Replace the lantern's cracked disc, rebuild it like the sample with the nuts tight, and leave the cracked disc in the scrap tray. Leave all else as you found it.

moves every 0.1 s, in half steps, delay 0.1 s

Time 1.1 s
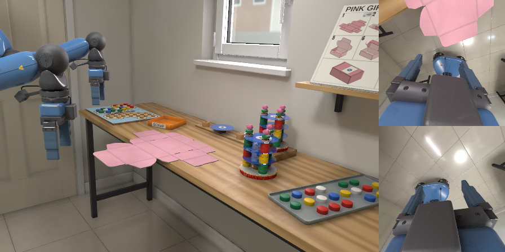C515 R419576450500600500508500400094e340532449 L412567569500600500508500400094e335529562

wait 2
B502499501
B504498501
B505497502
B507496502
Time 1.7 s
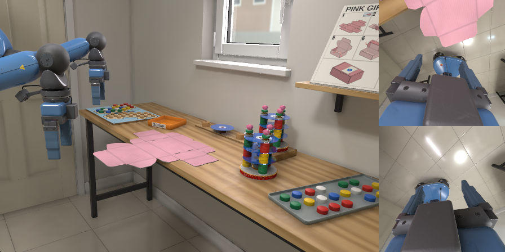C515 R420576450500600500508500400094e341532449 L413567569500600500508500400094e336529561

B509495503
R500500500 B511494503
B512493504
B513493504
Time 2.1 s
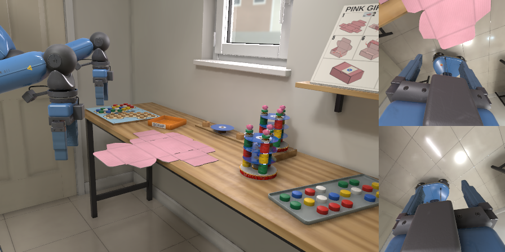C515 R425576449500600500509500400094e345532448 L416567569500600500509500400094e339529560

B515492505
B517491505
B518490506
B519489507
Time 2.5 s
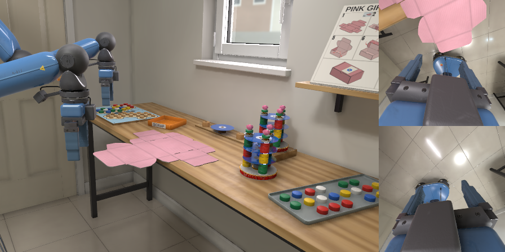C515 R432576449500600500511500401094e353532446 L422567568500600500511500401094e345529558

B521488507
B523488507
B524487508
L500500500 B525486508
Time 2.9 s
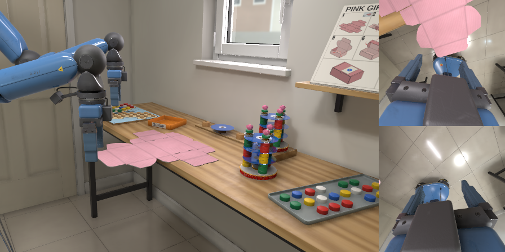C515 R444576448500600500513500401094e364532443 L431567567500600500513500401094e354529555

B526485508
B528485509
B529485510
B529484510
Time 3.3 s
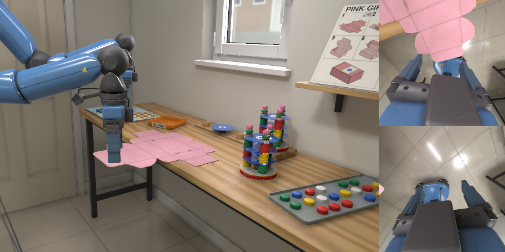C515 R457576447500600500516500401094e377532441 L441567565500600500516500401094e364529552

B530483509
B531483510
B532483510
B533482511
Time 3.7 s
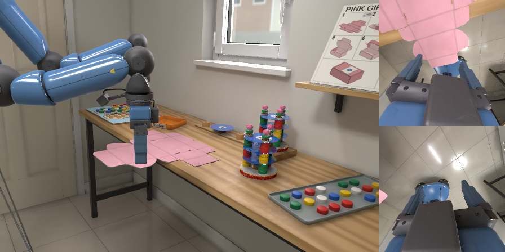C515 R473576447500600500519500402094e393532438 L453567565500600500519500402094e376529549

B534482511
B534482511
B534481511
B535481511
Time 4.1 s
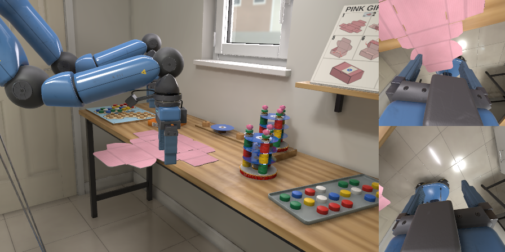C515 R490576447500600500522500402094e410532436 L467567564500600500522500402094e390529546

B535481511
B535481511
B535481512
B536481512
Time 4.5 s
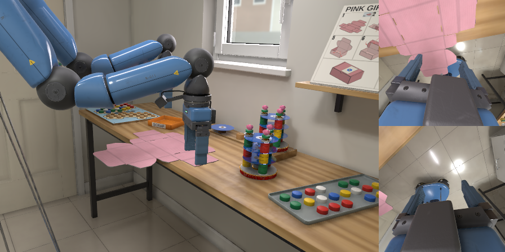C515 R508576447500600500525500403094e429532433 L481567564500600500525500403094e405529543

B536481512
B535480511
B535481511
B535481511
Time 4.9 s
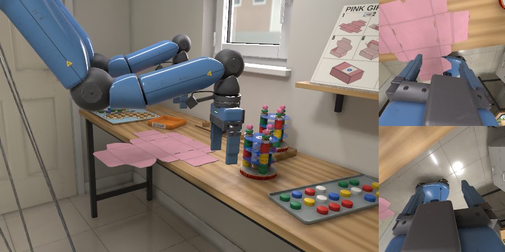C515 R527576449500600500529500404094e447532432 L495567564500600500529500404094e419529541

B535481511
B534481511
B533482511
B532483511
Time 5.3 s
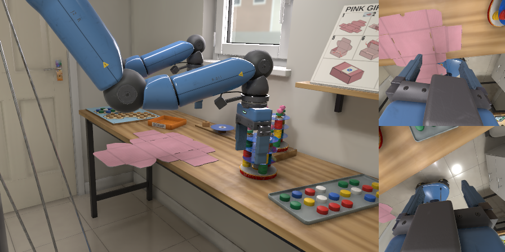C515 R544576451500600500532500405094e466532431 L508567565500600500532500405094e434529539

B532483511
B532483510
B530483510
B529484509
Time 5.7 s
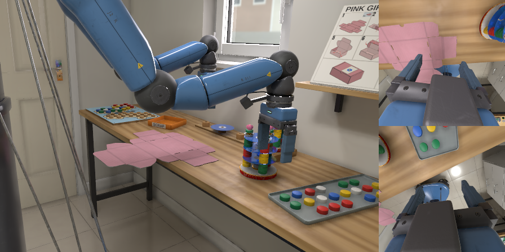C515 R560576454500600500535500406094e483532432 L521567567500600500535500406094e447529538

B528484509
B528485509
B526486509
B525486508
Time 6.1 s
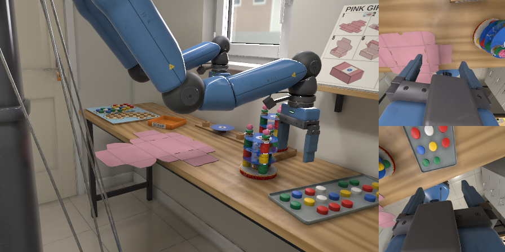C515 R574576456500600500538500407094e498532432 L532567568500600500538500407094e460529538

B524487508
B523488507
B521489507
B519489506
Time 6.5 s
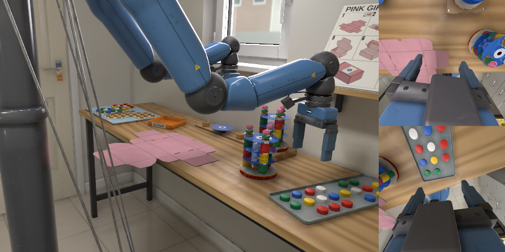C515 R586576459500600500540500408094e510532433 L541567569500600500540500408094e470529537

B518490506
B517491505
B515491505
B513492504
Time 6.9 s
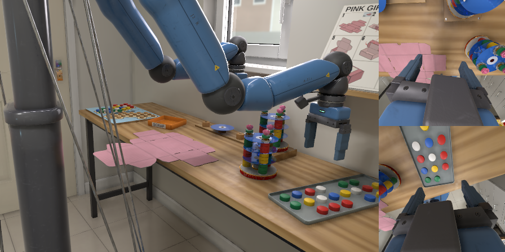C515 R595576461500600500542500409094e520532433 L548567571500600500541500409094e478529537

B512493504
R499498499 B511495504
B509496503
B506496502
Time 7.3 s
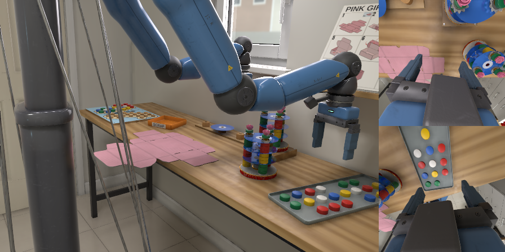C515 R601576462500600500543500410094e527532434 L552567571500600500543500410094e483529537

B505497501
B503498501
hold
hold
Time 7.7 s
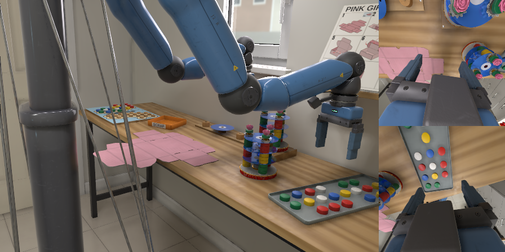C515 R603576462500600500543500410094e529532434 L554567572500600500543500410094e485529537

hold
hold
hold
hold
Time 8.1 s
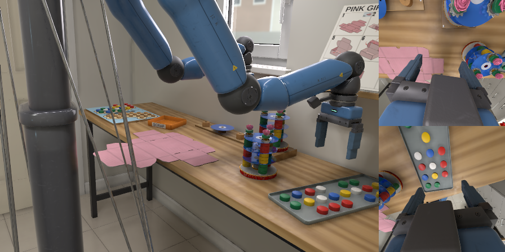C515 R603576462500600500543500410094e529532434 L554567572500600500543500410094e485529537

R490498515500496500500 L499512490499506496460
R476496536500490500500 L495526480500512492460
R459492561500482500500 L492542469500520486460
R445488579500474500500 L489554459499526479500
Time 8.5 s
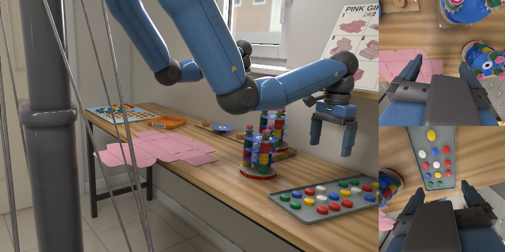C515 R600575468500600500548500412094e528532435 L554571569504600500537498407094e482531536

R441488586500472500500 L486556453499528476460
R439488587500474500500 L485552449499528476460
R441490589500478500500 L485546446501528477460
R441492589501482501500 L482542446502528476470
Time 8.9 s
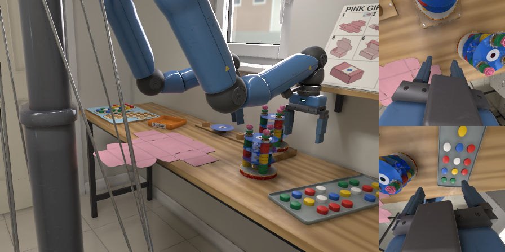C515 R586573487500600500564499423094e523533442 L551583558521598497516493401041e469539528

R441494589501486501500 L480536444502528473500
R439496590500486500500 L478530444502526473500
R439496590500486500500 L475522444505524473500
R441496589501486501500 L475516444505524473500
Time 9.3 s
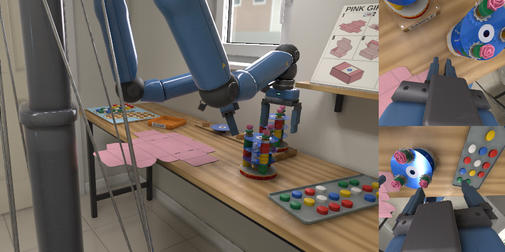C515 R573572507500600499573499431094e519532450 L546591546539592493494495400018e452544520

R442498587501486501500 L475508444504524472500
R444500583500484500500 L476502446505522470500
R456504564501482499500 L476496448508520471500
R470504544503484500500 L475490450509520469500
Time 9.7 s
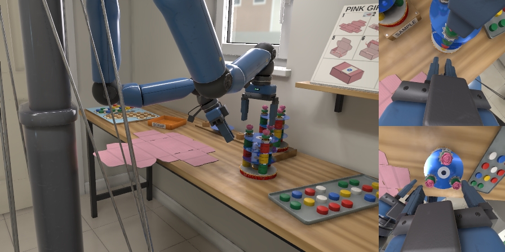C515 R561572525500600499580499440094e516528460 L541592534556582489476503403018e435545513

R485504519501490501500 L475484453511518468500
R497500506 L477478455512516469500
L479474460512516469500
L480470464514514468500
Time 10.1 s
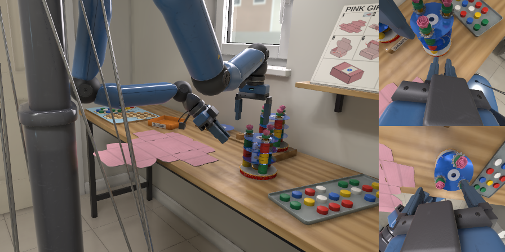C515 R558573529500600500584500446094e515527463 L536588524572568487466518408018e419543508

L483468470515510467500
L484464474517508468500
L485464481518506469500
L489464486519504468500
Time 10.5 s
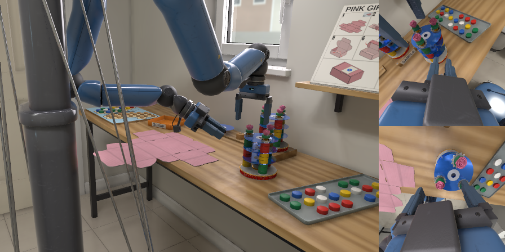C515 R558573529500600500584500446094e515527463 L532581517586551488466538414018e406539506

L493466490521500469500
L497470497522498471500
L500474503523496472500
L503480506523492475500
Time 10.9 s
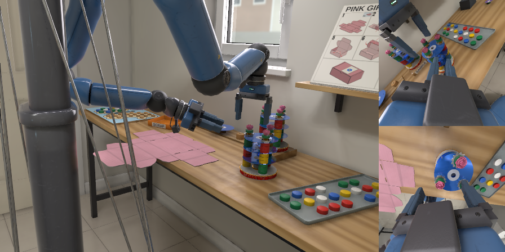C515 R558573529500600500584500446094e515527463 L530574516595531495477558422018e398536508

L504488507519492482500
L505492506513494488500
L507494502510496490500
L506496503510496493500
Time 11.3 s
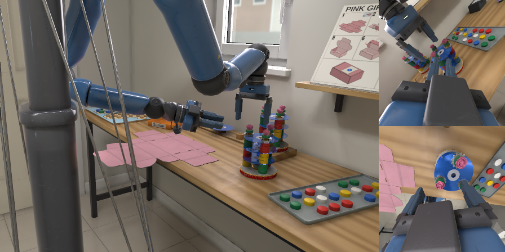C515 R558573529500600500584500446094e515527463 L531571517598519503489570430018e397536512

L503500506509494495500
L507500507512492492500
L514502509520486489500
L519510512527482491500
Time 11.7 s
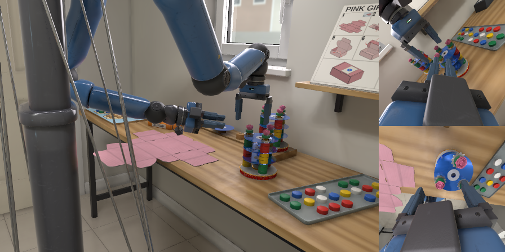C515 R558573529500600500584500446094e515527463 L532571518599514508495575434018e399537514

L525518512530480494500
L529520508530478494500
L531524504528476498500
L531526498530476502500
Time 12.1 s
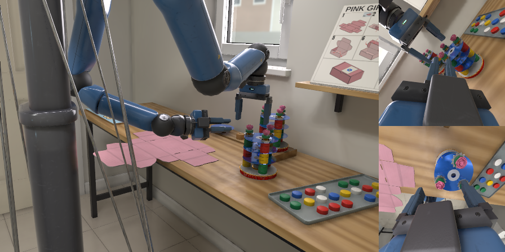C515 R558573529500600500584500446094e515527463 L538575521596503527509589455018e408540520

L530526491528476507500
L527526485527478508500
L523526478527478511500
L522524474526478514500
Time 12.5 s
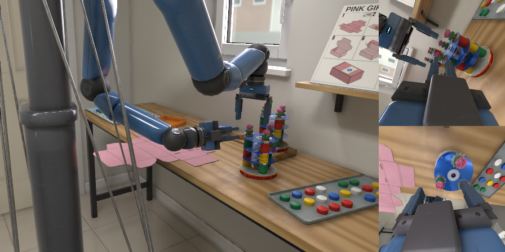C515 R558573529500600500584500446094e515527463 L545581518590500543511597477018e424544520

L518520469525478515500
L512516469524480513500
L506510475517486512500
L503504483511490509500
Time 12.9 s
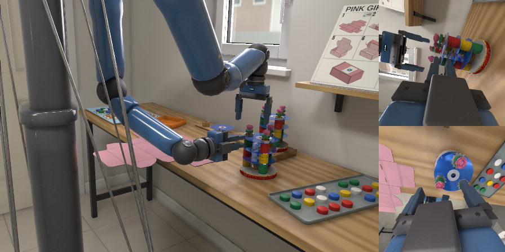C515 R558573529500600500584500446094e515527463 L548585512582500557503600496018e439546514

L502502493
hold
L500500500500500500500
hold
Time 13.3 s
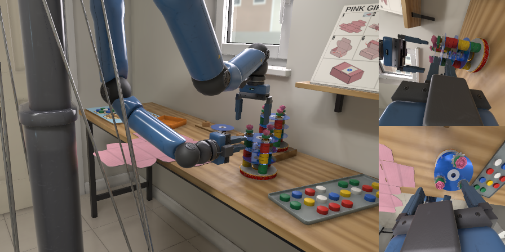C515 R558573529500600500584500446094e515527463 L548586510580500560500600500018e442545512

hold
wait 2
R497502500500512500460 L510500510
R497504500500526500460 L521502522
R496506501500544500460 L532502531
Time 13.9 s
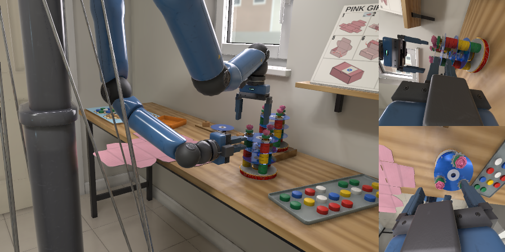C515 R558573529500600500582500443094e515527463 L549586511580500560500600500018e443545511

R496510501500556500500 L537502534
R496522501500554500460 L533502526
R496532501500544500472 L525500518500500500482
R497536500500524500500 L512498510
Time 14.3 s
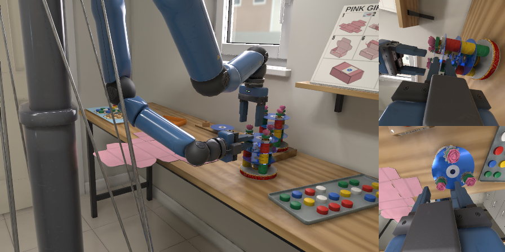C515 R557576530500600500556500417056e514527463 L557586518580500560500600500018e447545510

R500534500500508500463 L503500503
R500522500 L500500500
R500508500
hold
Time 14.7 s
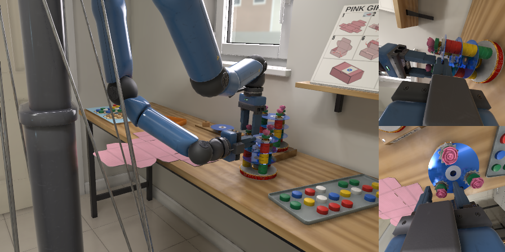C515 R557583530500600500546500411054e514527463 L558586519580500559500600500001e448545510

hold
hold
hold
hold
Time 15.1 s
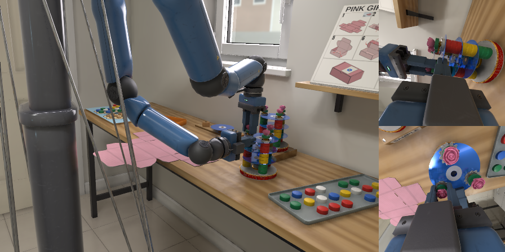C515 R557583530500600500546500411026e514527463 L558586519580500559500600500000e448545510

hold
R499500499500456500500
R499500499500414500500
R500500497500398500500
R500500497500396500500
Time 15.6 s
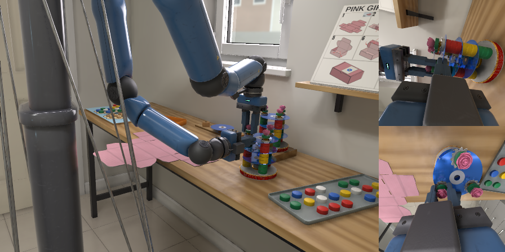C515 R557583530500600500577500437026e514527463 L558586519580500559500600500000e448545510

R500500497500396500500
R500500497500398500500
R500500497500398500500
R500500497500396500500
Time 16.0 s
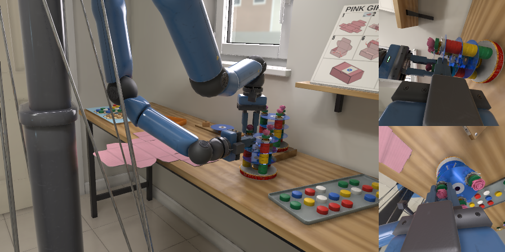C515 R557583530500600500600500509026e514528463 L558586519580500559500600500000e448545510

R501500499500396500500
R501500499500398500500
R501500499500398500500
R501500499500396500500
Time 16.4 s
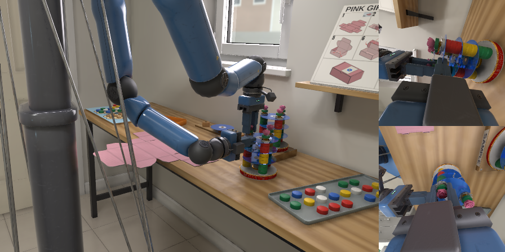C515 R557583530500600500565500576026e514528462 L558586519580500559500600500000e448545510

R501500499500396500500
R501500499500396500500
R501500499500398500500
R501500499500398500500
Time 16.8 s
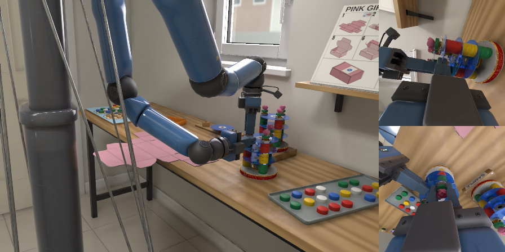C515 R557583530500600500493500600026e514528462 L558586519580500559500600500000e448545510

R501500499500400500500
R501500499500408500510
R501500499500442500509
R501500499500476500500
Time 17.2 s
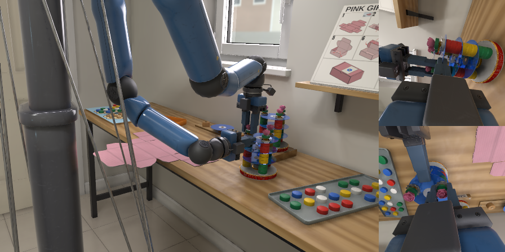C515 R557583530500600500431500572027e514528462 L558586519580500559500600500000e448545510

hold
hold
hold
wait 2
R500500500500544500500
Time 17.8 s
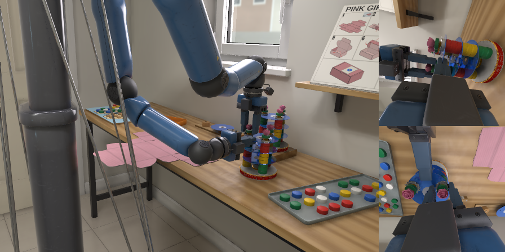C515 R557583530500600500427500568035e514528462 L558586519580500559500600500000e448545510

R500500500500588500500
R500500500500602500500
R500500500500604500500
R499498501500604500500
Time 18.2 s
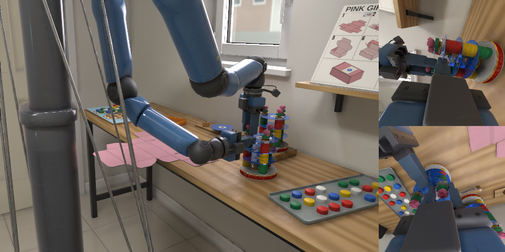C515 R557583530500600500470500595035e514528462 L558586519580500559500600500000e448545510

R499498501500604500500
R500500500500604500500
R500500500500604500500
R500500500499604501500
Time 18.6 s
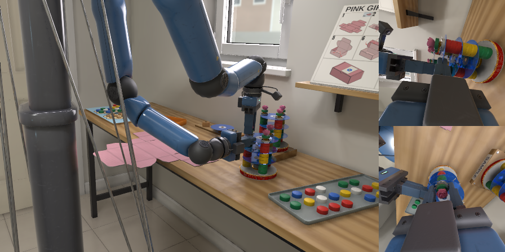C515 R557583530500600500547499588035e514528462 L558586519580500559500600500000e448545510

R500500500500604500500
R500500500500604500500
R500500500500604500500
R500498500500604500500
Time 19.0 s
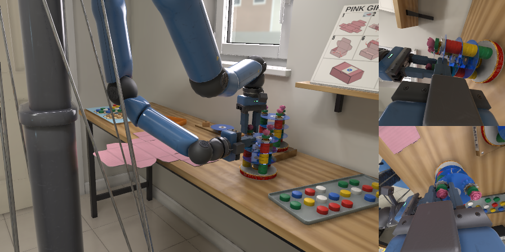C515 R557583530500600500596500529035e514528462 L558586519580500559500600500000e448545510

R500498500500604500500
R500500500500604500500
R500500500500604500500
R500500500500604500500
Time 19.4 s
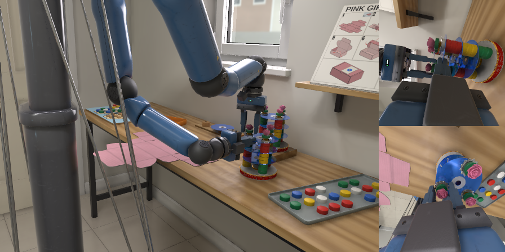C515 R557583530500600500588500452035e514528462 L558586519580500559500600500000e448545510

R500500500500604500500
R500500500500604500500
R500498500500604500500
R500498500500604500500
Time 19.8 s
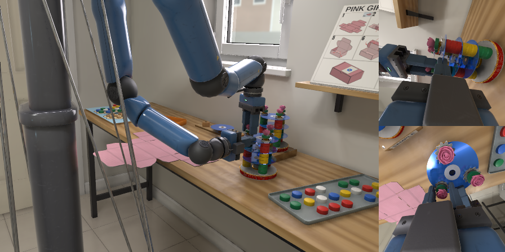C515 R557583530500600500528500404035e514527463 L558586519580500559500600500000e448545510

R500500500500604500500
R500500500500604500500
R500500500500604500500
R500500500500604500500
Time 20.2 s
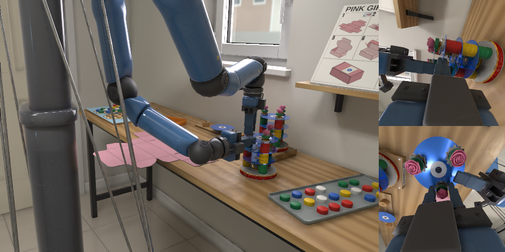C515 R557583530500600500452500413035e514527463 L558586519580500559500600500000e448545510

R500500500500604500500
R500498500500604500500
R499498499500604500500
R499500499500602500500
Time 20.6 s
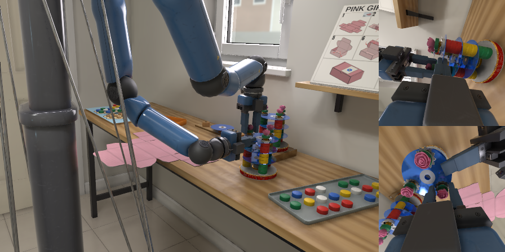C515 R557583530499600500404499473035e514527463 L558586519580500559500600500000e448545510

R500500500499592499486
R500500500499558499500
R499500501500524500500
R499500501500504500500
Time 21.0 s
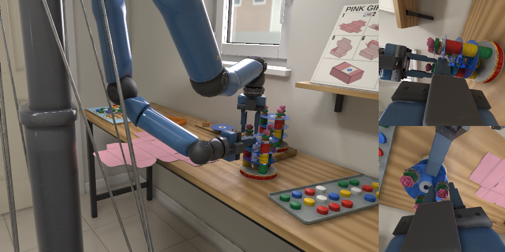C515 R557583530500600500405500532035e514527463 L558586519580500559500600500000e448545510

R501500501500488500500
R501500501500452500500
R500500500501416499500
R500500500501398499500
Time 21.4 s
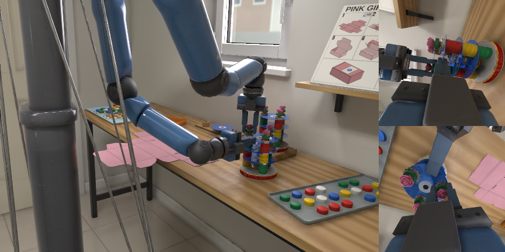C515 R557583530500600499403500522027e514527463 L558586519580500559500600500000e448545510

R500500500500396500500
R500500500500398500500
R500500500500396500500
R500500500500396500500
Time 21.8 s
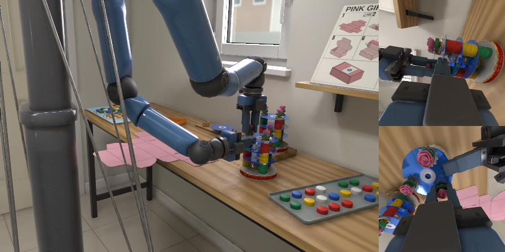C515 R557583530500600500415500448027e514528462 L558586519580500559500600500000e448545510

R500500500500396500500
R500500500500398500500
R499500499500396500500
R499500499500396500500
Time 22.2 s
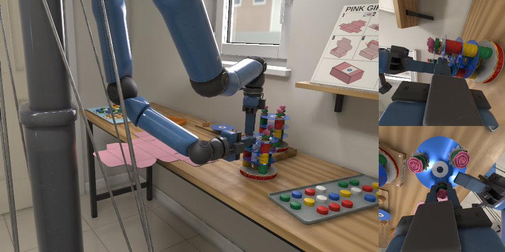C515 R557583530500600500477500403027e514528463 L558586519580500559500600500000e448545510

R499500499500396500500
R499500499500396500500
R499500499500396500500
R499500499500398500500
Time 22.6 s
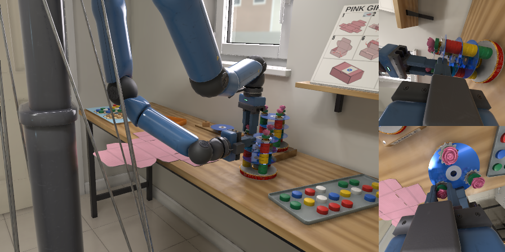C515 R557583530500600500553500415027e514528462 L558586519580500559500600500000e448545510

R500500497500398500500
R500500497500396500500
R500500497500396500500
R500500497500396500500
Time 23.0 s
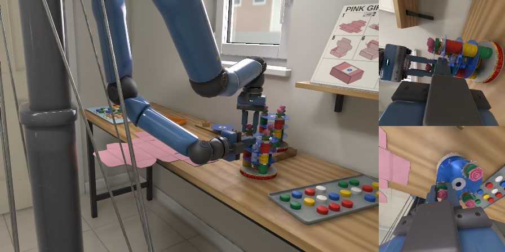C515 R557583530500600501597500477027e514528462 L558586519580500559500600500000e448545510

R500500497500396500500
R500500497499398499500
R500500497499398499500
R501500499500396500500
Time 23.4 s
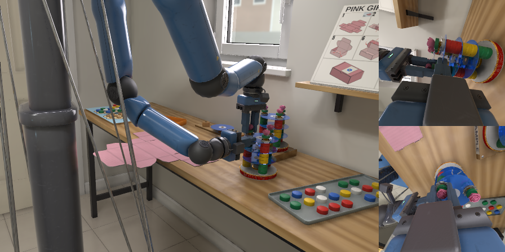C515 R557583530500600501585500552027e514528462 L558586519580500559500600500000e448545510

R503500497500396500500
R503500497500396500500
R503500497499396499500
R501500499501398499500
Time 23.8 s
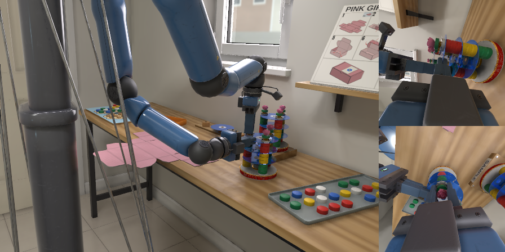C515 R556583530499600500523500597027e514528462 L558586519580500559500600500000e448545510

R501500499501398499500
R501500499500398500500
R501500499500408500510
R503500500500442500509
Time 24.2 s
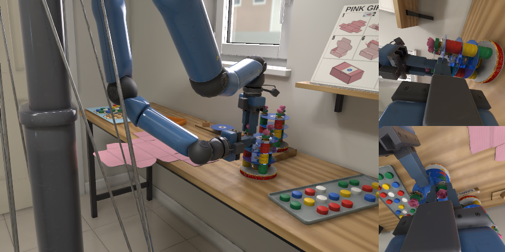C515 R556583530499600500448500586027e514528462 L558586519580500559500600500000e448545510

R503500500500476500500
hold
R500500500
hold
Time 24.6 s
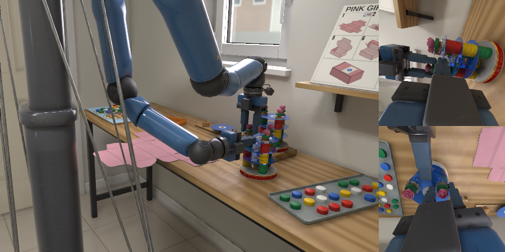C515 R557583530499600500427500568037e514527463 L558586519580500559500600500000e448545510

hold
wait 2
R500500500500542500500
R500500500500586500500
R500500500500602500500
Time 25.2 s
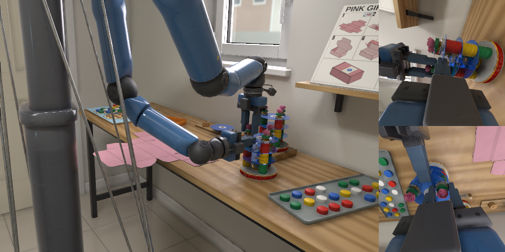C515 R557583530499600500444500583036e514527463 L558586519580500559500600500000e448545510

R500500500500604500500
R500500500499604499500
R500500500499604499500
R499498501500604500500
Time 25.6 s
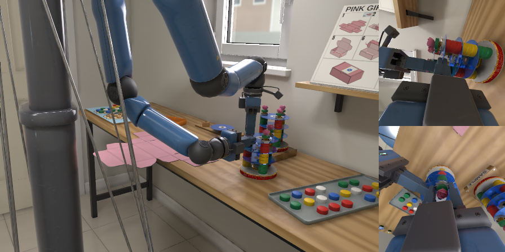C515 R557583530500600500519500598036e514528462 L558586519580500559500600500000e448545510

R500498500500604500500
R500500500500604500500
R500500500500604500500
R499500499500604500500
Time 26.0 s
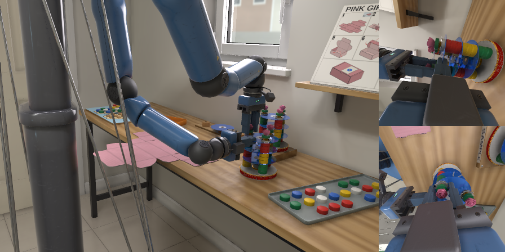C515 R557583530500600500583500555036e514528462 L558586519580500559500600500000e448545510

R499500499500604500500
R500500500500604500500
R500500500500604500500
R500498500500604500500
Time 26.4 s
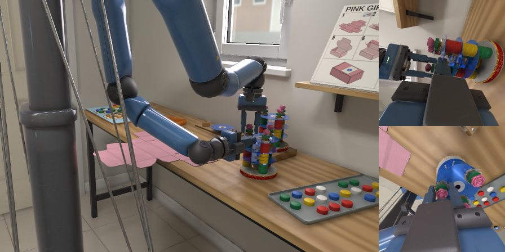C515 R557583530500600500598500480036e514528462 L558586519580500559500600500000e448545510

R500498500500604500500
R500500500500604500500
R500500500500604500500
R499500501500602500500
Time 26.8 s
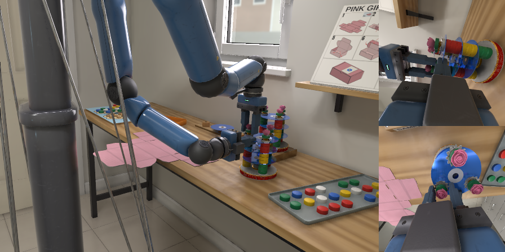C515 R557583530500600500555500416036e514528462 L558586519580500559500600500000e448545510

R499500501500604500500
R500500500500604500500
R500498500500604500500
R500498500500604500500
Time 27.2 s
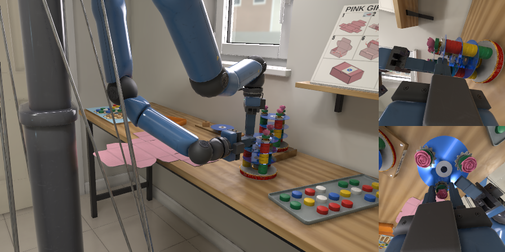C515 R557583530500600500489500401036e514528462 L558586519580500559500600500000e448545510

R500500500500604500500
R500500500500604500500
R500500500500604500500
R500500500500604500500
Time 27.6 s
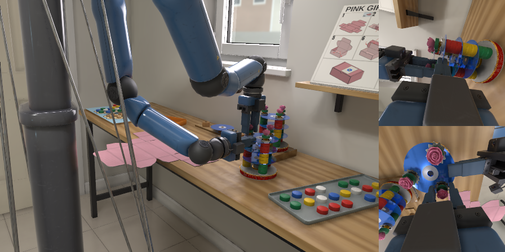C515 R557583530500600500416500446036e514527463 L558586519580500559500600500000e448545510

R500500500500602500500
R500500500500600500500
R500498500500594500486
R500498500500560500500
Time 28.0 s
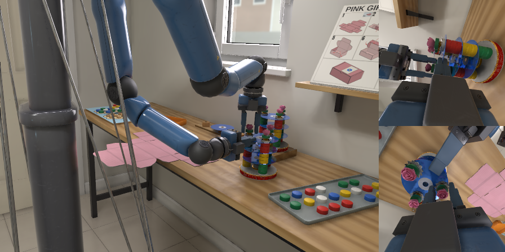C515 R557583530499600500402499519036e514527463 L558586519580500559500600500000e448545510

R500500500500524500500
R500500500500502500500
R500500500500488500500
R501500499500452500500
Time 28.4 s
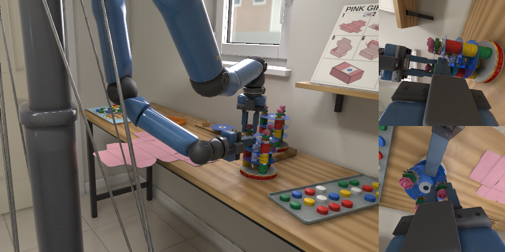C515 R557583530499600500406499535027e514527462 L558586519580500559500600500000e448545510

R501500499501416499500
R500500500501400499500
R500500500500396500500
R500500500500396500500
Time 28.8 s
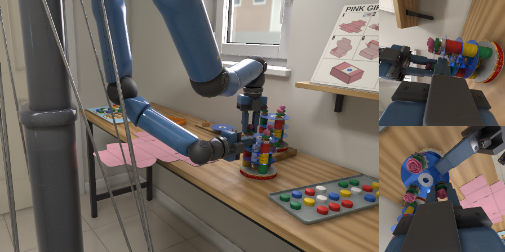C515 R557583530499600500403499475027e514528462 L558586519580500559500600500000e448545510

R500500500500396500500
R500500500500398500500
R500500500501396499500
R500500500501396499500
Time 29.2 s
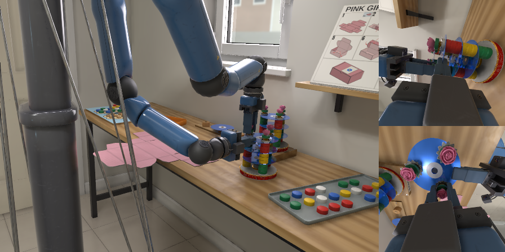C515 R557583530499600500450500414027e514527463 L558586519580500559500600500000e448545510

R500500500500396500500
R500500500500396500500
R500500500500396500500
R500500497500398500500
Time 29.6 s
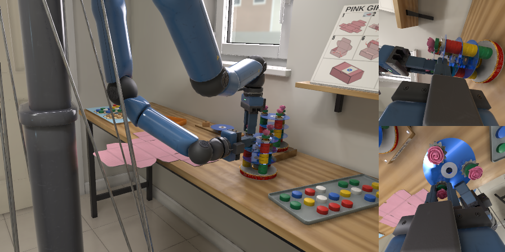C515 R557583530500600500526500403027e514527463 L558586519580500559500600500000e448545510

R500500497501398501500
R500500497501396501500
R500500497500396500500
R500500497500396500500
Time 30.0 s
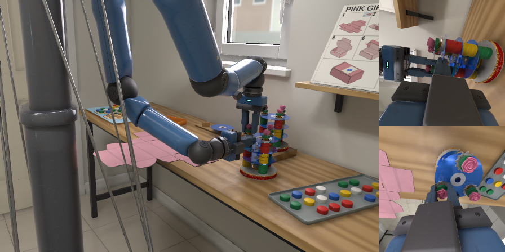C515 R557583530500600500587500450027e514528463 L558586519580500559500600500000e448545510

R501500499500396500500
R501500499500398500500
R501500499500398500500
R501500499500396500500
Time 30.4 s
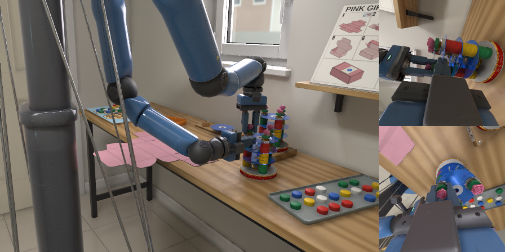C515 R557583530500600500597500525027e514528463 L558586519580500559500600500000e448545510

R501500499500396500500
R501500499500396500500
R501500499500396500500
R501500499500396500500
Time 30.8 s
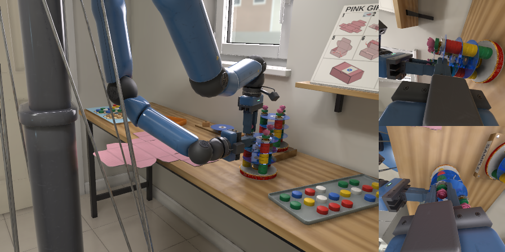C515 R557583530500600500550500586027e514528462 L558586519580500559500600500000e448545510

R501500499500396500500
R501500499500398500500
R501500499500398500500
R501500499500398500500
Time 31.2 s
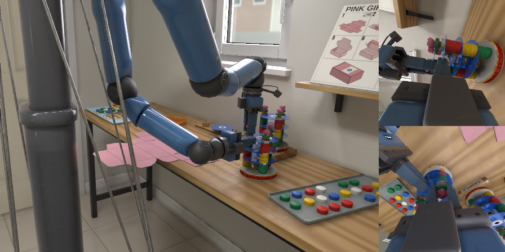C515 R557583530500600500475500597027e514528462 L558586519580500559500600500000e448545510

R501500499500406500510
R501502499500442500508
R501502499500476500500
hold
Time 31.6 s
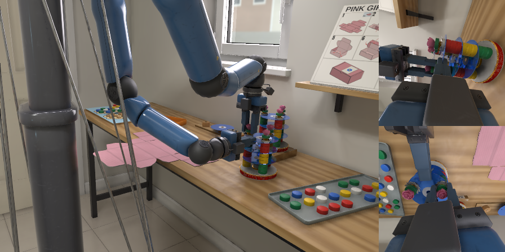C515 R557583530500600500428500569032e514528462 L558586519580500559500600500000e448545510

R500500500
hold
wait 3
R500498500500544500500
R500498500500588500500
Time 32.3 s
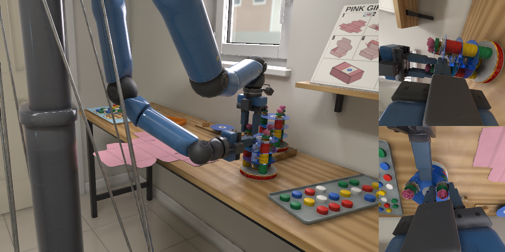C515 R557583530500600500427500568035e514528462 L558586519580500559500600500000e448545510

R500500500500602500500
R500500500499604501500
R500500500499604501500
R500498500500604500500
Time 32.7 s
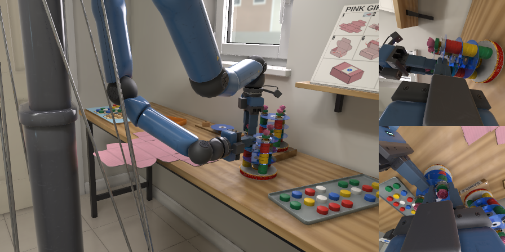C515 R557583530500600500490500599035e514528462 L558586519580500559500600500000e448545510

R500498500500604500500
R500498500500604500500
R500500500500604500500
R500500500500604500500
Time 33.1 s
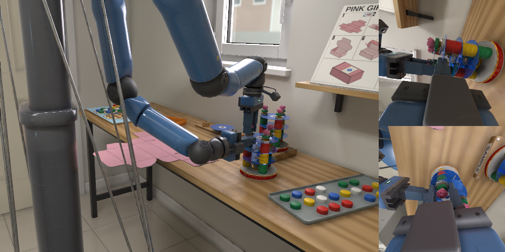C515 R557582530500600500563500578035e514528462 L558586519580500559500600500000e448545510

R500498500500604500500
R500498500500604500500
R499500501499604501500
R499500501499604501500
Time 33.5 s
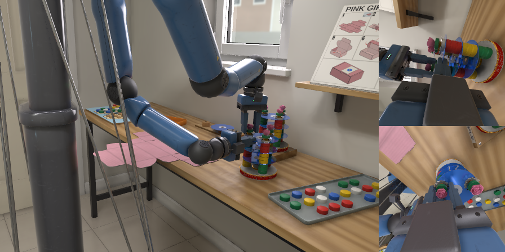C515 R557582530500600501600500510035e514528462 L558586519580500559500600500000e448545510

R500498500500604500500
R500498500500604500500
R499500499500604500500
R500500500500604500500
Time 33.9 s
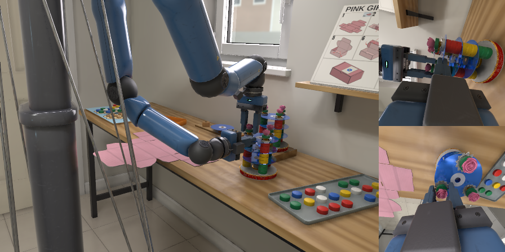C515 R557582530500600500577500436035e514528462 L558586519580500559500600500000e448545510

R500500500500604500500
R500498500500604500500
R500498500500604500500
R500500500500604500500
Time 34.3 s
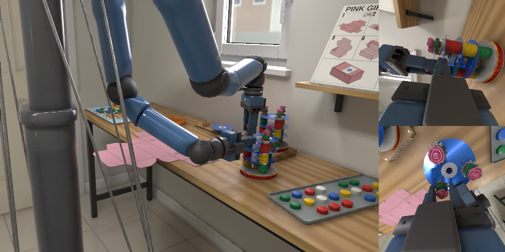C515 R557582530500600500509500400035e514528462 L558586519580500559500600500000e448545510

R500500500500604500500
R500498500500604500500
R500498500500604500500
R500500500500604500500
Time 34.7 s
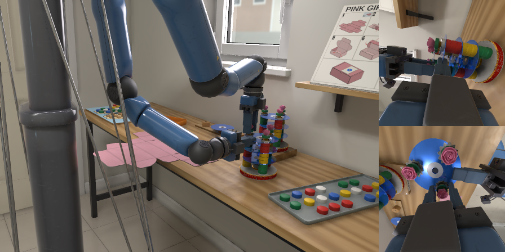C515 R557582530500600500435500424035e514528462 L558586519580500559500600500000e448545510

R499500499500604500500
R500498500500604500500
R500498500500602500500
R500500500500592500487
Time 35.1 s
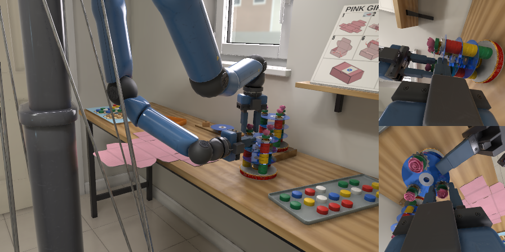C515 R557582530500600500400500492035e514528462 L558586519580500559500600500000e448545510

R500500500500558500500
R500500500500524500500
R500498500500504500500
R500500500500488500500
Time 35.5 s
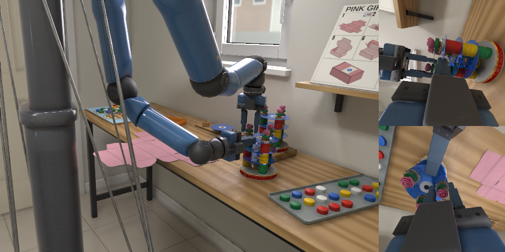C515 R557582530500600500407500536034e514528462 L558586519580500559500600500000e448545510

R500500500500452500500
R500500500500416500500
R500500500500400500500
R500500500500396500500
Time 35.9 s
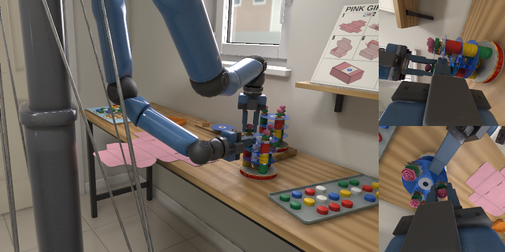C515 R557582530500600500401500513027e514527463 L558586519580500559500600500000e448545510

R500500500500396500500
R500500500500396500500
R500500500500398500500
R500500500500396500500
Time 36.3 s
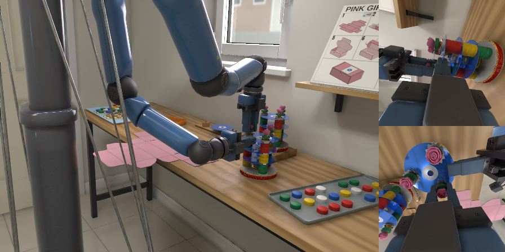C515 R557582530500600500427500432027e514527463 L558586519580500559500600500000e448545510

R500500500500396500500
R500500500500396500500
R500500500500396500500
R499500499500396500500
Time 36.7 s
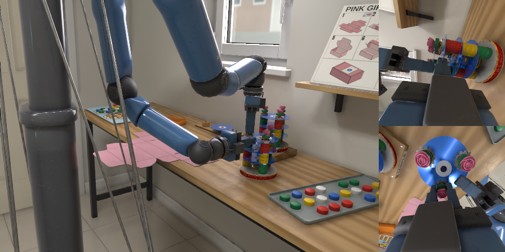C515 R557582530500600500496500400027e514527463 L558586519580500559500600500000e448545510

R499500499501396501500
R499500499501396501500
R500500497500398500500
R500500497500398500500
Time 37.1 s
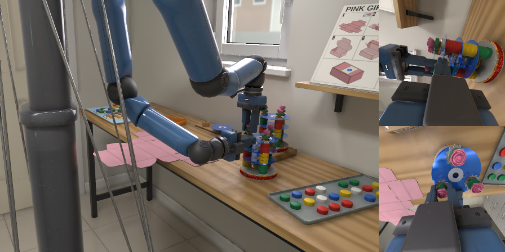C515 R557582530500600500568500427027e514528462 L558586519580500559500600500000e448545510

R500500497500396500500
R500500497500396500500
R500500497500396500500
R501500499500396500500
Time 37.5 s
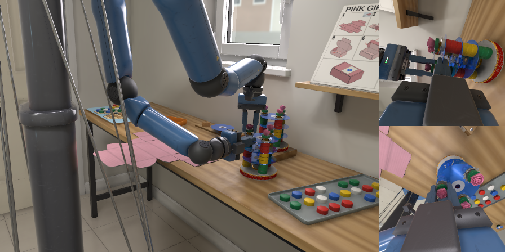C515 R557582530500600500600500496027e514528462 L558586519580500559500600500000e448545510

R501500499500396500500
R501500499500398500500
R501500499500398500500
R501500499500396500500
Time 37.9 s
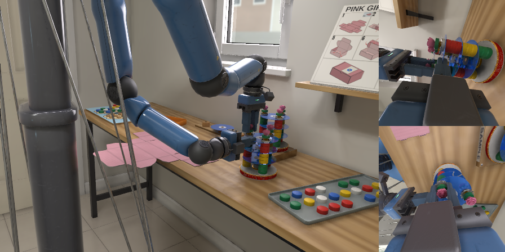C515 R557582530500600500580500561027e514528462 L558586519580500559500600500000e448545510

R501500499500396500500
R501500499500396500500
R501500499500396500500
R501500499500398500500
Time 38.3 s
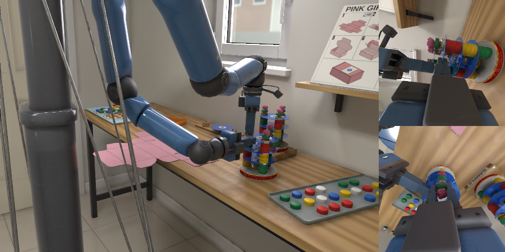C515 R557582530499600500504500600027e514527463 L558586519580500559500600500000e448545510

R501500499500400500500
R501500499500408500510
R501500499500440500509
R501500499500474500500
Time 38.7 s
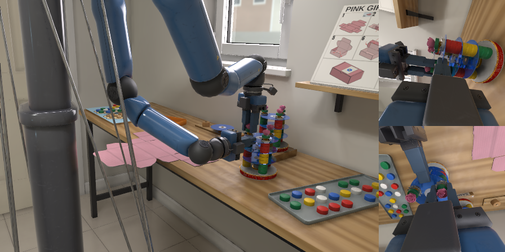C515 R557582530500600500435500576027e514527463 L558586519580500559500600500000e448545510

hold
R500500500
hold
hold
hold
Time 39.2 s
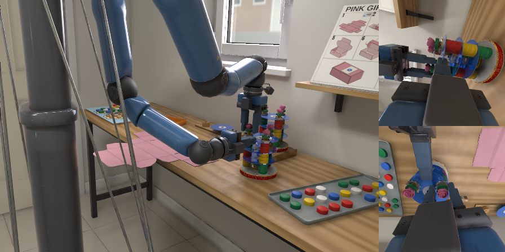C515 R557582530500600500427500568036e514527463 L558586519580500559500600500000e448545510

hold
R500500500500544500500
R500500500500588500500
R500500500500602500500
R500498500500604500500
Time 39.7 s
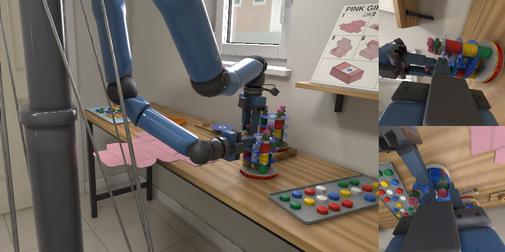C515 R557582530499600500461500592036e514527463 L558586519580500559500600500000e448545510

R500498500500604500500
R500500500499604499500
R500500500499604499500
R499500501500604500500
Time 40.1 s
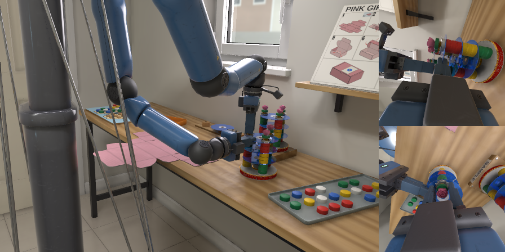C515 R557582530500600500538500593036e514528462 L558586519580500559500600500000e448545510

R500500500500604500500
R500500500500604500500
R500500500500604500500
R500500500500604500500
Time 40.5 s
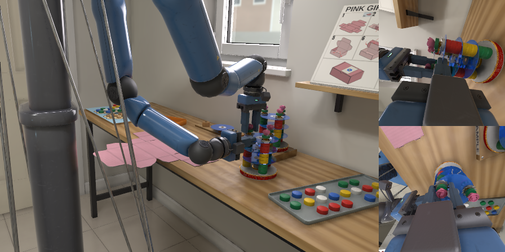C515 R557582530500600500592500538036e514528463 L558586519580500559500600500000e448545510

R499500499500604500500
R500498500500604500500
R500498500500604500500
R500500500500604500500
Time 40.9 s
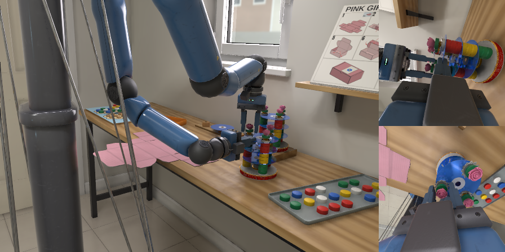C515 R557582530500600500592500462036e514528462 L558586519580500559500600500000e448545510

R500500500500604500500
R500500500500604500500
R500500500500604500500
R499500499500604500500
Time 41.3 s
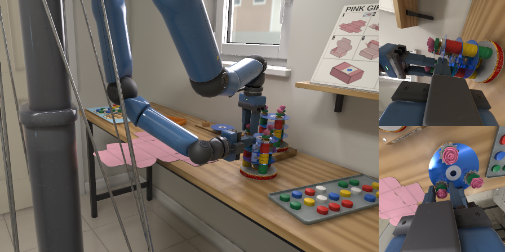C515 R557582530500600500538500407036e514528462 L558586519580500559500600500000e448545510

R500498500500604500500
R500500500500602500500
R500500500500604500500
R500500500500604500500
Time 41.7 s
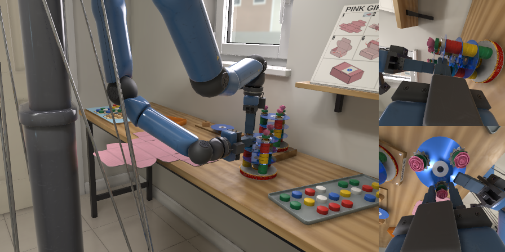C515 R557582530500600500461500408036e514528462 L558586519580500559500600500000e448545510

R499498501500604500500
R499498501500604500500
R500500500500604500500
R500500500500602500500
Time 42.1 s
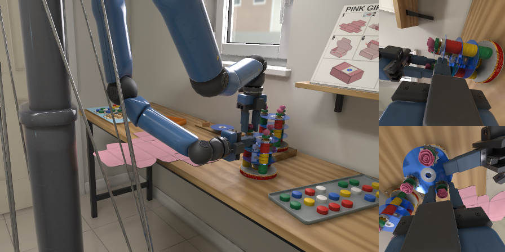C515 R557582530500600500411500454036e514527463 L558586519580500559500600500000e448545510

R500500500500600500500
R500500500500592500486
R500500500500560500500
R500500500500524500500
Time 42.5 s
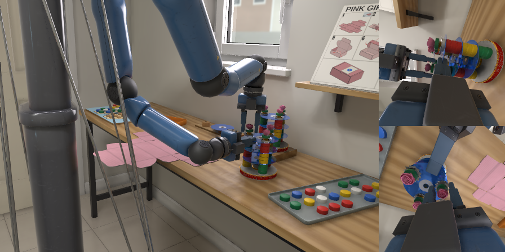C515 R557582530499600500405499531036e514527463 L558586519580500559500600500000e448545510

R500498500500504500500
R500498500500488500500
R501498499500452500500
R501498499500416500500
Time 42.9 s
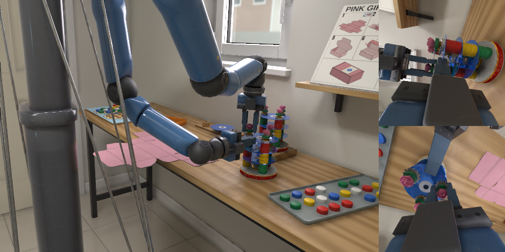C515 R557582530499600500404499528027e514527462 L558586519580500559500600500000e448545510

R500498500500400500500
R500498500500396500500
R500498500500396500500
R500498500500396500500
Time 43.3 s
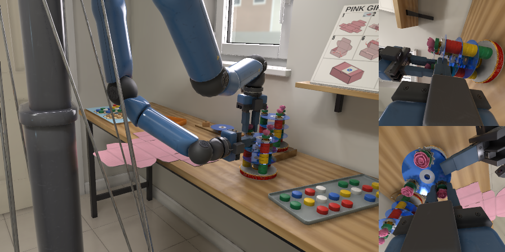C515 R557582530499600500410499456027e514527463 L558586519580500559500600500000e448545510

R500498500500396500500
R500498500501398501500
R501498499501398501500
R501498499500396500500
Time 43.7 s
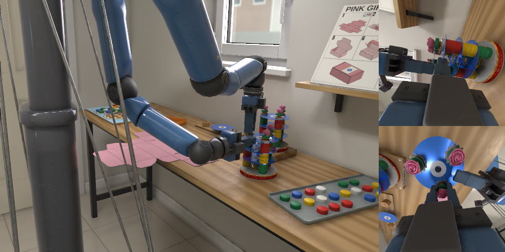C515 R557582530499600500467499405027e514527463 L558586519580500559500600500000e448545510

R501500499501396499500
R500500500501396499500
R500500497500396500500
R500500497500398500500
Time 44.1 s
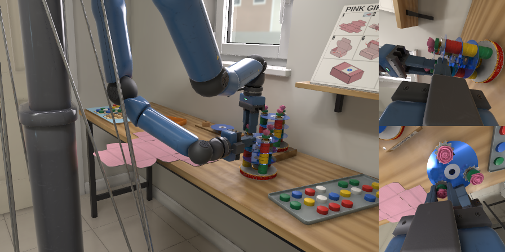C515 R557582530500600500544500410027e514527463 L558586519580500559500600500000e448545510

R500500497500398500500
R500500497500396500500
R500500497500396500500
R501500499500396500500
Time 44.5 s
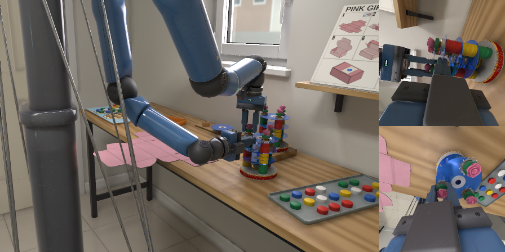C515 R557582530500600500595500468027e514528462 L558586519580500559500600500000e448545510

R501500499500396500500
R501500499500398500500
R501500499500398500500
R501500499500396500500
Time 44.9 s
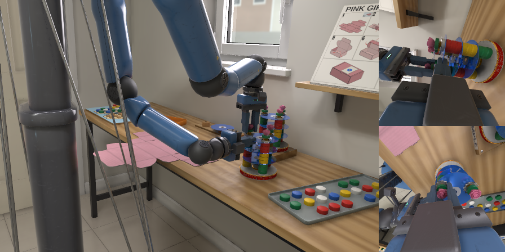C515 R557582530500600500590500543027e514528462 L558586519580500559500600500000e448545510

R501500499500396500500
R501500499500396500500
R501500499500396500500
R500500500500396500500
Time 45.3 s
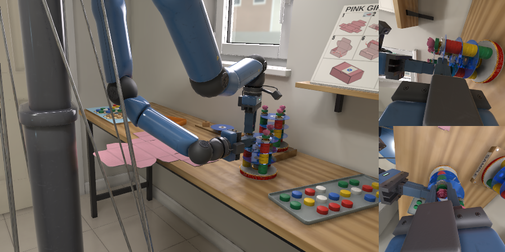C515 R557582530500600500532500595027e514528462 L558586519580500559500600500000e448545510

R500500500500398500500
R500500500500398500500
R500500500500396500500
R500500500500404500500
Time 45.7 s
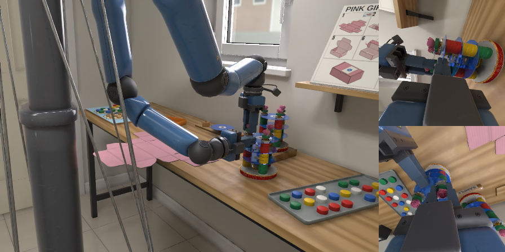C515 R557582530499600500457500590027e514527463 L558586519580500559500600500000e448545510

R500500500500440500500
hold
hold
hold
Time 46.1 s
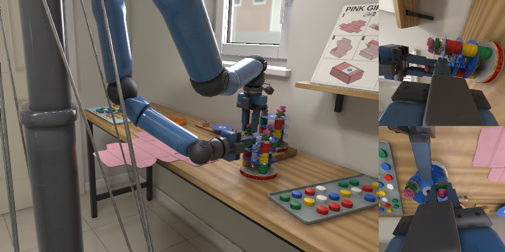C515 R557582530499600500427500569027e514527463 L558586519580500559500600500000e448545510

R500494500
R500490500
R500492500
hold
R500498500
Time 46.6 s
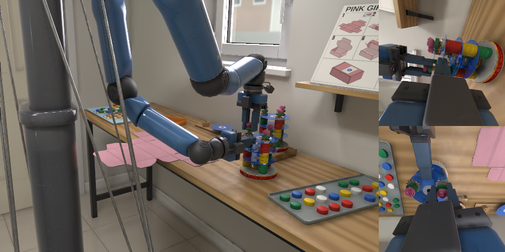C515 R557581530499600500427500569027e514527463 L558586519580500559500600500000e448545510

hold
R500496500
R499480499501502499500
R502460496500510500500
R510450482500536500500
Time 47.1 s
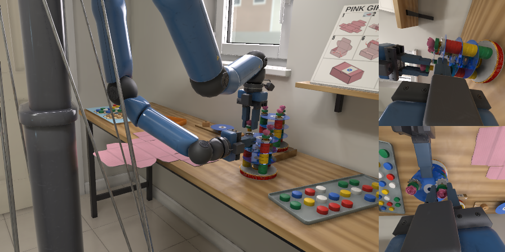C515 R557577530500600500429500570027e514528462 L558586519580500559500600500000e448545510

R521448464500560500500
R533462439499570501500
R545476419499570501500
R552492410500564500500
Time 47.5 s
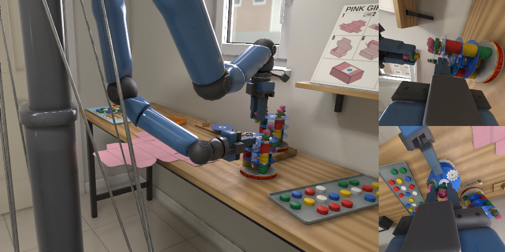C515 R562568520500600500466500594027e515529459 L558586519580500559500600500000e448545510

R554506405499556499500
R552518407497552500500
R552526410500548500500
R552532410500546500500
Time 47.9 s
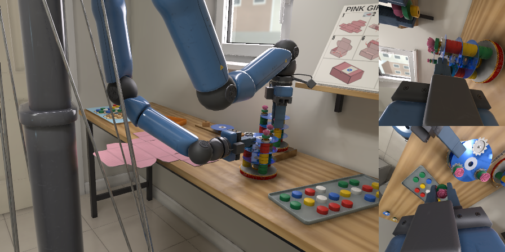C515 R574570499500600500508500600027e518533448 L558586519580500559500600500000e448545510

R551536411499544499500
R549542412499542499500
R548546414499542499500
R548548417499542499500
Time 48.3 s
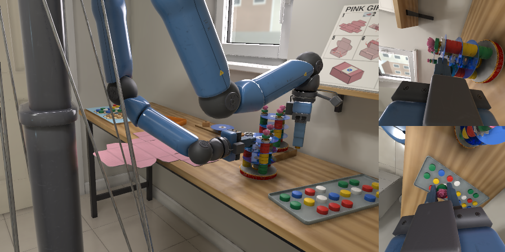C515 R584577482500600500537500593027e519536439 L558586519580500559500600500000e448545510

R545552419500540500500
R543556421500542500500
R545558422499544499500
R545560422499546499500
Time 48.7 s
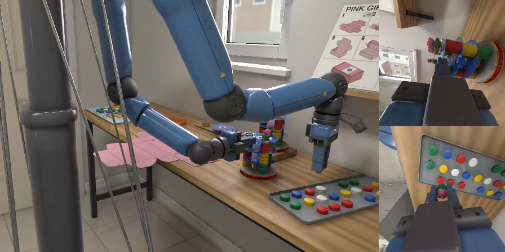C515 R596591462500600500568500574027e521536432 L558586519580500559500600500000e448545510

R543562423499548499500
R542564428499556499500
R537564435499562499500
R528556451499562499500
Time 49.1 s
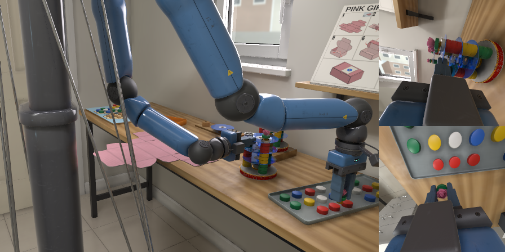C515 R604603447499600500589501547027e527534428 L558586519580500559500600500000e448545510

R518548469499556499500
R507540487500534497500
R501532499501510499514
R499518501
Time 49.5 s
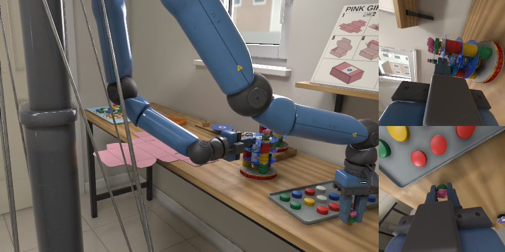C515 R608616439500600500600500509027e533531426 L558586519580500559500600500000e448545510

R501506501500500500500
hold
hold
hold
R500478500
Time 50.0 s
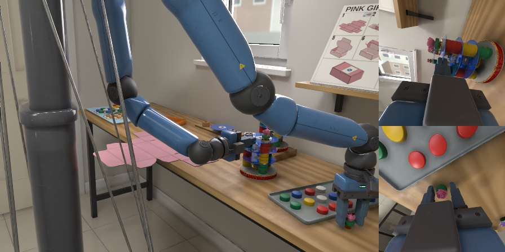C515 R608617440500600500600500509041e535530426 L558586519580500559500600500000e448545510

R499454501500502500500
R493428513500518500500
R484410526500534500500
R475410546500540500500
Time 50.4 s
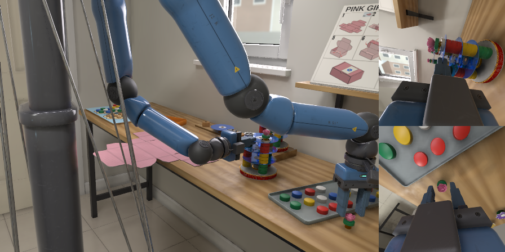C515 R608608441500600500600500503041e531532426 L558586519580500559500600500000e448545510

R466420563499540501500
R459432577499538501500
R456440582501536501500
R452446586501534501500
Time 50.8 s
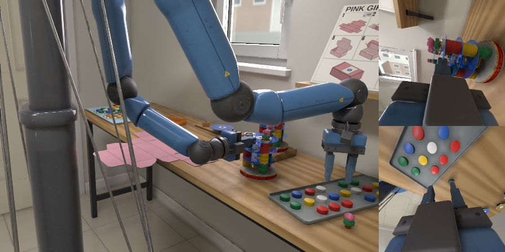C515 R601590453501600499597499474041e524535429 L558586519580500559500600500000e448545510

R452450589500534500500
R452456592500532500500
R452460592501532501500
R452464592501532501500
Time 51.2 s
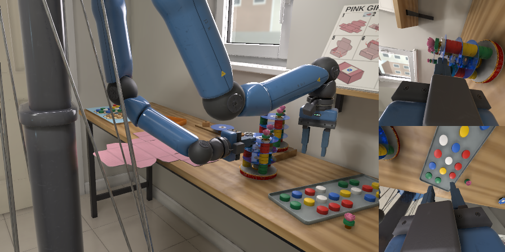C515 R590579473501600499587499451041e521536436 L558586519580500560500600500000e448545510

R450468593501532501500
R449474595501534501500
R448478596500536500500
R448490596500544500500
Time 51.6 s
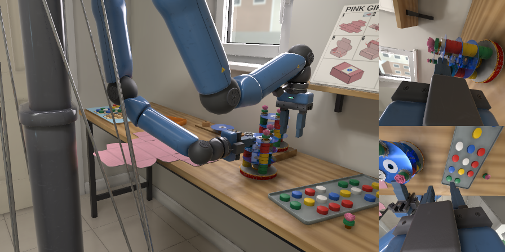C515 R579572493500600500572499431041e519534445 L558586519580500560500600500000e448545510

R452502592501548501500
R464526570501548501500
R478548540501542501500
R490554515501526501500
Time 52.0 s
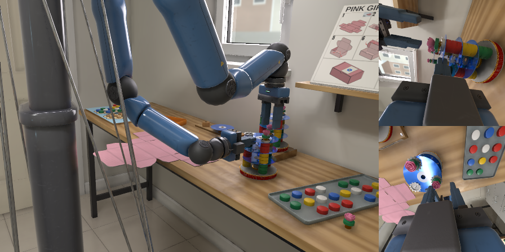C515 R569573512500600499544499410041e518531454 L558586519580500560500600500000e448545510

R497544503501510499477
R500526500
hold
hold
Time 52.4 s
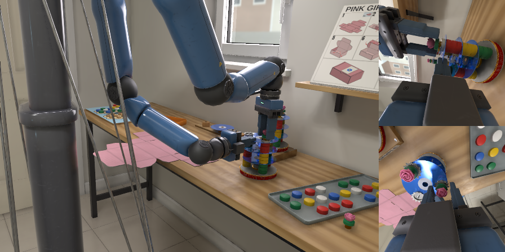C515 R568582514500600500533500406041e516531454 L558586519580500560500600500000e448545510

R501500499
hold
hold
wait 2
R501500499500456500500
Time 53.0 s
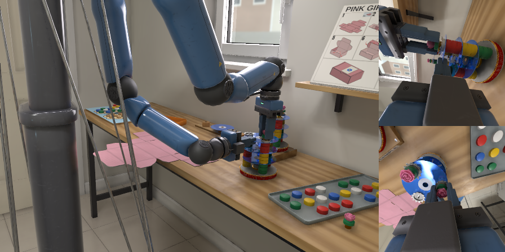C515 R568582514500600500534500406026e516531454 L558586519580500559500600500000e448545510

R501500499500414500500
R501500499499400501500
R501500499499398501500
R501500499500398500500
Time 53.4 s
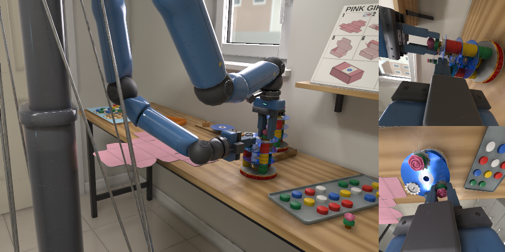C515 R568582514500600500568500427026e516531454 L558586519580500559500600500000e448545510

R501500499500396500500
R500500500500396500500
R500500500500398500500
R500500500500398500500
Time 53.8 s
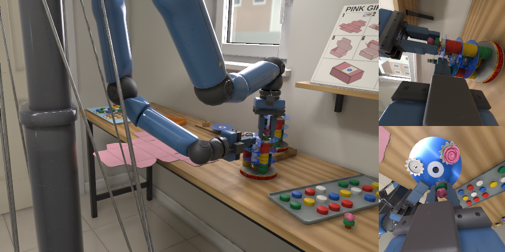C515 R568582514500600500600500506026e516531454 L558586519580500559500600500000e448545510

R500500500500398500500
R500500500500398500500
R500500500500398500500
R499500499500398500500
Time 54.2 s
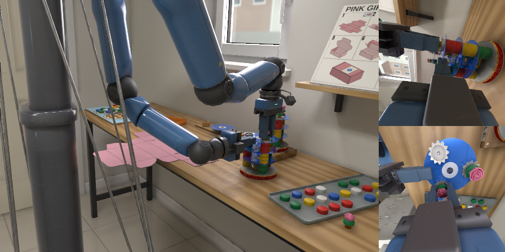C515 R568582514501600500567500574026e516531454 L558586519580500559500600500000e448545510

R499500499500398500500
R499500499500398500500
R499500499500400500500
R499500499500400500500
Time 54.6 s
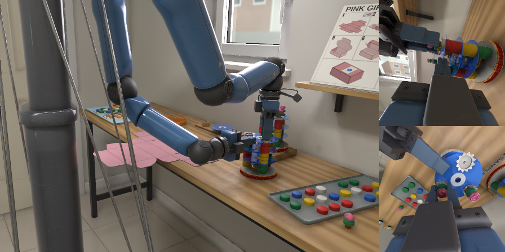C515 R568582515501600500497500600026e516531454 L558586519580500559500600500000e448545510

R499500499500408500510
R499500499500442500509
R499500499500476500500
hold
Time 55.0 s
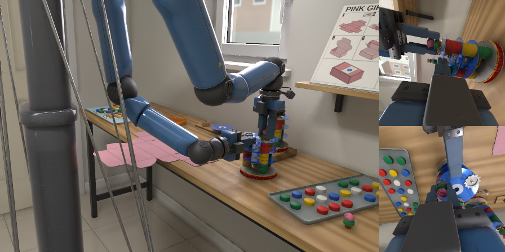C515 R568582515500600501439500579026e516531454 L558586519580500559500600500000e448545510

hold
hold
hold
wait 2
R500500500500544500500
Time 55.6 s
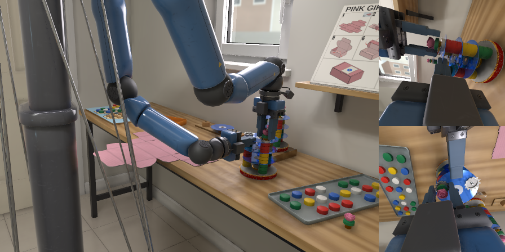C515 R568582514500600501437500577035e516532453 L558586519580500559500600500000e448545510

R500500500500588500500
R500500500500602500500
R500500500500604500500
R500500500500604500500
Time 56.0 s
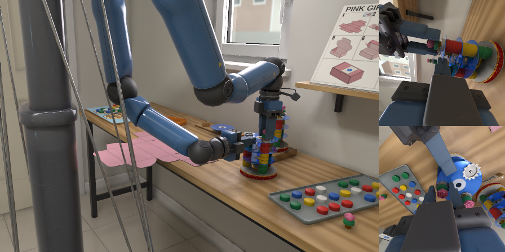C515 R568583514501600500483500599035e516532454 L558586519580500559500600500000e448545510

R500498500500604500500
R500498500500604500500
R500500500500604500500
R500500500500604500500
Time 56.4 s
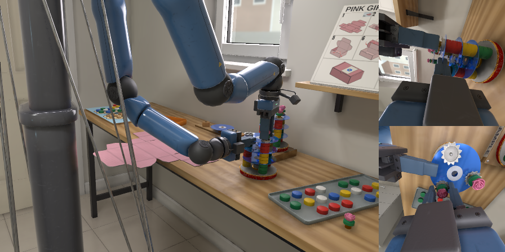C515 R568582514501600500558499581035e516532454 L558586519580500559500600500000e448545510

R500500500500604500500
R500500500501604501500
R500500500501604501500
R500500500500604500500
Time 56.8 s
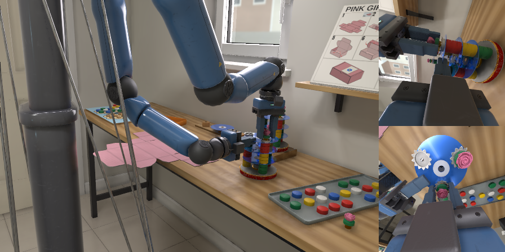C515 R568583514500600500599500516035e516531454 L558586519580500560500600500000e448545510

R500500500500604500500
R500498500500604500500
R499498499500604500500
R500500500500604500500
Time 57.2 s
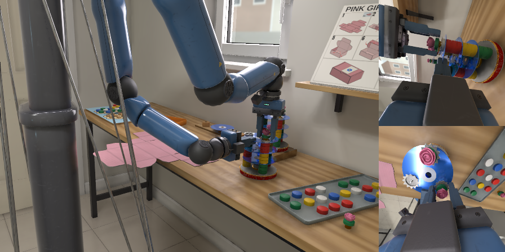C515 R568583514500600500581500441035e516531454 L558586519580500560500600500000e448545510

R500500500501604501500
R500500500501604501500
R499500499500604500500
R500500500500604500500
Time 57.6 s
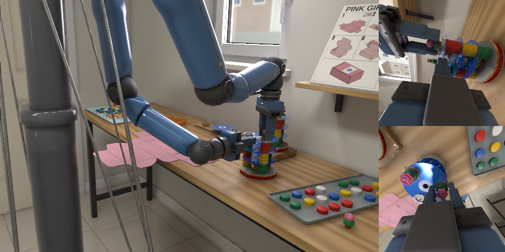C515 R568582514500600500515500401035e516531454 L558586519580500560500600500000e448545510

R500500500500604500500
R500498500500604500500
R500498500500604500500
R500500500500604500500
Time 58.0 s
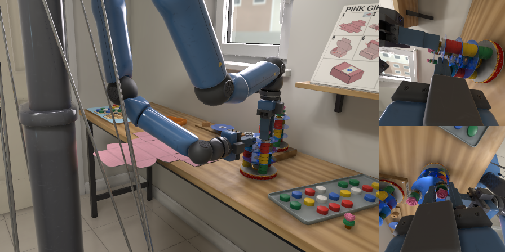C515 R568582514500600500440500420035e516531454 L558586519580500560500600500000e448545510

R500500500500604500500
R500500500500604500500
R500500500500604500500
R500500500500602500500
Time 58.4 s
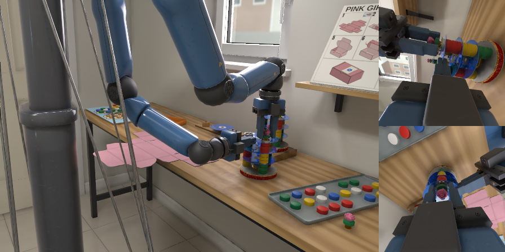C515 R568583514500600500401500486035e516531454 L558586519580500560500600500000e448545510

R500500500500592500486
R500498500500558500500
R500498500500524500500
R500500500500504500500
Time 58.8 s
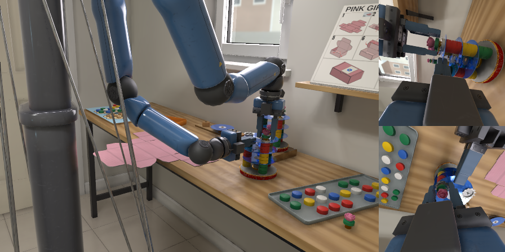C515 R568583514500600500412500547035e516531454 L558586519580500560500600500000e448545510

R500500500500488500500
R500500500500452500500
R500500500500416500500
R500500500500400500500
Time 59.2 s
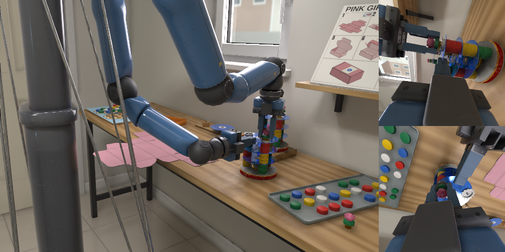C515 R568582514500600500406500535027e516531454 L558586519580500560500600500000e448545510

R500500500500396500500
R500500500500396500500
R500500500500398500500
R500500500500396500500
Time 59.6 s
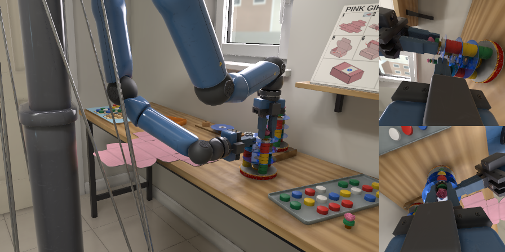C515 R568582514500600500408500460027e516531454 L558586519580500560500600500000e448545510

R499500499500396500500
R499500499500396500500
R499500499500396500500
R499500499500396500500
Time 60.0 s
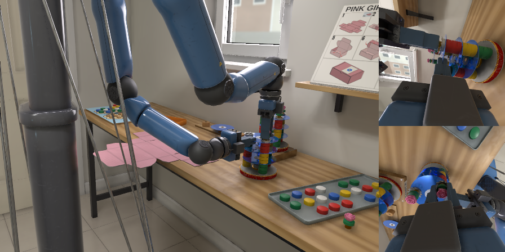C515 R568582514500600500464500407027e516531454 L558586519580500560500600500000e448545510

R499500499500396500500
R499500499500398500500
R499500499500396500500
R499500499500396500500
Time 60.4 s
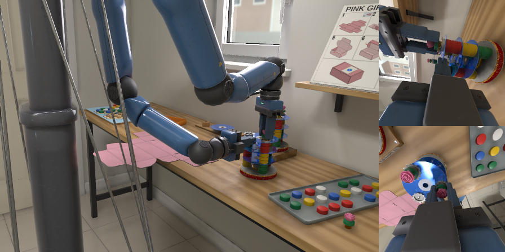C515 R568582515500600500540500408027e516531454 L558586519580500559500600500000e448545510

R499500499500396500500
R500502497500396500500
R500502497500396500500
R500502497500396500500
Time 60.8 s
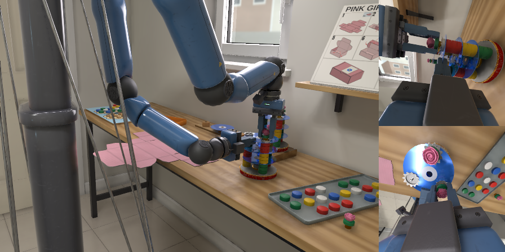C515 R568582515500600500593500464027e516531454 L558586519580500559500600500000e448545510

R500502497500398500500
R500502497500398500500
R500502497500396500500
R500502497499396499500
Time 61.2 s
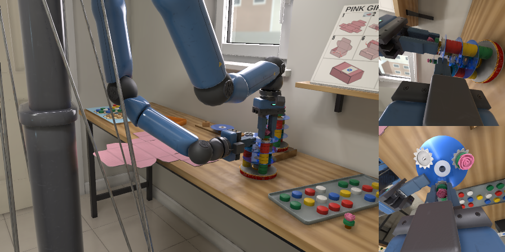C515 R568582515500600501592500540027e516531454 L558586519580500559500600500000e448545510

R500502497499396499500
R501502499499396499500
R501502499500396500500
R501502499500398500500
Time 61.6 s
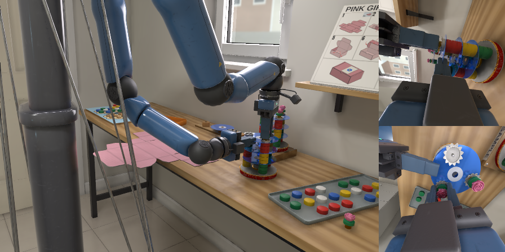C515 R568582515500600500545500589027e516531454 L558586519580500559500600500000e448545510

R501502499500398500500
R501502499500400500500
R501502499500408500510
R501502499500440500509
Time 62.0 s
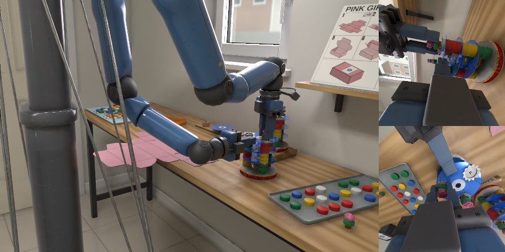C515 R568582514500600500461500592027e516531454 L558586519580500559500600500000e448545510

R501502499500476500500
R501502499500494500500
hold
R500500500
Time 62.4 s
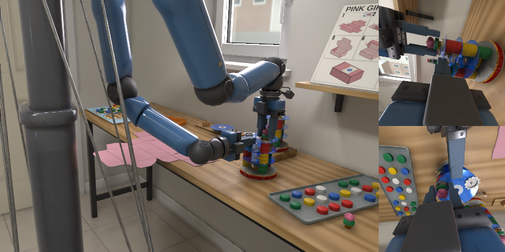C515 R568582514500600500437500577037e516531454 L558586519580500559500600500000e448545510

hold
hold
hold
R500498500500544500500
R500498500500588500500
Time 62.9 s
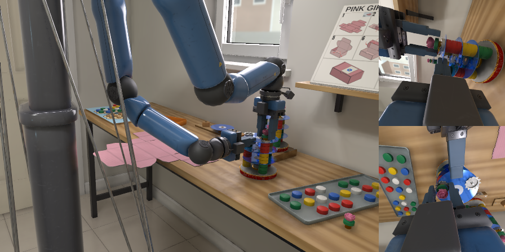C515 R568583514500600500441500580036e516531454 L558586519580500559500600500000e448545510

R500500500500602500500
R500500500500604500500
R500500500500604500500
R500500500500604500500
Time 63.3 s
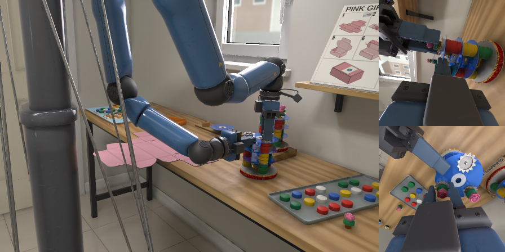C515 R568582514500600500514500599036e516531454 L558586519580500560500600500000e448545510

R500500500500604500500
R500500500499604501500
R500500500499604501500
R500498500500604500500
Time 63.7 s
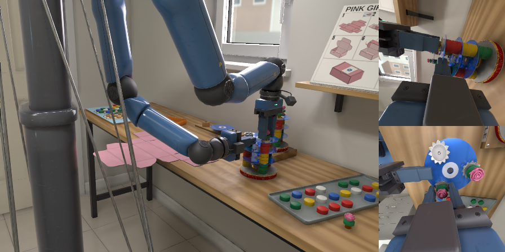C515 R568583514500600500580500560036e516531454 L558586519580500560500600500000e448545510

R499500499500604500500
R499500499500604500500
R500500500500604500500
R500498500500604500500
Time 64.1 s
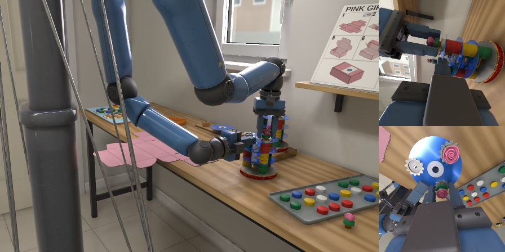C515 R568583514500600500599500486036e516531454 L558586519580500560500600500000e448545510

R500498500500604500500
R500500500500604500500
R500500500500604500500
R500500500500604500500
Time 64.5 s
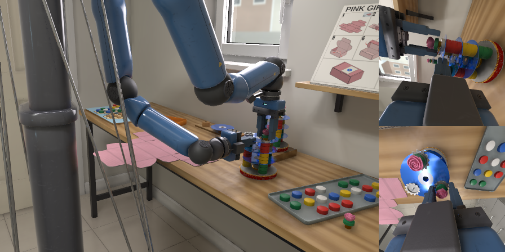C515 R568583514500600500560500420036e516531454 L558586519580500560500600500000e448545510

R500500500500604500500
R500500500501604501500
R500498500501604501500
R500500500500604500500
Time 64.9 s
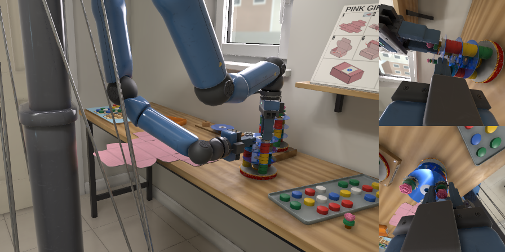C515 R568583514500600501485500401036e516531454 L558586519580500560500600500000e448545510

R500500500500604500500
R500500500500604500500
R500500500500604500500
R500500500500604500500
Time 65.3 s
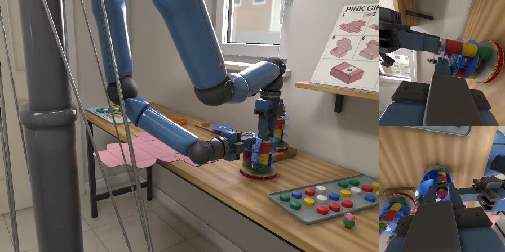C515 R568583514500600501419500441036e516531454 L558586519580500560500600500000e448545510

R500498500500604500500
R500498500500604500500
R500500500500600500500
R500500500500592500486
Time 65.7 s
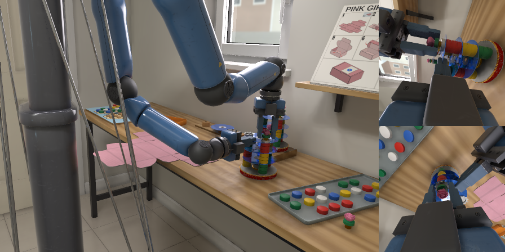C515 R568582514500600501401500516036e516531454 L558586519580500560500600500000e448545510

R500500500500560500500
R500500500500524500500
R500500500500502500500
R500498500500488500500
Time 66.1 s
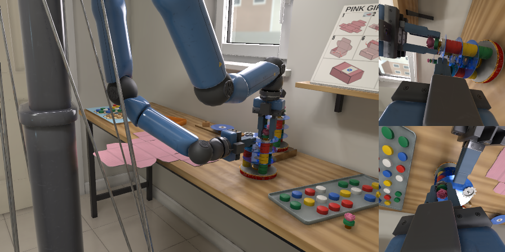C515 R568583514500600500413500550027e516531454 L558586519580500560500600500000e448545510

R500498500500452500500
R500498500500416500500
R500498500500400500500
R500498500500396500500
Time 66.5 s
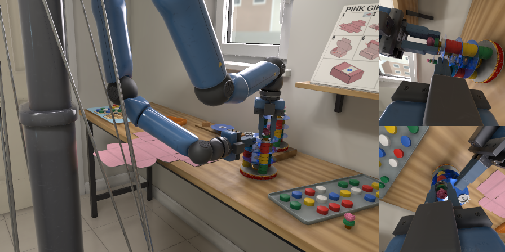C515 R568583514500600500402500517027e516531454 L558586519580500560500600500000e448545510

R500498500500396500500
R500498500500396500500
R500500500500398500500
R500500500500398500500
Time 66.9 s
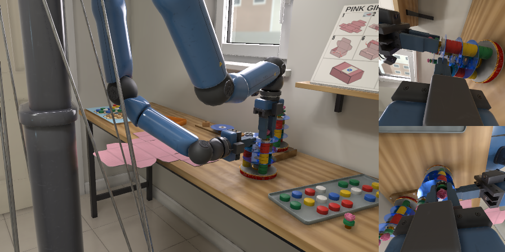C515 R568583514500600500424500435027e516531454 L558586519580500560500600500000e448545510

R499500499500396500500
R499500499500396500500
R499500499500396500500
R499500499500396500500
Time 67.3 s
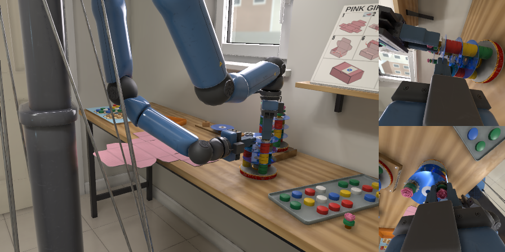C515 R568583514500600500492500400027e516531454 L558586519580500560500600500000e448545510

R499500499500396500500
R499500499500396500500
R499500499500396500500
R499500499500396500500
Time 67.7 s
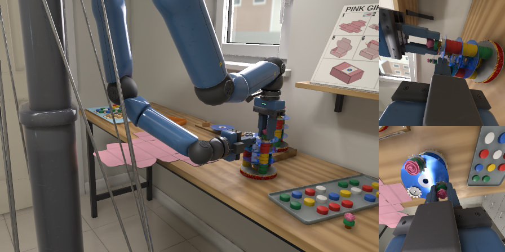C515 R568583515500600500565500424027e516531454 L558586519580500559500600500000e448545510

R499500499500396500500
R500500497500396500500
R500500497500398500500
R500500497500398500500
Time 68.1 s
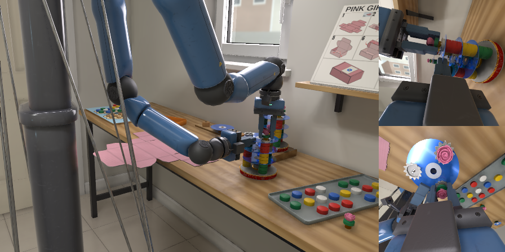C515 R568582515500600500600500492027e516531454 L558586519580500559500600500000e448545510

R500500497500396500500
R500500497500396500500
R500500497500396500500
R500500497500396500500
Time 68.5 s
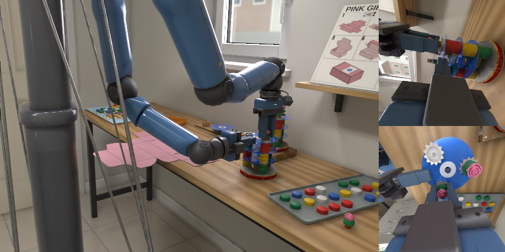C515 R568582515500600500576500565027e516531454 L558586519580500559500600500000e448545510

R501500499500398500500
R501500499500398500500
R501500499500396500500
R501500499500396500500
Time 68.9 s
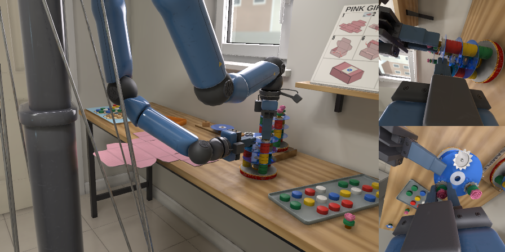C515 R568582515500600500508500600027e516531454 L558586519580500559500600500000e448545510

R501500499500400500500
R501500499500408500510
R501500499500440500509
R501500499500476500500
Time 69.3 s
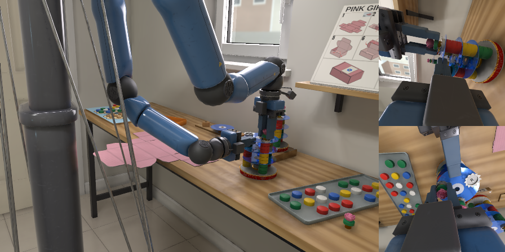C515 R568582514500600500441500581027e516531454 L558586519580500559500600500000e448545510

hold
R501500499500500500500
R500500500
hold
hold
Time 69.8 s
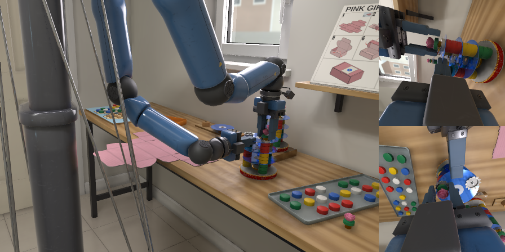C515 R568583514500600500437500578036e516531454 L558586519580500559500600500000e448545510

hold
R500500500500544500500
R500500500500588500500
R500498500500602500500
R500498500500604500500
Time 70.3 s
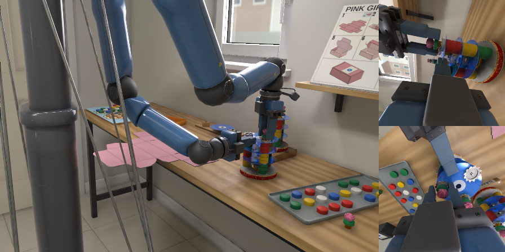C515 R568583514500600500475500597036e516531454 L558586519580500559500600500000e448545510

R500500500500604500500
R500500500500604500500
R500500500500604500500
R500498500500604500500
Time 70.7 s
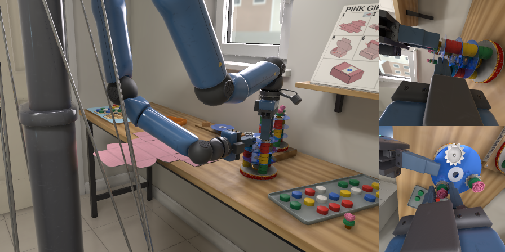C515 R568582514500600500551500586036e516531454 L558586519580500560500600500000e448545510

R499498499500604500500
R499500499500604500500
R500500500499604501500
R500500500499604501500
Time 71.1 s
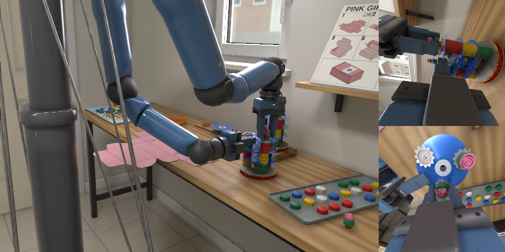C515 R568582514500600500594500534036e516532454 L558586519580500560500600500000e448545510

R500498500500604500500
R500500500500604500500
R500500500500604500500
R500500500500604500500
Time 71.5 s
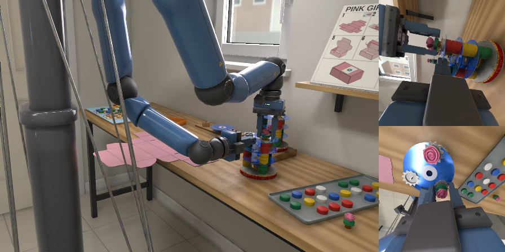C515 R568582514500600500586500449036e516531454 L558586519580500560500600500000e448545510

R500500500500604500500
R500498500500604500500
R500498500500604500500
R499500501500604500500
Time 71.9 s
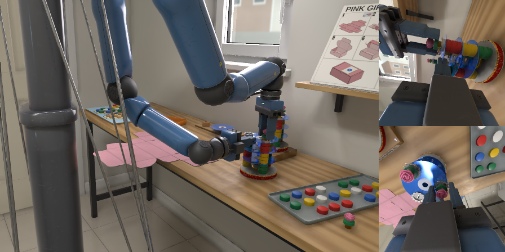C515 R568582514500600500524500403036e516531454 L558586519580500560500600500000e448545510

R499500501500604500500
R500498500500604500500
R500498500500604500500
R500500500500604500500
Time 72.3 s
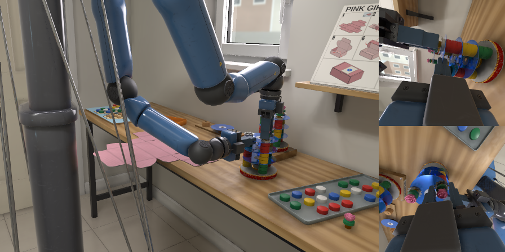C515 R568582514500600500448500414036e516531454 L558586519580500560500600500000e448545510

R500500500500604500500
R500500500500604500500
R500500500500604500500
R500500500500604500500
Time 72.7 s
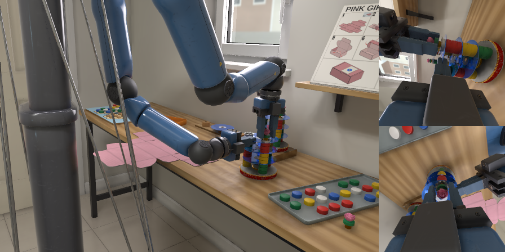C515 R568582514500600500403500476036e516531454 L558586519580500560500600500000e448545510

R500498500500602500500
R500498500500592500486
R500500500500558500500
R500500500499524499500
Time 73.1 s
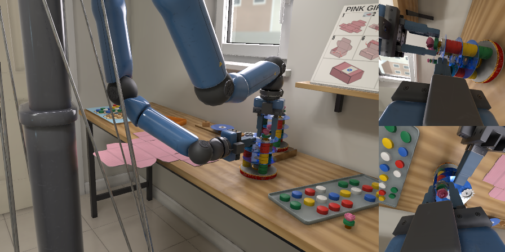C515 R568582514500600501411499545036e516531454 L558586519580500560500600500000e448545510

R499500499499504499500
R500498500500488500500
R500498500500452500500
R500498500500416500500
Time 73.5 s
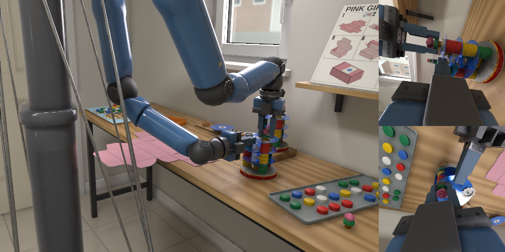C515 R568582514500600500409500542027e516531454 L558586519580500560500600500000e448545510

R500500500500400500500
R500500500500398500500
R500500500500396500500
R500500500500396500500
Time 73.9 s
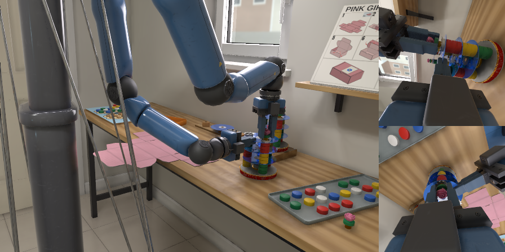C515 R568582514500600500405500469027e516531454 L558586519580500560500600500000e448545510

R500500500500396500500
R499500499500396500500
R499500499500396500500
R499500499500396500500
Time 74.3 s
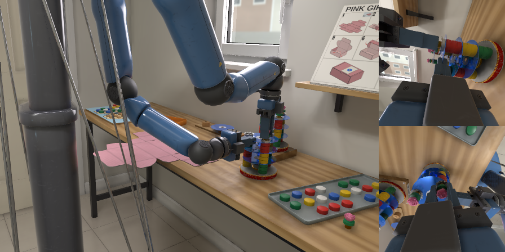C515 R568582514500600500455500411027e516531454 L558586519580500559500600500000e448545510

R499500499500398500500
R499500499500398500500
R499500499500396500500
R499500499500396500500
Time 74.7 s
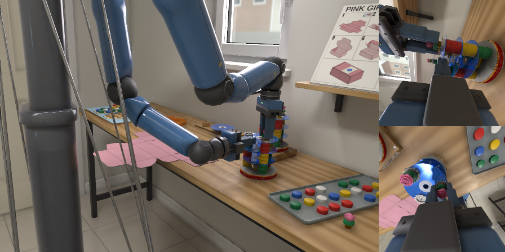C515 R568582514500600500531500405027e516531454 L558586519580500559500600500000e448545510

R499500499500396500500
R499500499500396500500
R499500499500396500500
R499500499500396500500
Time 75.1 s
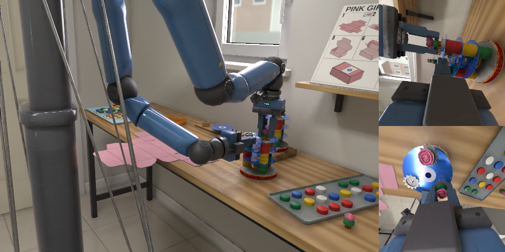C515 R568582515500600500589500455027e516531454 L558586519580500559500600500000e448545510

R500500497500396500500
R500500497500396500500
R500500497500398500500
R500500497500398500500
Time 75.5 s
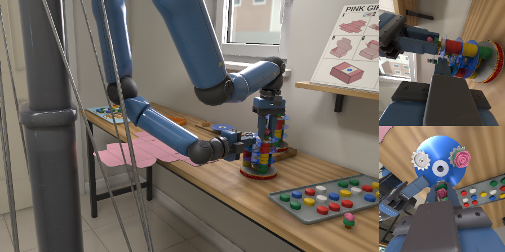C515 R568582515500600500595500531027e516531454 L558586519580500559500600500000e448545510

R501500499500396500500
R500500500499396499500
R501500499499396499500
R501500499500396500500
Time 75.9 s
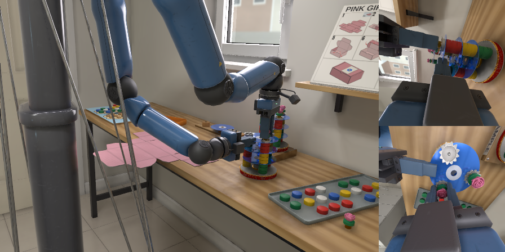C515 R568582514500600500546500589027e516531454 L558586519580500559500600500000e448545510

R501500499500396500500
R501500499500398500500
R501500499500400500500
R500500500500408500510
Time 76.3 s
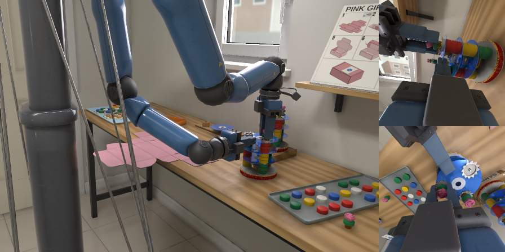C515 R568582514500600500470500595027e516531454 L558586519580500559500600500000e448545510

R500500500500440500509
R500500500500476500500
R501500499500494500500
hold
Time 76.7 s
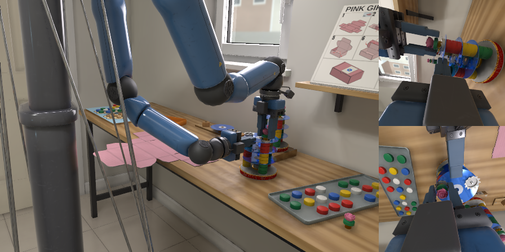C515 R568582514500600500438500578034e516531454 L558586519580500559500600500000e448545510

R500500500
hold
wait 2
R500500500500544500500
R500500500500588500500
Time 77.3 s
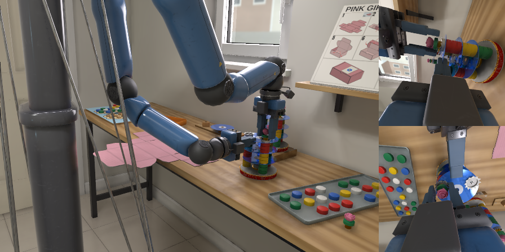C515 R568582514500600500441500580036e516531454 L558586519580500559500600500000e448545510

R500498500500602500500
R499498499500604500500
R500500500500604500500
R500500500500604500500
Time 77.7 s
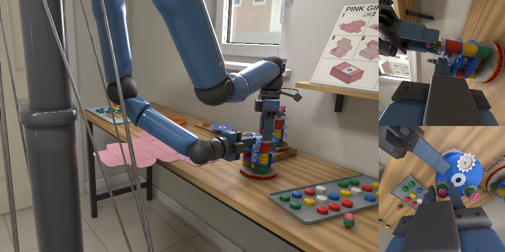C515 R568582514500600500514500599036e516531454 L558586519580500559500600500000e448545510

R500500500500604500500
R499500499500604500500
R500500500500604500500
R500500500500604500500
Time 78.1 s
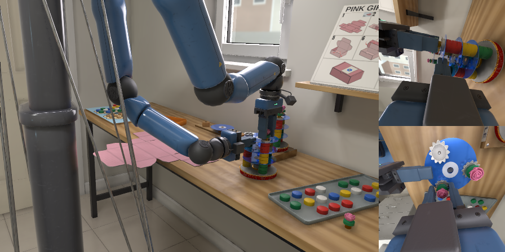C515 R568582514500600500580500560036e516531454 L558586519580500559500600500000e448545510

R500498500500602500500
R500498500500604500500
R500500500500604500500
R500500500500604500500
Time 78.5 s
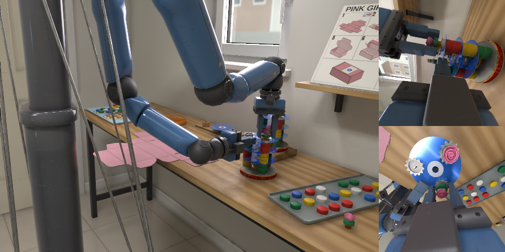C515 R568582514500600500599500486036e516531454 L558586519580500559500600500000e448545510

R500500500500604500500
R500500500501602501500
R499500501501604501500
R500500500500604500500
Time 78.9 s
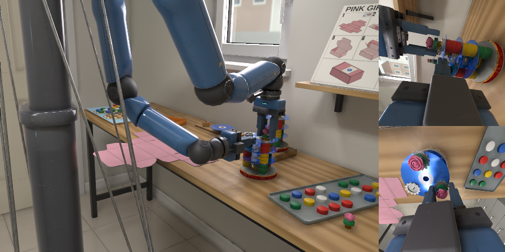C515 R568582514500600500560500420036e516531454 L558586519580500559500600500000e448545510

R500498500500604500500
R500498500500604500500
R500500500500604500500
R500500500500604500500
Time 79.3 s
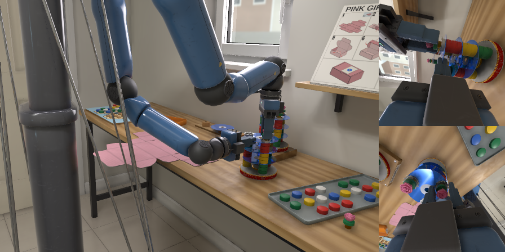C515 R568582514500600500485500401036e516531454 L558586519580500559500600500000e448545510

R500500500500604500500
R500500500500604500500
R500500500500602500500
R500500500500602500500
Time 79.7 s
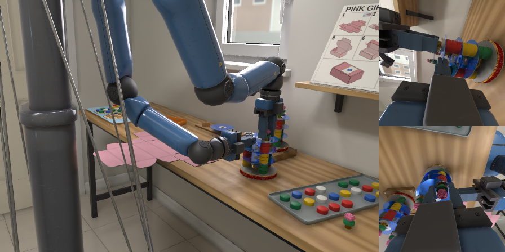C515 R568582514500600500420500441036e516531454 L558586519580500559500600500000e448545510

R500498500500604500500
R499498499500604500500
R499500499500602500500
R500500500500592500486
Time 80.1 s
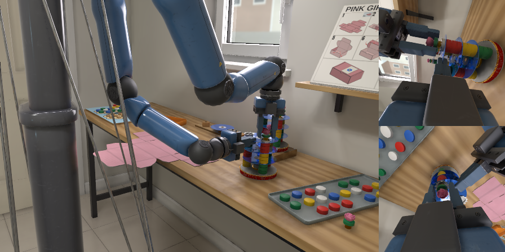C515 R568582514500600500401500514036e516531454 L558586519580500559500600500000e448545510

R500500500500560500500
R500500500501524499500
R500500500500504500500
R500500500500488500500
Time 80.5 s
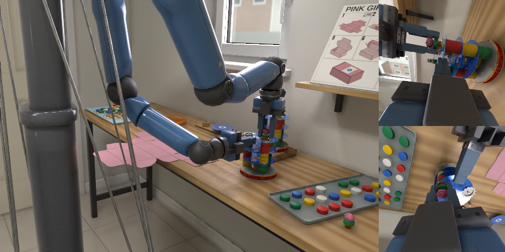C515 R568582514500600500413500549027e516532454 L558586519580500559500600500000e448545510

R500500500500452500500
R500500500500416500500
R500500500500400500500
R500500500500396500500
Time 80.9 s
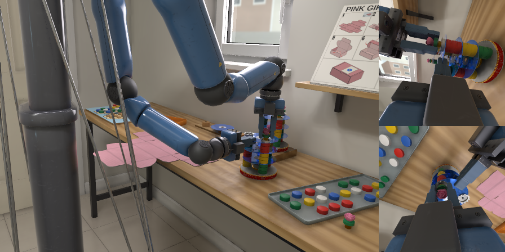C515 R568582514500600500401500517027e516531454 L558586519580500559500600500000e448545510

R500500500500396500500
R500500500500396500500
R500500500500396500500
R500500500500396500500
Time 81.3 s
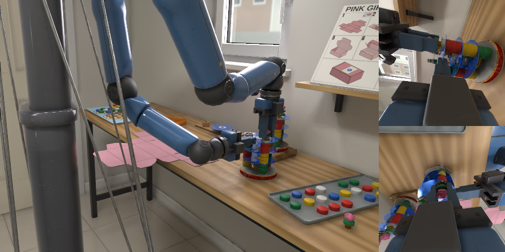C515 R568582514500600500424500435027e516531454 L558586519580500559500600500000e448545510

R500500500500396500500
R499500499500398500500
R499500499500398500500
R499500499500396500500
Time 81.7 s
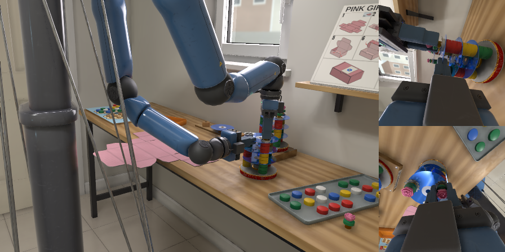C515 R568582514500600500483500402027e517531454 L558586519580500559500600500000e448545510

R499500499500396500500
R499500499500396500500
R499500499500396500500
R499500499500396500500
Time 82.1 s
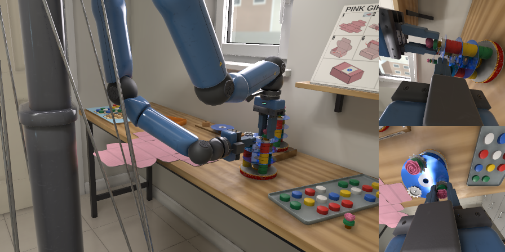C515 R568582515500600500565500424027e516531454 L558586519580500559500600500000e448545510

R499500499500398500500
R500500497500398500500
R500500497500396500500
R500500497500396500500
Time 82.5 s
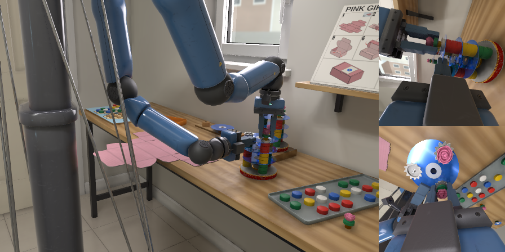C515 R568582515500600500600500492027e516531454 L558586519580500559500600500000e448545510

R500500497500396500500
R500500497500396500500
R500500497500398500500
R500500497500398500500
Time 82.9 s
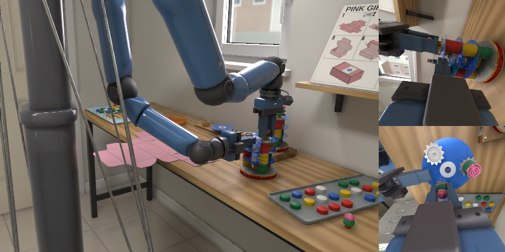C515 R568582515500600500576500565027e516531454 L558586519580500559500600500000e448545510

R501500499500396500500
R501500499499396499500
R501500499499396499500
R501500499500396500500
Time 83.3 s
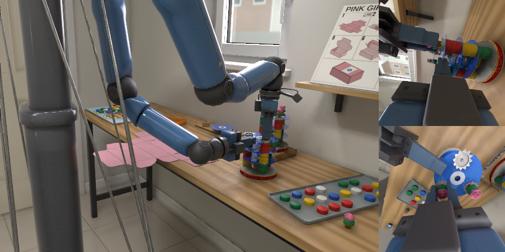C515 R568582514500600500508500600027e516531454 L558586519580500559500600500000e448545510

R501500499500398500500
R501500499501404499500
R500500500501440499500
R500500500500478500500
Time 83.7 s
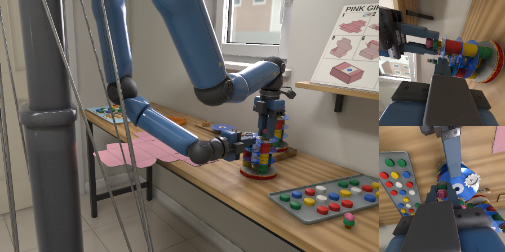C515 R568582514500600501445500583027e516532454 L558586519580500559500600500000e448545510

hold
hold
R500494500
R500490500
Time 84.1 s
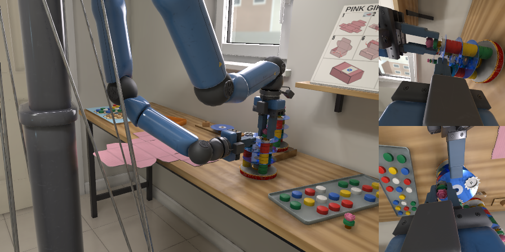C515 R568582514500600500437500577027e516531454 L558586519580500559500600500000e448545510

R500492500
hold
hold
R501482499500504500500
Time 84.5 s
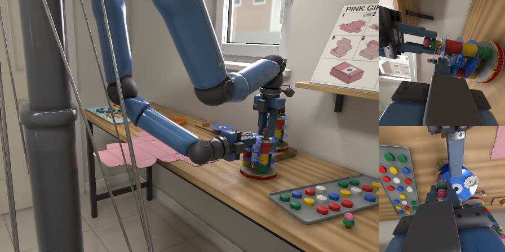C515 R568581514500600501437500578027e516531454 L558586519580500559500600500000e448545510

R499468490500508500500
R496478455500516500500
R491502418499526501500
R490522402499526501500
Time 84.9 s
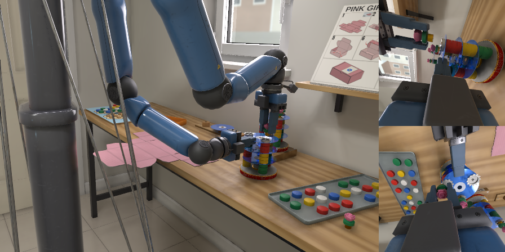C515 R567577508500600501444500583027e515533451 L558586519580500559500600500000e448545510

R490534399499522499500
R492546404499518499500
R491556409499516501500
R493564416499514501500
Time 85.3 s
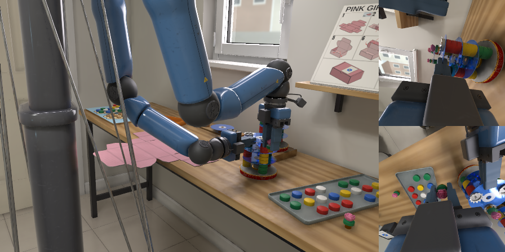C515 R566585486500600500459500591027e507541436 L558586519580500559500600500000e448545510

R494568421499514499500
R492574425499516499500
R492578428500518500500
R493578440500520500500
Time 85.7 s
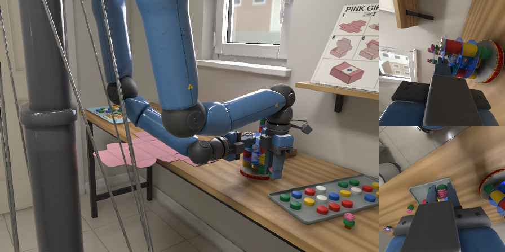C515 R564601469500600500470500595027e498544426 L558586519580500559500600500000e448545510

R496576455499520499500
R496560476499512499500
R499538493500504500514
R501518501
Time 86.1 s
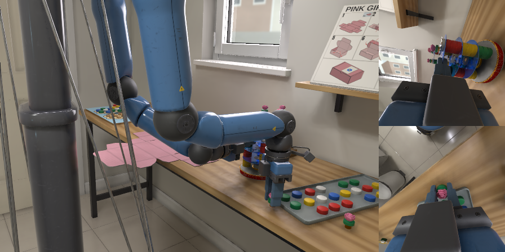C515 R563616461500600500481500598027e494545422 L558586519580500559500600500000e448545510

R501506501
hold
hold
hold
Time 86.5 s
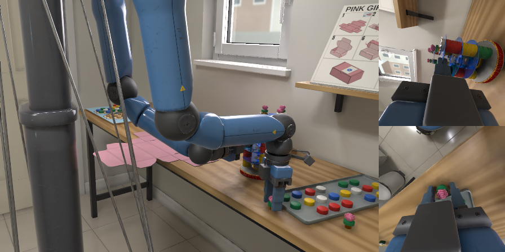C515 R563617461500600500481500598041e495545422 L558586519580500559500600500000e448545510

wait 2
R500478500
R500460500500504500500
R501458504500528500500
R501464510500554500500
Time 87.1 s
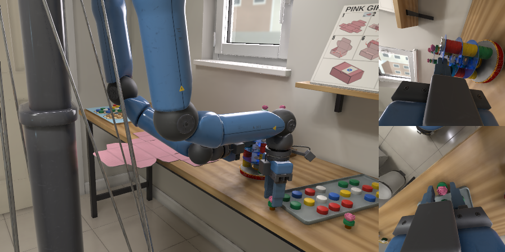C515 R563613461500600500482500598041e494545422 L558586519580500559500600500000e448545510

R502466517500568500500
R505468523500574500500
R506464533500574500500
R506458538500574500500
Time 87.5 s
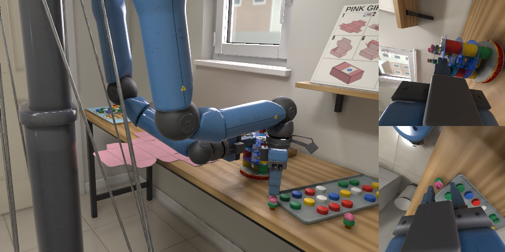C515 R564605464500600500529500596041e495545423 L558586519580500559500600500000e448545510

R508452547500576500500
R510450551500576500500
R511448556500574500500
R510446560500574500500
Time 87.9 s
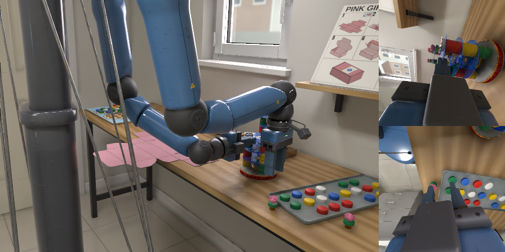C515 R566595474500600500576500565041e500543428 L558586519580500559500600500000e448545510

R511446564500574500500
R511448567500574500500
R512452568501576501500
R513454570501576501500
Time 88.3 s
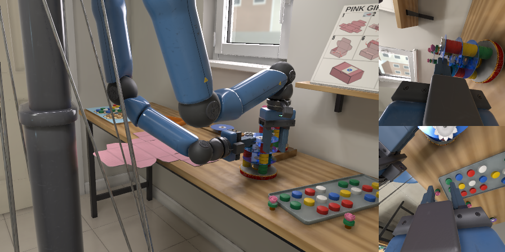C515 R568583488500600499599500514041e508540437 L558586519580500559500600500000e448545510

R512460571500574500500
R511464570500574500500
R512470568500576500500
R514474567500574500500
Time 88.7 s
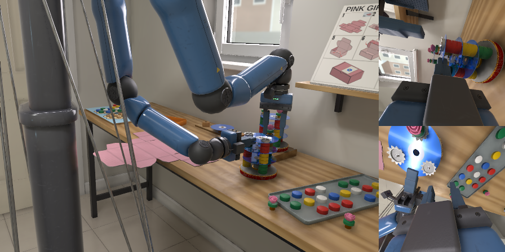C515 R571575503500600499591500458041e516534448 L558586519580500559500600500000e448545510

R511480564501574499500
R510486560501574499500
R511492556500576500500
R510496551501576501500
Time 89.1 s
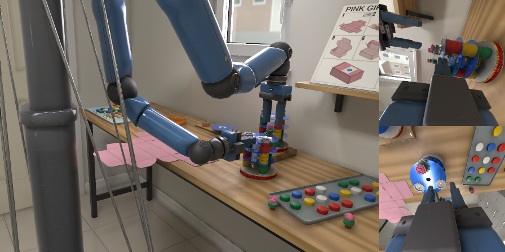C515 R573571516500600499560500420041e521526459 L558586519580500559500600500000e448545510

R508500547501574499500
R506506541501574499500
R503510533501574499500
R504516524501574499500
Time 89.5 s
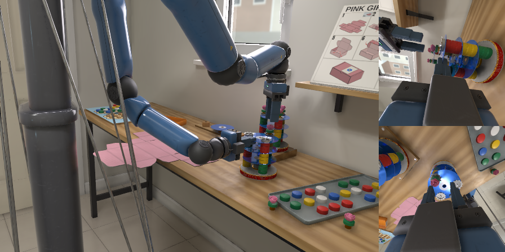C515 R575571528500600500501500400041e525519466 L558586519580500559500600500000e448545510

R504530516500568500500
R503540509500556500500
R501544504501534499500
R500540500501512499477
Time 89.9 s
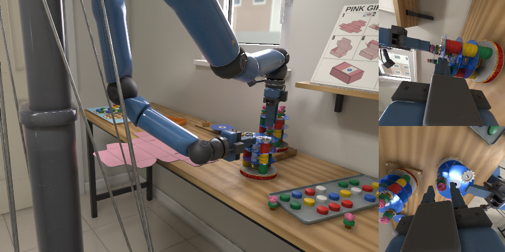C515 R576577532500600499452499412041e526516469 L558586519580500559500600500000e448545510

R500524500
R500508500
hold
hold
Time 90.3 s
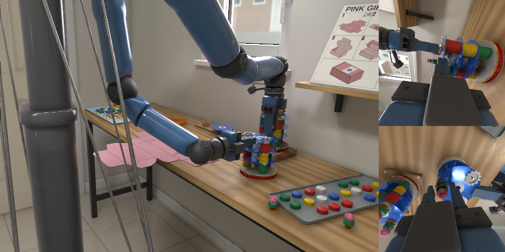C515 R576583532500600500448500415041e526516470 L558586519580500559500600500000e448545510

R500500500
hold
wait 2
R500500500500456500500
R500500500500414500500
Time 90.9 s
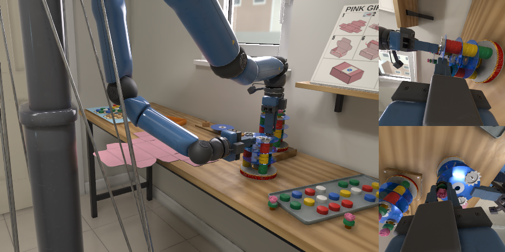C515 R576583532500600500448500415026e526516469 L558586519580500559500600500000e448545510

R500500500500400500500
R500500500500398500500
R500500500500398500500
R500500500499398501500
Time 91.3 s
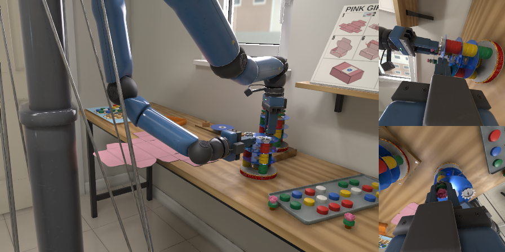C515 R576583532500600500515500401026e526516469 L558586519580500559500600500000e448545510

R500500500499398501500
R500500500500398500500
R500500500500398500500
R500500500500396500500
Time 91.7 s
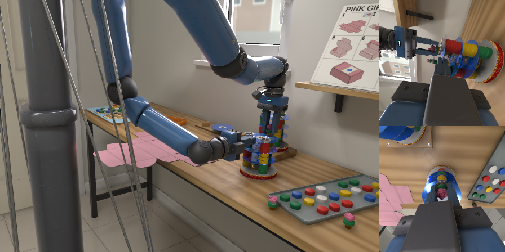C515 R576583532500600500580500440026e526516470 L558586519580500559500600500000e448545510

R500500500500396500500
R500500500500398500500
R500500500500398500500
R500500500500398500500
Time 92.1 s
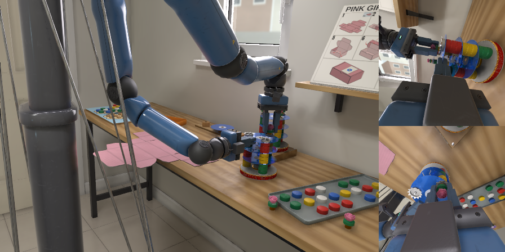C515 R576583532500600500599500513026e526516470 L558586519580500559500600500000e448545510

R500500500500398500500
R500500500500398500500
R500500500500400500500
R500500500500410500510
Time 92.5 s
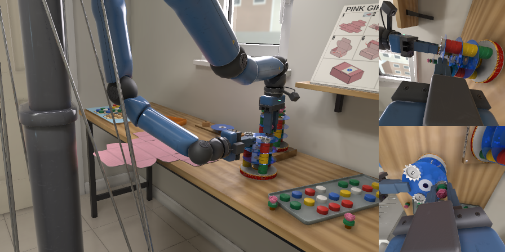C515 R576582532500600500561500579026e526516470 L558586519580500559500600500000e448545510

R500500500500442500509
R500500500500476500500
R500500500500494500500
R500500500
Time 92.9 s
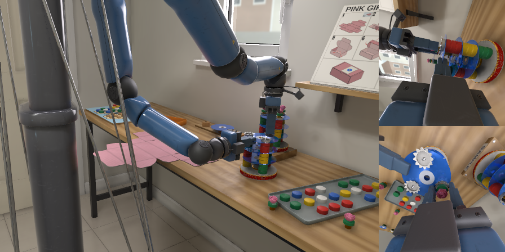C515 R576583532500600500522500598036e526516470 L558586519580500560500600500000e448545510

hold
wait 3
R500500500500546500500
R500500500500592500500
R500498500500608500500
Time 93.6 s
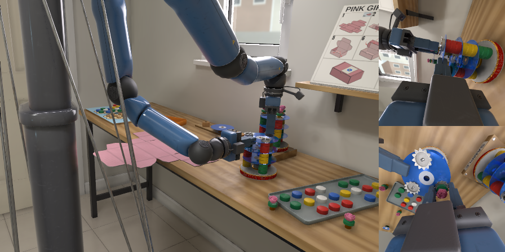C515 R576583532500600500534500594035e526516470 L558586519580500559500600500000e448545510

R500498500500608500500
R500500500500610500500
R499500499500610500500
R499498499500610500500
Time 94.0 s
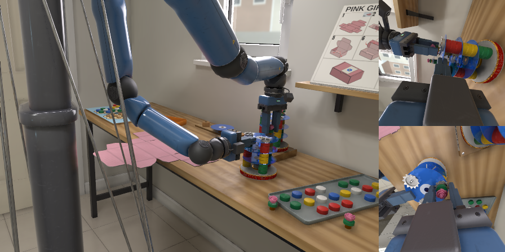C515 R576583532500600500592500539035e526516470 L558586519580500559500600500000e448545510

R500500500500610500500
R500500500500610500500
R500500500500610500500
R500500500500610500500
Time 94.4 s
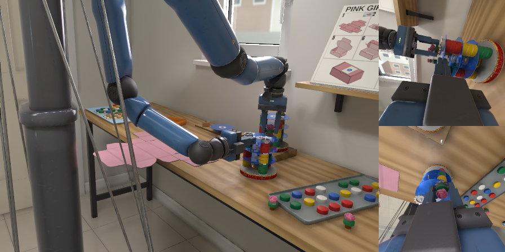C515 R576583532500600500591500458035e526516470 L558586519580500559500600500000e448545510

R500498500500608500500
R500498500500610500500
R500500500500610500500
R500500500500610500500
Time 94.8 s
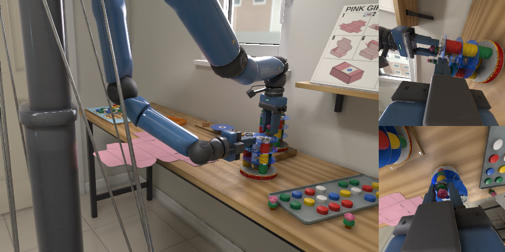C515 R576583532500600500541500409035e526516470 L558586519580500560500600500000e448545510

R500498500500610500500
R500498500500610500500
R500500500500610500500
R499500499501608499500
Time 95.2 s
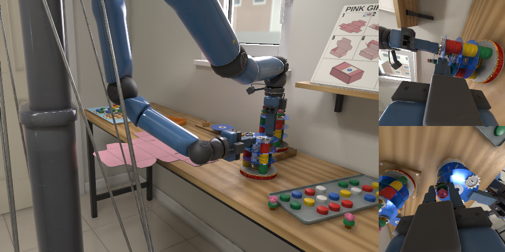C515 R576583532500600500450500413035e527515470 L558586519580500560500600500000e448545510

R499500499501608499500
R499500501500610500500
R500500500500610500500
R500500500500606500500
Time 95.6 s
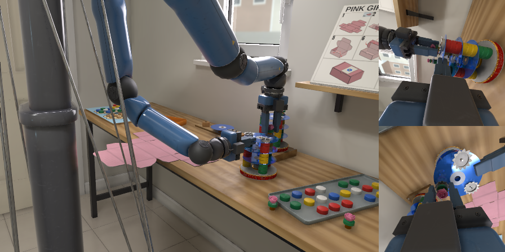C515 R576583532500600500402500478035e526516469 L558586519580500560500600500000e448545510

R500500500500598500486
R500498500500562500500
R500498500500524500500
hold
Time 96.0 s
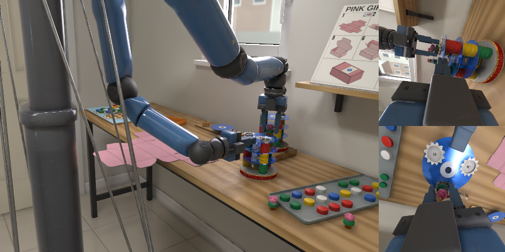C515 R576583532500600500410500544035e526516470 L558586519580500560500600500000e448545510

R500500500500490500500
R500500500500450500500
R500500500500410500500
R500500500500394500500
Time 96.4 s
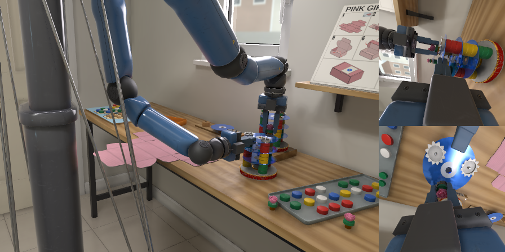C515 R576583532500600500405500531027e526516470 L558586519580500560500600500000e448545510

R500500500500392500500
R500500500500390500500
R500500500500390500500
R500500500500390500500
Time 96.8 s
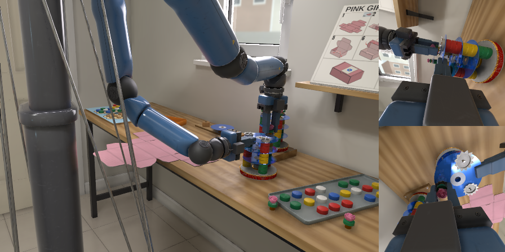C515 R576583532500600500412500452027e526516470 L558586519580500559500600500000e448545510

R500500500500390500500
R500500500500390500500
R500500500500392500500
R500500500500392500500
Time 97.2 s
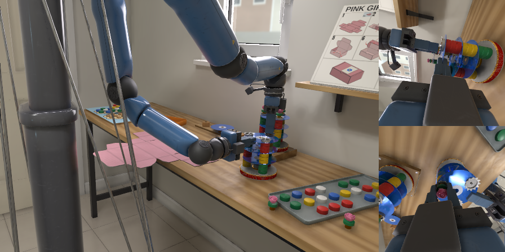C515 R576583532500600500476500403027e526516470 L558586519580500559500600500000e448545510

R500500500500390500500
R500500500500390500500
R500500500500392500500
R500500500500392500500
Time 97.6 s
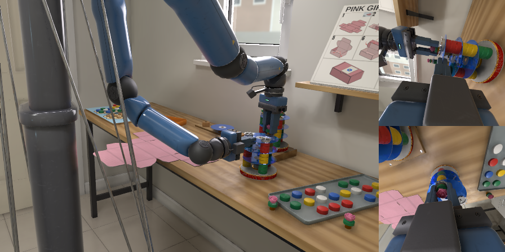C515 R576583532500600500555500417027e526516469 L558586519580500559500600500000e448545510

R500500500500390500500
R500500500500390500500
R500500500500390500500
R500500500500390500500
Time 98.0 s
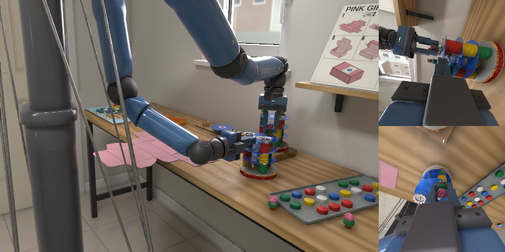C515 R576583532500600500599500484027e526516469 L558586519580500559500600500000e448545510

R500500500500392500500
R500500500500392500500
R500500500500392500500
R500500500500392500500
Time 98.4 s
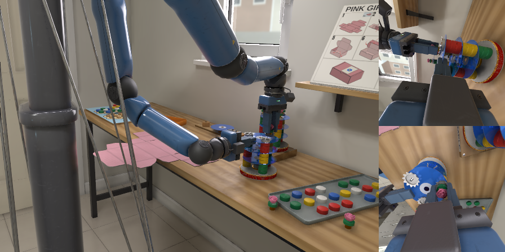C515 R576583532500600500579500562027e526516469 L558586519580500560500600500000e448545510

R500500500500402500510
R500500500500438500509
R500500500500474500500
hold
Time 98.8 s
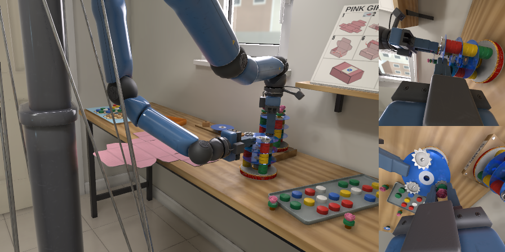C515 R576582532500600500523500597027e526516469 L558586519580500560500600500000e448545510

hold
hold
hold
hold
R500500500500546500500
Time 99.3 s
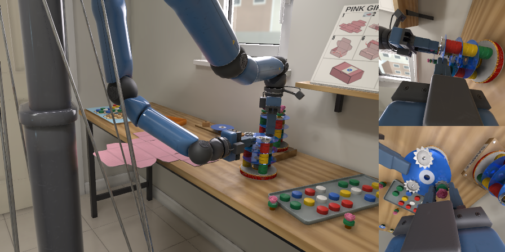C515 R576583532500600500520500598036e526516469 L558586519580500560500600500000e448545510

R500500500500592500500
R500500500500608500500
R500498500500610500500
R497498500500610500500
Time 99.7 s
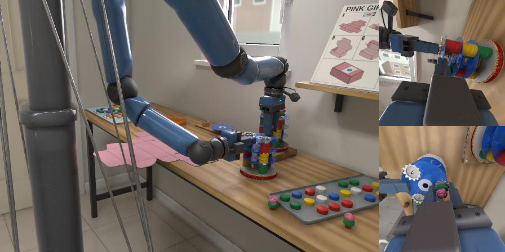C515 R576583532500600500575500566036e526516470 L558586519580500560500600500000e448545510

R497500500500610500500
R500500500500610500500
R500500500500610500500
R500500500500610500500
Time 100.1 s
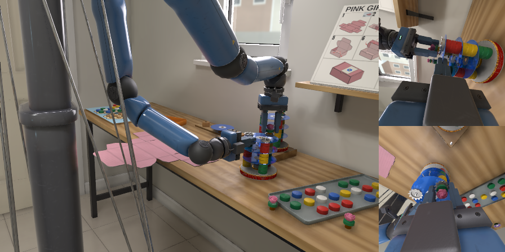C515 R576583532500600500600500499036e526516469 L558586519580500560500600500000e448545510

R500500500500608500500
R500498500500608500500
R500498500500610500500
R500500500500610500500
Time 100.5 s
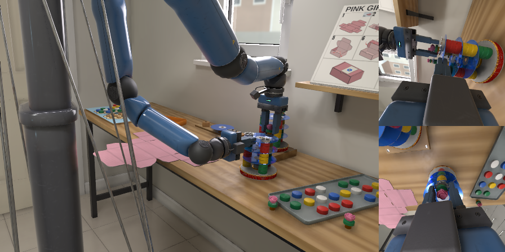C515 R576583532500600500558500419036e526516470 L558586519580500560500600500000e448545510

R500500500500610500500
R500500500500610500500
R499498499500610500500
R499498499500610500500
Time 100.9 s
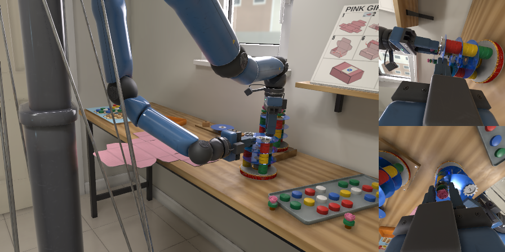C515 R576583532500600500479500402036e527515470 L558586519580500560500600500000e448545510

R500500500500610500500
R500500500501608499500
R500500500501608499500
R500500500500610500500
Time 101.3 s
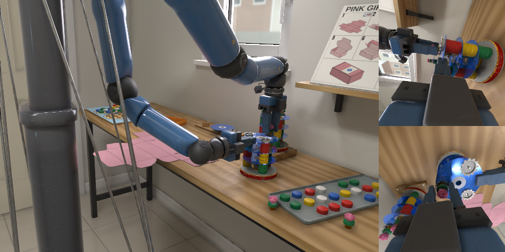C515 R576583532500600500414500449036e526516469 L558586519580500560500600500000e448545510

R500500500500610500500
R500498500500608500500
R500498500500598500486
R500500500500562500500
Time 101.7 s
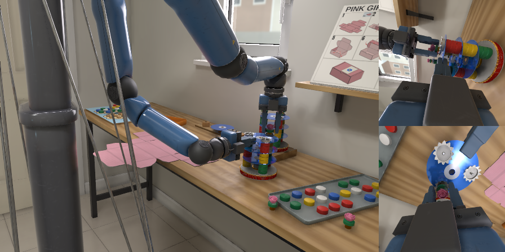C515 R576583532500600500404500528036e526516469 L558586519580500560500600500000e448545510

R500500500500524500500
R500498500500504500500
R500498500500488500500
R499498499500450500500
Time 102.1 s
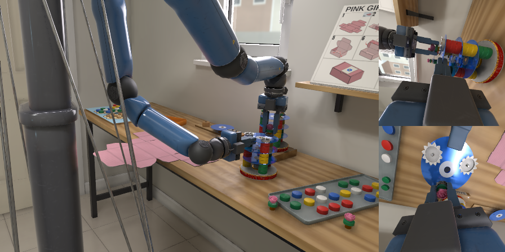C515 R576583532500600500411500545027e526516470 L558586519580500560500600500000e448545510

R499498499500412500500
R500500500500394500500
R500500500500390500500
R500500500500390500500
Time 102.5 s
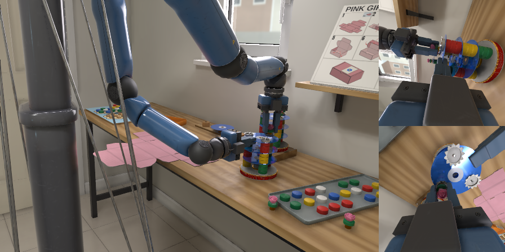C515 R576583532500600500402500481027e526516470 L558586519580500560500600500000e448545510

R500500500500390500500
R500500500500392500500
R500500500500392500500
R500500500500390500500
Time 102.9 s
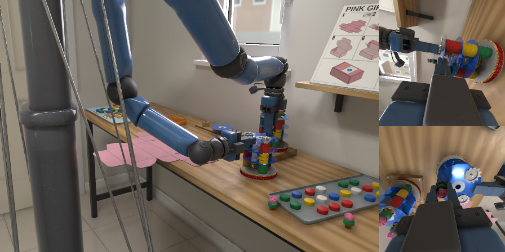C515 R576583532500600500447500415027e526516470 L558586519580500560500600500000e448545510

R500500500500390500500
R500500500500390500500
R500500500500392500500
R500500500500390500500
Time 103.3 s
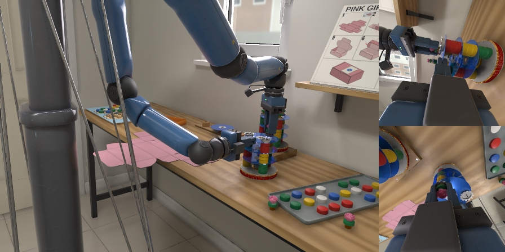C515 R576583532500600500527500404027e526516469 L558586519580500559500600500000e448545510

R500500500500390500500
R500500500500390500500
R500500500500390500500
R500500500500392500500
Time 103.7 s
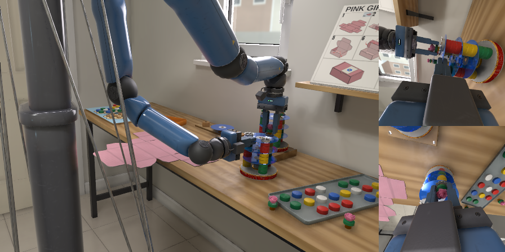C515 R576583532500600500589500455027e526516469 L558586519580500559500600500000e448545510

R500500500500392500500
R500500500500390500500
R500500500500390500500
R499500501500392500500
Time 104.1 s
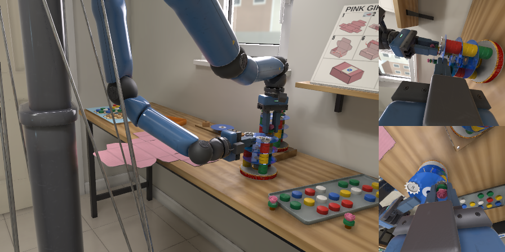C515 R576583532500600500594500535027e526516469 L558586519580500560500600500000e448545510

R499500501500392500500
R499500501500394500500
R499500501499402499510
R500500500500438500509
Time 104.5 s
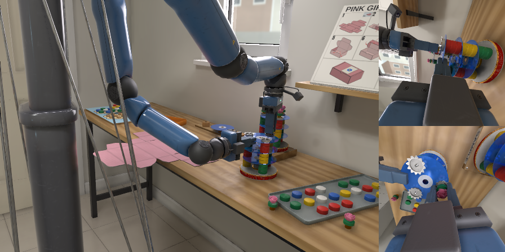C515 R576583532500600500540500592027e526516469 L558586519580500560500600500000e448545510

R500500500500474500500
hold
hold
R500500500500500500500
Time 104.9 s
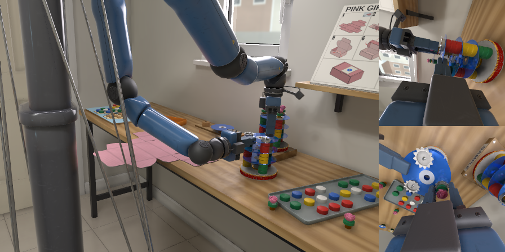C515 R576583532500600500520500598036e526516470 L558586519580500560500600500000e448545510

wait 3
R500498500500546500500
R499498499500592500500
R499498499500608500500
R500500500500610500500
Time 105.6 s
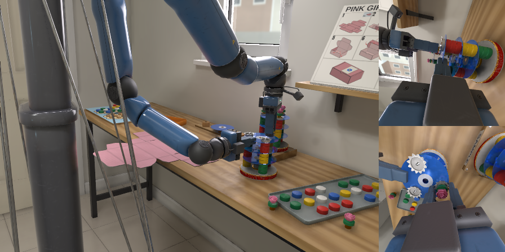C515 R576583532500600500552500585036e526516470 L558586519580500559500600500000e448545510

R500500500500610500500
R500498500500610500500
R500498500500610500500
R500498500500610500500
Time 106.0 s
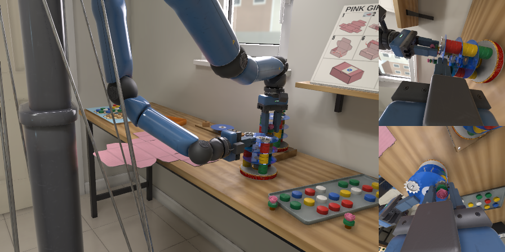C515 R576583532500600500598500519036e526516470 L558586519580500560500600500000e448545510

R499500499500610500500
R500500500500610500500
R500498500500610500500
R500498500500608500500
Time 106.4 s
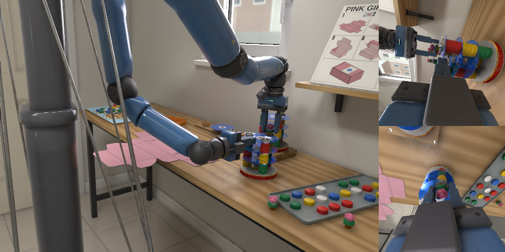C515 R576583532500600500580500440036e527516470 L558586519580500559500600500000e448545510

R499500499500608500500
R500500500500610500500
R500498500500610500500
R500498500500610500500
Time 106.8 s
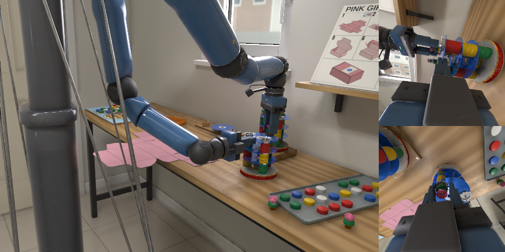C515 R576582532500600500510500401036e527516470 L558586519580500559500600500000e448545510

R500498500500610500500
R500500500500610500500
R500498500500610500500
R500498500500610500500
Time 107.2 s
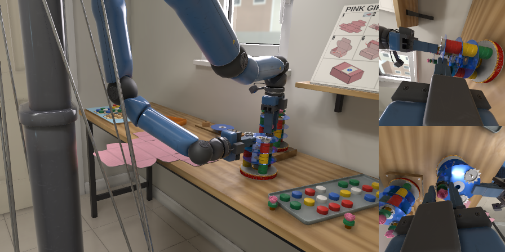C515 R576582532499600500433500426036e527515470 L558586519580500560500600500000e448545510

R500500500499610499500
R499500499499610499500
R499498501501606499500
R499498501501596499486
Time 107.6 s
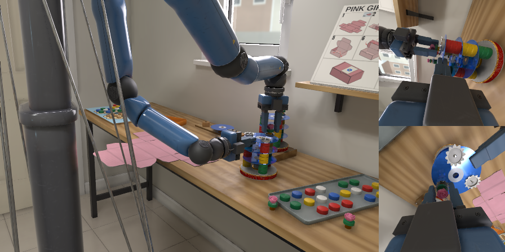C515 R576582532500600500401500489036e526516470 L558586519580500560500600500000e448545510

R499500499500562500500
R499500499500526500500
R500500500500504500500
R500500500500488500500
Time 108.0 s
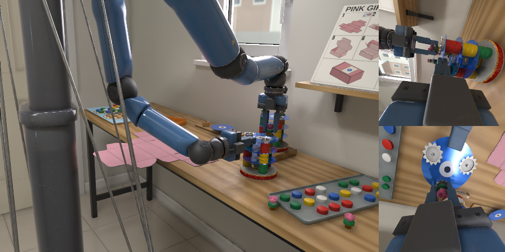C515 R576582532500600500411500546027e526516469 L558586519580500559500600500000e448545510

R500500500500450500500
R500500500500412500500
R500500500500394500500
R500500500500392500500
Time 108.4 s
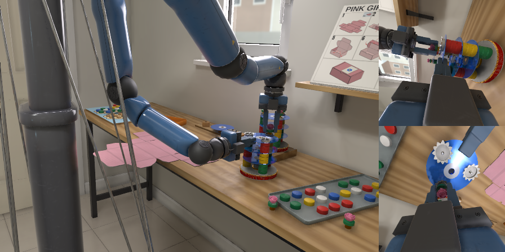C515 R576582532500600500401500512027e526516469 L558586519580500559500600500000e448545510

R500500500500392500500
R500500500500390500500
R500500500500390500500
R500500500500390500500
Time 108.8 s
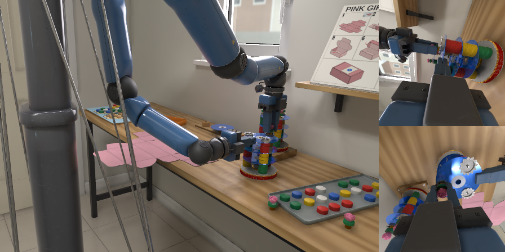C515 R576582532500600500424500435027e526516469 L558586519580500559500600500000e448545510

R500500500500390500500
R500500500500392500500
R500500500500392500500
R500500500500390500500
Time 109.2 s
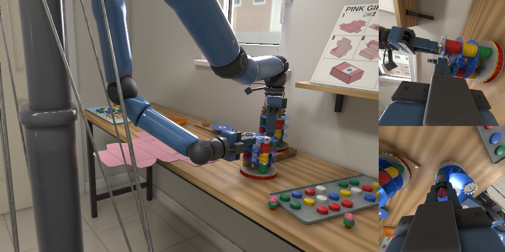C515 R576582532500600500486500401027e526516469 L558586519580500559500600500000e448545510

R500500500500390500500
R500500500500390500500
R500500500500390500500
R500502500500390500500
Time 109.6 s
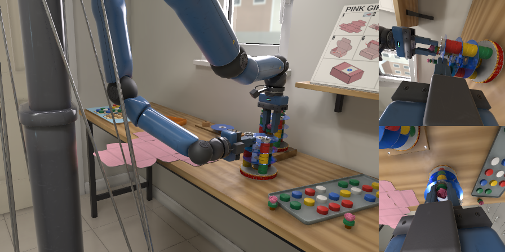C515 R576582532500600500571500430027e526516470 L558586519580500559500600500000e448545510

R500502500500392500500
R500502500500392500500
R500502500500390500500
R500502500500390500500
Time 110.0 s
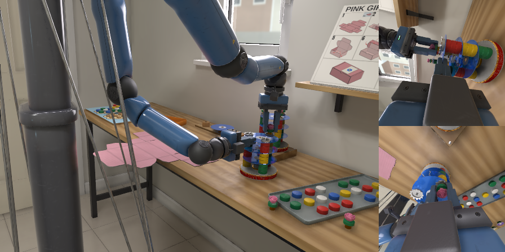C515 R576582532500600500600500505027e527515470 L558586519580500559500600500000e448545510

R500502500500392500500
R500502500500392500500
R500502500500394500500
R500502500500402500510
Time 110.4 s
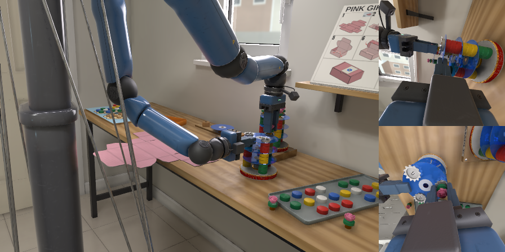C515 R576582532500600500564500577027e526516470 L558586519580500559500600500000e448545510

R500502500500438500509
R500502500500474500500
hold
hold
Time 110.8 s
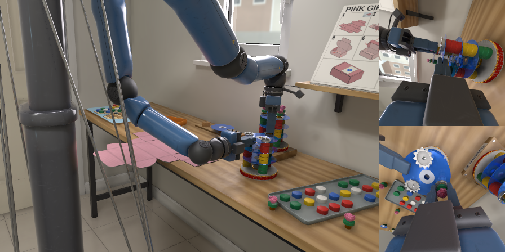C515 R576582532500600500521500598032e526516470 L558586519580500559500600500000e448545510

hold
hold
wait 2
R500498500500546500500
R500498500500592500500
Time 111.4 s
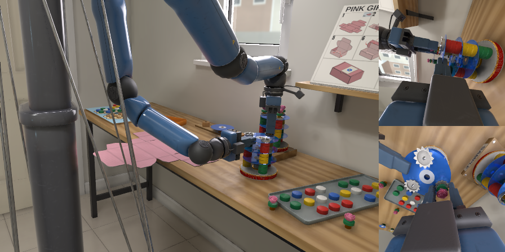C515 R576582532500600500520500598036e526516470 L558586519580500560500600500000e448545510

R500500500500608500500
R499500499500610500500
R499500499500610500500
R500500500500610500500
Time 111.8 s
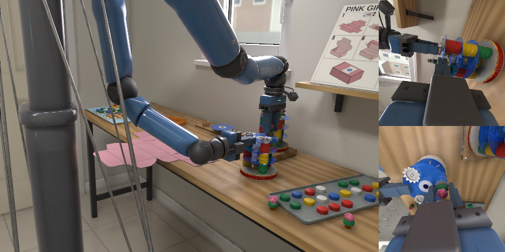C515 R576582532500600500582500557036e526516470 L558586519580500560500600500000e448545510

R500500500500610500500
R500498500500610500500
R499498501500610500500
R499498501500608500500
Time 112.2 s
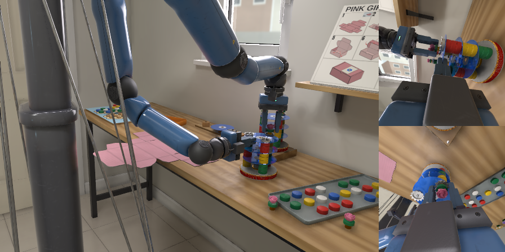C515 R576582532500600500599500488036e526516470 L558586519580500560500600500000e448545510

R500500500500608500500
R500500500500610500500
R500500500499610499500
R500498500499610499500
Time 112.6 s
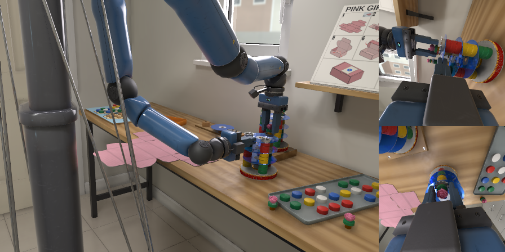C515 R576582532500600500549500413036e527516470 L558586519580500559500600500000e448545510

R500498500501610499500
R499500499501610499500
R499500499500610500500
R500500500500610500500
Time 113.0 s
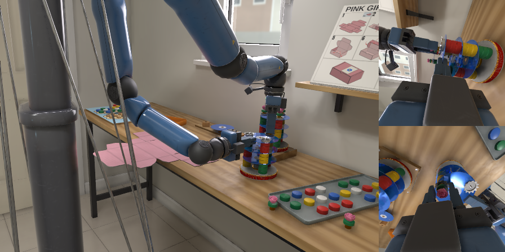C515 R576582532500600500479500402036e526516470 L558586519580500559500600500000e448545510

R500500500500610500500
R500500500500608500500
R500498500501608499500
R500498500501610499500
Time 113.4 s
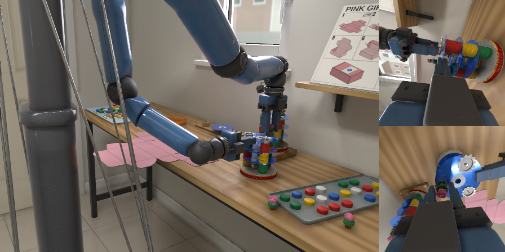C515 R576582532500600499409500459036e526515470 L558586519580500560500600500000e448545510

R499500499500608500500
R500500500500598500486
R500500500500562500500
R500500500500524500500
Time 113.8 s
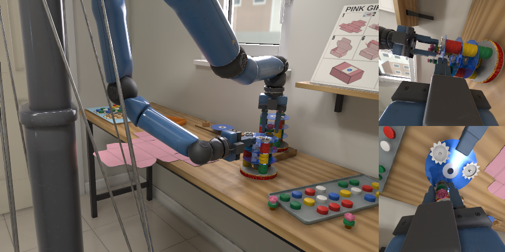C515 R576582532500600500407500536036e526516470 L558586519580500560500600500000e448545510

R500500500500504500500
R500500500500490500500
R500500500500450500500
R500500500500410500500
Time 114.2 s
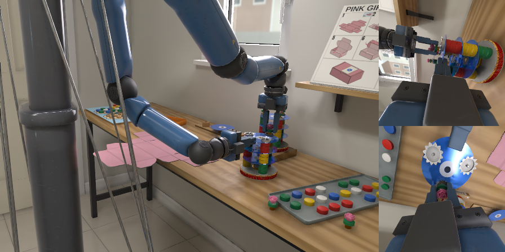C515 R576582532500600500411500545027e526516470 L558586519580500560500600500000e448545510

R500500500500394500500
R500500500500392500500
R500500500500392500500
R500500500500390500500
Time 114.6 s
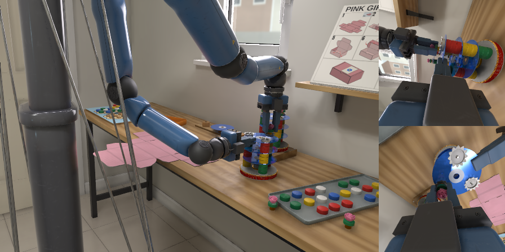C515 R576582532500600500402500481027e526516470 L558586519580500560500600500000e448545510

R500500500500390500500
R500500500500392500500
R500500500500392500500
R500500500500390500500
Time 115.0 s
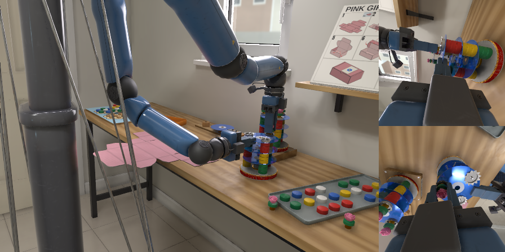C515 R576582532500600500456500410027e526516469 L558586519580500559500600500000e448545510

R500500500499390501500
R500500500499390501500
R500500500500392500500
R500500500500390500500
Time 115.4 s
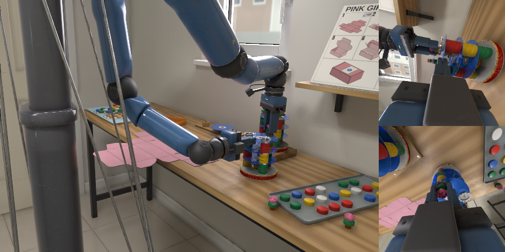C515 R576582532500600500537500407027e527516470 L558586519580500559500600500000e448545510

R500500500500390500500
R500500500500392500500
R500500500500392500500
R500500500500390500500
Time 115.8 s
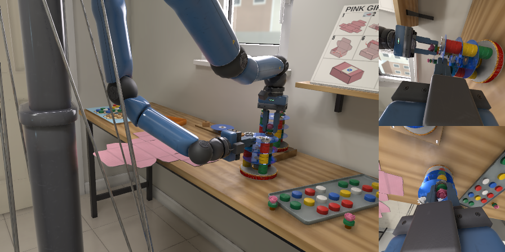C515 R576582532500600500593500464027e526516470 L558586519580500560500600500000e448545510

R500500500500390500500
R500500500500390500500
R500500500500390500500
R500500500500392500500
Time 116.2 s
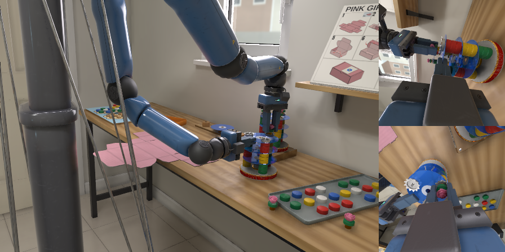C515 R576582532500600500590500545027e526516470 L558586519580500560500600500000e448545510

R500500500500394500500
R500500500500402500510
R500500500500438500509
R500500500500474500500
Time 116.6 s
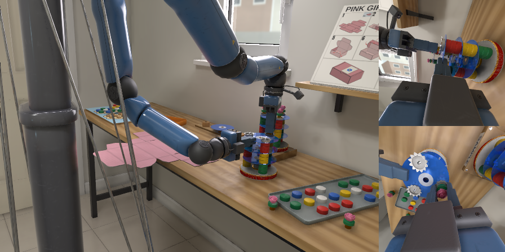C515 R576582532500600500532500595027e526516470 L558586519580500560500600500000e448545510

hold
hold
hold
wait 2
R500500500500546500500
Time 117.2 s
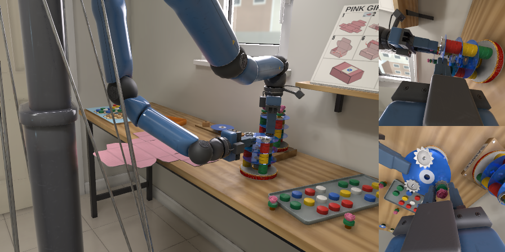C515 R576582532500600500520500598036e526516469 L558586519580500560500600500000e448545510

R500500500500590500500
R499500499500606500500
R499498499500608500500
R500498500500608500500
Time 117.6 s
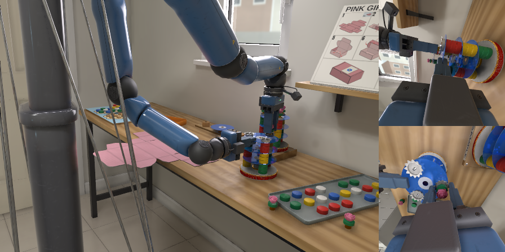C515 R576582532500600500568500574036e526516469 L558586519580500560500600500000e448545510

R500500500500608500500
R500500500500608500500
R499500501500608500500
R499500501500608500500
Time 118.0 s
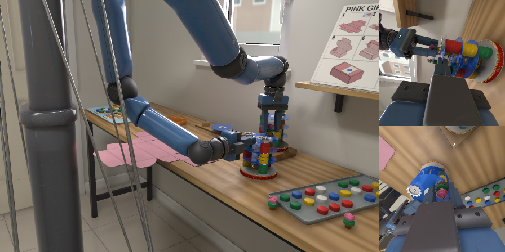C515 R576582532500600500600500501036e526516470 L558586519580500560500600500000e448545510

R500498500500608500500
R500498500500608500500
R500498500500608500500
R500500500500608500500
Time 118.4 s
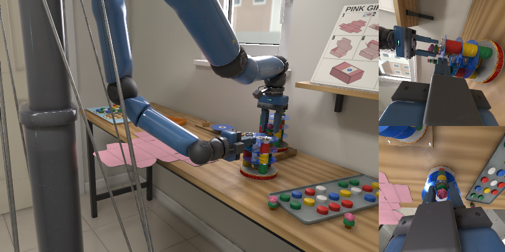C515 R576582532500600500569500428036e526516470 L558586519580500559500600500000e448545510

R500500500501608499500
R500500500501608499500
R499500499500608500500
R499500499500606500500
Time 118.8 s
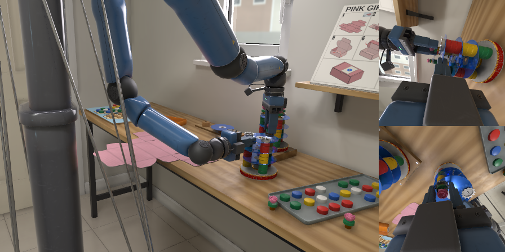C515 R576582532500600500494500400036e526516469 L558586519580500560500600500000e448545510

R500500500500596500486
R500500500500562500500
R500498500500526500500
R500498500500504500500
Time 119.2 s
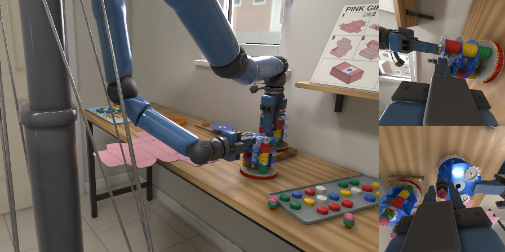C515 R576582532500600500434500425036e526516470 L558586519580500560500600500000e448545510

R500500500500488500500
R500500500500450500500
R500500500500412500500
R500500500500396500500
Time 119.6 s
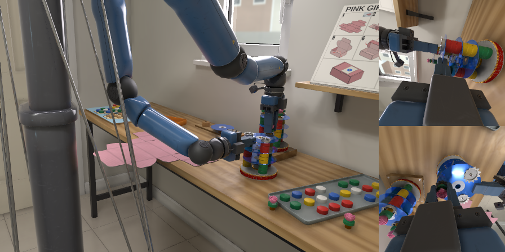C515 R576582532500600500445500416027e526516470 L558586519580500559500600500000e448545510

R500500500500394500500
R500500500500394500500
R500500500500392500500
R500500500500392500500
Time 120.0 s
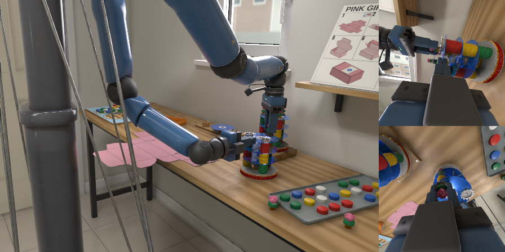C515 R576582532500600500521500402027e526516469 L558586519580500559500600500000e448545510

R500500500500392500500
R500500500500392500500
R500500500500394500500
R500500500499394499500
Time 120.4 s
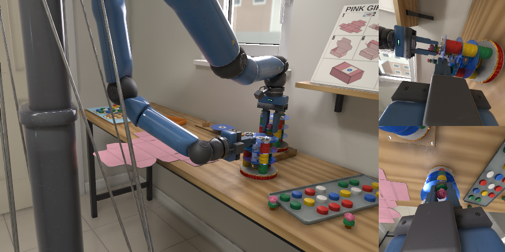C515 R576582532500600500586500449027e526516469 L558586519580500559500600500000e448545510

R500500500499392499500
R500500500500392500500
R500500500500392500500
R499500499500392500500
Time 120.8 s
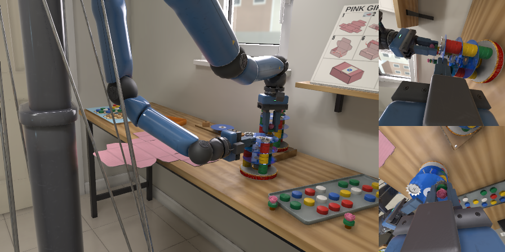C515 R576582532500600500596500527027e526516469 L558586519580500560500600500000e448545510

R499500499499394499500
R500500500499394499500
R500500500500400500500
R500500500500438500500
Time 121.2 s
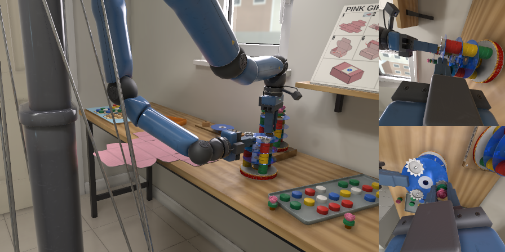C515 R576582532501600500547500588027e526516469 L558586519580500560500600500000e448545510

R500500500500478500500
hold
hold
R500494500
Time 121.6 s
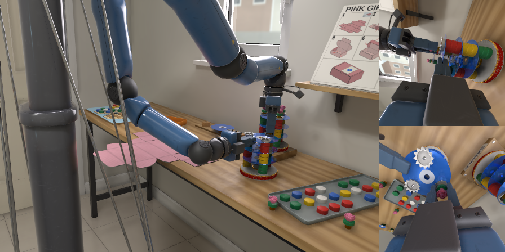C515 R576582532501600500520500598027e526516469 L558586519580500560500600500000e448545510

R499490499
R500492500
R500496500
hold
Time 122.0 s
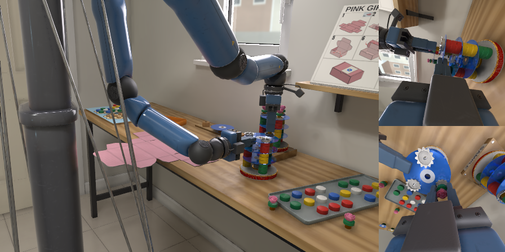C515 R576581532500600500520500598027e526516469 L558586519580500560500600500000e448545510

hold
R499482499500502500500
R500466489500506500500
R501470455499512501500
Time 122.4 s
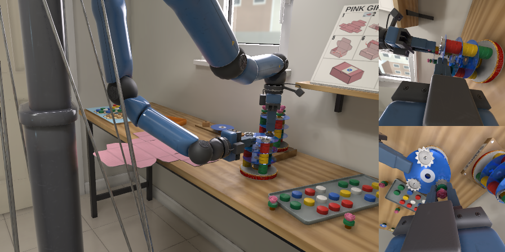C515 R576579532501600500521500598027e526517469 L558586519580500560500600500000e448545510

R500484418499516501500
R496500399500516500500
R489512395500514500500
R480526400499512501500
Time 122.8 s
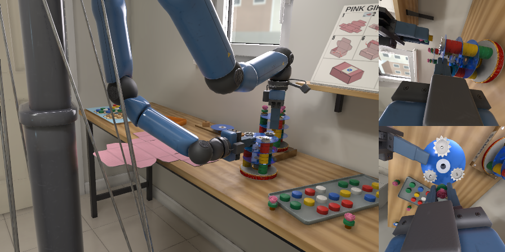C515 R576575520500600500530500595027e522527458 L558586519580500559500600500000e448545510

R473538407499512501500
R466548414499512501500
R461556421500510500500
R455562429500510500500
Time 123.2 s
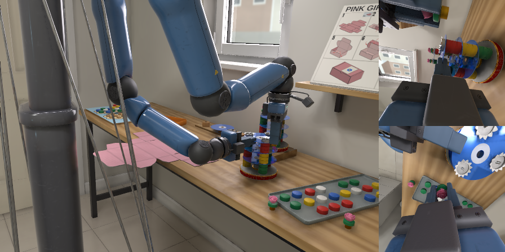C515 R570583496500600500540500592027e512537442 L558586519580500559500600500000e448545510

R454568434500510500500
R455574443500510500500
R458578452500510500500
R467584462497512500500
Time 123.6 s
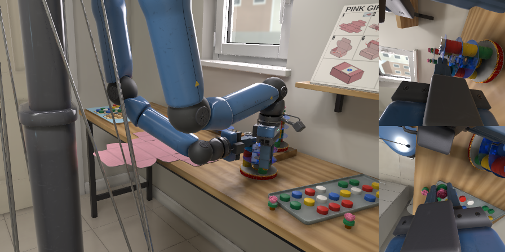C515 R562596483500600500546500589027e500543430 L558586519580500559500600500000e448545510

R478582477499512499500
R489562488500506500500
R497538497500502500514
R501518501
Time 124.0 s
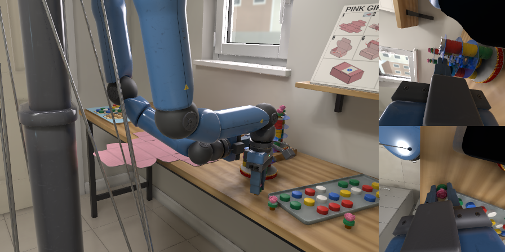C515 R555615476500600499553501585027e495545425 L558586519580500560500600500000e448545510

hold
R500500500
hold
hold
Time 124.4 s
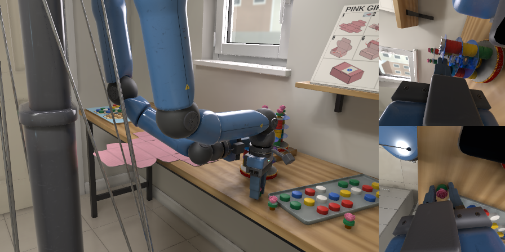C515 R555617476500600499553501585040e495545426 L558586519580500560500600500000e448545510

hold
hold
R500478500
R499454501500500500512
R500426508
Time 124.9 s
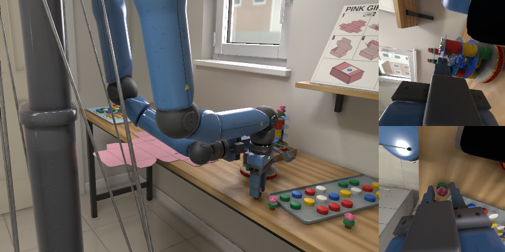C515 R555614476500600500553500585041e495545425 L558586519580500560500600500000e448545510

R499406520501502501500
R500400538501504501500
R501406557500504500500
R502416572500504500500
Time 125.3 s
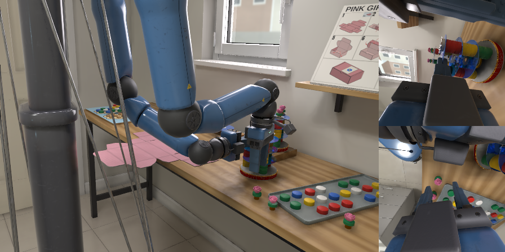C515 R555594482500600500555500584053e496544427 L558586519580500560500600500000e448545510

R503426582499504501500
R504438592499504501500
R503454599500504500500
R502474605500506500500
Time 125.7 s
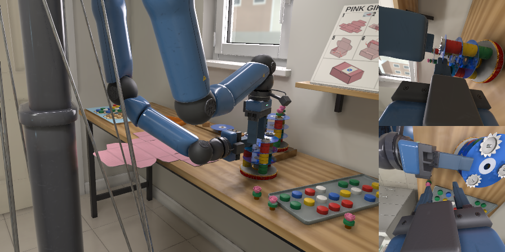C515 R556580498500600500557500582053e505540440 L558586519580500560500600500000e448545510

R502492608501506501500
R504512606503506500500
R503528596501506499500
R502538561
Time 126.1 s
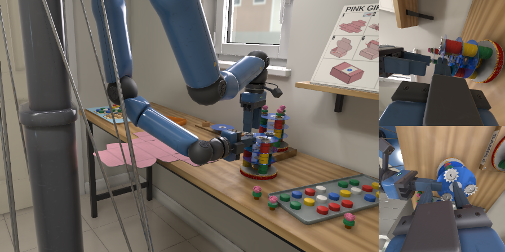C515 R557579524500600500561501579053e512532456 L558586519580500560500600500000e448545510

R501538524503502500482
R498526504
R499512499
hold
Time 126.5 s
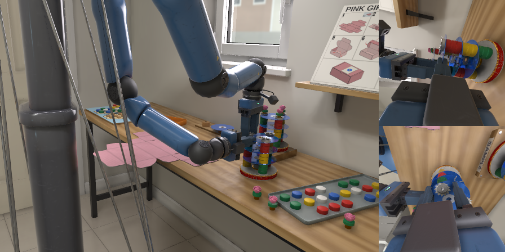C515 R557585530500600500562500578053e514528462 L558586519580500559500600500000e448545510

hold
R501500499
hold
hold
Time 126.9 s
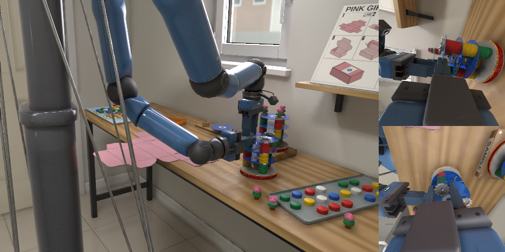C515 R557586530500600501562500578038e514528462 L558586519580500559500600500000e448545510

hold
R500480500
R503460494499504499500
R515462469499524499500
R530476439499542501500
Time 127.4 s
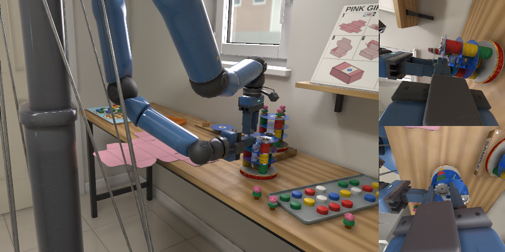C515 R557581529500600501563499578038e514528462 L558586519580500560500600500000e448545510

R544490415500544503500
R550500404500536500500
R550506401499530499500
R550508401499528499500
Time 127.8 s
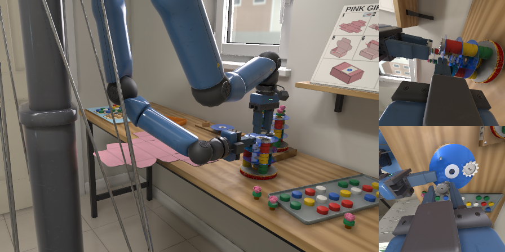C515 R566578513500600501583500556038e515533452 L558586519580500559500600500000e448545510

R551512402500524500500
R550516404499522501500
R550520404499522501500
R551522405499522499500
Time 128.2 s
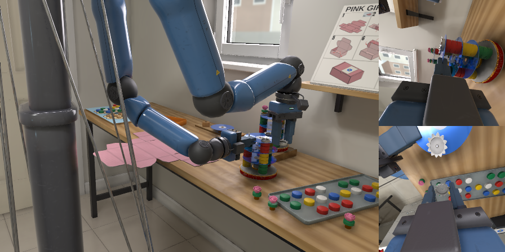C515 R577581491499600500592500538038e516536442 L558586519580500559500600500000e448545510

R550528404499522499500
R548530405499522499500
R547532407499522499500
R547536407500522500500
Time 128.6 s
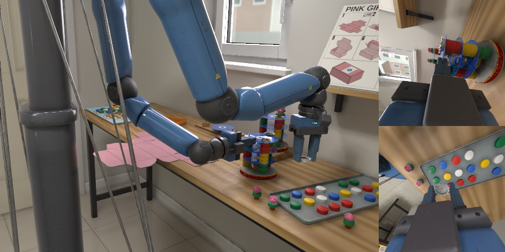C515 R588587470500600500597500522038e517538434 L558586519580500559500600500000e448545510

R548538408500522500500
R548540411499522499500
R547544412499522499500
R547546412499524499500
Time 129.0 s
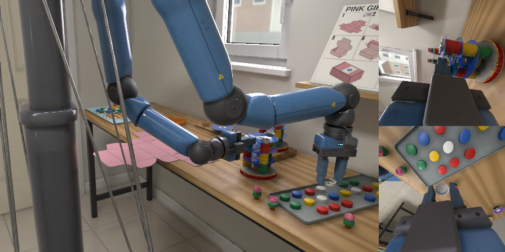C515 R597594452499600500600501508038e522537427 L558586519580500559500600500000e448545510

R545550414499528499500
R542554416499532499500
R536560430499536499500
R529562446500538500500
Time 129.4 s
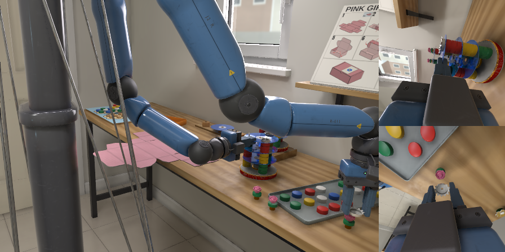C515 R608607431499600500599501484038e530533422 L558586519580500559500600500000e448545510

R516552471500526500500
R506538492500510497512
R501520501
R499506501
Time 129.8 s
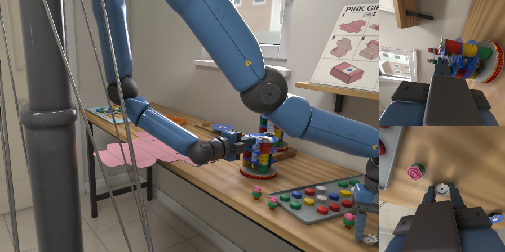C515 R612619423500600500594500466038e539527419 L559586519580500560500600500000e448545510

hold
hold
hold
hold
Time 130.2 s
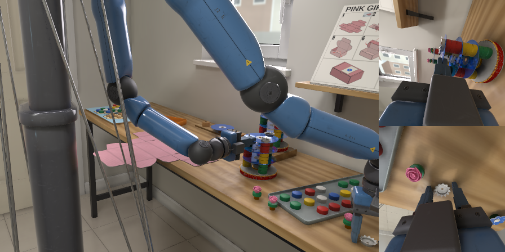C515 R612620423500600500594500466050e539527419 L558586519580500559500600500000e448545510

hold
R498480504500496500500
R495462510500490500503
R482450536500480500500
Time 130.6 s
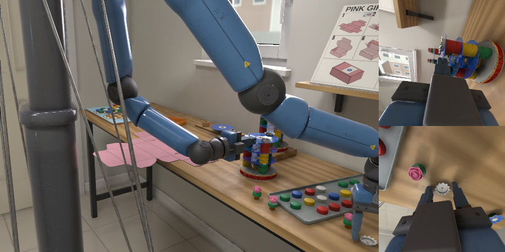C515 R612617424500600500595500468050e538528419 L559586519580500560500600500000e448545510

R468444566499472501500
R459442582499474501500
R458444586500478500500
R456448588501480501500
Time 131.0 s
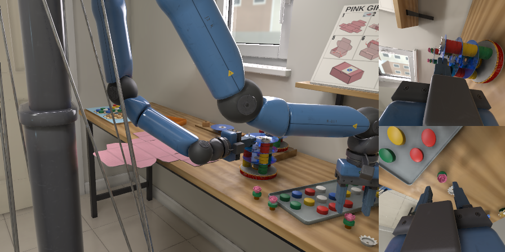C515 R606606435500600500599500484053e528534423 L558586519580500560500600500000e448545510

R458450589501482501500
R458454589500484500500
R456456591500484500500
R455460592501484501500
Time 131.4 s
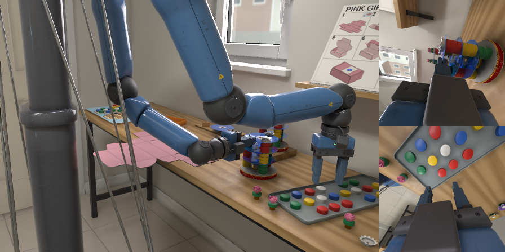C515 R596594457501600499600499499053e521537429 L558586519580500560500600500000e448545510

R456462593501484501500
R455466595501484501500
R455470595501484501500
R455476595500482500500
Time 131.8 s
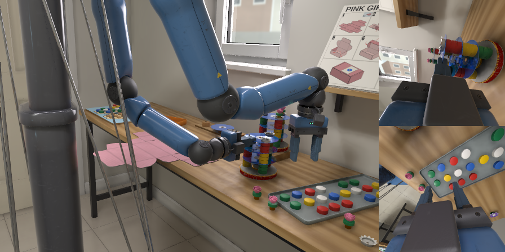C515 R587587475500600500600500509053e518537436 L558586519580500560500600500000e448545510

R453480596500482500500
R452484598501480501500
R455486598501478501500
R455492595500472500500
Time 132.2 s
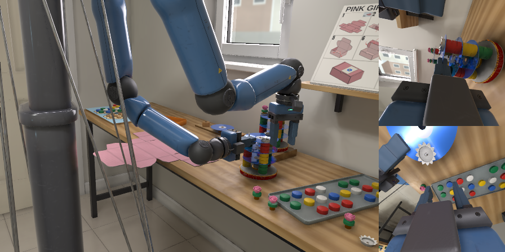C515 R575582499500600500597500526053e517535445 L558586519580500560500600500000e448545510

R456500588500468500500
R473514556501476501500
R489526521501486501482
R500520503
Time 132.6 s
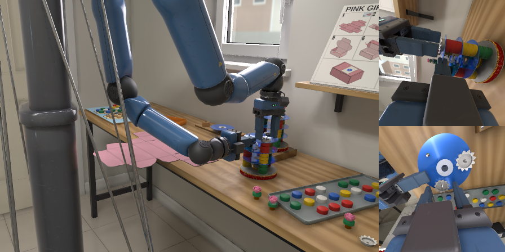C515 R568584514500600499590500544053e516531454 L558586519580500560500600500000e448545510

R501508499
hold
hold
hold
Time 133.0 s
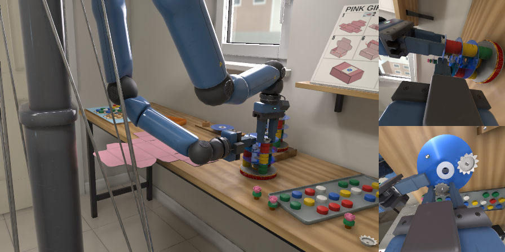C515 R568586514500600500589500545038e516531454 L558586519580500559500600500000e448545510

hold
hold
R500480500
R500464494500502500500
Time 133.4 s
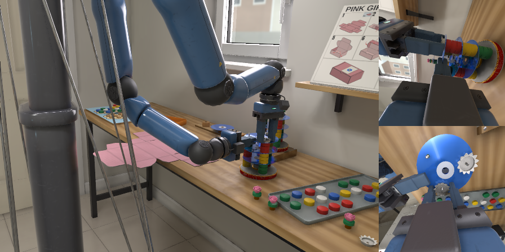C515 R568585514500600500589500545038e516531454 L558586519580500559500600500000e448545510

R508468471500520500500
R517486440500540500500
R525502416500540500500
R530516403500534500500
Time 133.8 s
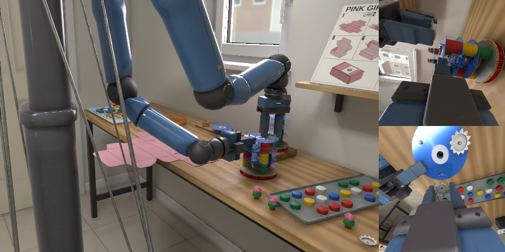C515 R571580506500600500596500527038e516533450 L558586519580500559500600500000e448545510

R530522400500530500500
R530522400499526499500
R530524400497522500500
R528526402499522501500
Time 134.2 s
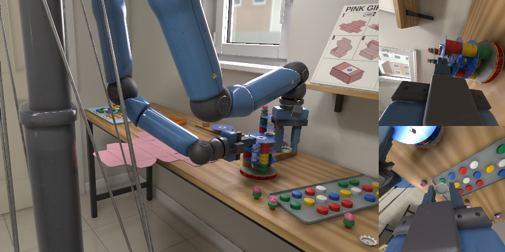C515 R578585483500600500600500505038e514538438 L558586519580500559500600500000e448545510

R530526400500522500500
R530526400499522499500
R530528400499522499500
R528530402499522499500
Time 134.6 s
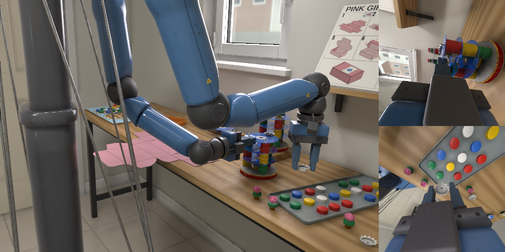C515 R584591462500600500599500489038e512540430 L558586519580500559500600500000e448545510

R530532403499522499500
R528532405500522500500
R528534405500522500500
R528538405499524499500
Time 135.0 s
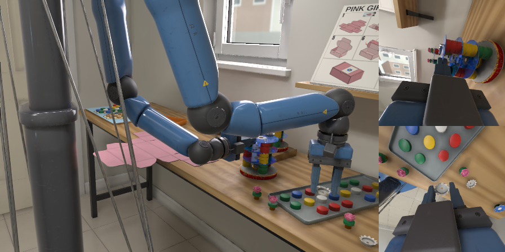C515 R591598440500600501596501472038e512541423 L558586519580500559500600500000e448545510

R528544407497528500500
R527548412497532500500
R522560430499534499500
R514570451499534499500
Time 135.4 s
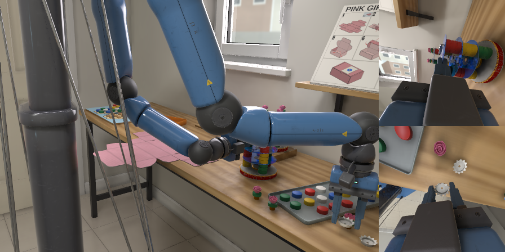C515 R596607422499600500589501454038e517540418 L558586519580500559500600500000e448545510

R508556476499522499500
R503536494500508500512
R501518501
hold
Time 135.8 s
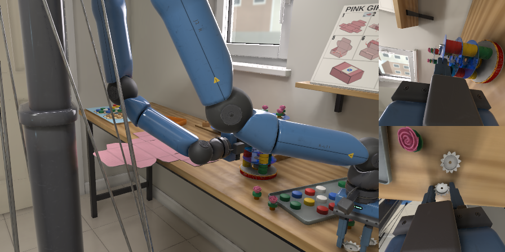C515 R598619416499600500580501440038e522538416 L558586519580500559500600500000e448545510

R499500501
hold
R500500500
hold
hold
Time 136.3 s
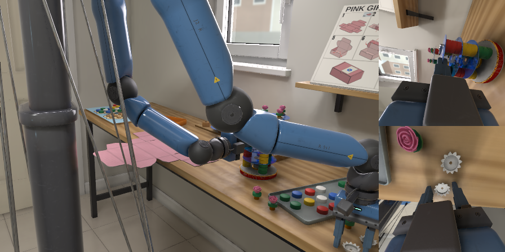C515 R598620416499600500580500440050e522538416 L558586519580500560500600500000e448545510

R499480501500498500500
R498460507500494500503
R495442530500484500500
R490432556500474500500
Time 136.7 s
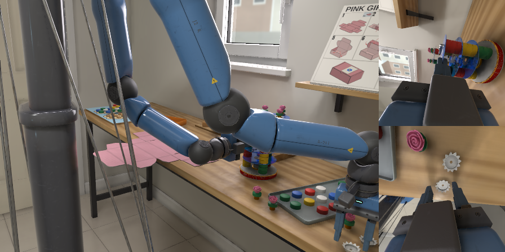C515 R598614417500600500582500443050e520538417 L558586519580500560500600500000e448545510

R485434575500472500500
R482442586500476500500
R483448590500480500500
R482452591501482501500
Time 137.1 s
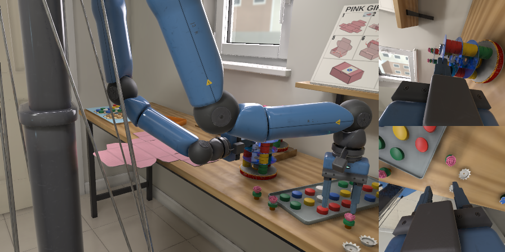C515 R595600434500600499592499460053e516540421 L558586519580500560500600500000e448545510

R482456594501484501500
R483460596500484500500
R482462597500484500500
R482464597501486501500
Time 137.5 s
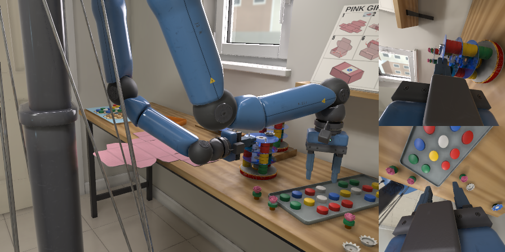C515 R591591454500600499596499472053e515540427 L558586519580500560500600500000e448545510

R481468600501486501500
R481474600501484501500
R481476600501484499500
R480480601501484499500
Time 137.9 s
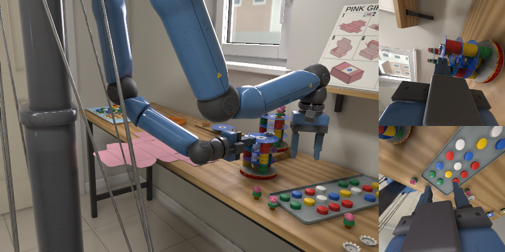C515 R586584476500600500599500483053e518537435 L558586519580500560500600500000e448545510

R480482601501484501500
R481486603501484501500
R481490603500484500500
R479492603500482500500
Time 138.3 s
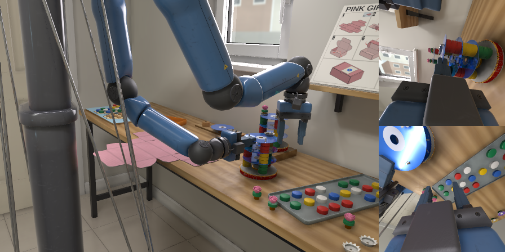C515 R582581499500600500600500495053e521532446 L558586519580500560500600500000e448545510

R479496603501480499500
R480500601503478500500
R481504600501472501500
R485510591500468500500
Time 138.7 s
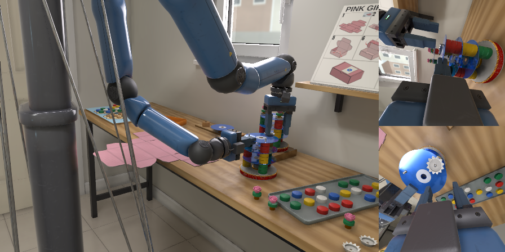C515 R578581522500600500599500511053e524524460 L558586519580500560500600500000e448545510

R488520558501476499500
R495528521501488499482
R500522500
hold
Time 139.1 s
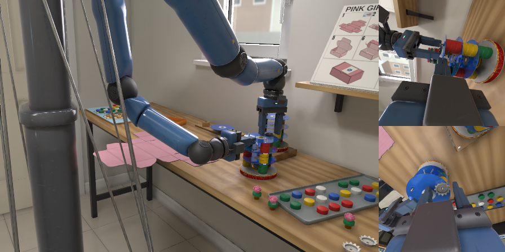C515 R575585532500600499597500526053e526515470 L558586519580500560500600500000e448545510

R501500499
hold
R500500500500498500500
hold
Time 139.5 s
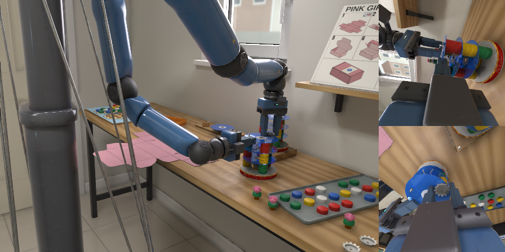C515 R576586532500600500596500526038e526515470 L558586519580500559500600500000e448545510

hold
hold
R500480500
R500464494500504500500
R504468469500520500500
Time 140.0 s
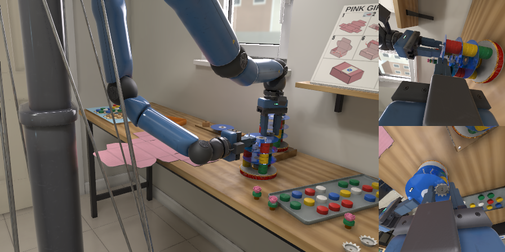C515 R576584532500600500596500527038e526516470 L558586519580500559500600500000e448545510

R509486437500534500500
R514502413500534500500
R516516400499530501500
R516522397499526501500
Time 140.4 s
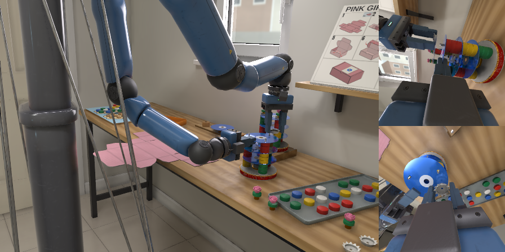C515 R578580520501600500600499507038e524524460 L558586519580500559500600500000e448545510

R516524397500522500500
R516524400500520500500
R516524400500520500500
R516526400500518500500
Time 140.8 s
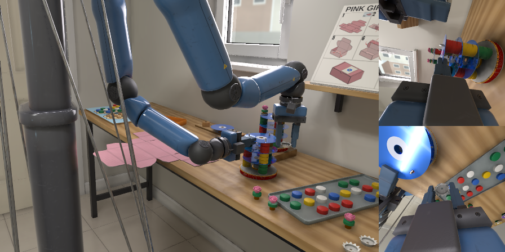C515 R581585498500600501599500490038e520533446 L558586519580500559500600500000e448545510

R514528399497518500500
R517530399497518500500
R516530400500518500500
R514532401500518500500
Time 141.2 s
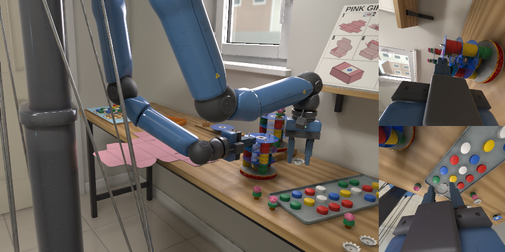C515 R585591475500600500597500476038e516538435 L558586519580500559500600500000e448545510

R516532403499520499500
R517536401499520499500
R516540403500522500500
R514544407500524500500
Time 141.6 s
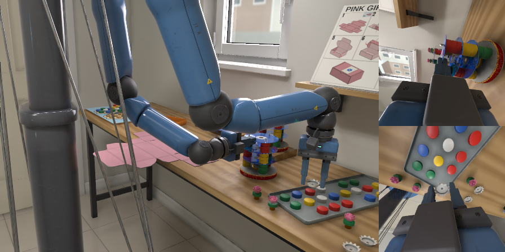C515 R588598456500600500593500463038e513540427 L558586519580500559500600500000e448545510

R514548413499526499500
R511560430497530500500
R509568451499530501500
R504558475499518499500
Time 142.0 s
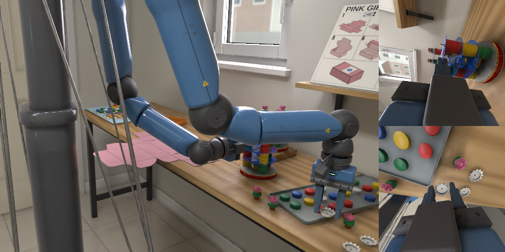C515 R591610435500600500582500443038e513541422 L558586519580500559500600500000e448545510

R502538493500506497512
R499518501
hold
R499500501
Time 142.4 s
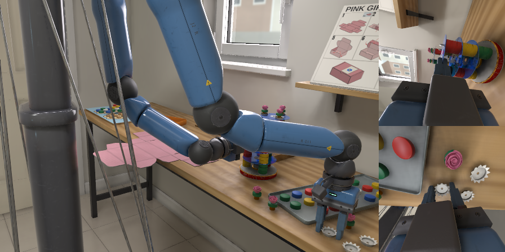C515 R592620431500600500577500437038e515540421 L558586519580500560500600500000e448545510

R500500500
hold
hold
hold
R498480504 L500486500
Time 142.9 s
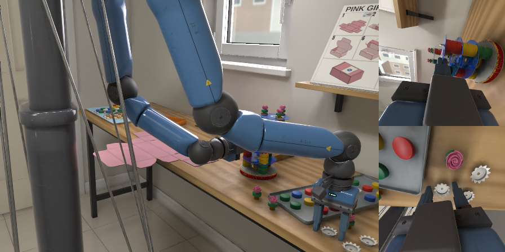C515 R592620432500600500578500437050e515540421 L558586519580500560500600500000e448545510

R495460513 L499474501
R488446536 L497470508500500494500
R480440563500498500500 L495470521503502486500
R474440580 L490468545505506473500
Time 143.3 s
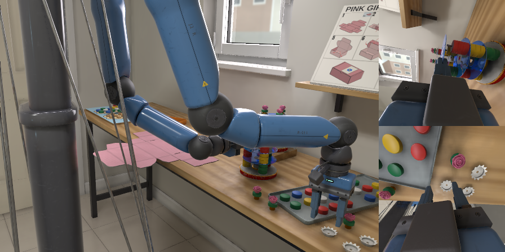C515 R590611437501600500578500437050e513541422 L558581520580497559503600500000e446545511

R473442586 L484472567508510462500
R473446586 L478476579511516459500
R473448586500498503500 L471480583511522462500
R473452586 L466488584512526472500
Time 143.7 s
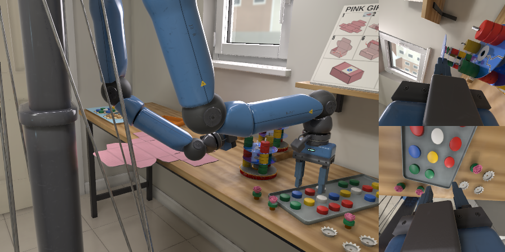C515 R584598456501600500578499438050e509542426 L554575535582472550530595505000e442545513

R473454586 L468496583513528479500
R473454588 L469504584513528490500
R472454590500498500500 L473510588511526500500
R472456593 L479518591507522510500
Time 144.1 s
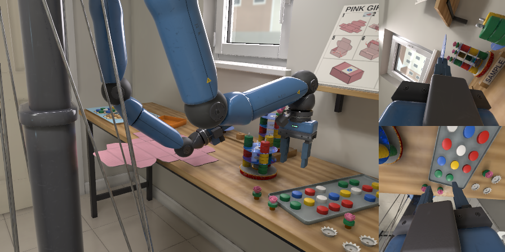C515 R578588475500600500579500438050e511540432 L547575554586458530542590506000e442545515

R472458593 L487524594505518517500
R472460595501498501500 L494528599503512527500
R470462594501498501540 L500530599499506534500
R469466595501498501500 L504534601495498538500
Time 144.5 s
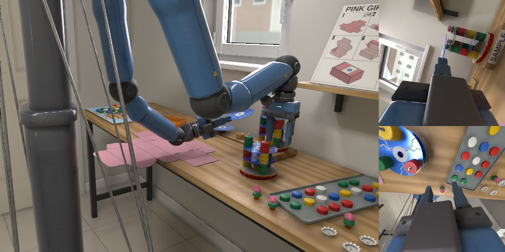C515 R572579496500600499580500440050e514537442 L545581575594472518528596505000e447545522

R470470597500496500500 L508536602490492539500
R470470597500496500500 L508532605489484541500
R470468591503496500500 L507532603489478541500
R477470571 L501528598489472538500
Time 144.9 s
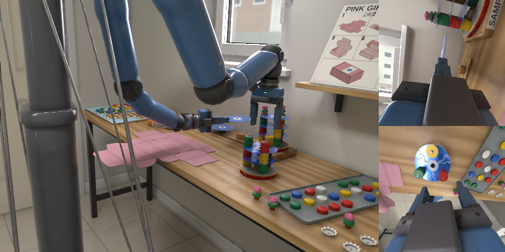C515 R565572517500600499581500441079e516531455 L546588598597502526499600498000e449544529

R484476550 L496522592488468534500
R492486527500500500500 L492516571491470525500
L494508549494478517500
L495504524497488508500
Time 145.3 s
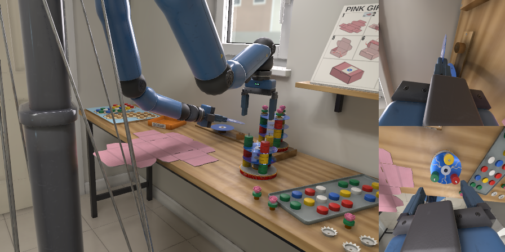C515 R562568527500600500582500442090e517526463 L545593615587523543479597489000e452543533

L498500507
hold
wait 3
L500500497
hold
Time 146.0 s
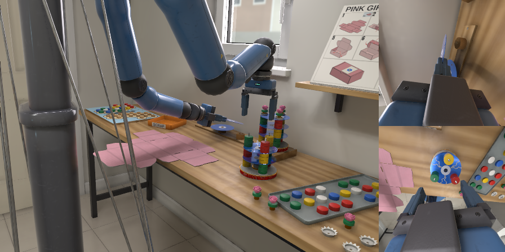C515 R562568526500600500582500442090e517526463 L545593619584527547477596487000e453542533

hold
hold
B500502497
B502508486
B504516473
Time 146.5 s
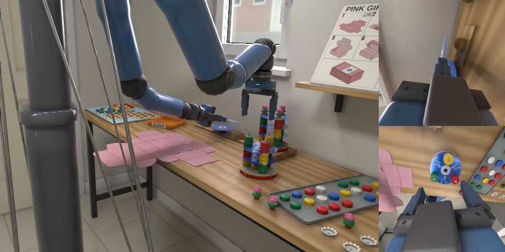C515 R562568526500600500581500442090e517526463 L545593618584527547476596487000e453542533

B504519468
R500500506 L501502504499500501500 B503514477
hold
hold
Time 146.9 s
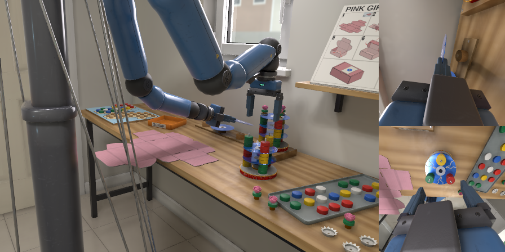C515 R566568524500600500577500436090e516526463 L557594617587528540475596488000e457542539

hold
L499494493
hold
hold
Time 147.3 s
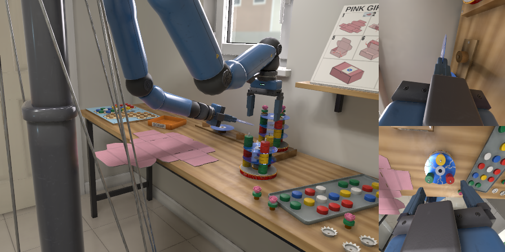C515 R566568523500600500577500436090e516526463 L557593616587528540475596488000e457542539

hold
hold
hold
hold
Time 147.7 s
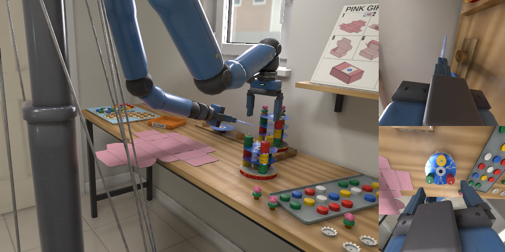C515 R566568524500600500577500436090e516526463 L556594617587528540475596488000e457542539

R500502497 L500502497
R500514500e500516500 L500514500e500516500
R499528501e500530500 L500528503e499532499
R499532501e500536500 L499534501e499536499
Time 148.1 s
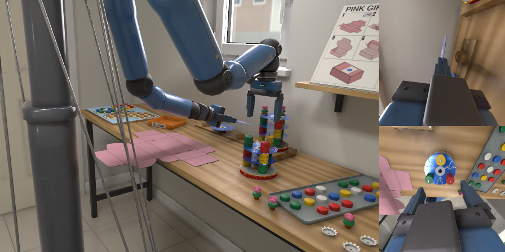C515 R566569523500600500577500436090e516527463 L557594616587528540475596488000e457544539

R501524501e500524500 L500524500e500526500
hold
hold
hold
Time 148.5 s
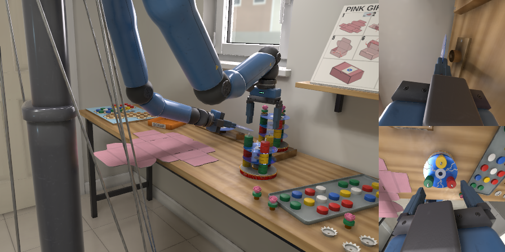C515 R566575524500600500577500436090e516533463 L557600617587528540475596488000e457549539

hold
hold
L500516503
L498532504
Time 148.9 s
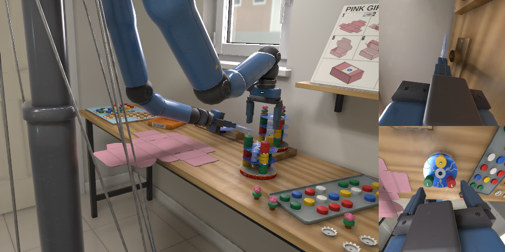C515 R566574523500600500577500436090e516533463 L556600616587528540475596488000e457549539

L497534503
L497530500
L497526500
L497520500
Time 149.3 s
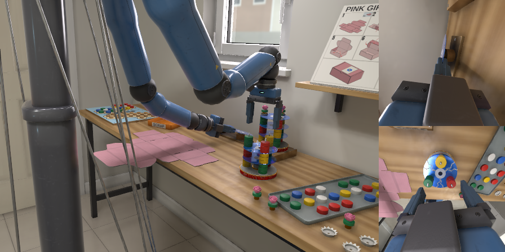C515 R566574523500600500577500436090e516533463 L556607617587528540475596488000e460547542

L492518497
L489518494
L486520494
L486520494497500506520
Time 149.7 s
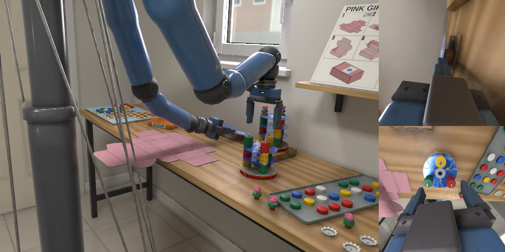C515 R566574523500600500577500436090e516533463 L556608617588525540477597490000e461547544

L487518493
R497498500 L487518493
hold
hold
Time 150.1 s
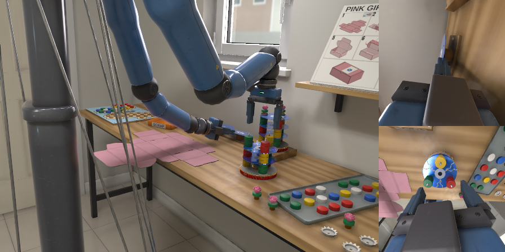C515 R566574523500600500576500436090e516533463 L556608617588524540478597490001e461547544

hold
hold
hold
hold
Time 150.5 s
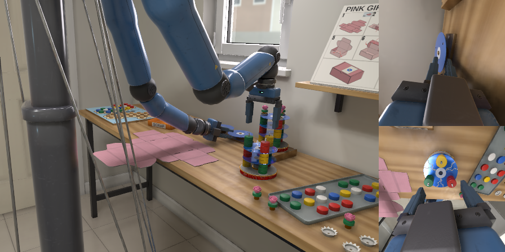C515 R566574523500600500577500436090e516533463 L553610616587527540475596488021e460547543

hold
hold
hold
hold
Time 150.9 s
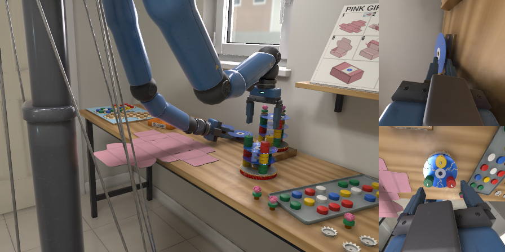C515 R566574523500600500577500436090e516533463 L554610616587528540475596488021e460547543

hold
L499500501
hold
hold
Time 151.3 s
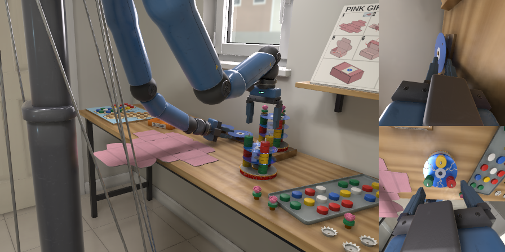C515 R566574523500600500577500436090e516533463 L554610616587528540475596488021e460547543

hold
L487498493
L475492482501502499500
L477468461503510489500
L489440442505518479500
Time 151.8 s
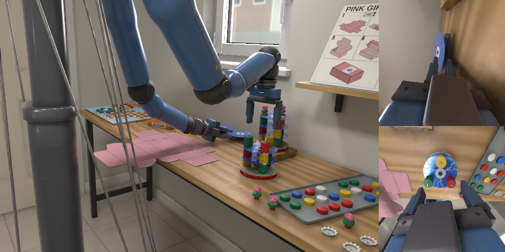C515 R566574523500600500577500436090e516533463 L551610614588527540475596489021e457549540

L492426425506522475500
L494424415508522471500
L490428408508520468500
L486432406507518466500
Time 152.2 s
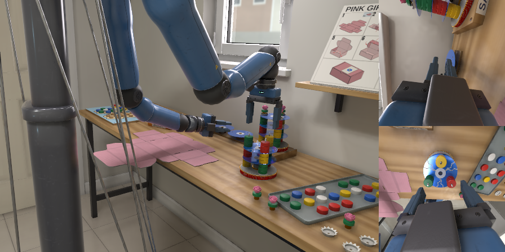C515 R566574523500600500577500436090e516533463 L549596599596510527491600496021e448551529

L485438402505516468500
L483446400505512468497
L480454398504506466500
L482460396502502468500
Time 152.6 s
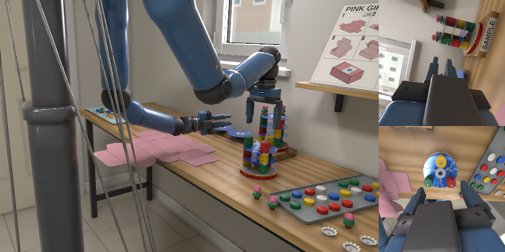C515 R566574523500600500577500436090e516533463 L546583578598486516514599500021e439552519

L483470395499498470500
L486480395498496474500
L490494402496492479500
L494504409495490483500
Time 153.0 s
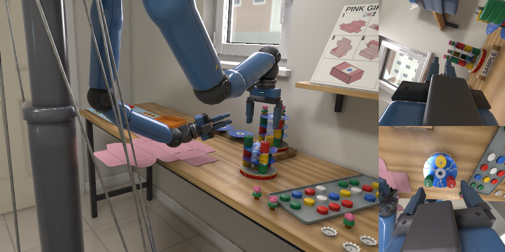C515 R566574523500600500577500436090e516533463 L542576555592465517535594500018e429551515

L500512415495486489500
L505518418493484493500
L509528420492482497500
L515538420491478505500
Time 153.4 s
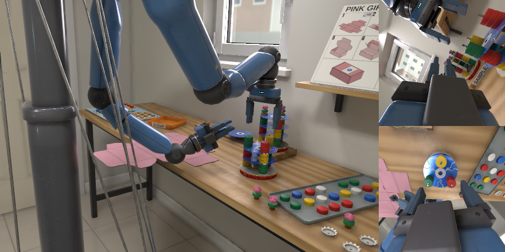C515 R566574523500600500577500436090e516533463 L542578536586458528544590500018e430551522

L521546420490474515500
L523552426489472527500
L523552440490472536500
L520544460492478544500
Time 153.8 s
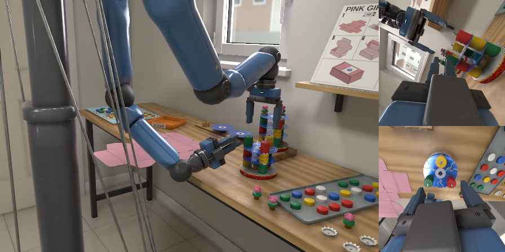C515 R566574523500600500577500436090e516533463 L546588519583469547534594501018e445552519

L513532476494484544500
L507518490498490532500
L503508497498496521500
L501502501500498511500
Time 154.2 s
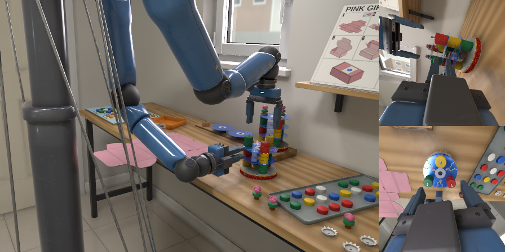C515 R566574523500600500577500436090e516533463 L549595512581495559506600500018e449552516

L501500501
hold
L500500500500500500500
hold
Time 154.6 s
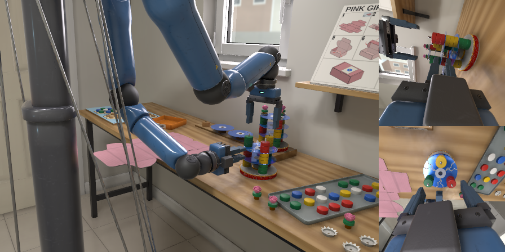C515 R566574523500600500577500436090e516533463 L549596513580499560501600500018e448552517

hold
hold
R491490505500498500460 L510500507
R481484512500494500460 L522502515
R465496524500492500460 L531502521
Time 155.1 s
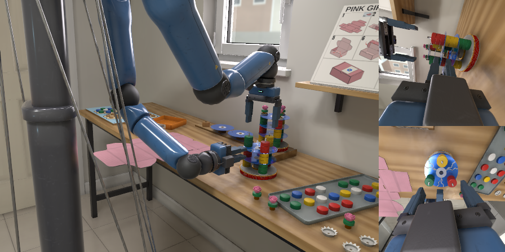C515 R565573524500600500577500437090e516533464 L551596514580500560500600500018e448552517

R455520534500490500500 L533500524
R464548526500492500466 L528500523
R481564512500494500500 L521500516499500501483
R493564504 L513500507
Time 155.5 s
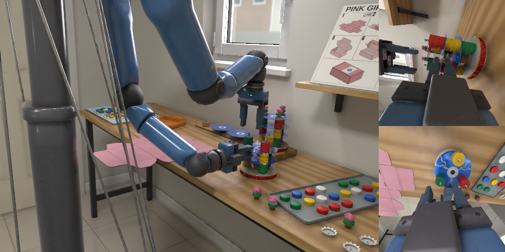C515 R557580530500600499581500442050e512533465 L557596519580500560500600500018e452551515

R499556501
R500544500
R500532500
R500516500
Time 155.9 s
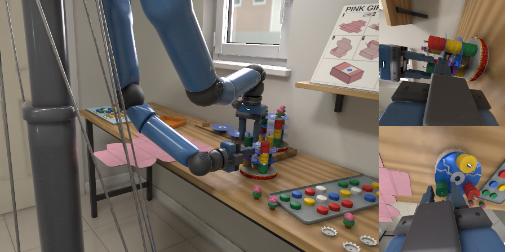C515 R557591530500600500582500442044e511534465 L558596519580500560500600500000e453551515

R500504500
hold
R500500500500500500483
hold
R500500500
hold
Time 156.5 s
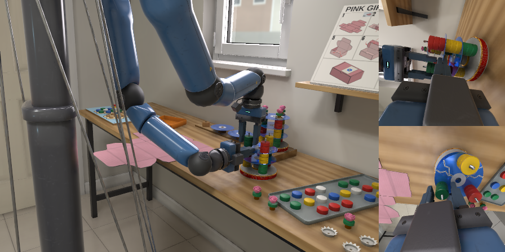C515 R557593530500600500582500442038e511534465 L558596519580500560500600500000e453551515

hold
hold
R500482500
R500458500
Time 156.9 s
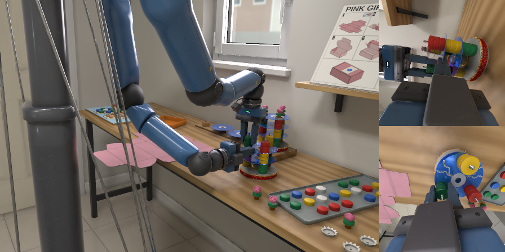C515 R557592530500600500582500442030e511534465 L558596519580500560500600500000e453551515

R500434500
R504424499500502500500
R530430491500508500500
R560448482500516500500
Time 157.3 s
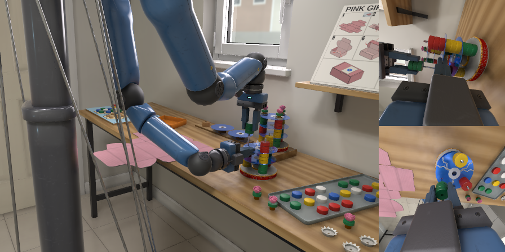C515 R558578530500600500581500441030e511534465 L558596519580500560500600500000e453551515

R579484470500518500500
R585518456500516500500
R572546446500514500500
R557562441500514500500
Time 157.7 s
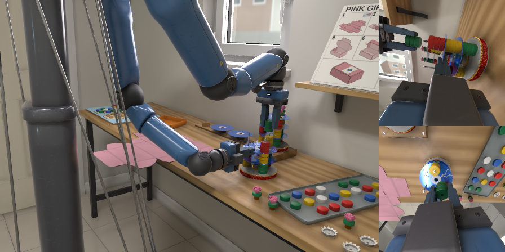C515 R575577522500600500573500431029e520530465 L558596519580500560500600500000e452551515

R541574439500512500500
R529582440500510500500
R520588443500510500500
R517590448500510500500
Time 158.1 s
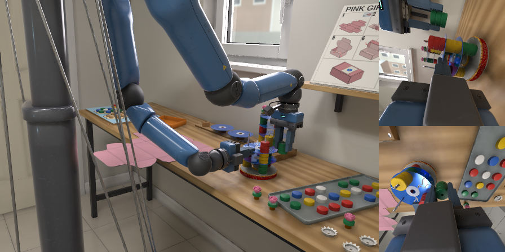C515 R583594509499600500567501425029e523532458 L558596519580500560500600500000e453551515

R511592462499510499500
R506588475500510497500
R502564487
R500540497500502500513
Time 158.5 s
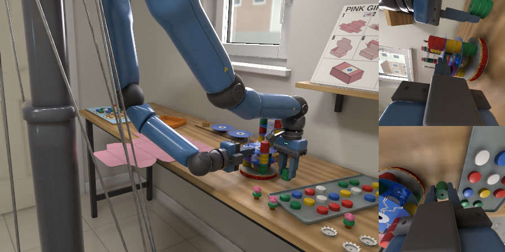C515 R585613501500600500561500421029e524533454 L558596519580500560500600500000e453551515

R501518501
R500506500
hold
hold
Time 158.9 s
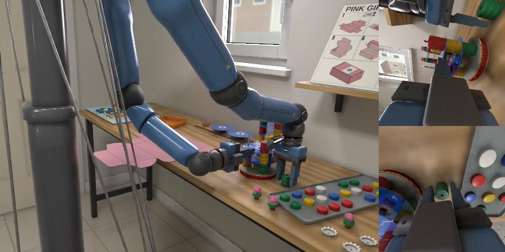C515 R585617501500600500561500420042e525532455 L558596519580500560500600500000e453551515

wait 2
R499480501
R499456501500500500503
R499428501
R497408503500498500500
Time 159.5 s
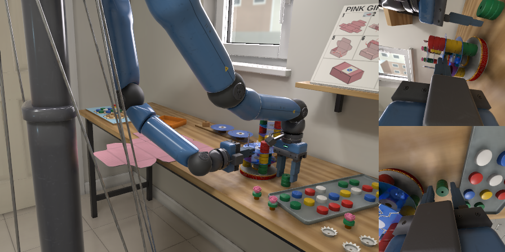C515 R585612501500600500561500420042e524533454 L558596519580500560500600500000e453551515

R491398508500494500500
R483396514500492500503
R467404526500492500500
R451420538499490501500
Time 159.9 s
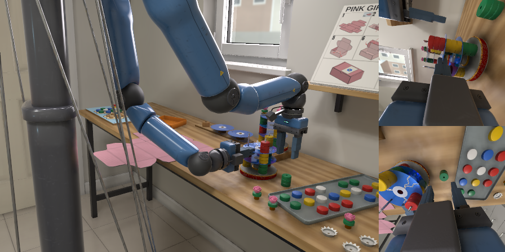C515 R583591503501600501563500423045e520536453 L558596519580500560500600500000e453551515

R438456550499486501500
R433494555499484501500
R454532538499488501500
R483552516501492501500
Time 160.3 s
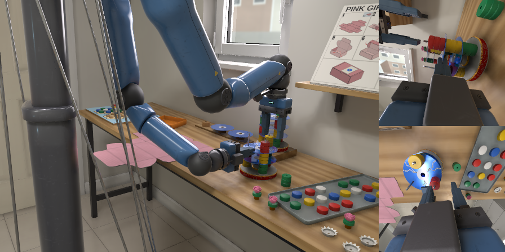C515 R570581512500600500571500429045e515537456 L558596519580500560500600500000e453551515

R497554503
R500544497500500500481
R499526499
R499510501
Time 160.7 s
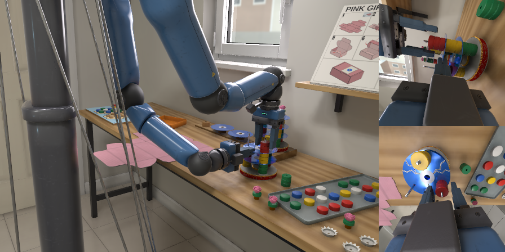C515 R568592514500600500573500432045e514537456 L558596519580500560500600500000e452551515

hold
hold
hold
hold
hold
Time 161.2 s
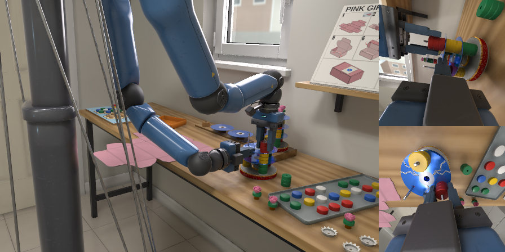C515 R568593515500600500573500431031e513538456 L558596519580500560500600500000e453551515

R500482500
R500462500
R500442500
R502430496
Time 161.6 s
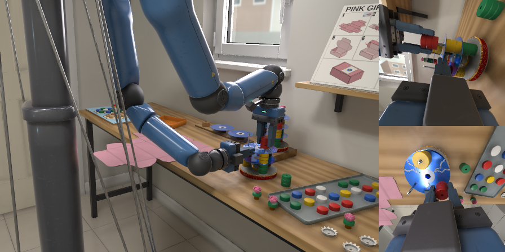C515 R568587515500600500573500431031e514537456 L558596519580500560500600500000e453551515

R506438478500506500500
R513462458500510500500
R514512445499510501500
R514556442499510501500
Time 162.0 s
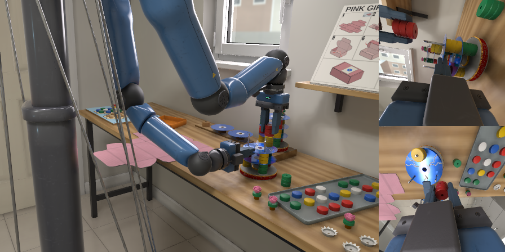C515 R570577509501600501570500428031e514538455 L558596519580500560500600500000e453551515

R513580452500508500500
R511590462500506500500
R508594471500506500500
R506594475501506499500
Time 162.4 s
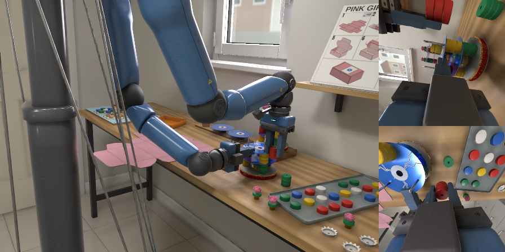C515 R573595498499600500565500424031e512542448 L558596519580500560500600500000e452551515

R503590483501506499500
R502582490
R502558496499502499500
R500534500499500499512
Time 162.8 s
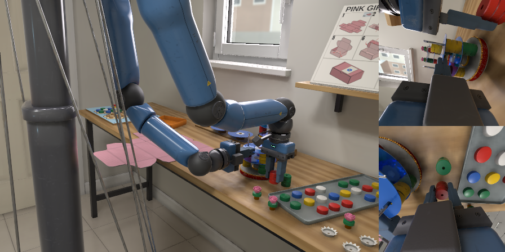C515 R573612495500600500563501422031e512542446 L558596519580500560500600500000e453551515

R500516503
hold
hold
hold
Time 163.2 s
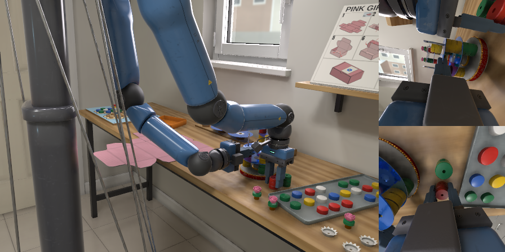C515 R573617495500600500563500422036e512542446 L558596519580500560500600500000e453551515

hold
R500500500
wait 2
R500480500
R501458501
R504432504500498500500
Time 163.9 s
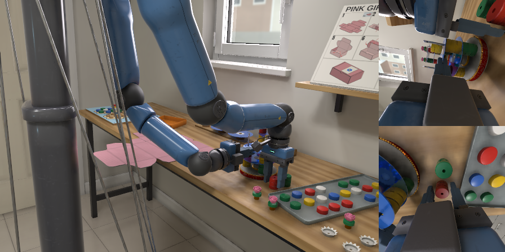C515 R573615495500600500563500422043e512542446 L558596519580500560500600500000e453551515

R510410513500496500500
R523406530500494500500
R531414548500492500500
R533424565499492501500
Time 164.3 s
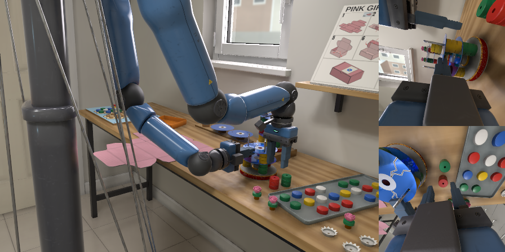C515 R576598499501600500565500424043e514541448 L558596519580500560500600500000e453551515

R530434576499492501500
R514446585500490500500
R496458592501490501500
R476478594501490501500
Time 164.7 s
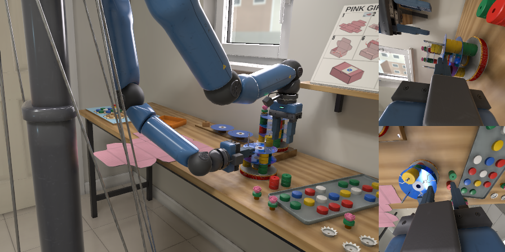C515 R581583515500600500570500428043e523530460 L558596519580500560500600500000e453551515

R466500584501488499500
R474530552501490499500
R491552520
R500554503
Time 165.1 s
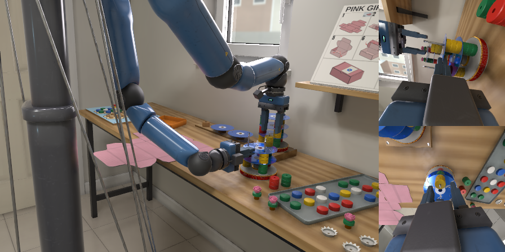C515 R576583532500600500575500434043e524523471 L558596519580500560500600500000e453551515

R501542499500500500484
R500524500
hold
R500502500
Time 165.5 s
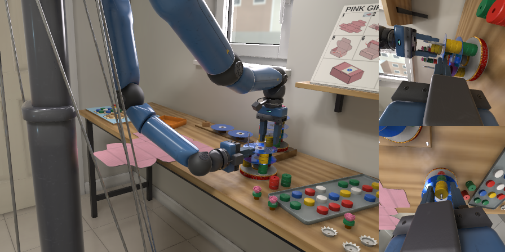C515 R576592532500600500575500434043e524521472 L558596519580500560500600500000e452551515

hold
hold
hold
hold
R500482500
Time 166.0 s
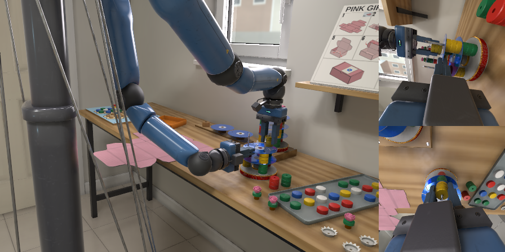C515 R576593532500600500575500434030e524521472 L558596519580500560500600500000e453551515

R500460500
R500436500
R500424494
R504440466500504500500
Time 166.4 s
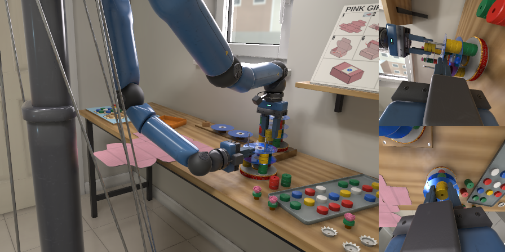C515 R576585532500600500575500434030e524522471 L558596519580500560500600500000e453551515

R509470434499508501500
R507502411499510501500
R500526404500508500500
R487546408500508500500
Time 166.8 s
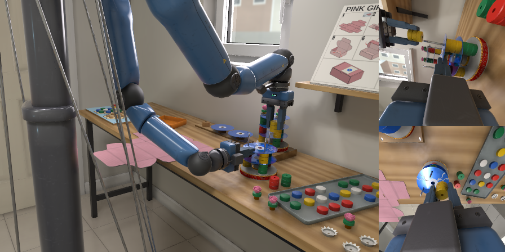C515 R577577520500600500572500431030e522530463 L558596519580500560500600500000e453551515

R477558417499506501500
R467568430499506501500
R461574438500506500500
R458580444499506499500
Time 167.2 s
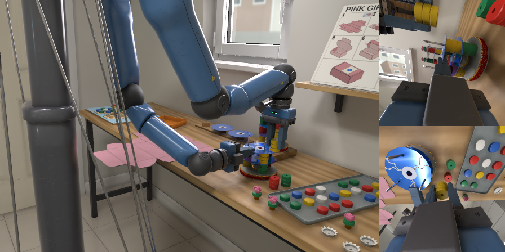C515 R572589501499600500569501427030e513541449 L558596519580500560500600500000e453551515

R458582452499506499500
R463584464500506500500
R472582474500506500500
R485562487
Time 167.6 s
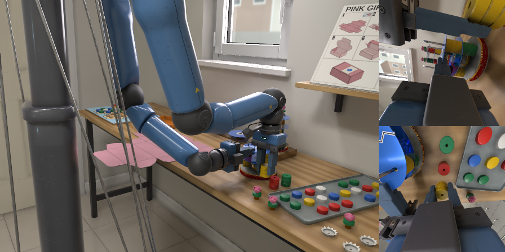C515 R563607491500600500565500424030e502547439 L558596519580500560500600500000e453551515

R494540497500500500512
R501518501
R501506501
hold
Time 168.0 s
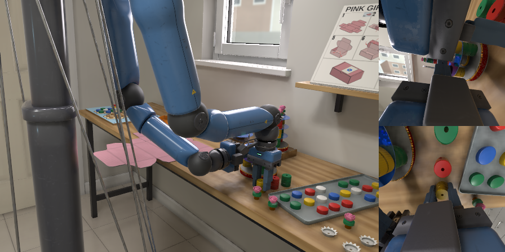C515 R561617489500600500564500423030e501548438 L558596519580500560500600500000e453551515

hold
hold
hold
hold
L500488500
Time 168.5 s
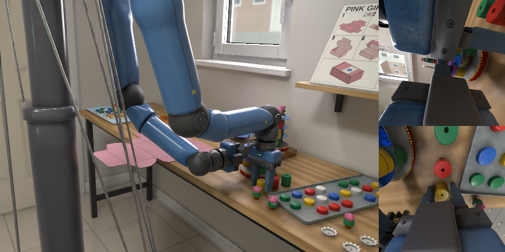C515 R562617489500600500564500423042e501548438 L558596519580500560500600500000e453551515

L500474500
L500464500
R500496500 L500462500
R500480500 L500462500
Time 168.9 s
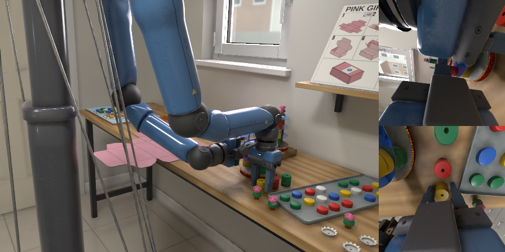C515 R562617489500600500564500423042e501548438 L558590519580501560500600499000e450552517

R500460503501500499500 L500462500501500499500
R502438520504498496500 L497464503
R506422541506494495500 L495466510502500493500
R508416555509492492500 L485468531504498477500
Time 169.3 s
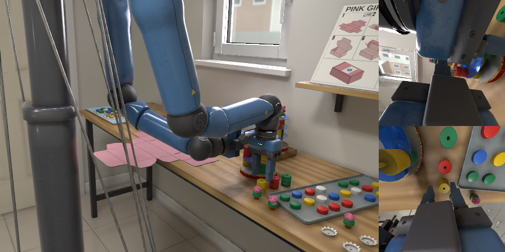C515 R562607492502600502565500424042e500548438 L558582520580500560500600500000e446552519

R509414563510492490500 L471470554505496462500
R509416565510492490500 L464468570507498452500
R511416564512490489500 L459466577510502449500
R511416564512490489500 L455464581516506450500
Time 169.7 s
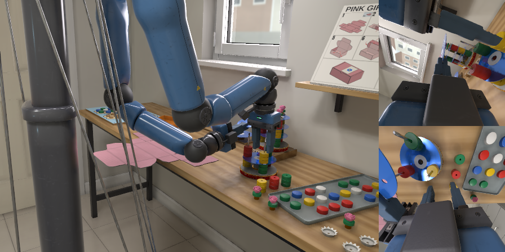C515 R564588506509599510570501429042e503546443 L552575532576474560529595504000e442552521

R509414565510490490540 L452460581518510450500
R509416565510492490540 L451458582521516455500
R510422560510492490540 L451460585524520461500
R507438545509494492540 L452464583525522468500
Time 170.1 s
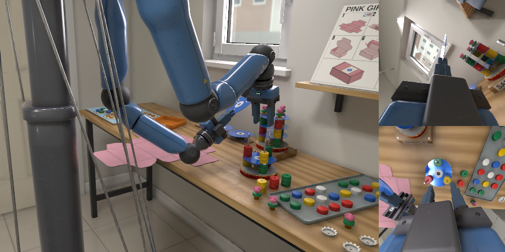C515 R566569520516597519575501434042e507542452 L541567551566441547561578513000e440552521

R503458530506496495540 L454466579525524477500
R501478516503498497535 L455470578524524485500
R503492506501498499500 L458472578526524492500
R500500500 L456476582524524499500
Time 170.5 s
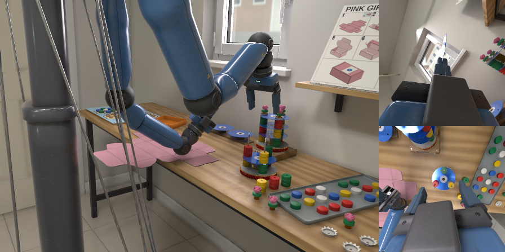C515 R567561526519596523577500436082e510539456 L531560568562425522575565514000e443552522

L456482588522524506500
L456486591521522513500
L456490593519520520500
R500500500 L453496593516516526500
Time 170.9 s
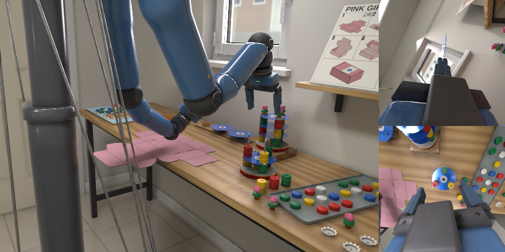C515 R567561526519595523577500436090e510539456 L522556587569428497572568512000e449551532

L455500595513514529500
L456504596509510533500
L457508598507506537500
L457514598503502541500
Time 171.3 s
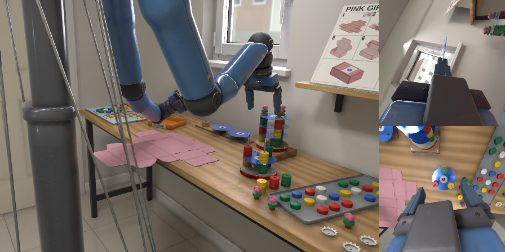C515 R567561526519595523577500436090e510539456 L511557609583446484556582512000e449547549

L456516599499498542500
L456520599496494542500
L457522601494490544500
L456526602490486545500
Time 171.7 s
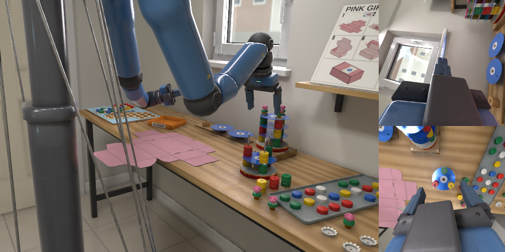C515 R567561526519595523577500436090e510539456 L502561631596475487526596512000e444540566

L455530600489482546500
L456532596487476545500
L458534592486472543500
L462534585483470541500
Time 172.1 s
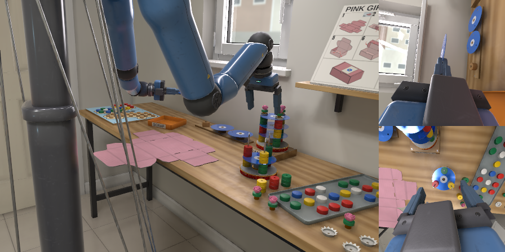C515 R567561526519595523577500436090e510539456 L492568652600508502492600503000e438533577

L464534578483466538500
L465534571483464535500
L467534564483462535500
L471534557483460532500
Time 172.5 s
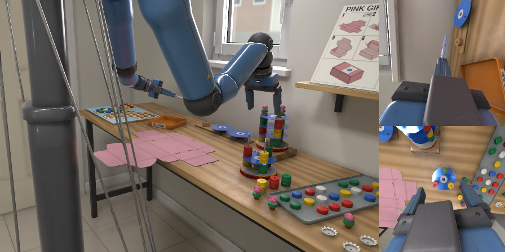C515 R567561526519595523577500436090e510539456 L483576669590537523466593485000e437531580

L474534549485458528500
L476532542486456526500
L478532535486454526500
L481532526488454525500
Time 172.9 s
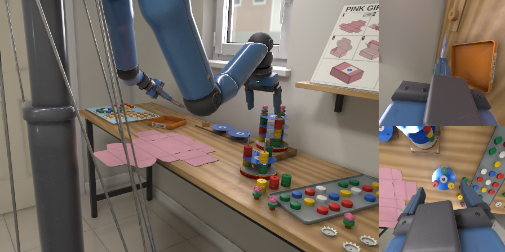C515 R567561526519595523577500436090e510539456 L477583680568559543455581462000e439533577

L485530519491454522500
L490524512492460518500
L493516507495472513500
L494510503498484507500
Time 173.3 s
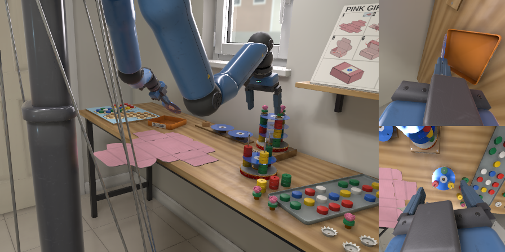C515 R567561526519595523577500436090e510539456 L474589684543571556459571443000e444536572

L497504500499492501500
hold
L500500500
hold
hold
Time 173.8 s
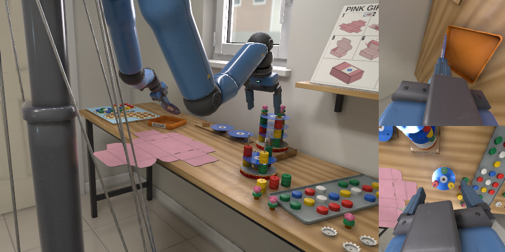C515 R567561526519595523577500436090e510539456 L473590684538572558461570440000e445537571

L491496503
L481492507
L479498506
L483504505499500501500
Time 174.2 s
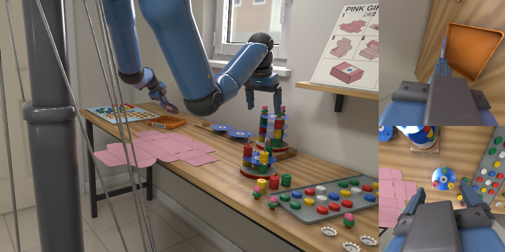C515 R567561526519595523577500436090e510539456 L471589685539572558461570440000e444536572

L490504501
hold
hold
hold
L500500500
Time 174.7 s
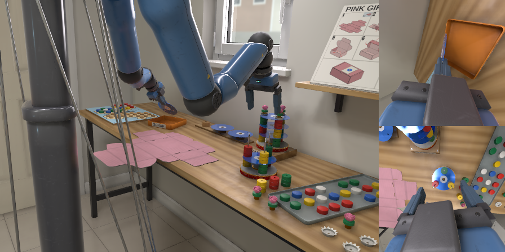C515 R567561526519595523577500436090e510539456 L469590686538572558460569439000e444536573

hold
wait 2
L500510500
L499524499
L497536500
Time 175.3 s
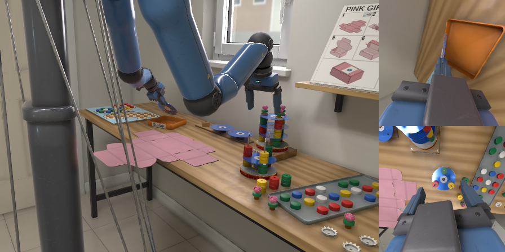C515 R567561526519595523577500436090e510539456 L469591686538572558460569439000e444536573

L499540501
L500532500
L500520500501500501530
hold
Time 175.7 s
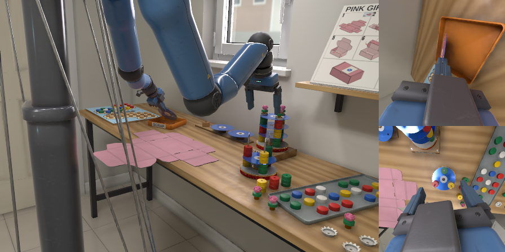C515 R567561526519595523577500436090e510539456 L469599686538572558460569440000e444534575

hold
L500500500
hold
L500500500
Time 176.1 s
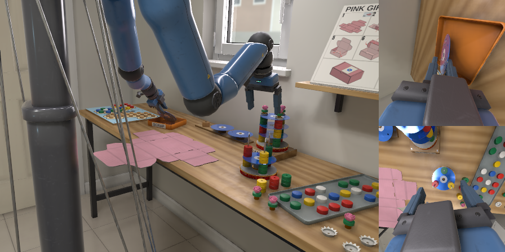C515 R567561526519595523577500436090e510539456 L469600686538572558460569440030e444534576

hold
hold
L500508489501492499500
L501520480501486499500
L501532475500484500500
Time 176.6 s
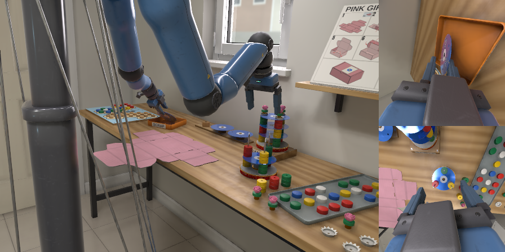C515 R567561526519595523577500436090e510539456 L469600686537572558461569440030e444535574

L498536477500486500500
L495540480500492500500
L493536481
L488510478
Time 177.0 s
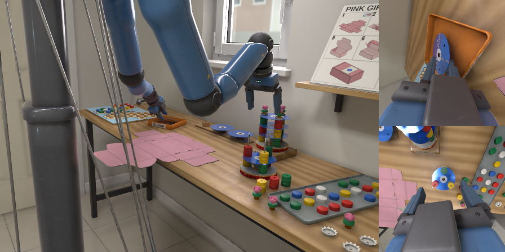C515 R567561526519595523577500436090e510539456 L469609680531572562468570436030e445538569

L487480474
L489454474
L496442476502506496500
L519452477507520487500
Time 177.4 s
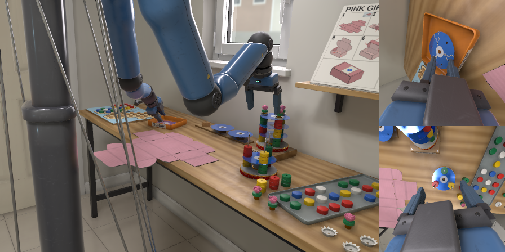C515 R567561526519595523577500436090e510539456 L466606675531572562468570436030e444542562

L540470476515532478500
L552478473521538475500
L553478469525536474500
L558476465528532471500
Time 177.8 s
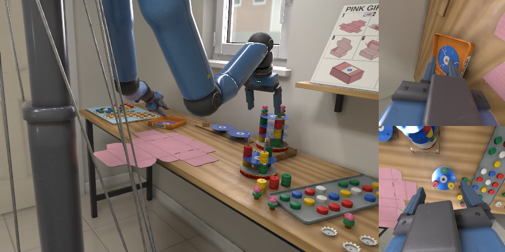C515 R567561526519595523577500436090e510539456 L474598670553560560466580450030e442545556

L561478459529530470500
L564478457532524467500
L566478454534518466490
L572480451536510466500
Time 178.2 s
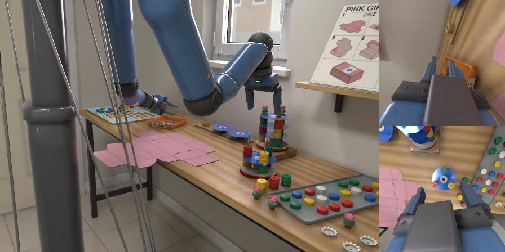C515 R567561526519595523577500436090e510539456 L487593661576533556477594476030e442546553

L577482447538502464500
L578486443534492466500
L575492443529484470500
L571498447519476477500
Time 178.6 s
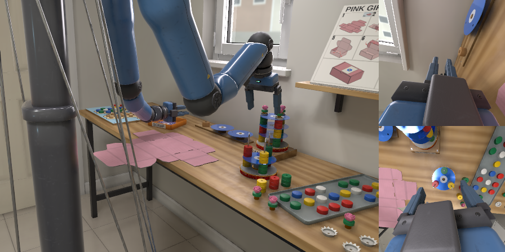C515 R567561526519595523577500436090e510539456 L503590650581497559502600502020e446547549

L566502454513472482500
L562510458505470490500
L559518464496468496500
L555522465489470500500
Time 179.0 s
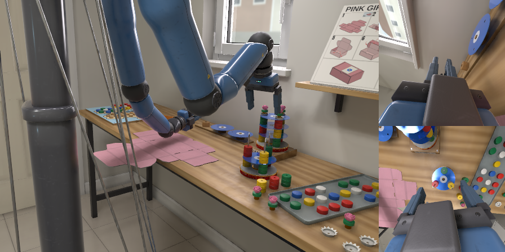C515 R567561526519595523577500436090e510539456 L519591639566480572513598514020e453548544

L552526473483472508500
L546534479476476515500
L543538484470482520500
L536540491467490523500
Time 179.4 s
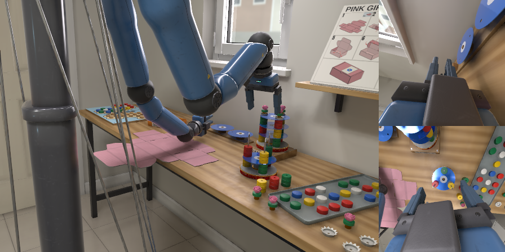C515 R567561526519595523577500436090e510539456 L530597633550494586506600504020e459549539

L528540498465496522500
L518534502471500519500
L511522506480504514500
L504512504490504507500
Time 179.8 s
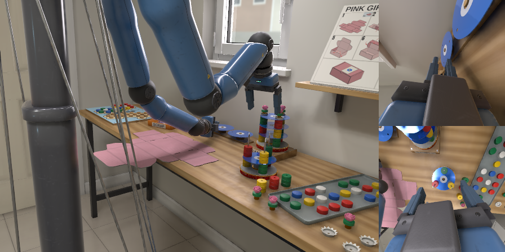C515 R567561526519595523577500436090e510539456 L537606632545522586490598480020e460549537

hold
L499500501
hold
hold
L501510504
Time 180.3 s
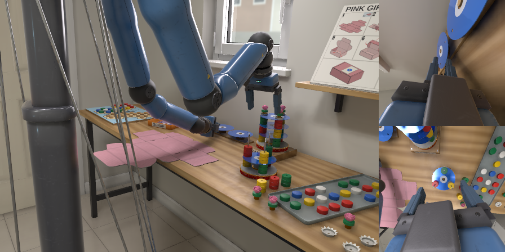C515 R567561526519595523577500436090e510539456 L538607632546527584487596476020e460549538

L504520510
L508518517499498501500
L512508522
L513502523
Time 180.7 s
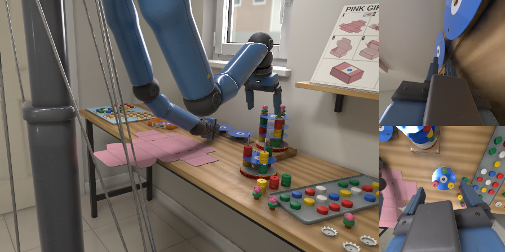C515 R567561526519595523577500436090e510539456 L539610634546527585487596476020e464547541

L511500520
L505498511
hold
hold
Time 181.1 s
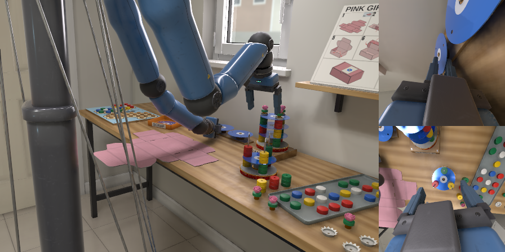C515 R567561526519595523577500436090e510539456 L541610639545528585487596476020e469544546

L500500500500500500480
hold
hold
L500500500
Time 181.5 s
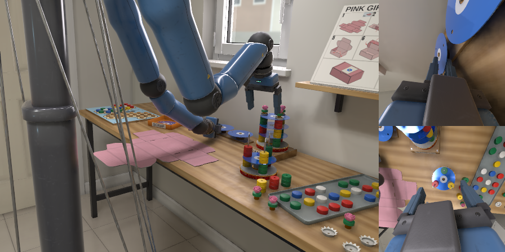C515 R567561526519595523577500436090e510539456 L541610639545528585487596476020e469544546

hold
hold
hold
hold
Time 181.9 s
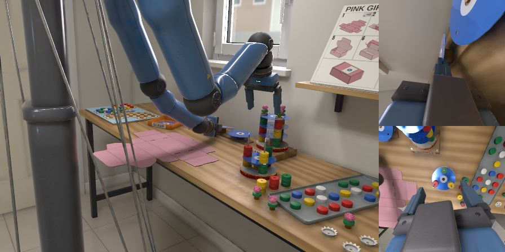C515 R567561525519595523577500436090e510539456 L542608639545525586488597478001e469544546

hold
hold
hold
R499512499494500505500 L497504497
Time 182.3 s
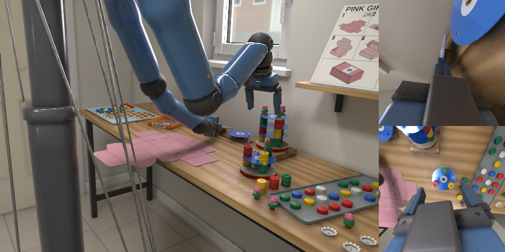C515 R567561526519595523577500436090e510539456 L542608639545524586488597479001e469544546

R497526497486500511500 L497488497494500503500
R496542496478500518500 L493466498500496500500
R495550494474500522500 L486448497507490496500
R496542493477500519500 L458446482516480493500
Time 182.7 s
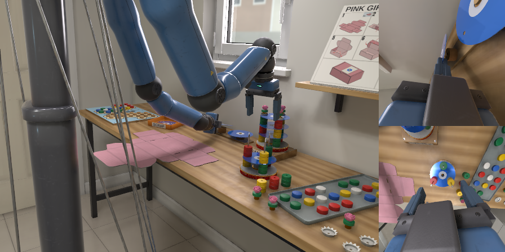C515 R566567525511598514577500436090e512537459 L541604639544525586488597478000e465546543

R496528493484500512500 L430450467522472491500
R496514496493500507500 L415466448522472491500
R499504499497500503500 L414480435519478493500
L426480421519486496500
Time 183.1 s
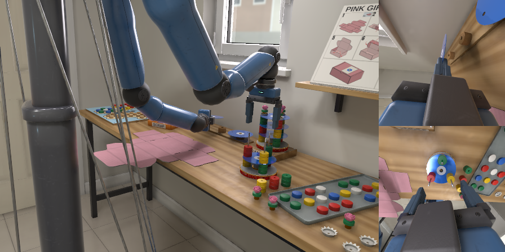C515 R566574524500600501577500436090e516533463 L528595632529512595497599489000e455550532

L445468415520492498500
L466452411520496498500
L484438413520500498500
L500426418519502496500
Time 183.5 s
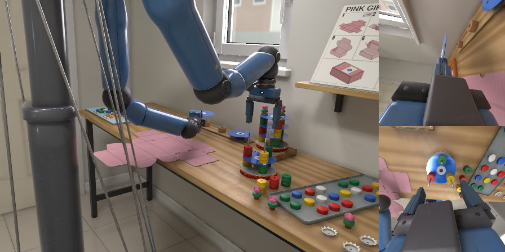C515 R566574524500600500577500436090e516532464 L515586611523497597499600503000e441552521

L509428425514504495500
L505466444501502499500
L498512463486500502500
L499560479479502504500
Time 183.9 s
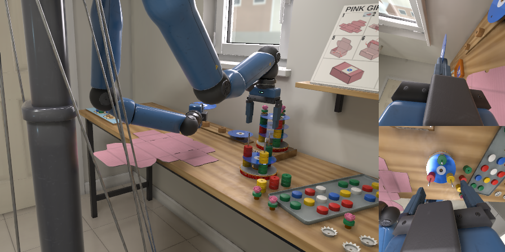C515 R566574524500600500577500436090e516533464 L516577597524493597500600507000e431551518

L508590485477506505500
L535582467481514507500
L561556442489522505500
L573528426494526503500
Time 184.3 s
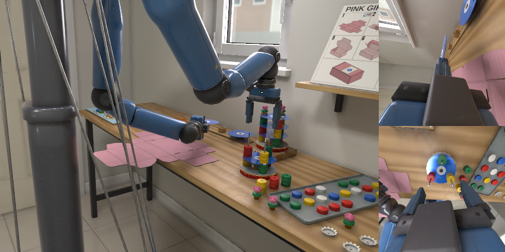C515 R566574524500600500577500436090e516533464 L521593591531509595496600492000e432552519

R499500499 L576506417497528500500
L573492414500526500500
L569486410503526497500
L564480407503526497500
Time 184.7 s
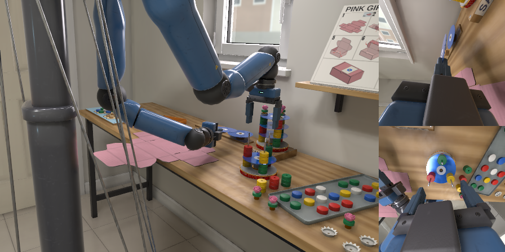C515 R566574524500600500577500436090e516533464 L537594573548510587494599492000e437552521

L559476406503526497500
L554474403504524496500
L547472401504524496500
L541472398504524496500
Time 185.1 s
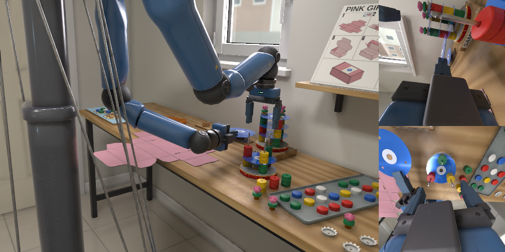C515 R566574524500600500577500436090e516533464 L549590552564507577495600496000e440552521

L536470395503522494500
L530470395503522494500
L524472400503522494500
L517478421504518496500
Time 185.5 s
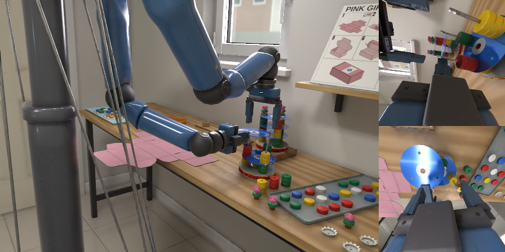C515 R566574524500600500577500436090e516533464 L556584530575502566498600498000e444552520

L512486445503512497500
L507494469501508499500
L503496486
hold
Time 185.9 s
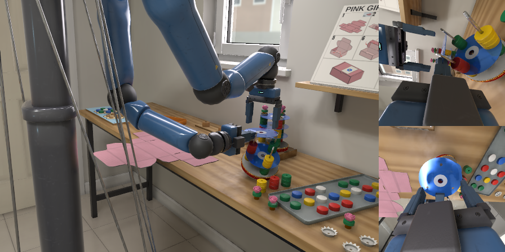C515 R566574524500600500577500436090e516533464 L558581519580500560500600500000e446552519

hold
hold
hold
hold
L498500507
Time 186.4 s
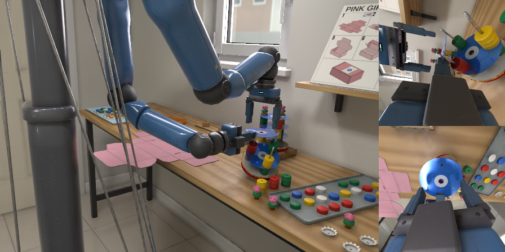C515 R566574524500600500577500436090e516533464 L558581519580500560500600500000e446552519

L498502516
L497504520
L497504520
L497504520
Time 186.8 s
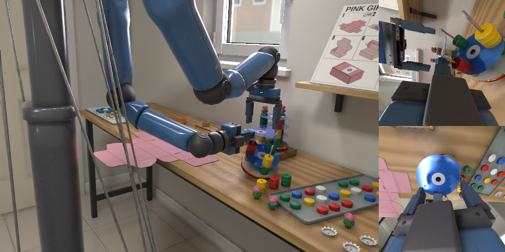C515 R566574524500600500577500436090e516533463 L558582522580500560500600500000e444552520

L498506518
L497506520
L497506520
L497508520
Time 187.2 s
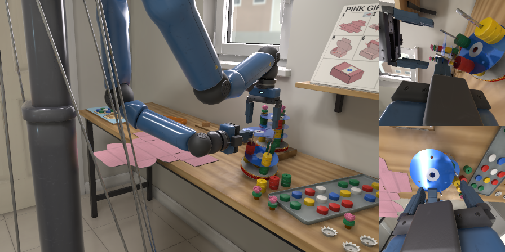C515 R566574524500600500577500436090e516533464 L558583527580500560500600500000e443552521

L497508517
L497508517
L498508516
L500508511
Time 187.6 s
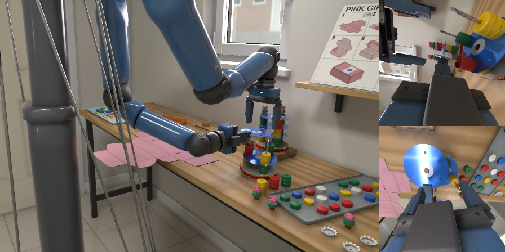C515 R566574524500600500577500436090e516533464 L557585532580500560500600500000e441552521

L500506511
L500506508
L500504506
L500504506
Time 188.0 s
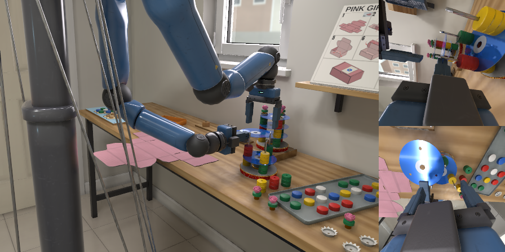C515 R566574524500600500577500436090e516533464 L557586535580500560500600500000e441552521

L498506507
L500504508
L500502508
L500502508
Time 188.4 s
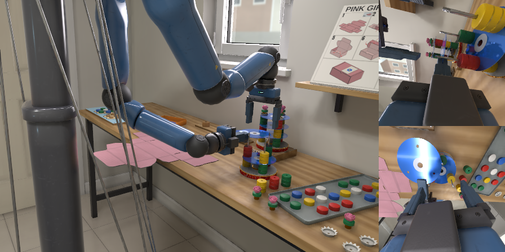C515 R566574524500600500577500436090e516533463 L556587537580500560500600500000e441552521

L498502510
hold
hold
hold
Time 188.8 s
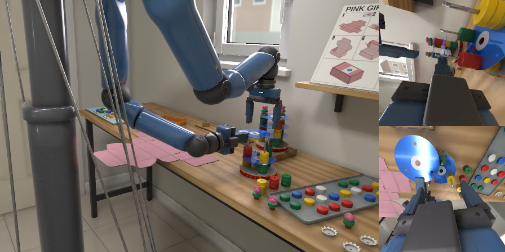C515 R566574524500600500577500436090e516533463 L556588538580500560500600500000e440552522

hold
hold
L499486501
L500474503
L498470504
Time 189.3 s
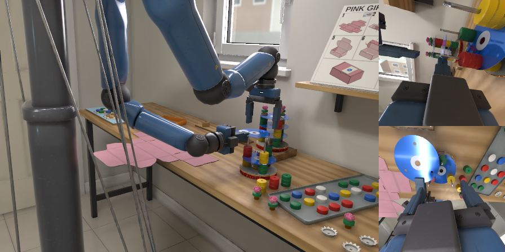C515 R566574524500600500577500436090e516533463 L556587538580500560500600500000e439552522

L497470503
L489478488
L478488474
L477496464
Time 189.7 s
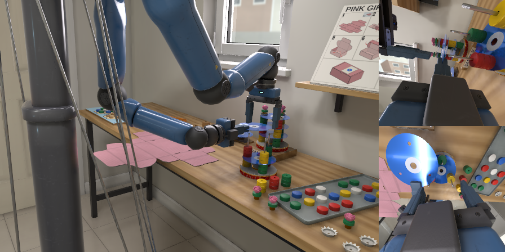C515 R566574524500600500577500436090e516533464 L555581538580500560500600500000e436552523

L481498460
L496500457
L513502458
L524502458
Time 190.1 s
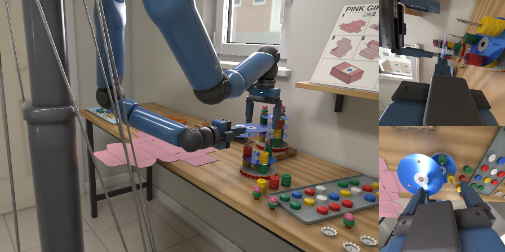C515 R566574524500600500577500436090e516533464 L552580530580500560500600500000e436552524

L528502460
L525502465
L519502474
L510500485
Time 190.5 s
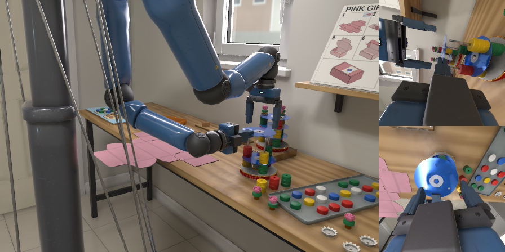C515 R566574524500600500577500436090e516533464 L557581521580500560500600500000e444552520

L504500493
hold
hold
hold
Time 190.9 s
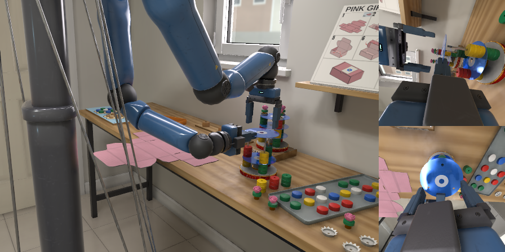C515 R566574524500600500577500436090e516533463 L559581519580500560500600500000e446552519

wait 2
L500504500
L500510500
L500510500
L500508500
L500508500
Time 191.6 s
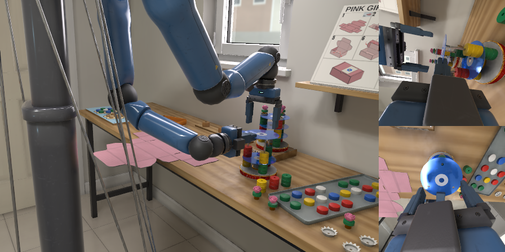C515 R566574524500600500577500436090e516533463 L559583519580500560500600500000e446552519

L500508500
hold
hold
hold
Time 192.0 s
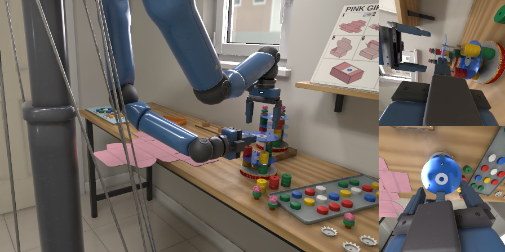C515 R566574524500600500577500436090e516533463 L559585519580500560500600500000e447552518

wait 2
L499506501499500501500
L499512501498500504500
L501510499
L504504496
L503500497
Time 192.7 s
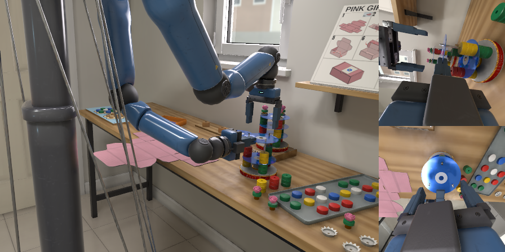C515 R566574524500600500577500436090e516533463 L559586519580502560498600499000e447552518

L501500501
L500500500
R500500497500500500460 L497500497
R499496482500502500460
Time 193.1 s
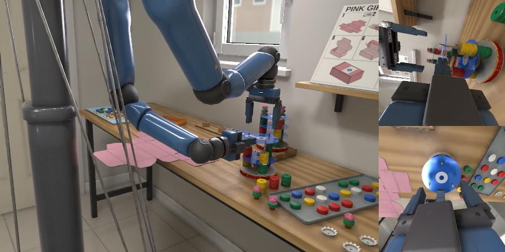C515 R566574524500600500577500436090e516533464 L559586519580502560498600499000e448552518

R496496460500506500460 L500500500
R491504435500508500500 L501512501
R487518413499510501500 L500524500
R490536408499510501500 L499532499
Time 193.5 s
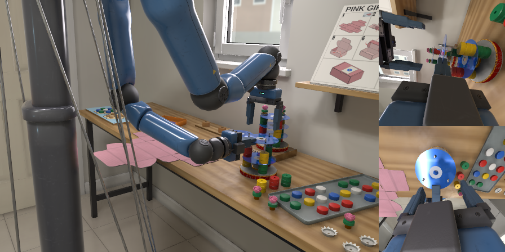C515 R565574516500600501575500434090e513537458 L559588519580502560498600499000e448552518

R490554413500510500500 L501534499
R491570426500510500500 L500530500
R493580438500510500467 L500522500
R494588453499508499500 L500512500
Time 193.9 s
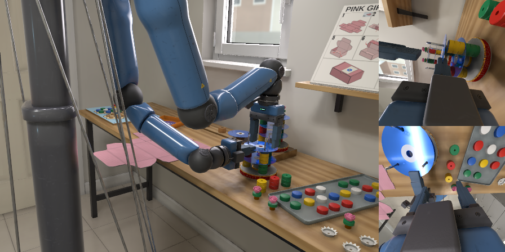C515 R563586497500600501569501428063e505545444 L559595519580501560498600500000e452551516

R495588469499508499500
R498572483500506500500
R499550493500504500500
R501524499
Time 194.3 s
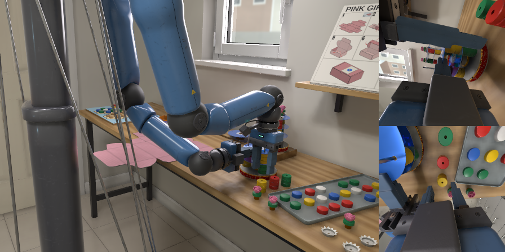C515 R562604489500600500565500424044e500548438 L559596519580501560499600500000e453551515

hold
hold
hold
R499500501
hold
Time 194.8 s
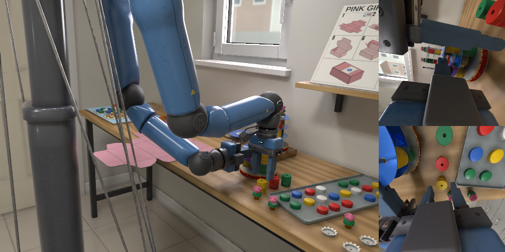C515 R562607489500600500564500423044e500548437 L559596519580501560499600500000e453551515

R500500500
hold
R500502500
R500518500
R497536500
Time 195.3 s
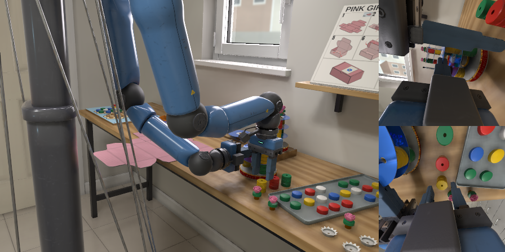C515 R562608489500600500564500423044e500548437 L559596519580501560499600500000e453551515

R500544500
R500540500500500500483
R500524500
R500508500
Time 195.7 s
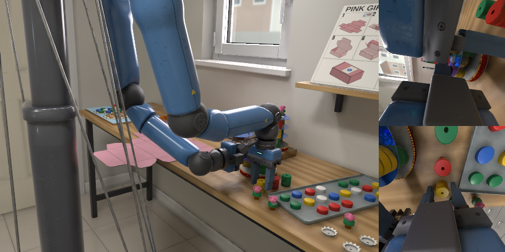C515 R561616489500600500564500423044e501548438 L559596519580501560499600500000e453551515

hold
R500500500
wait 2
R500500500500500500497
R500500500500500500497
R500500500500500500497
R500500500500500500497
R500500500500500500497
R501492501500500500497
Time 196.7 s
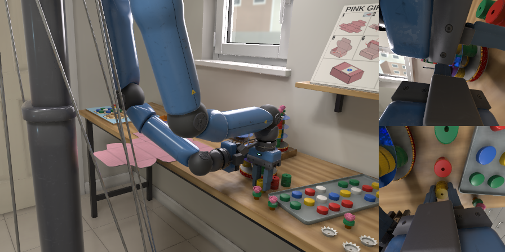C515 R561617489500600500564500423030e501548438 L559596519580501560499600500000e453551515

R501476501500498500497
R507452504500498500497
R515430510500496500497
R528416518500494500497
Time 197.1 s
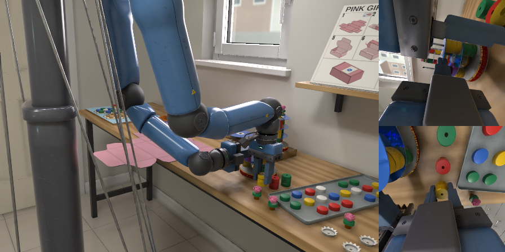C515 R562609490500600500565500424030e501548438 L559596519580501560499600500000e453551515

R535414525499494501497
R536416532499494501497
R536418541500496500497
R534424551500496500497
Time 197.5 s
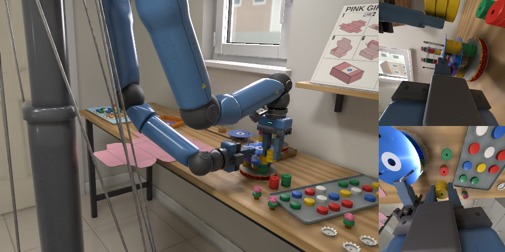C515 R570591496500600500569500427030e508544444 L559596519580501560499600500000e453551515

R528432562500494500497
R519446576500494500497
R510462587500494500497
R503478591500492500497
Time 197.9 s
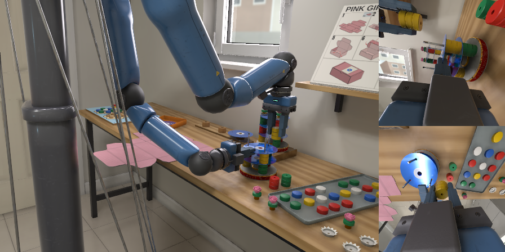C515 R575577511500600500572500430030e517536455 L559596519580501560499600500000e453551515

R500492593500492500497
R500500579500494500497
R504502554501496501497
R505504531503498500497
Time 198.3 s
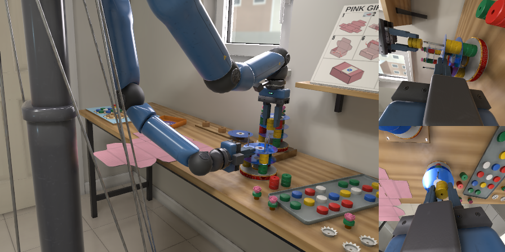C515 R575576529500600499575500434030e522526468 L559596519580501560499600500000e453551515

R502502514501498499497
R501500504501498499497
R501500501500500500497
R500500500500500500497
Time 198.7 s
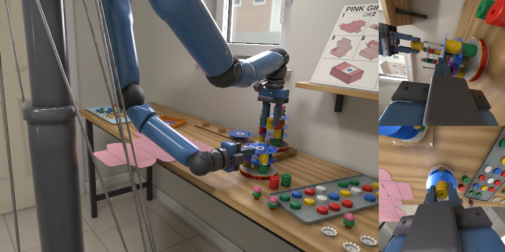C515 R576576532500600500576500435030e524522471 L559596519580501560499600500000e453551515

R500500500500500500497
R500500500500500500497
R501500499500500500497
R500500500500500500497
R500500500500500500497
R500500500500500500497
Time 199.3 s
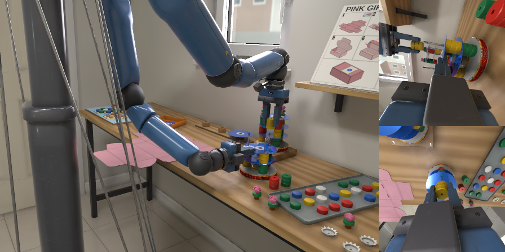C515 R576576532500600500576500435030e524522471 L559596519580501560499600500000e453551515

R500506500500500500497
R500516497500500500497
R500520497500500500497
R500518500500500500497
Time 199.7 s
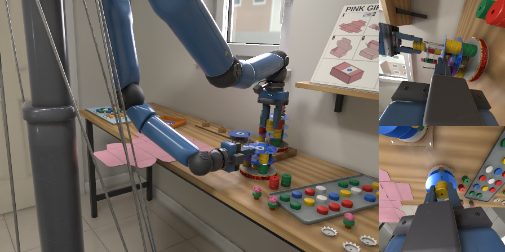C515 R576578531500600500576500435030e524523471 L559596519580501560499600500000e453551515

R500514500500500500497
R500510500500500500497
R500508500
hold
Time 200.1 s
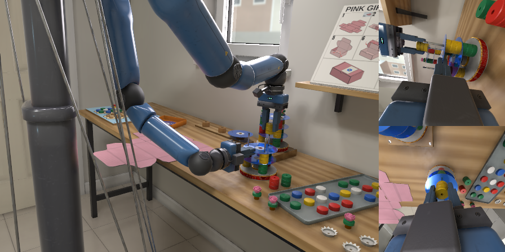C515 R576581532500600500576500435030e524523471 L559596519580501560499600500000e453551515

R501502499500500500497
R501500499500500500497
R501500499500500500497
R500500500500500500497
R500500500500500500497
R500506500500500500497
R500520500500500500497
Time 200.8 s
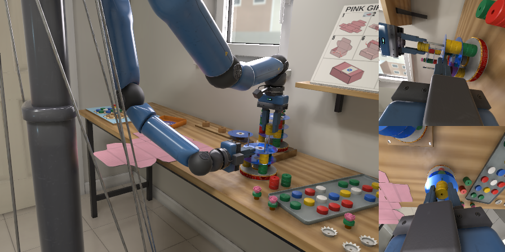C515 R576581532500600500576500435030e523523471 L559596519580501560499600500000e453551515

R500532500500500500497
R501540499
R501538499
R501530499
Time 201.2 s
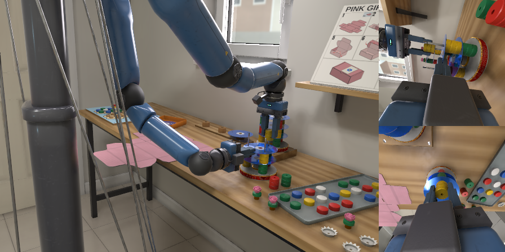C515 R575588532500600500576500435030e524522471 L559596519580501560499600500000e453551515

R501520499500500500512
R500510500
hold
hold
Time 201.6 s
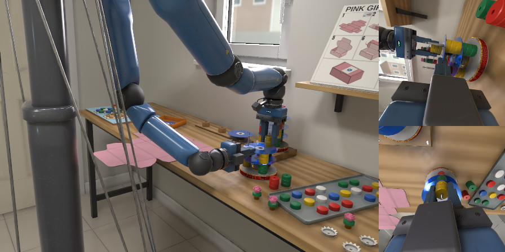C515 R575593532499600500576500435030e524522472 L559596519580501560499600500000e453551515

hold
hold
hold
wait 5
R500480500
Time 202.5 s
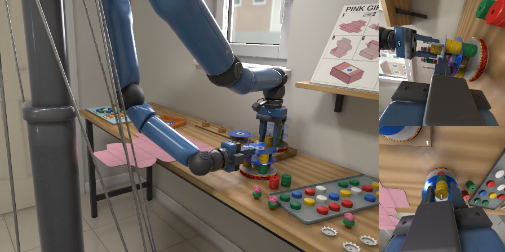C515 R575593532500600500576500435042e524522472 L559596519580501560499600500000e453551515

R501460499
R503446483500502500500
R507442461500506500503
R518458434500508500500
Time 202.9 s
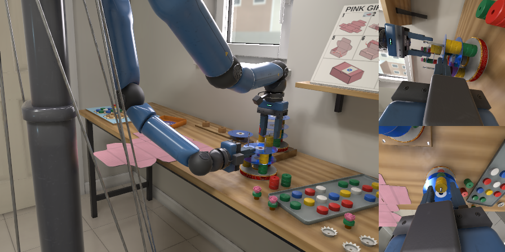C515 R576585530500600500576500434042e523524470 L559596519580501560499600500000e453551515

R528484413500510500500
R525518407499510501500
R514544413499510501500
R497564426499508499500
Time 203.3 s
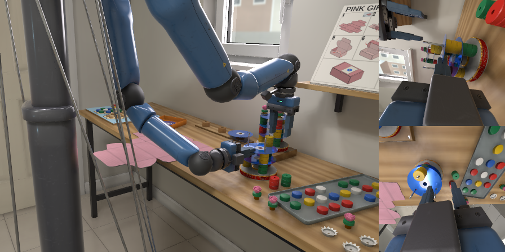C515 R580581513500600501571501429045e522531459 L559596519580501560499600500000e453551515

R482574440499508499500
R470580451500508500500
R467580459500508500500
R474564472500508500500
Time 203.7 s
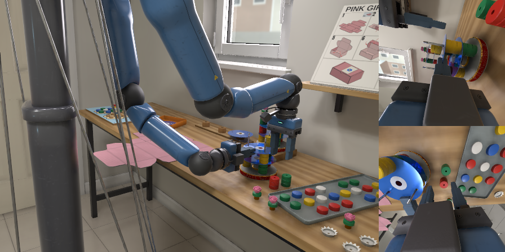C515 R577597500500600500566500425045e515540449 L559596519580501560499600500000e453551515

R483542485500506500500
R492522494
hold
hold
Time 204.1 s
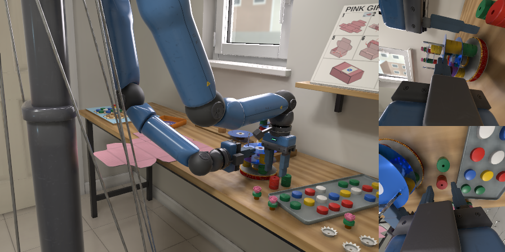C515 R573607495500600500563500422045e511543445 L559596519580501560499600500000e453551515

hold
hold
R500518500
R501538501
R501544501
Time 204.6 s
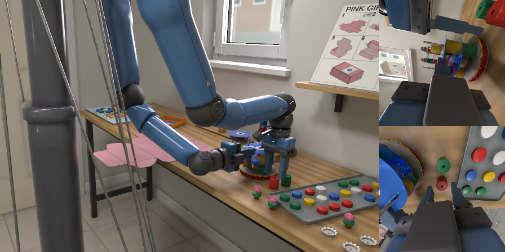C515 R573610495500600500563500422045e511543445 L559596519580501560499600500000e453551515

R500540500500502500482
R500526500
hold
R500500500
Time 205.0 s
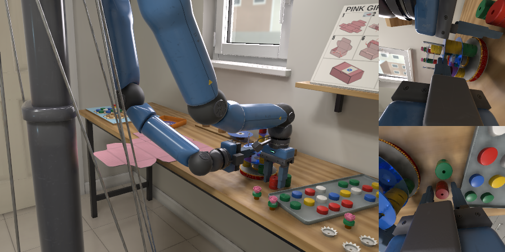C515 R573617496500600500562500422045e512542446 L559596519580501560499600500000e453551515

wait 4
R500500500500500500496
hold
hold
R499484501500498500500
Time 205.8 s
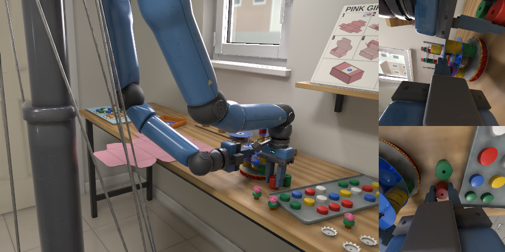C515 R573617495500600500562500422030e512542446 L559596519580501560499600500000e453551515

R500464503
R497440508499496501500
R497422514499494501500
R497410520500494500500
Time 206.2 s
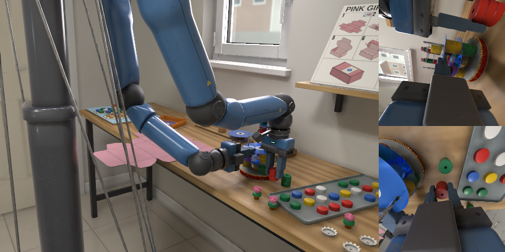C515 R573607497500600500564500424030e511542446 L559596519580501560499600500000e453551515

R495408524500494500500
R492410529499494501500
R490412534499494501500
R489422544500494500500
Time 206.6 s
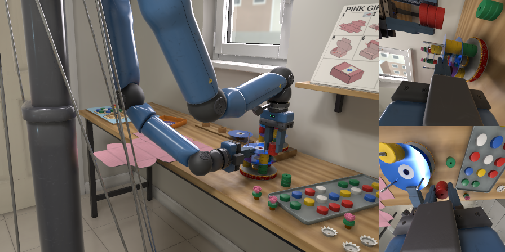C515 R571587502500600500568500427030e512541449 L559596519580501560499600500000e453551515

R484438553500492500500
R487464548500492500500
R490488536500494500500
R494500520
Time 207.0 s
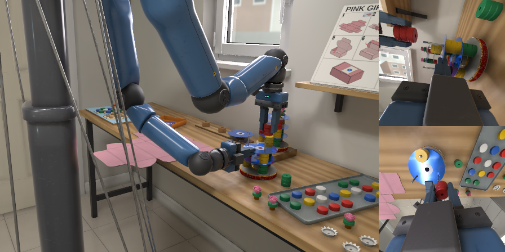C515 R569576512500600500572500430030e515537456 L559596519580501560499600500000e453551515

R500500508500498500500
hold
R500500500
hold
hold
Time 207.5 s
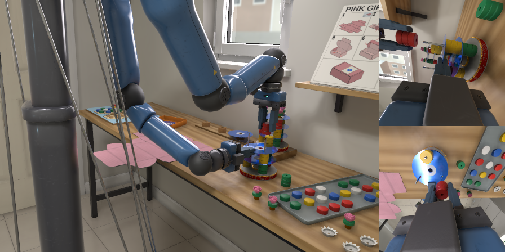C515 R568576514500600500573500431030e515536458 L559596519580501560499600500000e453551515

hold
R500512500
R501522499
R501520499
R500514500
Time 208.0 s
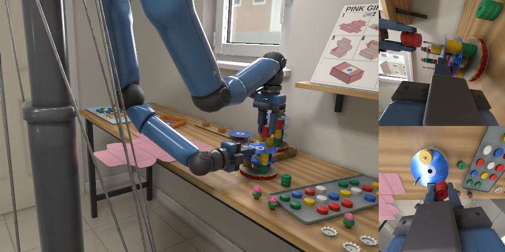C515 R568579514500600500573500431030e515536458 L559596519580501560499600500000e453551515

R501512501
R501510501
hold
hold
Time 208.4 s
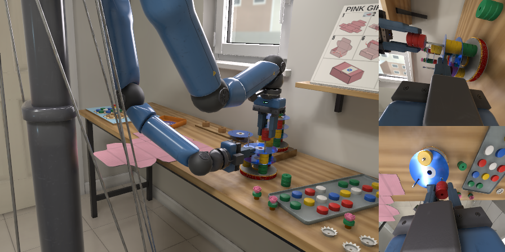C515 R568581514500600500573500431030e514537457 L559596519580501560499600500000e453551515

hold
R500514500
R500528500
R500538500
R500540500
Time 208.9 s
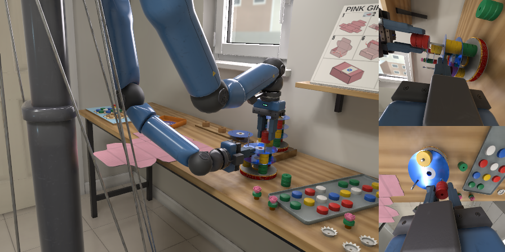C515 R568584514500600500573500431031e514537457 L559596519580501560499600500000e453551515

R500534500
R500526500500500500512
R500516500
hold
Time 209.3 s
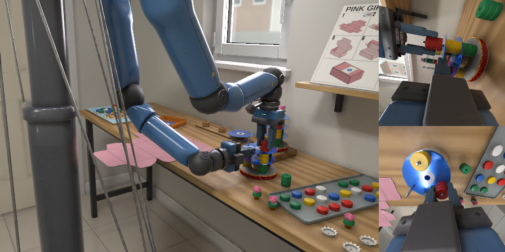C515 R568592514500600500573500431030e514537456 L559596519580501560499600500000e453551515

hold
hold
hold
hold
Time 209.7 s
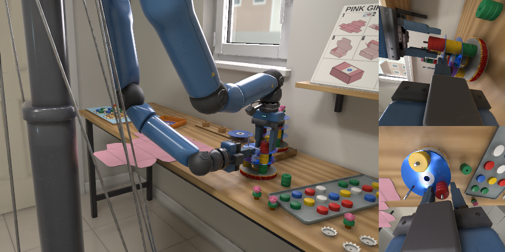C515 R568592514500600499573500431042e514537456 L559596519580501560499600500000e453551515

hold
R500482500
R501462499500500500503
R512442492500502500500
R527436480500506500500
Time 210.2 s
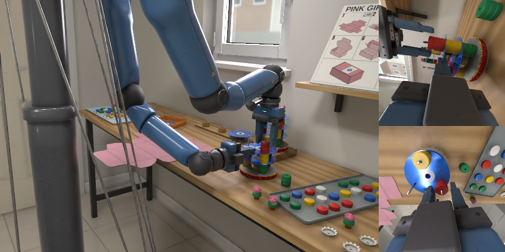C515 R568587514500600500573500431042e514537456 L559596519580501560499600500000e453551515

R546466465500510500500
R559510455501514501503
R554552458501512501500
R539580469500510500500
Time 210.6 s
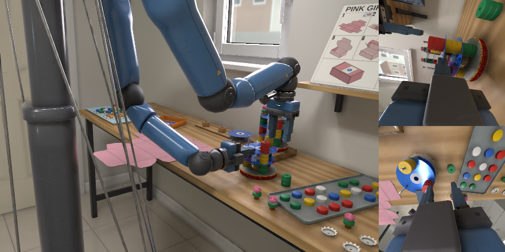C515 R579583506500600501567501425045e519536455 L559596519580501560499600500000e453551515

R526592478499508499500
R520590484499508499500
R513572490500506500500
R507548496501506499500
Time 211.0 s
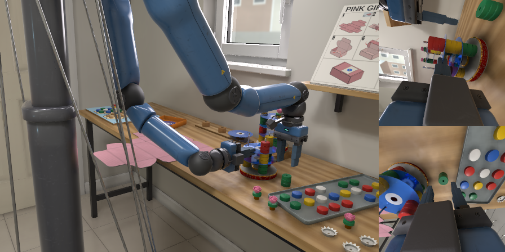C515 R585602501499600500562500421045e522535453 L559596519580501560499600500000e453551515

R503524497
hold
hold
hold
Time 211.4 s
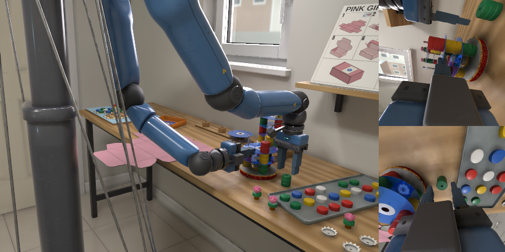C515 R585607501500600500560500420045e523534453 L559596519580501560499600500000e453551515

hold
R499518499
R497538497
R499544499
R500540500500500500481
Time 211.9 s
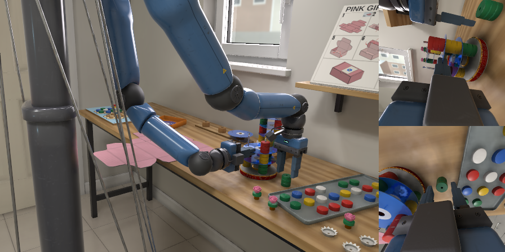C515 R585611501500600500560500420045e523534453 L559596519580501560499600500000e453551515

R500524500
R500510500
hold
hold
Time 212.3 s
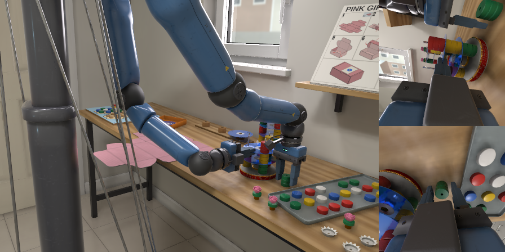C515 R585617501500600500560500420042e525532454 L559596519580501560499600500000e453551515

hold
hold
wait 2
R501480501500498500500
R500456506500496500500
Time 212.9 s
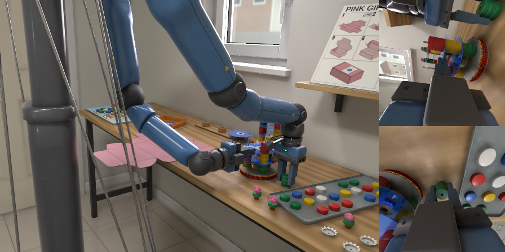C515 R585617501500600500560500420029e525532454 L559596519580501560499600500000e453551515

R498432516499492501500
R498412530499490501500
R496404542500488500500
R490406551500488500500
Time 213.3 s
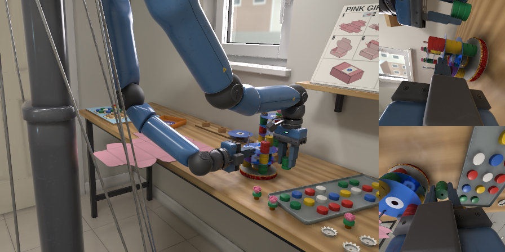C515 R585600505500600500565500424029e523533455 L559596519580501560499600500000e453551515

R481410553500488500500
R467416556499488501500
R449430554499488501500
R429446550500486500500
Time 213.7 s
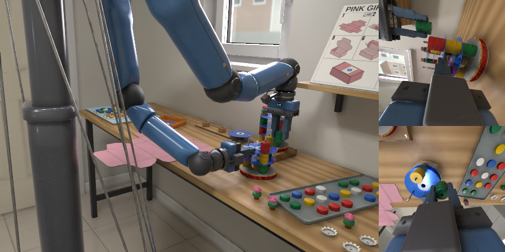C515 R579581517500600500572500431029e522531461 L559596519580501560499600500000e453551515

R415470547500484500500
R412490541499484501500
R432500533500488503500
R457506524501492501500
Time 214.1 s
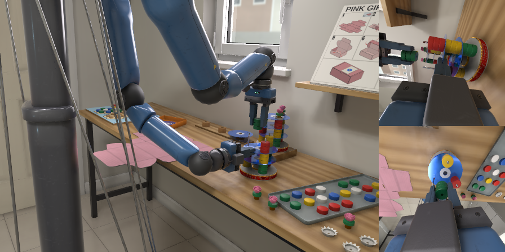C515 R561575527500600499580499440029e514533465 L559596519580501560499600500000e453551515

R480504514
R493502507500498500500
hold
hold
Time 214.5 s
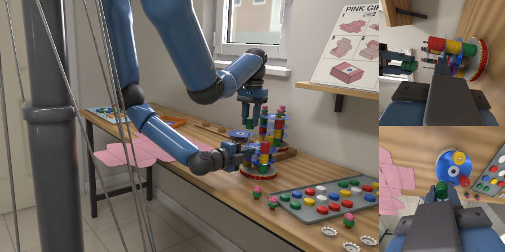C515 R557576529500600500581500442029e512533465 L559596519580501560499600500000e453551515

hold
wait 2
R500512500
R500522500
R500522500
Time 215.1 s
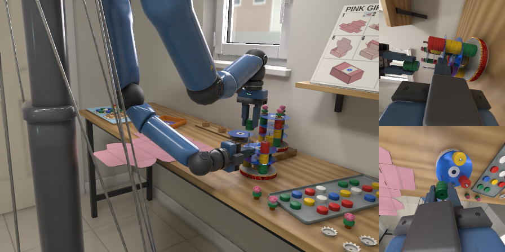C515 R557578529500600500581500442029e512533465 L559596519580501560499600500000e453551515

R500514500
R500512500
R500510500
hold
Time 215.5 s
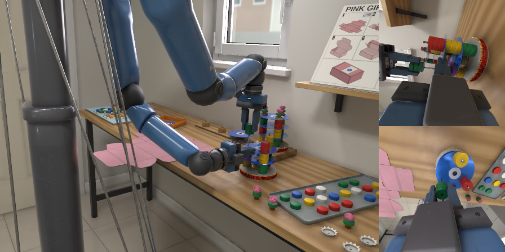C515 R557581529500600500581500442029e511534465 L559596519580501560499600500000e453551515

hold
hold
R500512500
R500528500
R500538500
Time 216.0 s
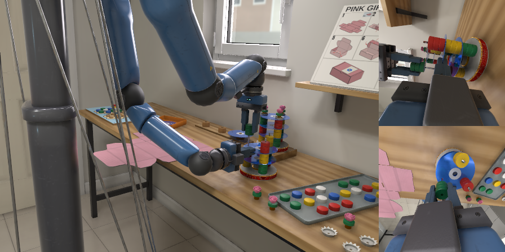C515 R557582530500600500581500442029e511534465 L559596519580501560499600500000e453551515

R500540500
R500534500
R500526500500500500513
R500514500
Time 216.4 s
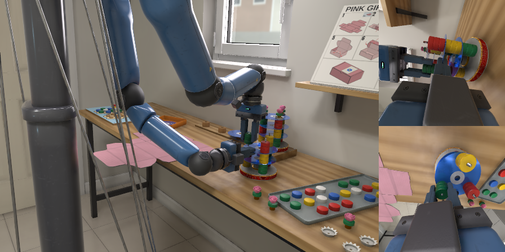C515 R557590529500600500581500442029e511534464 L559596519580501560499600500000e453551515

R500506500
hold
hold
hold
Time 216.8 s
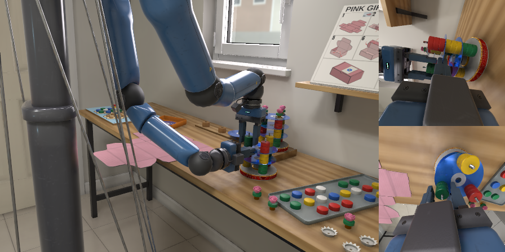C515 R557593530500600500581500442042e511534464 L559596519580501560499600500000e453551515

hold
hold
L500502500499500501518
hold
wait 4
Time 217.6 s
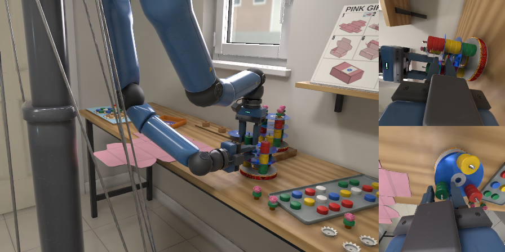C515 R557593530500600500581500442042e511534464 L559596519580501560499600499018e453551515

R500492500
R500478500
R501460499 L492500494
R504444496 L478500485
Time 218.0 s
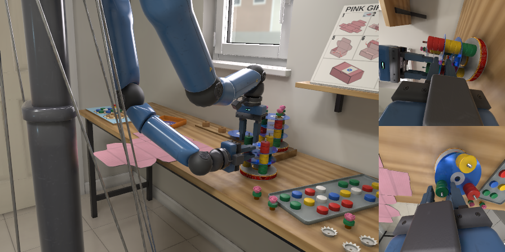C515 R557589530500600500581500442042e511534464 L558596519580502560499600499018e453551515

R517438489500504500500 L463494496503498497500
R536444477500508500500 L454482527510494490500
R540458473500510500540 L450476561516492485500
R532472478500508500540 L448470582520490481500
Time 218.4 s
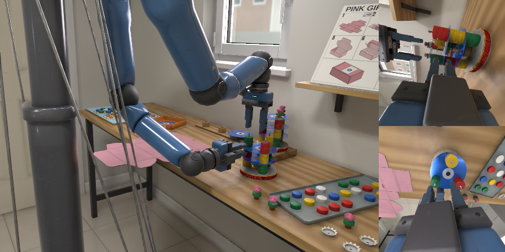C515 R562577526500600500579500439042e513533464 L550594522579495562503600504018e448552518

R519484488500504500540 L444466589522490479500
R507494496500502500540 L439464584525492480500
R501498499499502501530 L431460579527494480500
L426456570527498480500
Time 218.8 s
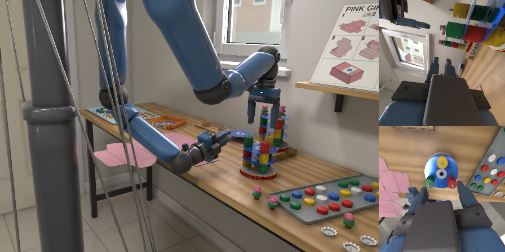C515 R566574524500600500577500436082e516533463 L538587540572473564517596522018e438552523

L425454560527502480500
L428452549529506481500
L439450543526512484500
L470452547513520488500
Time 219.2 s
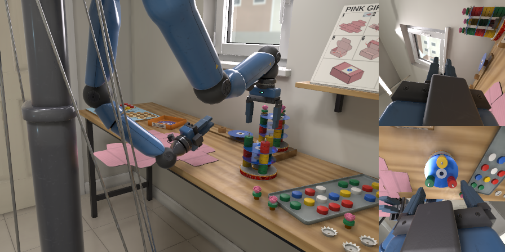C515 R566574524500600500577500436091e516532464 L522576553569451553531586540018e425550522

L496452551500526492500
L514460561486528497500
R500500500 L528476573472528502500
L537504580464522509500
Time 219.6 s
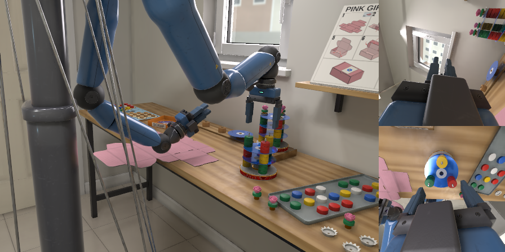C515 R566574524500600500577500436091e516532464 L521567565576449541542586529018e421549511

L541540582468514519500
L540566578477506525500
L537576575484502529500
L533580573489500532500
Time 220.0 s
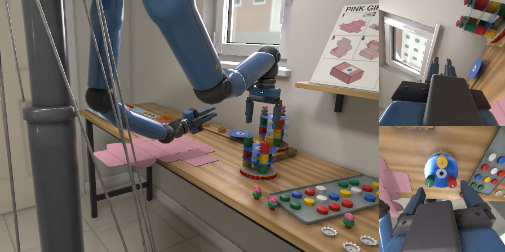C515 R566574524500600500577500436091e516532464 L530577583585469543531595507018e430551511

L530582573493500534500
L529582572493500537500
L529580574492500538500
L536574573487502539500
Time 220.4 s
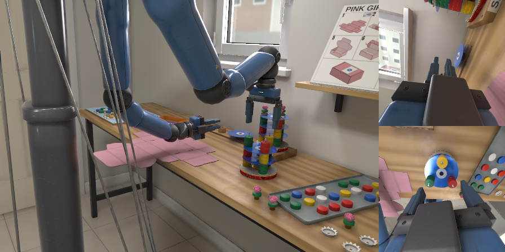C515 R566574524500600500577500436091e516532464 L537595599590495543505600502018e442552521

L546566569485504542500
L549546555485502536500
L546520534487500524500
L532506514491500514500
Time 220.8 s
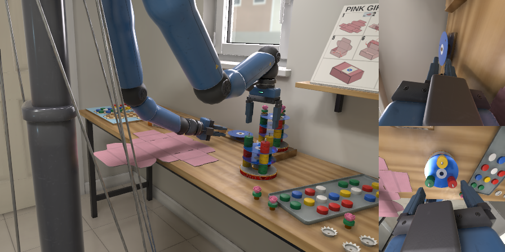C515 R566574524500600500577500436091e516532464 L547607613588523541479597491018e452550535

L514500503
hold
hold
hold
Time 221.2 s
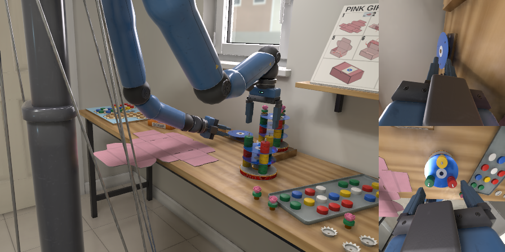C515 R566574524500600500577500436091e516532464 L550607614587528540475596489018e455550538

hold
L503512500
L504522502
L513516507
L521506511
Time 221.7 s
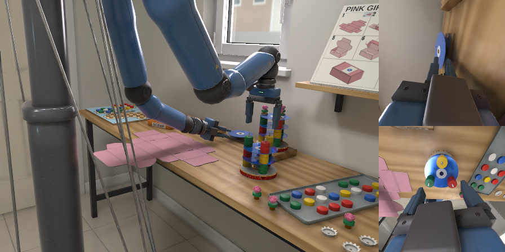C515 R566574524500600500577500436091e516532464 L550610614587528540475596489018e457549539

L524500511
L521500508
L513500505
hold
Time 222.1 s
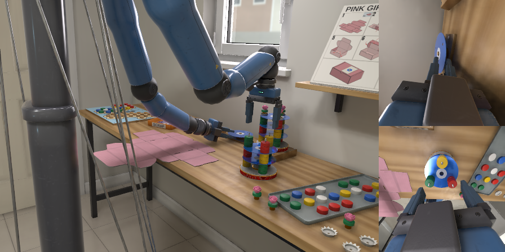C515 R566574524500600500577500436091e516532464 L555611616587528540475596489018e461547544

hold
L500498500500500500482
hold
hold
hold
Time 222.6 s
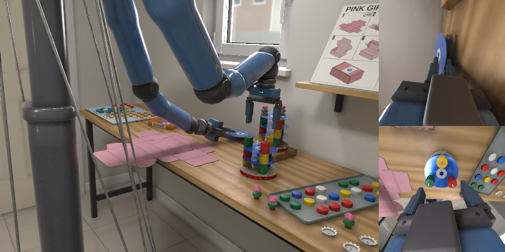C515 R566574524500600500577500436091e516532464 L555611617587528540475596489018e462547545

L500500500
hold
hold
hold
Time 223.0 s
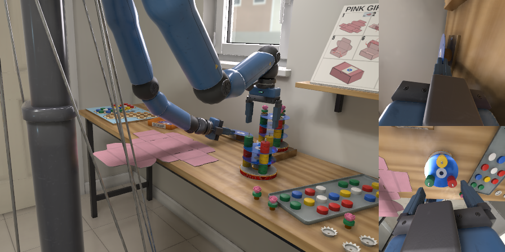C515 R565574523500600500577500436091e516532464 L556609617588525540477597490001e462546545

L499500499
L497484497
L490468490500500497500
L482450478506500486500
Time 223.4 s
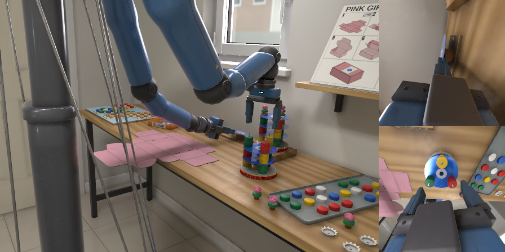C515 R566574524499600500577500436091e516532464 L556607617588527540476596489000e460548542

L467444459512498475500
L456442442515496469500
L453452432514490474500
L457462428511486479500
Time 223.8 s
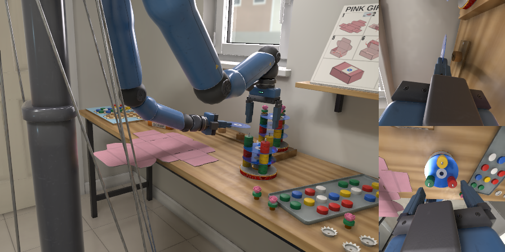C515 R566574524500600500577500436091e516532464 L549596609590509543492600496000e450551531

L463468422508486485500
L467472421505488490500
L470474418504492493500
L474474417503496494500
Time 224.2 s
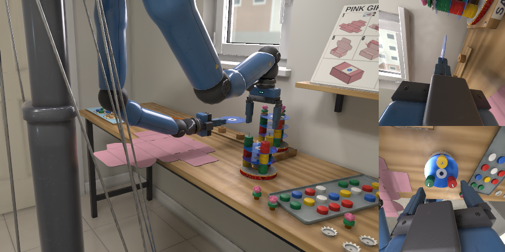C515 R566574524500600500577500436091e516532464 L542589594586497551502600501000e437552517

L481472413503498494500
L487472408
L496476405503500497500
L503480404501502499500
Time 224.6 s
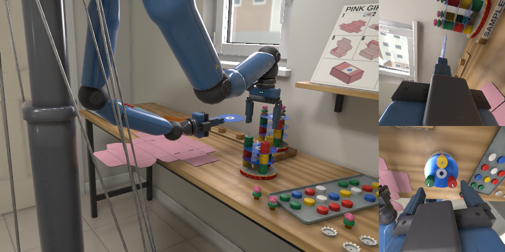C515 R566574524500600500577500436091e516532464 L537582573584493553506600503000e422550512

L514482401
L521486397499500501500
L531492396497496506500
L538500398496494507500
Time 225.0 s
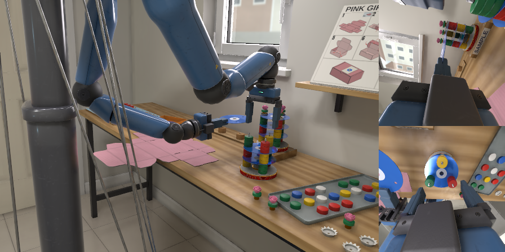C515 R566574524500600500577500436091e516532464 L539578551584493553506600503000e417549522

L545504402496494507500
L548504408497494506500
L549504424498494504500
L548508443497496503500
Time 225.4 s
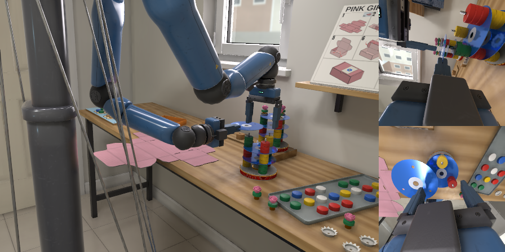C515 R566574524500600500577500436091e516532464 L546579532582498557501600501000e431551526

L542508460499498501500
L535506473500498500500
L522504485
L510502493
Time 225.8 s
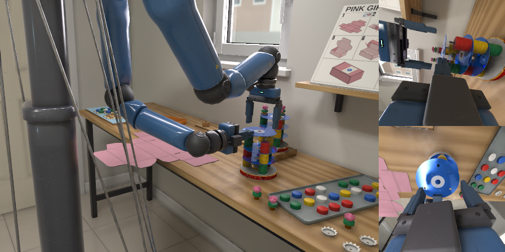C515 R566574524500600500577500436091e516532464 L557581520580500560500600500000e444552520

hold
hold
hold
hold
hold
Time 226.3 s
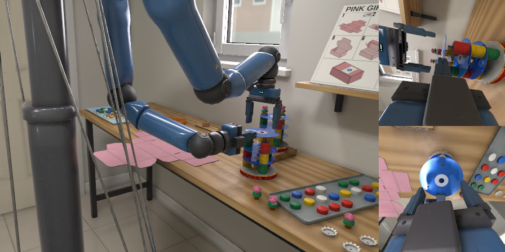C515 R566574524500600500577500436091e516532464 L558581519580500560500600500000e446552519

L499506499
L499512499
L499510499
L500508500
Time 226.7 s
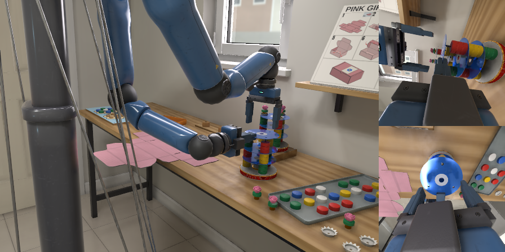C515 R566574524500600500577500436091e516532464 L558582519580500560500600500000e446552519

L500508500
L500508500
hold
hold
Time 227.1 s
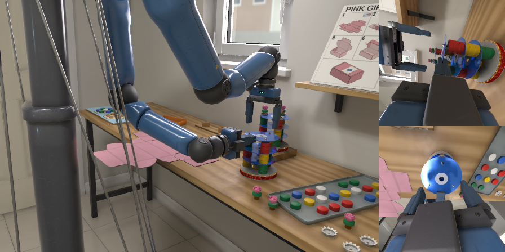C515 R566574524500600500577500436091e516532464 L558585519580500560500600500000e447552518

hold
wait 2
R505506482500504500462 L499508501499500501500
R510512461500510500500 L499516501
R516520435500518500500 L503512497499500501500
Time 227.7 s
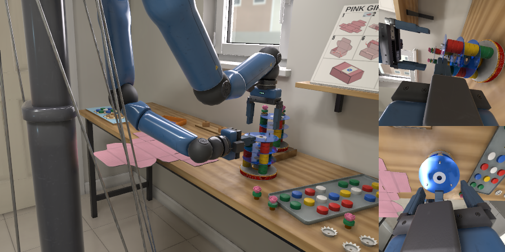C515 R566575521500600500575500434091e516533463 L558586519580501560499600499000e447552518

R524524417501524499500 L503504494
R528526405500528500500 L503504497
R528524402500530500500 L501504501
R528526402500528500500 L500504500
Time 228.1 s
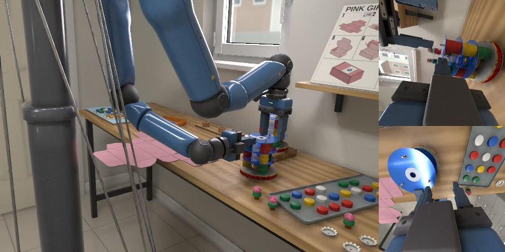C515 R571580503500600500562500421053e514539452 L558586519580501560500600499000e448552518

R530530403499524499500 L497504497
R530532403497522500500 L499504499
R527532403499520501500 L500504500
R527532403500518500500
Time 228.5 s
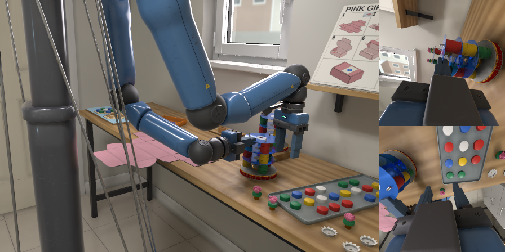C515 R578587481500600500546500411053e512544441 L558586518580501560500600499000e448552518

R527534406499516499500
R527534406499516499500
R527536406500516500500
R528538407500516500500
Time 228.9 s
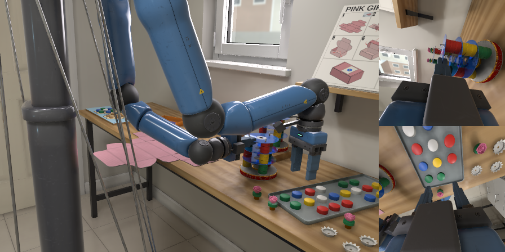C515 R584594460500600500534500406053e510546433 L558586518580501560500600499000e448552518

R527538406499516499500
R525538407499518499500
R525538413500520500500
R520530434500522500500
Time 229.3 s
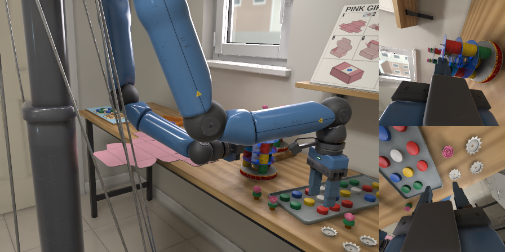C515 R589603440500600501522501402053e510547426 L558586518580501560500600499000e448552518

R513522458499520499500
R506510480497512500500
hold
hold
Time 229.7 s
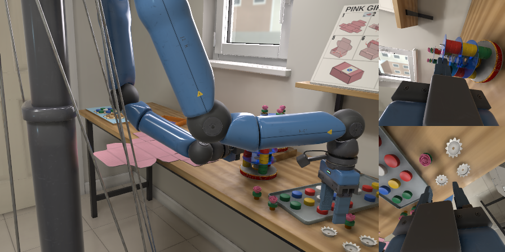C515 R592607431500600500510500400053e512546424 L558586518580501560500600499000e448552518

hold
hold
R501514499
R503528500
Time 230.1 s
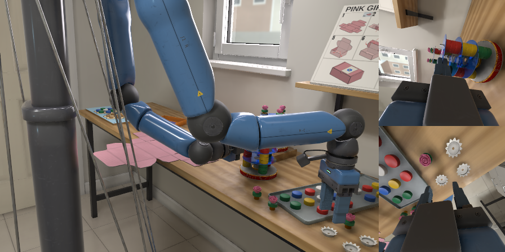C515 R592607432500600500510500401053e512546424 L558586518580501560500600499000e448552518

R503540500
R500546500
R500542500
R500532500
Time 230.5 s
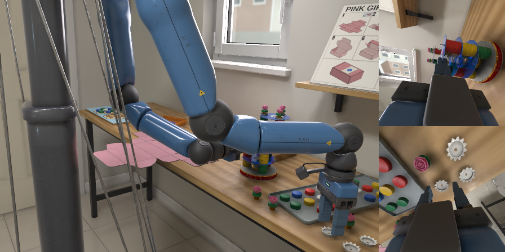C515 R592616431500600500510500401053e514545424 L558586518580501560500600499000e448552518

R500516500
R500504500
hold
R500500500501500499482
R500502500
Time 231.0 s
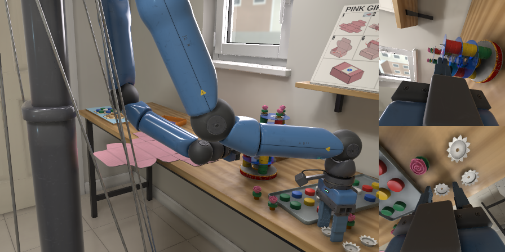C515 R592619431500600500510500401053e514545424 L558586518580501560500600499000e448552518

hold
hold
hold
hold
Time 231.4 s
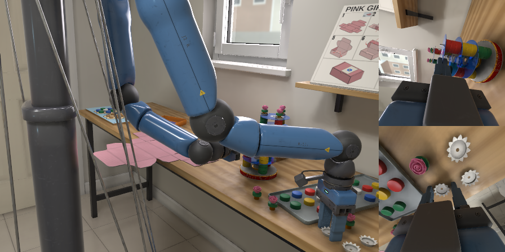C515 R592620431500600500510500401040e514545424 L558586518580501560500600499000e448552518

hold
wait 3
R500482503499498501500
R497462511499492501500
R493450539500484500500
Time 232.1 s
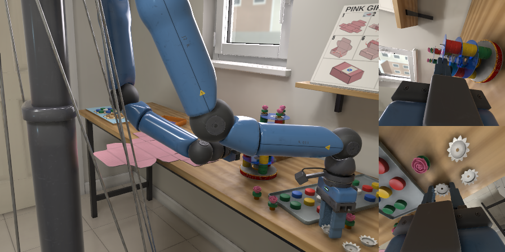C515 R592617432500600500511500401039e514545424 L558586518580501560500600499000e448552518

R489446568500478500500
R488448586500478500500
R486456593501482501500
R486462596501484501500
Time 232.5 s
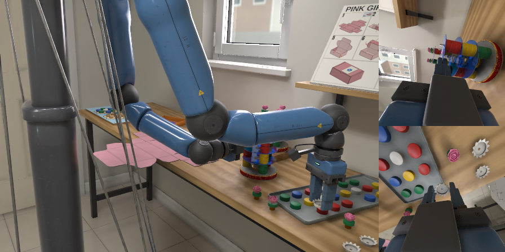C515 R589606447500600500526500404039e512546427 L558586518580501560500600499000e448552518

R484464597500484500500
R486464599500484500500
R484464597501486501500
R484464597501486501500
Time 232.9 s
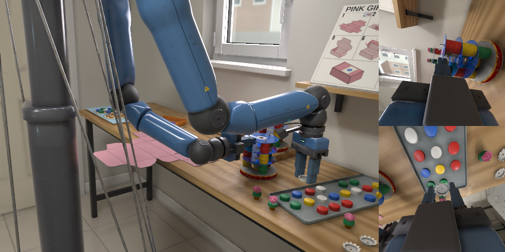C515 R586597469500600500538499407039e513545435 L558586518580501560500600499000e448552518

R484466597500484500500
R484464597500484500500
R484462597501482501500
R486462596501480501500
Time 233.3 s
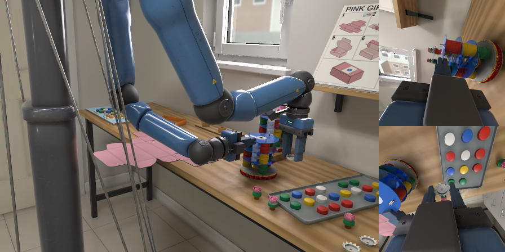C515 R582590490500600499548499413039e516541444 L558586518580501560500600499000e448552518

R486462596500478500500
R484464597500476500500
R486466599503474500500
R486474599503474500500
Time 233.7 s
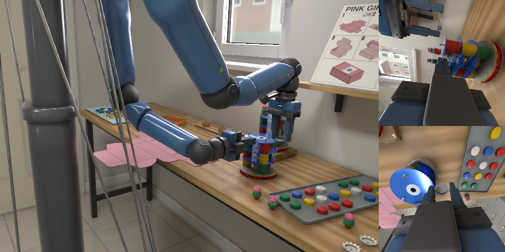C515 R579581511500600499563499422039e520534456 L558586518580501560500600499000e448552518

R484484594500476500500
R488494572500480500500
R493498545500488500500
R498500524
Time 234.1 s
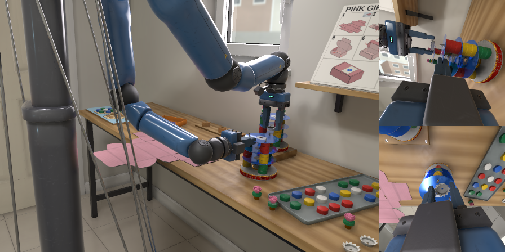C515 R576579529500600499575500434039e523525469 L558586519580501560500600499000e448552518

R500500511503498500500
hold
hold
hold
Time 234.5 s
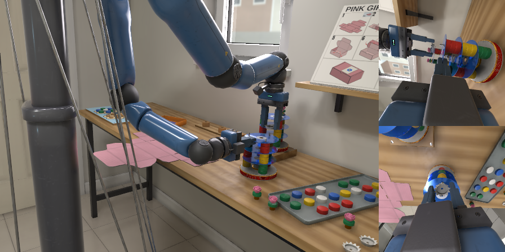C515 R576579532500600501576500435039e523523471 L558586518580501560500600499000e448552518

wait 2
R501512499
R504522499
R503522500
R503514500
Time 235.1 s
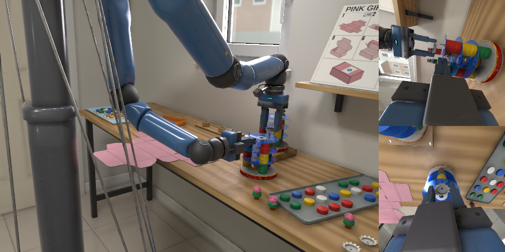C515 R576581531500600500576500435039e524523471 L558586518580501560500600499000e448552518

R501510501
R500510500
R500512500 L501504501
hold
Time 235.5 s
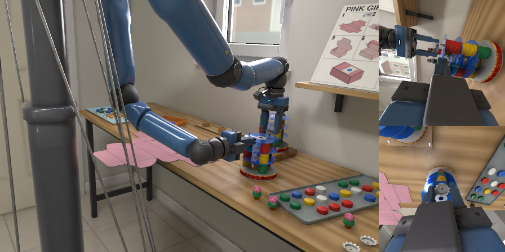C515 R576583532500600501576500435039e524522471 L558586518580501560500600500000e448552518

hold
hold
hold
hold
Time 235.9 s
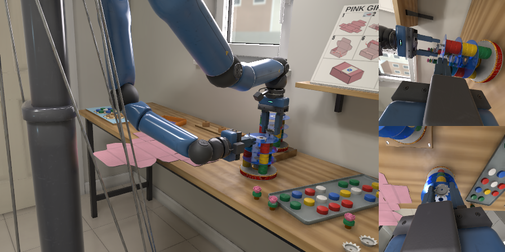C515 R576584532500600501576500435038e524522471 L558586518580501560500600499000e448552518

R499510499
R501512499
R504508502
R507502504
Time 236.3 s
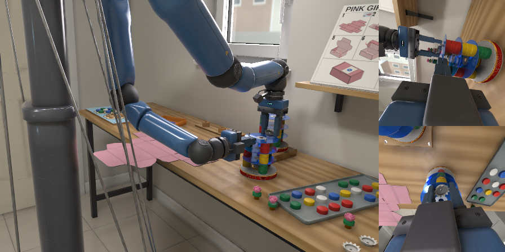C515 R576585532500600500576500435038e524522471 L558586519580501560500600499000e448552518

R501502504
R499500501
R500500497
R506500495500500500514
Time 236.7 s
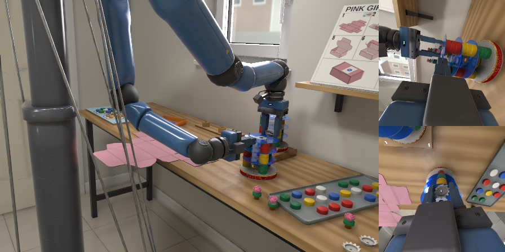C515 R576586532500600500576500435037e524522472 L558586519580501560500600499000e448552518

R503500497
R501502499
hold
R500500500
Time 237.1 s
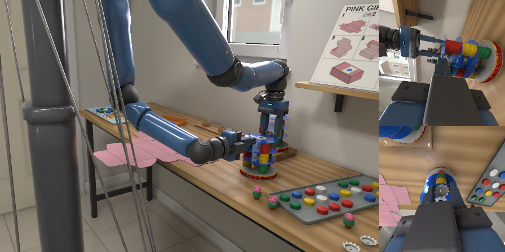C515 R577586532500600500576500435046e524522471 L558586519580501560500600499000e448552518

hold
hold
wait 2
R500482500
R499464493500500500492
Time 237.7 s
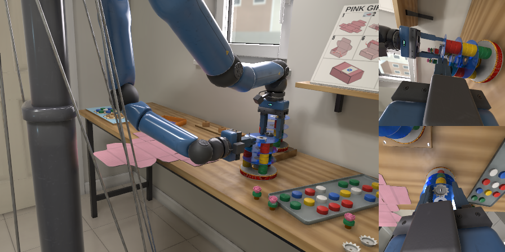C515 R576586532500600500576500435051e524522471 L558586519580501560500600499000e448552518

R486466461
R472476427
R466486408
R463496403
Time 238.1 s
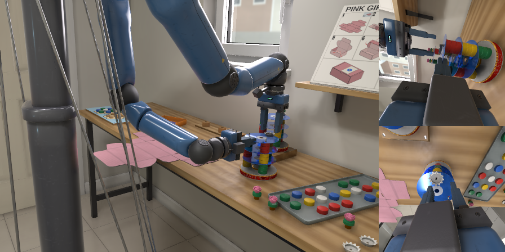C515 R573579524500600501576500435043e520530464 L558586519580501560500600499000e448552518

R462510404
R463522406497502500500
R466536411
R467550416
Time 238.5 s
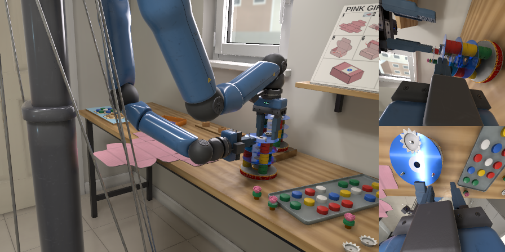C515 R565580503501600501576500435043e510542449 L558586519580501560500600499000e448552518

R470560421
R474568428
R476574437
R479574446499502501500
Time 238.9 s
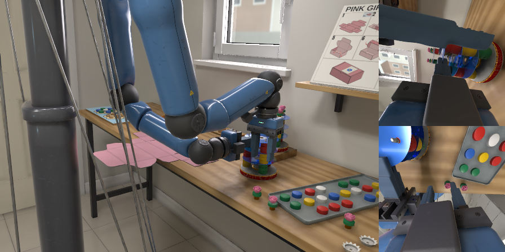C515 R559593485500600500575500434043e498549435 L558586519580501560500600499000e448552518

R484560460
R491542476
R496522490
hold
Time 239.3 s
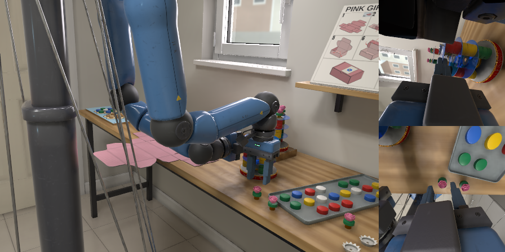C515 R555606476500600500575500434043e491551429 L558586519580501560500600499000e448552518

hold
hold
hold
R501518499
R501538499
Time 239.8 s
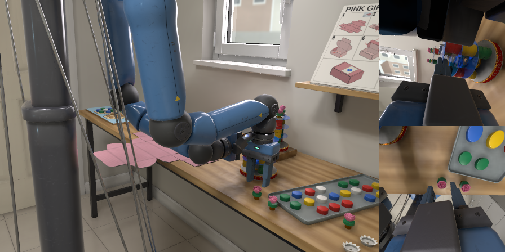C515 R555607476500600500575500434043e491551429 L558586519580501560500600499000e448552518

R500546500
R500540500501500499479
R500524500
R500510500
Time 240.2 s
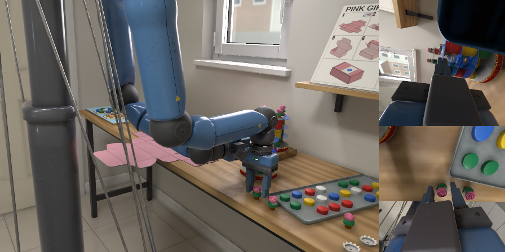C515 R555616476500600500575500434043e491551429 L558586519580501560500600499000e448552518

hold
hold
hold
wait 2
R500486500500494500500
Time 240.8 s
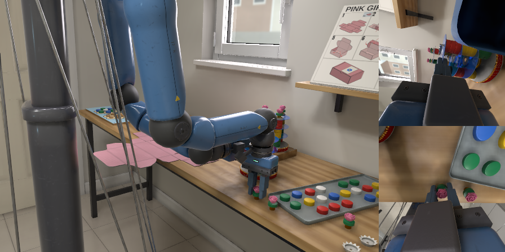C515 R555617476500600500575500434027e491551429 L558586519580501560500600499000e448552518

R500468503500482500500
R504456510500460500500
R509446522499442501500
R513432534499432501500
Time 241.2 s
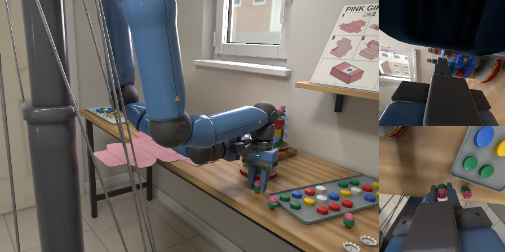C515 R556611477501600500584500446027e491551429 L558586519580501560500600499000e448552518

R517422547500428500500
R521418557500428500500
R525420564499430501500
R528426570499432501500
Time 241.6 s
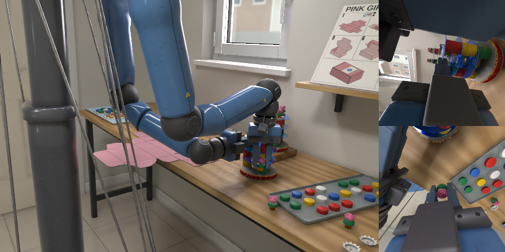C515 R558597485501600500600499490027e498549436 L558586519580501560500600499000e448552518

R529434577501430501500
R531446583501428501500
R533458587500428500500
R534472589501428499500
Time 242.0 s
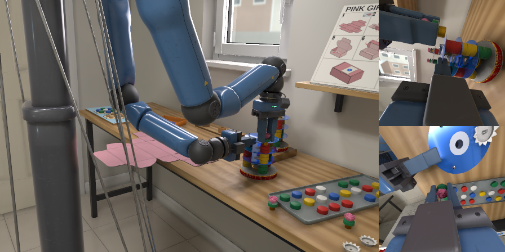C515 R565580503500600500587501549027e510542450 L558586519580501560500600499000e448552518

R533482587501428499500
R531490583501430499500
R529498574501434499500
R522502556501448499500
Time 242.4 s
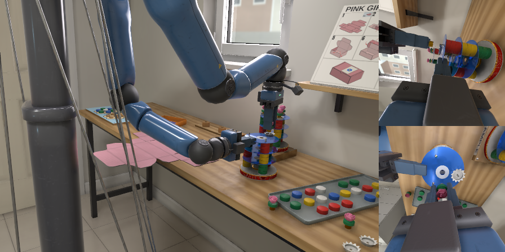C515 R572576520500600499555501583027e520530464 L558586519580501560500600499000e448552518

R514502536501466499500
R508502517501482501500
R503500506501492501500
hold
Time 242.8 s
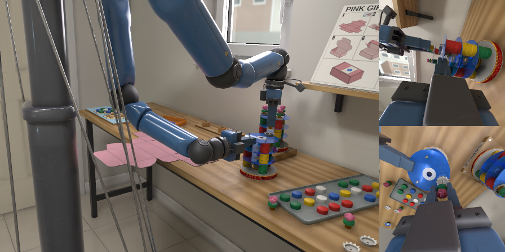C515 R576576531500600500523500597027e524522471 L558586519580501560500600499000e448552518

hold
R500502500
hold
hold
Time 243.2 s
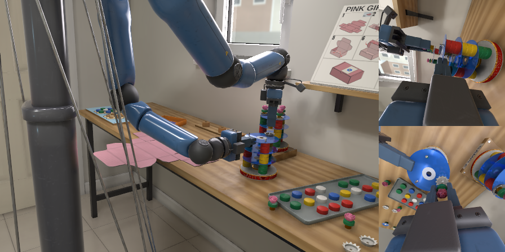C515 R576576531500600500522500598027e524522471 L558586519580501560500600499000e448552518

hold
R500512500
R500524503
R500522503
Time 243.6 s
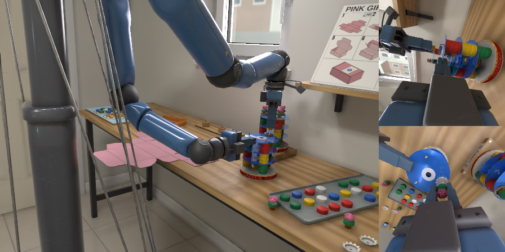C515 R576578531500600500522500598027e524522471 L558586519580501560500600499000e448552518

R499514501
R500512500
R500510500
R500506500
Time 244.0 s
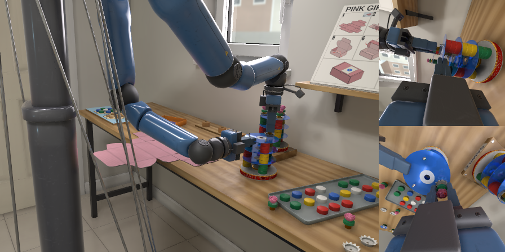C515 R576581532500600500522500598027e524522471 L558586519580501560500600499000e448552518

hold
hold
R500500500499542499500
R500500500499586499500
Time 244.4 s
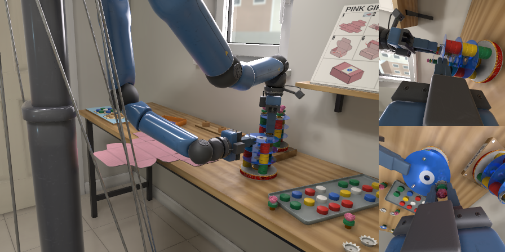C515 R576582532500600500526500597027e524522471 L558586519580501560500600499000e448552518

R500500500500600500500
R500500500500600500500
R500500500500602500500
R500500500500602500500
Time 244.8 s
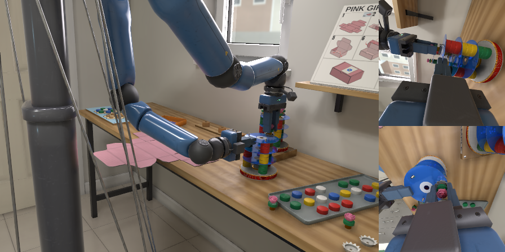C515 R576582532500600500585500553027e524523471 L558586519580501560500600499000e448552518

R500500500500602500500
R500500500500602500500
R500500500500602500500
R500500500500602500500
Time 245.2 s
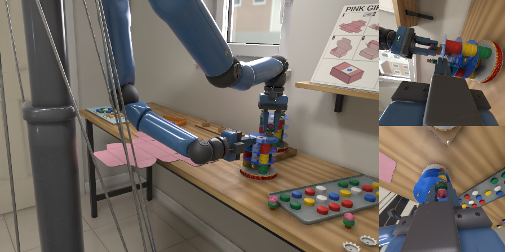C515 R576582532500600500598500479027e524522471 L558586519580501560500600499000e448552518

R500500500500602500500
R500500500500602500500
R500500500500602500500
R500500500500602500500
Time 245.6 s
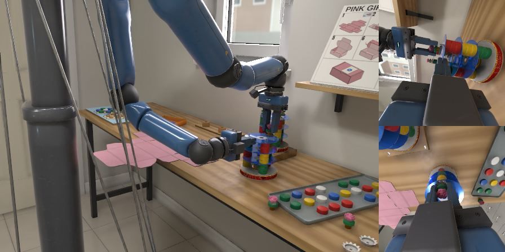C515 R576582532500600500555500417027e524522471 L558586519580501560500600499000e448552518

R500500500500602500500
R500500500500600500500
R500500500500602500500
R500500500500602500500
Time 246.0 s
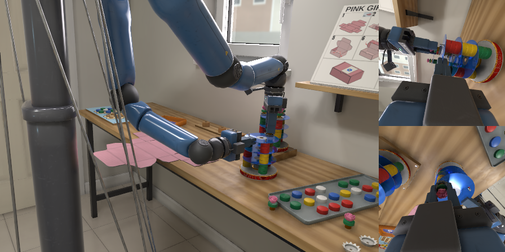C515 R576582532500600500481500402027e524522471 L558586519580501560500600499000e448552518

R500500500500602500500
R500500500500602500500
R500500500500602500500
R500500500500602500500
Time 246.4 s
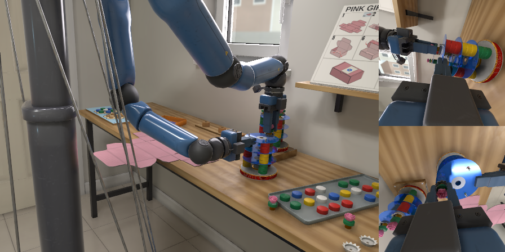C515 R576582532500600500418500443027e524522471 L558586519580501560500600499000e448552518

R500500500500602500500
R500500500500600500500
R500500500500600500500
R500500500500592500510
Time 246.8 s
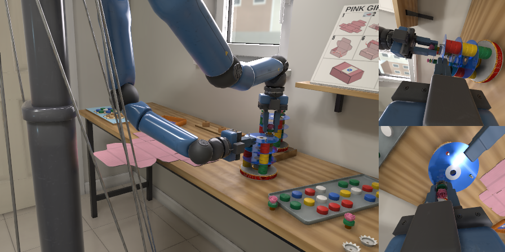C515 R576582532500600500401500516027e524523471 L558586519580501560500600499000e448552518

R500500500500558500508
R500500500500524500500
hold
hold
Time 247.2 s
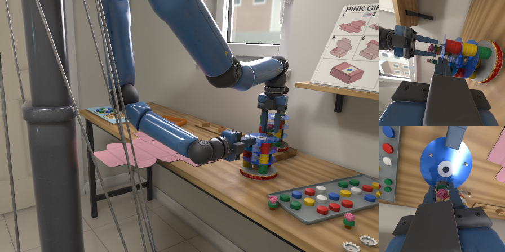C515 R576582532500600500414500550035e524523471 L558586519580501560500600499000e448552518

hold
hold
R500500500500458500500
R500500500500414500500
R500500500500398500500
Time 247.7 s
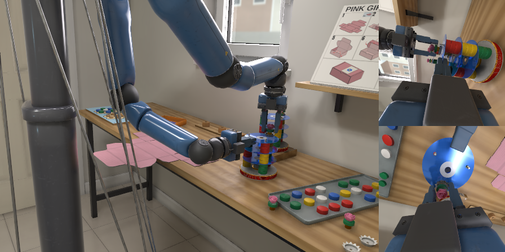C515 R576582532500600500405500530035e523523471 L558586519580501560500600499000e448552518

R500500500500398500500
R500500500500398500500
R500500500500398500500
R503500500500400500500
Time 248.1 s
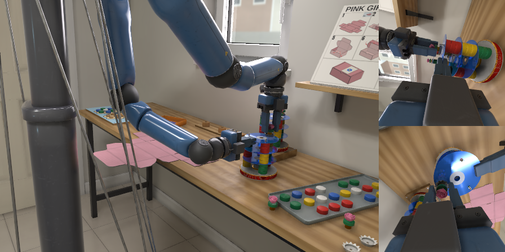C515 R576582532500600500411500455035e523523471 L558586519580501560500600499000e448552518

R503500500500400500500
R500498500500398500500
R500498500500398500500
R500500500500398500500
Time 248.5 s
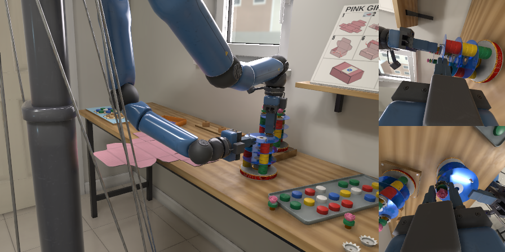C515 R576582532500600500467500405035e524523471 L558586519580501560500600499000e448552518

R500500500500398500500
R500500500500398500500
R500500500500398500500
R500500500500398500500
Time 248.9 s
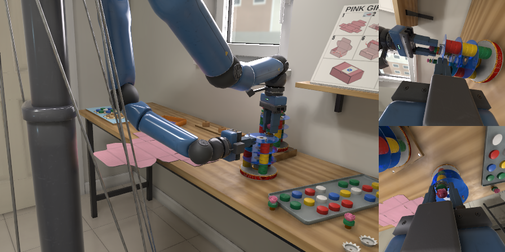C515 R576582532500600500543500410035e524523471 L558586519580501560500600499000e448552518

R500500500500398500500
R500500500500398500500
R500500500500398500500
R500500500499398499500
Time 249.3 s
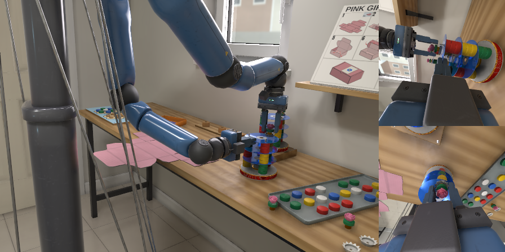C515 R576582532500600500594500465035e524523471 L558586519580501560500600499000e448552518

R500500500499398499500
R500500500500398500500
R500500500500398500500
R501500501500398500500
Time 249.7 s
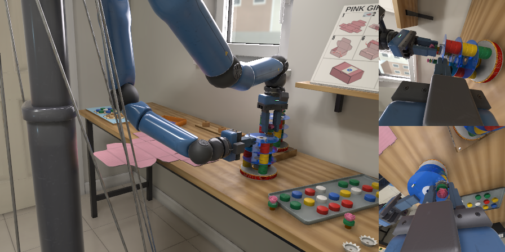C515 R576582532500600500591500541035e524523471 L558586519580501560500600499000e448552518

R501500501500398500500
R500500500500400500500
R500500500500410500487
R500500500500442500500
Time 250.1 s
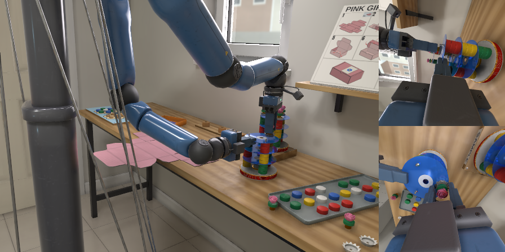C515 R576582532500600500538500592035e524522471 L558586519580501560500600499000e448552518

R500500500500476500500
R500500500500498500500
R500500500500512500500
R500500500500550500500
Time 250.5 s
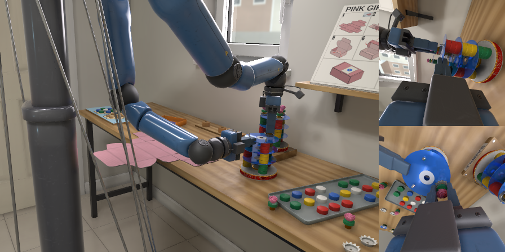C515 R576582532500600500523500597027e524522471 L558586519580501560500600499000e448552518

R500500500500590500500
R500500500500606500500
R500500500500610500500
R500500500500610500500
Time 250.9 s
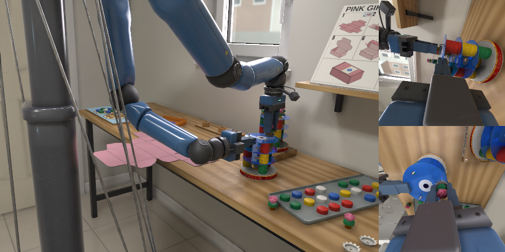C515 R576582532500600500578500563027e524522471 L558586519580501560500600499000e448552518

R500500500500610500500
R500500500500610500500
R500500500500610500500
R500500500500610500500
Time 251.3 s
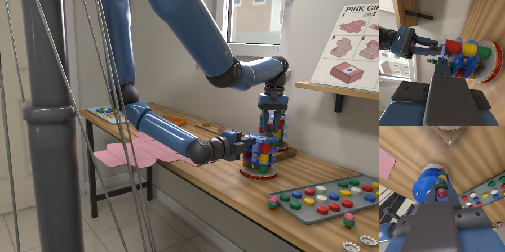C515 R576582532500600500599500485027e524522471 L558586519580501560500600499000e448552518

R500498500500610500500
R500498500500610500500
R500498500500610500500
R500498500500610500500
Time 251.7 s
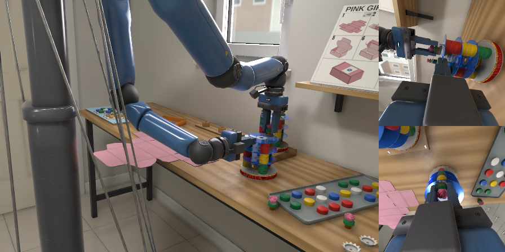C515 R576582532500600500555500417027e524523471 L558586519580501560500600499000e448552518

R500498500500610500500
R500498500500610500500
R500498500500610500500
R500498500500610500500
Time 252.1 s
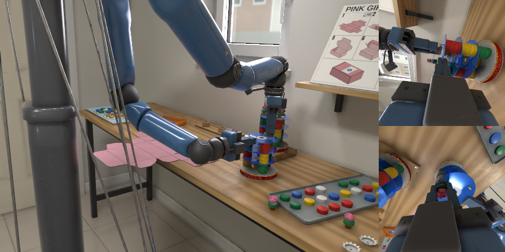C515 R576582532500600500476500403027e524523471 L558586519580501560500600499000e448552518

R501498499500610500500
R501498499500610500500
R501498499500610500500
R500498500500610500500
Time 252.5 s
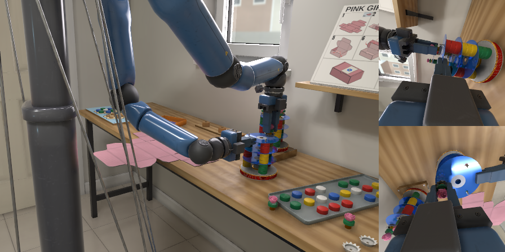C515 R576582532500600500417500444027e524523471 L558586519580501560500600499000e448552518

R500498500500610500500
R500498500500608500500
R500498500500598500510
R500498500500562500508
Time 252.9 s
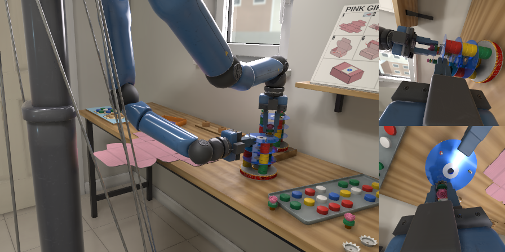C515 R576582532500600500405500532027e524523471 L558586519580501560500600499000e448552518

R500498500500526500500
hold
hold
hold
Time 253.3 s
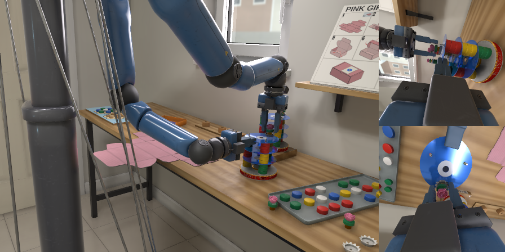C515 R576582532500600500413500550035e524522471 L558586519580501560500600499000e448552518

R500500500500500500500
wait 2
R500500500500458500500
R500500500500414500500
R500502500500398500500
R500502500500398500500
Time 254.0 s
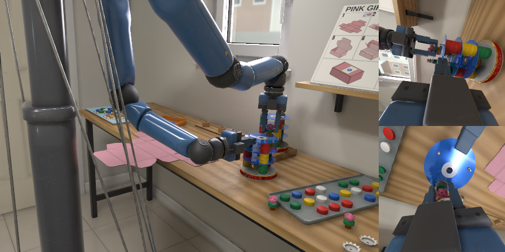C515 R576582532500600500402500521035e524523471 L558586519580501560500600499000e448552518

R500500500500398500500
R501500499500398500500
R501500499500400500500
R500500500500400500500
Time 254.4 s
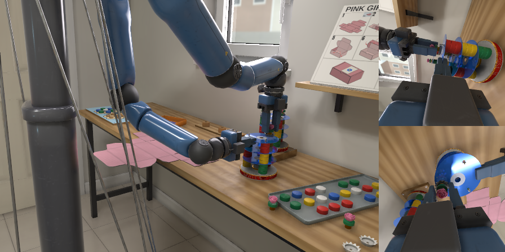C515 R576582532500600500416500446035e524523471 L558586519580501560500600499000e448552518

R500500500500398500500
R500500500500398500500
R500500500500398500500
R500500500500398500500
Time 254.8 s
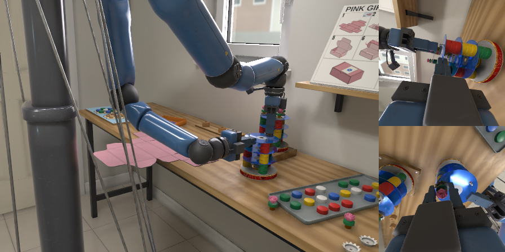C515 R576582532500600500477500403035e524523471 L558586519580501560500600499000e448552518

R500500500500398500500
R500500500500398500500
R501500501500398500500
R501500501499398499500
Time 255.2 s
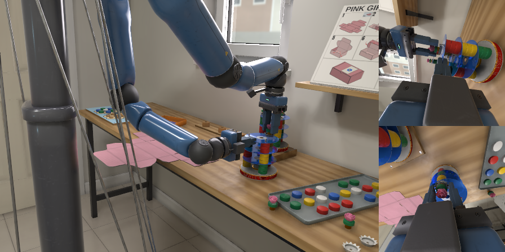C515 R576582532500600500551500414035e524523471 L558586519580501560500600499000e448552518

R500500500499398499500
R500500500500398500500
R500500500500398500500
R500500500500398500500
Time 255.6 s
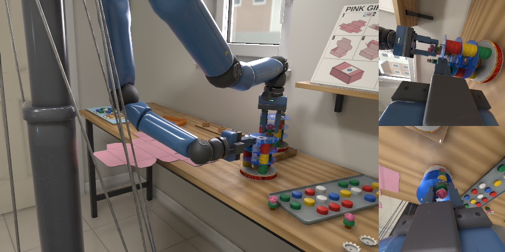C515 R576582532500600500597500475035e524523471 L558586519580501560500600499000e448552518

R500500500500398500500
R500500500500398500500
R500500500500398500500
R500500500500400500500
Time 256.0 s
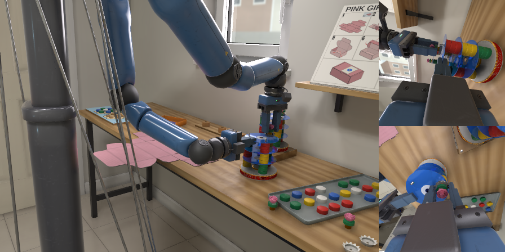C515 R576582532500600500587500550035e524523471 L558586519580501560500600499000e448552518

R500500500500402500500
R500500500500408500487
R500500500500442500500
R501500501500476500500
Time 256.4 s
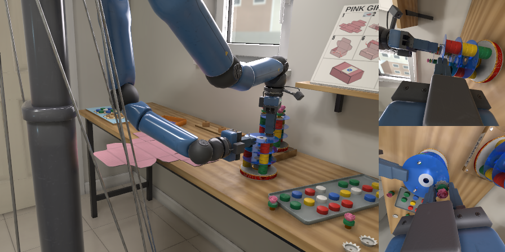C515 R576582532500600500531500595035e524523471 L558586519580501560500600499000e448552518

R501500501500496500500
R500498500500512500500
R500498500500552500500
R500498500500590500500
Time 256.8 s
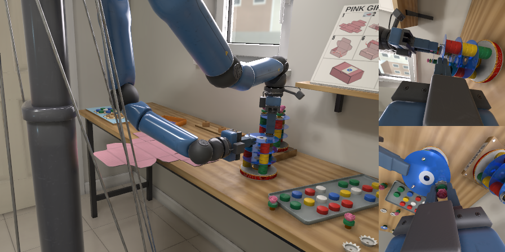C515 R576582532500600500525500597027e524522471 L558586519580501560500600499000e448552518

R500498500500606500500
R500498500500608500500
R500498500500610500500
R500498500500610500500
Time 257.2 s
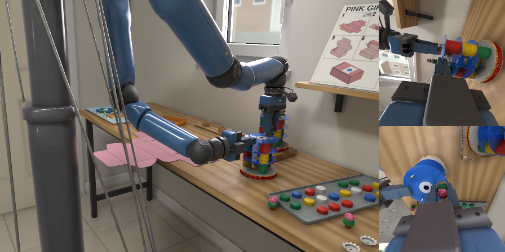C515 R576582532500600500584500555027e524523471 L558586519580501560500600499000e448552518

R500498500500610500500
R500498500500610500500
R500498500500610500500
R500498500500610500500
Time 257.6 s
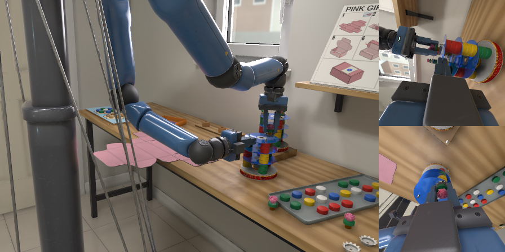C515 R576582532500600500597500475027e523523471 L558586519580501560500600499000e448552518

R500498500500610500500
R500498500500610500500
R500498500500610500500
R500498500500610500500
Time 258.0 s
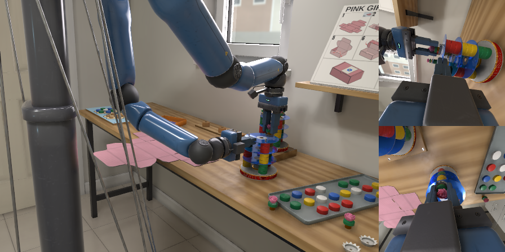C515 R576582532500600500546500411027e523523471 L558586519580501560500600499000e448552518

R500498500500610500500
R501498499500610500500
R501498499500610500500
R501498499500610500500
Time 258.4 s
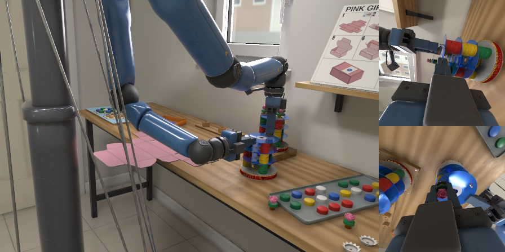C515 R576582532500600500466500406027e523523471 L558586519580501560500600499000e448552518

R500498500500610500500
R500498500500610500500
R500498500500610500500
R500498500500610500500
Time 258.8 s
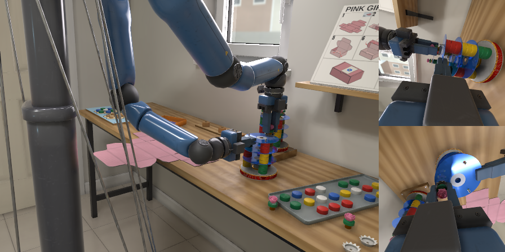C515 R576583532500600500407500462027e524522471 L558586519580501560500600499000e448552518

R501498499500608500500
R501498499500598500510
R500498500500562500509
R500498500500526500500
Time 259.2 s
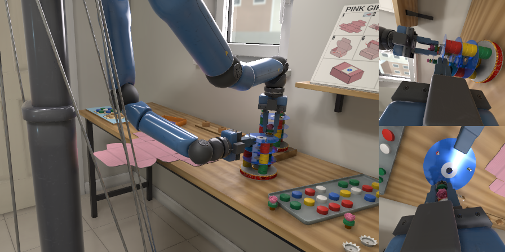C515 R576583532500600500408500540027e524522471 L558586519580501560500600499000e448552518

hold
hold
hold
hold
R500500500500458500500
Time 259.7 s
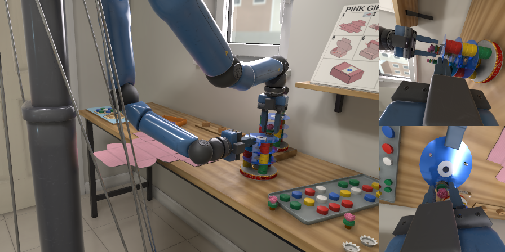C515 R576582532500600500413500550036e524522471 L558586519580501560500600499000e448552518

R500500500500414500500
R500500500500398500500
R500500500500398500500
R500500500500398500500
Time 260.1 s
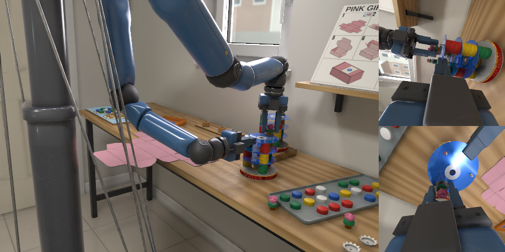C515 R576582532500600500400500501036e524522471 L558586519580501560500600499000e448552518

R500500500500398500500
R500500500500398500500
R500500500500398500500
R500500500500398500500
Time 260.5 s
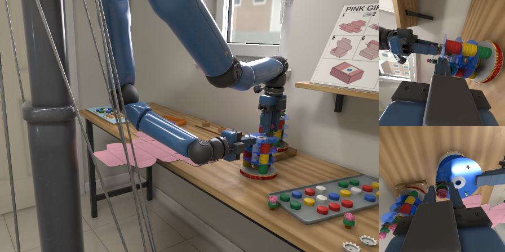C515 R576582532500600500428500431036e524523471 L558586519580501560500600499000e448552518

R500500500500398500500
R500500500500398500500
R500500500500398500500
R501500499500398500500
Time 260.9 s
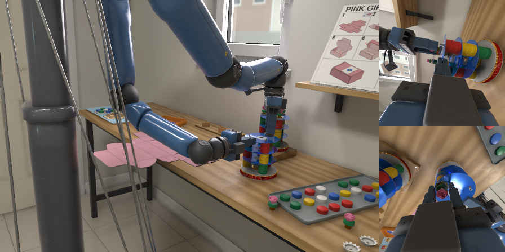C515 R576582532500600500496500400036e523523471 L558586519580501560500600499000e448552518

R501500499500398500500
R500500500500398500500
R500500500500398500500
R500500500500398500500
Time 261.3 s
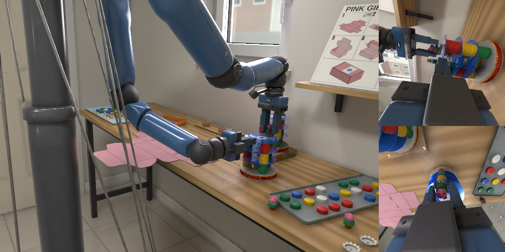C515 R576582532500600501567500426036e523523471 L558586519580501560500600499000e448552518

R500498500500400500500
R501498501499400499500
R501500501499398499500
R500500500500398500500
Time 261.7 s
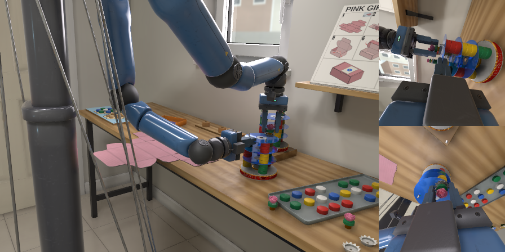C515 R576582532500600500600500493036e524523471 L558586519580501560500600499000e448552518

R500500500500398500500
R500500500500398500500
R500500500500398500500
R500500500500400500500
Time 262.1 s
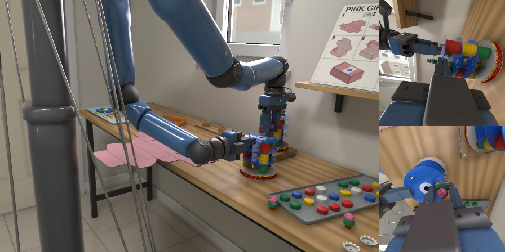C515 R576582532500600500576500565036e524523471 L558586519580501560500600499000e448552518

R500500500500410500485
R500500500500442500500
R500500500500476500500
R500500500500496500500
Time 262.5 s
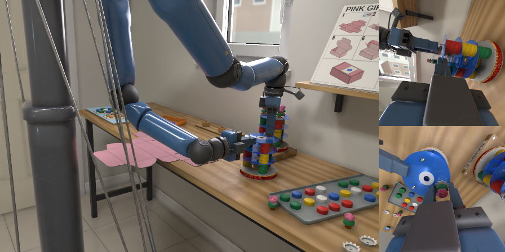C515 R576582532500600500524500597036e524522471 L558586519580501560500600499000e448552518

R500500500500512500500
R500500500500552500500
R500500500500590500500
R500500500500606500500
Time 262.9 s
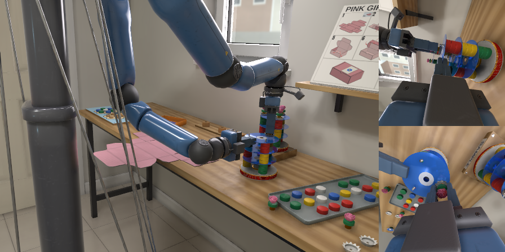C515 R576582532500600500538500593027e524523471 L558586519580501560500600499000e448552518

R500500500500608500500
R500498500500610500500
R500498500500610500500
R500498500500610500500
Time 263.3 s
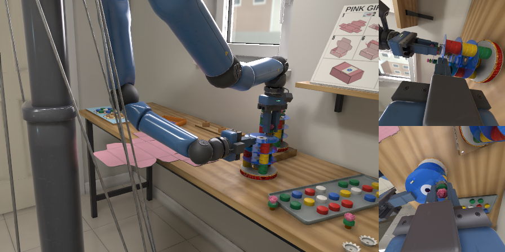C515 R576582532500600500593500536027e524523471 L558586519580501560500600499000e448552518

R500498500500610500500
R500498500500610500500
R500498500500610500500
R500498500500610500500
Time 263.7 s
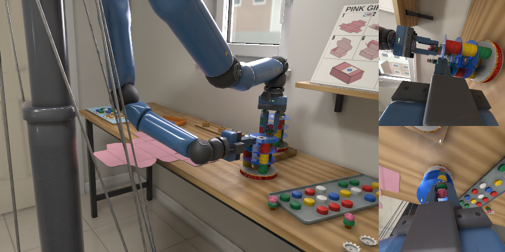C515 R576582532500600500589500455027e523523471 L558586519580501560500600499000e448552518

R500498500500610500500
R500498500500610500500
R500498500500610500500
R500498500500610500500
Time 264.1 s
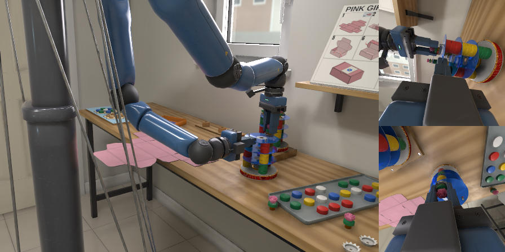C515 R576582532500600500527500404027e523523471 L558586519580501560500600499000e448552518

R500498500500610500500
R500498500500610500500
R500498500500610500500
R500498500500610500500
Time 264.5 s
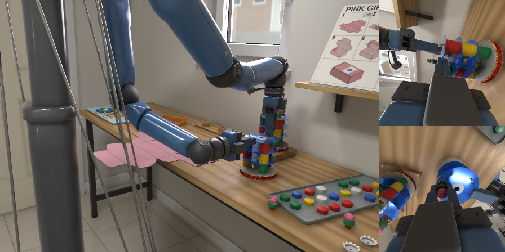C515 R576582532500600500447500415027e524522471 L558586519580501560500600499000e448552518

R500498500500610500500
R500498500500610500500
R500498500500610500500
R500498500500610500500
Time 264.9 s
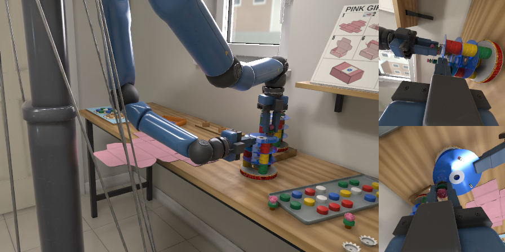C515 R576582532500600500404500472027e524522471 L558586519580501560500600499000e448552518

R500498500500602500500
R500498500500564500500
hold
hold
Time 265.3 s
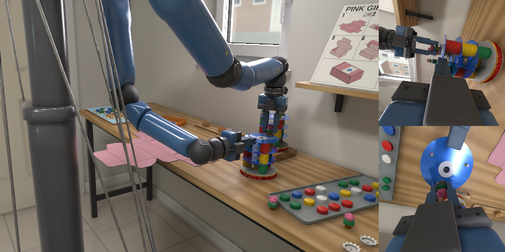C515 R576583532500600500413500549027e524522471 L558586519580501560500600499000e448552518

R500498500500500500500
R500498500500500500510
R500498500500500500509
hold
hold
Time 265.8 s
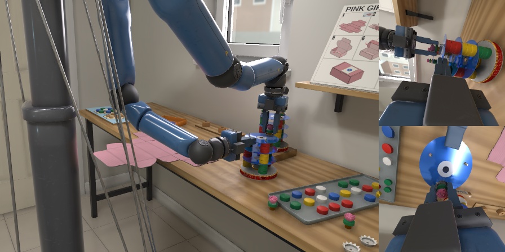C515 R576582532500600500413500550036e524522471 L558586519580501560500600499000e448552518

R500500500500492500500
R500500500500454500500
R500500500500414500500
R500500500500394500500
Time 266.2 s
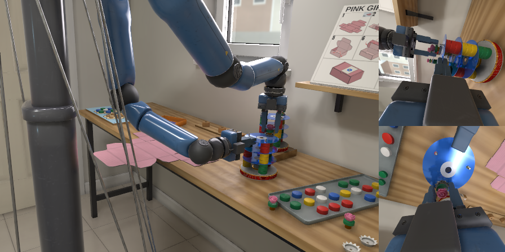C515 R576582532500600500404500528036e524522471 L558586519580501560500600499000e448552518

R500500500500390500500
R500500500500390500500
R500500500500390500500
R500500500500392500500
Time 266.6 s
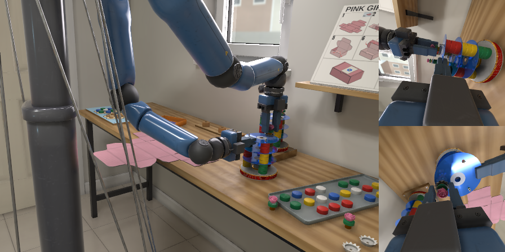C515 R576582532500600500414500448036e524522471 L558586519580501560500600499000e448552518

R500500500500392500500
R500500500500390500500
R500500500500390500500
R501500499500390500500
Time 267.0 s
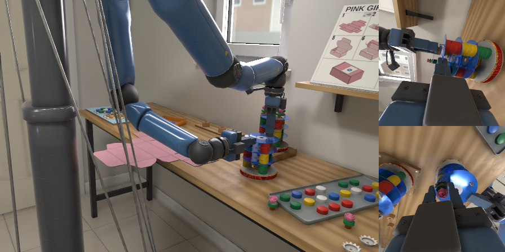C515 R576582532500600500480500402036e524523471 L558586519580501560500600499000e448552518

R501500499500390500500
R500500500500390500500
R500500500500390500500
R500500500500392500500
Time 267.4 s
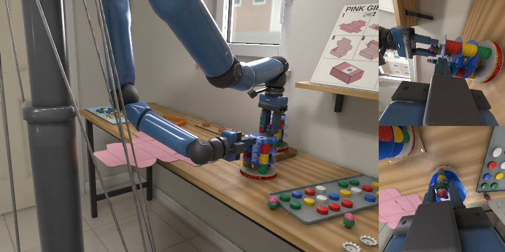C515 R576582532500600500560500420036e524523471 L558586519580501560500600499000e448552518

R500500500500392500500
R500500500500390500500
R500500500500390500500
R500500500499392499500
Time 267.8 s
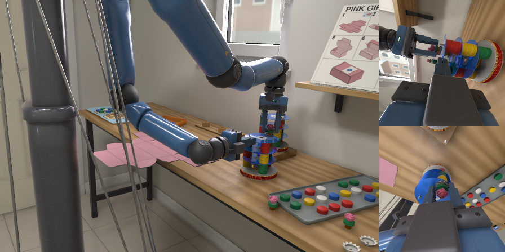C515 R576582532500600500599500490036e524523471 L558586519580501560500600499000e448552518

R500500500499392499500
R500500500500392500500
R500498500500402500485
R501498501500438500500
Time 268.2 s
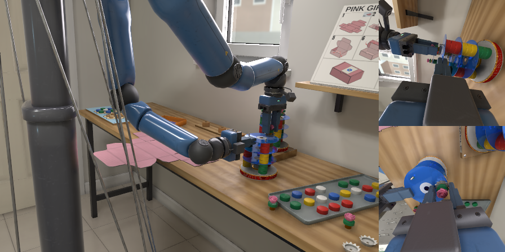C515 R576582532500600500576500565036e524522471 L558586519580501560500600499000e448552518

R500500500500476500500
R500500500
R500500500500510500500
R500500500500550500500
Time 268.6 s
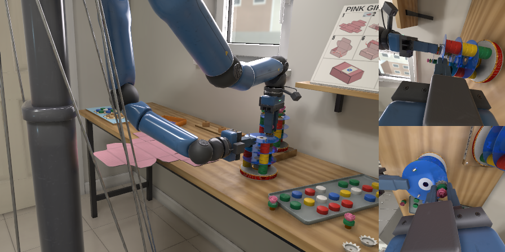C515 R576582532500600500563500578027e524522471 L558586519580501560500600499000e448552518

R500500500500590500500
R500500500500606500500
R500500500500608500500
R500500500500608500500
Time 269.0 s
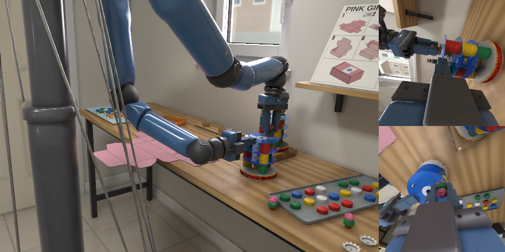C515 R576582532500600500595500533027e524522471 L558586519580501560500600499000e448552518

R500500500500610500500
R500500500500610500500
R500500500500610500500
R500500500500608500500
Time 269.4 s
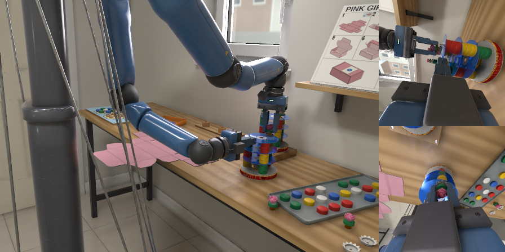C515 R576582532500600500583500444027e524522471 L558586519580501560500600499000e448552518

R500500500500608500500
R500500500500610500500
R500500500500610500500
R500500500500608500500
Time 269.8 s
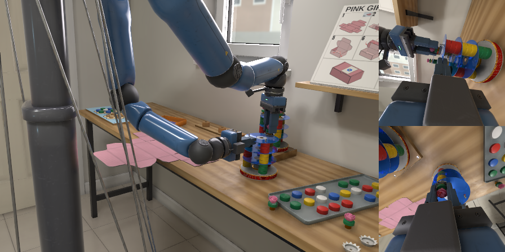C515 R576582532500600500515500401027e524523471 L558586519580501560500600499000e448552518

R500500500500608500500
R500500500500610500500
R501500499500610500500
R501500499500608500500
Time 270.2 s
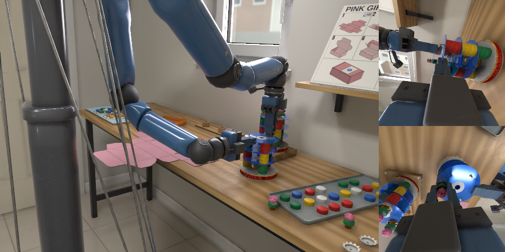C515 R576582532500600500437500422027e524523471 L558586519580501560500600499000e448552518

R501500499500608500500
R500500500500610500500
R500500500500610500500
R500500500500610500500
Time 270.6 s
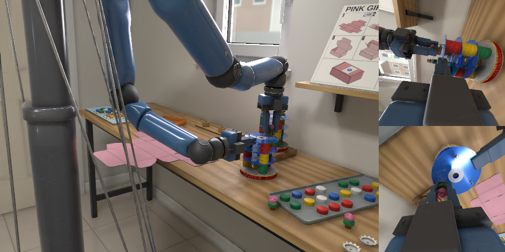C515 R576582532500600500400500494027e524523471 L558586519580501560500600499000e448552518

R500500500500602500500
R500500500500562500500
R500500500500522500500
hold
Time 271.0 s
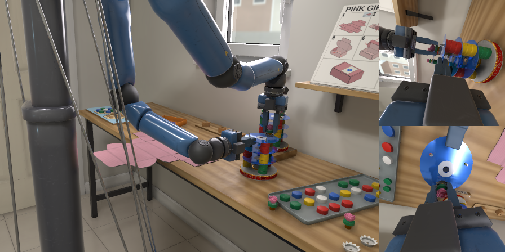C515 R576582532500600500413500550027e524523471 L558586519580501560500600499000e448552518

hold
R500500500500500500510
R500500500500500500509
hold
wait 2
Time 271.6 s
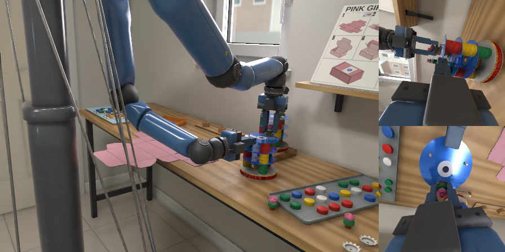C515 R576582532500600500414500551035e524523471 L558586519580501560500600499000e448552518

hold
R500498500500492500500
R500498500500454500500
R500500500500414500500
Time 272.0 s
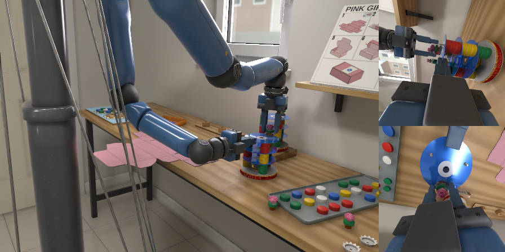C515 R576582532500600500410500544036e523523471 L558586519580501560500600499000e448552518

R500500500500396500500
R501500499500392500500
R501500499500392500500
R500500500500392500500
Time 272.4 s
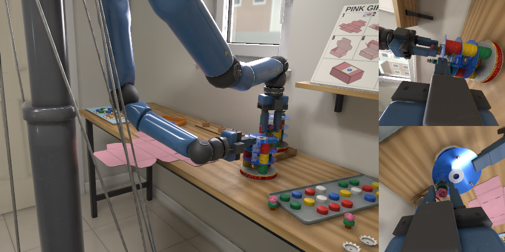C515 R576582532500600500405500469036e523523471 L558586519580501560500600499000e448552518

R500500500500392500500
R500500500500392500500
R500500500500392500500
R500500500500392500500
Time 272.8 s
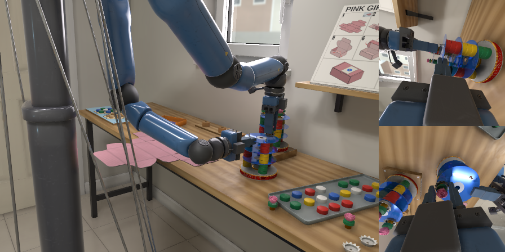C515 R576582532500600500458500409036e523523471 L558586519580501560500600499000e448552518

R500500500500392500500
R500500500500392500500
R500500500499392499500
R501500501499392499500
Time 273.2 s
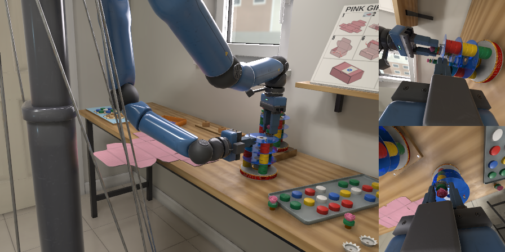C515 R576582532500600500538500407036e524523471 L558586519580501560500600499000e448552518

R500500500500392500500
R500500500500392500500
R500500500500392500500
R500500500500392500500
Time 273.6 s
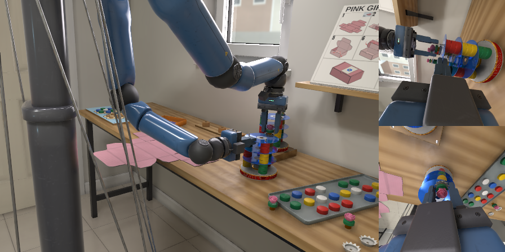C515 R576582532500600500593500464036e523523471 L558586519580501560500600499000e448552518

R500500500500392500500
R500500500500392500500
R501500501499392499500
R501500501499394499500
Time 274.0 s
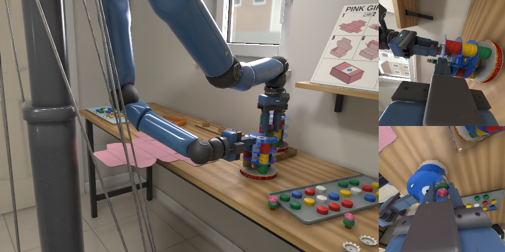C515 R576582532500600500590500544036e524523471 L558586519580501560500600499000e448552518

R500500500500396500500
R500498500500404500485
R500500500500438500500
R500500500500474500500
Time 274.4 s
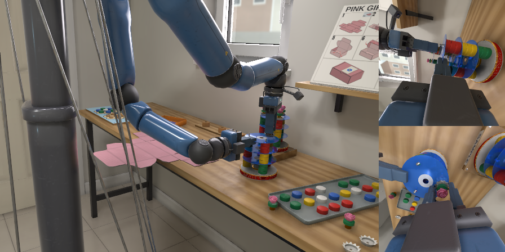C515 R576582532500600500538500593036e524523471 L558586519580501560500600499000e448552518

R500500500500496500500
R500500500500512500500
R500500500500550500500
R500500500500588500500
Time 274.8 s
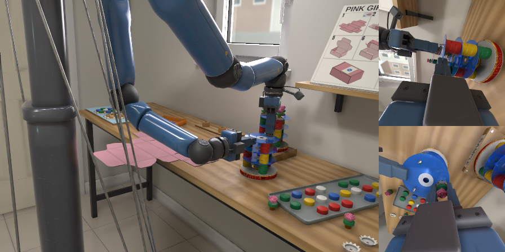C515 R576582532500600500540500591027e524523471 L558586519580501560500600499000e448552518

R500500500500604500500
R500500500500606500500
R500500500500608500500
R500498500500608500500
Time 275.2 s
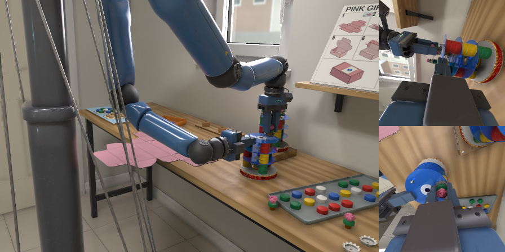C515 R576582532500600500593500537027e524523471 L558586519580501560500600499000e448552518

R500498500500608500500
R500498500500608500500
R500498500500608500500
R500498500500608500500
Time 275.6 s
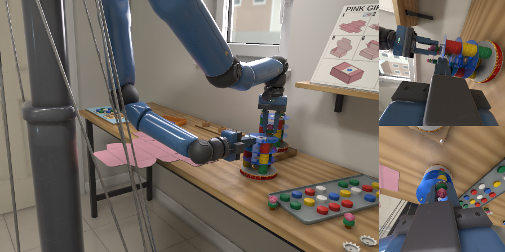C515 R576582532500600500591500458027e524523471 L558586519580501560500600499000e448552518

R500498500500606500500
R500498500500608500500
R500498500500608500500
R500498500500608500500
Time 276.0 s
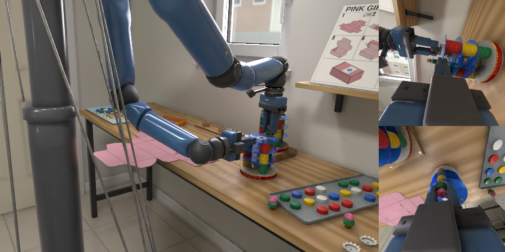C515 R576582532500600500532500405027e524522471 L558586519580501560500600499000e448552518

R500498500500608500500
R500498500500608500500
R500498500500608500500
R500498500500608500500
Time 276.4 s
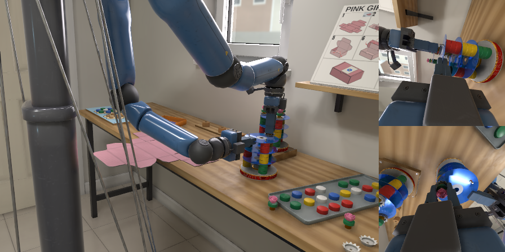C515 R576582532500600500462500408027e524522471 L558586519580501560500600499000e448552518

R500498500500608500500
R500498500500608500500
R500498500500608500500
R500498500500608500500
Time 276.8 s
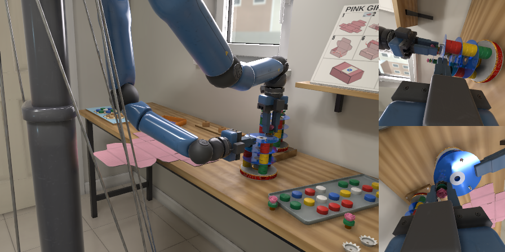C515 R576582532500600500407500464027e524522471 L558586519580501560499600499000e448552518

R500498500500604500500
R500498500500596500510
R500498500500562500509
R500498500500526500500
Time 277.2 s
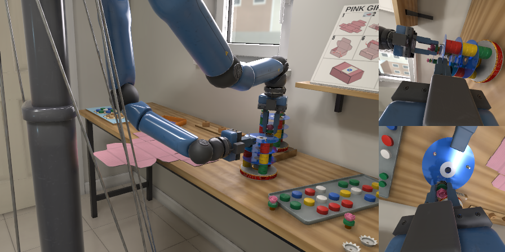C515 R576583532500600500410500545027e524523471 L558586519580501560499600499000e448552518

R500498500500508500500
hold
hold
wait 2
R500500500500460500500
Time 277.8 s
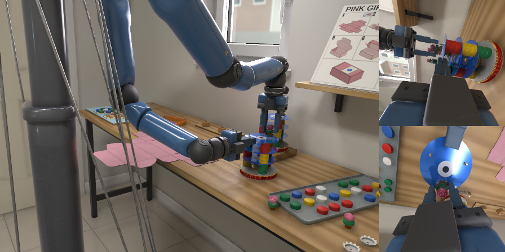C515 R576582532500600500414500550036e524522471 L558586519580501560499600499000e448552518

R500502500500420500500
R501502499500406500500
R501500499500406500500
R500500500500404500500
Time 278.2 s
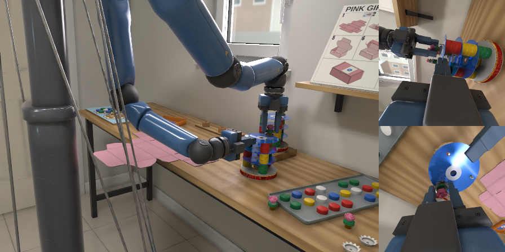C515 R576582532500600500400500496036e524522471 L558586519580501560499600499000e448552518

R500500500500404500500
R500500500500404500500
R500500500500406500500
R500502500500406500500
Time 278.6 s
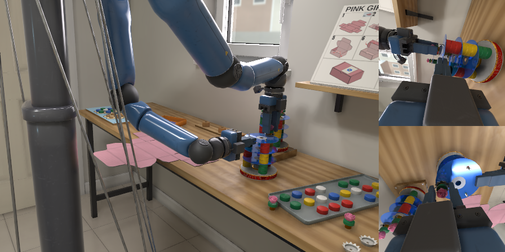C515 R576582532500600500428500431036e524523471 L558586519580501560499600499000e448552518

R500502500500404500500
R500500500500404500500
R500500500500404500500
R500500500500408500500
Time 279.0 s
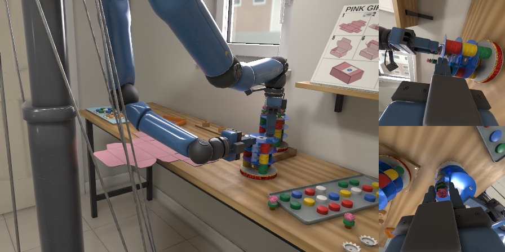C515 R576583532500600500492500400036e524523471 L558586519580501560499600499000e448552518

R500500500500416500481
R500500500500446500500
R500500500500478500500
R501500499500498500500
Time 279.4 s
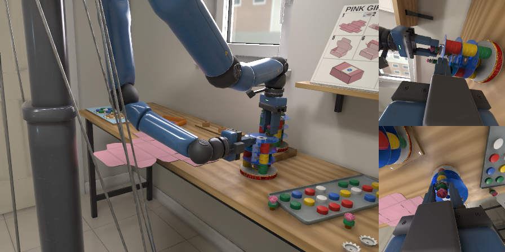C515 R576583532500600500541500409036e524523471 L558586519580501560499600499000e448552518

R501500499500512500500
R500500500500544500500
R500500500500578500500
R500500500500592500500
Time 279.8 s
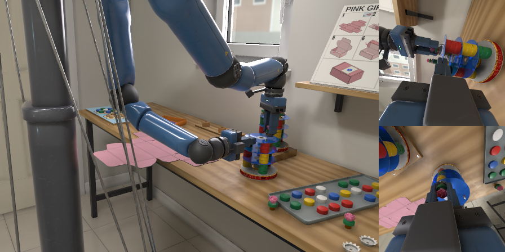C515 R576583532500600500520500402026e523523471 L558586519580501560499600499000e448552518

R500500500500596500500
R500500500500596500500
R500500500500596500500
R503500500500598500500
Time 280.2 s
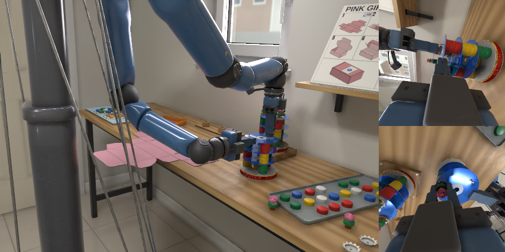C515 R576583532500600500452500412027e523523471 L558586519580501560499600499000e448552518

R501500499500598500500
R500500500500598500500
R499500501500592500500
R501500501500560500500
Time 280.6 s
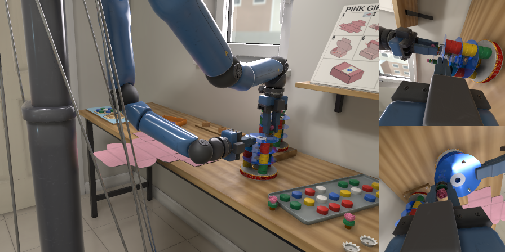C515 R576583532500600500406500465027e524522471 L558586519580501560499600499000e448552518

hold
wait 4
R500502497
hold
hold
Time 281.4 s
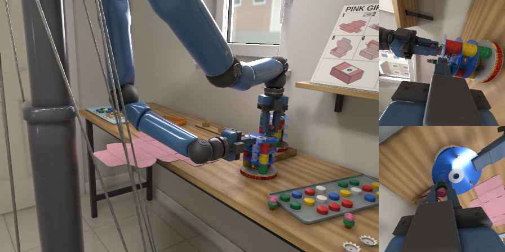C515 R576583532500600500402500481026e524522471 L558586519581501559499600499000e447552518

R501502499500504500514
hold
hold
hold
hold
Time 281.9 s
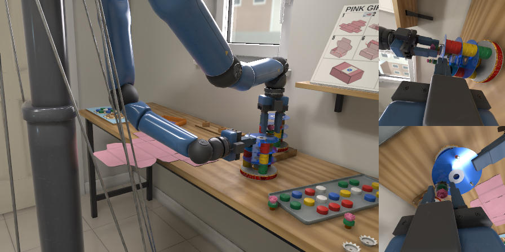C515 R576583532500600500402500482040e524522471 L558586519581501559499600499000e447552518

hold
R500488500
R500468500
R503462483
R509472451500496500500
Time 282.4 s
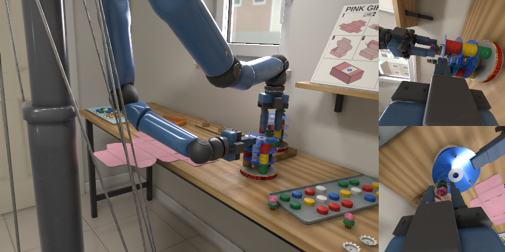C515 R576580532500600500401500483040e524522471 L558586519581501559499600499000e447552518

R514490421500492500512
R518508403500492500500
R522520395500492500500
R523522393499490501500
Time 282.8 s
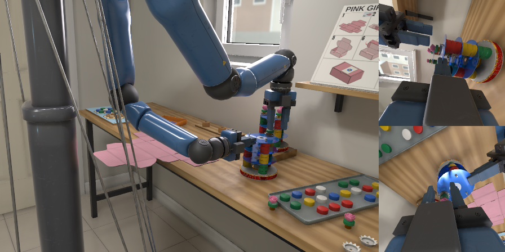C515 R578576519501600500402501479040e522531461 L558586519581501559499600499000e447552518

R522522395499490501500
R520522393500492500500
R520524393500492500500
R520526396499492501500
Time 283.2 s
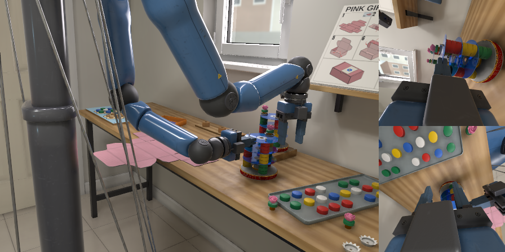C515 R583582493500600501404500472052e519538448 L558586519581501559499600499000e447552518

R520528396497492500500
R520530396499494499500
R520530396500494500500
R520530396500494500500
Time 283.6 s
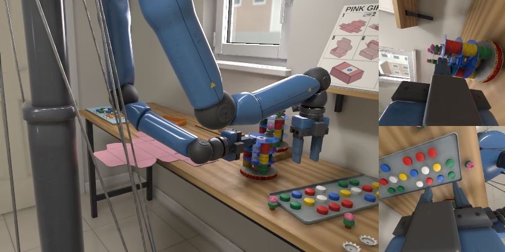C515 R588588470500600500406500466052e516543437 L558586519581501559499600499000e447552518

R520532396499494499500
R520534399497494500500
R520536399499494501500
R520536399500494500500
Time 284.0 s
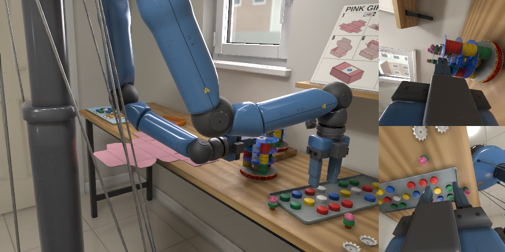C515 R592595447500600500408500462052e515545429 L558586519581501559499600499000e447552518

R520536399499494499500
R519536400499494499500
R517532416500492500500
R512526440500492500500
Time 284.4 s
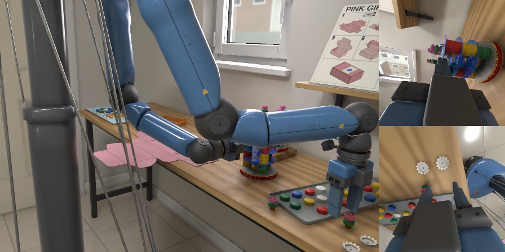C515 R597603424500600500409500458052e517544422 L558586519581501559499600499000e447552518

R508518465499494499500
R503508486
hold
R500498500
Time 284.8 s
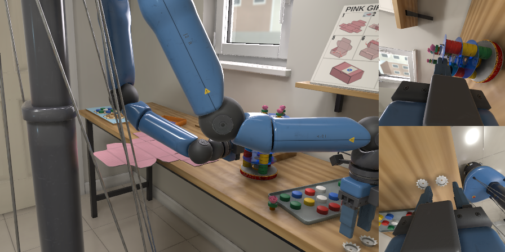C515 R598607415500600500411500453052e518543419 L558586519581501559499600499000e447552518

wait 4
R500500503
hold
hold
hold
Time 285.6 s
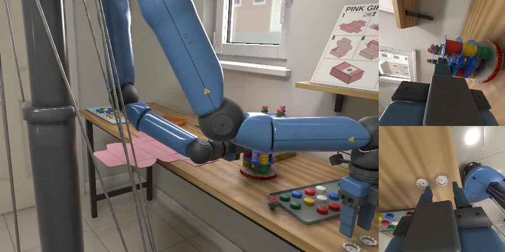C515 R598607416500600500411500454052e518543419 L558586519580501559499600499000e447552518

R501512501
R501526504
R500540503
R499548501
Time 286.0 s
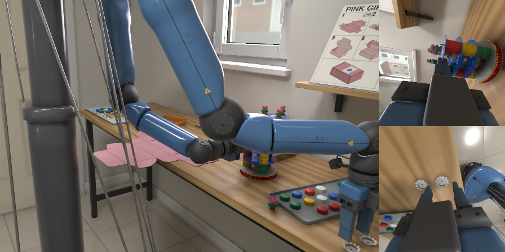C515 R598611416500600500411500454052e519543419 L558586519580501559499600499000e447552518

R500542500
R500530500
R500516500
hold
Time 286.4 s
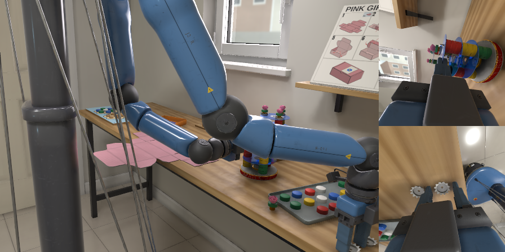C515 R598619416500600500411500454052e520543419 L558586519580501559499600499000e447552518

hold
R501500501500498500482
hold
R501500499
hold
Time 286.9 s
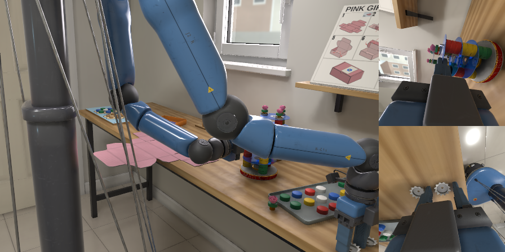C515 R598620416500600500412500453052e520542419 L558586519580501559499600499000e447552518

R500500500
hold
hold
hold
R498486504500496500500
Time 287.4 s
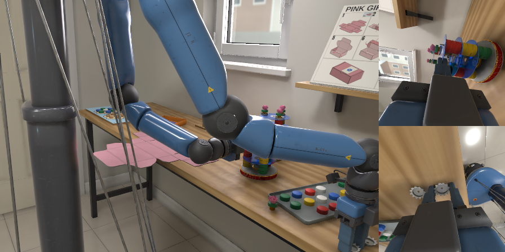C515 R598620416500600500412500453038e520542419 L558586519580501559499600499000e447552518

R495470515500488500500
R486464546499480501500
R476466577499476501500
R472466593500476500500
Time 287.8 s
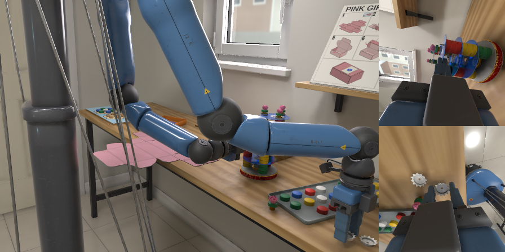C515 R596613423500600500418500443038e518544421 L558586519580501559499600499000e447552518

R472466595501480501500
R472466595501482501500
R472466595501482501500
R472466595501484501500
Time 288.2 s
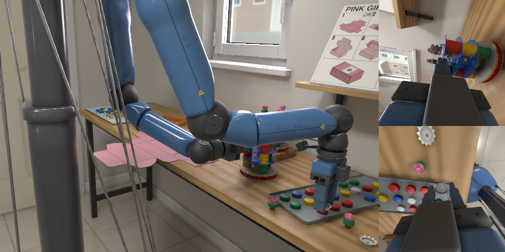C515 R590606444500600500427500431038e512546427 L558586519580501559499600499000e448552518

R473464594500484500500
R472462593500484500500
R472460593501482501500
R473458594501482501500
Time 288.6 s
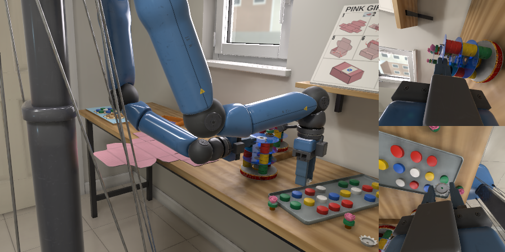C515 R583598465500600499437500423038e510546433 L558586519580501559499600499000e448552518

R473456591501480501500
R475454590500478500500
R475454590500476500500
R472454590501474501500
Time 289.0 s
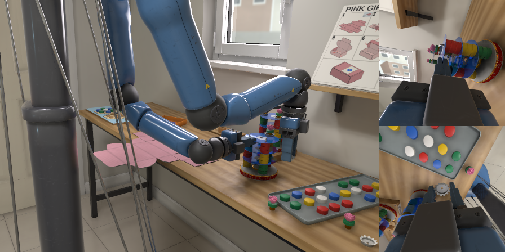C515 R577588485500600499450500414038e512544441 L558586519580501559499600499000e448552518

R472458590501472501500
R472468593500472500500
R473478591500474500500
R481488570501480501500
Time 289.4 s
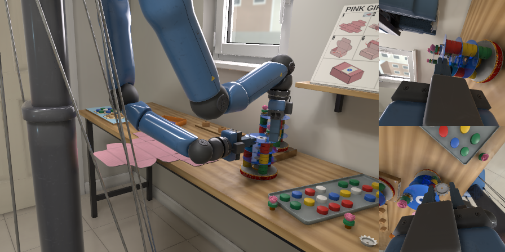C515 R571580505500600499469499405038e514540451 L558586519580501559499600499000e448552518

R487496545501488501500
R492500524500494500500
R497500511501496499500
hold
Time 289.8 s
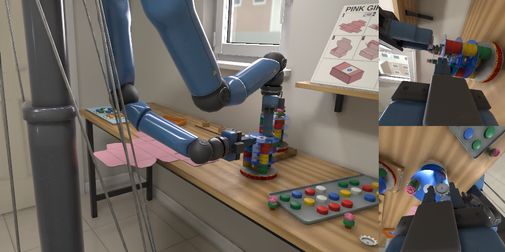C515 R568579514500600499477499403038e515536458 L558586519580501559499600499000e448552518

hold
hold
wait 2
R500510500
R499522499
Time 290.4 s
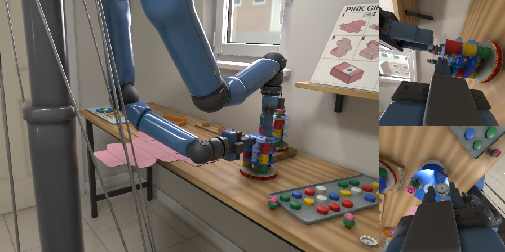C515 R568579514500600500478500403038e515536457 L558586519580501559499600499000e448552518

R499522499
R500514500
R501510501
R500510500
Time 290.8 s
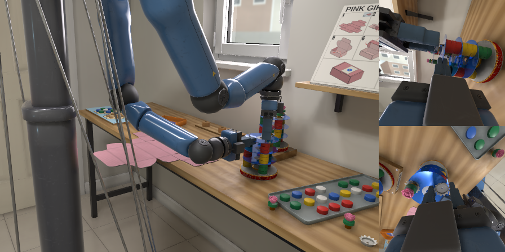C515 R568583514500600500478500403038e514537457 L558586519580501559499600499000e448552518

hold
hold
hold
R500508500
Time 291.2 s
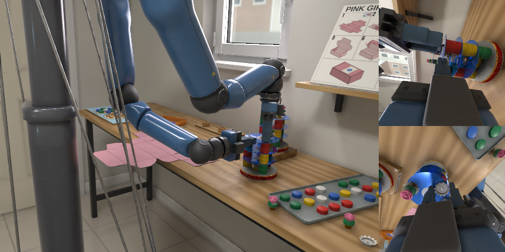C515 R568584514500600500478500403038e514537457 L558586519580501559499600499000e448552518

R497512500
R501510499
R507504499
R506502503
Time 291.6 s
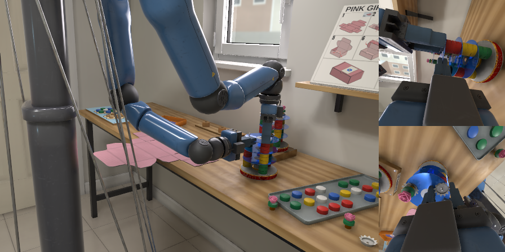C515 R568586514500600500478500403038e514537456 L558586519580501559499600499000e448552518

R504502504
R501502501
R500502494500500500512
R500502497
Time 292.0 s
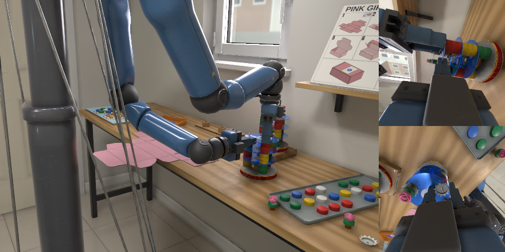C515 R568586514500600500478500403038e514537457 L558586519580501560499600499000e448552518

R501502501
hold
hold
hold
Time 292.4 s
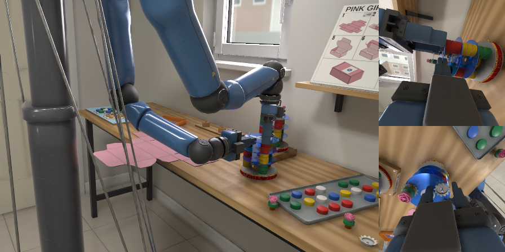C515 R568586514500600500478500403050e514537457 L558586519580501560499600499000e448552518

hold
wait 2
R501482499
R502466493500498500492
R503464462500484500500
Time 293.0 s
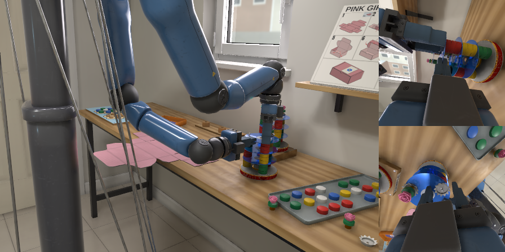C515 R568585514500600500478500403050e514537457 L558586519580501560499600499000e448552518

R508474427500470500500
R514486407500466500500
R518496403500466500500
R516510403499466501500
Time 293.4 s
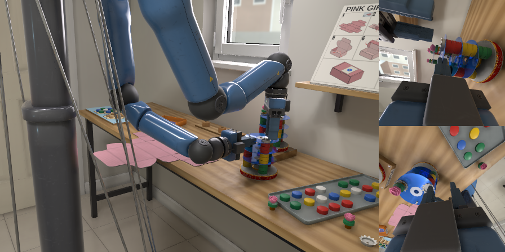C515 R569579503500600500493500400042e512541449 L558586519580501559499600499000e448552518

R511524407499466501500
R501540411500466500500
R491554418499468499500
R481564427497468500500
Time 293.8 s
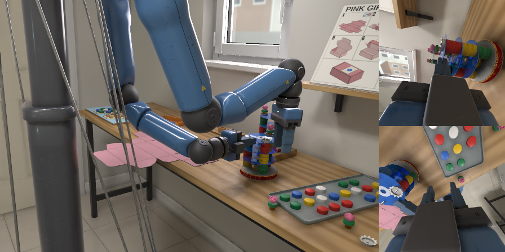C515 R572583480500600501522501402042e507546438 L558586519580501560499600499000e448552518

R475568436499468501500
R469572444500468500500
R467572454499466499500
R475556468499468499500
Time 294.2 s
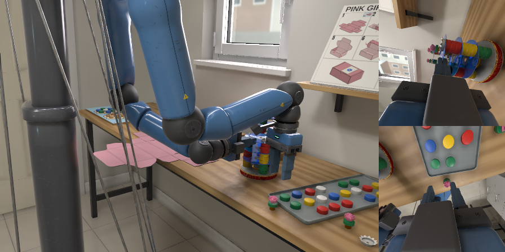C515 R567598465500600500545500411042e497550429 L558586519580501560499600499000e448552518

R486534483500474500500
R495516494500484500500
hold
R500500500
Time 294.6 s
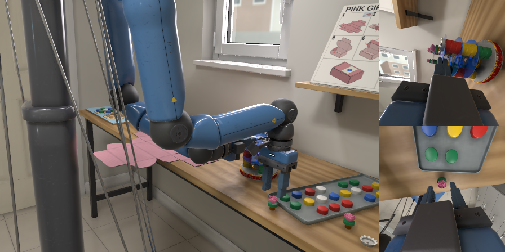C515 R563607461500600500561500421042e491551426 L558586519580501560499600499000e448552518

hold
hold
R501518501
R501538501
R501544501
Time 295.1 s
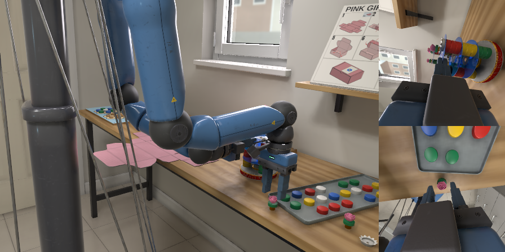C515 R563610461500600500561500421042e491551426 L558586519580501560499600499000e448552518

R503540500500500500480
R500526500
R500510500
hold
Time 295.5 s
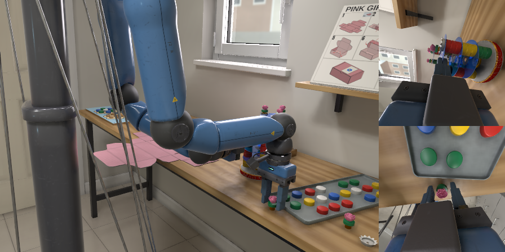C515 R563617461500600500561500421037e492551426 L558586519580501560499600499000e448552518

hold
hold
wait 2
R500486500500492500500
R501474501500482500500
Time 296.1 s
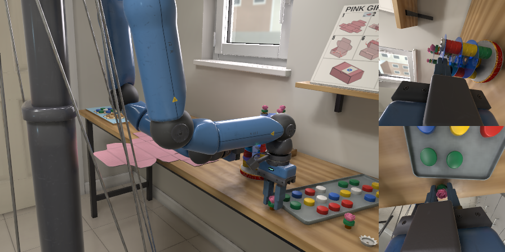C515 R563617461500600500562500422027e492551426 L558586519580501560499600499000e448552518

R501476504500462500500
R501482510500442500500
R501480516500434500500
R502474520500432500500
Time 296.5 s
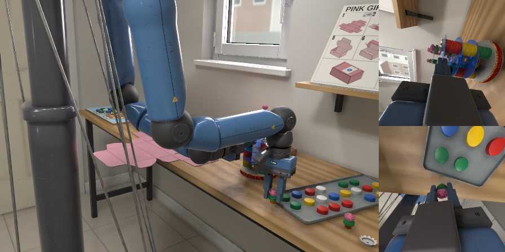C515 R564612462500600500585500447027e492551426 L558586519580501560499600499000e448552518

R502470526500430500500
R502466531499430501500
R505462537500430500500
R504460540501430501500
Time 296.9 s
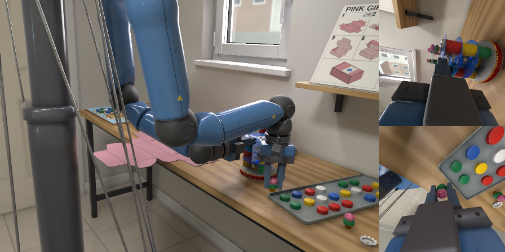C515 R564605468500600500600500497027e494550428 L558586519580501560499600499000e448552518

R504460543501430501500
R506458547500430500500
R504456548500430500500
R504456551500430500500
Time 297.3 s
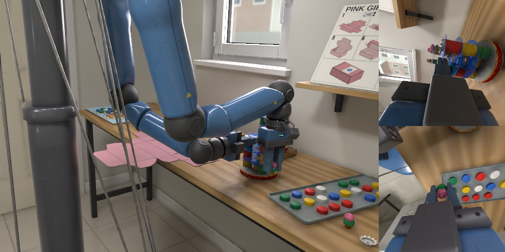C515 R565596478500600500588500548027e499549433 L558586519580501560499600499000e448552518

R505456553500430500500
R505458555500428500500
R505460555500428500500
R505464555500430500500
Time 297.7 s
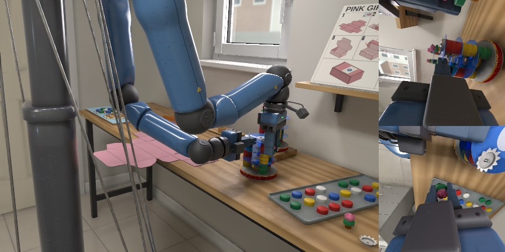C515 R566586490500600500550500587027e505546440 L558586519580501560499600499000e448552518

R505466555501430501500
R505468555501430501500
R507474554500430500500
R505480553500430500500
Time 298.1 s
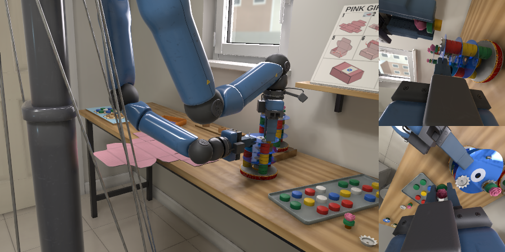C515 R567579502500600500499500600027e510542448 L558586519580501560499600499000e448552518

R504486548501432499500
R503490544501436499500
R503496533500450500500
R504498521500468500500
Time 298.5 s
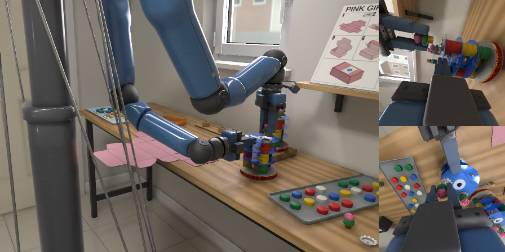C515 R568576512500600500451500587027e514538456 L558586519580501560499600499000e448552518

R501500510500484500500
R501500504500492500500
hold
hold
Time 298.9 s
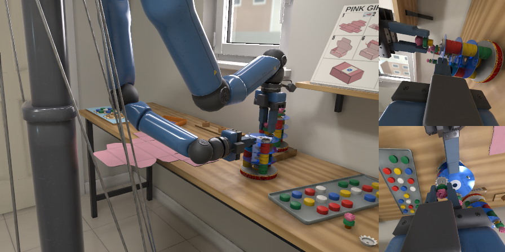C515 R568576514500600500441500581027e515536458 L558586519580501560499600499000e448552518

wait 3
R499512499
R499524499
R500522500
R500514500
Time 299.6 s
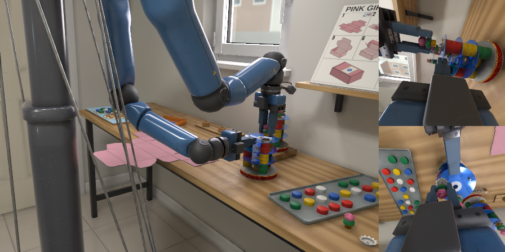C515 R568579514500600500441500581027e515537457 L558586519580501560499600499000e448552518

R500512500
R500510500
R500506500
hold
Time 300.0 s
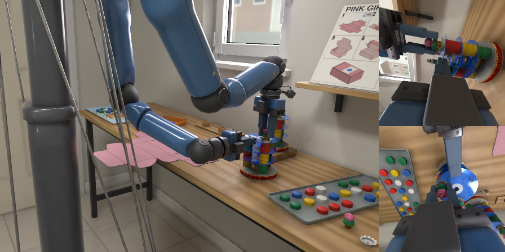C515 R568582514500600500441500581027e514537457 L558586519580501560499600499000e448552518

hold
R503500500500544500500
R503500500500588500500
R501500499500602500500
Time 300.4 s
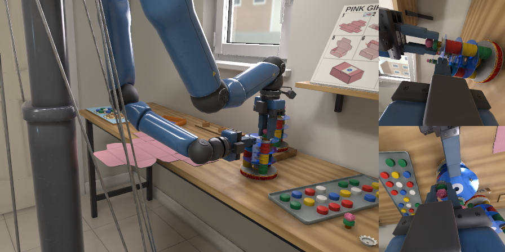C515 R568582514500600500452500588027e514537457 L558586519580501560499600499000e448552518

R501500499500604500500
R503500500500604500500
R501500501500604500500
R503500500500604500500
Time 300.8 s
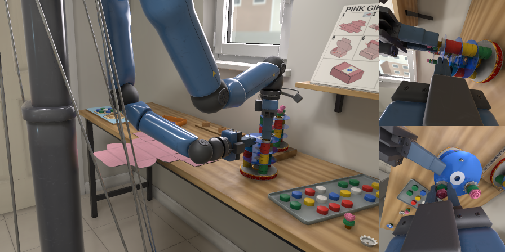C515 R568582514500600500528500596027e514537457 L558586519580501560499600499000e448552518

R503500500500604500500
R501500499499604499500
R501500499499604499500
R503500500500604500500
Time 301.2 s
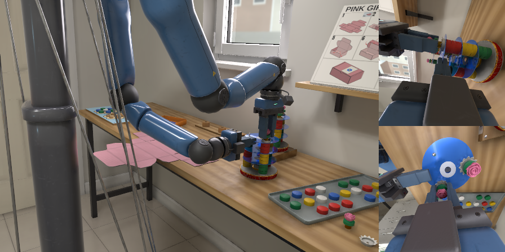C515 R568582514500600500583500556027e514537457 L558586519580501560499600499000e448552518

R503500500500604500500
R503500500500604500500
R503500500500604500500
R503500500500604500500
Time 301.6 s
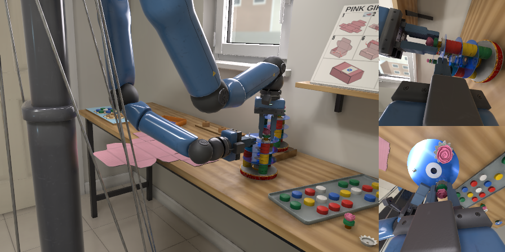C515 R568582514500600500596500472027e514537457 L558586519580501560499600499000e448552518

R503500500500604500500
R503500500499604499500
R503500500499604499500
R503500500500604500500
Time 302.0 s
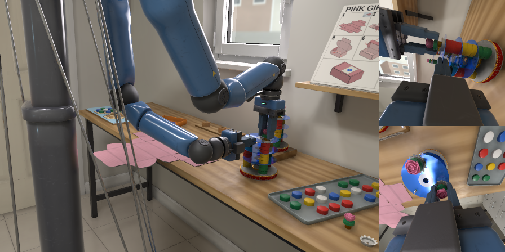C515 R568582514500600500548500412027e514537457 L558586519580501560499600499000e448552518

R503500500500606500500
R503500500499606499500
R503500500499604499500
R503500500499604499500
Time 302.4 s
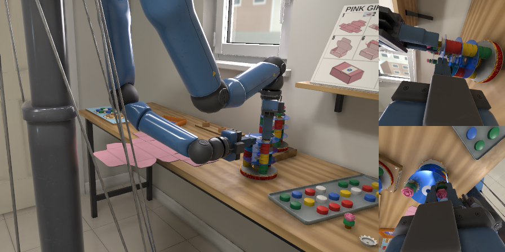C515 R568582514500600500471500404027e514537457 L558586519580501560499600499000e448552518

R501500499500604500500
R501500499500604500500
R503500500500604500500
R503500500499604499500
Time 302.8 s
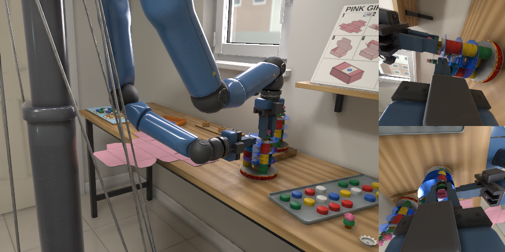C515 R568582514500600500412500453027e514537457 L558586519580501560499600499000e448552518

R503500500499602499500
R503500500500602500500
R501500499500594500510
R501500499500560500508
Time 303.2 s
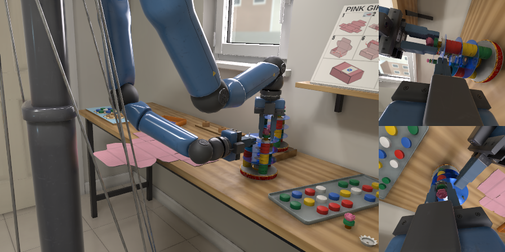C515 R568582514500600500404500529027e514537457 L558586519580501560499600499000e448552518

R501500499500524500500
hold
hold
hold
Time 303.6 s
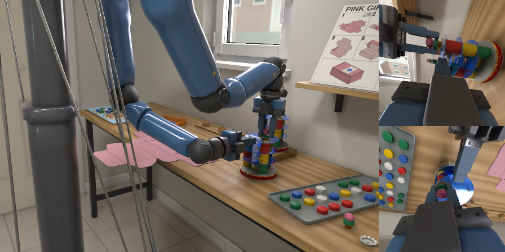C515 R568582514500600500416500554027e514537457 L558586519580501560499600499000e448552518

hold
hold
R500500503500500500500
hold
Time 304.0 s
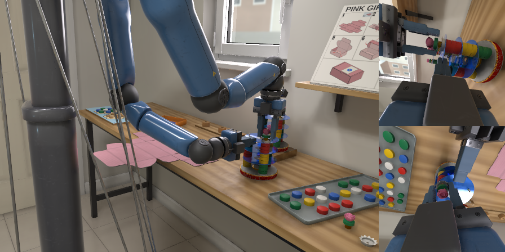C515 R568582514500600500416500554035e514537457 L558586519580501560499600499000e448552518

R500498500
hold
R500500500500492500500
R500500500500456500500
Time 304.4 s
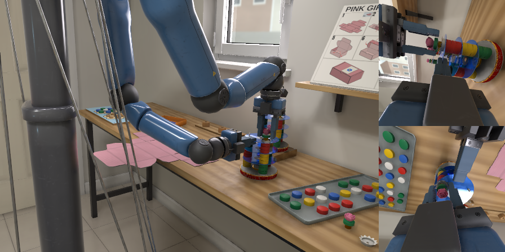C515 R568582514500600500415500553035e514537457 L558586519580501560499600499000e448552518

R500500500500418500500
R500500500500400500500
R500500500500396500500
R500500500500396500500
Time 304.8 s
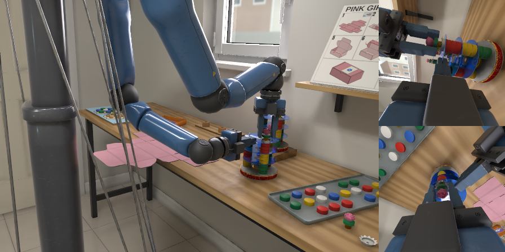C515 R568582514500600500400500495035e514537457 L558586519580501560499600499000e448552518

R500500500500396500500
R500500500500396500500
R501500501500396500500
R501500501500396500500
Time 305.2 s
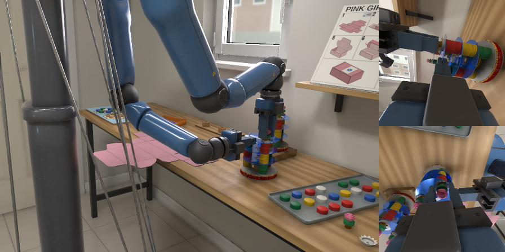C515 R568582514500600500433500426035e514537457 L558586519580501560499600499000e448552518

R500500500500396500500
R500500500500396500500
R500500500500396500500
R500500500500396500500
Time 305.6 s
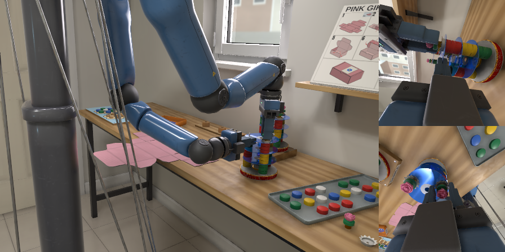C515 R568582514500600500506500400035e514537457 L558586519580501560499600499000e448552518

R500500500499396501500
R500500500499396501500
R500498500500396500500
R500500500500396500500
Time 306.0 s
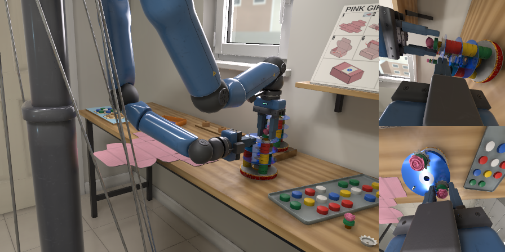C515 R568582514500600500568500427035e514537457 L558586519580501560499600499000e448552518

R500500500500396500500
R500500500500396500500
R500500500500396500500
R500500500500396500500
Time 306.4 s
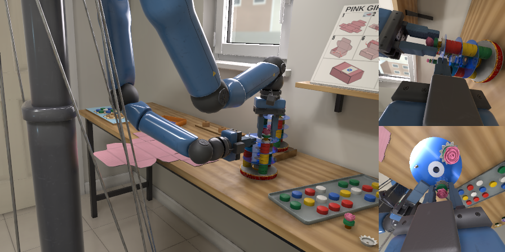C515 R568582514500600500600500506035e514537457 L558586519580501560499600499000e448552518

R501500501500396500500
R501500501500396500500
R500500500500396500500
R500500500500396500500
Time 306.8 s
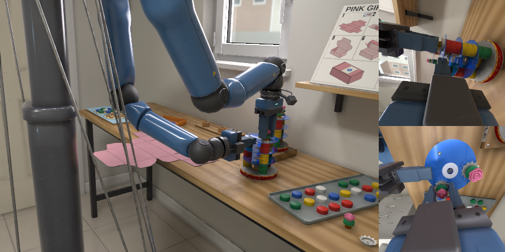C515 R568582514500600500566500575035e514537457 L558586519580501560499600499000e448552518

R500500500500396500500
R500498500500396500500
R501498499500398500500
R501500499500400500500
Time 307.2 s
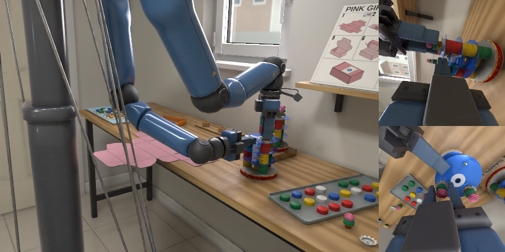C515 R568582514500600500493500600035e514537457 L558586519580501560499600499000e448552518

R500500500500406500487
R500500500500440500500
R500500500500476500500
R500500500500496500500
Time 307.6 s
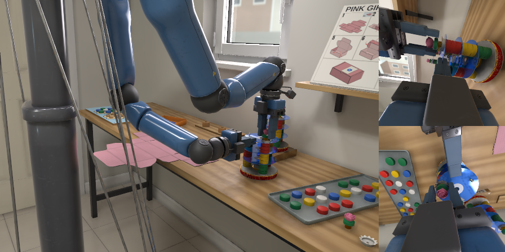C515 R568582514500600500442500581034e514537457 L558586519580501560499600499000e448552518

R500500500500512500500
R500500500500548500500
R500500500500584500500
R500500500500600500500
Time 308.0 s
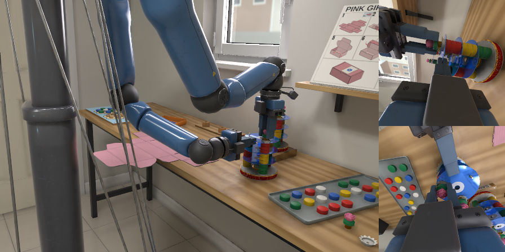C515 R568582514500600500462500593027e514537457 L558586519580501560499600499000e448552518

R500500500500604500500
R500500500500604500500
R500500500500604500500
R500500500500604500500
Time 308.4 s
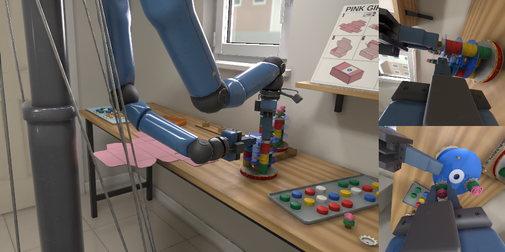C515 R568582514500600500530500595027e514537457 L558586519580501560499600499000e448552518

R500500500500604500500
R501500501500604500500
R501500501500602500500
R501500501500604500500
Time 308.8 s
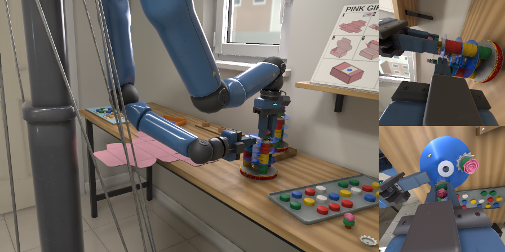C515 R568582514500600500593500538027e514537457 L558586519580501560499600499000e448552518

R501500501500604500500
R501500501500604500500
R501500501500604500500
R503500500500602500500
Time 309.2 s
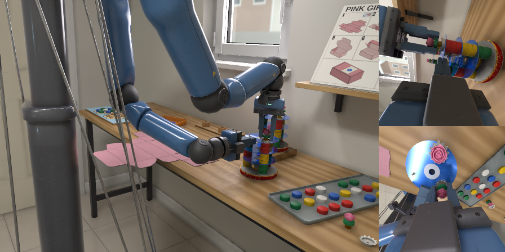C515 R568582514500600500592500461027e514537457 L558586519580501560499600499000e448552518

R503500500500602500500
R503500500500604500500
R503500500500606500500
R503500500500604500500
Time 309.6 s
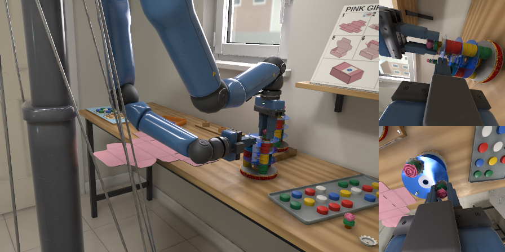C515 R568582514500600500538500407027e514537457 L558586519580501560499600499000e448552518

R503500500500604500500
R503500500500604500500
R503500500500604500500
R503500500499604499500
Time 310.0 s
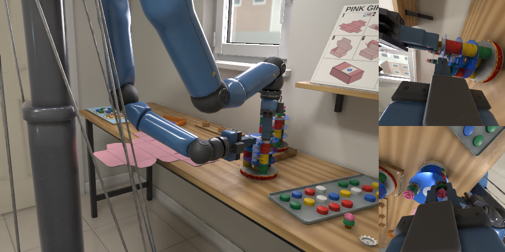C515 R568582514500600500461500408027e514537457 L558586519580501560499600499000e448552518

R503500500499604499500
R503500500500604500500
R501500499500604500500
R501498499500604500500
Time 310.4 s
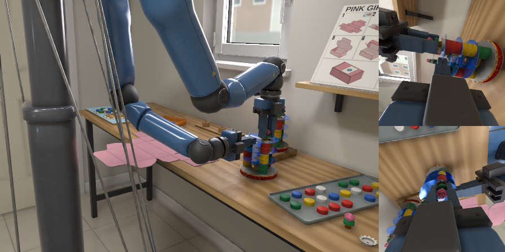C515 R568582514500600500407500463027e514537457 L558586519580501560499600499000e448552518

R501498499500602500500
R501498499500600500500
R501498499500592500510
R501498499500560500509
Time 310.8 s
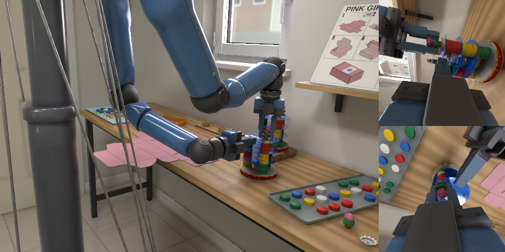C515 R568582514500600500407500537027e514537457 L558586519580501560499600499000e448552518

R501498499500524500500
R501498499500506500500
hold
R500500500
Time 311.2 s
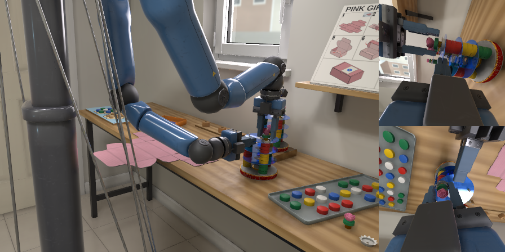C515 R568582514500600500416500554036e514537457 L558586519580501560499600499000e448552518

hold
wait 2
R500500500500456500500
R500500500500412500500
R500500500500398500500
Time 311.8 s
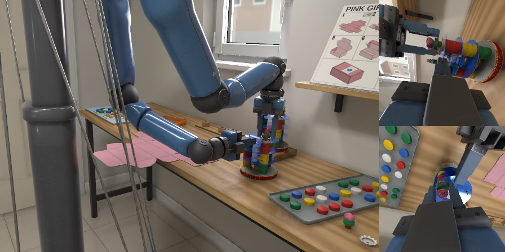C515 R568582514500600500406500533036e514537457 L558586519580501560499600499000e448552518

R501500501500398500500
R501500501500396500500
R500500500500396500500
R500500500500396500500
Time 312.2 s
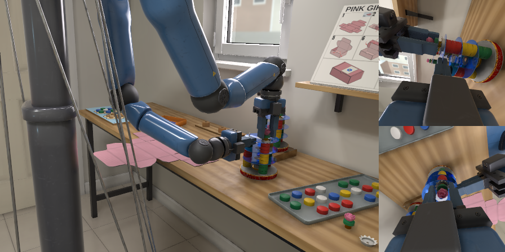C515 R568582514500600500410500457036e514537457 L558586519580501560499600499000e448552518

R500500500500396500500
R500500500500396500500
R500500500500396500500
R500500500499396499500
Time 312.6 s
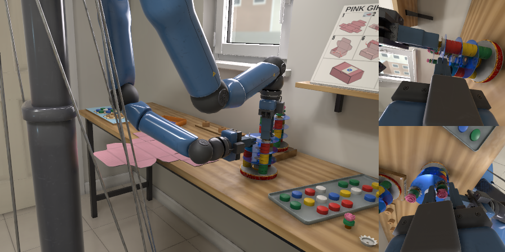C515 R568582514500600500457500409036e514537457 L558586519580501560499600499000e448552518

R500500500499396499500
R500500500500396500500
R500500500499396501500
R500500500499396501500
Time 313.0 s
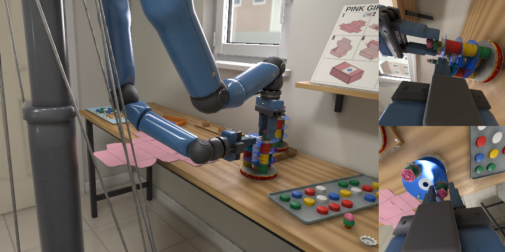C515 R568582514500600500543500410036e514537457 L558586519580501560499600499000e448552518

R501498501500396500500
R501498501500396500500
R500500500500396500500
R500500500500396500500
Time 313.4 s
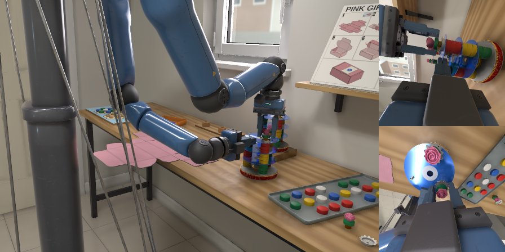C515 R568582514500600500594500467036e514537457 L558586519580501560499600499000e448552518

R500500500500396500500
R500500500500396500500
R500500500500396500500
R500500500500396500500
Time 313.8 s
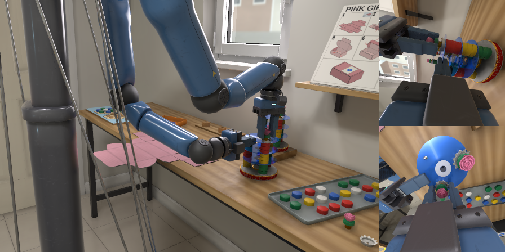C515 R568582514500600500590500544036e514537457 L558586519580501560499600499000e448552518

R500500500500396500500
R500500500500396500500
R500500500500396500500
R500500500500396500500
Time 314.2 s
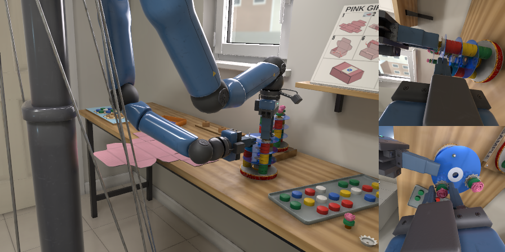C515 R568582514500600500532500595036e514537457 L558586519580501560499600499000e448552518

R500500500500396500500
R500500500500400500500
R501500501500408500486
R501500501500440500500
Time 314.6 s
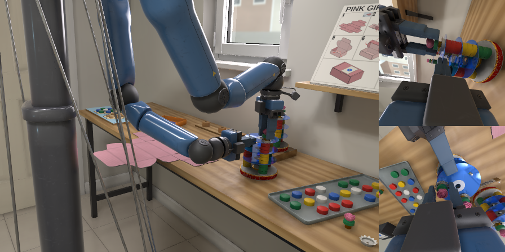C515 R568582514500600500458500591036e514537457 L558586519580501560499600499000e448552518

R500500500500476500500
R500500500500496500500
R500500500500512500500
R500498500500548500500
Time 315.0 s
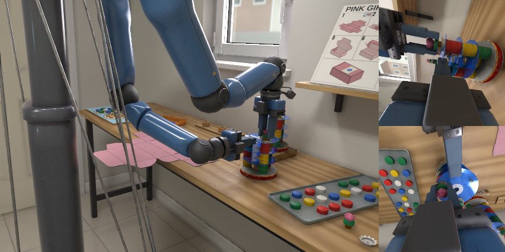C515 R568582514500600500442500582027e514537457 L558586519580501560499600499000e448552518

R500498500500584500500
R500498500500600500500
R500498500500604500500
R500498500500604500500
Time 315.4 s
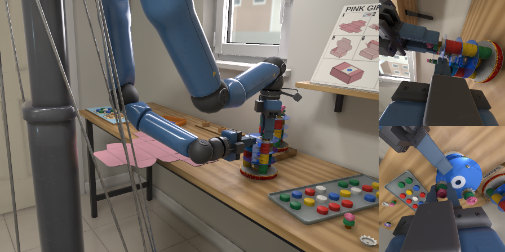C515 R568582514500600500501500600027e514537457 L558586519580501560499600499000e448552518

R500498500500604500500
R500498500500604500500
R500498500500604500500
R501498501500604500500
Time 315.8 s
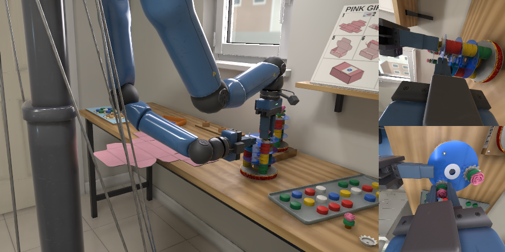C515 R568582514500600500571500570027e514537457 L558586519580501560499600499000e448552518

R501498501500604500500
R501498501500604500500
R501498501500604500500
R501498501500604500500
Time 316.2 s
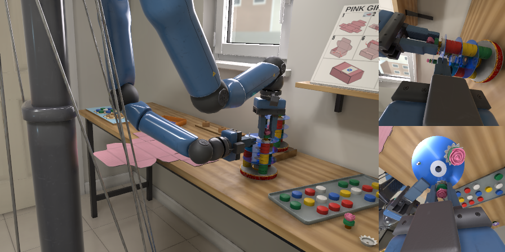C515 R568582514500600500600500499027e514537457 L558586519580501560499600499000e448552518

R501498501500602500500
R501498501500604500500
R501498501500604500500
R503498500500604500500
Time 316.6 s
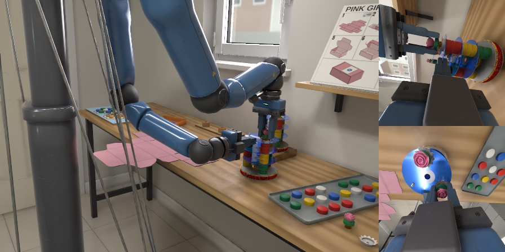C515 R568582514500600500570500428027e514537457 L558586519580501560499600499000e448552518

R503498500500604500500
R503498500500604500500
R503498500500602500500
R503498500499602499500
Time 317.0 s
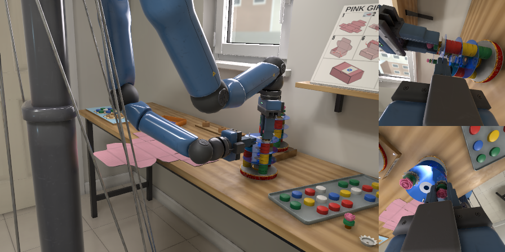C515 R568582514500600500499500400027e514537457 L558586519580501560499600499000e448552518

R503498500499604499500
R503498500500604500500
R503498500500604500500
R503498500499604499500
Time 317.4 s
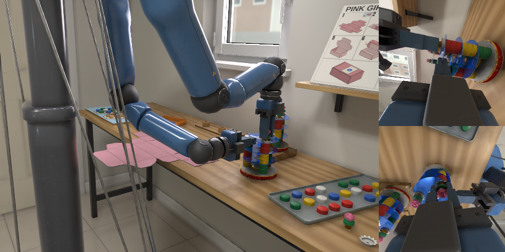C515 R568582514500600500429500430027e514537457 L558586519580501560499600499000e448552518

R501498499499604499500
R501498499500604500500
R501498499500604500500
R501498499500602500500
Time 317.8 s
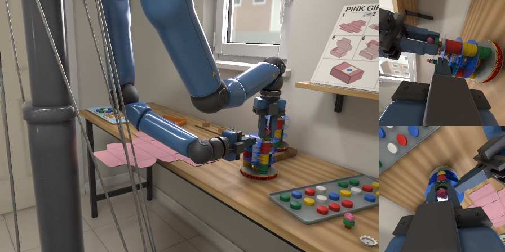C515 R568582514500600500400500501027e514537457 L558586519580501560499600499000e448552518

R501498499500592500510
R501498499500558500508
R501498499500524500500
hold
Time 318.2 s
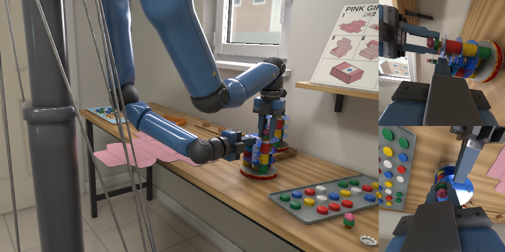C515 R568582514500600500415500553032e514537457 L558586519580501560499600499000e448552518

hold
R499500501500500500500
hold
R500500500
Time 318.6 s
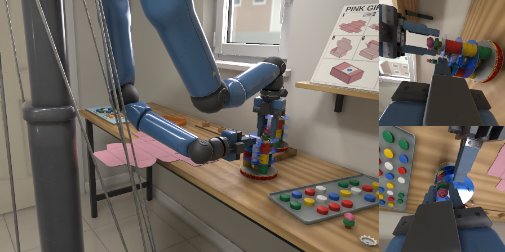C515 R568582514500600500416500554035e514537457 L558586519580501560499600499000e448552518

hold
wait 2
R500500500500456500500
R500500500500412500500
R500500500500398500500
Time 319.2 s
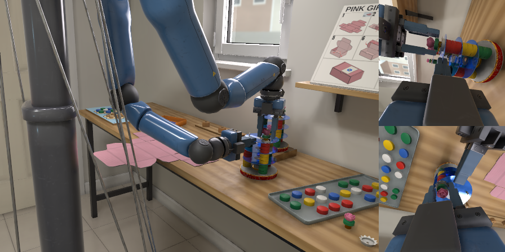C515 R568582514500600500406500534035e514537457 L558586519580501560499600499000e448552518

R500500500500396500500
R500500500500396500500
R500500500500396500500
R501500501500396500500
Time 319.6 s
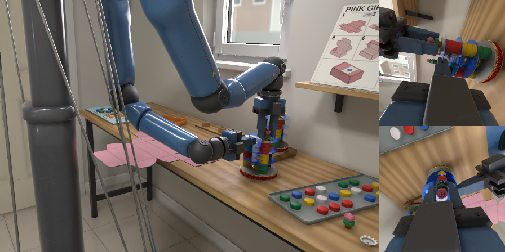C515 R568582514500600500409500458035e514537457 L558586519580501560499600499000e448552518

R501500501500396500500
R500500500500396500500
R500500500500396500500
R500500500500396500500
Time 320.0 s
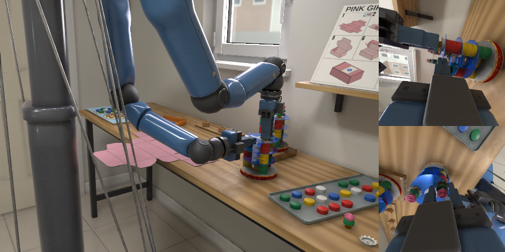C515 R568582514500600500466500406035e514537457 L558586519580501560499600499000e448552518

R500500500500396500500
R500500500500396500500
R500500500500396500500
R500500500499396499500
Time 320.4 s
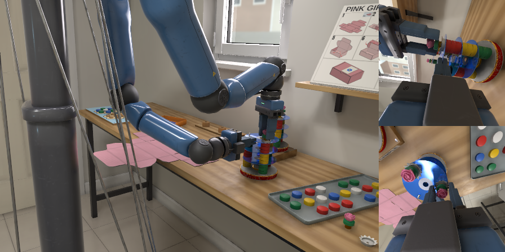C515 R568582514500600500543500410035e514537457 L558586519580501560499600499000e448552518

R500500500499396499500
R500500500500396500500
R500500500500396500500
R500500500500396500500
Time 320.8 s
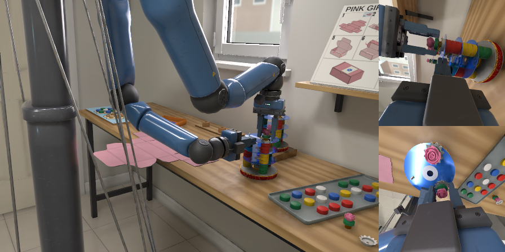C515 R568582514500600500594500467035e514537457 L558586519580501560499600499000e448552518

R501500501500396500500
R501500501500396500500
R500500500500396500500
R500500500500396500500
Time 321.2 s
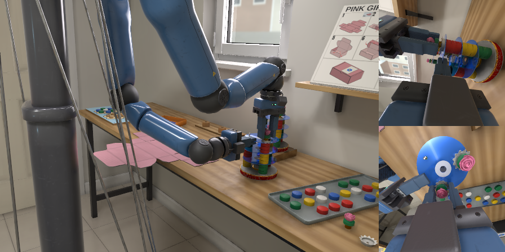C515 R568582514500600501590500544035e514537457 L558586519580501560499600499000e448552518

R500500500500396500500
R500500500500396500500
R500500500500396500500
R500500500500396500500
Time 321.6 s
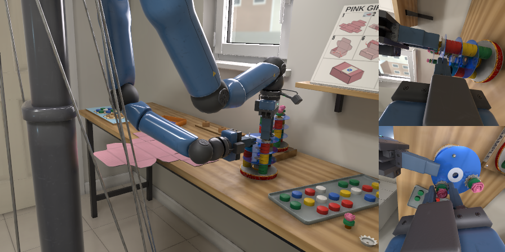C515 R568582514500600500532500595035e514537457 L558586519580501560499600499000e448552518

R500500500500396500500
R500500500500400500500
R500500500500408500486
R500500500501440499500
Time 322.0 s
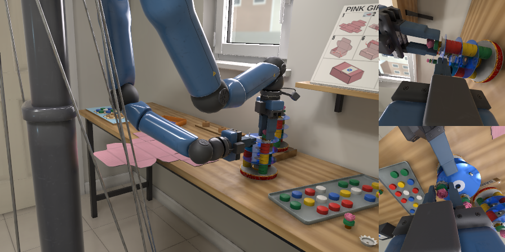C515 R568582514499600500465500594035e514537457 L558586519580501560499600499000e448552518

R501500501501476499500
R500500500500498500500
R500500500500512500500
R500500500500548500500
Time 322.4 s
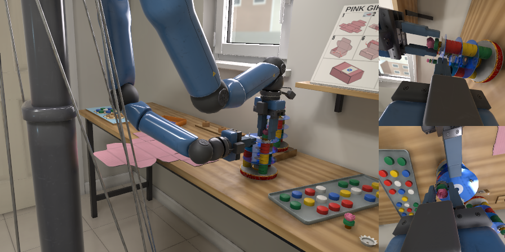C515 R568582514500600500443500582035e514537457 L558586519580501560499600499000e448552518

R500500500500584500500
R501500499500600500500
R500500500500602500500
R500500500500602500500
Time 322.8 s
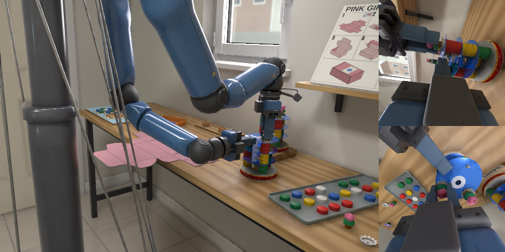C515 R568582514500600500501500600027e514537457 L558586519580501560499600499000e448552518

R500500500500604500493
R500500500500604500504
R501500501500604500500
R501500501500604500500
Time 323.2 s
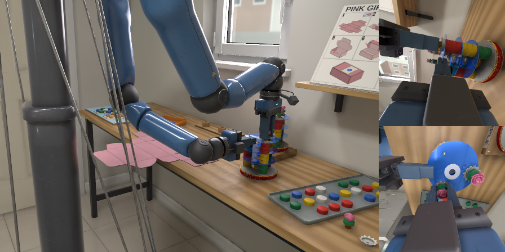C515 R568582514500600500571500570027e514537457 L558586519580501560499600499000e448552518

R501500501500604500500
R501500501500604500500
R501500501500604500500
R501500501500602500500
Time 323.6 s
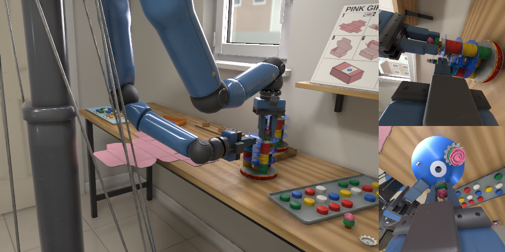C515 R568582514500600500600500499027e514537457 L558586519580501560499600499000e448552518

R501500501500602500500
R503500500501604499500
R503500500501604499500
R503500500500604500500
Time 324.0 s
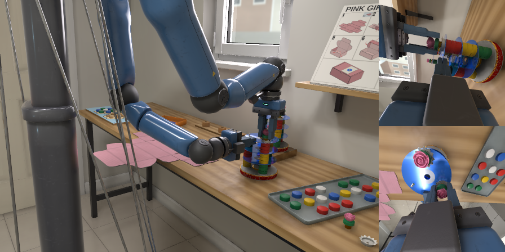C515 R568583514500600500570500429027e514537457 L558586519580501560499600499000e448552518

R503498500500604500500
R503498500500604500500
R503498500501604499500
R503498500501604499500
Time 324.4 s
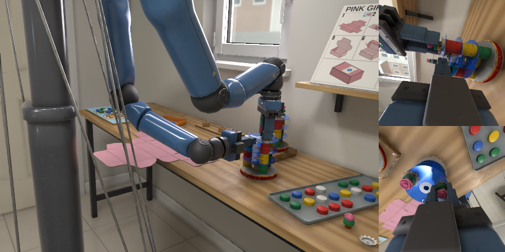C515 R568583514500600500499500400027e514537457 L558586519580501560499600499000e448552518

R503498500500604500500
R503498500500604500500
R503498500500604500500
R503498500500604500500
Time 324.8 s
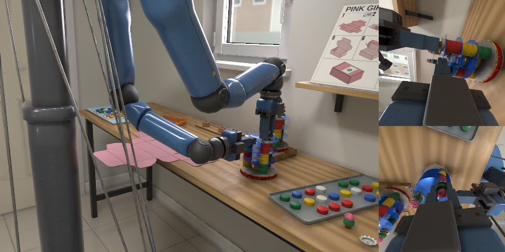C515 R568583514500600500429500430027e514537457 L558586519580501560499600499000e448552518

R501498499500604500500
R501498499499604499500
R501498499499604499500
R501498499500604500500
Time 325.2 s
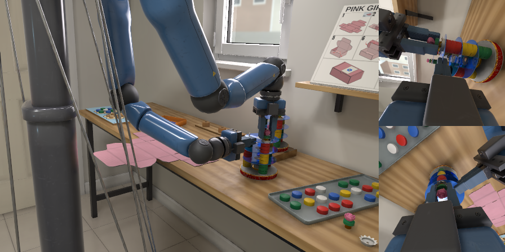C515 R568583514500600500400500501027e514537457 L558586519580501560499600499000e448552518

R501498499500596500500
R501498499500560500500
hold
hold
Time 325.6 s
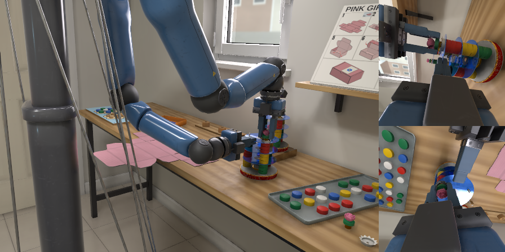C515 R568583514500600500416500554027e514537457 L558586519580501560499600499000e448552518

hold
R500498500500500500510
R501498499500500500509
hold
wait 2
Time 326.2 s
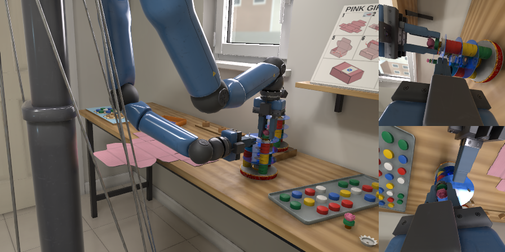C515 R568583514500600500416500555032e514537457 L558586519580501560499600499000e448552518

R500500500
R499500501500476500500
R499500501500434500500
R500500500500406500500
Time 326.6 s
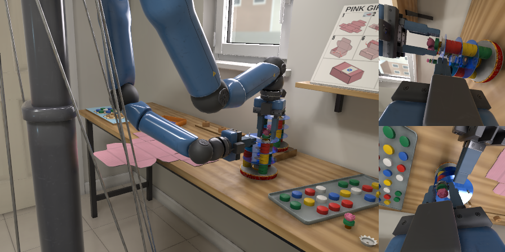C515 R568582514500600500409500542036e514537457 L558586519580501560499600499000e448552518

R500500500500398500500
R500500500500396500500
R500500500500394500500
R500500500500394500500
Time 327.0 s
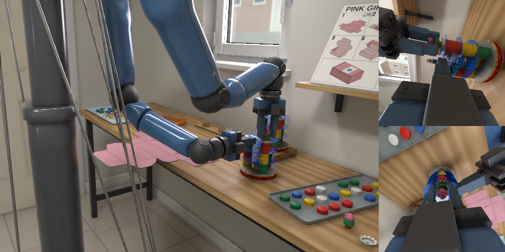C515 R568582514500600500406500467036e514537457 L558586519580501560499600499000e448552518

R501500501500396500500
R501500501500396500500
R500500500500396500500
R500500500500396500500
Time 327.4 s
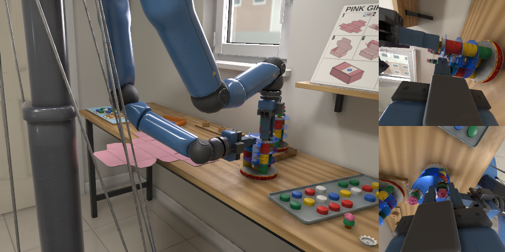C515 R568582514500600500458500409036e514537457 L558586519580501560499600499000e448552518

R500500500500396500500
R500500500500396500500
R500500500500396500500
R500500500500396500500
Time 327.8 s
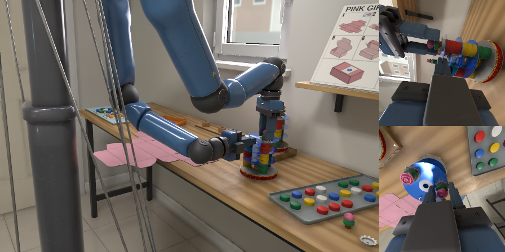C515 R568582514500600500535500406036e514537457 L558586519580501560499600499000e448552518

R500500500500396500500
R500500500500396500500
R500500500500398500500
R500500500500398500500
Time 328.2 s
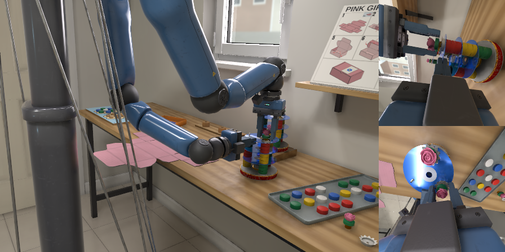C515 R568582514500600501586500450036e514537457 L558586519580501560499600499000e448552518

R500500500500396500500
R500500500500396500500
R500500500500396500500
R503498500500396500500
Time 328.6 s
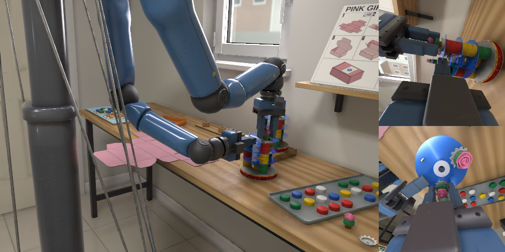C515 R568583514500600500594500535036e514537457 L558586519580501560499600499000e448552518

R503498500500396500500
R500500500500396500500
R500500500501396499500
R500500500501396499500
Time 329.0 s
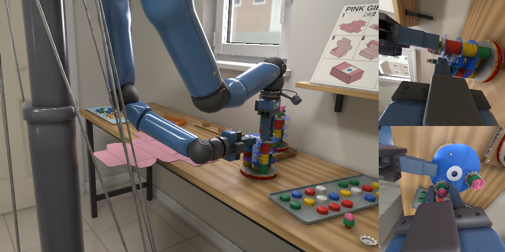C515 R568582514499600500541500591036e515537457 L558586519580501560499600499000e448552518

R500500500500396500500
R500500500499398499500
R500500500500400500500
R500500500500422500485
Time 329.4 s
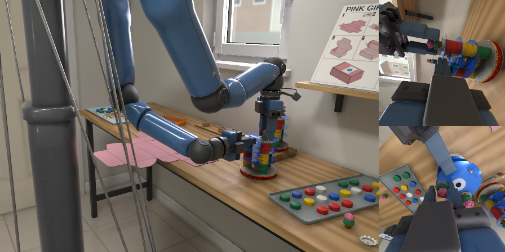C515 R568582514500600500465500594036e514537457 L558586519580501560499600499000e448552518

R500500500500460500500
hold
R500500500500502500500
R500500500500528500500
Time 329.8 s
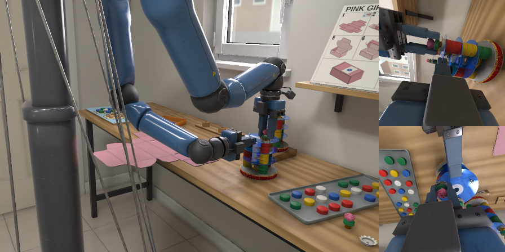C515 R568582514500600500441500581027e514537457 L558586519580501560499600499000e448552518

R500500500500568500500
R500500500500594500493
R500500500500602500504
R500500500500604500500
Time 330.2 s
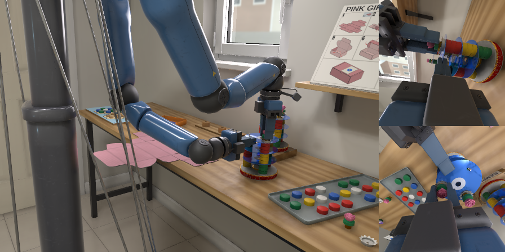C515 R568582514500600500491500600027e514537457 L558586519580501560499600499000e448552518

R500500500500604500500
R500500500500604500500
R500500500500604500500
R500500500500604500500
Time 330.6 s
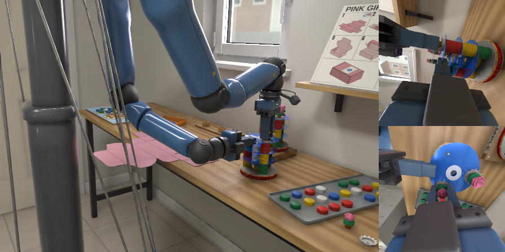C515 R568582514500600500564500577027e514537457 L558586519580501560499600499000e448552518

R501500501500604500500
R501500501500604500500
R501500501500604500500
R501500501500604500500
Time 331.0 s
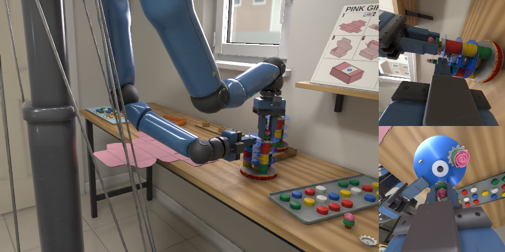C515 R568582514500600500600500509027e514537457 L558586519580501560499600499000e448552518

R501500501500602500500
R501500501500602500500
R501500501500604500500
R501500501500604500500
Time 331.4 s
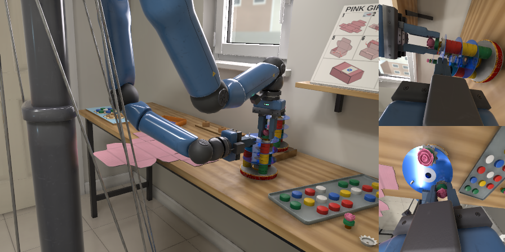C515 R568582514500600500577500436027e514537457 L558586519580501560499600499000e448552518

R503500500500604500500
R503500500500604500500
R503500500500604500500
R503500500500604500500
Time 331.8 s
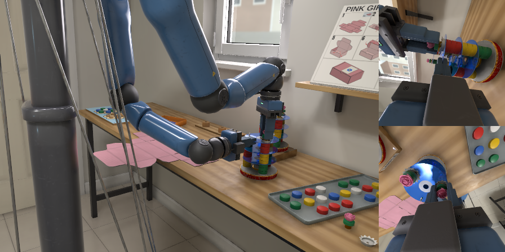C515 R568583514500600500510500400027e514537457 L558586519580501560499600499000e448552518

R503498500500606500500
R503498500500606500500
R503498500500604500500
R503498500500604500500
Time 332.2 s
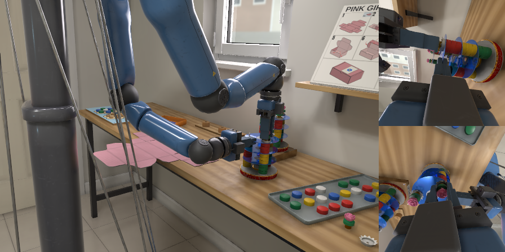C515 R568583514500600500436500423027e514537457 L558586519580501560499600499000e448552518

R503498500500604500500
R501498499500604500500
R501498499500604500500
R501498499500604500500
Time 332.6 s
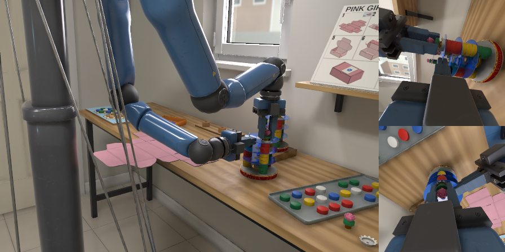C515 R568583514500600500400500490027e514537457 L558586519580501560499600499000e448552518

R501498499500604500500
R501498499500582500500
R501498499500540500500
hold
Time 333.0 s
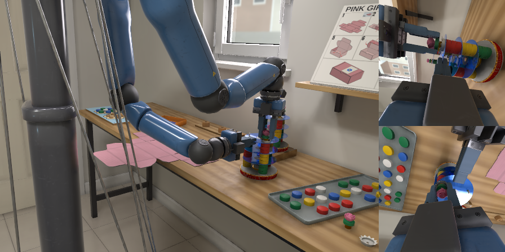C515 R568583514500600500415500552027e514537457 L558586519580501560499600499000e448552518

hold
R500498500500500500510
R501498499500500500509
hold
hold
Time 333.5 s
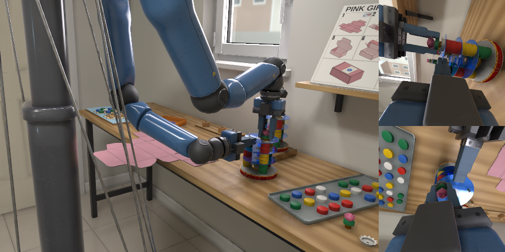C515 R568583514500600500416500554027e514537457 L558586519580501560499600499000e448552518

R500500500500494500500
R499500501500460500500
R499500501500424500500
R500500500500408500500
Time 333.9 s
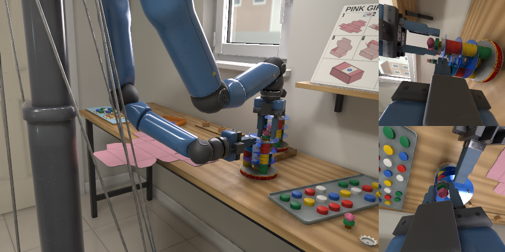C515 R568582514500600500410500543036e514537457 L558586519580501560499600499000e448552518

R500500500500406500500
R500500500500404500500
R500500500500404500500
R500500500500404500500
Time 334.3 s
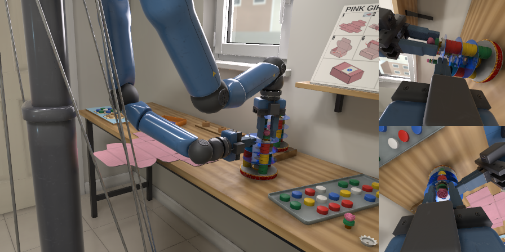C515 R568582514500600500404500474036e514537457 L558586519580501560499600499000e448552518

R500500500500404500500
R500500500500406500500
R500500500500406500500
R501500501500404500500
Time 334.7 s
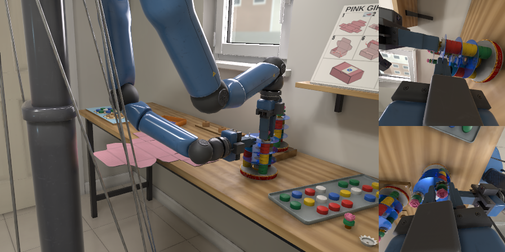C515 R568582514500600500445500416036e514537457 L558586519580501560499600499000e448552518

R501500501500406500500
R500500500500408500500
R500500500500416500481
R500500500500446500500
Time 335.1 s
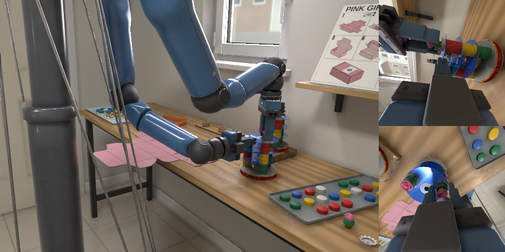C515 R568582514500600500513500401036e514537457 L558586518580501560499600499000e448552518

R500500500500478500500
R500500500500496500500
R500500500500510500500
R500500500500544500500
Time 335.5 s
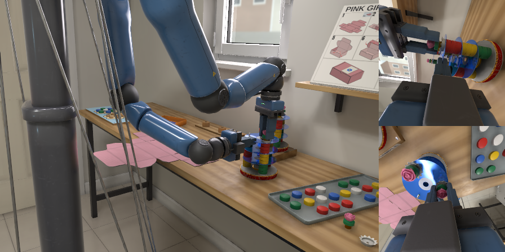C515 R568583514500600501537500407027e514537457 L558586518580501560499600499000e448552518

R500500500500578500500
R500498500500594500500
R500498500500596500500
R500498500500596500500
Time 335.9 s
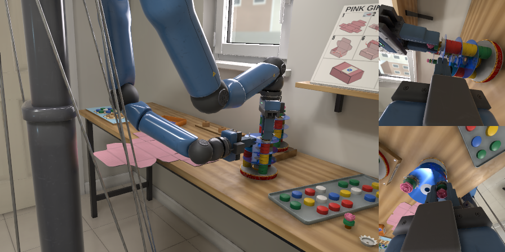C515 R568583514500600500489500401026e514537457 L558586519580501560499600500000e448552518

R500498500500596500500
R500498500500596500500
R500498500500596500500
R501498501500596500500
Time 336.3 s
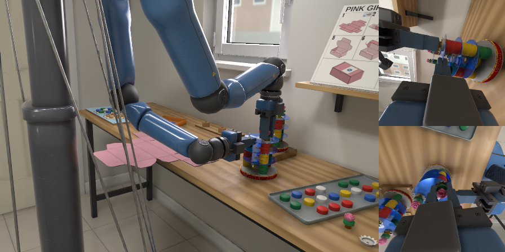C515 R568583514500600500426500433026e514537457 L558586519580501560499600500000e448552518

R501498501500590500500
R501498501500558500500
L499502501499500501500
hold
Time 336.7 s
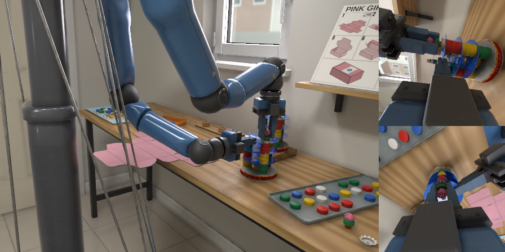C515 R568582514500600500401500485027e514537457 L558586519580501560499600500000e448552518

R501500501
R501500501500502500514
hold
hold
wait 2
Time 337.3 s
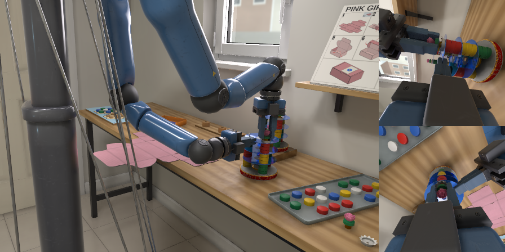C515 R568582514500600500401500487031e514537457 L558586519581501559499600500000e447552518

hold
R500496500
R500480500
R502462496
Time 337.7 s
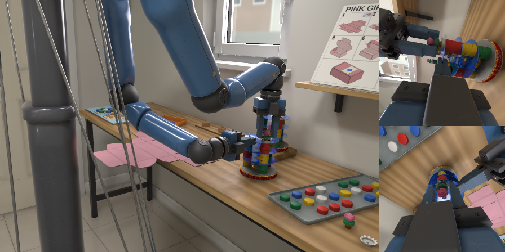C515 R568582514500600500401500488040e514537457 L558586519581501559499600500000e447552518

R514456474500496500500
R526462446500492500512
R536488425500488500500
R541514412500486500500
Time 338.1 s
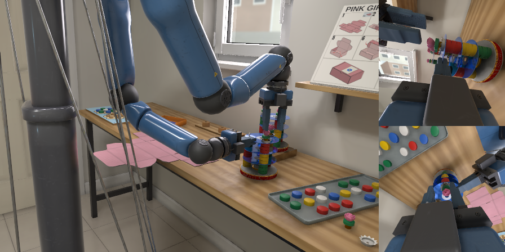C515 R571574508500600500401500485040e516537455 L558586519581501559499600500000e447552518

R542534408500486500500
R542542411500486500500
R542544414500486500500
R542544414499488501500
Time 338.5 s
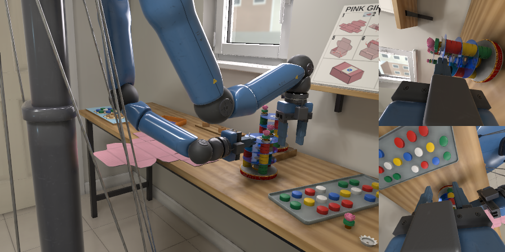C515 R582581486500600501404500473052e516541445 L558586519581501559499600500000e447552518

R544542412497490500500
R542540411499490499500
R542538411500490500500
R544536409500492500500
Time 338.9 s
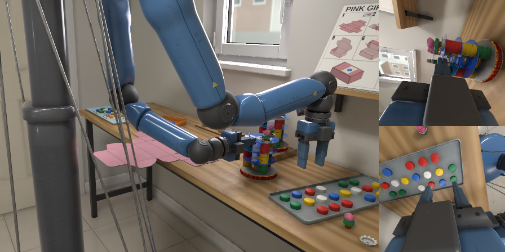C515 R591590467499600500406500465052e518542437 L558586519581501559499600500000e447552518

R544534409499492499500
R544534409499492499500
R545532408499492499500
R545530408499492499500
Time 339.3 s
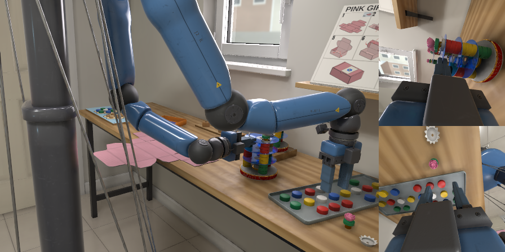C515 R601598446500600500409500459052e522541430 L558586519581501559499600500000e447552518

R542532411500490500500
R541530415501488499500
R532526434499488499500
R520518457499490499500
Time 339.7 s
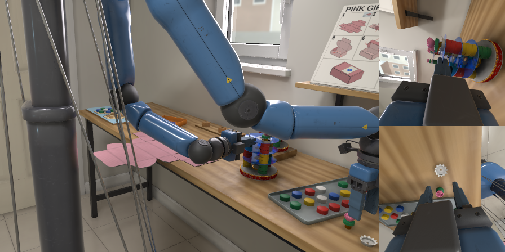C515 R610605427500600501412500452052e530537424 L558586519581501559499600500000e447552518

R511508479499494499500
hold
hold
R499500501500500500500
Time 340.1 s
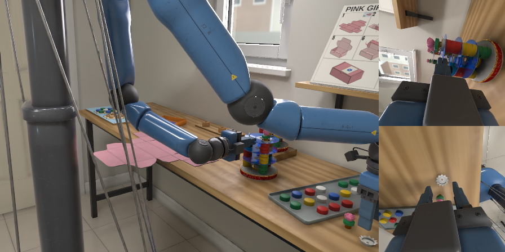C515 R612607423500600500414500448052e533535421 L558586519581501559499600500000e447552518

hold
hold
R500512500
R499528499
R499540499
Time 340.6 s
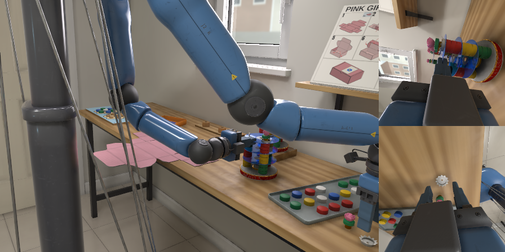C515 R612609423500600500414500448052e533534421 L558586519581501559499600500000e447552518

R500546500
R500540500
R500530500
R499516501
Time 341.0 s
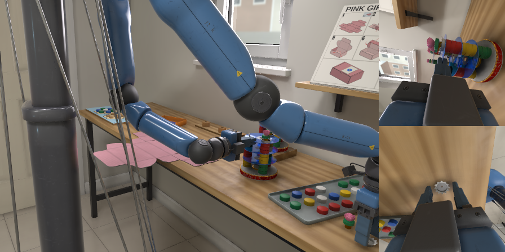C515 R612618423500600500414500448052e536532421 L558586519581501559499600500000e447552518

hold
hold
R500500500500500500483
hold
hold
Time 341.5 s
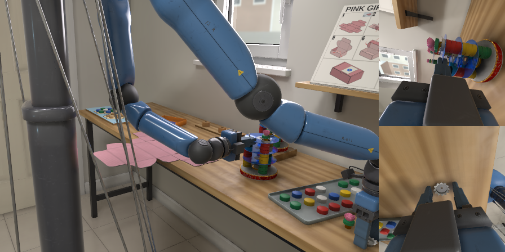C515 R612619423500600500414500448052e537532421 L558586519581501559499600500000e447552518

R501500501
hold
hold
hold
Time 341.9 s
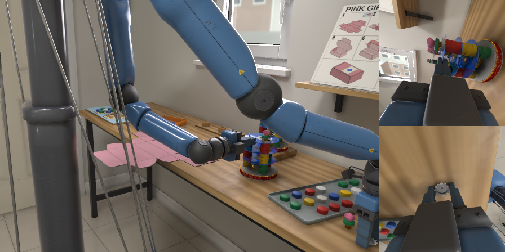C515 R612620423500600500414500448039e538531422 L558586519581501559499600500000e447552518

hold
R500480500500498500500
R499454501500494500500
R497426506500488500500
R494412517500480500500
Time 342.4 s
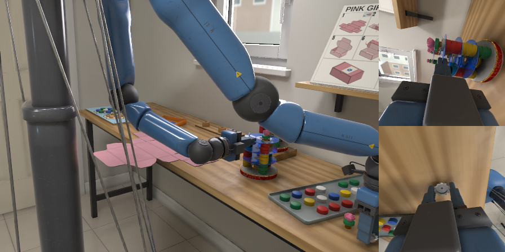C515 R612615423500600500415500447039e535533421 L558586519581501559499600500000e447552518

R482422548500466500500
R469440578500454503500
R463452592500448503500
R462458596499446501500
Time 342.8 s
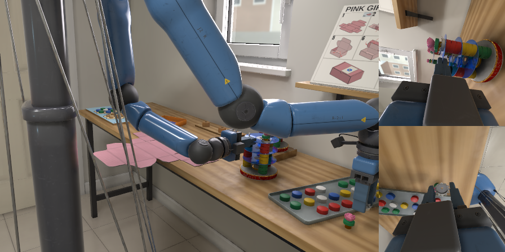C515 R608598433501600500431500428039e528538425 L558586519581501559499600500000e447552518

R463460598500448500500
R463460598501448501500
R462460596501448501500
R462460596501448501500
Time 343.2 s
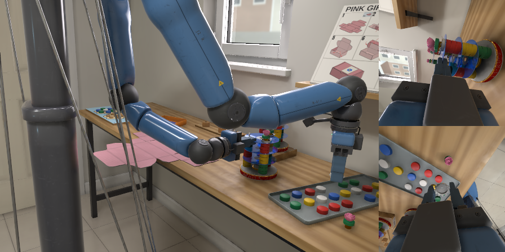C515 R600589454500600500464500407039e523540432 L558586519581501559499600500000e447552518

R465460597500448500500
R465460597500448500500
R462460596501448501500
R462462596501448501500
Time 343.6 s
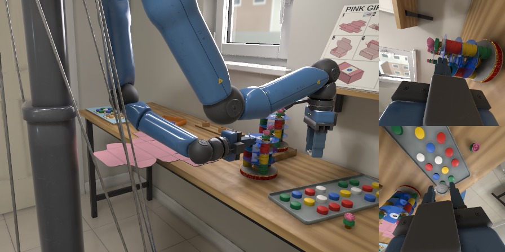C515 R592580475501600500504500400039e521539441 L558586519580501559499600500000e447552518

R459468594500448500500
R455474592500448500500
R449482589500446500500
R445488585501446501500
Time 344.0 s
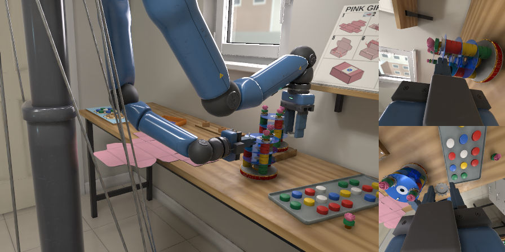C515 R582573496500600500543500410039e520537450 L558586519580501559499600500000e447552518

R442494582501448501500
R442498579500448500500
R442500579500448500500
R443500576500450500500
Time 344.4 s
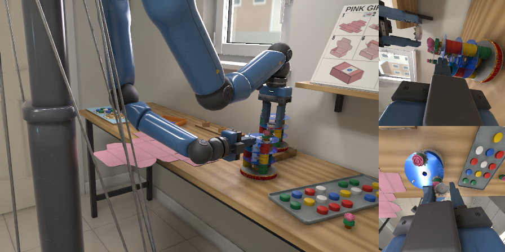C515 R570571514500600500575500434039e517535459 L558586519580501559499600500000e447552518

R447510566500456500500
R459522553501464501500
R476528530501480501500
R490530510
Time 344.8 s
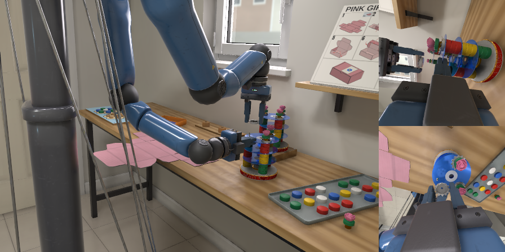C515 R559573527500600499592499460039e513533466 L558586519580501559499600500000e447552518

R496522501
R500510500
R500504500
hold
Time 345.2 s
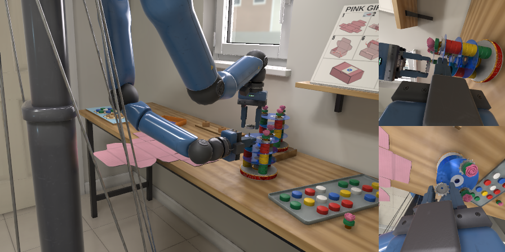C515 R557578530500600500594500465039e512533465 L558586519581501559499600500000e447552518

hold
hold
hold
R500510500
R499520499
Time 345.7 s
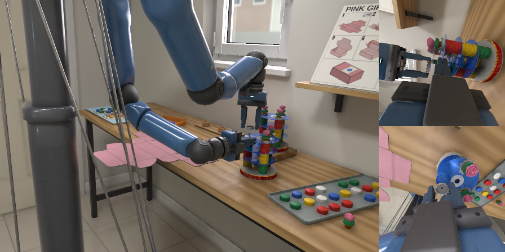C515 R557579530500600500594500465039e512533465 L558586519581501559499600500000e447552518

R499522499
R499516501
R499512501
R499508499
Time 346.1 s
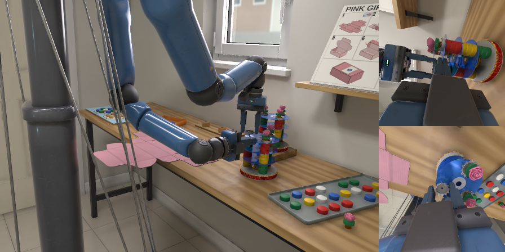C515 R557583530500600500594500465039e511534465 L558586519581501559499600500000e447552518

R500504500
R500502500
R500500500
hold
hold
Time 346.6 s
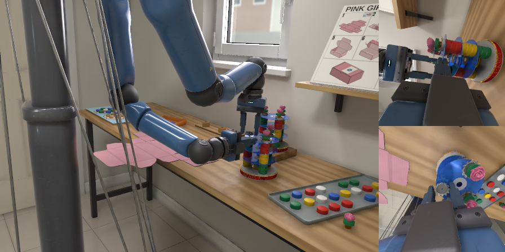C515 R557584529500600500594500465039e511534465 L558586519581501559499600500000e447552518

R499506499
R500512497
R501510501
R501504507
R498502504
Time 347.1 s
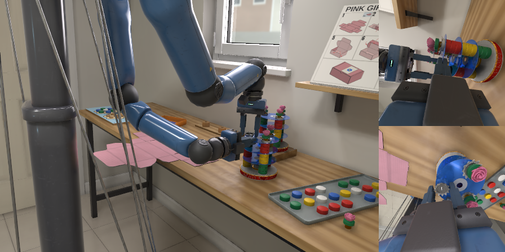C515 R557585529500600500594500465039e511534464 L558586519581501559499600500000e447552518

R496500501
R501500499
R506500497500498500512
R503500497
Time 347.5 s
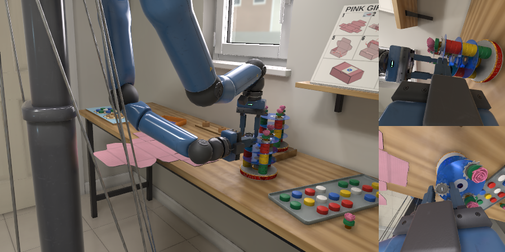C515 R557586530500600500594500465039e511534464 L558586519581501559499600500000e447552518

R500500500
hold
R499500501
hold
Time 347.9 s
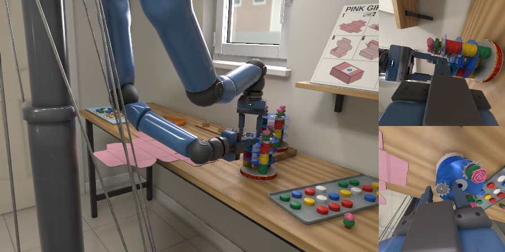C515 R557586529500600500594500466051e511534464 L558586519581501559499600500000e447552518

hold
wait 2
R500480500
R503458497
R516438479500498500500
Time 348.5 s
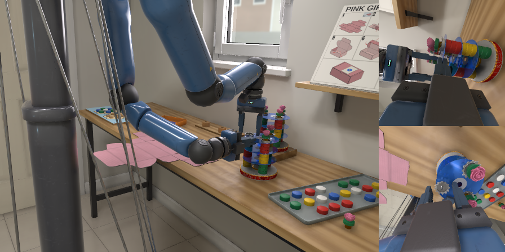C515 R557583529500600500594500466051e511534465 L558586519581501559499600500000e447552518

R532432459500494500492
R553446439500490500500
R569466430499486501500
R579484429499486501500
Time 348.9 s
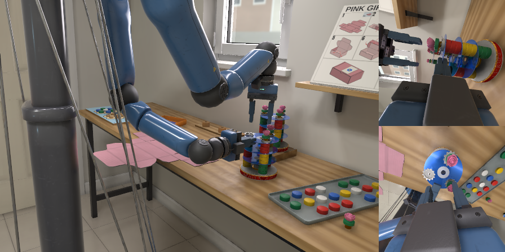C515 R564571521500600500595500470051e514534462 L558586519581501559499600500000e447552518

R586496430500488500500
R586508430500488500500
R584516432499488499500
R580522430499490499500
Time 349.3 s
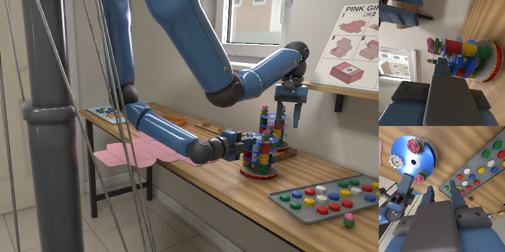C515 R584570504499600500598501481043e523533456 L558586519581501559499600500000e447552518

R576528429499490499500
R570536426500488500500
R563542421501488499500
R553546417500488497500
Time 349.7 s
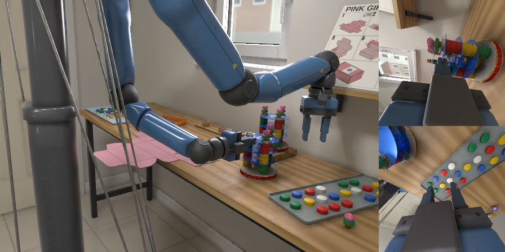C515 R600578487499600500599501489043e531530450 L558586519581501559499600500000e447552518

R544548415499488499500
R532552412500488500500
R524554409500488500500
R511554407499488499500
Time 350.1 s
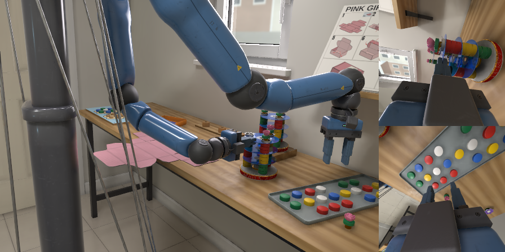C515 R609589468499600500600501499043e535531442 L558586519581501559499600500000e447552518

R503554407499486499500
R497556409499484499500
R491556415500484500500
R491546435500484500500
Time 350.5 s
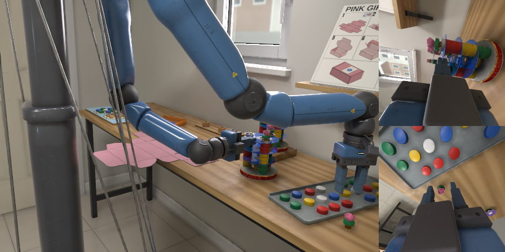C515 R610601448500600500600500510043e533534432 L558586519581501559499600500000e447552518

R493532457499484499500
R495516480499490499500
R497504494500496500500
hold
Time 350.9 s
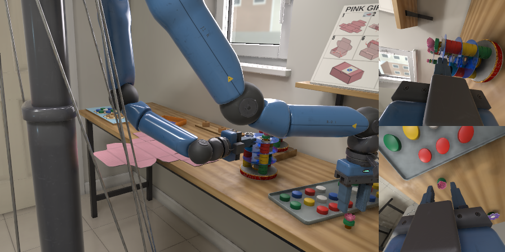C515 R608607440500600500598500519043e530536428 L558586519581501559499600500000e447552518

hold
hold
R500518500
R499538499
R499546499
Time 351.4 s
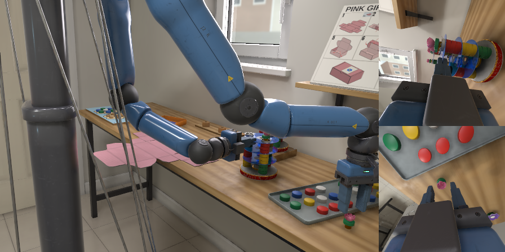C515 R608608440500600500598500519043e531536428 L558586519581501559499600500000e447552518

R499540499500500500479
R500524500
R501508501
R500502500
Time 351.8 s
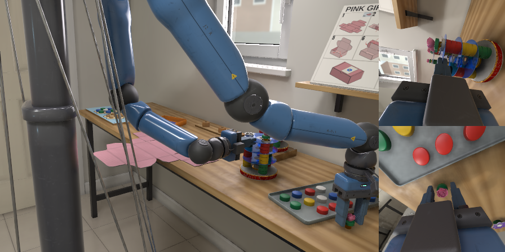C515 R608617439500600500598501519043e533535428 L558586519581501559499600500000e447552518

hold
R500500500
hold
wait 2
R500480500
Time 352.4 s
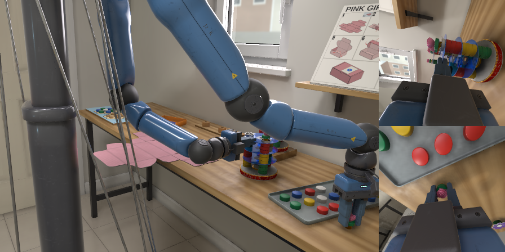C515 R608617439500600500598500519027e533535428 L558586519581501559499600500000e447552518

R499456501500496500500
R497428506500488500500
R495410515500478500500
R485416542500464500500
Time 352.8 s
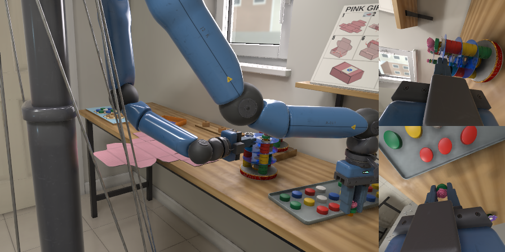C515 R608605440500600500597500525027e530537428 L558586519580501559499600500000e447552518

R472434573500452500500
R466446590499444501500
R466450592500442503500
R466452592501442501500
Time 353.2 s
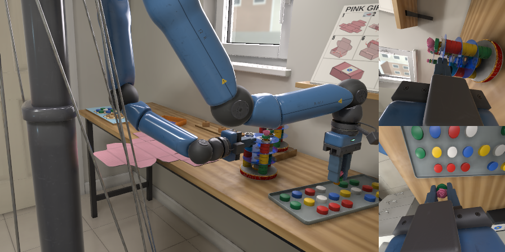C515 R602591456500600499581500559027e525539433 L558586519580501559499600500000e447552518

R466452592501444501500
R465452591500444500500
R465452591500444500500
R465454594501442501500
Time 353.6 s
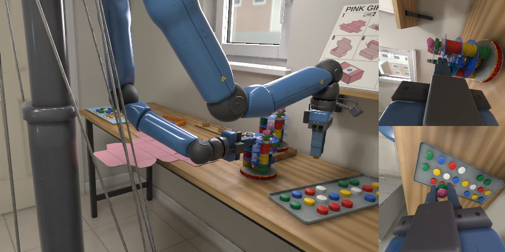C515 R594580476501600500548500587027e524538441 L558586519580501559499600500000e447552518

R463456592501442501500
R459460591500442500500
R453468588500444500500
R447478583501444501500
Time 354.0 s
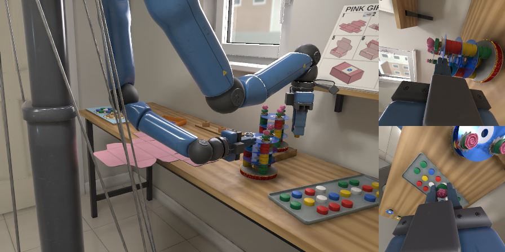C515 R585571496500600500506500600027e523535450 L558586519580501559499600500000e447552518

R442488579501446501500
R437494576500446500500
R437498573500448500500
R436500572500448500500
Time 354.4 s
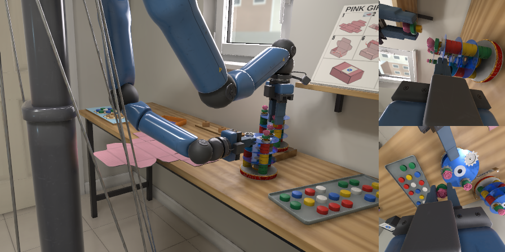C515 R574569511500600500470500595027e519534458 L558586519580501559499600500000e447552518

R437502570501450501500
R444510561501456501500
R455522548500466500500
R474530528500480500500
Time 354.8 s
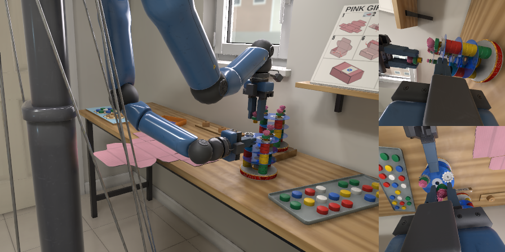C515 R559570527500600500434500575027e514533465 L558586519580501559499600500000e447552518

R490530510
R497522500
R500510500
R500502500
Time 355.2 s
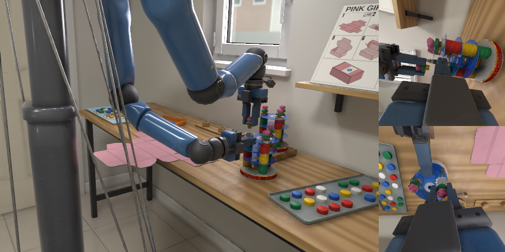C515 R557576530500600500430500571027e512533466 L558586519580501559499600500000e447552518

R500500500
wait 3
R501512501
R501524501
R501522501
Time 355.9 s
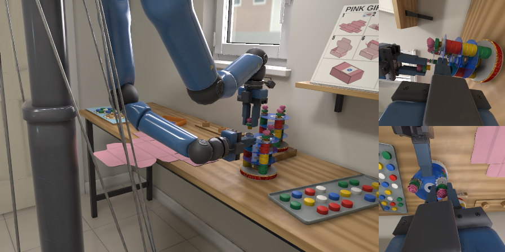C515 R557577530500600500430500572027e512533466 L558586519580501559499600500000e447552518

R501516501
R500512500
R500512500
hold
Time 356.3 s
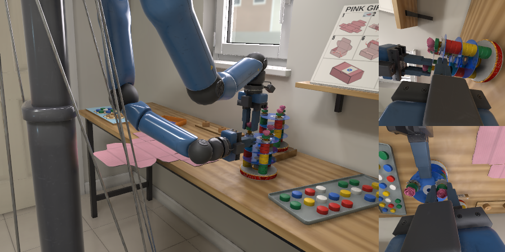C515 R557580530500600500430500572027e512533465 L558586519580501559499600500000e447552518

R501506501
hold
hold
R501500501501544499500
R501500501501588499500
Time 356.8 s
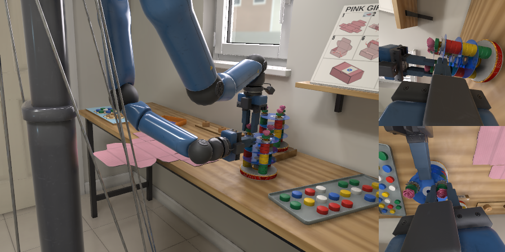C515 R557582530500600500430500572027e511534465 L558586519580501559499600500000e447552518

R501500501500602500500
R501500501500604500500
R501500501500604500500
R501500501500604500500
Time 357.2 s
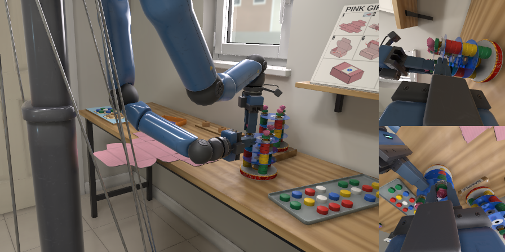C515 R557582530500600500495500600027e511534465 L558586519580501559499600500000e447552518

R501500501500604500500
R501500501500604500500
R501500501500604500500
R501500501500604500500
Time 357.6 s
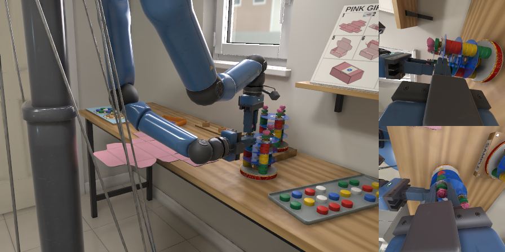C515 R557582530500600500567500574027e511534465 L558586519580501559499600500000e447552518

R501500501500604500500
R501500501500604500500
R501500501500604500500
R501500501500604500500
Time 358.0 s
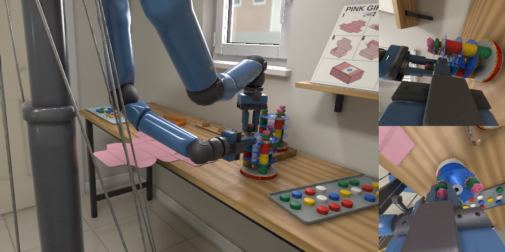C515 R557582530500600500600500505027e511534465 L558586519581501559499600500000e447552518

R501500501500604500500
R501500501500604500500
R501500501500604500500
R501500501500604500500
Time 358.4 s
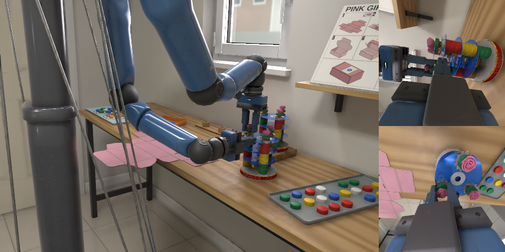C515 R557582530500600500574500433027e511534465 L558586519581501559499600500000e447552518

R501500501500604500500
R503500500500604500500
R503500500500604500500
R503500500500604500500
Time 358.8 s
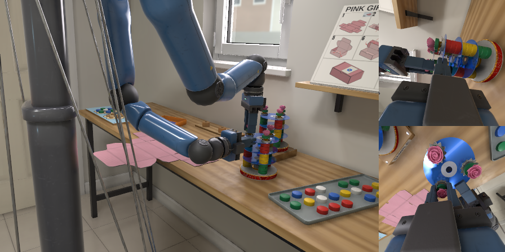C515 R557582530500600500504500400027e511534465 L558586519581501559499600500000e447552518

R501500501499604499500
R501500501499604499500
R501500501500604500500
R503500500500604500500
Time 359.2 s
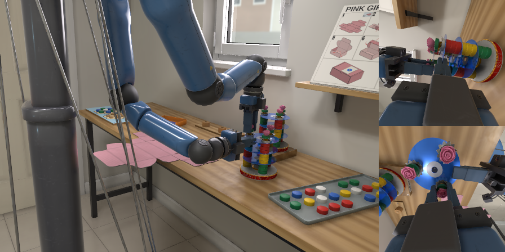C515 R557582530500600500432500426027e511534465 L558586519581501559499600500000e447552518

R503500500500604500500
R503500500500604500500
R501500501500602500500
R501500501500594500510
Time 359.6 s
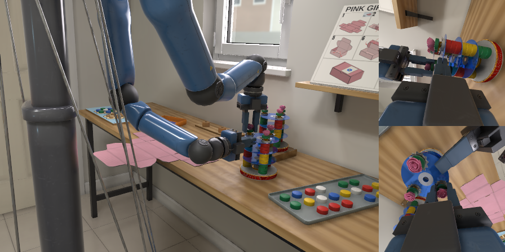C515 R557582530500600500400500496027e511534465 L558586519581501559499600500000e447552518

R501500501500560500509
R501500501500524500500
R501500501500506500500
hold
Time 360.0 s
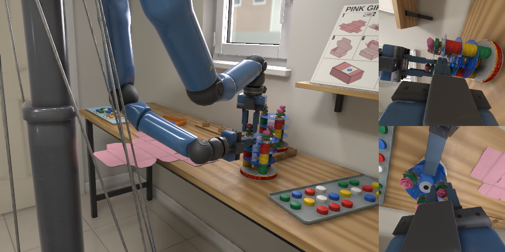C515 R557582530500600500409500541027e511534465 L558586519581501559499600500000e447552518

hold
hold
hold
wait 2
R500500500500456500500
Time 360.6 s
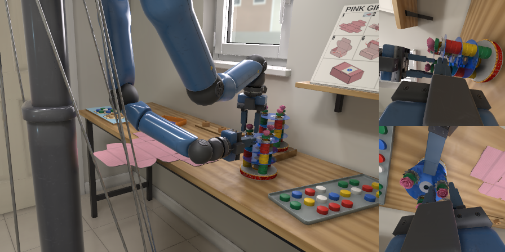C515 R557582530500600500409500542036e511534465 L558586519581501559499600500000e447552518

R500500500500412500500
R500500500500398500500
R500500500500396500500
R500500500500396500500
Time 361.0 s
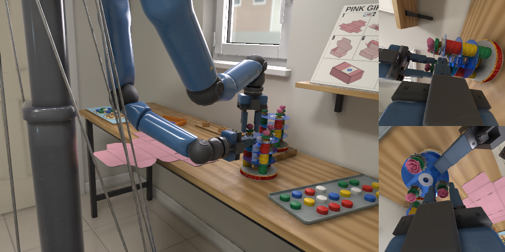C515 R557582530500600500402500481036e511534465 L558586519581501559499600500000e447552518

R500500500500396500500
R500500500500396500500
R500500500500396500500
R500498500500396500500
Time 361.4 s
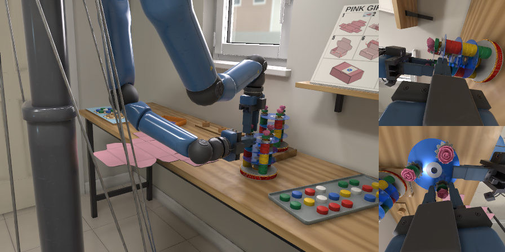C515 R557582530500600500444500417036e511534465 L558586519581501559499600500000e447552518

R500498500500396500500
R500500500500396500500
R500500500500396500500
R500500500500396500500
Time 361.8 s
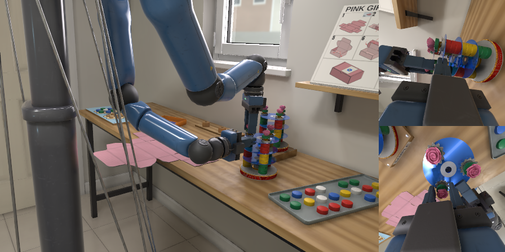C515 R557582530500600500520500402036e511534465 L558586519581501559499600500000e447552518

R500500500499396499500
R500500500499396499500
R500500500500396500500
R500500500500396500500
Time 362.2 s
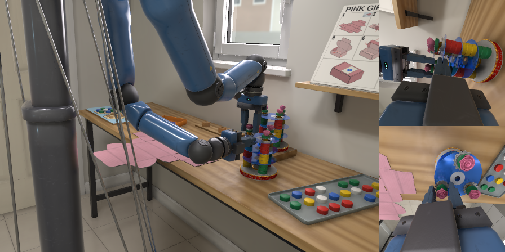C515 R557582530500600500584500445036e511534465 L558586519581501559499600500000e447552518

R500500500500396500500
R499500501500396500500
R500500500500396500500
R501500501500398500500
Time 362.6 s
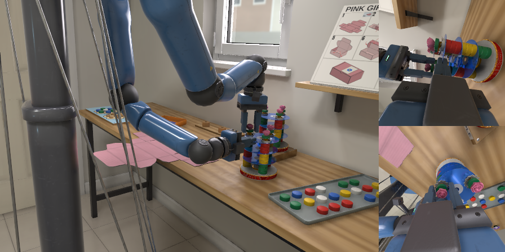C515 R557582530500600500598500521036e511534465 L558586519581501559499600500000e447552518

R501500501500398500500
R500500500499396499500
R500500500499396499500
R499500501500396500500
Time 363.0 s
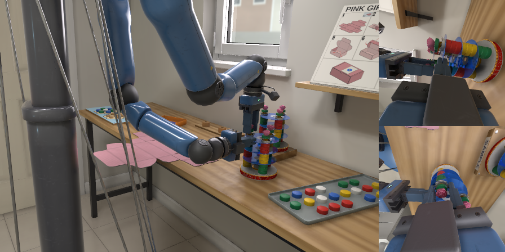C515 R557582530500600500555500584036e511534465 L558586519581501559499600500000e447552518

R500498500500396500500
R500498500500396500500
R500500500500396500500
R500500500500398500500
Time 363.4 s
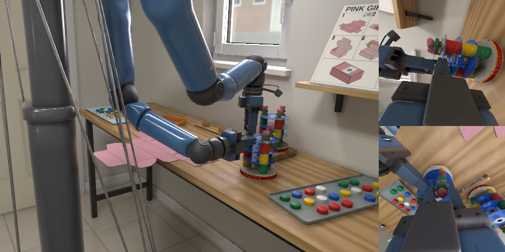C515 R557582530500600500479500598036e511534465 L558586519581501559499600500000e447552518

R500500500500408500486
R500500500500442500500
R500500500500476500500
R500500500500496500500
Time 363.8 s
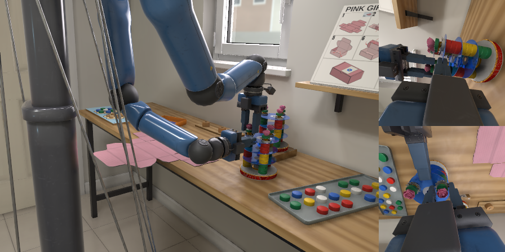C515 R557582530500600500431500572036e511534465 L558586519581501559499600500000e447552518

R500500500500512500500
R500500500500548500500
R500500500500584500500
R500500500500600500500
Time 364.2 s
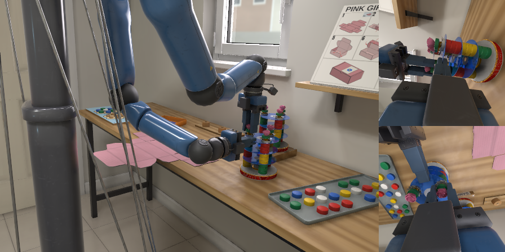C515 R557582530500600500443500582027e511534465 L558586519581501559499600500000e447552518

R500500500500604500500
R500500500500604500500
R500500500500604500500
R501500501500604500500
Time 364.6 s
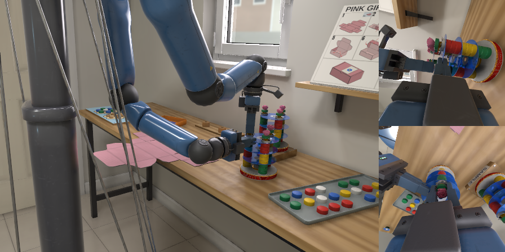C515 R557582530500600500526500597027e511534465 L558586519581501559499600500000e447552518

R501500501500604500500
R501500501500604500500
R501500501500604500500
R501500501500604500500
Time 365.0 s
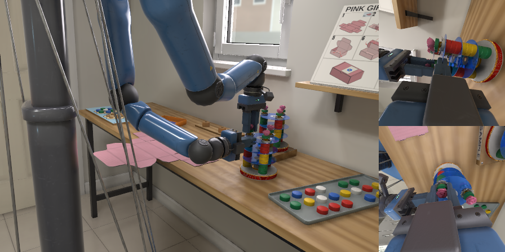C515 R557582530500600500581500558027e511534465 L558586519581501559499600500000e447552518

R501500501500604500500
R501500501500602500500
R501500501500602500500
R501500501500604500500
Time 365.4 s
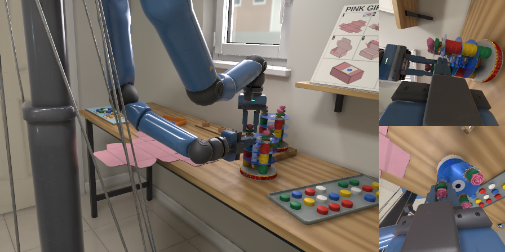C515 R557582530500600500599500484027e511534465 L558586519581501559499600500000e447552518

R501500501500604500500
R501500501500604500500
R501500501500604500500
R503500500500604500500
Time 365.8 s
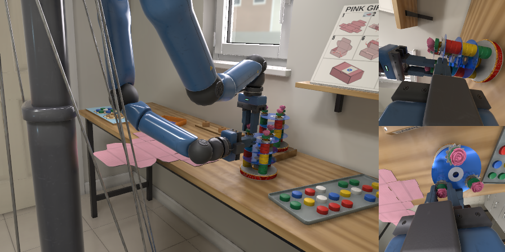C515 R557582530500600500559500419027e511534465 L558586519581501559499600500000e447552518

R503498500500604500500
R503498500500604500500
R503498500500604500500
R503498500500604500500
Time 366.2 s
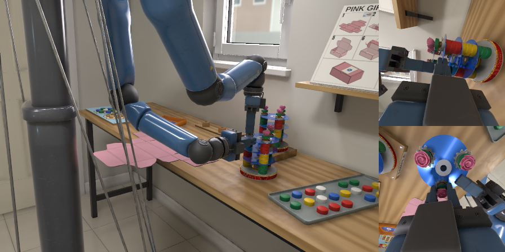C515 R557582530500600500484500401027e511534465 L558586519581501559499600500000e447552518

R503498500499604499500
R503498500499604499500
R503498500500604500500
R503498500500604500500
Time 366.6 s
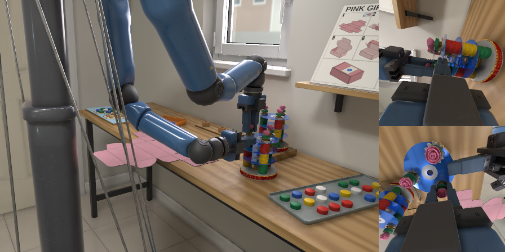C515 R557582530500600500414500450027e511534465 L558586519581501559499600500000e447552518

R503498500500602500500
R501498499500600500500
R501498499500592500510
R501498499500560500509
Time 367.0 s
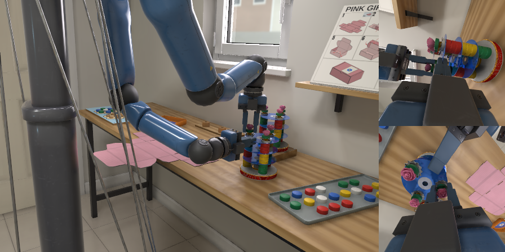C515 R557582530500600501401500515027e511534465 L558586519581501559499600500000e447552518

R501498499500526500500
hold
hold
hold
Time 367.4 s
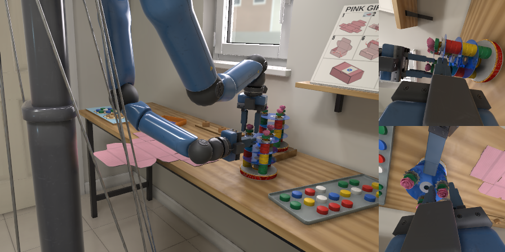C515 R557582530500600501409500542036e511534465 L558586519581501559499600500000e447552518

hold
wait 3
R500500500500456500500
R500500500500412500500
R500500500499398499500
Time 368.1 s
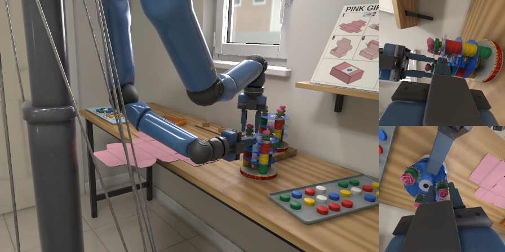C515 R557582530500600501402500520036e511534465 L558586519581501559499600500000e447552518

R500500503499396499500
R499500501500396500500
R500500500500396500500
R500500500500396500500
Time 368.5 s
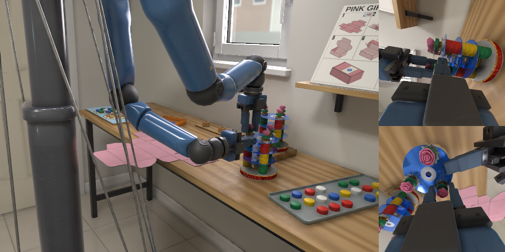C515 R557582530500600500416500445036e511534465 L558586519581501559499600500000e447552518

R500500500500396500500
R500500500500396500500
R500500500500396500500
R500500500500396500500
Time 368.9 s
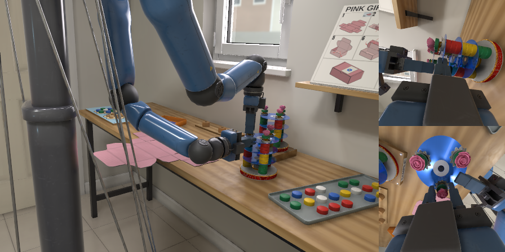C515 R557582530500600500480501402036e511534465 L558586519581501559499600500000e447552518

R500500500500396500500
R500500500500396500500
R500500500500396500500
R500500500499396499500
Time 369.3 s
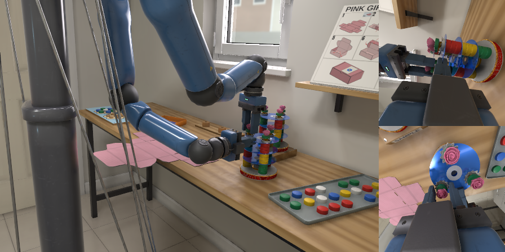C515 R557582530500600501556501417036e511534465 L558586519581501559499600500000e447552518

R501500501499396499500
R501500501500396500500
R500500500500396500500
R500500500500396500500
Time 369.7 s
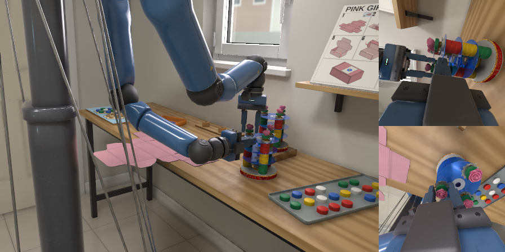C515 R557582530500600501598500481036e511534465 L558586519581501559499600500000e447552518

R500500500500396500500
R500500500500396500500
R500500500500396500500
R499500501500396500500
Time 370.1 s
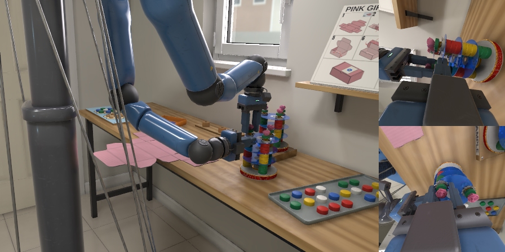C515 R557582530500600500583500556036e511534465 L558586519581501559499600500000e447552518

R500500500500396500500
R500500500500396500500
R500500500501396499500
R500500500501396499500
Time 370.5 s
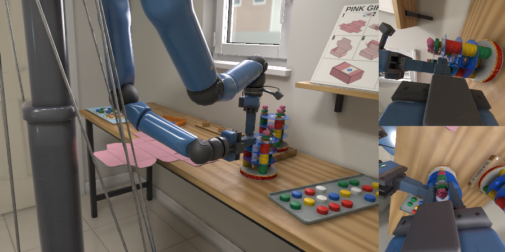C515 R557582530499600500528500596036e512534465 L558586519580501559499600500000e447552518

R500500500500396500500
R500500500500400500500
R500500500500408500486
R500500500500440500500
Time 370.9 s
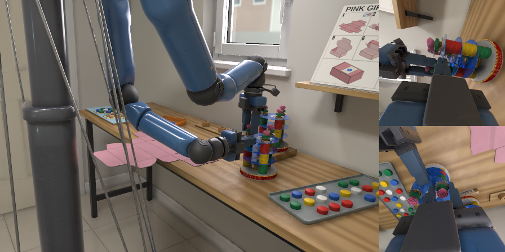C515 R557582530500600500445499584036e511534465 L558586519580501559499600500000e447552518

R500500500500476500500
R500498500500496500500
R500500500500512500500
R500500503500548500500
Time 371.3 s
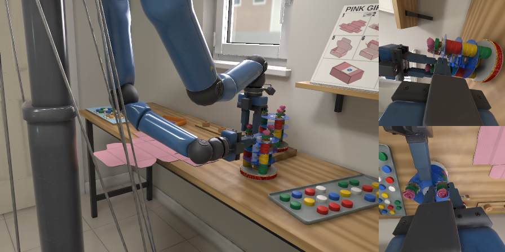C515 R557582530500600500432500573036e511534465 L558586519580501559499600500000e447552518

R499500501500584500500
R500498500500600500500
R500498500500604500500
R500498500500604500500
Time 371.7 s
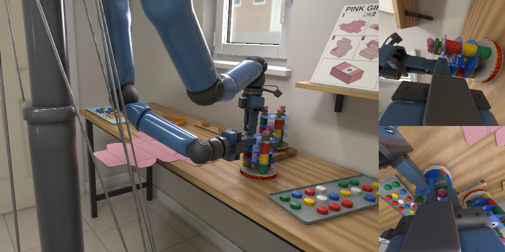C515 R557582530500600500487499599027e511534465 L558586519580501559499600500000e447552518

R500498500500602500500
R500498500500602500500
R501498501500604500500
R501498501500604500500
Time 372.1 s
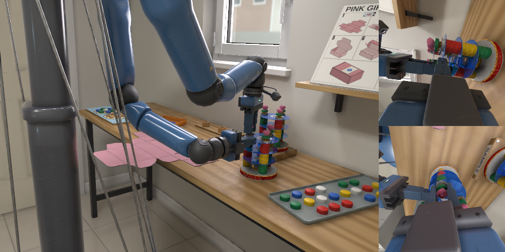C515 R557582530500600501561499580027e511534465 L558586519580501559499600500000e447552518

R501498501500604500500
R501498501500604500500
R501498501500604500500
R501498501500604500500
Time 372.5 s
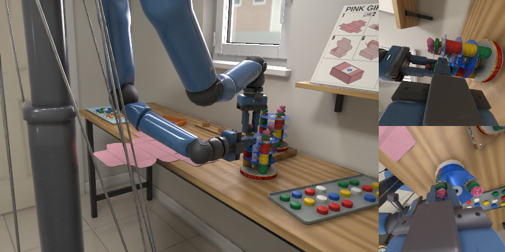C515 R557582530500600500599500513027e511534465 L558586519580501559499600500000e447552518

R501498501500604500500
R501498501501604501500
R501498501501604501500
R501498501500604500500
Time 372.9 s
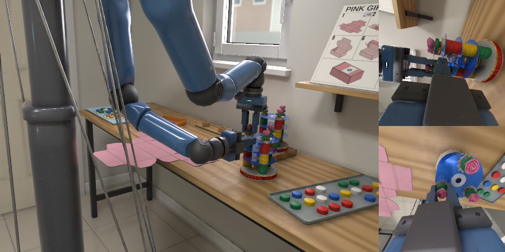C515 R557582530500600500579500439027e511534465 L558586519581501559499600500000e447552518

R501498501501604501500
R503498500501604501500
R503498500500604500500
R503498500500602500500
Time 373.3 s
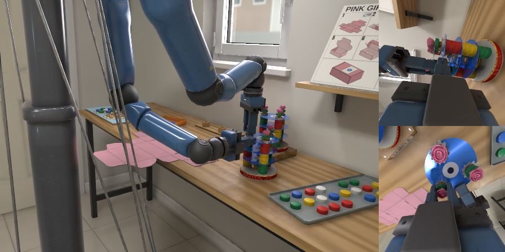C515 R557583530500600500513500401027e511534465 L558586519581501559499600500000e447552518

R503498500500604500500
R503498500500604500500
R503498500500604500500
R503498500500604500500
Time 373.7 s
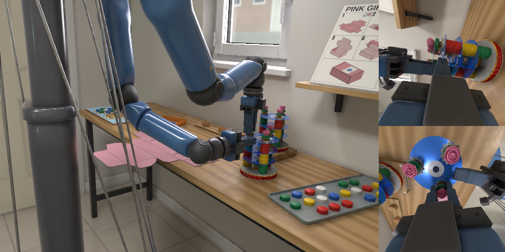C515 R557583530500600500439500420027e511534465 L558586519581501559499600500000e447552518

R503498500500604500500
R503498500500604500500
R501498499500604500500
R501498499500602500500
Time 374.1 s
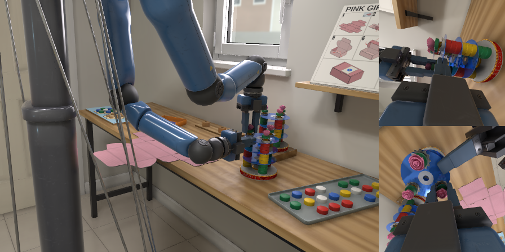C515 R557583530500600500401500487027e511534465 L558586519581501559499600500000e447552518

R501498499500592500510
R501498499500558500508
R501498499500524500500
hold
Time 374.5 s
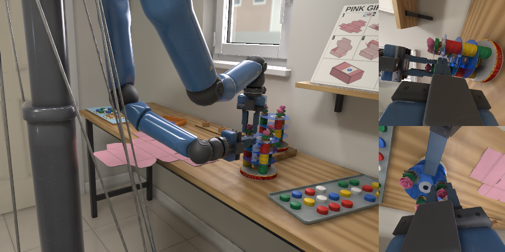C515 R557583530500600500409500540027e511534465 L558586519581501559499600500000e447552518

hold
hold
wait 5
R499500501
hold
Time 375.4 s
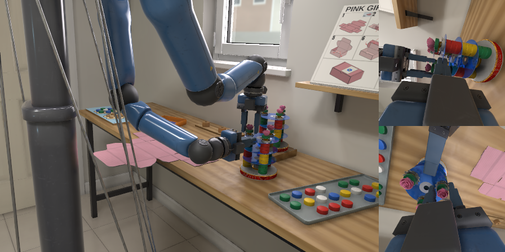C515 R557582530500600500409500542035e511534465 L558586519581501559499600500000e447552518

hold
hold
R500500500500458500500
R500500500500414500500
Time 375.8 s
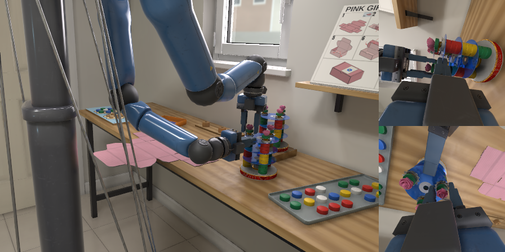C515 R557582530500600500407500538035e511534465 L558586519581501559499600500000e447552518

R500500500500398500500
R500500500500396500500
R500498500500396500500
R500498500500396500500
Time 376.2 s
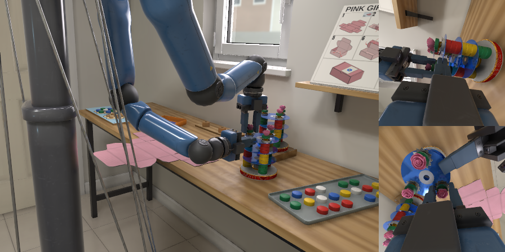C515 R557582530500600500407500463035e511534465 L558586519581501559499600500000e447552518

R500500500500396500500
R500500500500396500500
R500500500500396500500
R500500500500396500500
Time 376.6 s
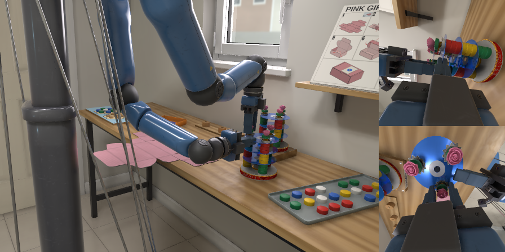C515 R557582530500600500461500408035e511534465 L558586519581501559499600500000e447552518

R500500500500396500500
R500500500500396500500
R500500500500396500500
R500500500500396500500
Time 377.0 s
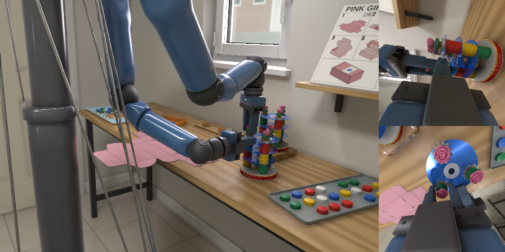C515 R557582530500600500538500407035e511534465 L558586519580501559499600500000e447552518

R500500500500396500500
R500500500500396500500
R500500500500396500500
R500500500500396500500
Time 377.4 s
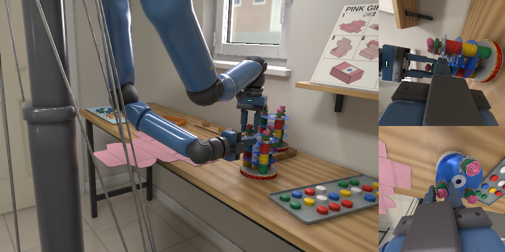C515 R557582530500600500593500462035e511534465 L558586519580501559499600500000e447552518

R500500500500396500500
R500498500500398500500
R500498500500396500500
R501500501501396499500
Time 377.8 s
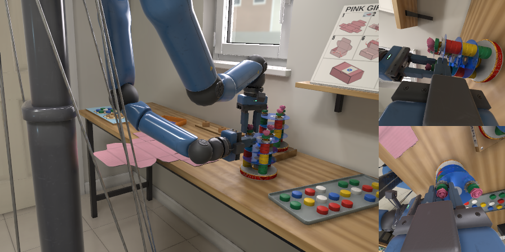C515 R557582530500600500592500538035e511534465 L558586519580501559499600500000e447552518

R501500501501396499500
R500500500500396500500
R500500500500396500500
R500500500500396500500
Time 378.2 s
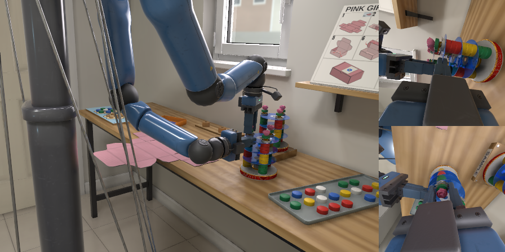C515 R557582530500600500538500593035e511534465 L558586519580501559499600500000e447552518

R500500500500396500500
R500500500500396500500
R499500501500398500500
R499498501501408499486
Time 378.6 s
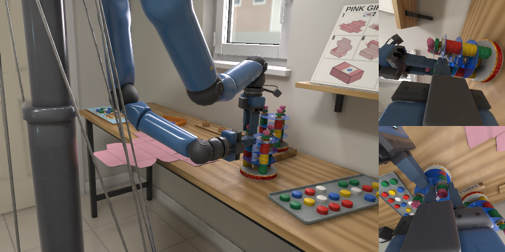C515 R557582530499600500461500592035e511534465 L558586519580501559499600500000e447552518

R500498500501442499500
R500500500500476500500
R500502500500496500500
R500500500500512500500
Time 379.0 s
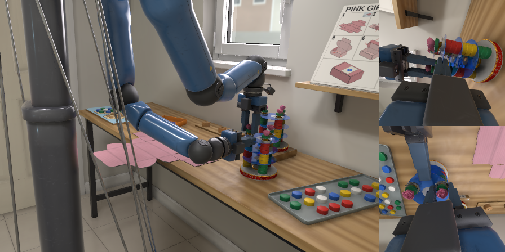C515 R557582530500600500431500572028e511534465 L558586519580501559499600500000e447552518

R500500500500548500500
R500500500500584500500
R500500500500600500500
R500500500500604500500
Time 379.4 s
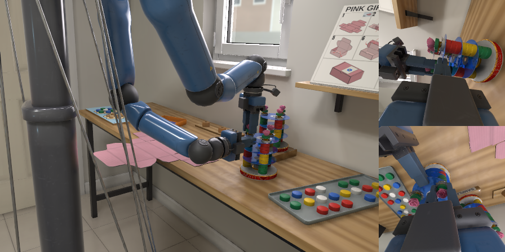C515 R557582530500600500468500595027e511534465 L558586519580501559499600500000e447552518

R500500500500604500500
R500500500500602500500
R500500500500604500500
R500500500500604500500
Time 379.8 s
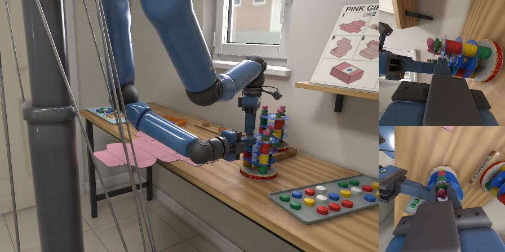C515 R557582530500600500544500590027e511534465 L558586519580501559499600500000e447552518

R500500500501604501500
R500500500501604501500
R500500500500604500500
R500500500499604501500
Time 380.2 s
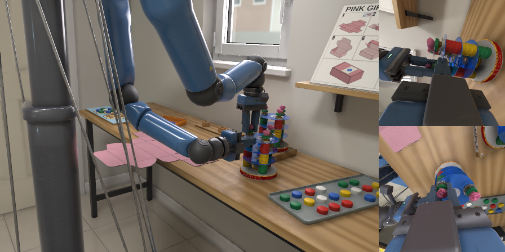C515 R557582530500600501595500532027e511534465 L558586519580501559499600500000e447552518

R500500500499604501500
R500500500500604500500
R500500500500602500500
R500500500500602500500
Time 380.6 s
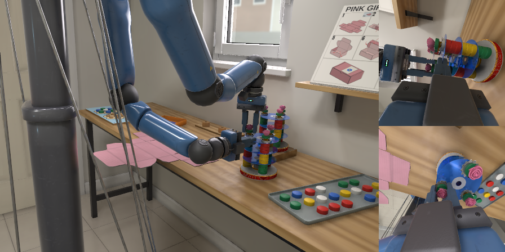C515 R557582530500600500590500455027e511534465 L558586519580501559499600500000e447552518

R500500500500604500500
R500500500501604501500
R500500500501604501500
R500500500500604500500
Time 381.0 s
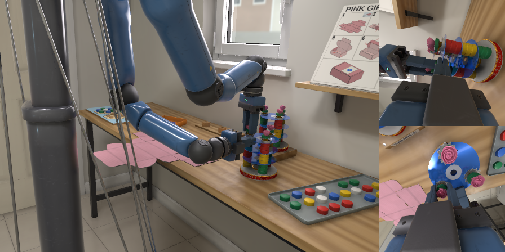C515 R557582530500600500532500405027e511534465 L558586519580501559499600500000e447552518

R500500500500604500500
R500500500501604501500
R500500500500604500500
R500500500500604500500
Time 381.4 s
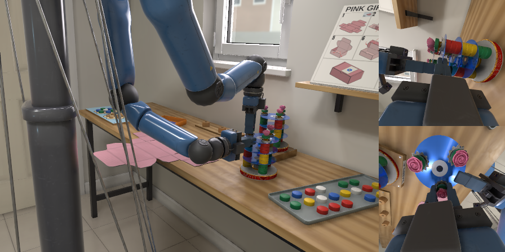C515 R557582530500600500456500410027e511534465 L558586519580501559499600500000e447552518

R500500500500604500500
R500500500500604500500
R500498500500604500500
R500498500500604500500
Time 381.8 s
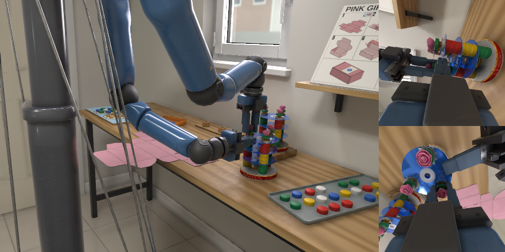C515 R557582530500600500405500468027e511534465 L558586519580501559499600500000e447552518

R500498500500602500500
R500498500500596500500
R500498500500560500500
R500498500500522500500
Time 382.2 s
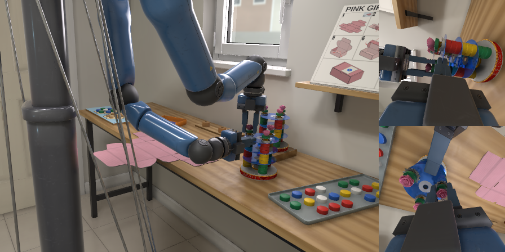C515 R557582530500600500406500533027e511534465 L558586519580501559499600500000e447552518

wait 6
R500496500
hold
hold
R500496500500500500510
R500496500500500500509
hold
hold
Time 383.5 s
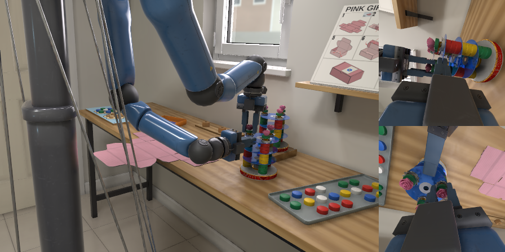C515 R557582530500600500409500542027e511534465 L558586519580501559499600500000e447552518

hold
hold
R500502500500476500500
R500502500500434500500
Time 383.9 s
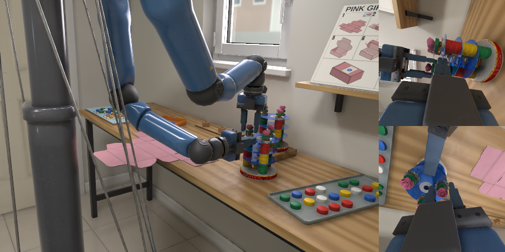C515 R557582530500600500409500542036e511534465 L558586519580501559499600500000e447552518

R500500500500406500500
R500500500500398500500
R500500500500396500500
R500500500500394500500
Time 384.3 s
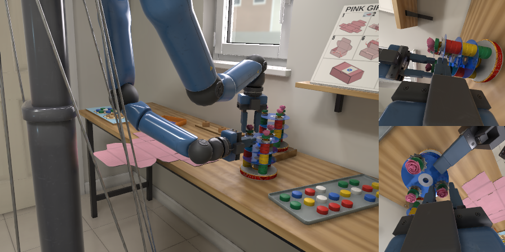C515 R557582530500600500402500482036e511534465 L558586519580501559499600500000e447552518

R500500500500394500500
R500500500500396500500
R500500500500396500500
R500500500500396500500
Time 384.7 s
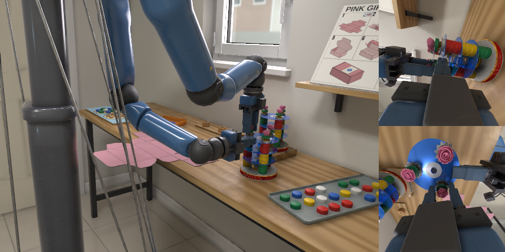C515 R557582530500600500444500417036e511534465 L558586519580501559499600500000e447552518

R500500500500396500500
R500500500500396500500
R500500500500396500500
R500500500500396500500
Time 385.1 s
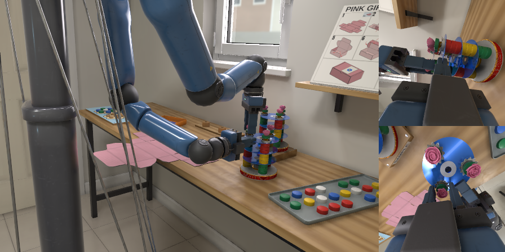C515 R557582530500600500520500402036e511534465 L558586519580501559499600500000e447552518

R500500500500396500500
R500500500499396499500
R500498500499396499500
R500498500500396500500
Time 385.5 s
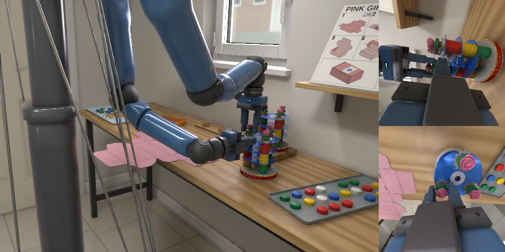C515 R557582530500600500583500445036e511534465 L558586519580501559499600500000e447552518

R501500501500396500500
R500500500500396500500
R500500500500396500500
R500500500500396500500
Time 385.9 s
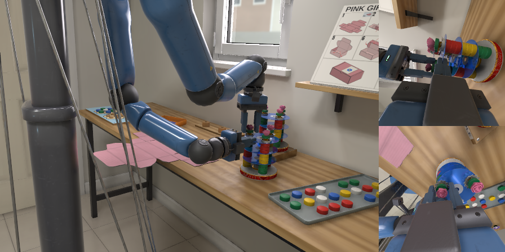C515 R557582530500600500598500520036e511534465 L558586519580501559499600500000e447552518

R500500500500396500500
R500500500500396500500
R500500500500396500500
R500500500500396500500
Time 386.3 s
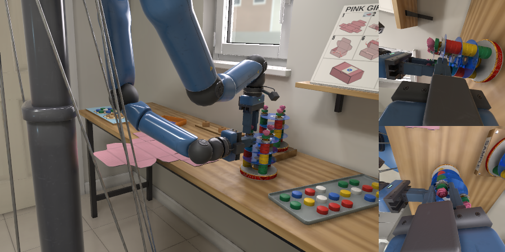C515 R557582530500600500555500584036e511534465 L558586519580501559499600500000e447552518

R500500500500396500500
R500500500500396500500
R500498500500398500500
R500498503500400500500
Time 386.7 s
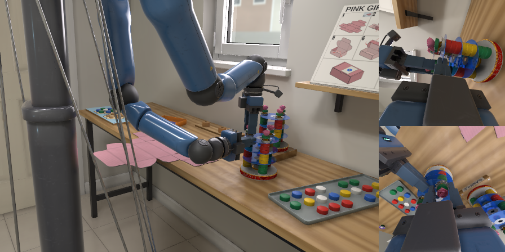C515 R557582529500600500479500598036e511534465 L558586519580501559499600500000e447552518

R500500503500422500485
R500500500500460500500
hold
R500500500500502500500
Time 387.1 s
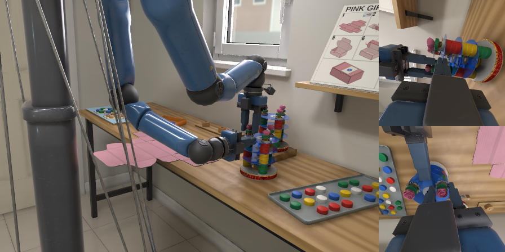C515 R557582530500600500432500573036e511534465 L558586519580501559499600500000e447552518

R500500500500528500500
R500500500500568500500
R500500500500594500500
R501500499500602500500
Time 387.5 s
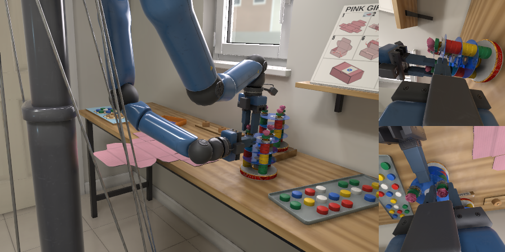C515 R557582530500600500450500587027e511534465 L558586519580501559499600500000e447552518

R501500499500604500500
R501500499500604500500
R501500499500604500500
R501500499500604500500
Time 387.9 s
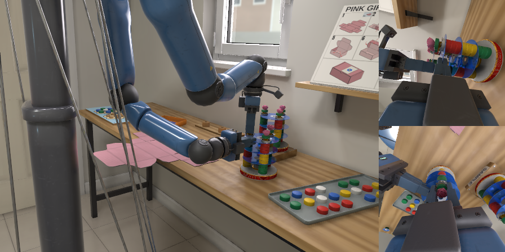C515 R557582530500600500525500597027e511534465 L558586519580501559499600500000e447552518

R501500499500604500500
R501500499500604500500
R501500499500604500500
R501500499499602501500
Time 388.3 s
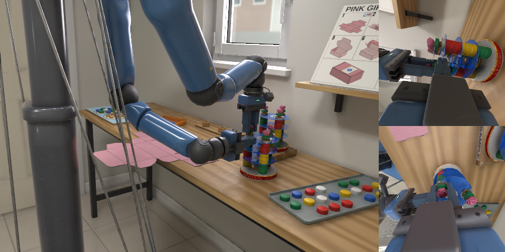C515 R557582530500600501586500550027e511534465 L558586519580501559499600500000e447552518

R501500499499604501500
R501500499499604501500
R501500499499604501500
R501500499500604500500
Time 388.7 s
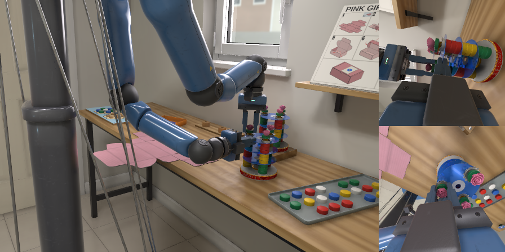C515 R557582530500600501597500475027e511534465 L558586519580501559499600500000e447552518

R501500499500604500500
R501500499500602500500
R501500499500604500500
R500500500500604500500
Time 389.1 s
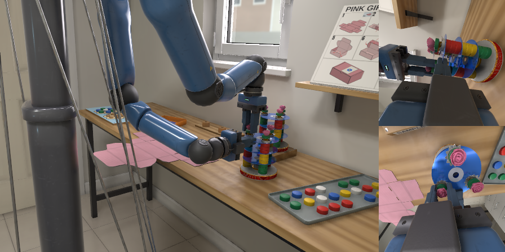C515 R557582530500600500551500414027e511534465 L558586519580501559499600500000e447552518

R500500500500604500500
R500500500500604500500
R501500499500604500500
R501500499500604500500
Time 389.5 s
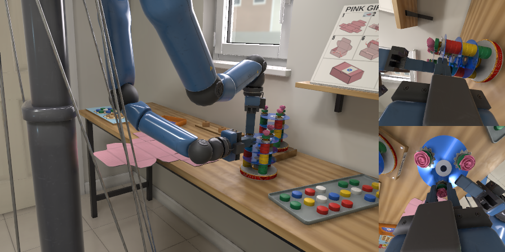C515 R557582530500600500475500403027e511534465 L558586519580501559499600500000e447552518

R500500500500604500500
R500498500500604500500
R500498500500604500500
R500498500500604500500
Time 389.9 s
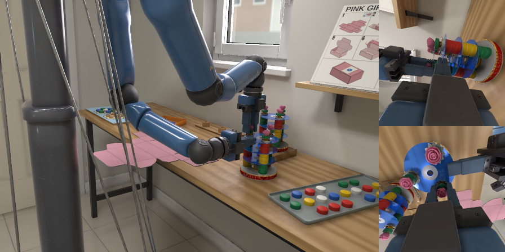C515 R557582530500600500414500449027e511534465 L558586519581501559499600500000e447552518

R500498500500602500500
R500498500500600500500
R500498500500578500510
R500498500500540500509
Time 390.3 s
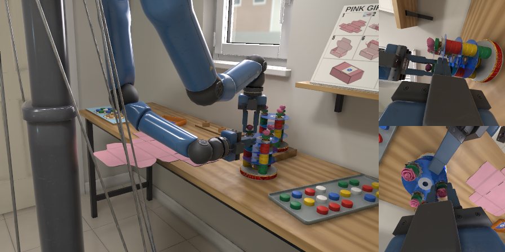C515 R557582530500600500403500524027e511534465 L558586519581501559499600500000e447552518

R500498500500514500500
hold
hold
hold
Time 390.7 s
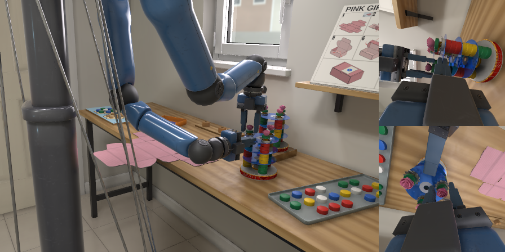C515 R557582530500600500409500542036e511534465 L558586519581501559499600500000e447552518

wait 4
R500502500
hold
hold
hold
R500500500500454500500
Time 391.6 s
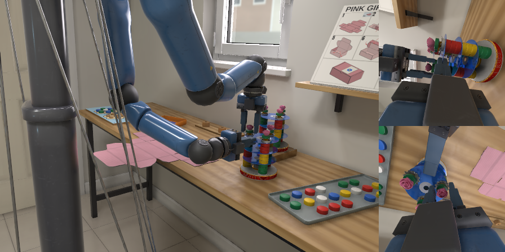C515 R557582530500600500409500541036e511534465 L558586519581501559499600500000e447552518

R500500500500408500500
R500500500500392500500
R500500500500390500500
R500500500500388500500
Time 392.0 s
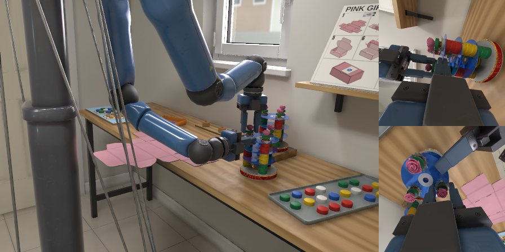C515 R557582530500600500402500478036e511534465 L558586519580501559499600500000e447552518

R500500500501390501500 L500502500
R500500500501390501500
R500502500500390500500
R500502500499390499500
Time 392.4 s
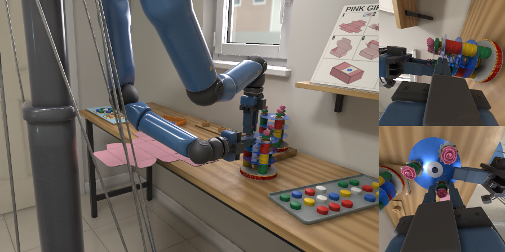C515 R557582530500600500442500418036e511534465 L558586519580501559499600500000e447552518

R500500500500390500500
R500500500500390500500
R501500499500390500500
R500500500500390500500
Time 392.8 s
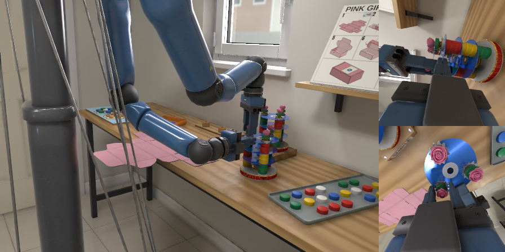C515 R557583530500600500532500405036e511534465 L558586519580501559499600500000e447552518

R500500500500390500500
R500500500500390500500
R500500500500390500500
R500500500500394500500
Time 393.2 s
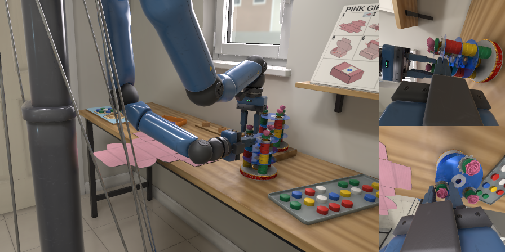C515 R557583530500600500592500460036e511534465 L558586519580501559499600500000e447552518

R500500500500404500481
R500500500500436500500
R500500500499474499500
R500500500499496499500
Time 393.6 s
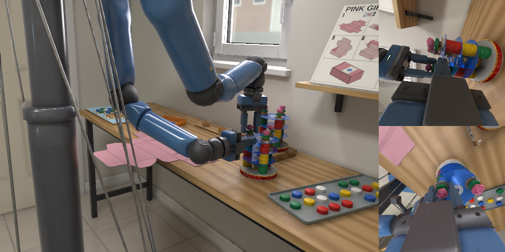C515 R557583530500600500598500517036e511534465 L558586519580501559499600500000e447552518

R501500501500512500500
R500500500500546500500
R500500500500582500500
R500500500501598501500
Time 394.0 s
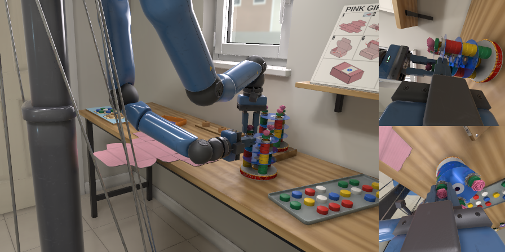C515 R557583530500600500600500495026e511534465 L558586519580501559499600500000e447552518

R500500500500600500500
R500500500500600500500
R500500500500600500500
R501500501500602500500
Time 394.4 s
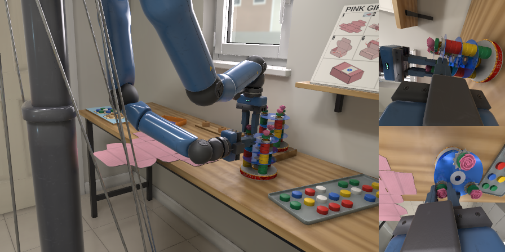C515 R557583530500600500569500428026e511534465 L558586519580501559499600500000e447552518

R503500500500602500500
R501500499500600500500
R501500499500600500500
R501500499500600500500
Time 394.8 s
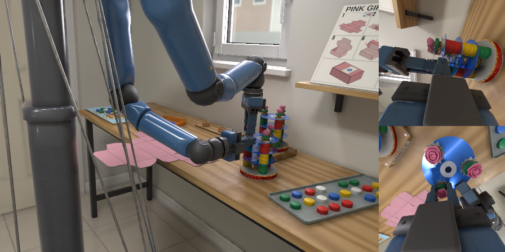C515 R557583530500600500501500400026e511534465 L558586519580501559499600499000e447552518

R501500499500600500500
R501500499500602500500
R501500499500602500500 L500502500
R501500499500600500500
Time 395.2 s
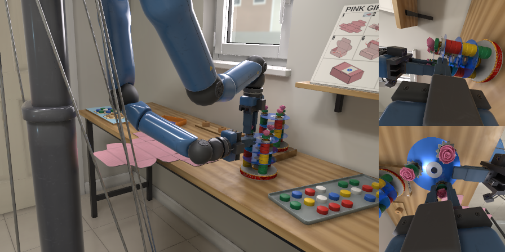C515 R557583530500600500432500427026e511534465 L558586519580501559499600499000e448552518

R501500499500594500500
R501500499500560500500
R501500499500522500500
hold
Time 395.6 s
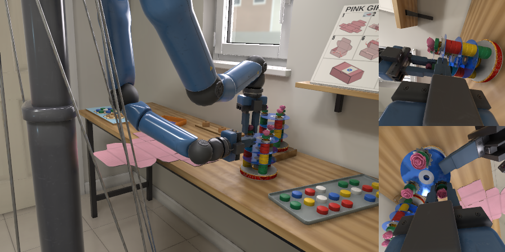C515 R557583530500600500404500472026e511534465 L558586519580501560499600499000e448552518

hold
R501498499500538500500
R501498499500574500500
R501498499500586500500
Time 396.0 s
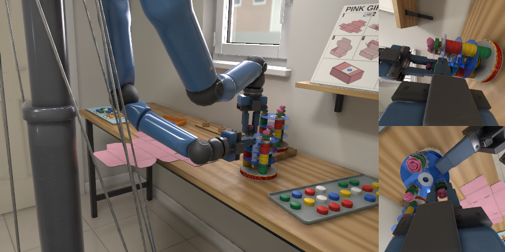C515 R557583530500600500400500491027e511534465 L558586519580501559499600499000e448552518

R500500500500584500500
R500500503500554500500
R503500503500522500500
hold
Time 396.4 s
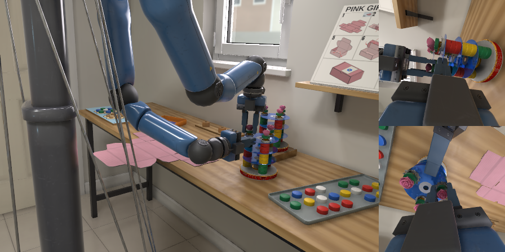C515 R557583529500600500407500537027e511534465 L558586519581501559499600499000e447552518

R501500501
R501500501500502500514 L501502499499498501518
hold
hold
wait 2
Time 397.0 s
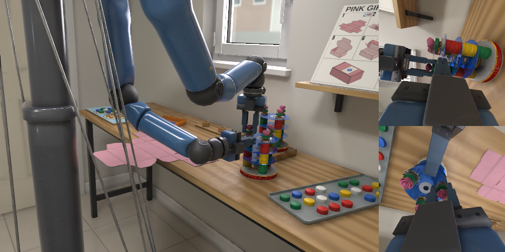C515 R557583530500600500407500537026e511534465 L558587519581501559499600499006e447552518

hold
hold
hold
R499496499 L496498498
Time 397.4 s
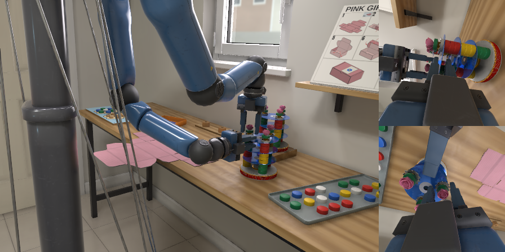C515 R557583530500600500408500538040e511534465 L559587519580502560499600499018e448552518

R499480499 L485498490
R500460500 L472498479
R508436500500492500500 L457492469
R520420498500480500500 L449484463
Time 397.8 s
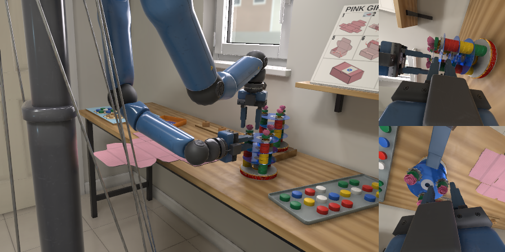C515 R557577530500600500407500537040e512534465 L554586516580502560499600499018e446552519

R548432490500470500500 L454482466
R577456477500464500500 L468484475
R586480457500464500500 L483492488
R581496440500466500500 L497496497
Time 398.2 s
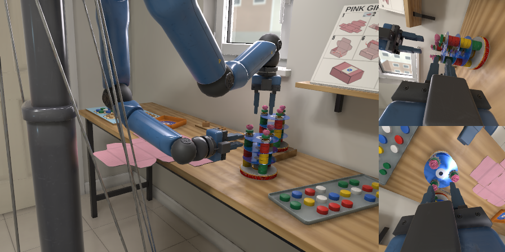C515 R569564526500600500401500515040e519528468 L545583509580502560499600499018e442552521

R569504424500468500500
R556506414500470500500
R548504411500472500500
R544502418500472500520
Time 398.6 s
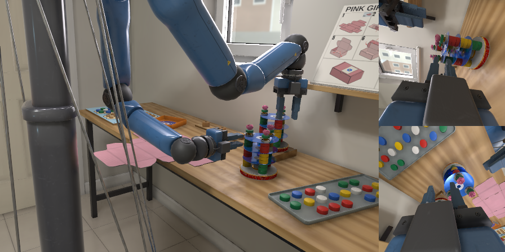C515 R584565509500600500400500491040e525529460 L545583509580502560499600499018e441552521

R537500437499478499500
R528498460499484499500
R515498481
L500500500
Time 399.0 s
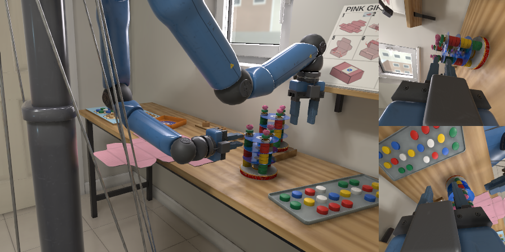C515 R591565497500600500403500476057e528530454 L545583509580502560499600499018e441552521

R500500500
R500500500500498500500
hold
R500500500500500500500
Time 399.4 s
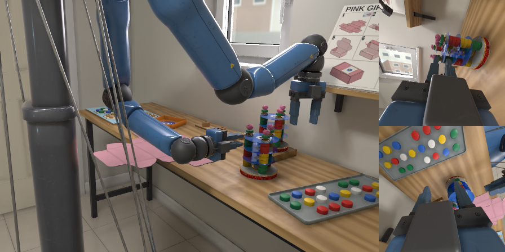C515 R592565497500600500403500475060e529530454 L545583509580502560499600499018e441552521

hold
hold
hold
hold
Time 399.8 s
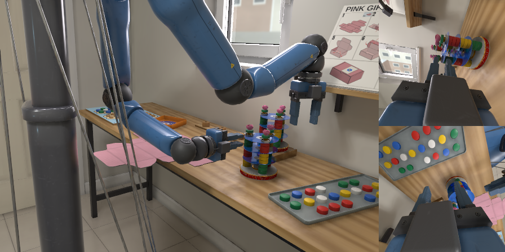C515 R592565497500600500403500475060e529530454 L545583509580502560499600499018e441552521

hold
hold
hold
hold
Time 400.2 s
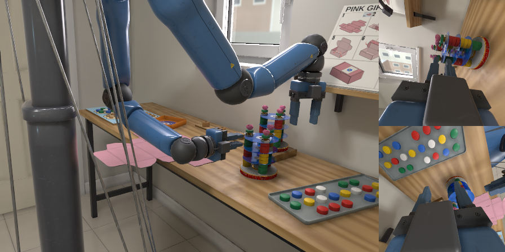C515 R592565497500600500403500475060e529530454 L545583509580502560499600499018e441552521

done
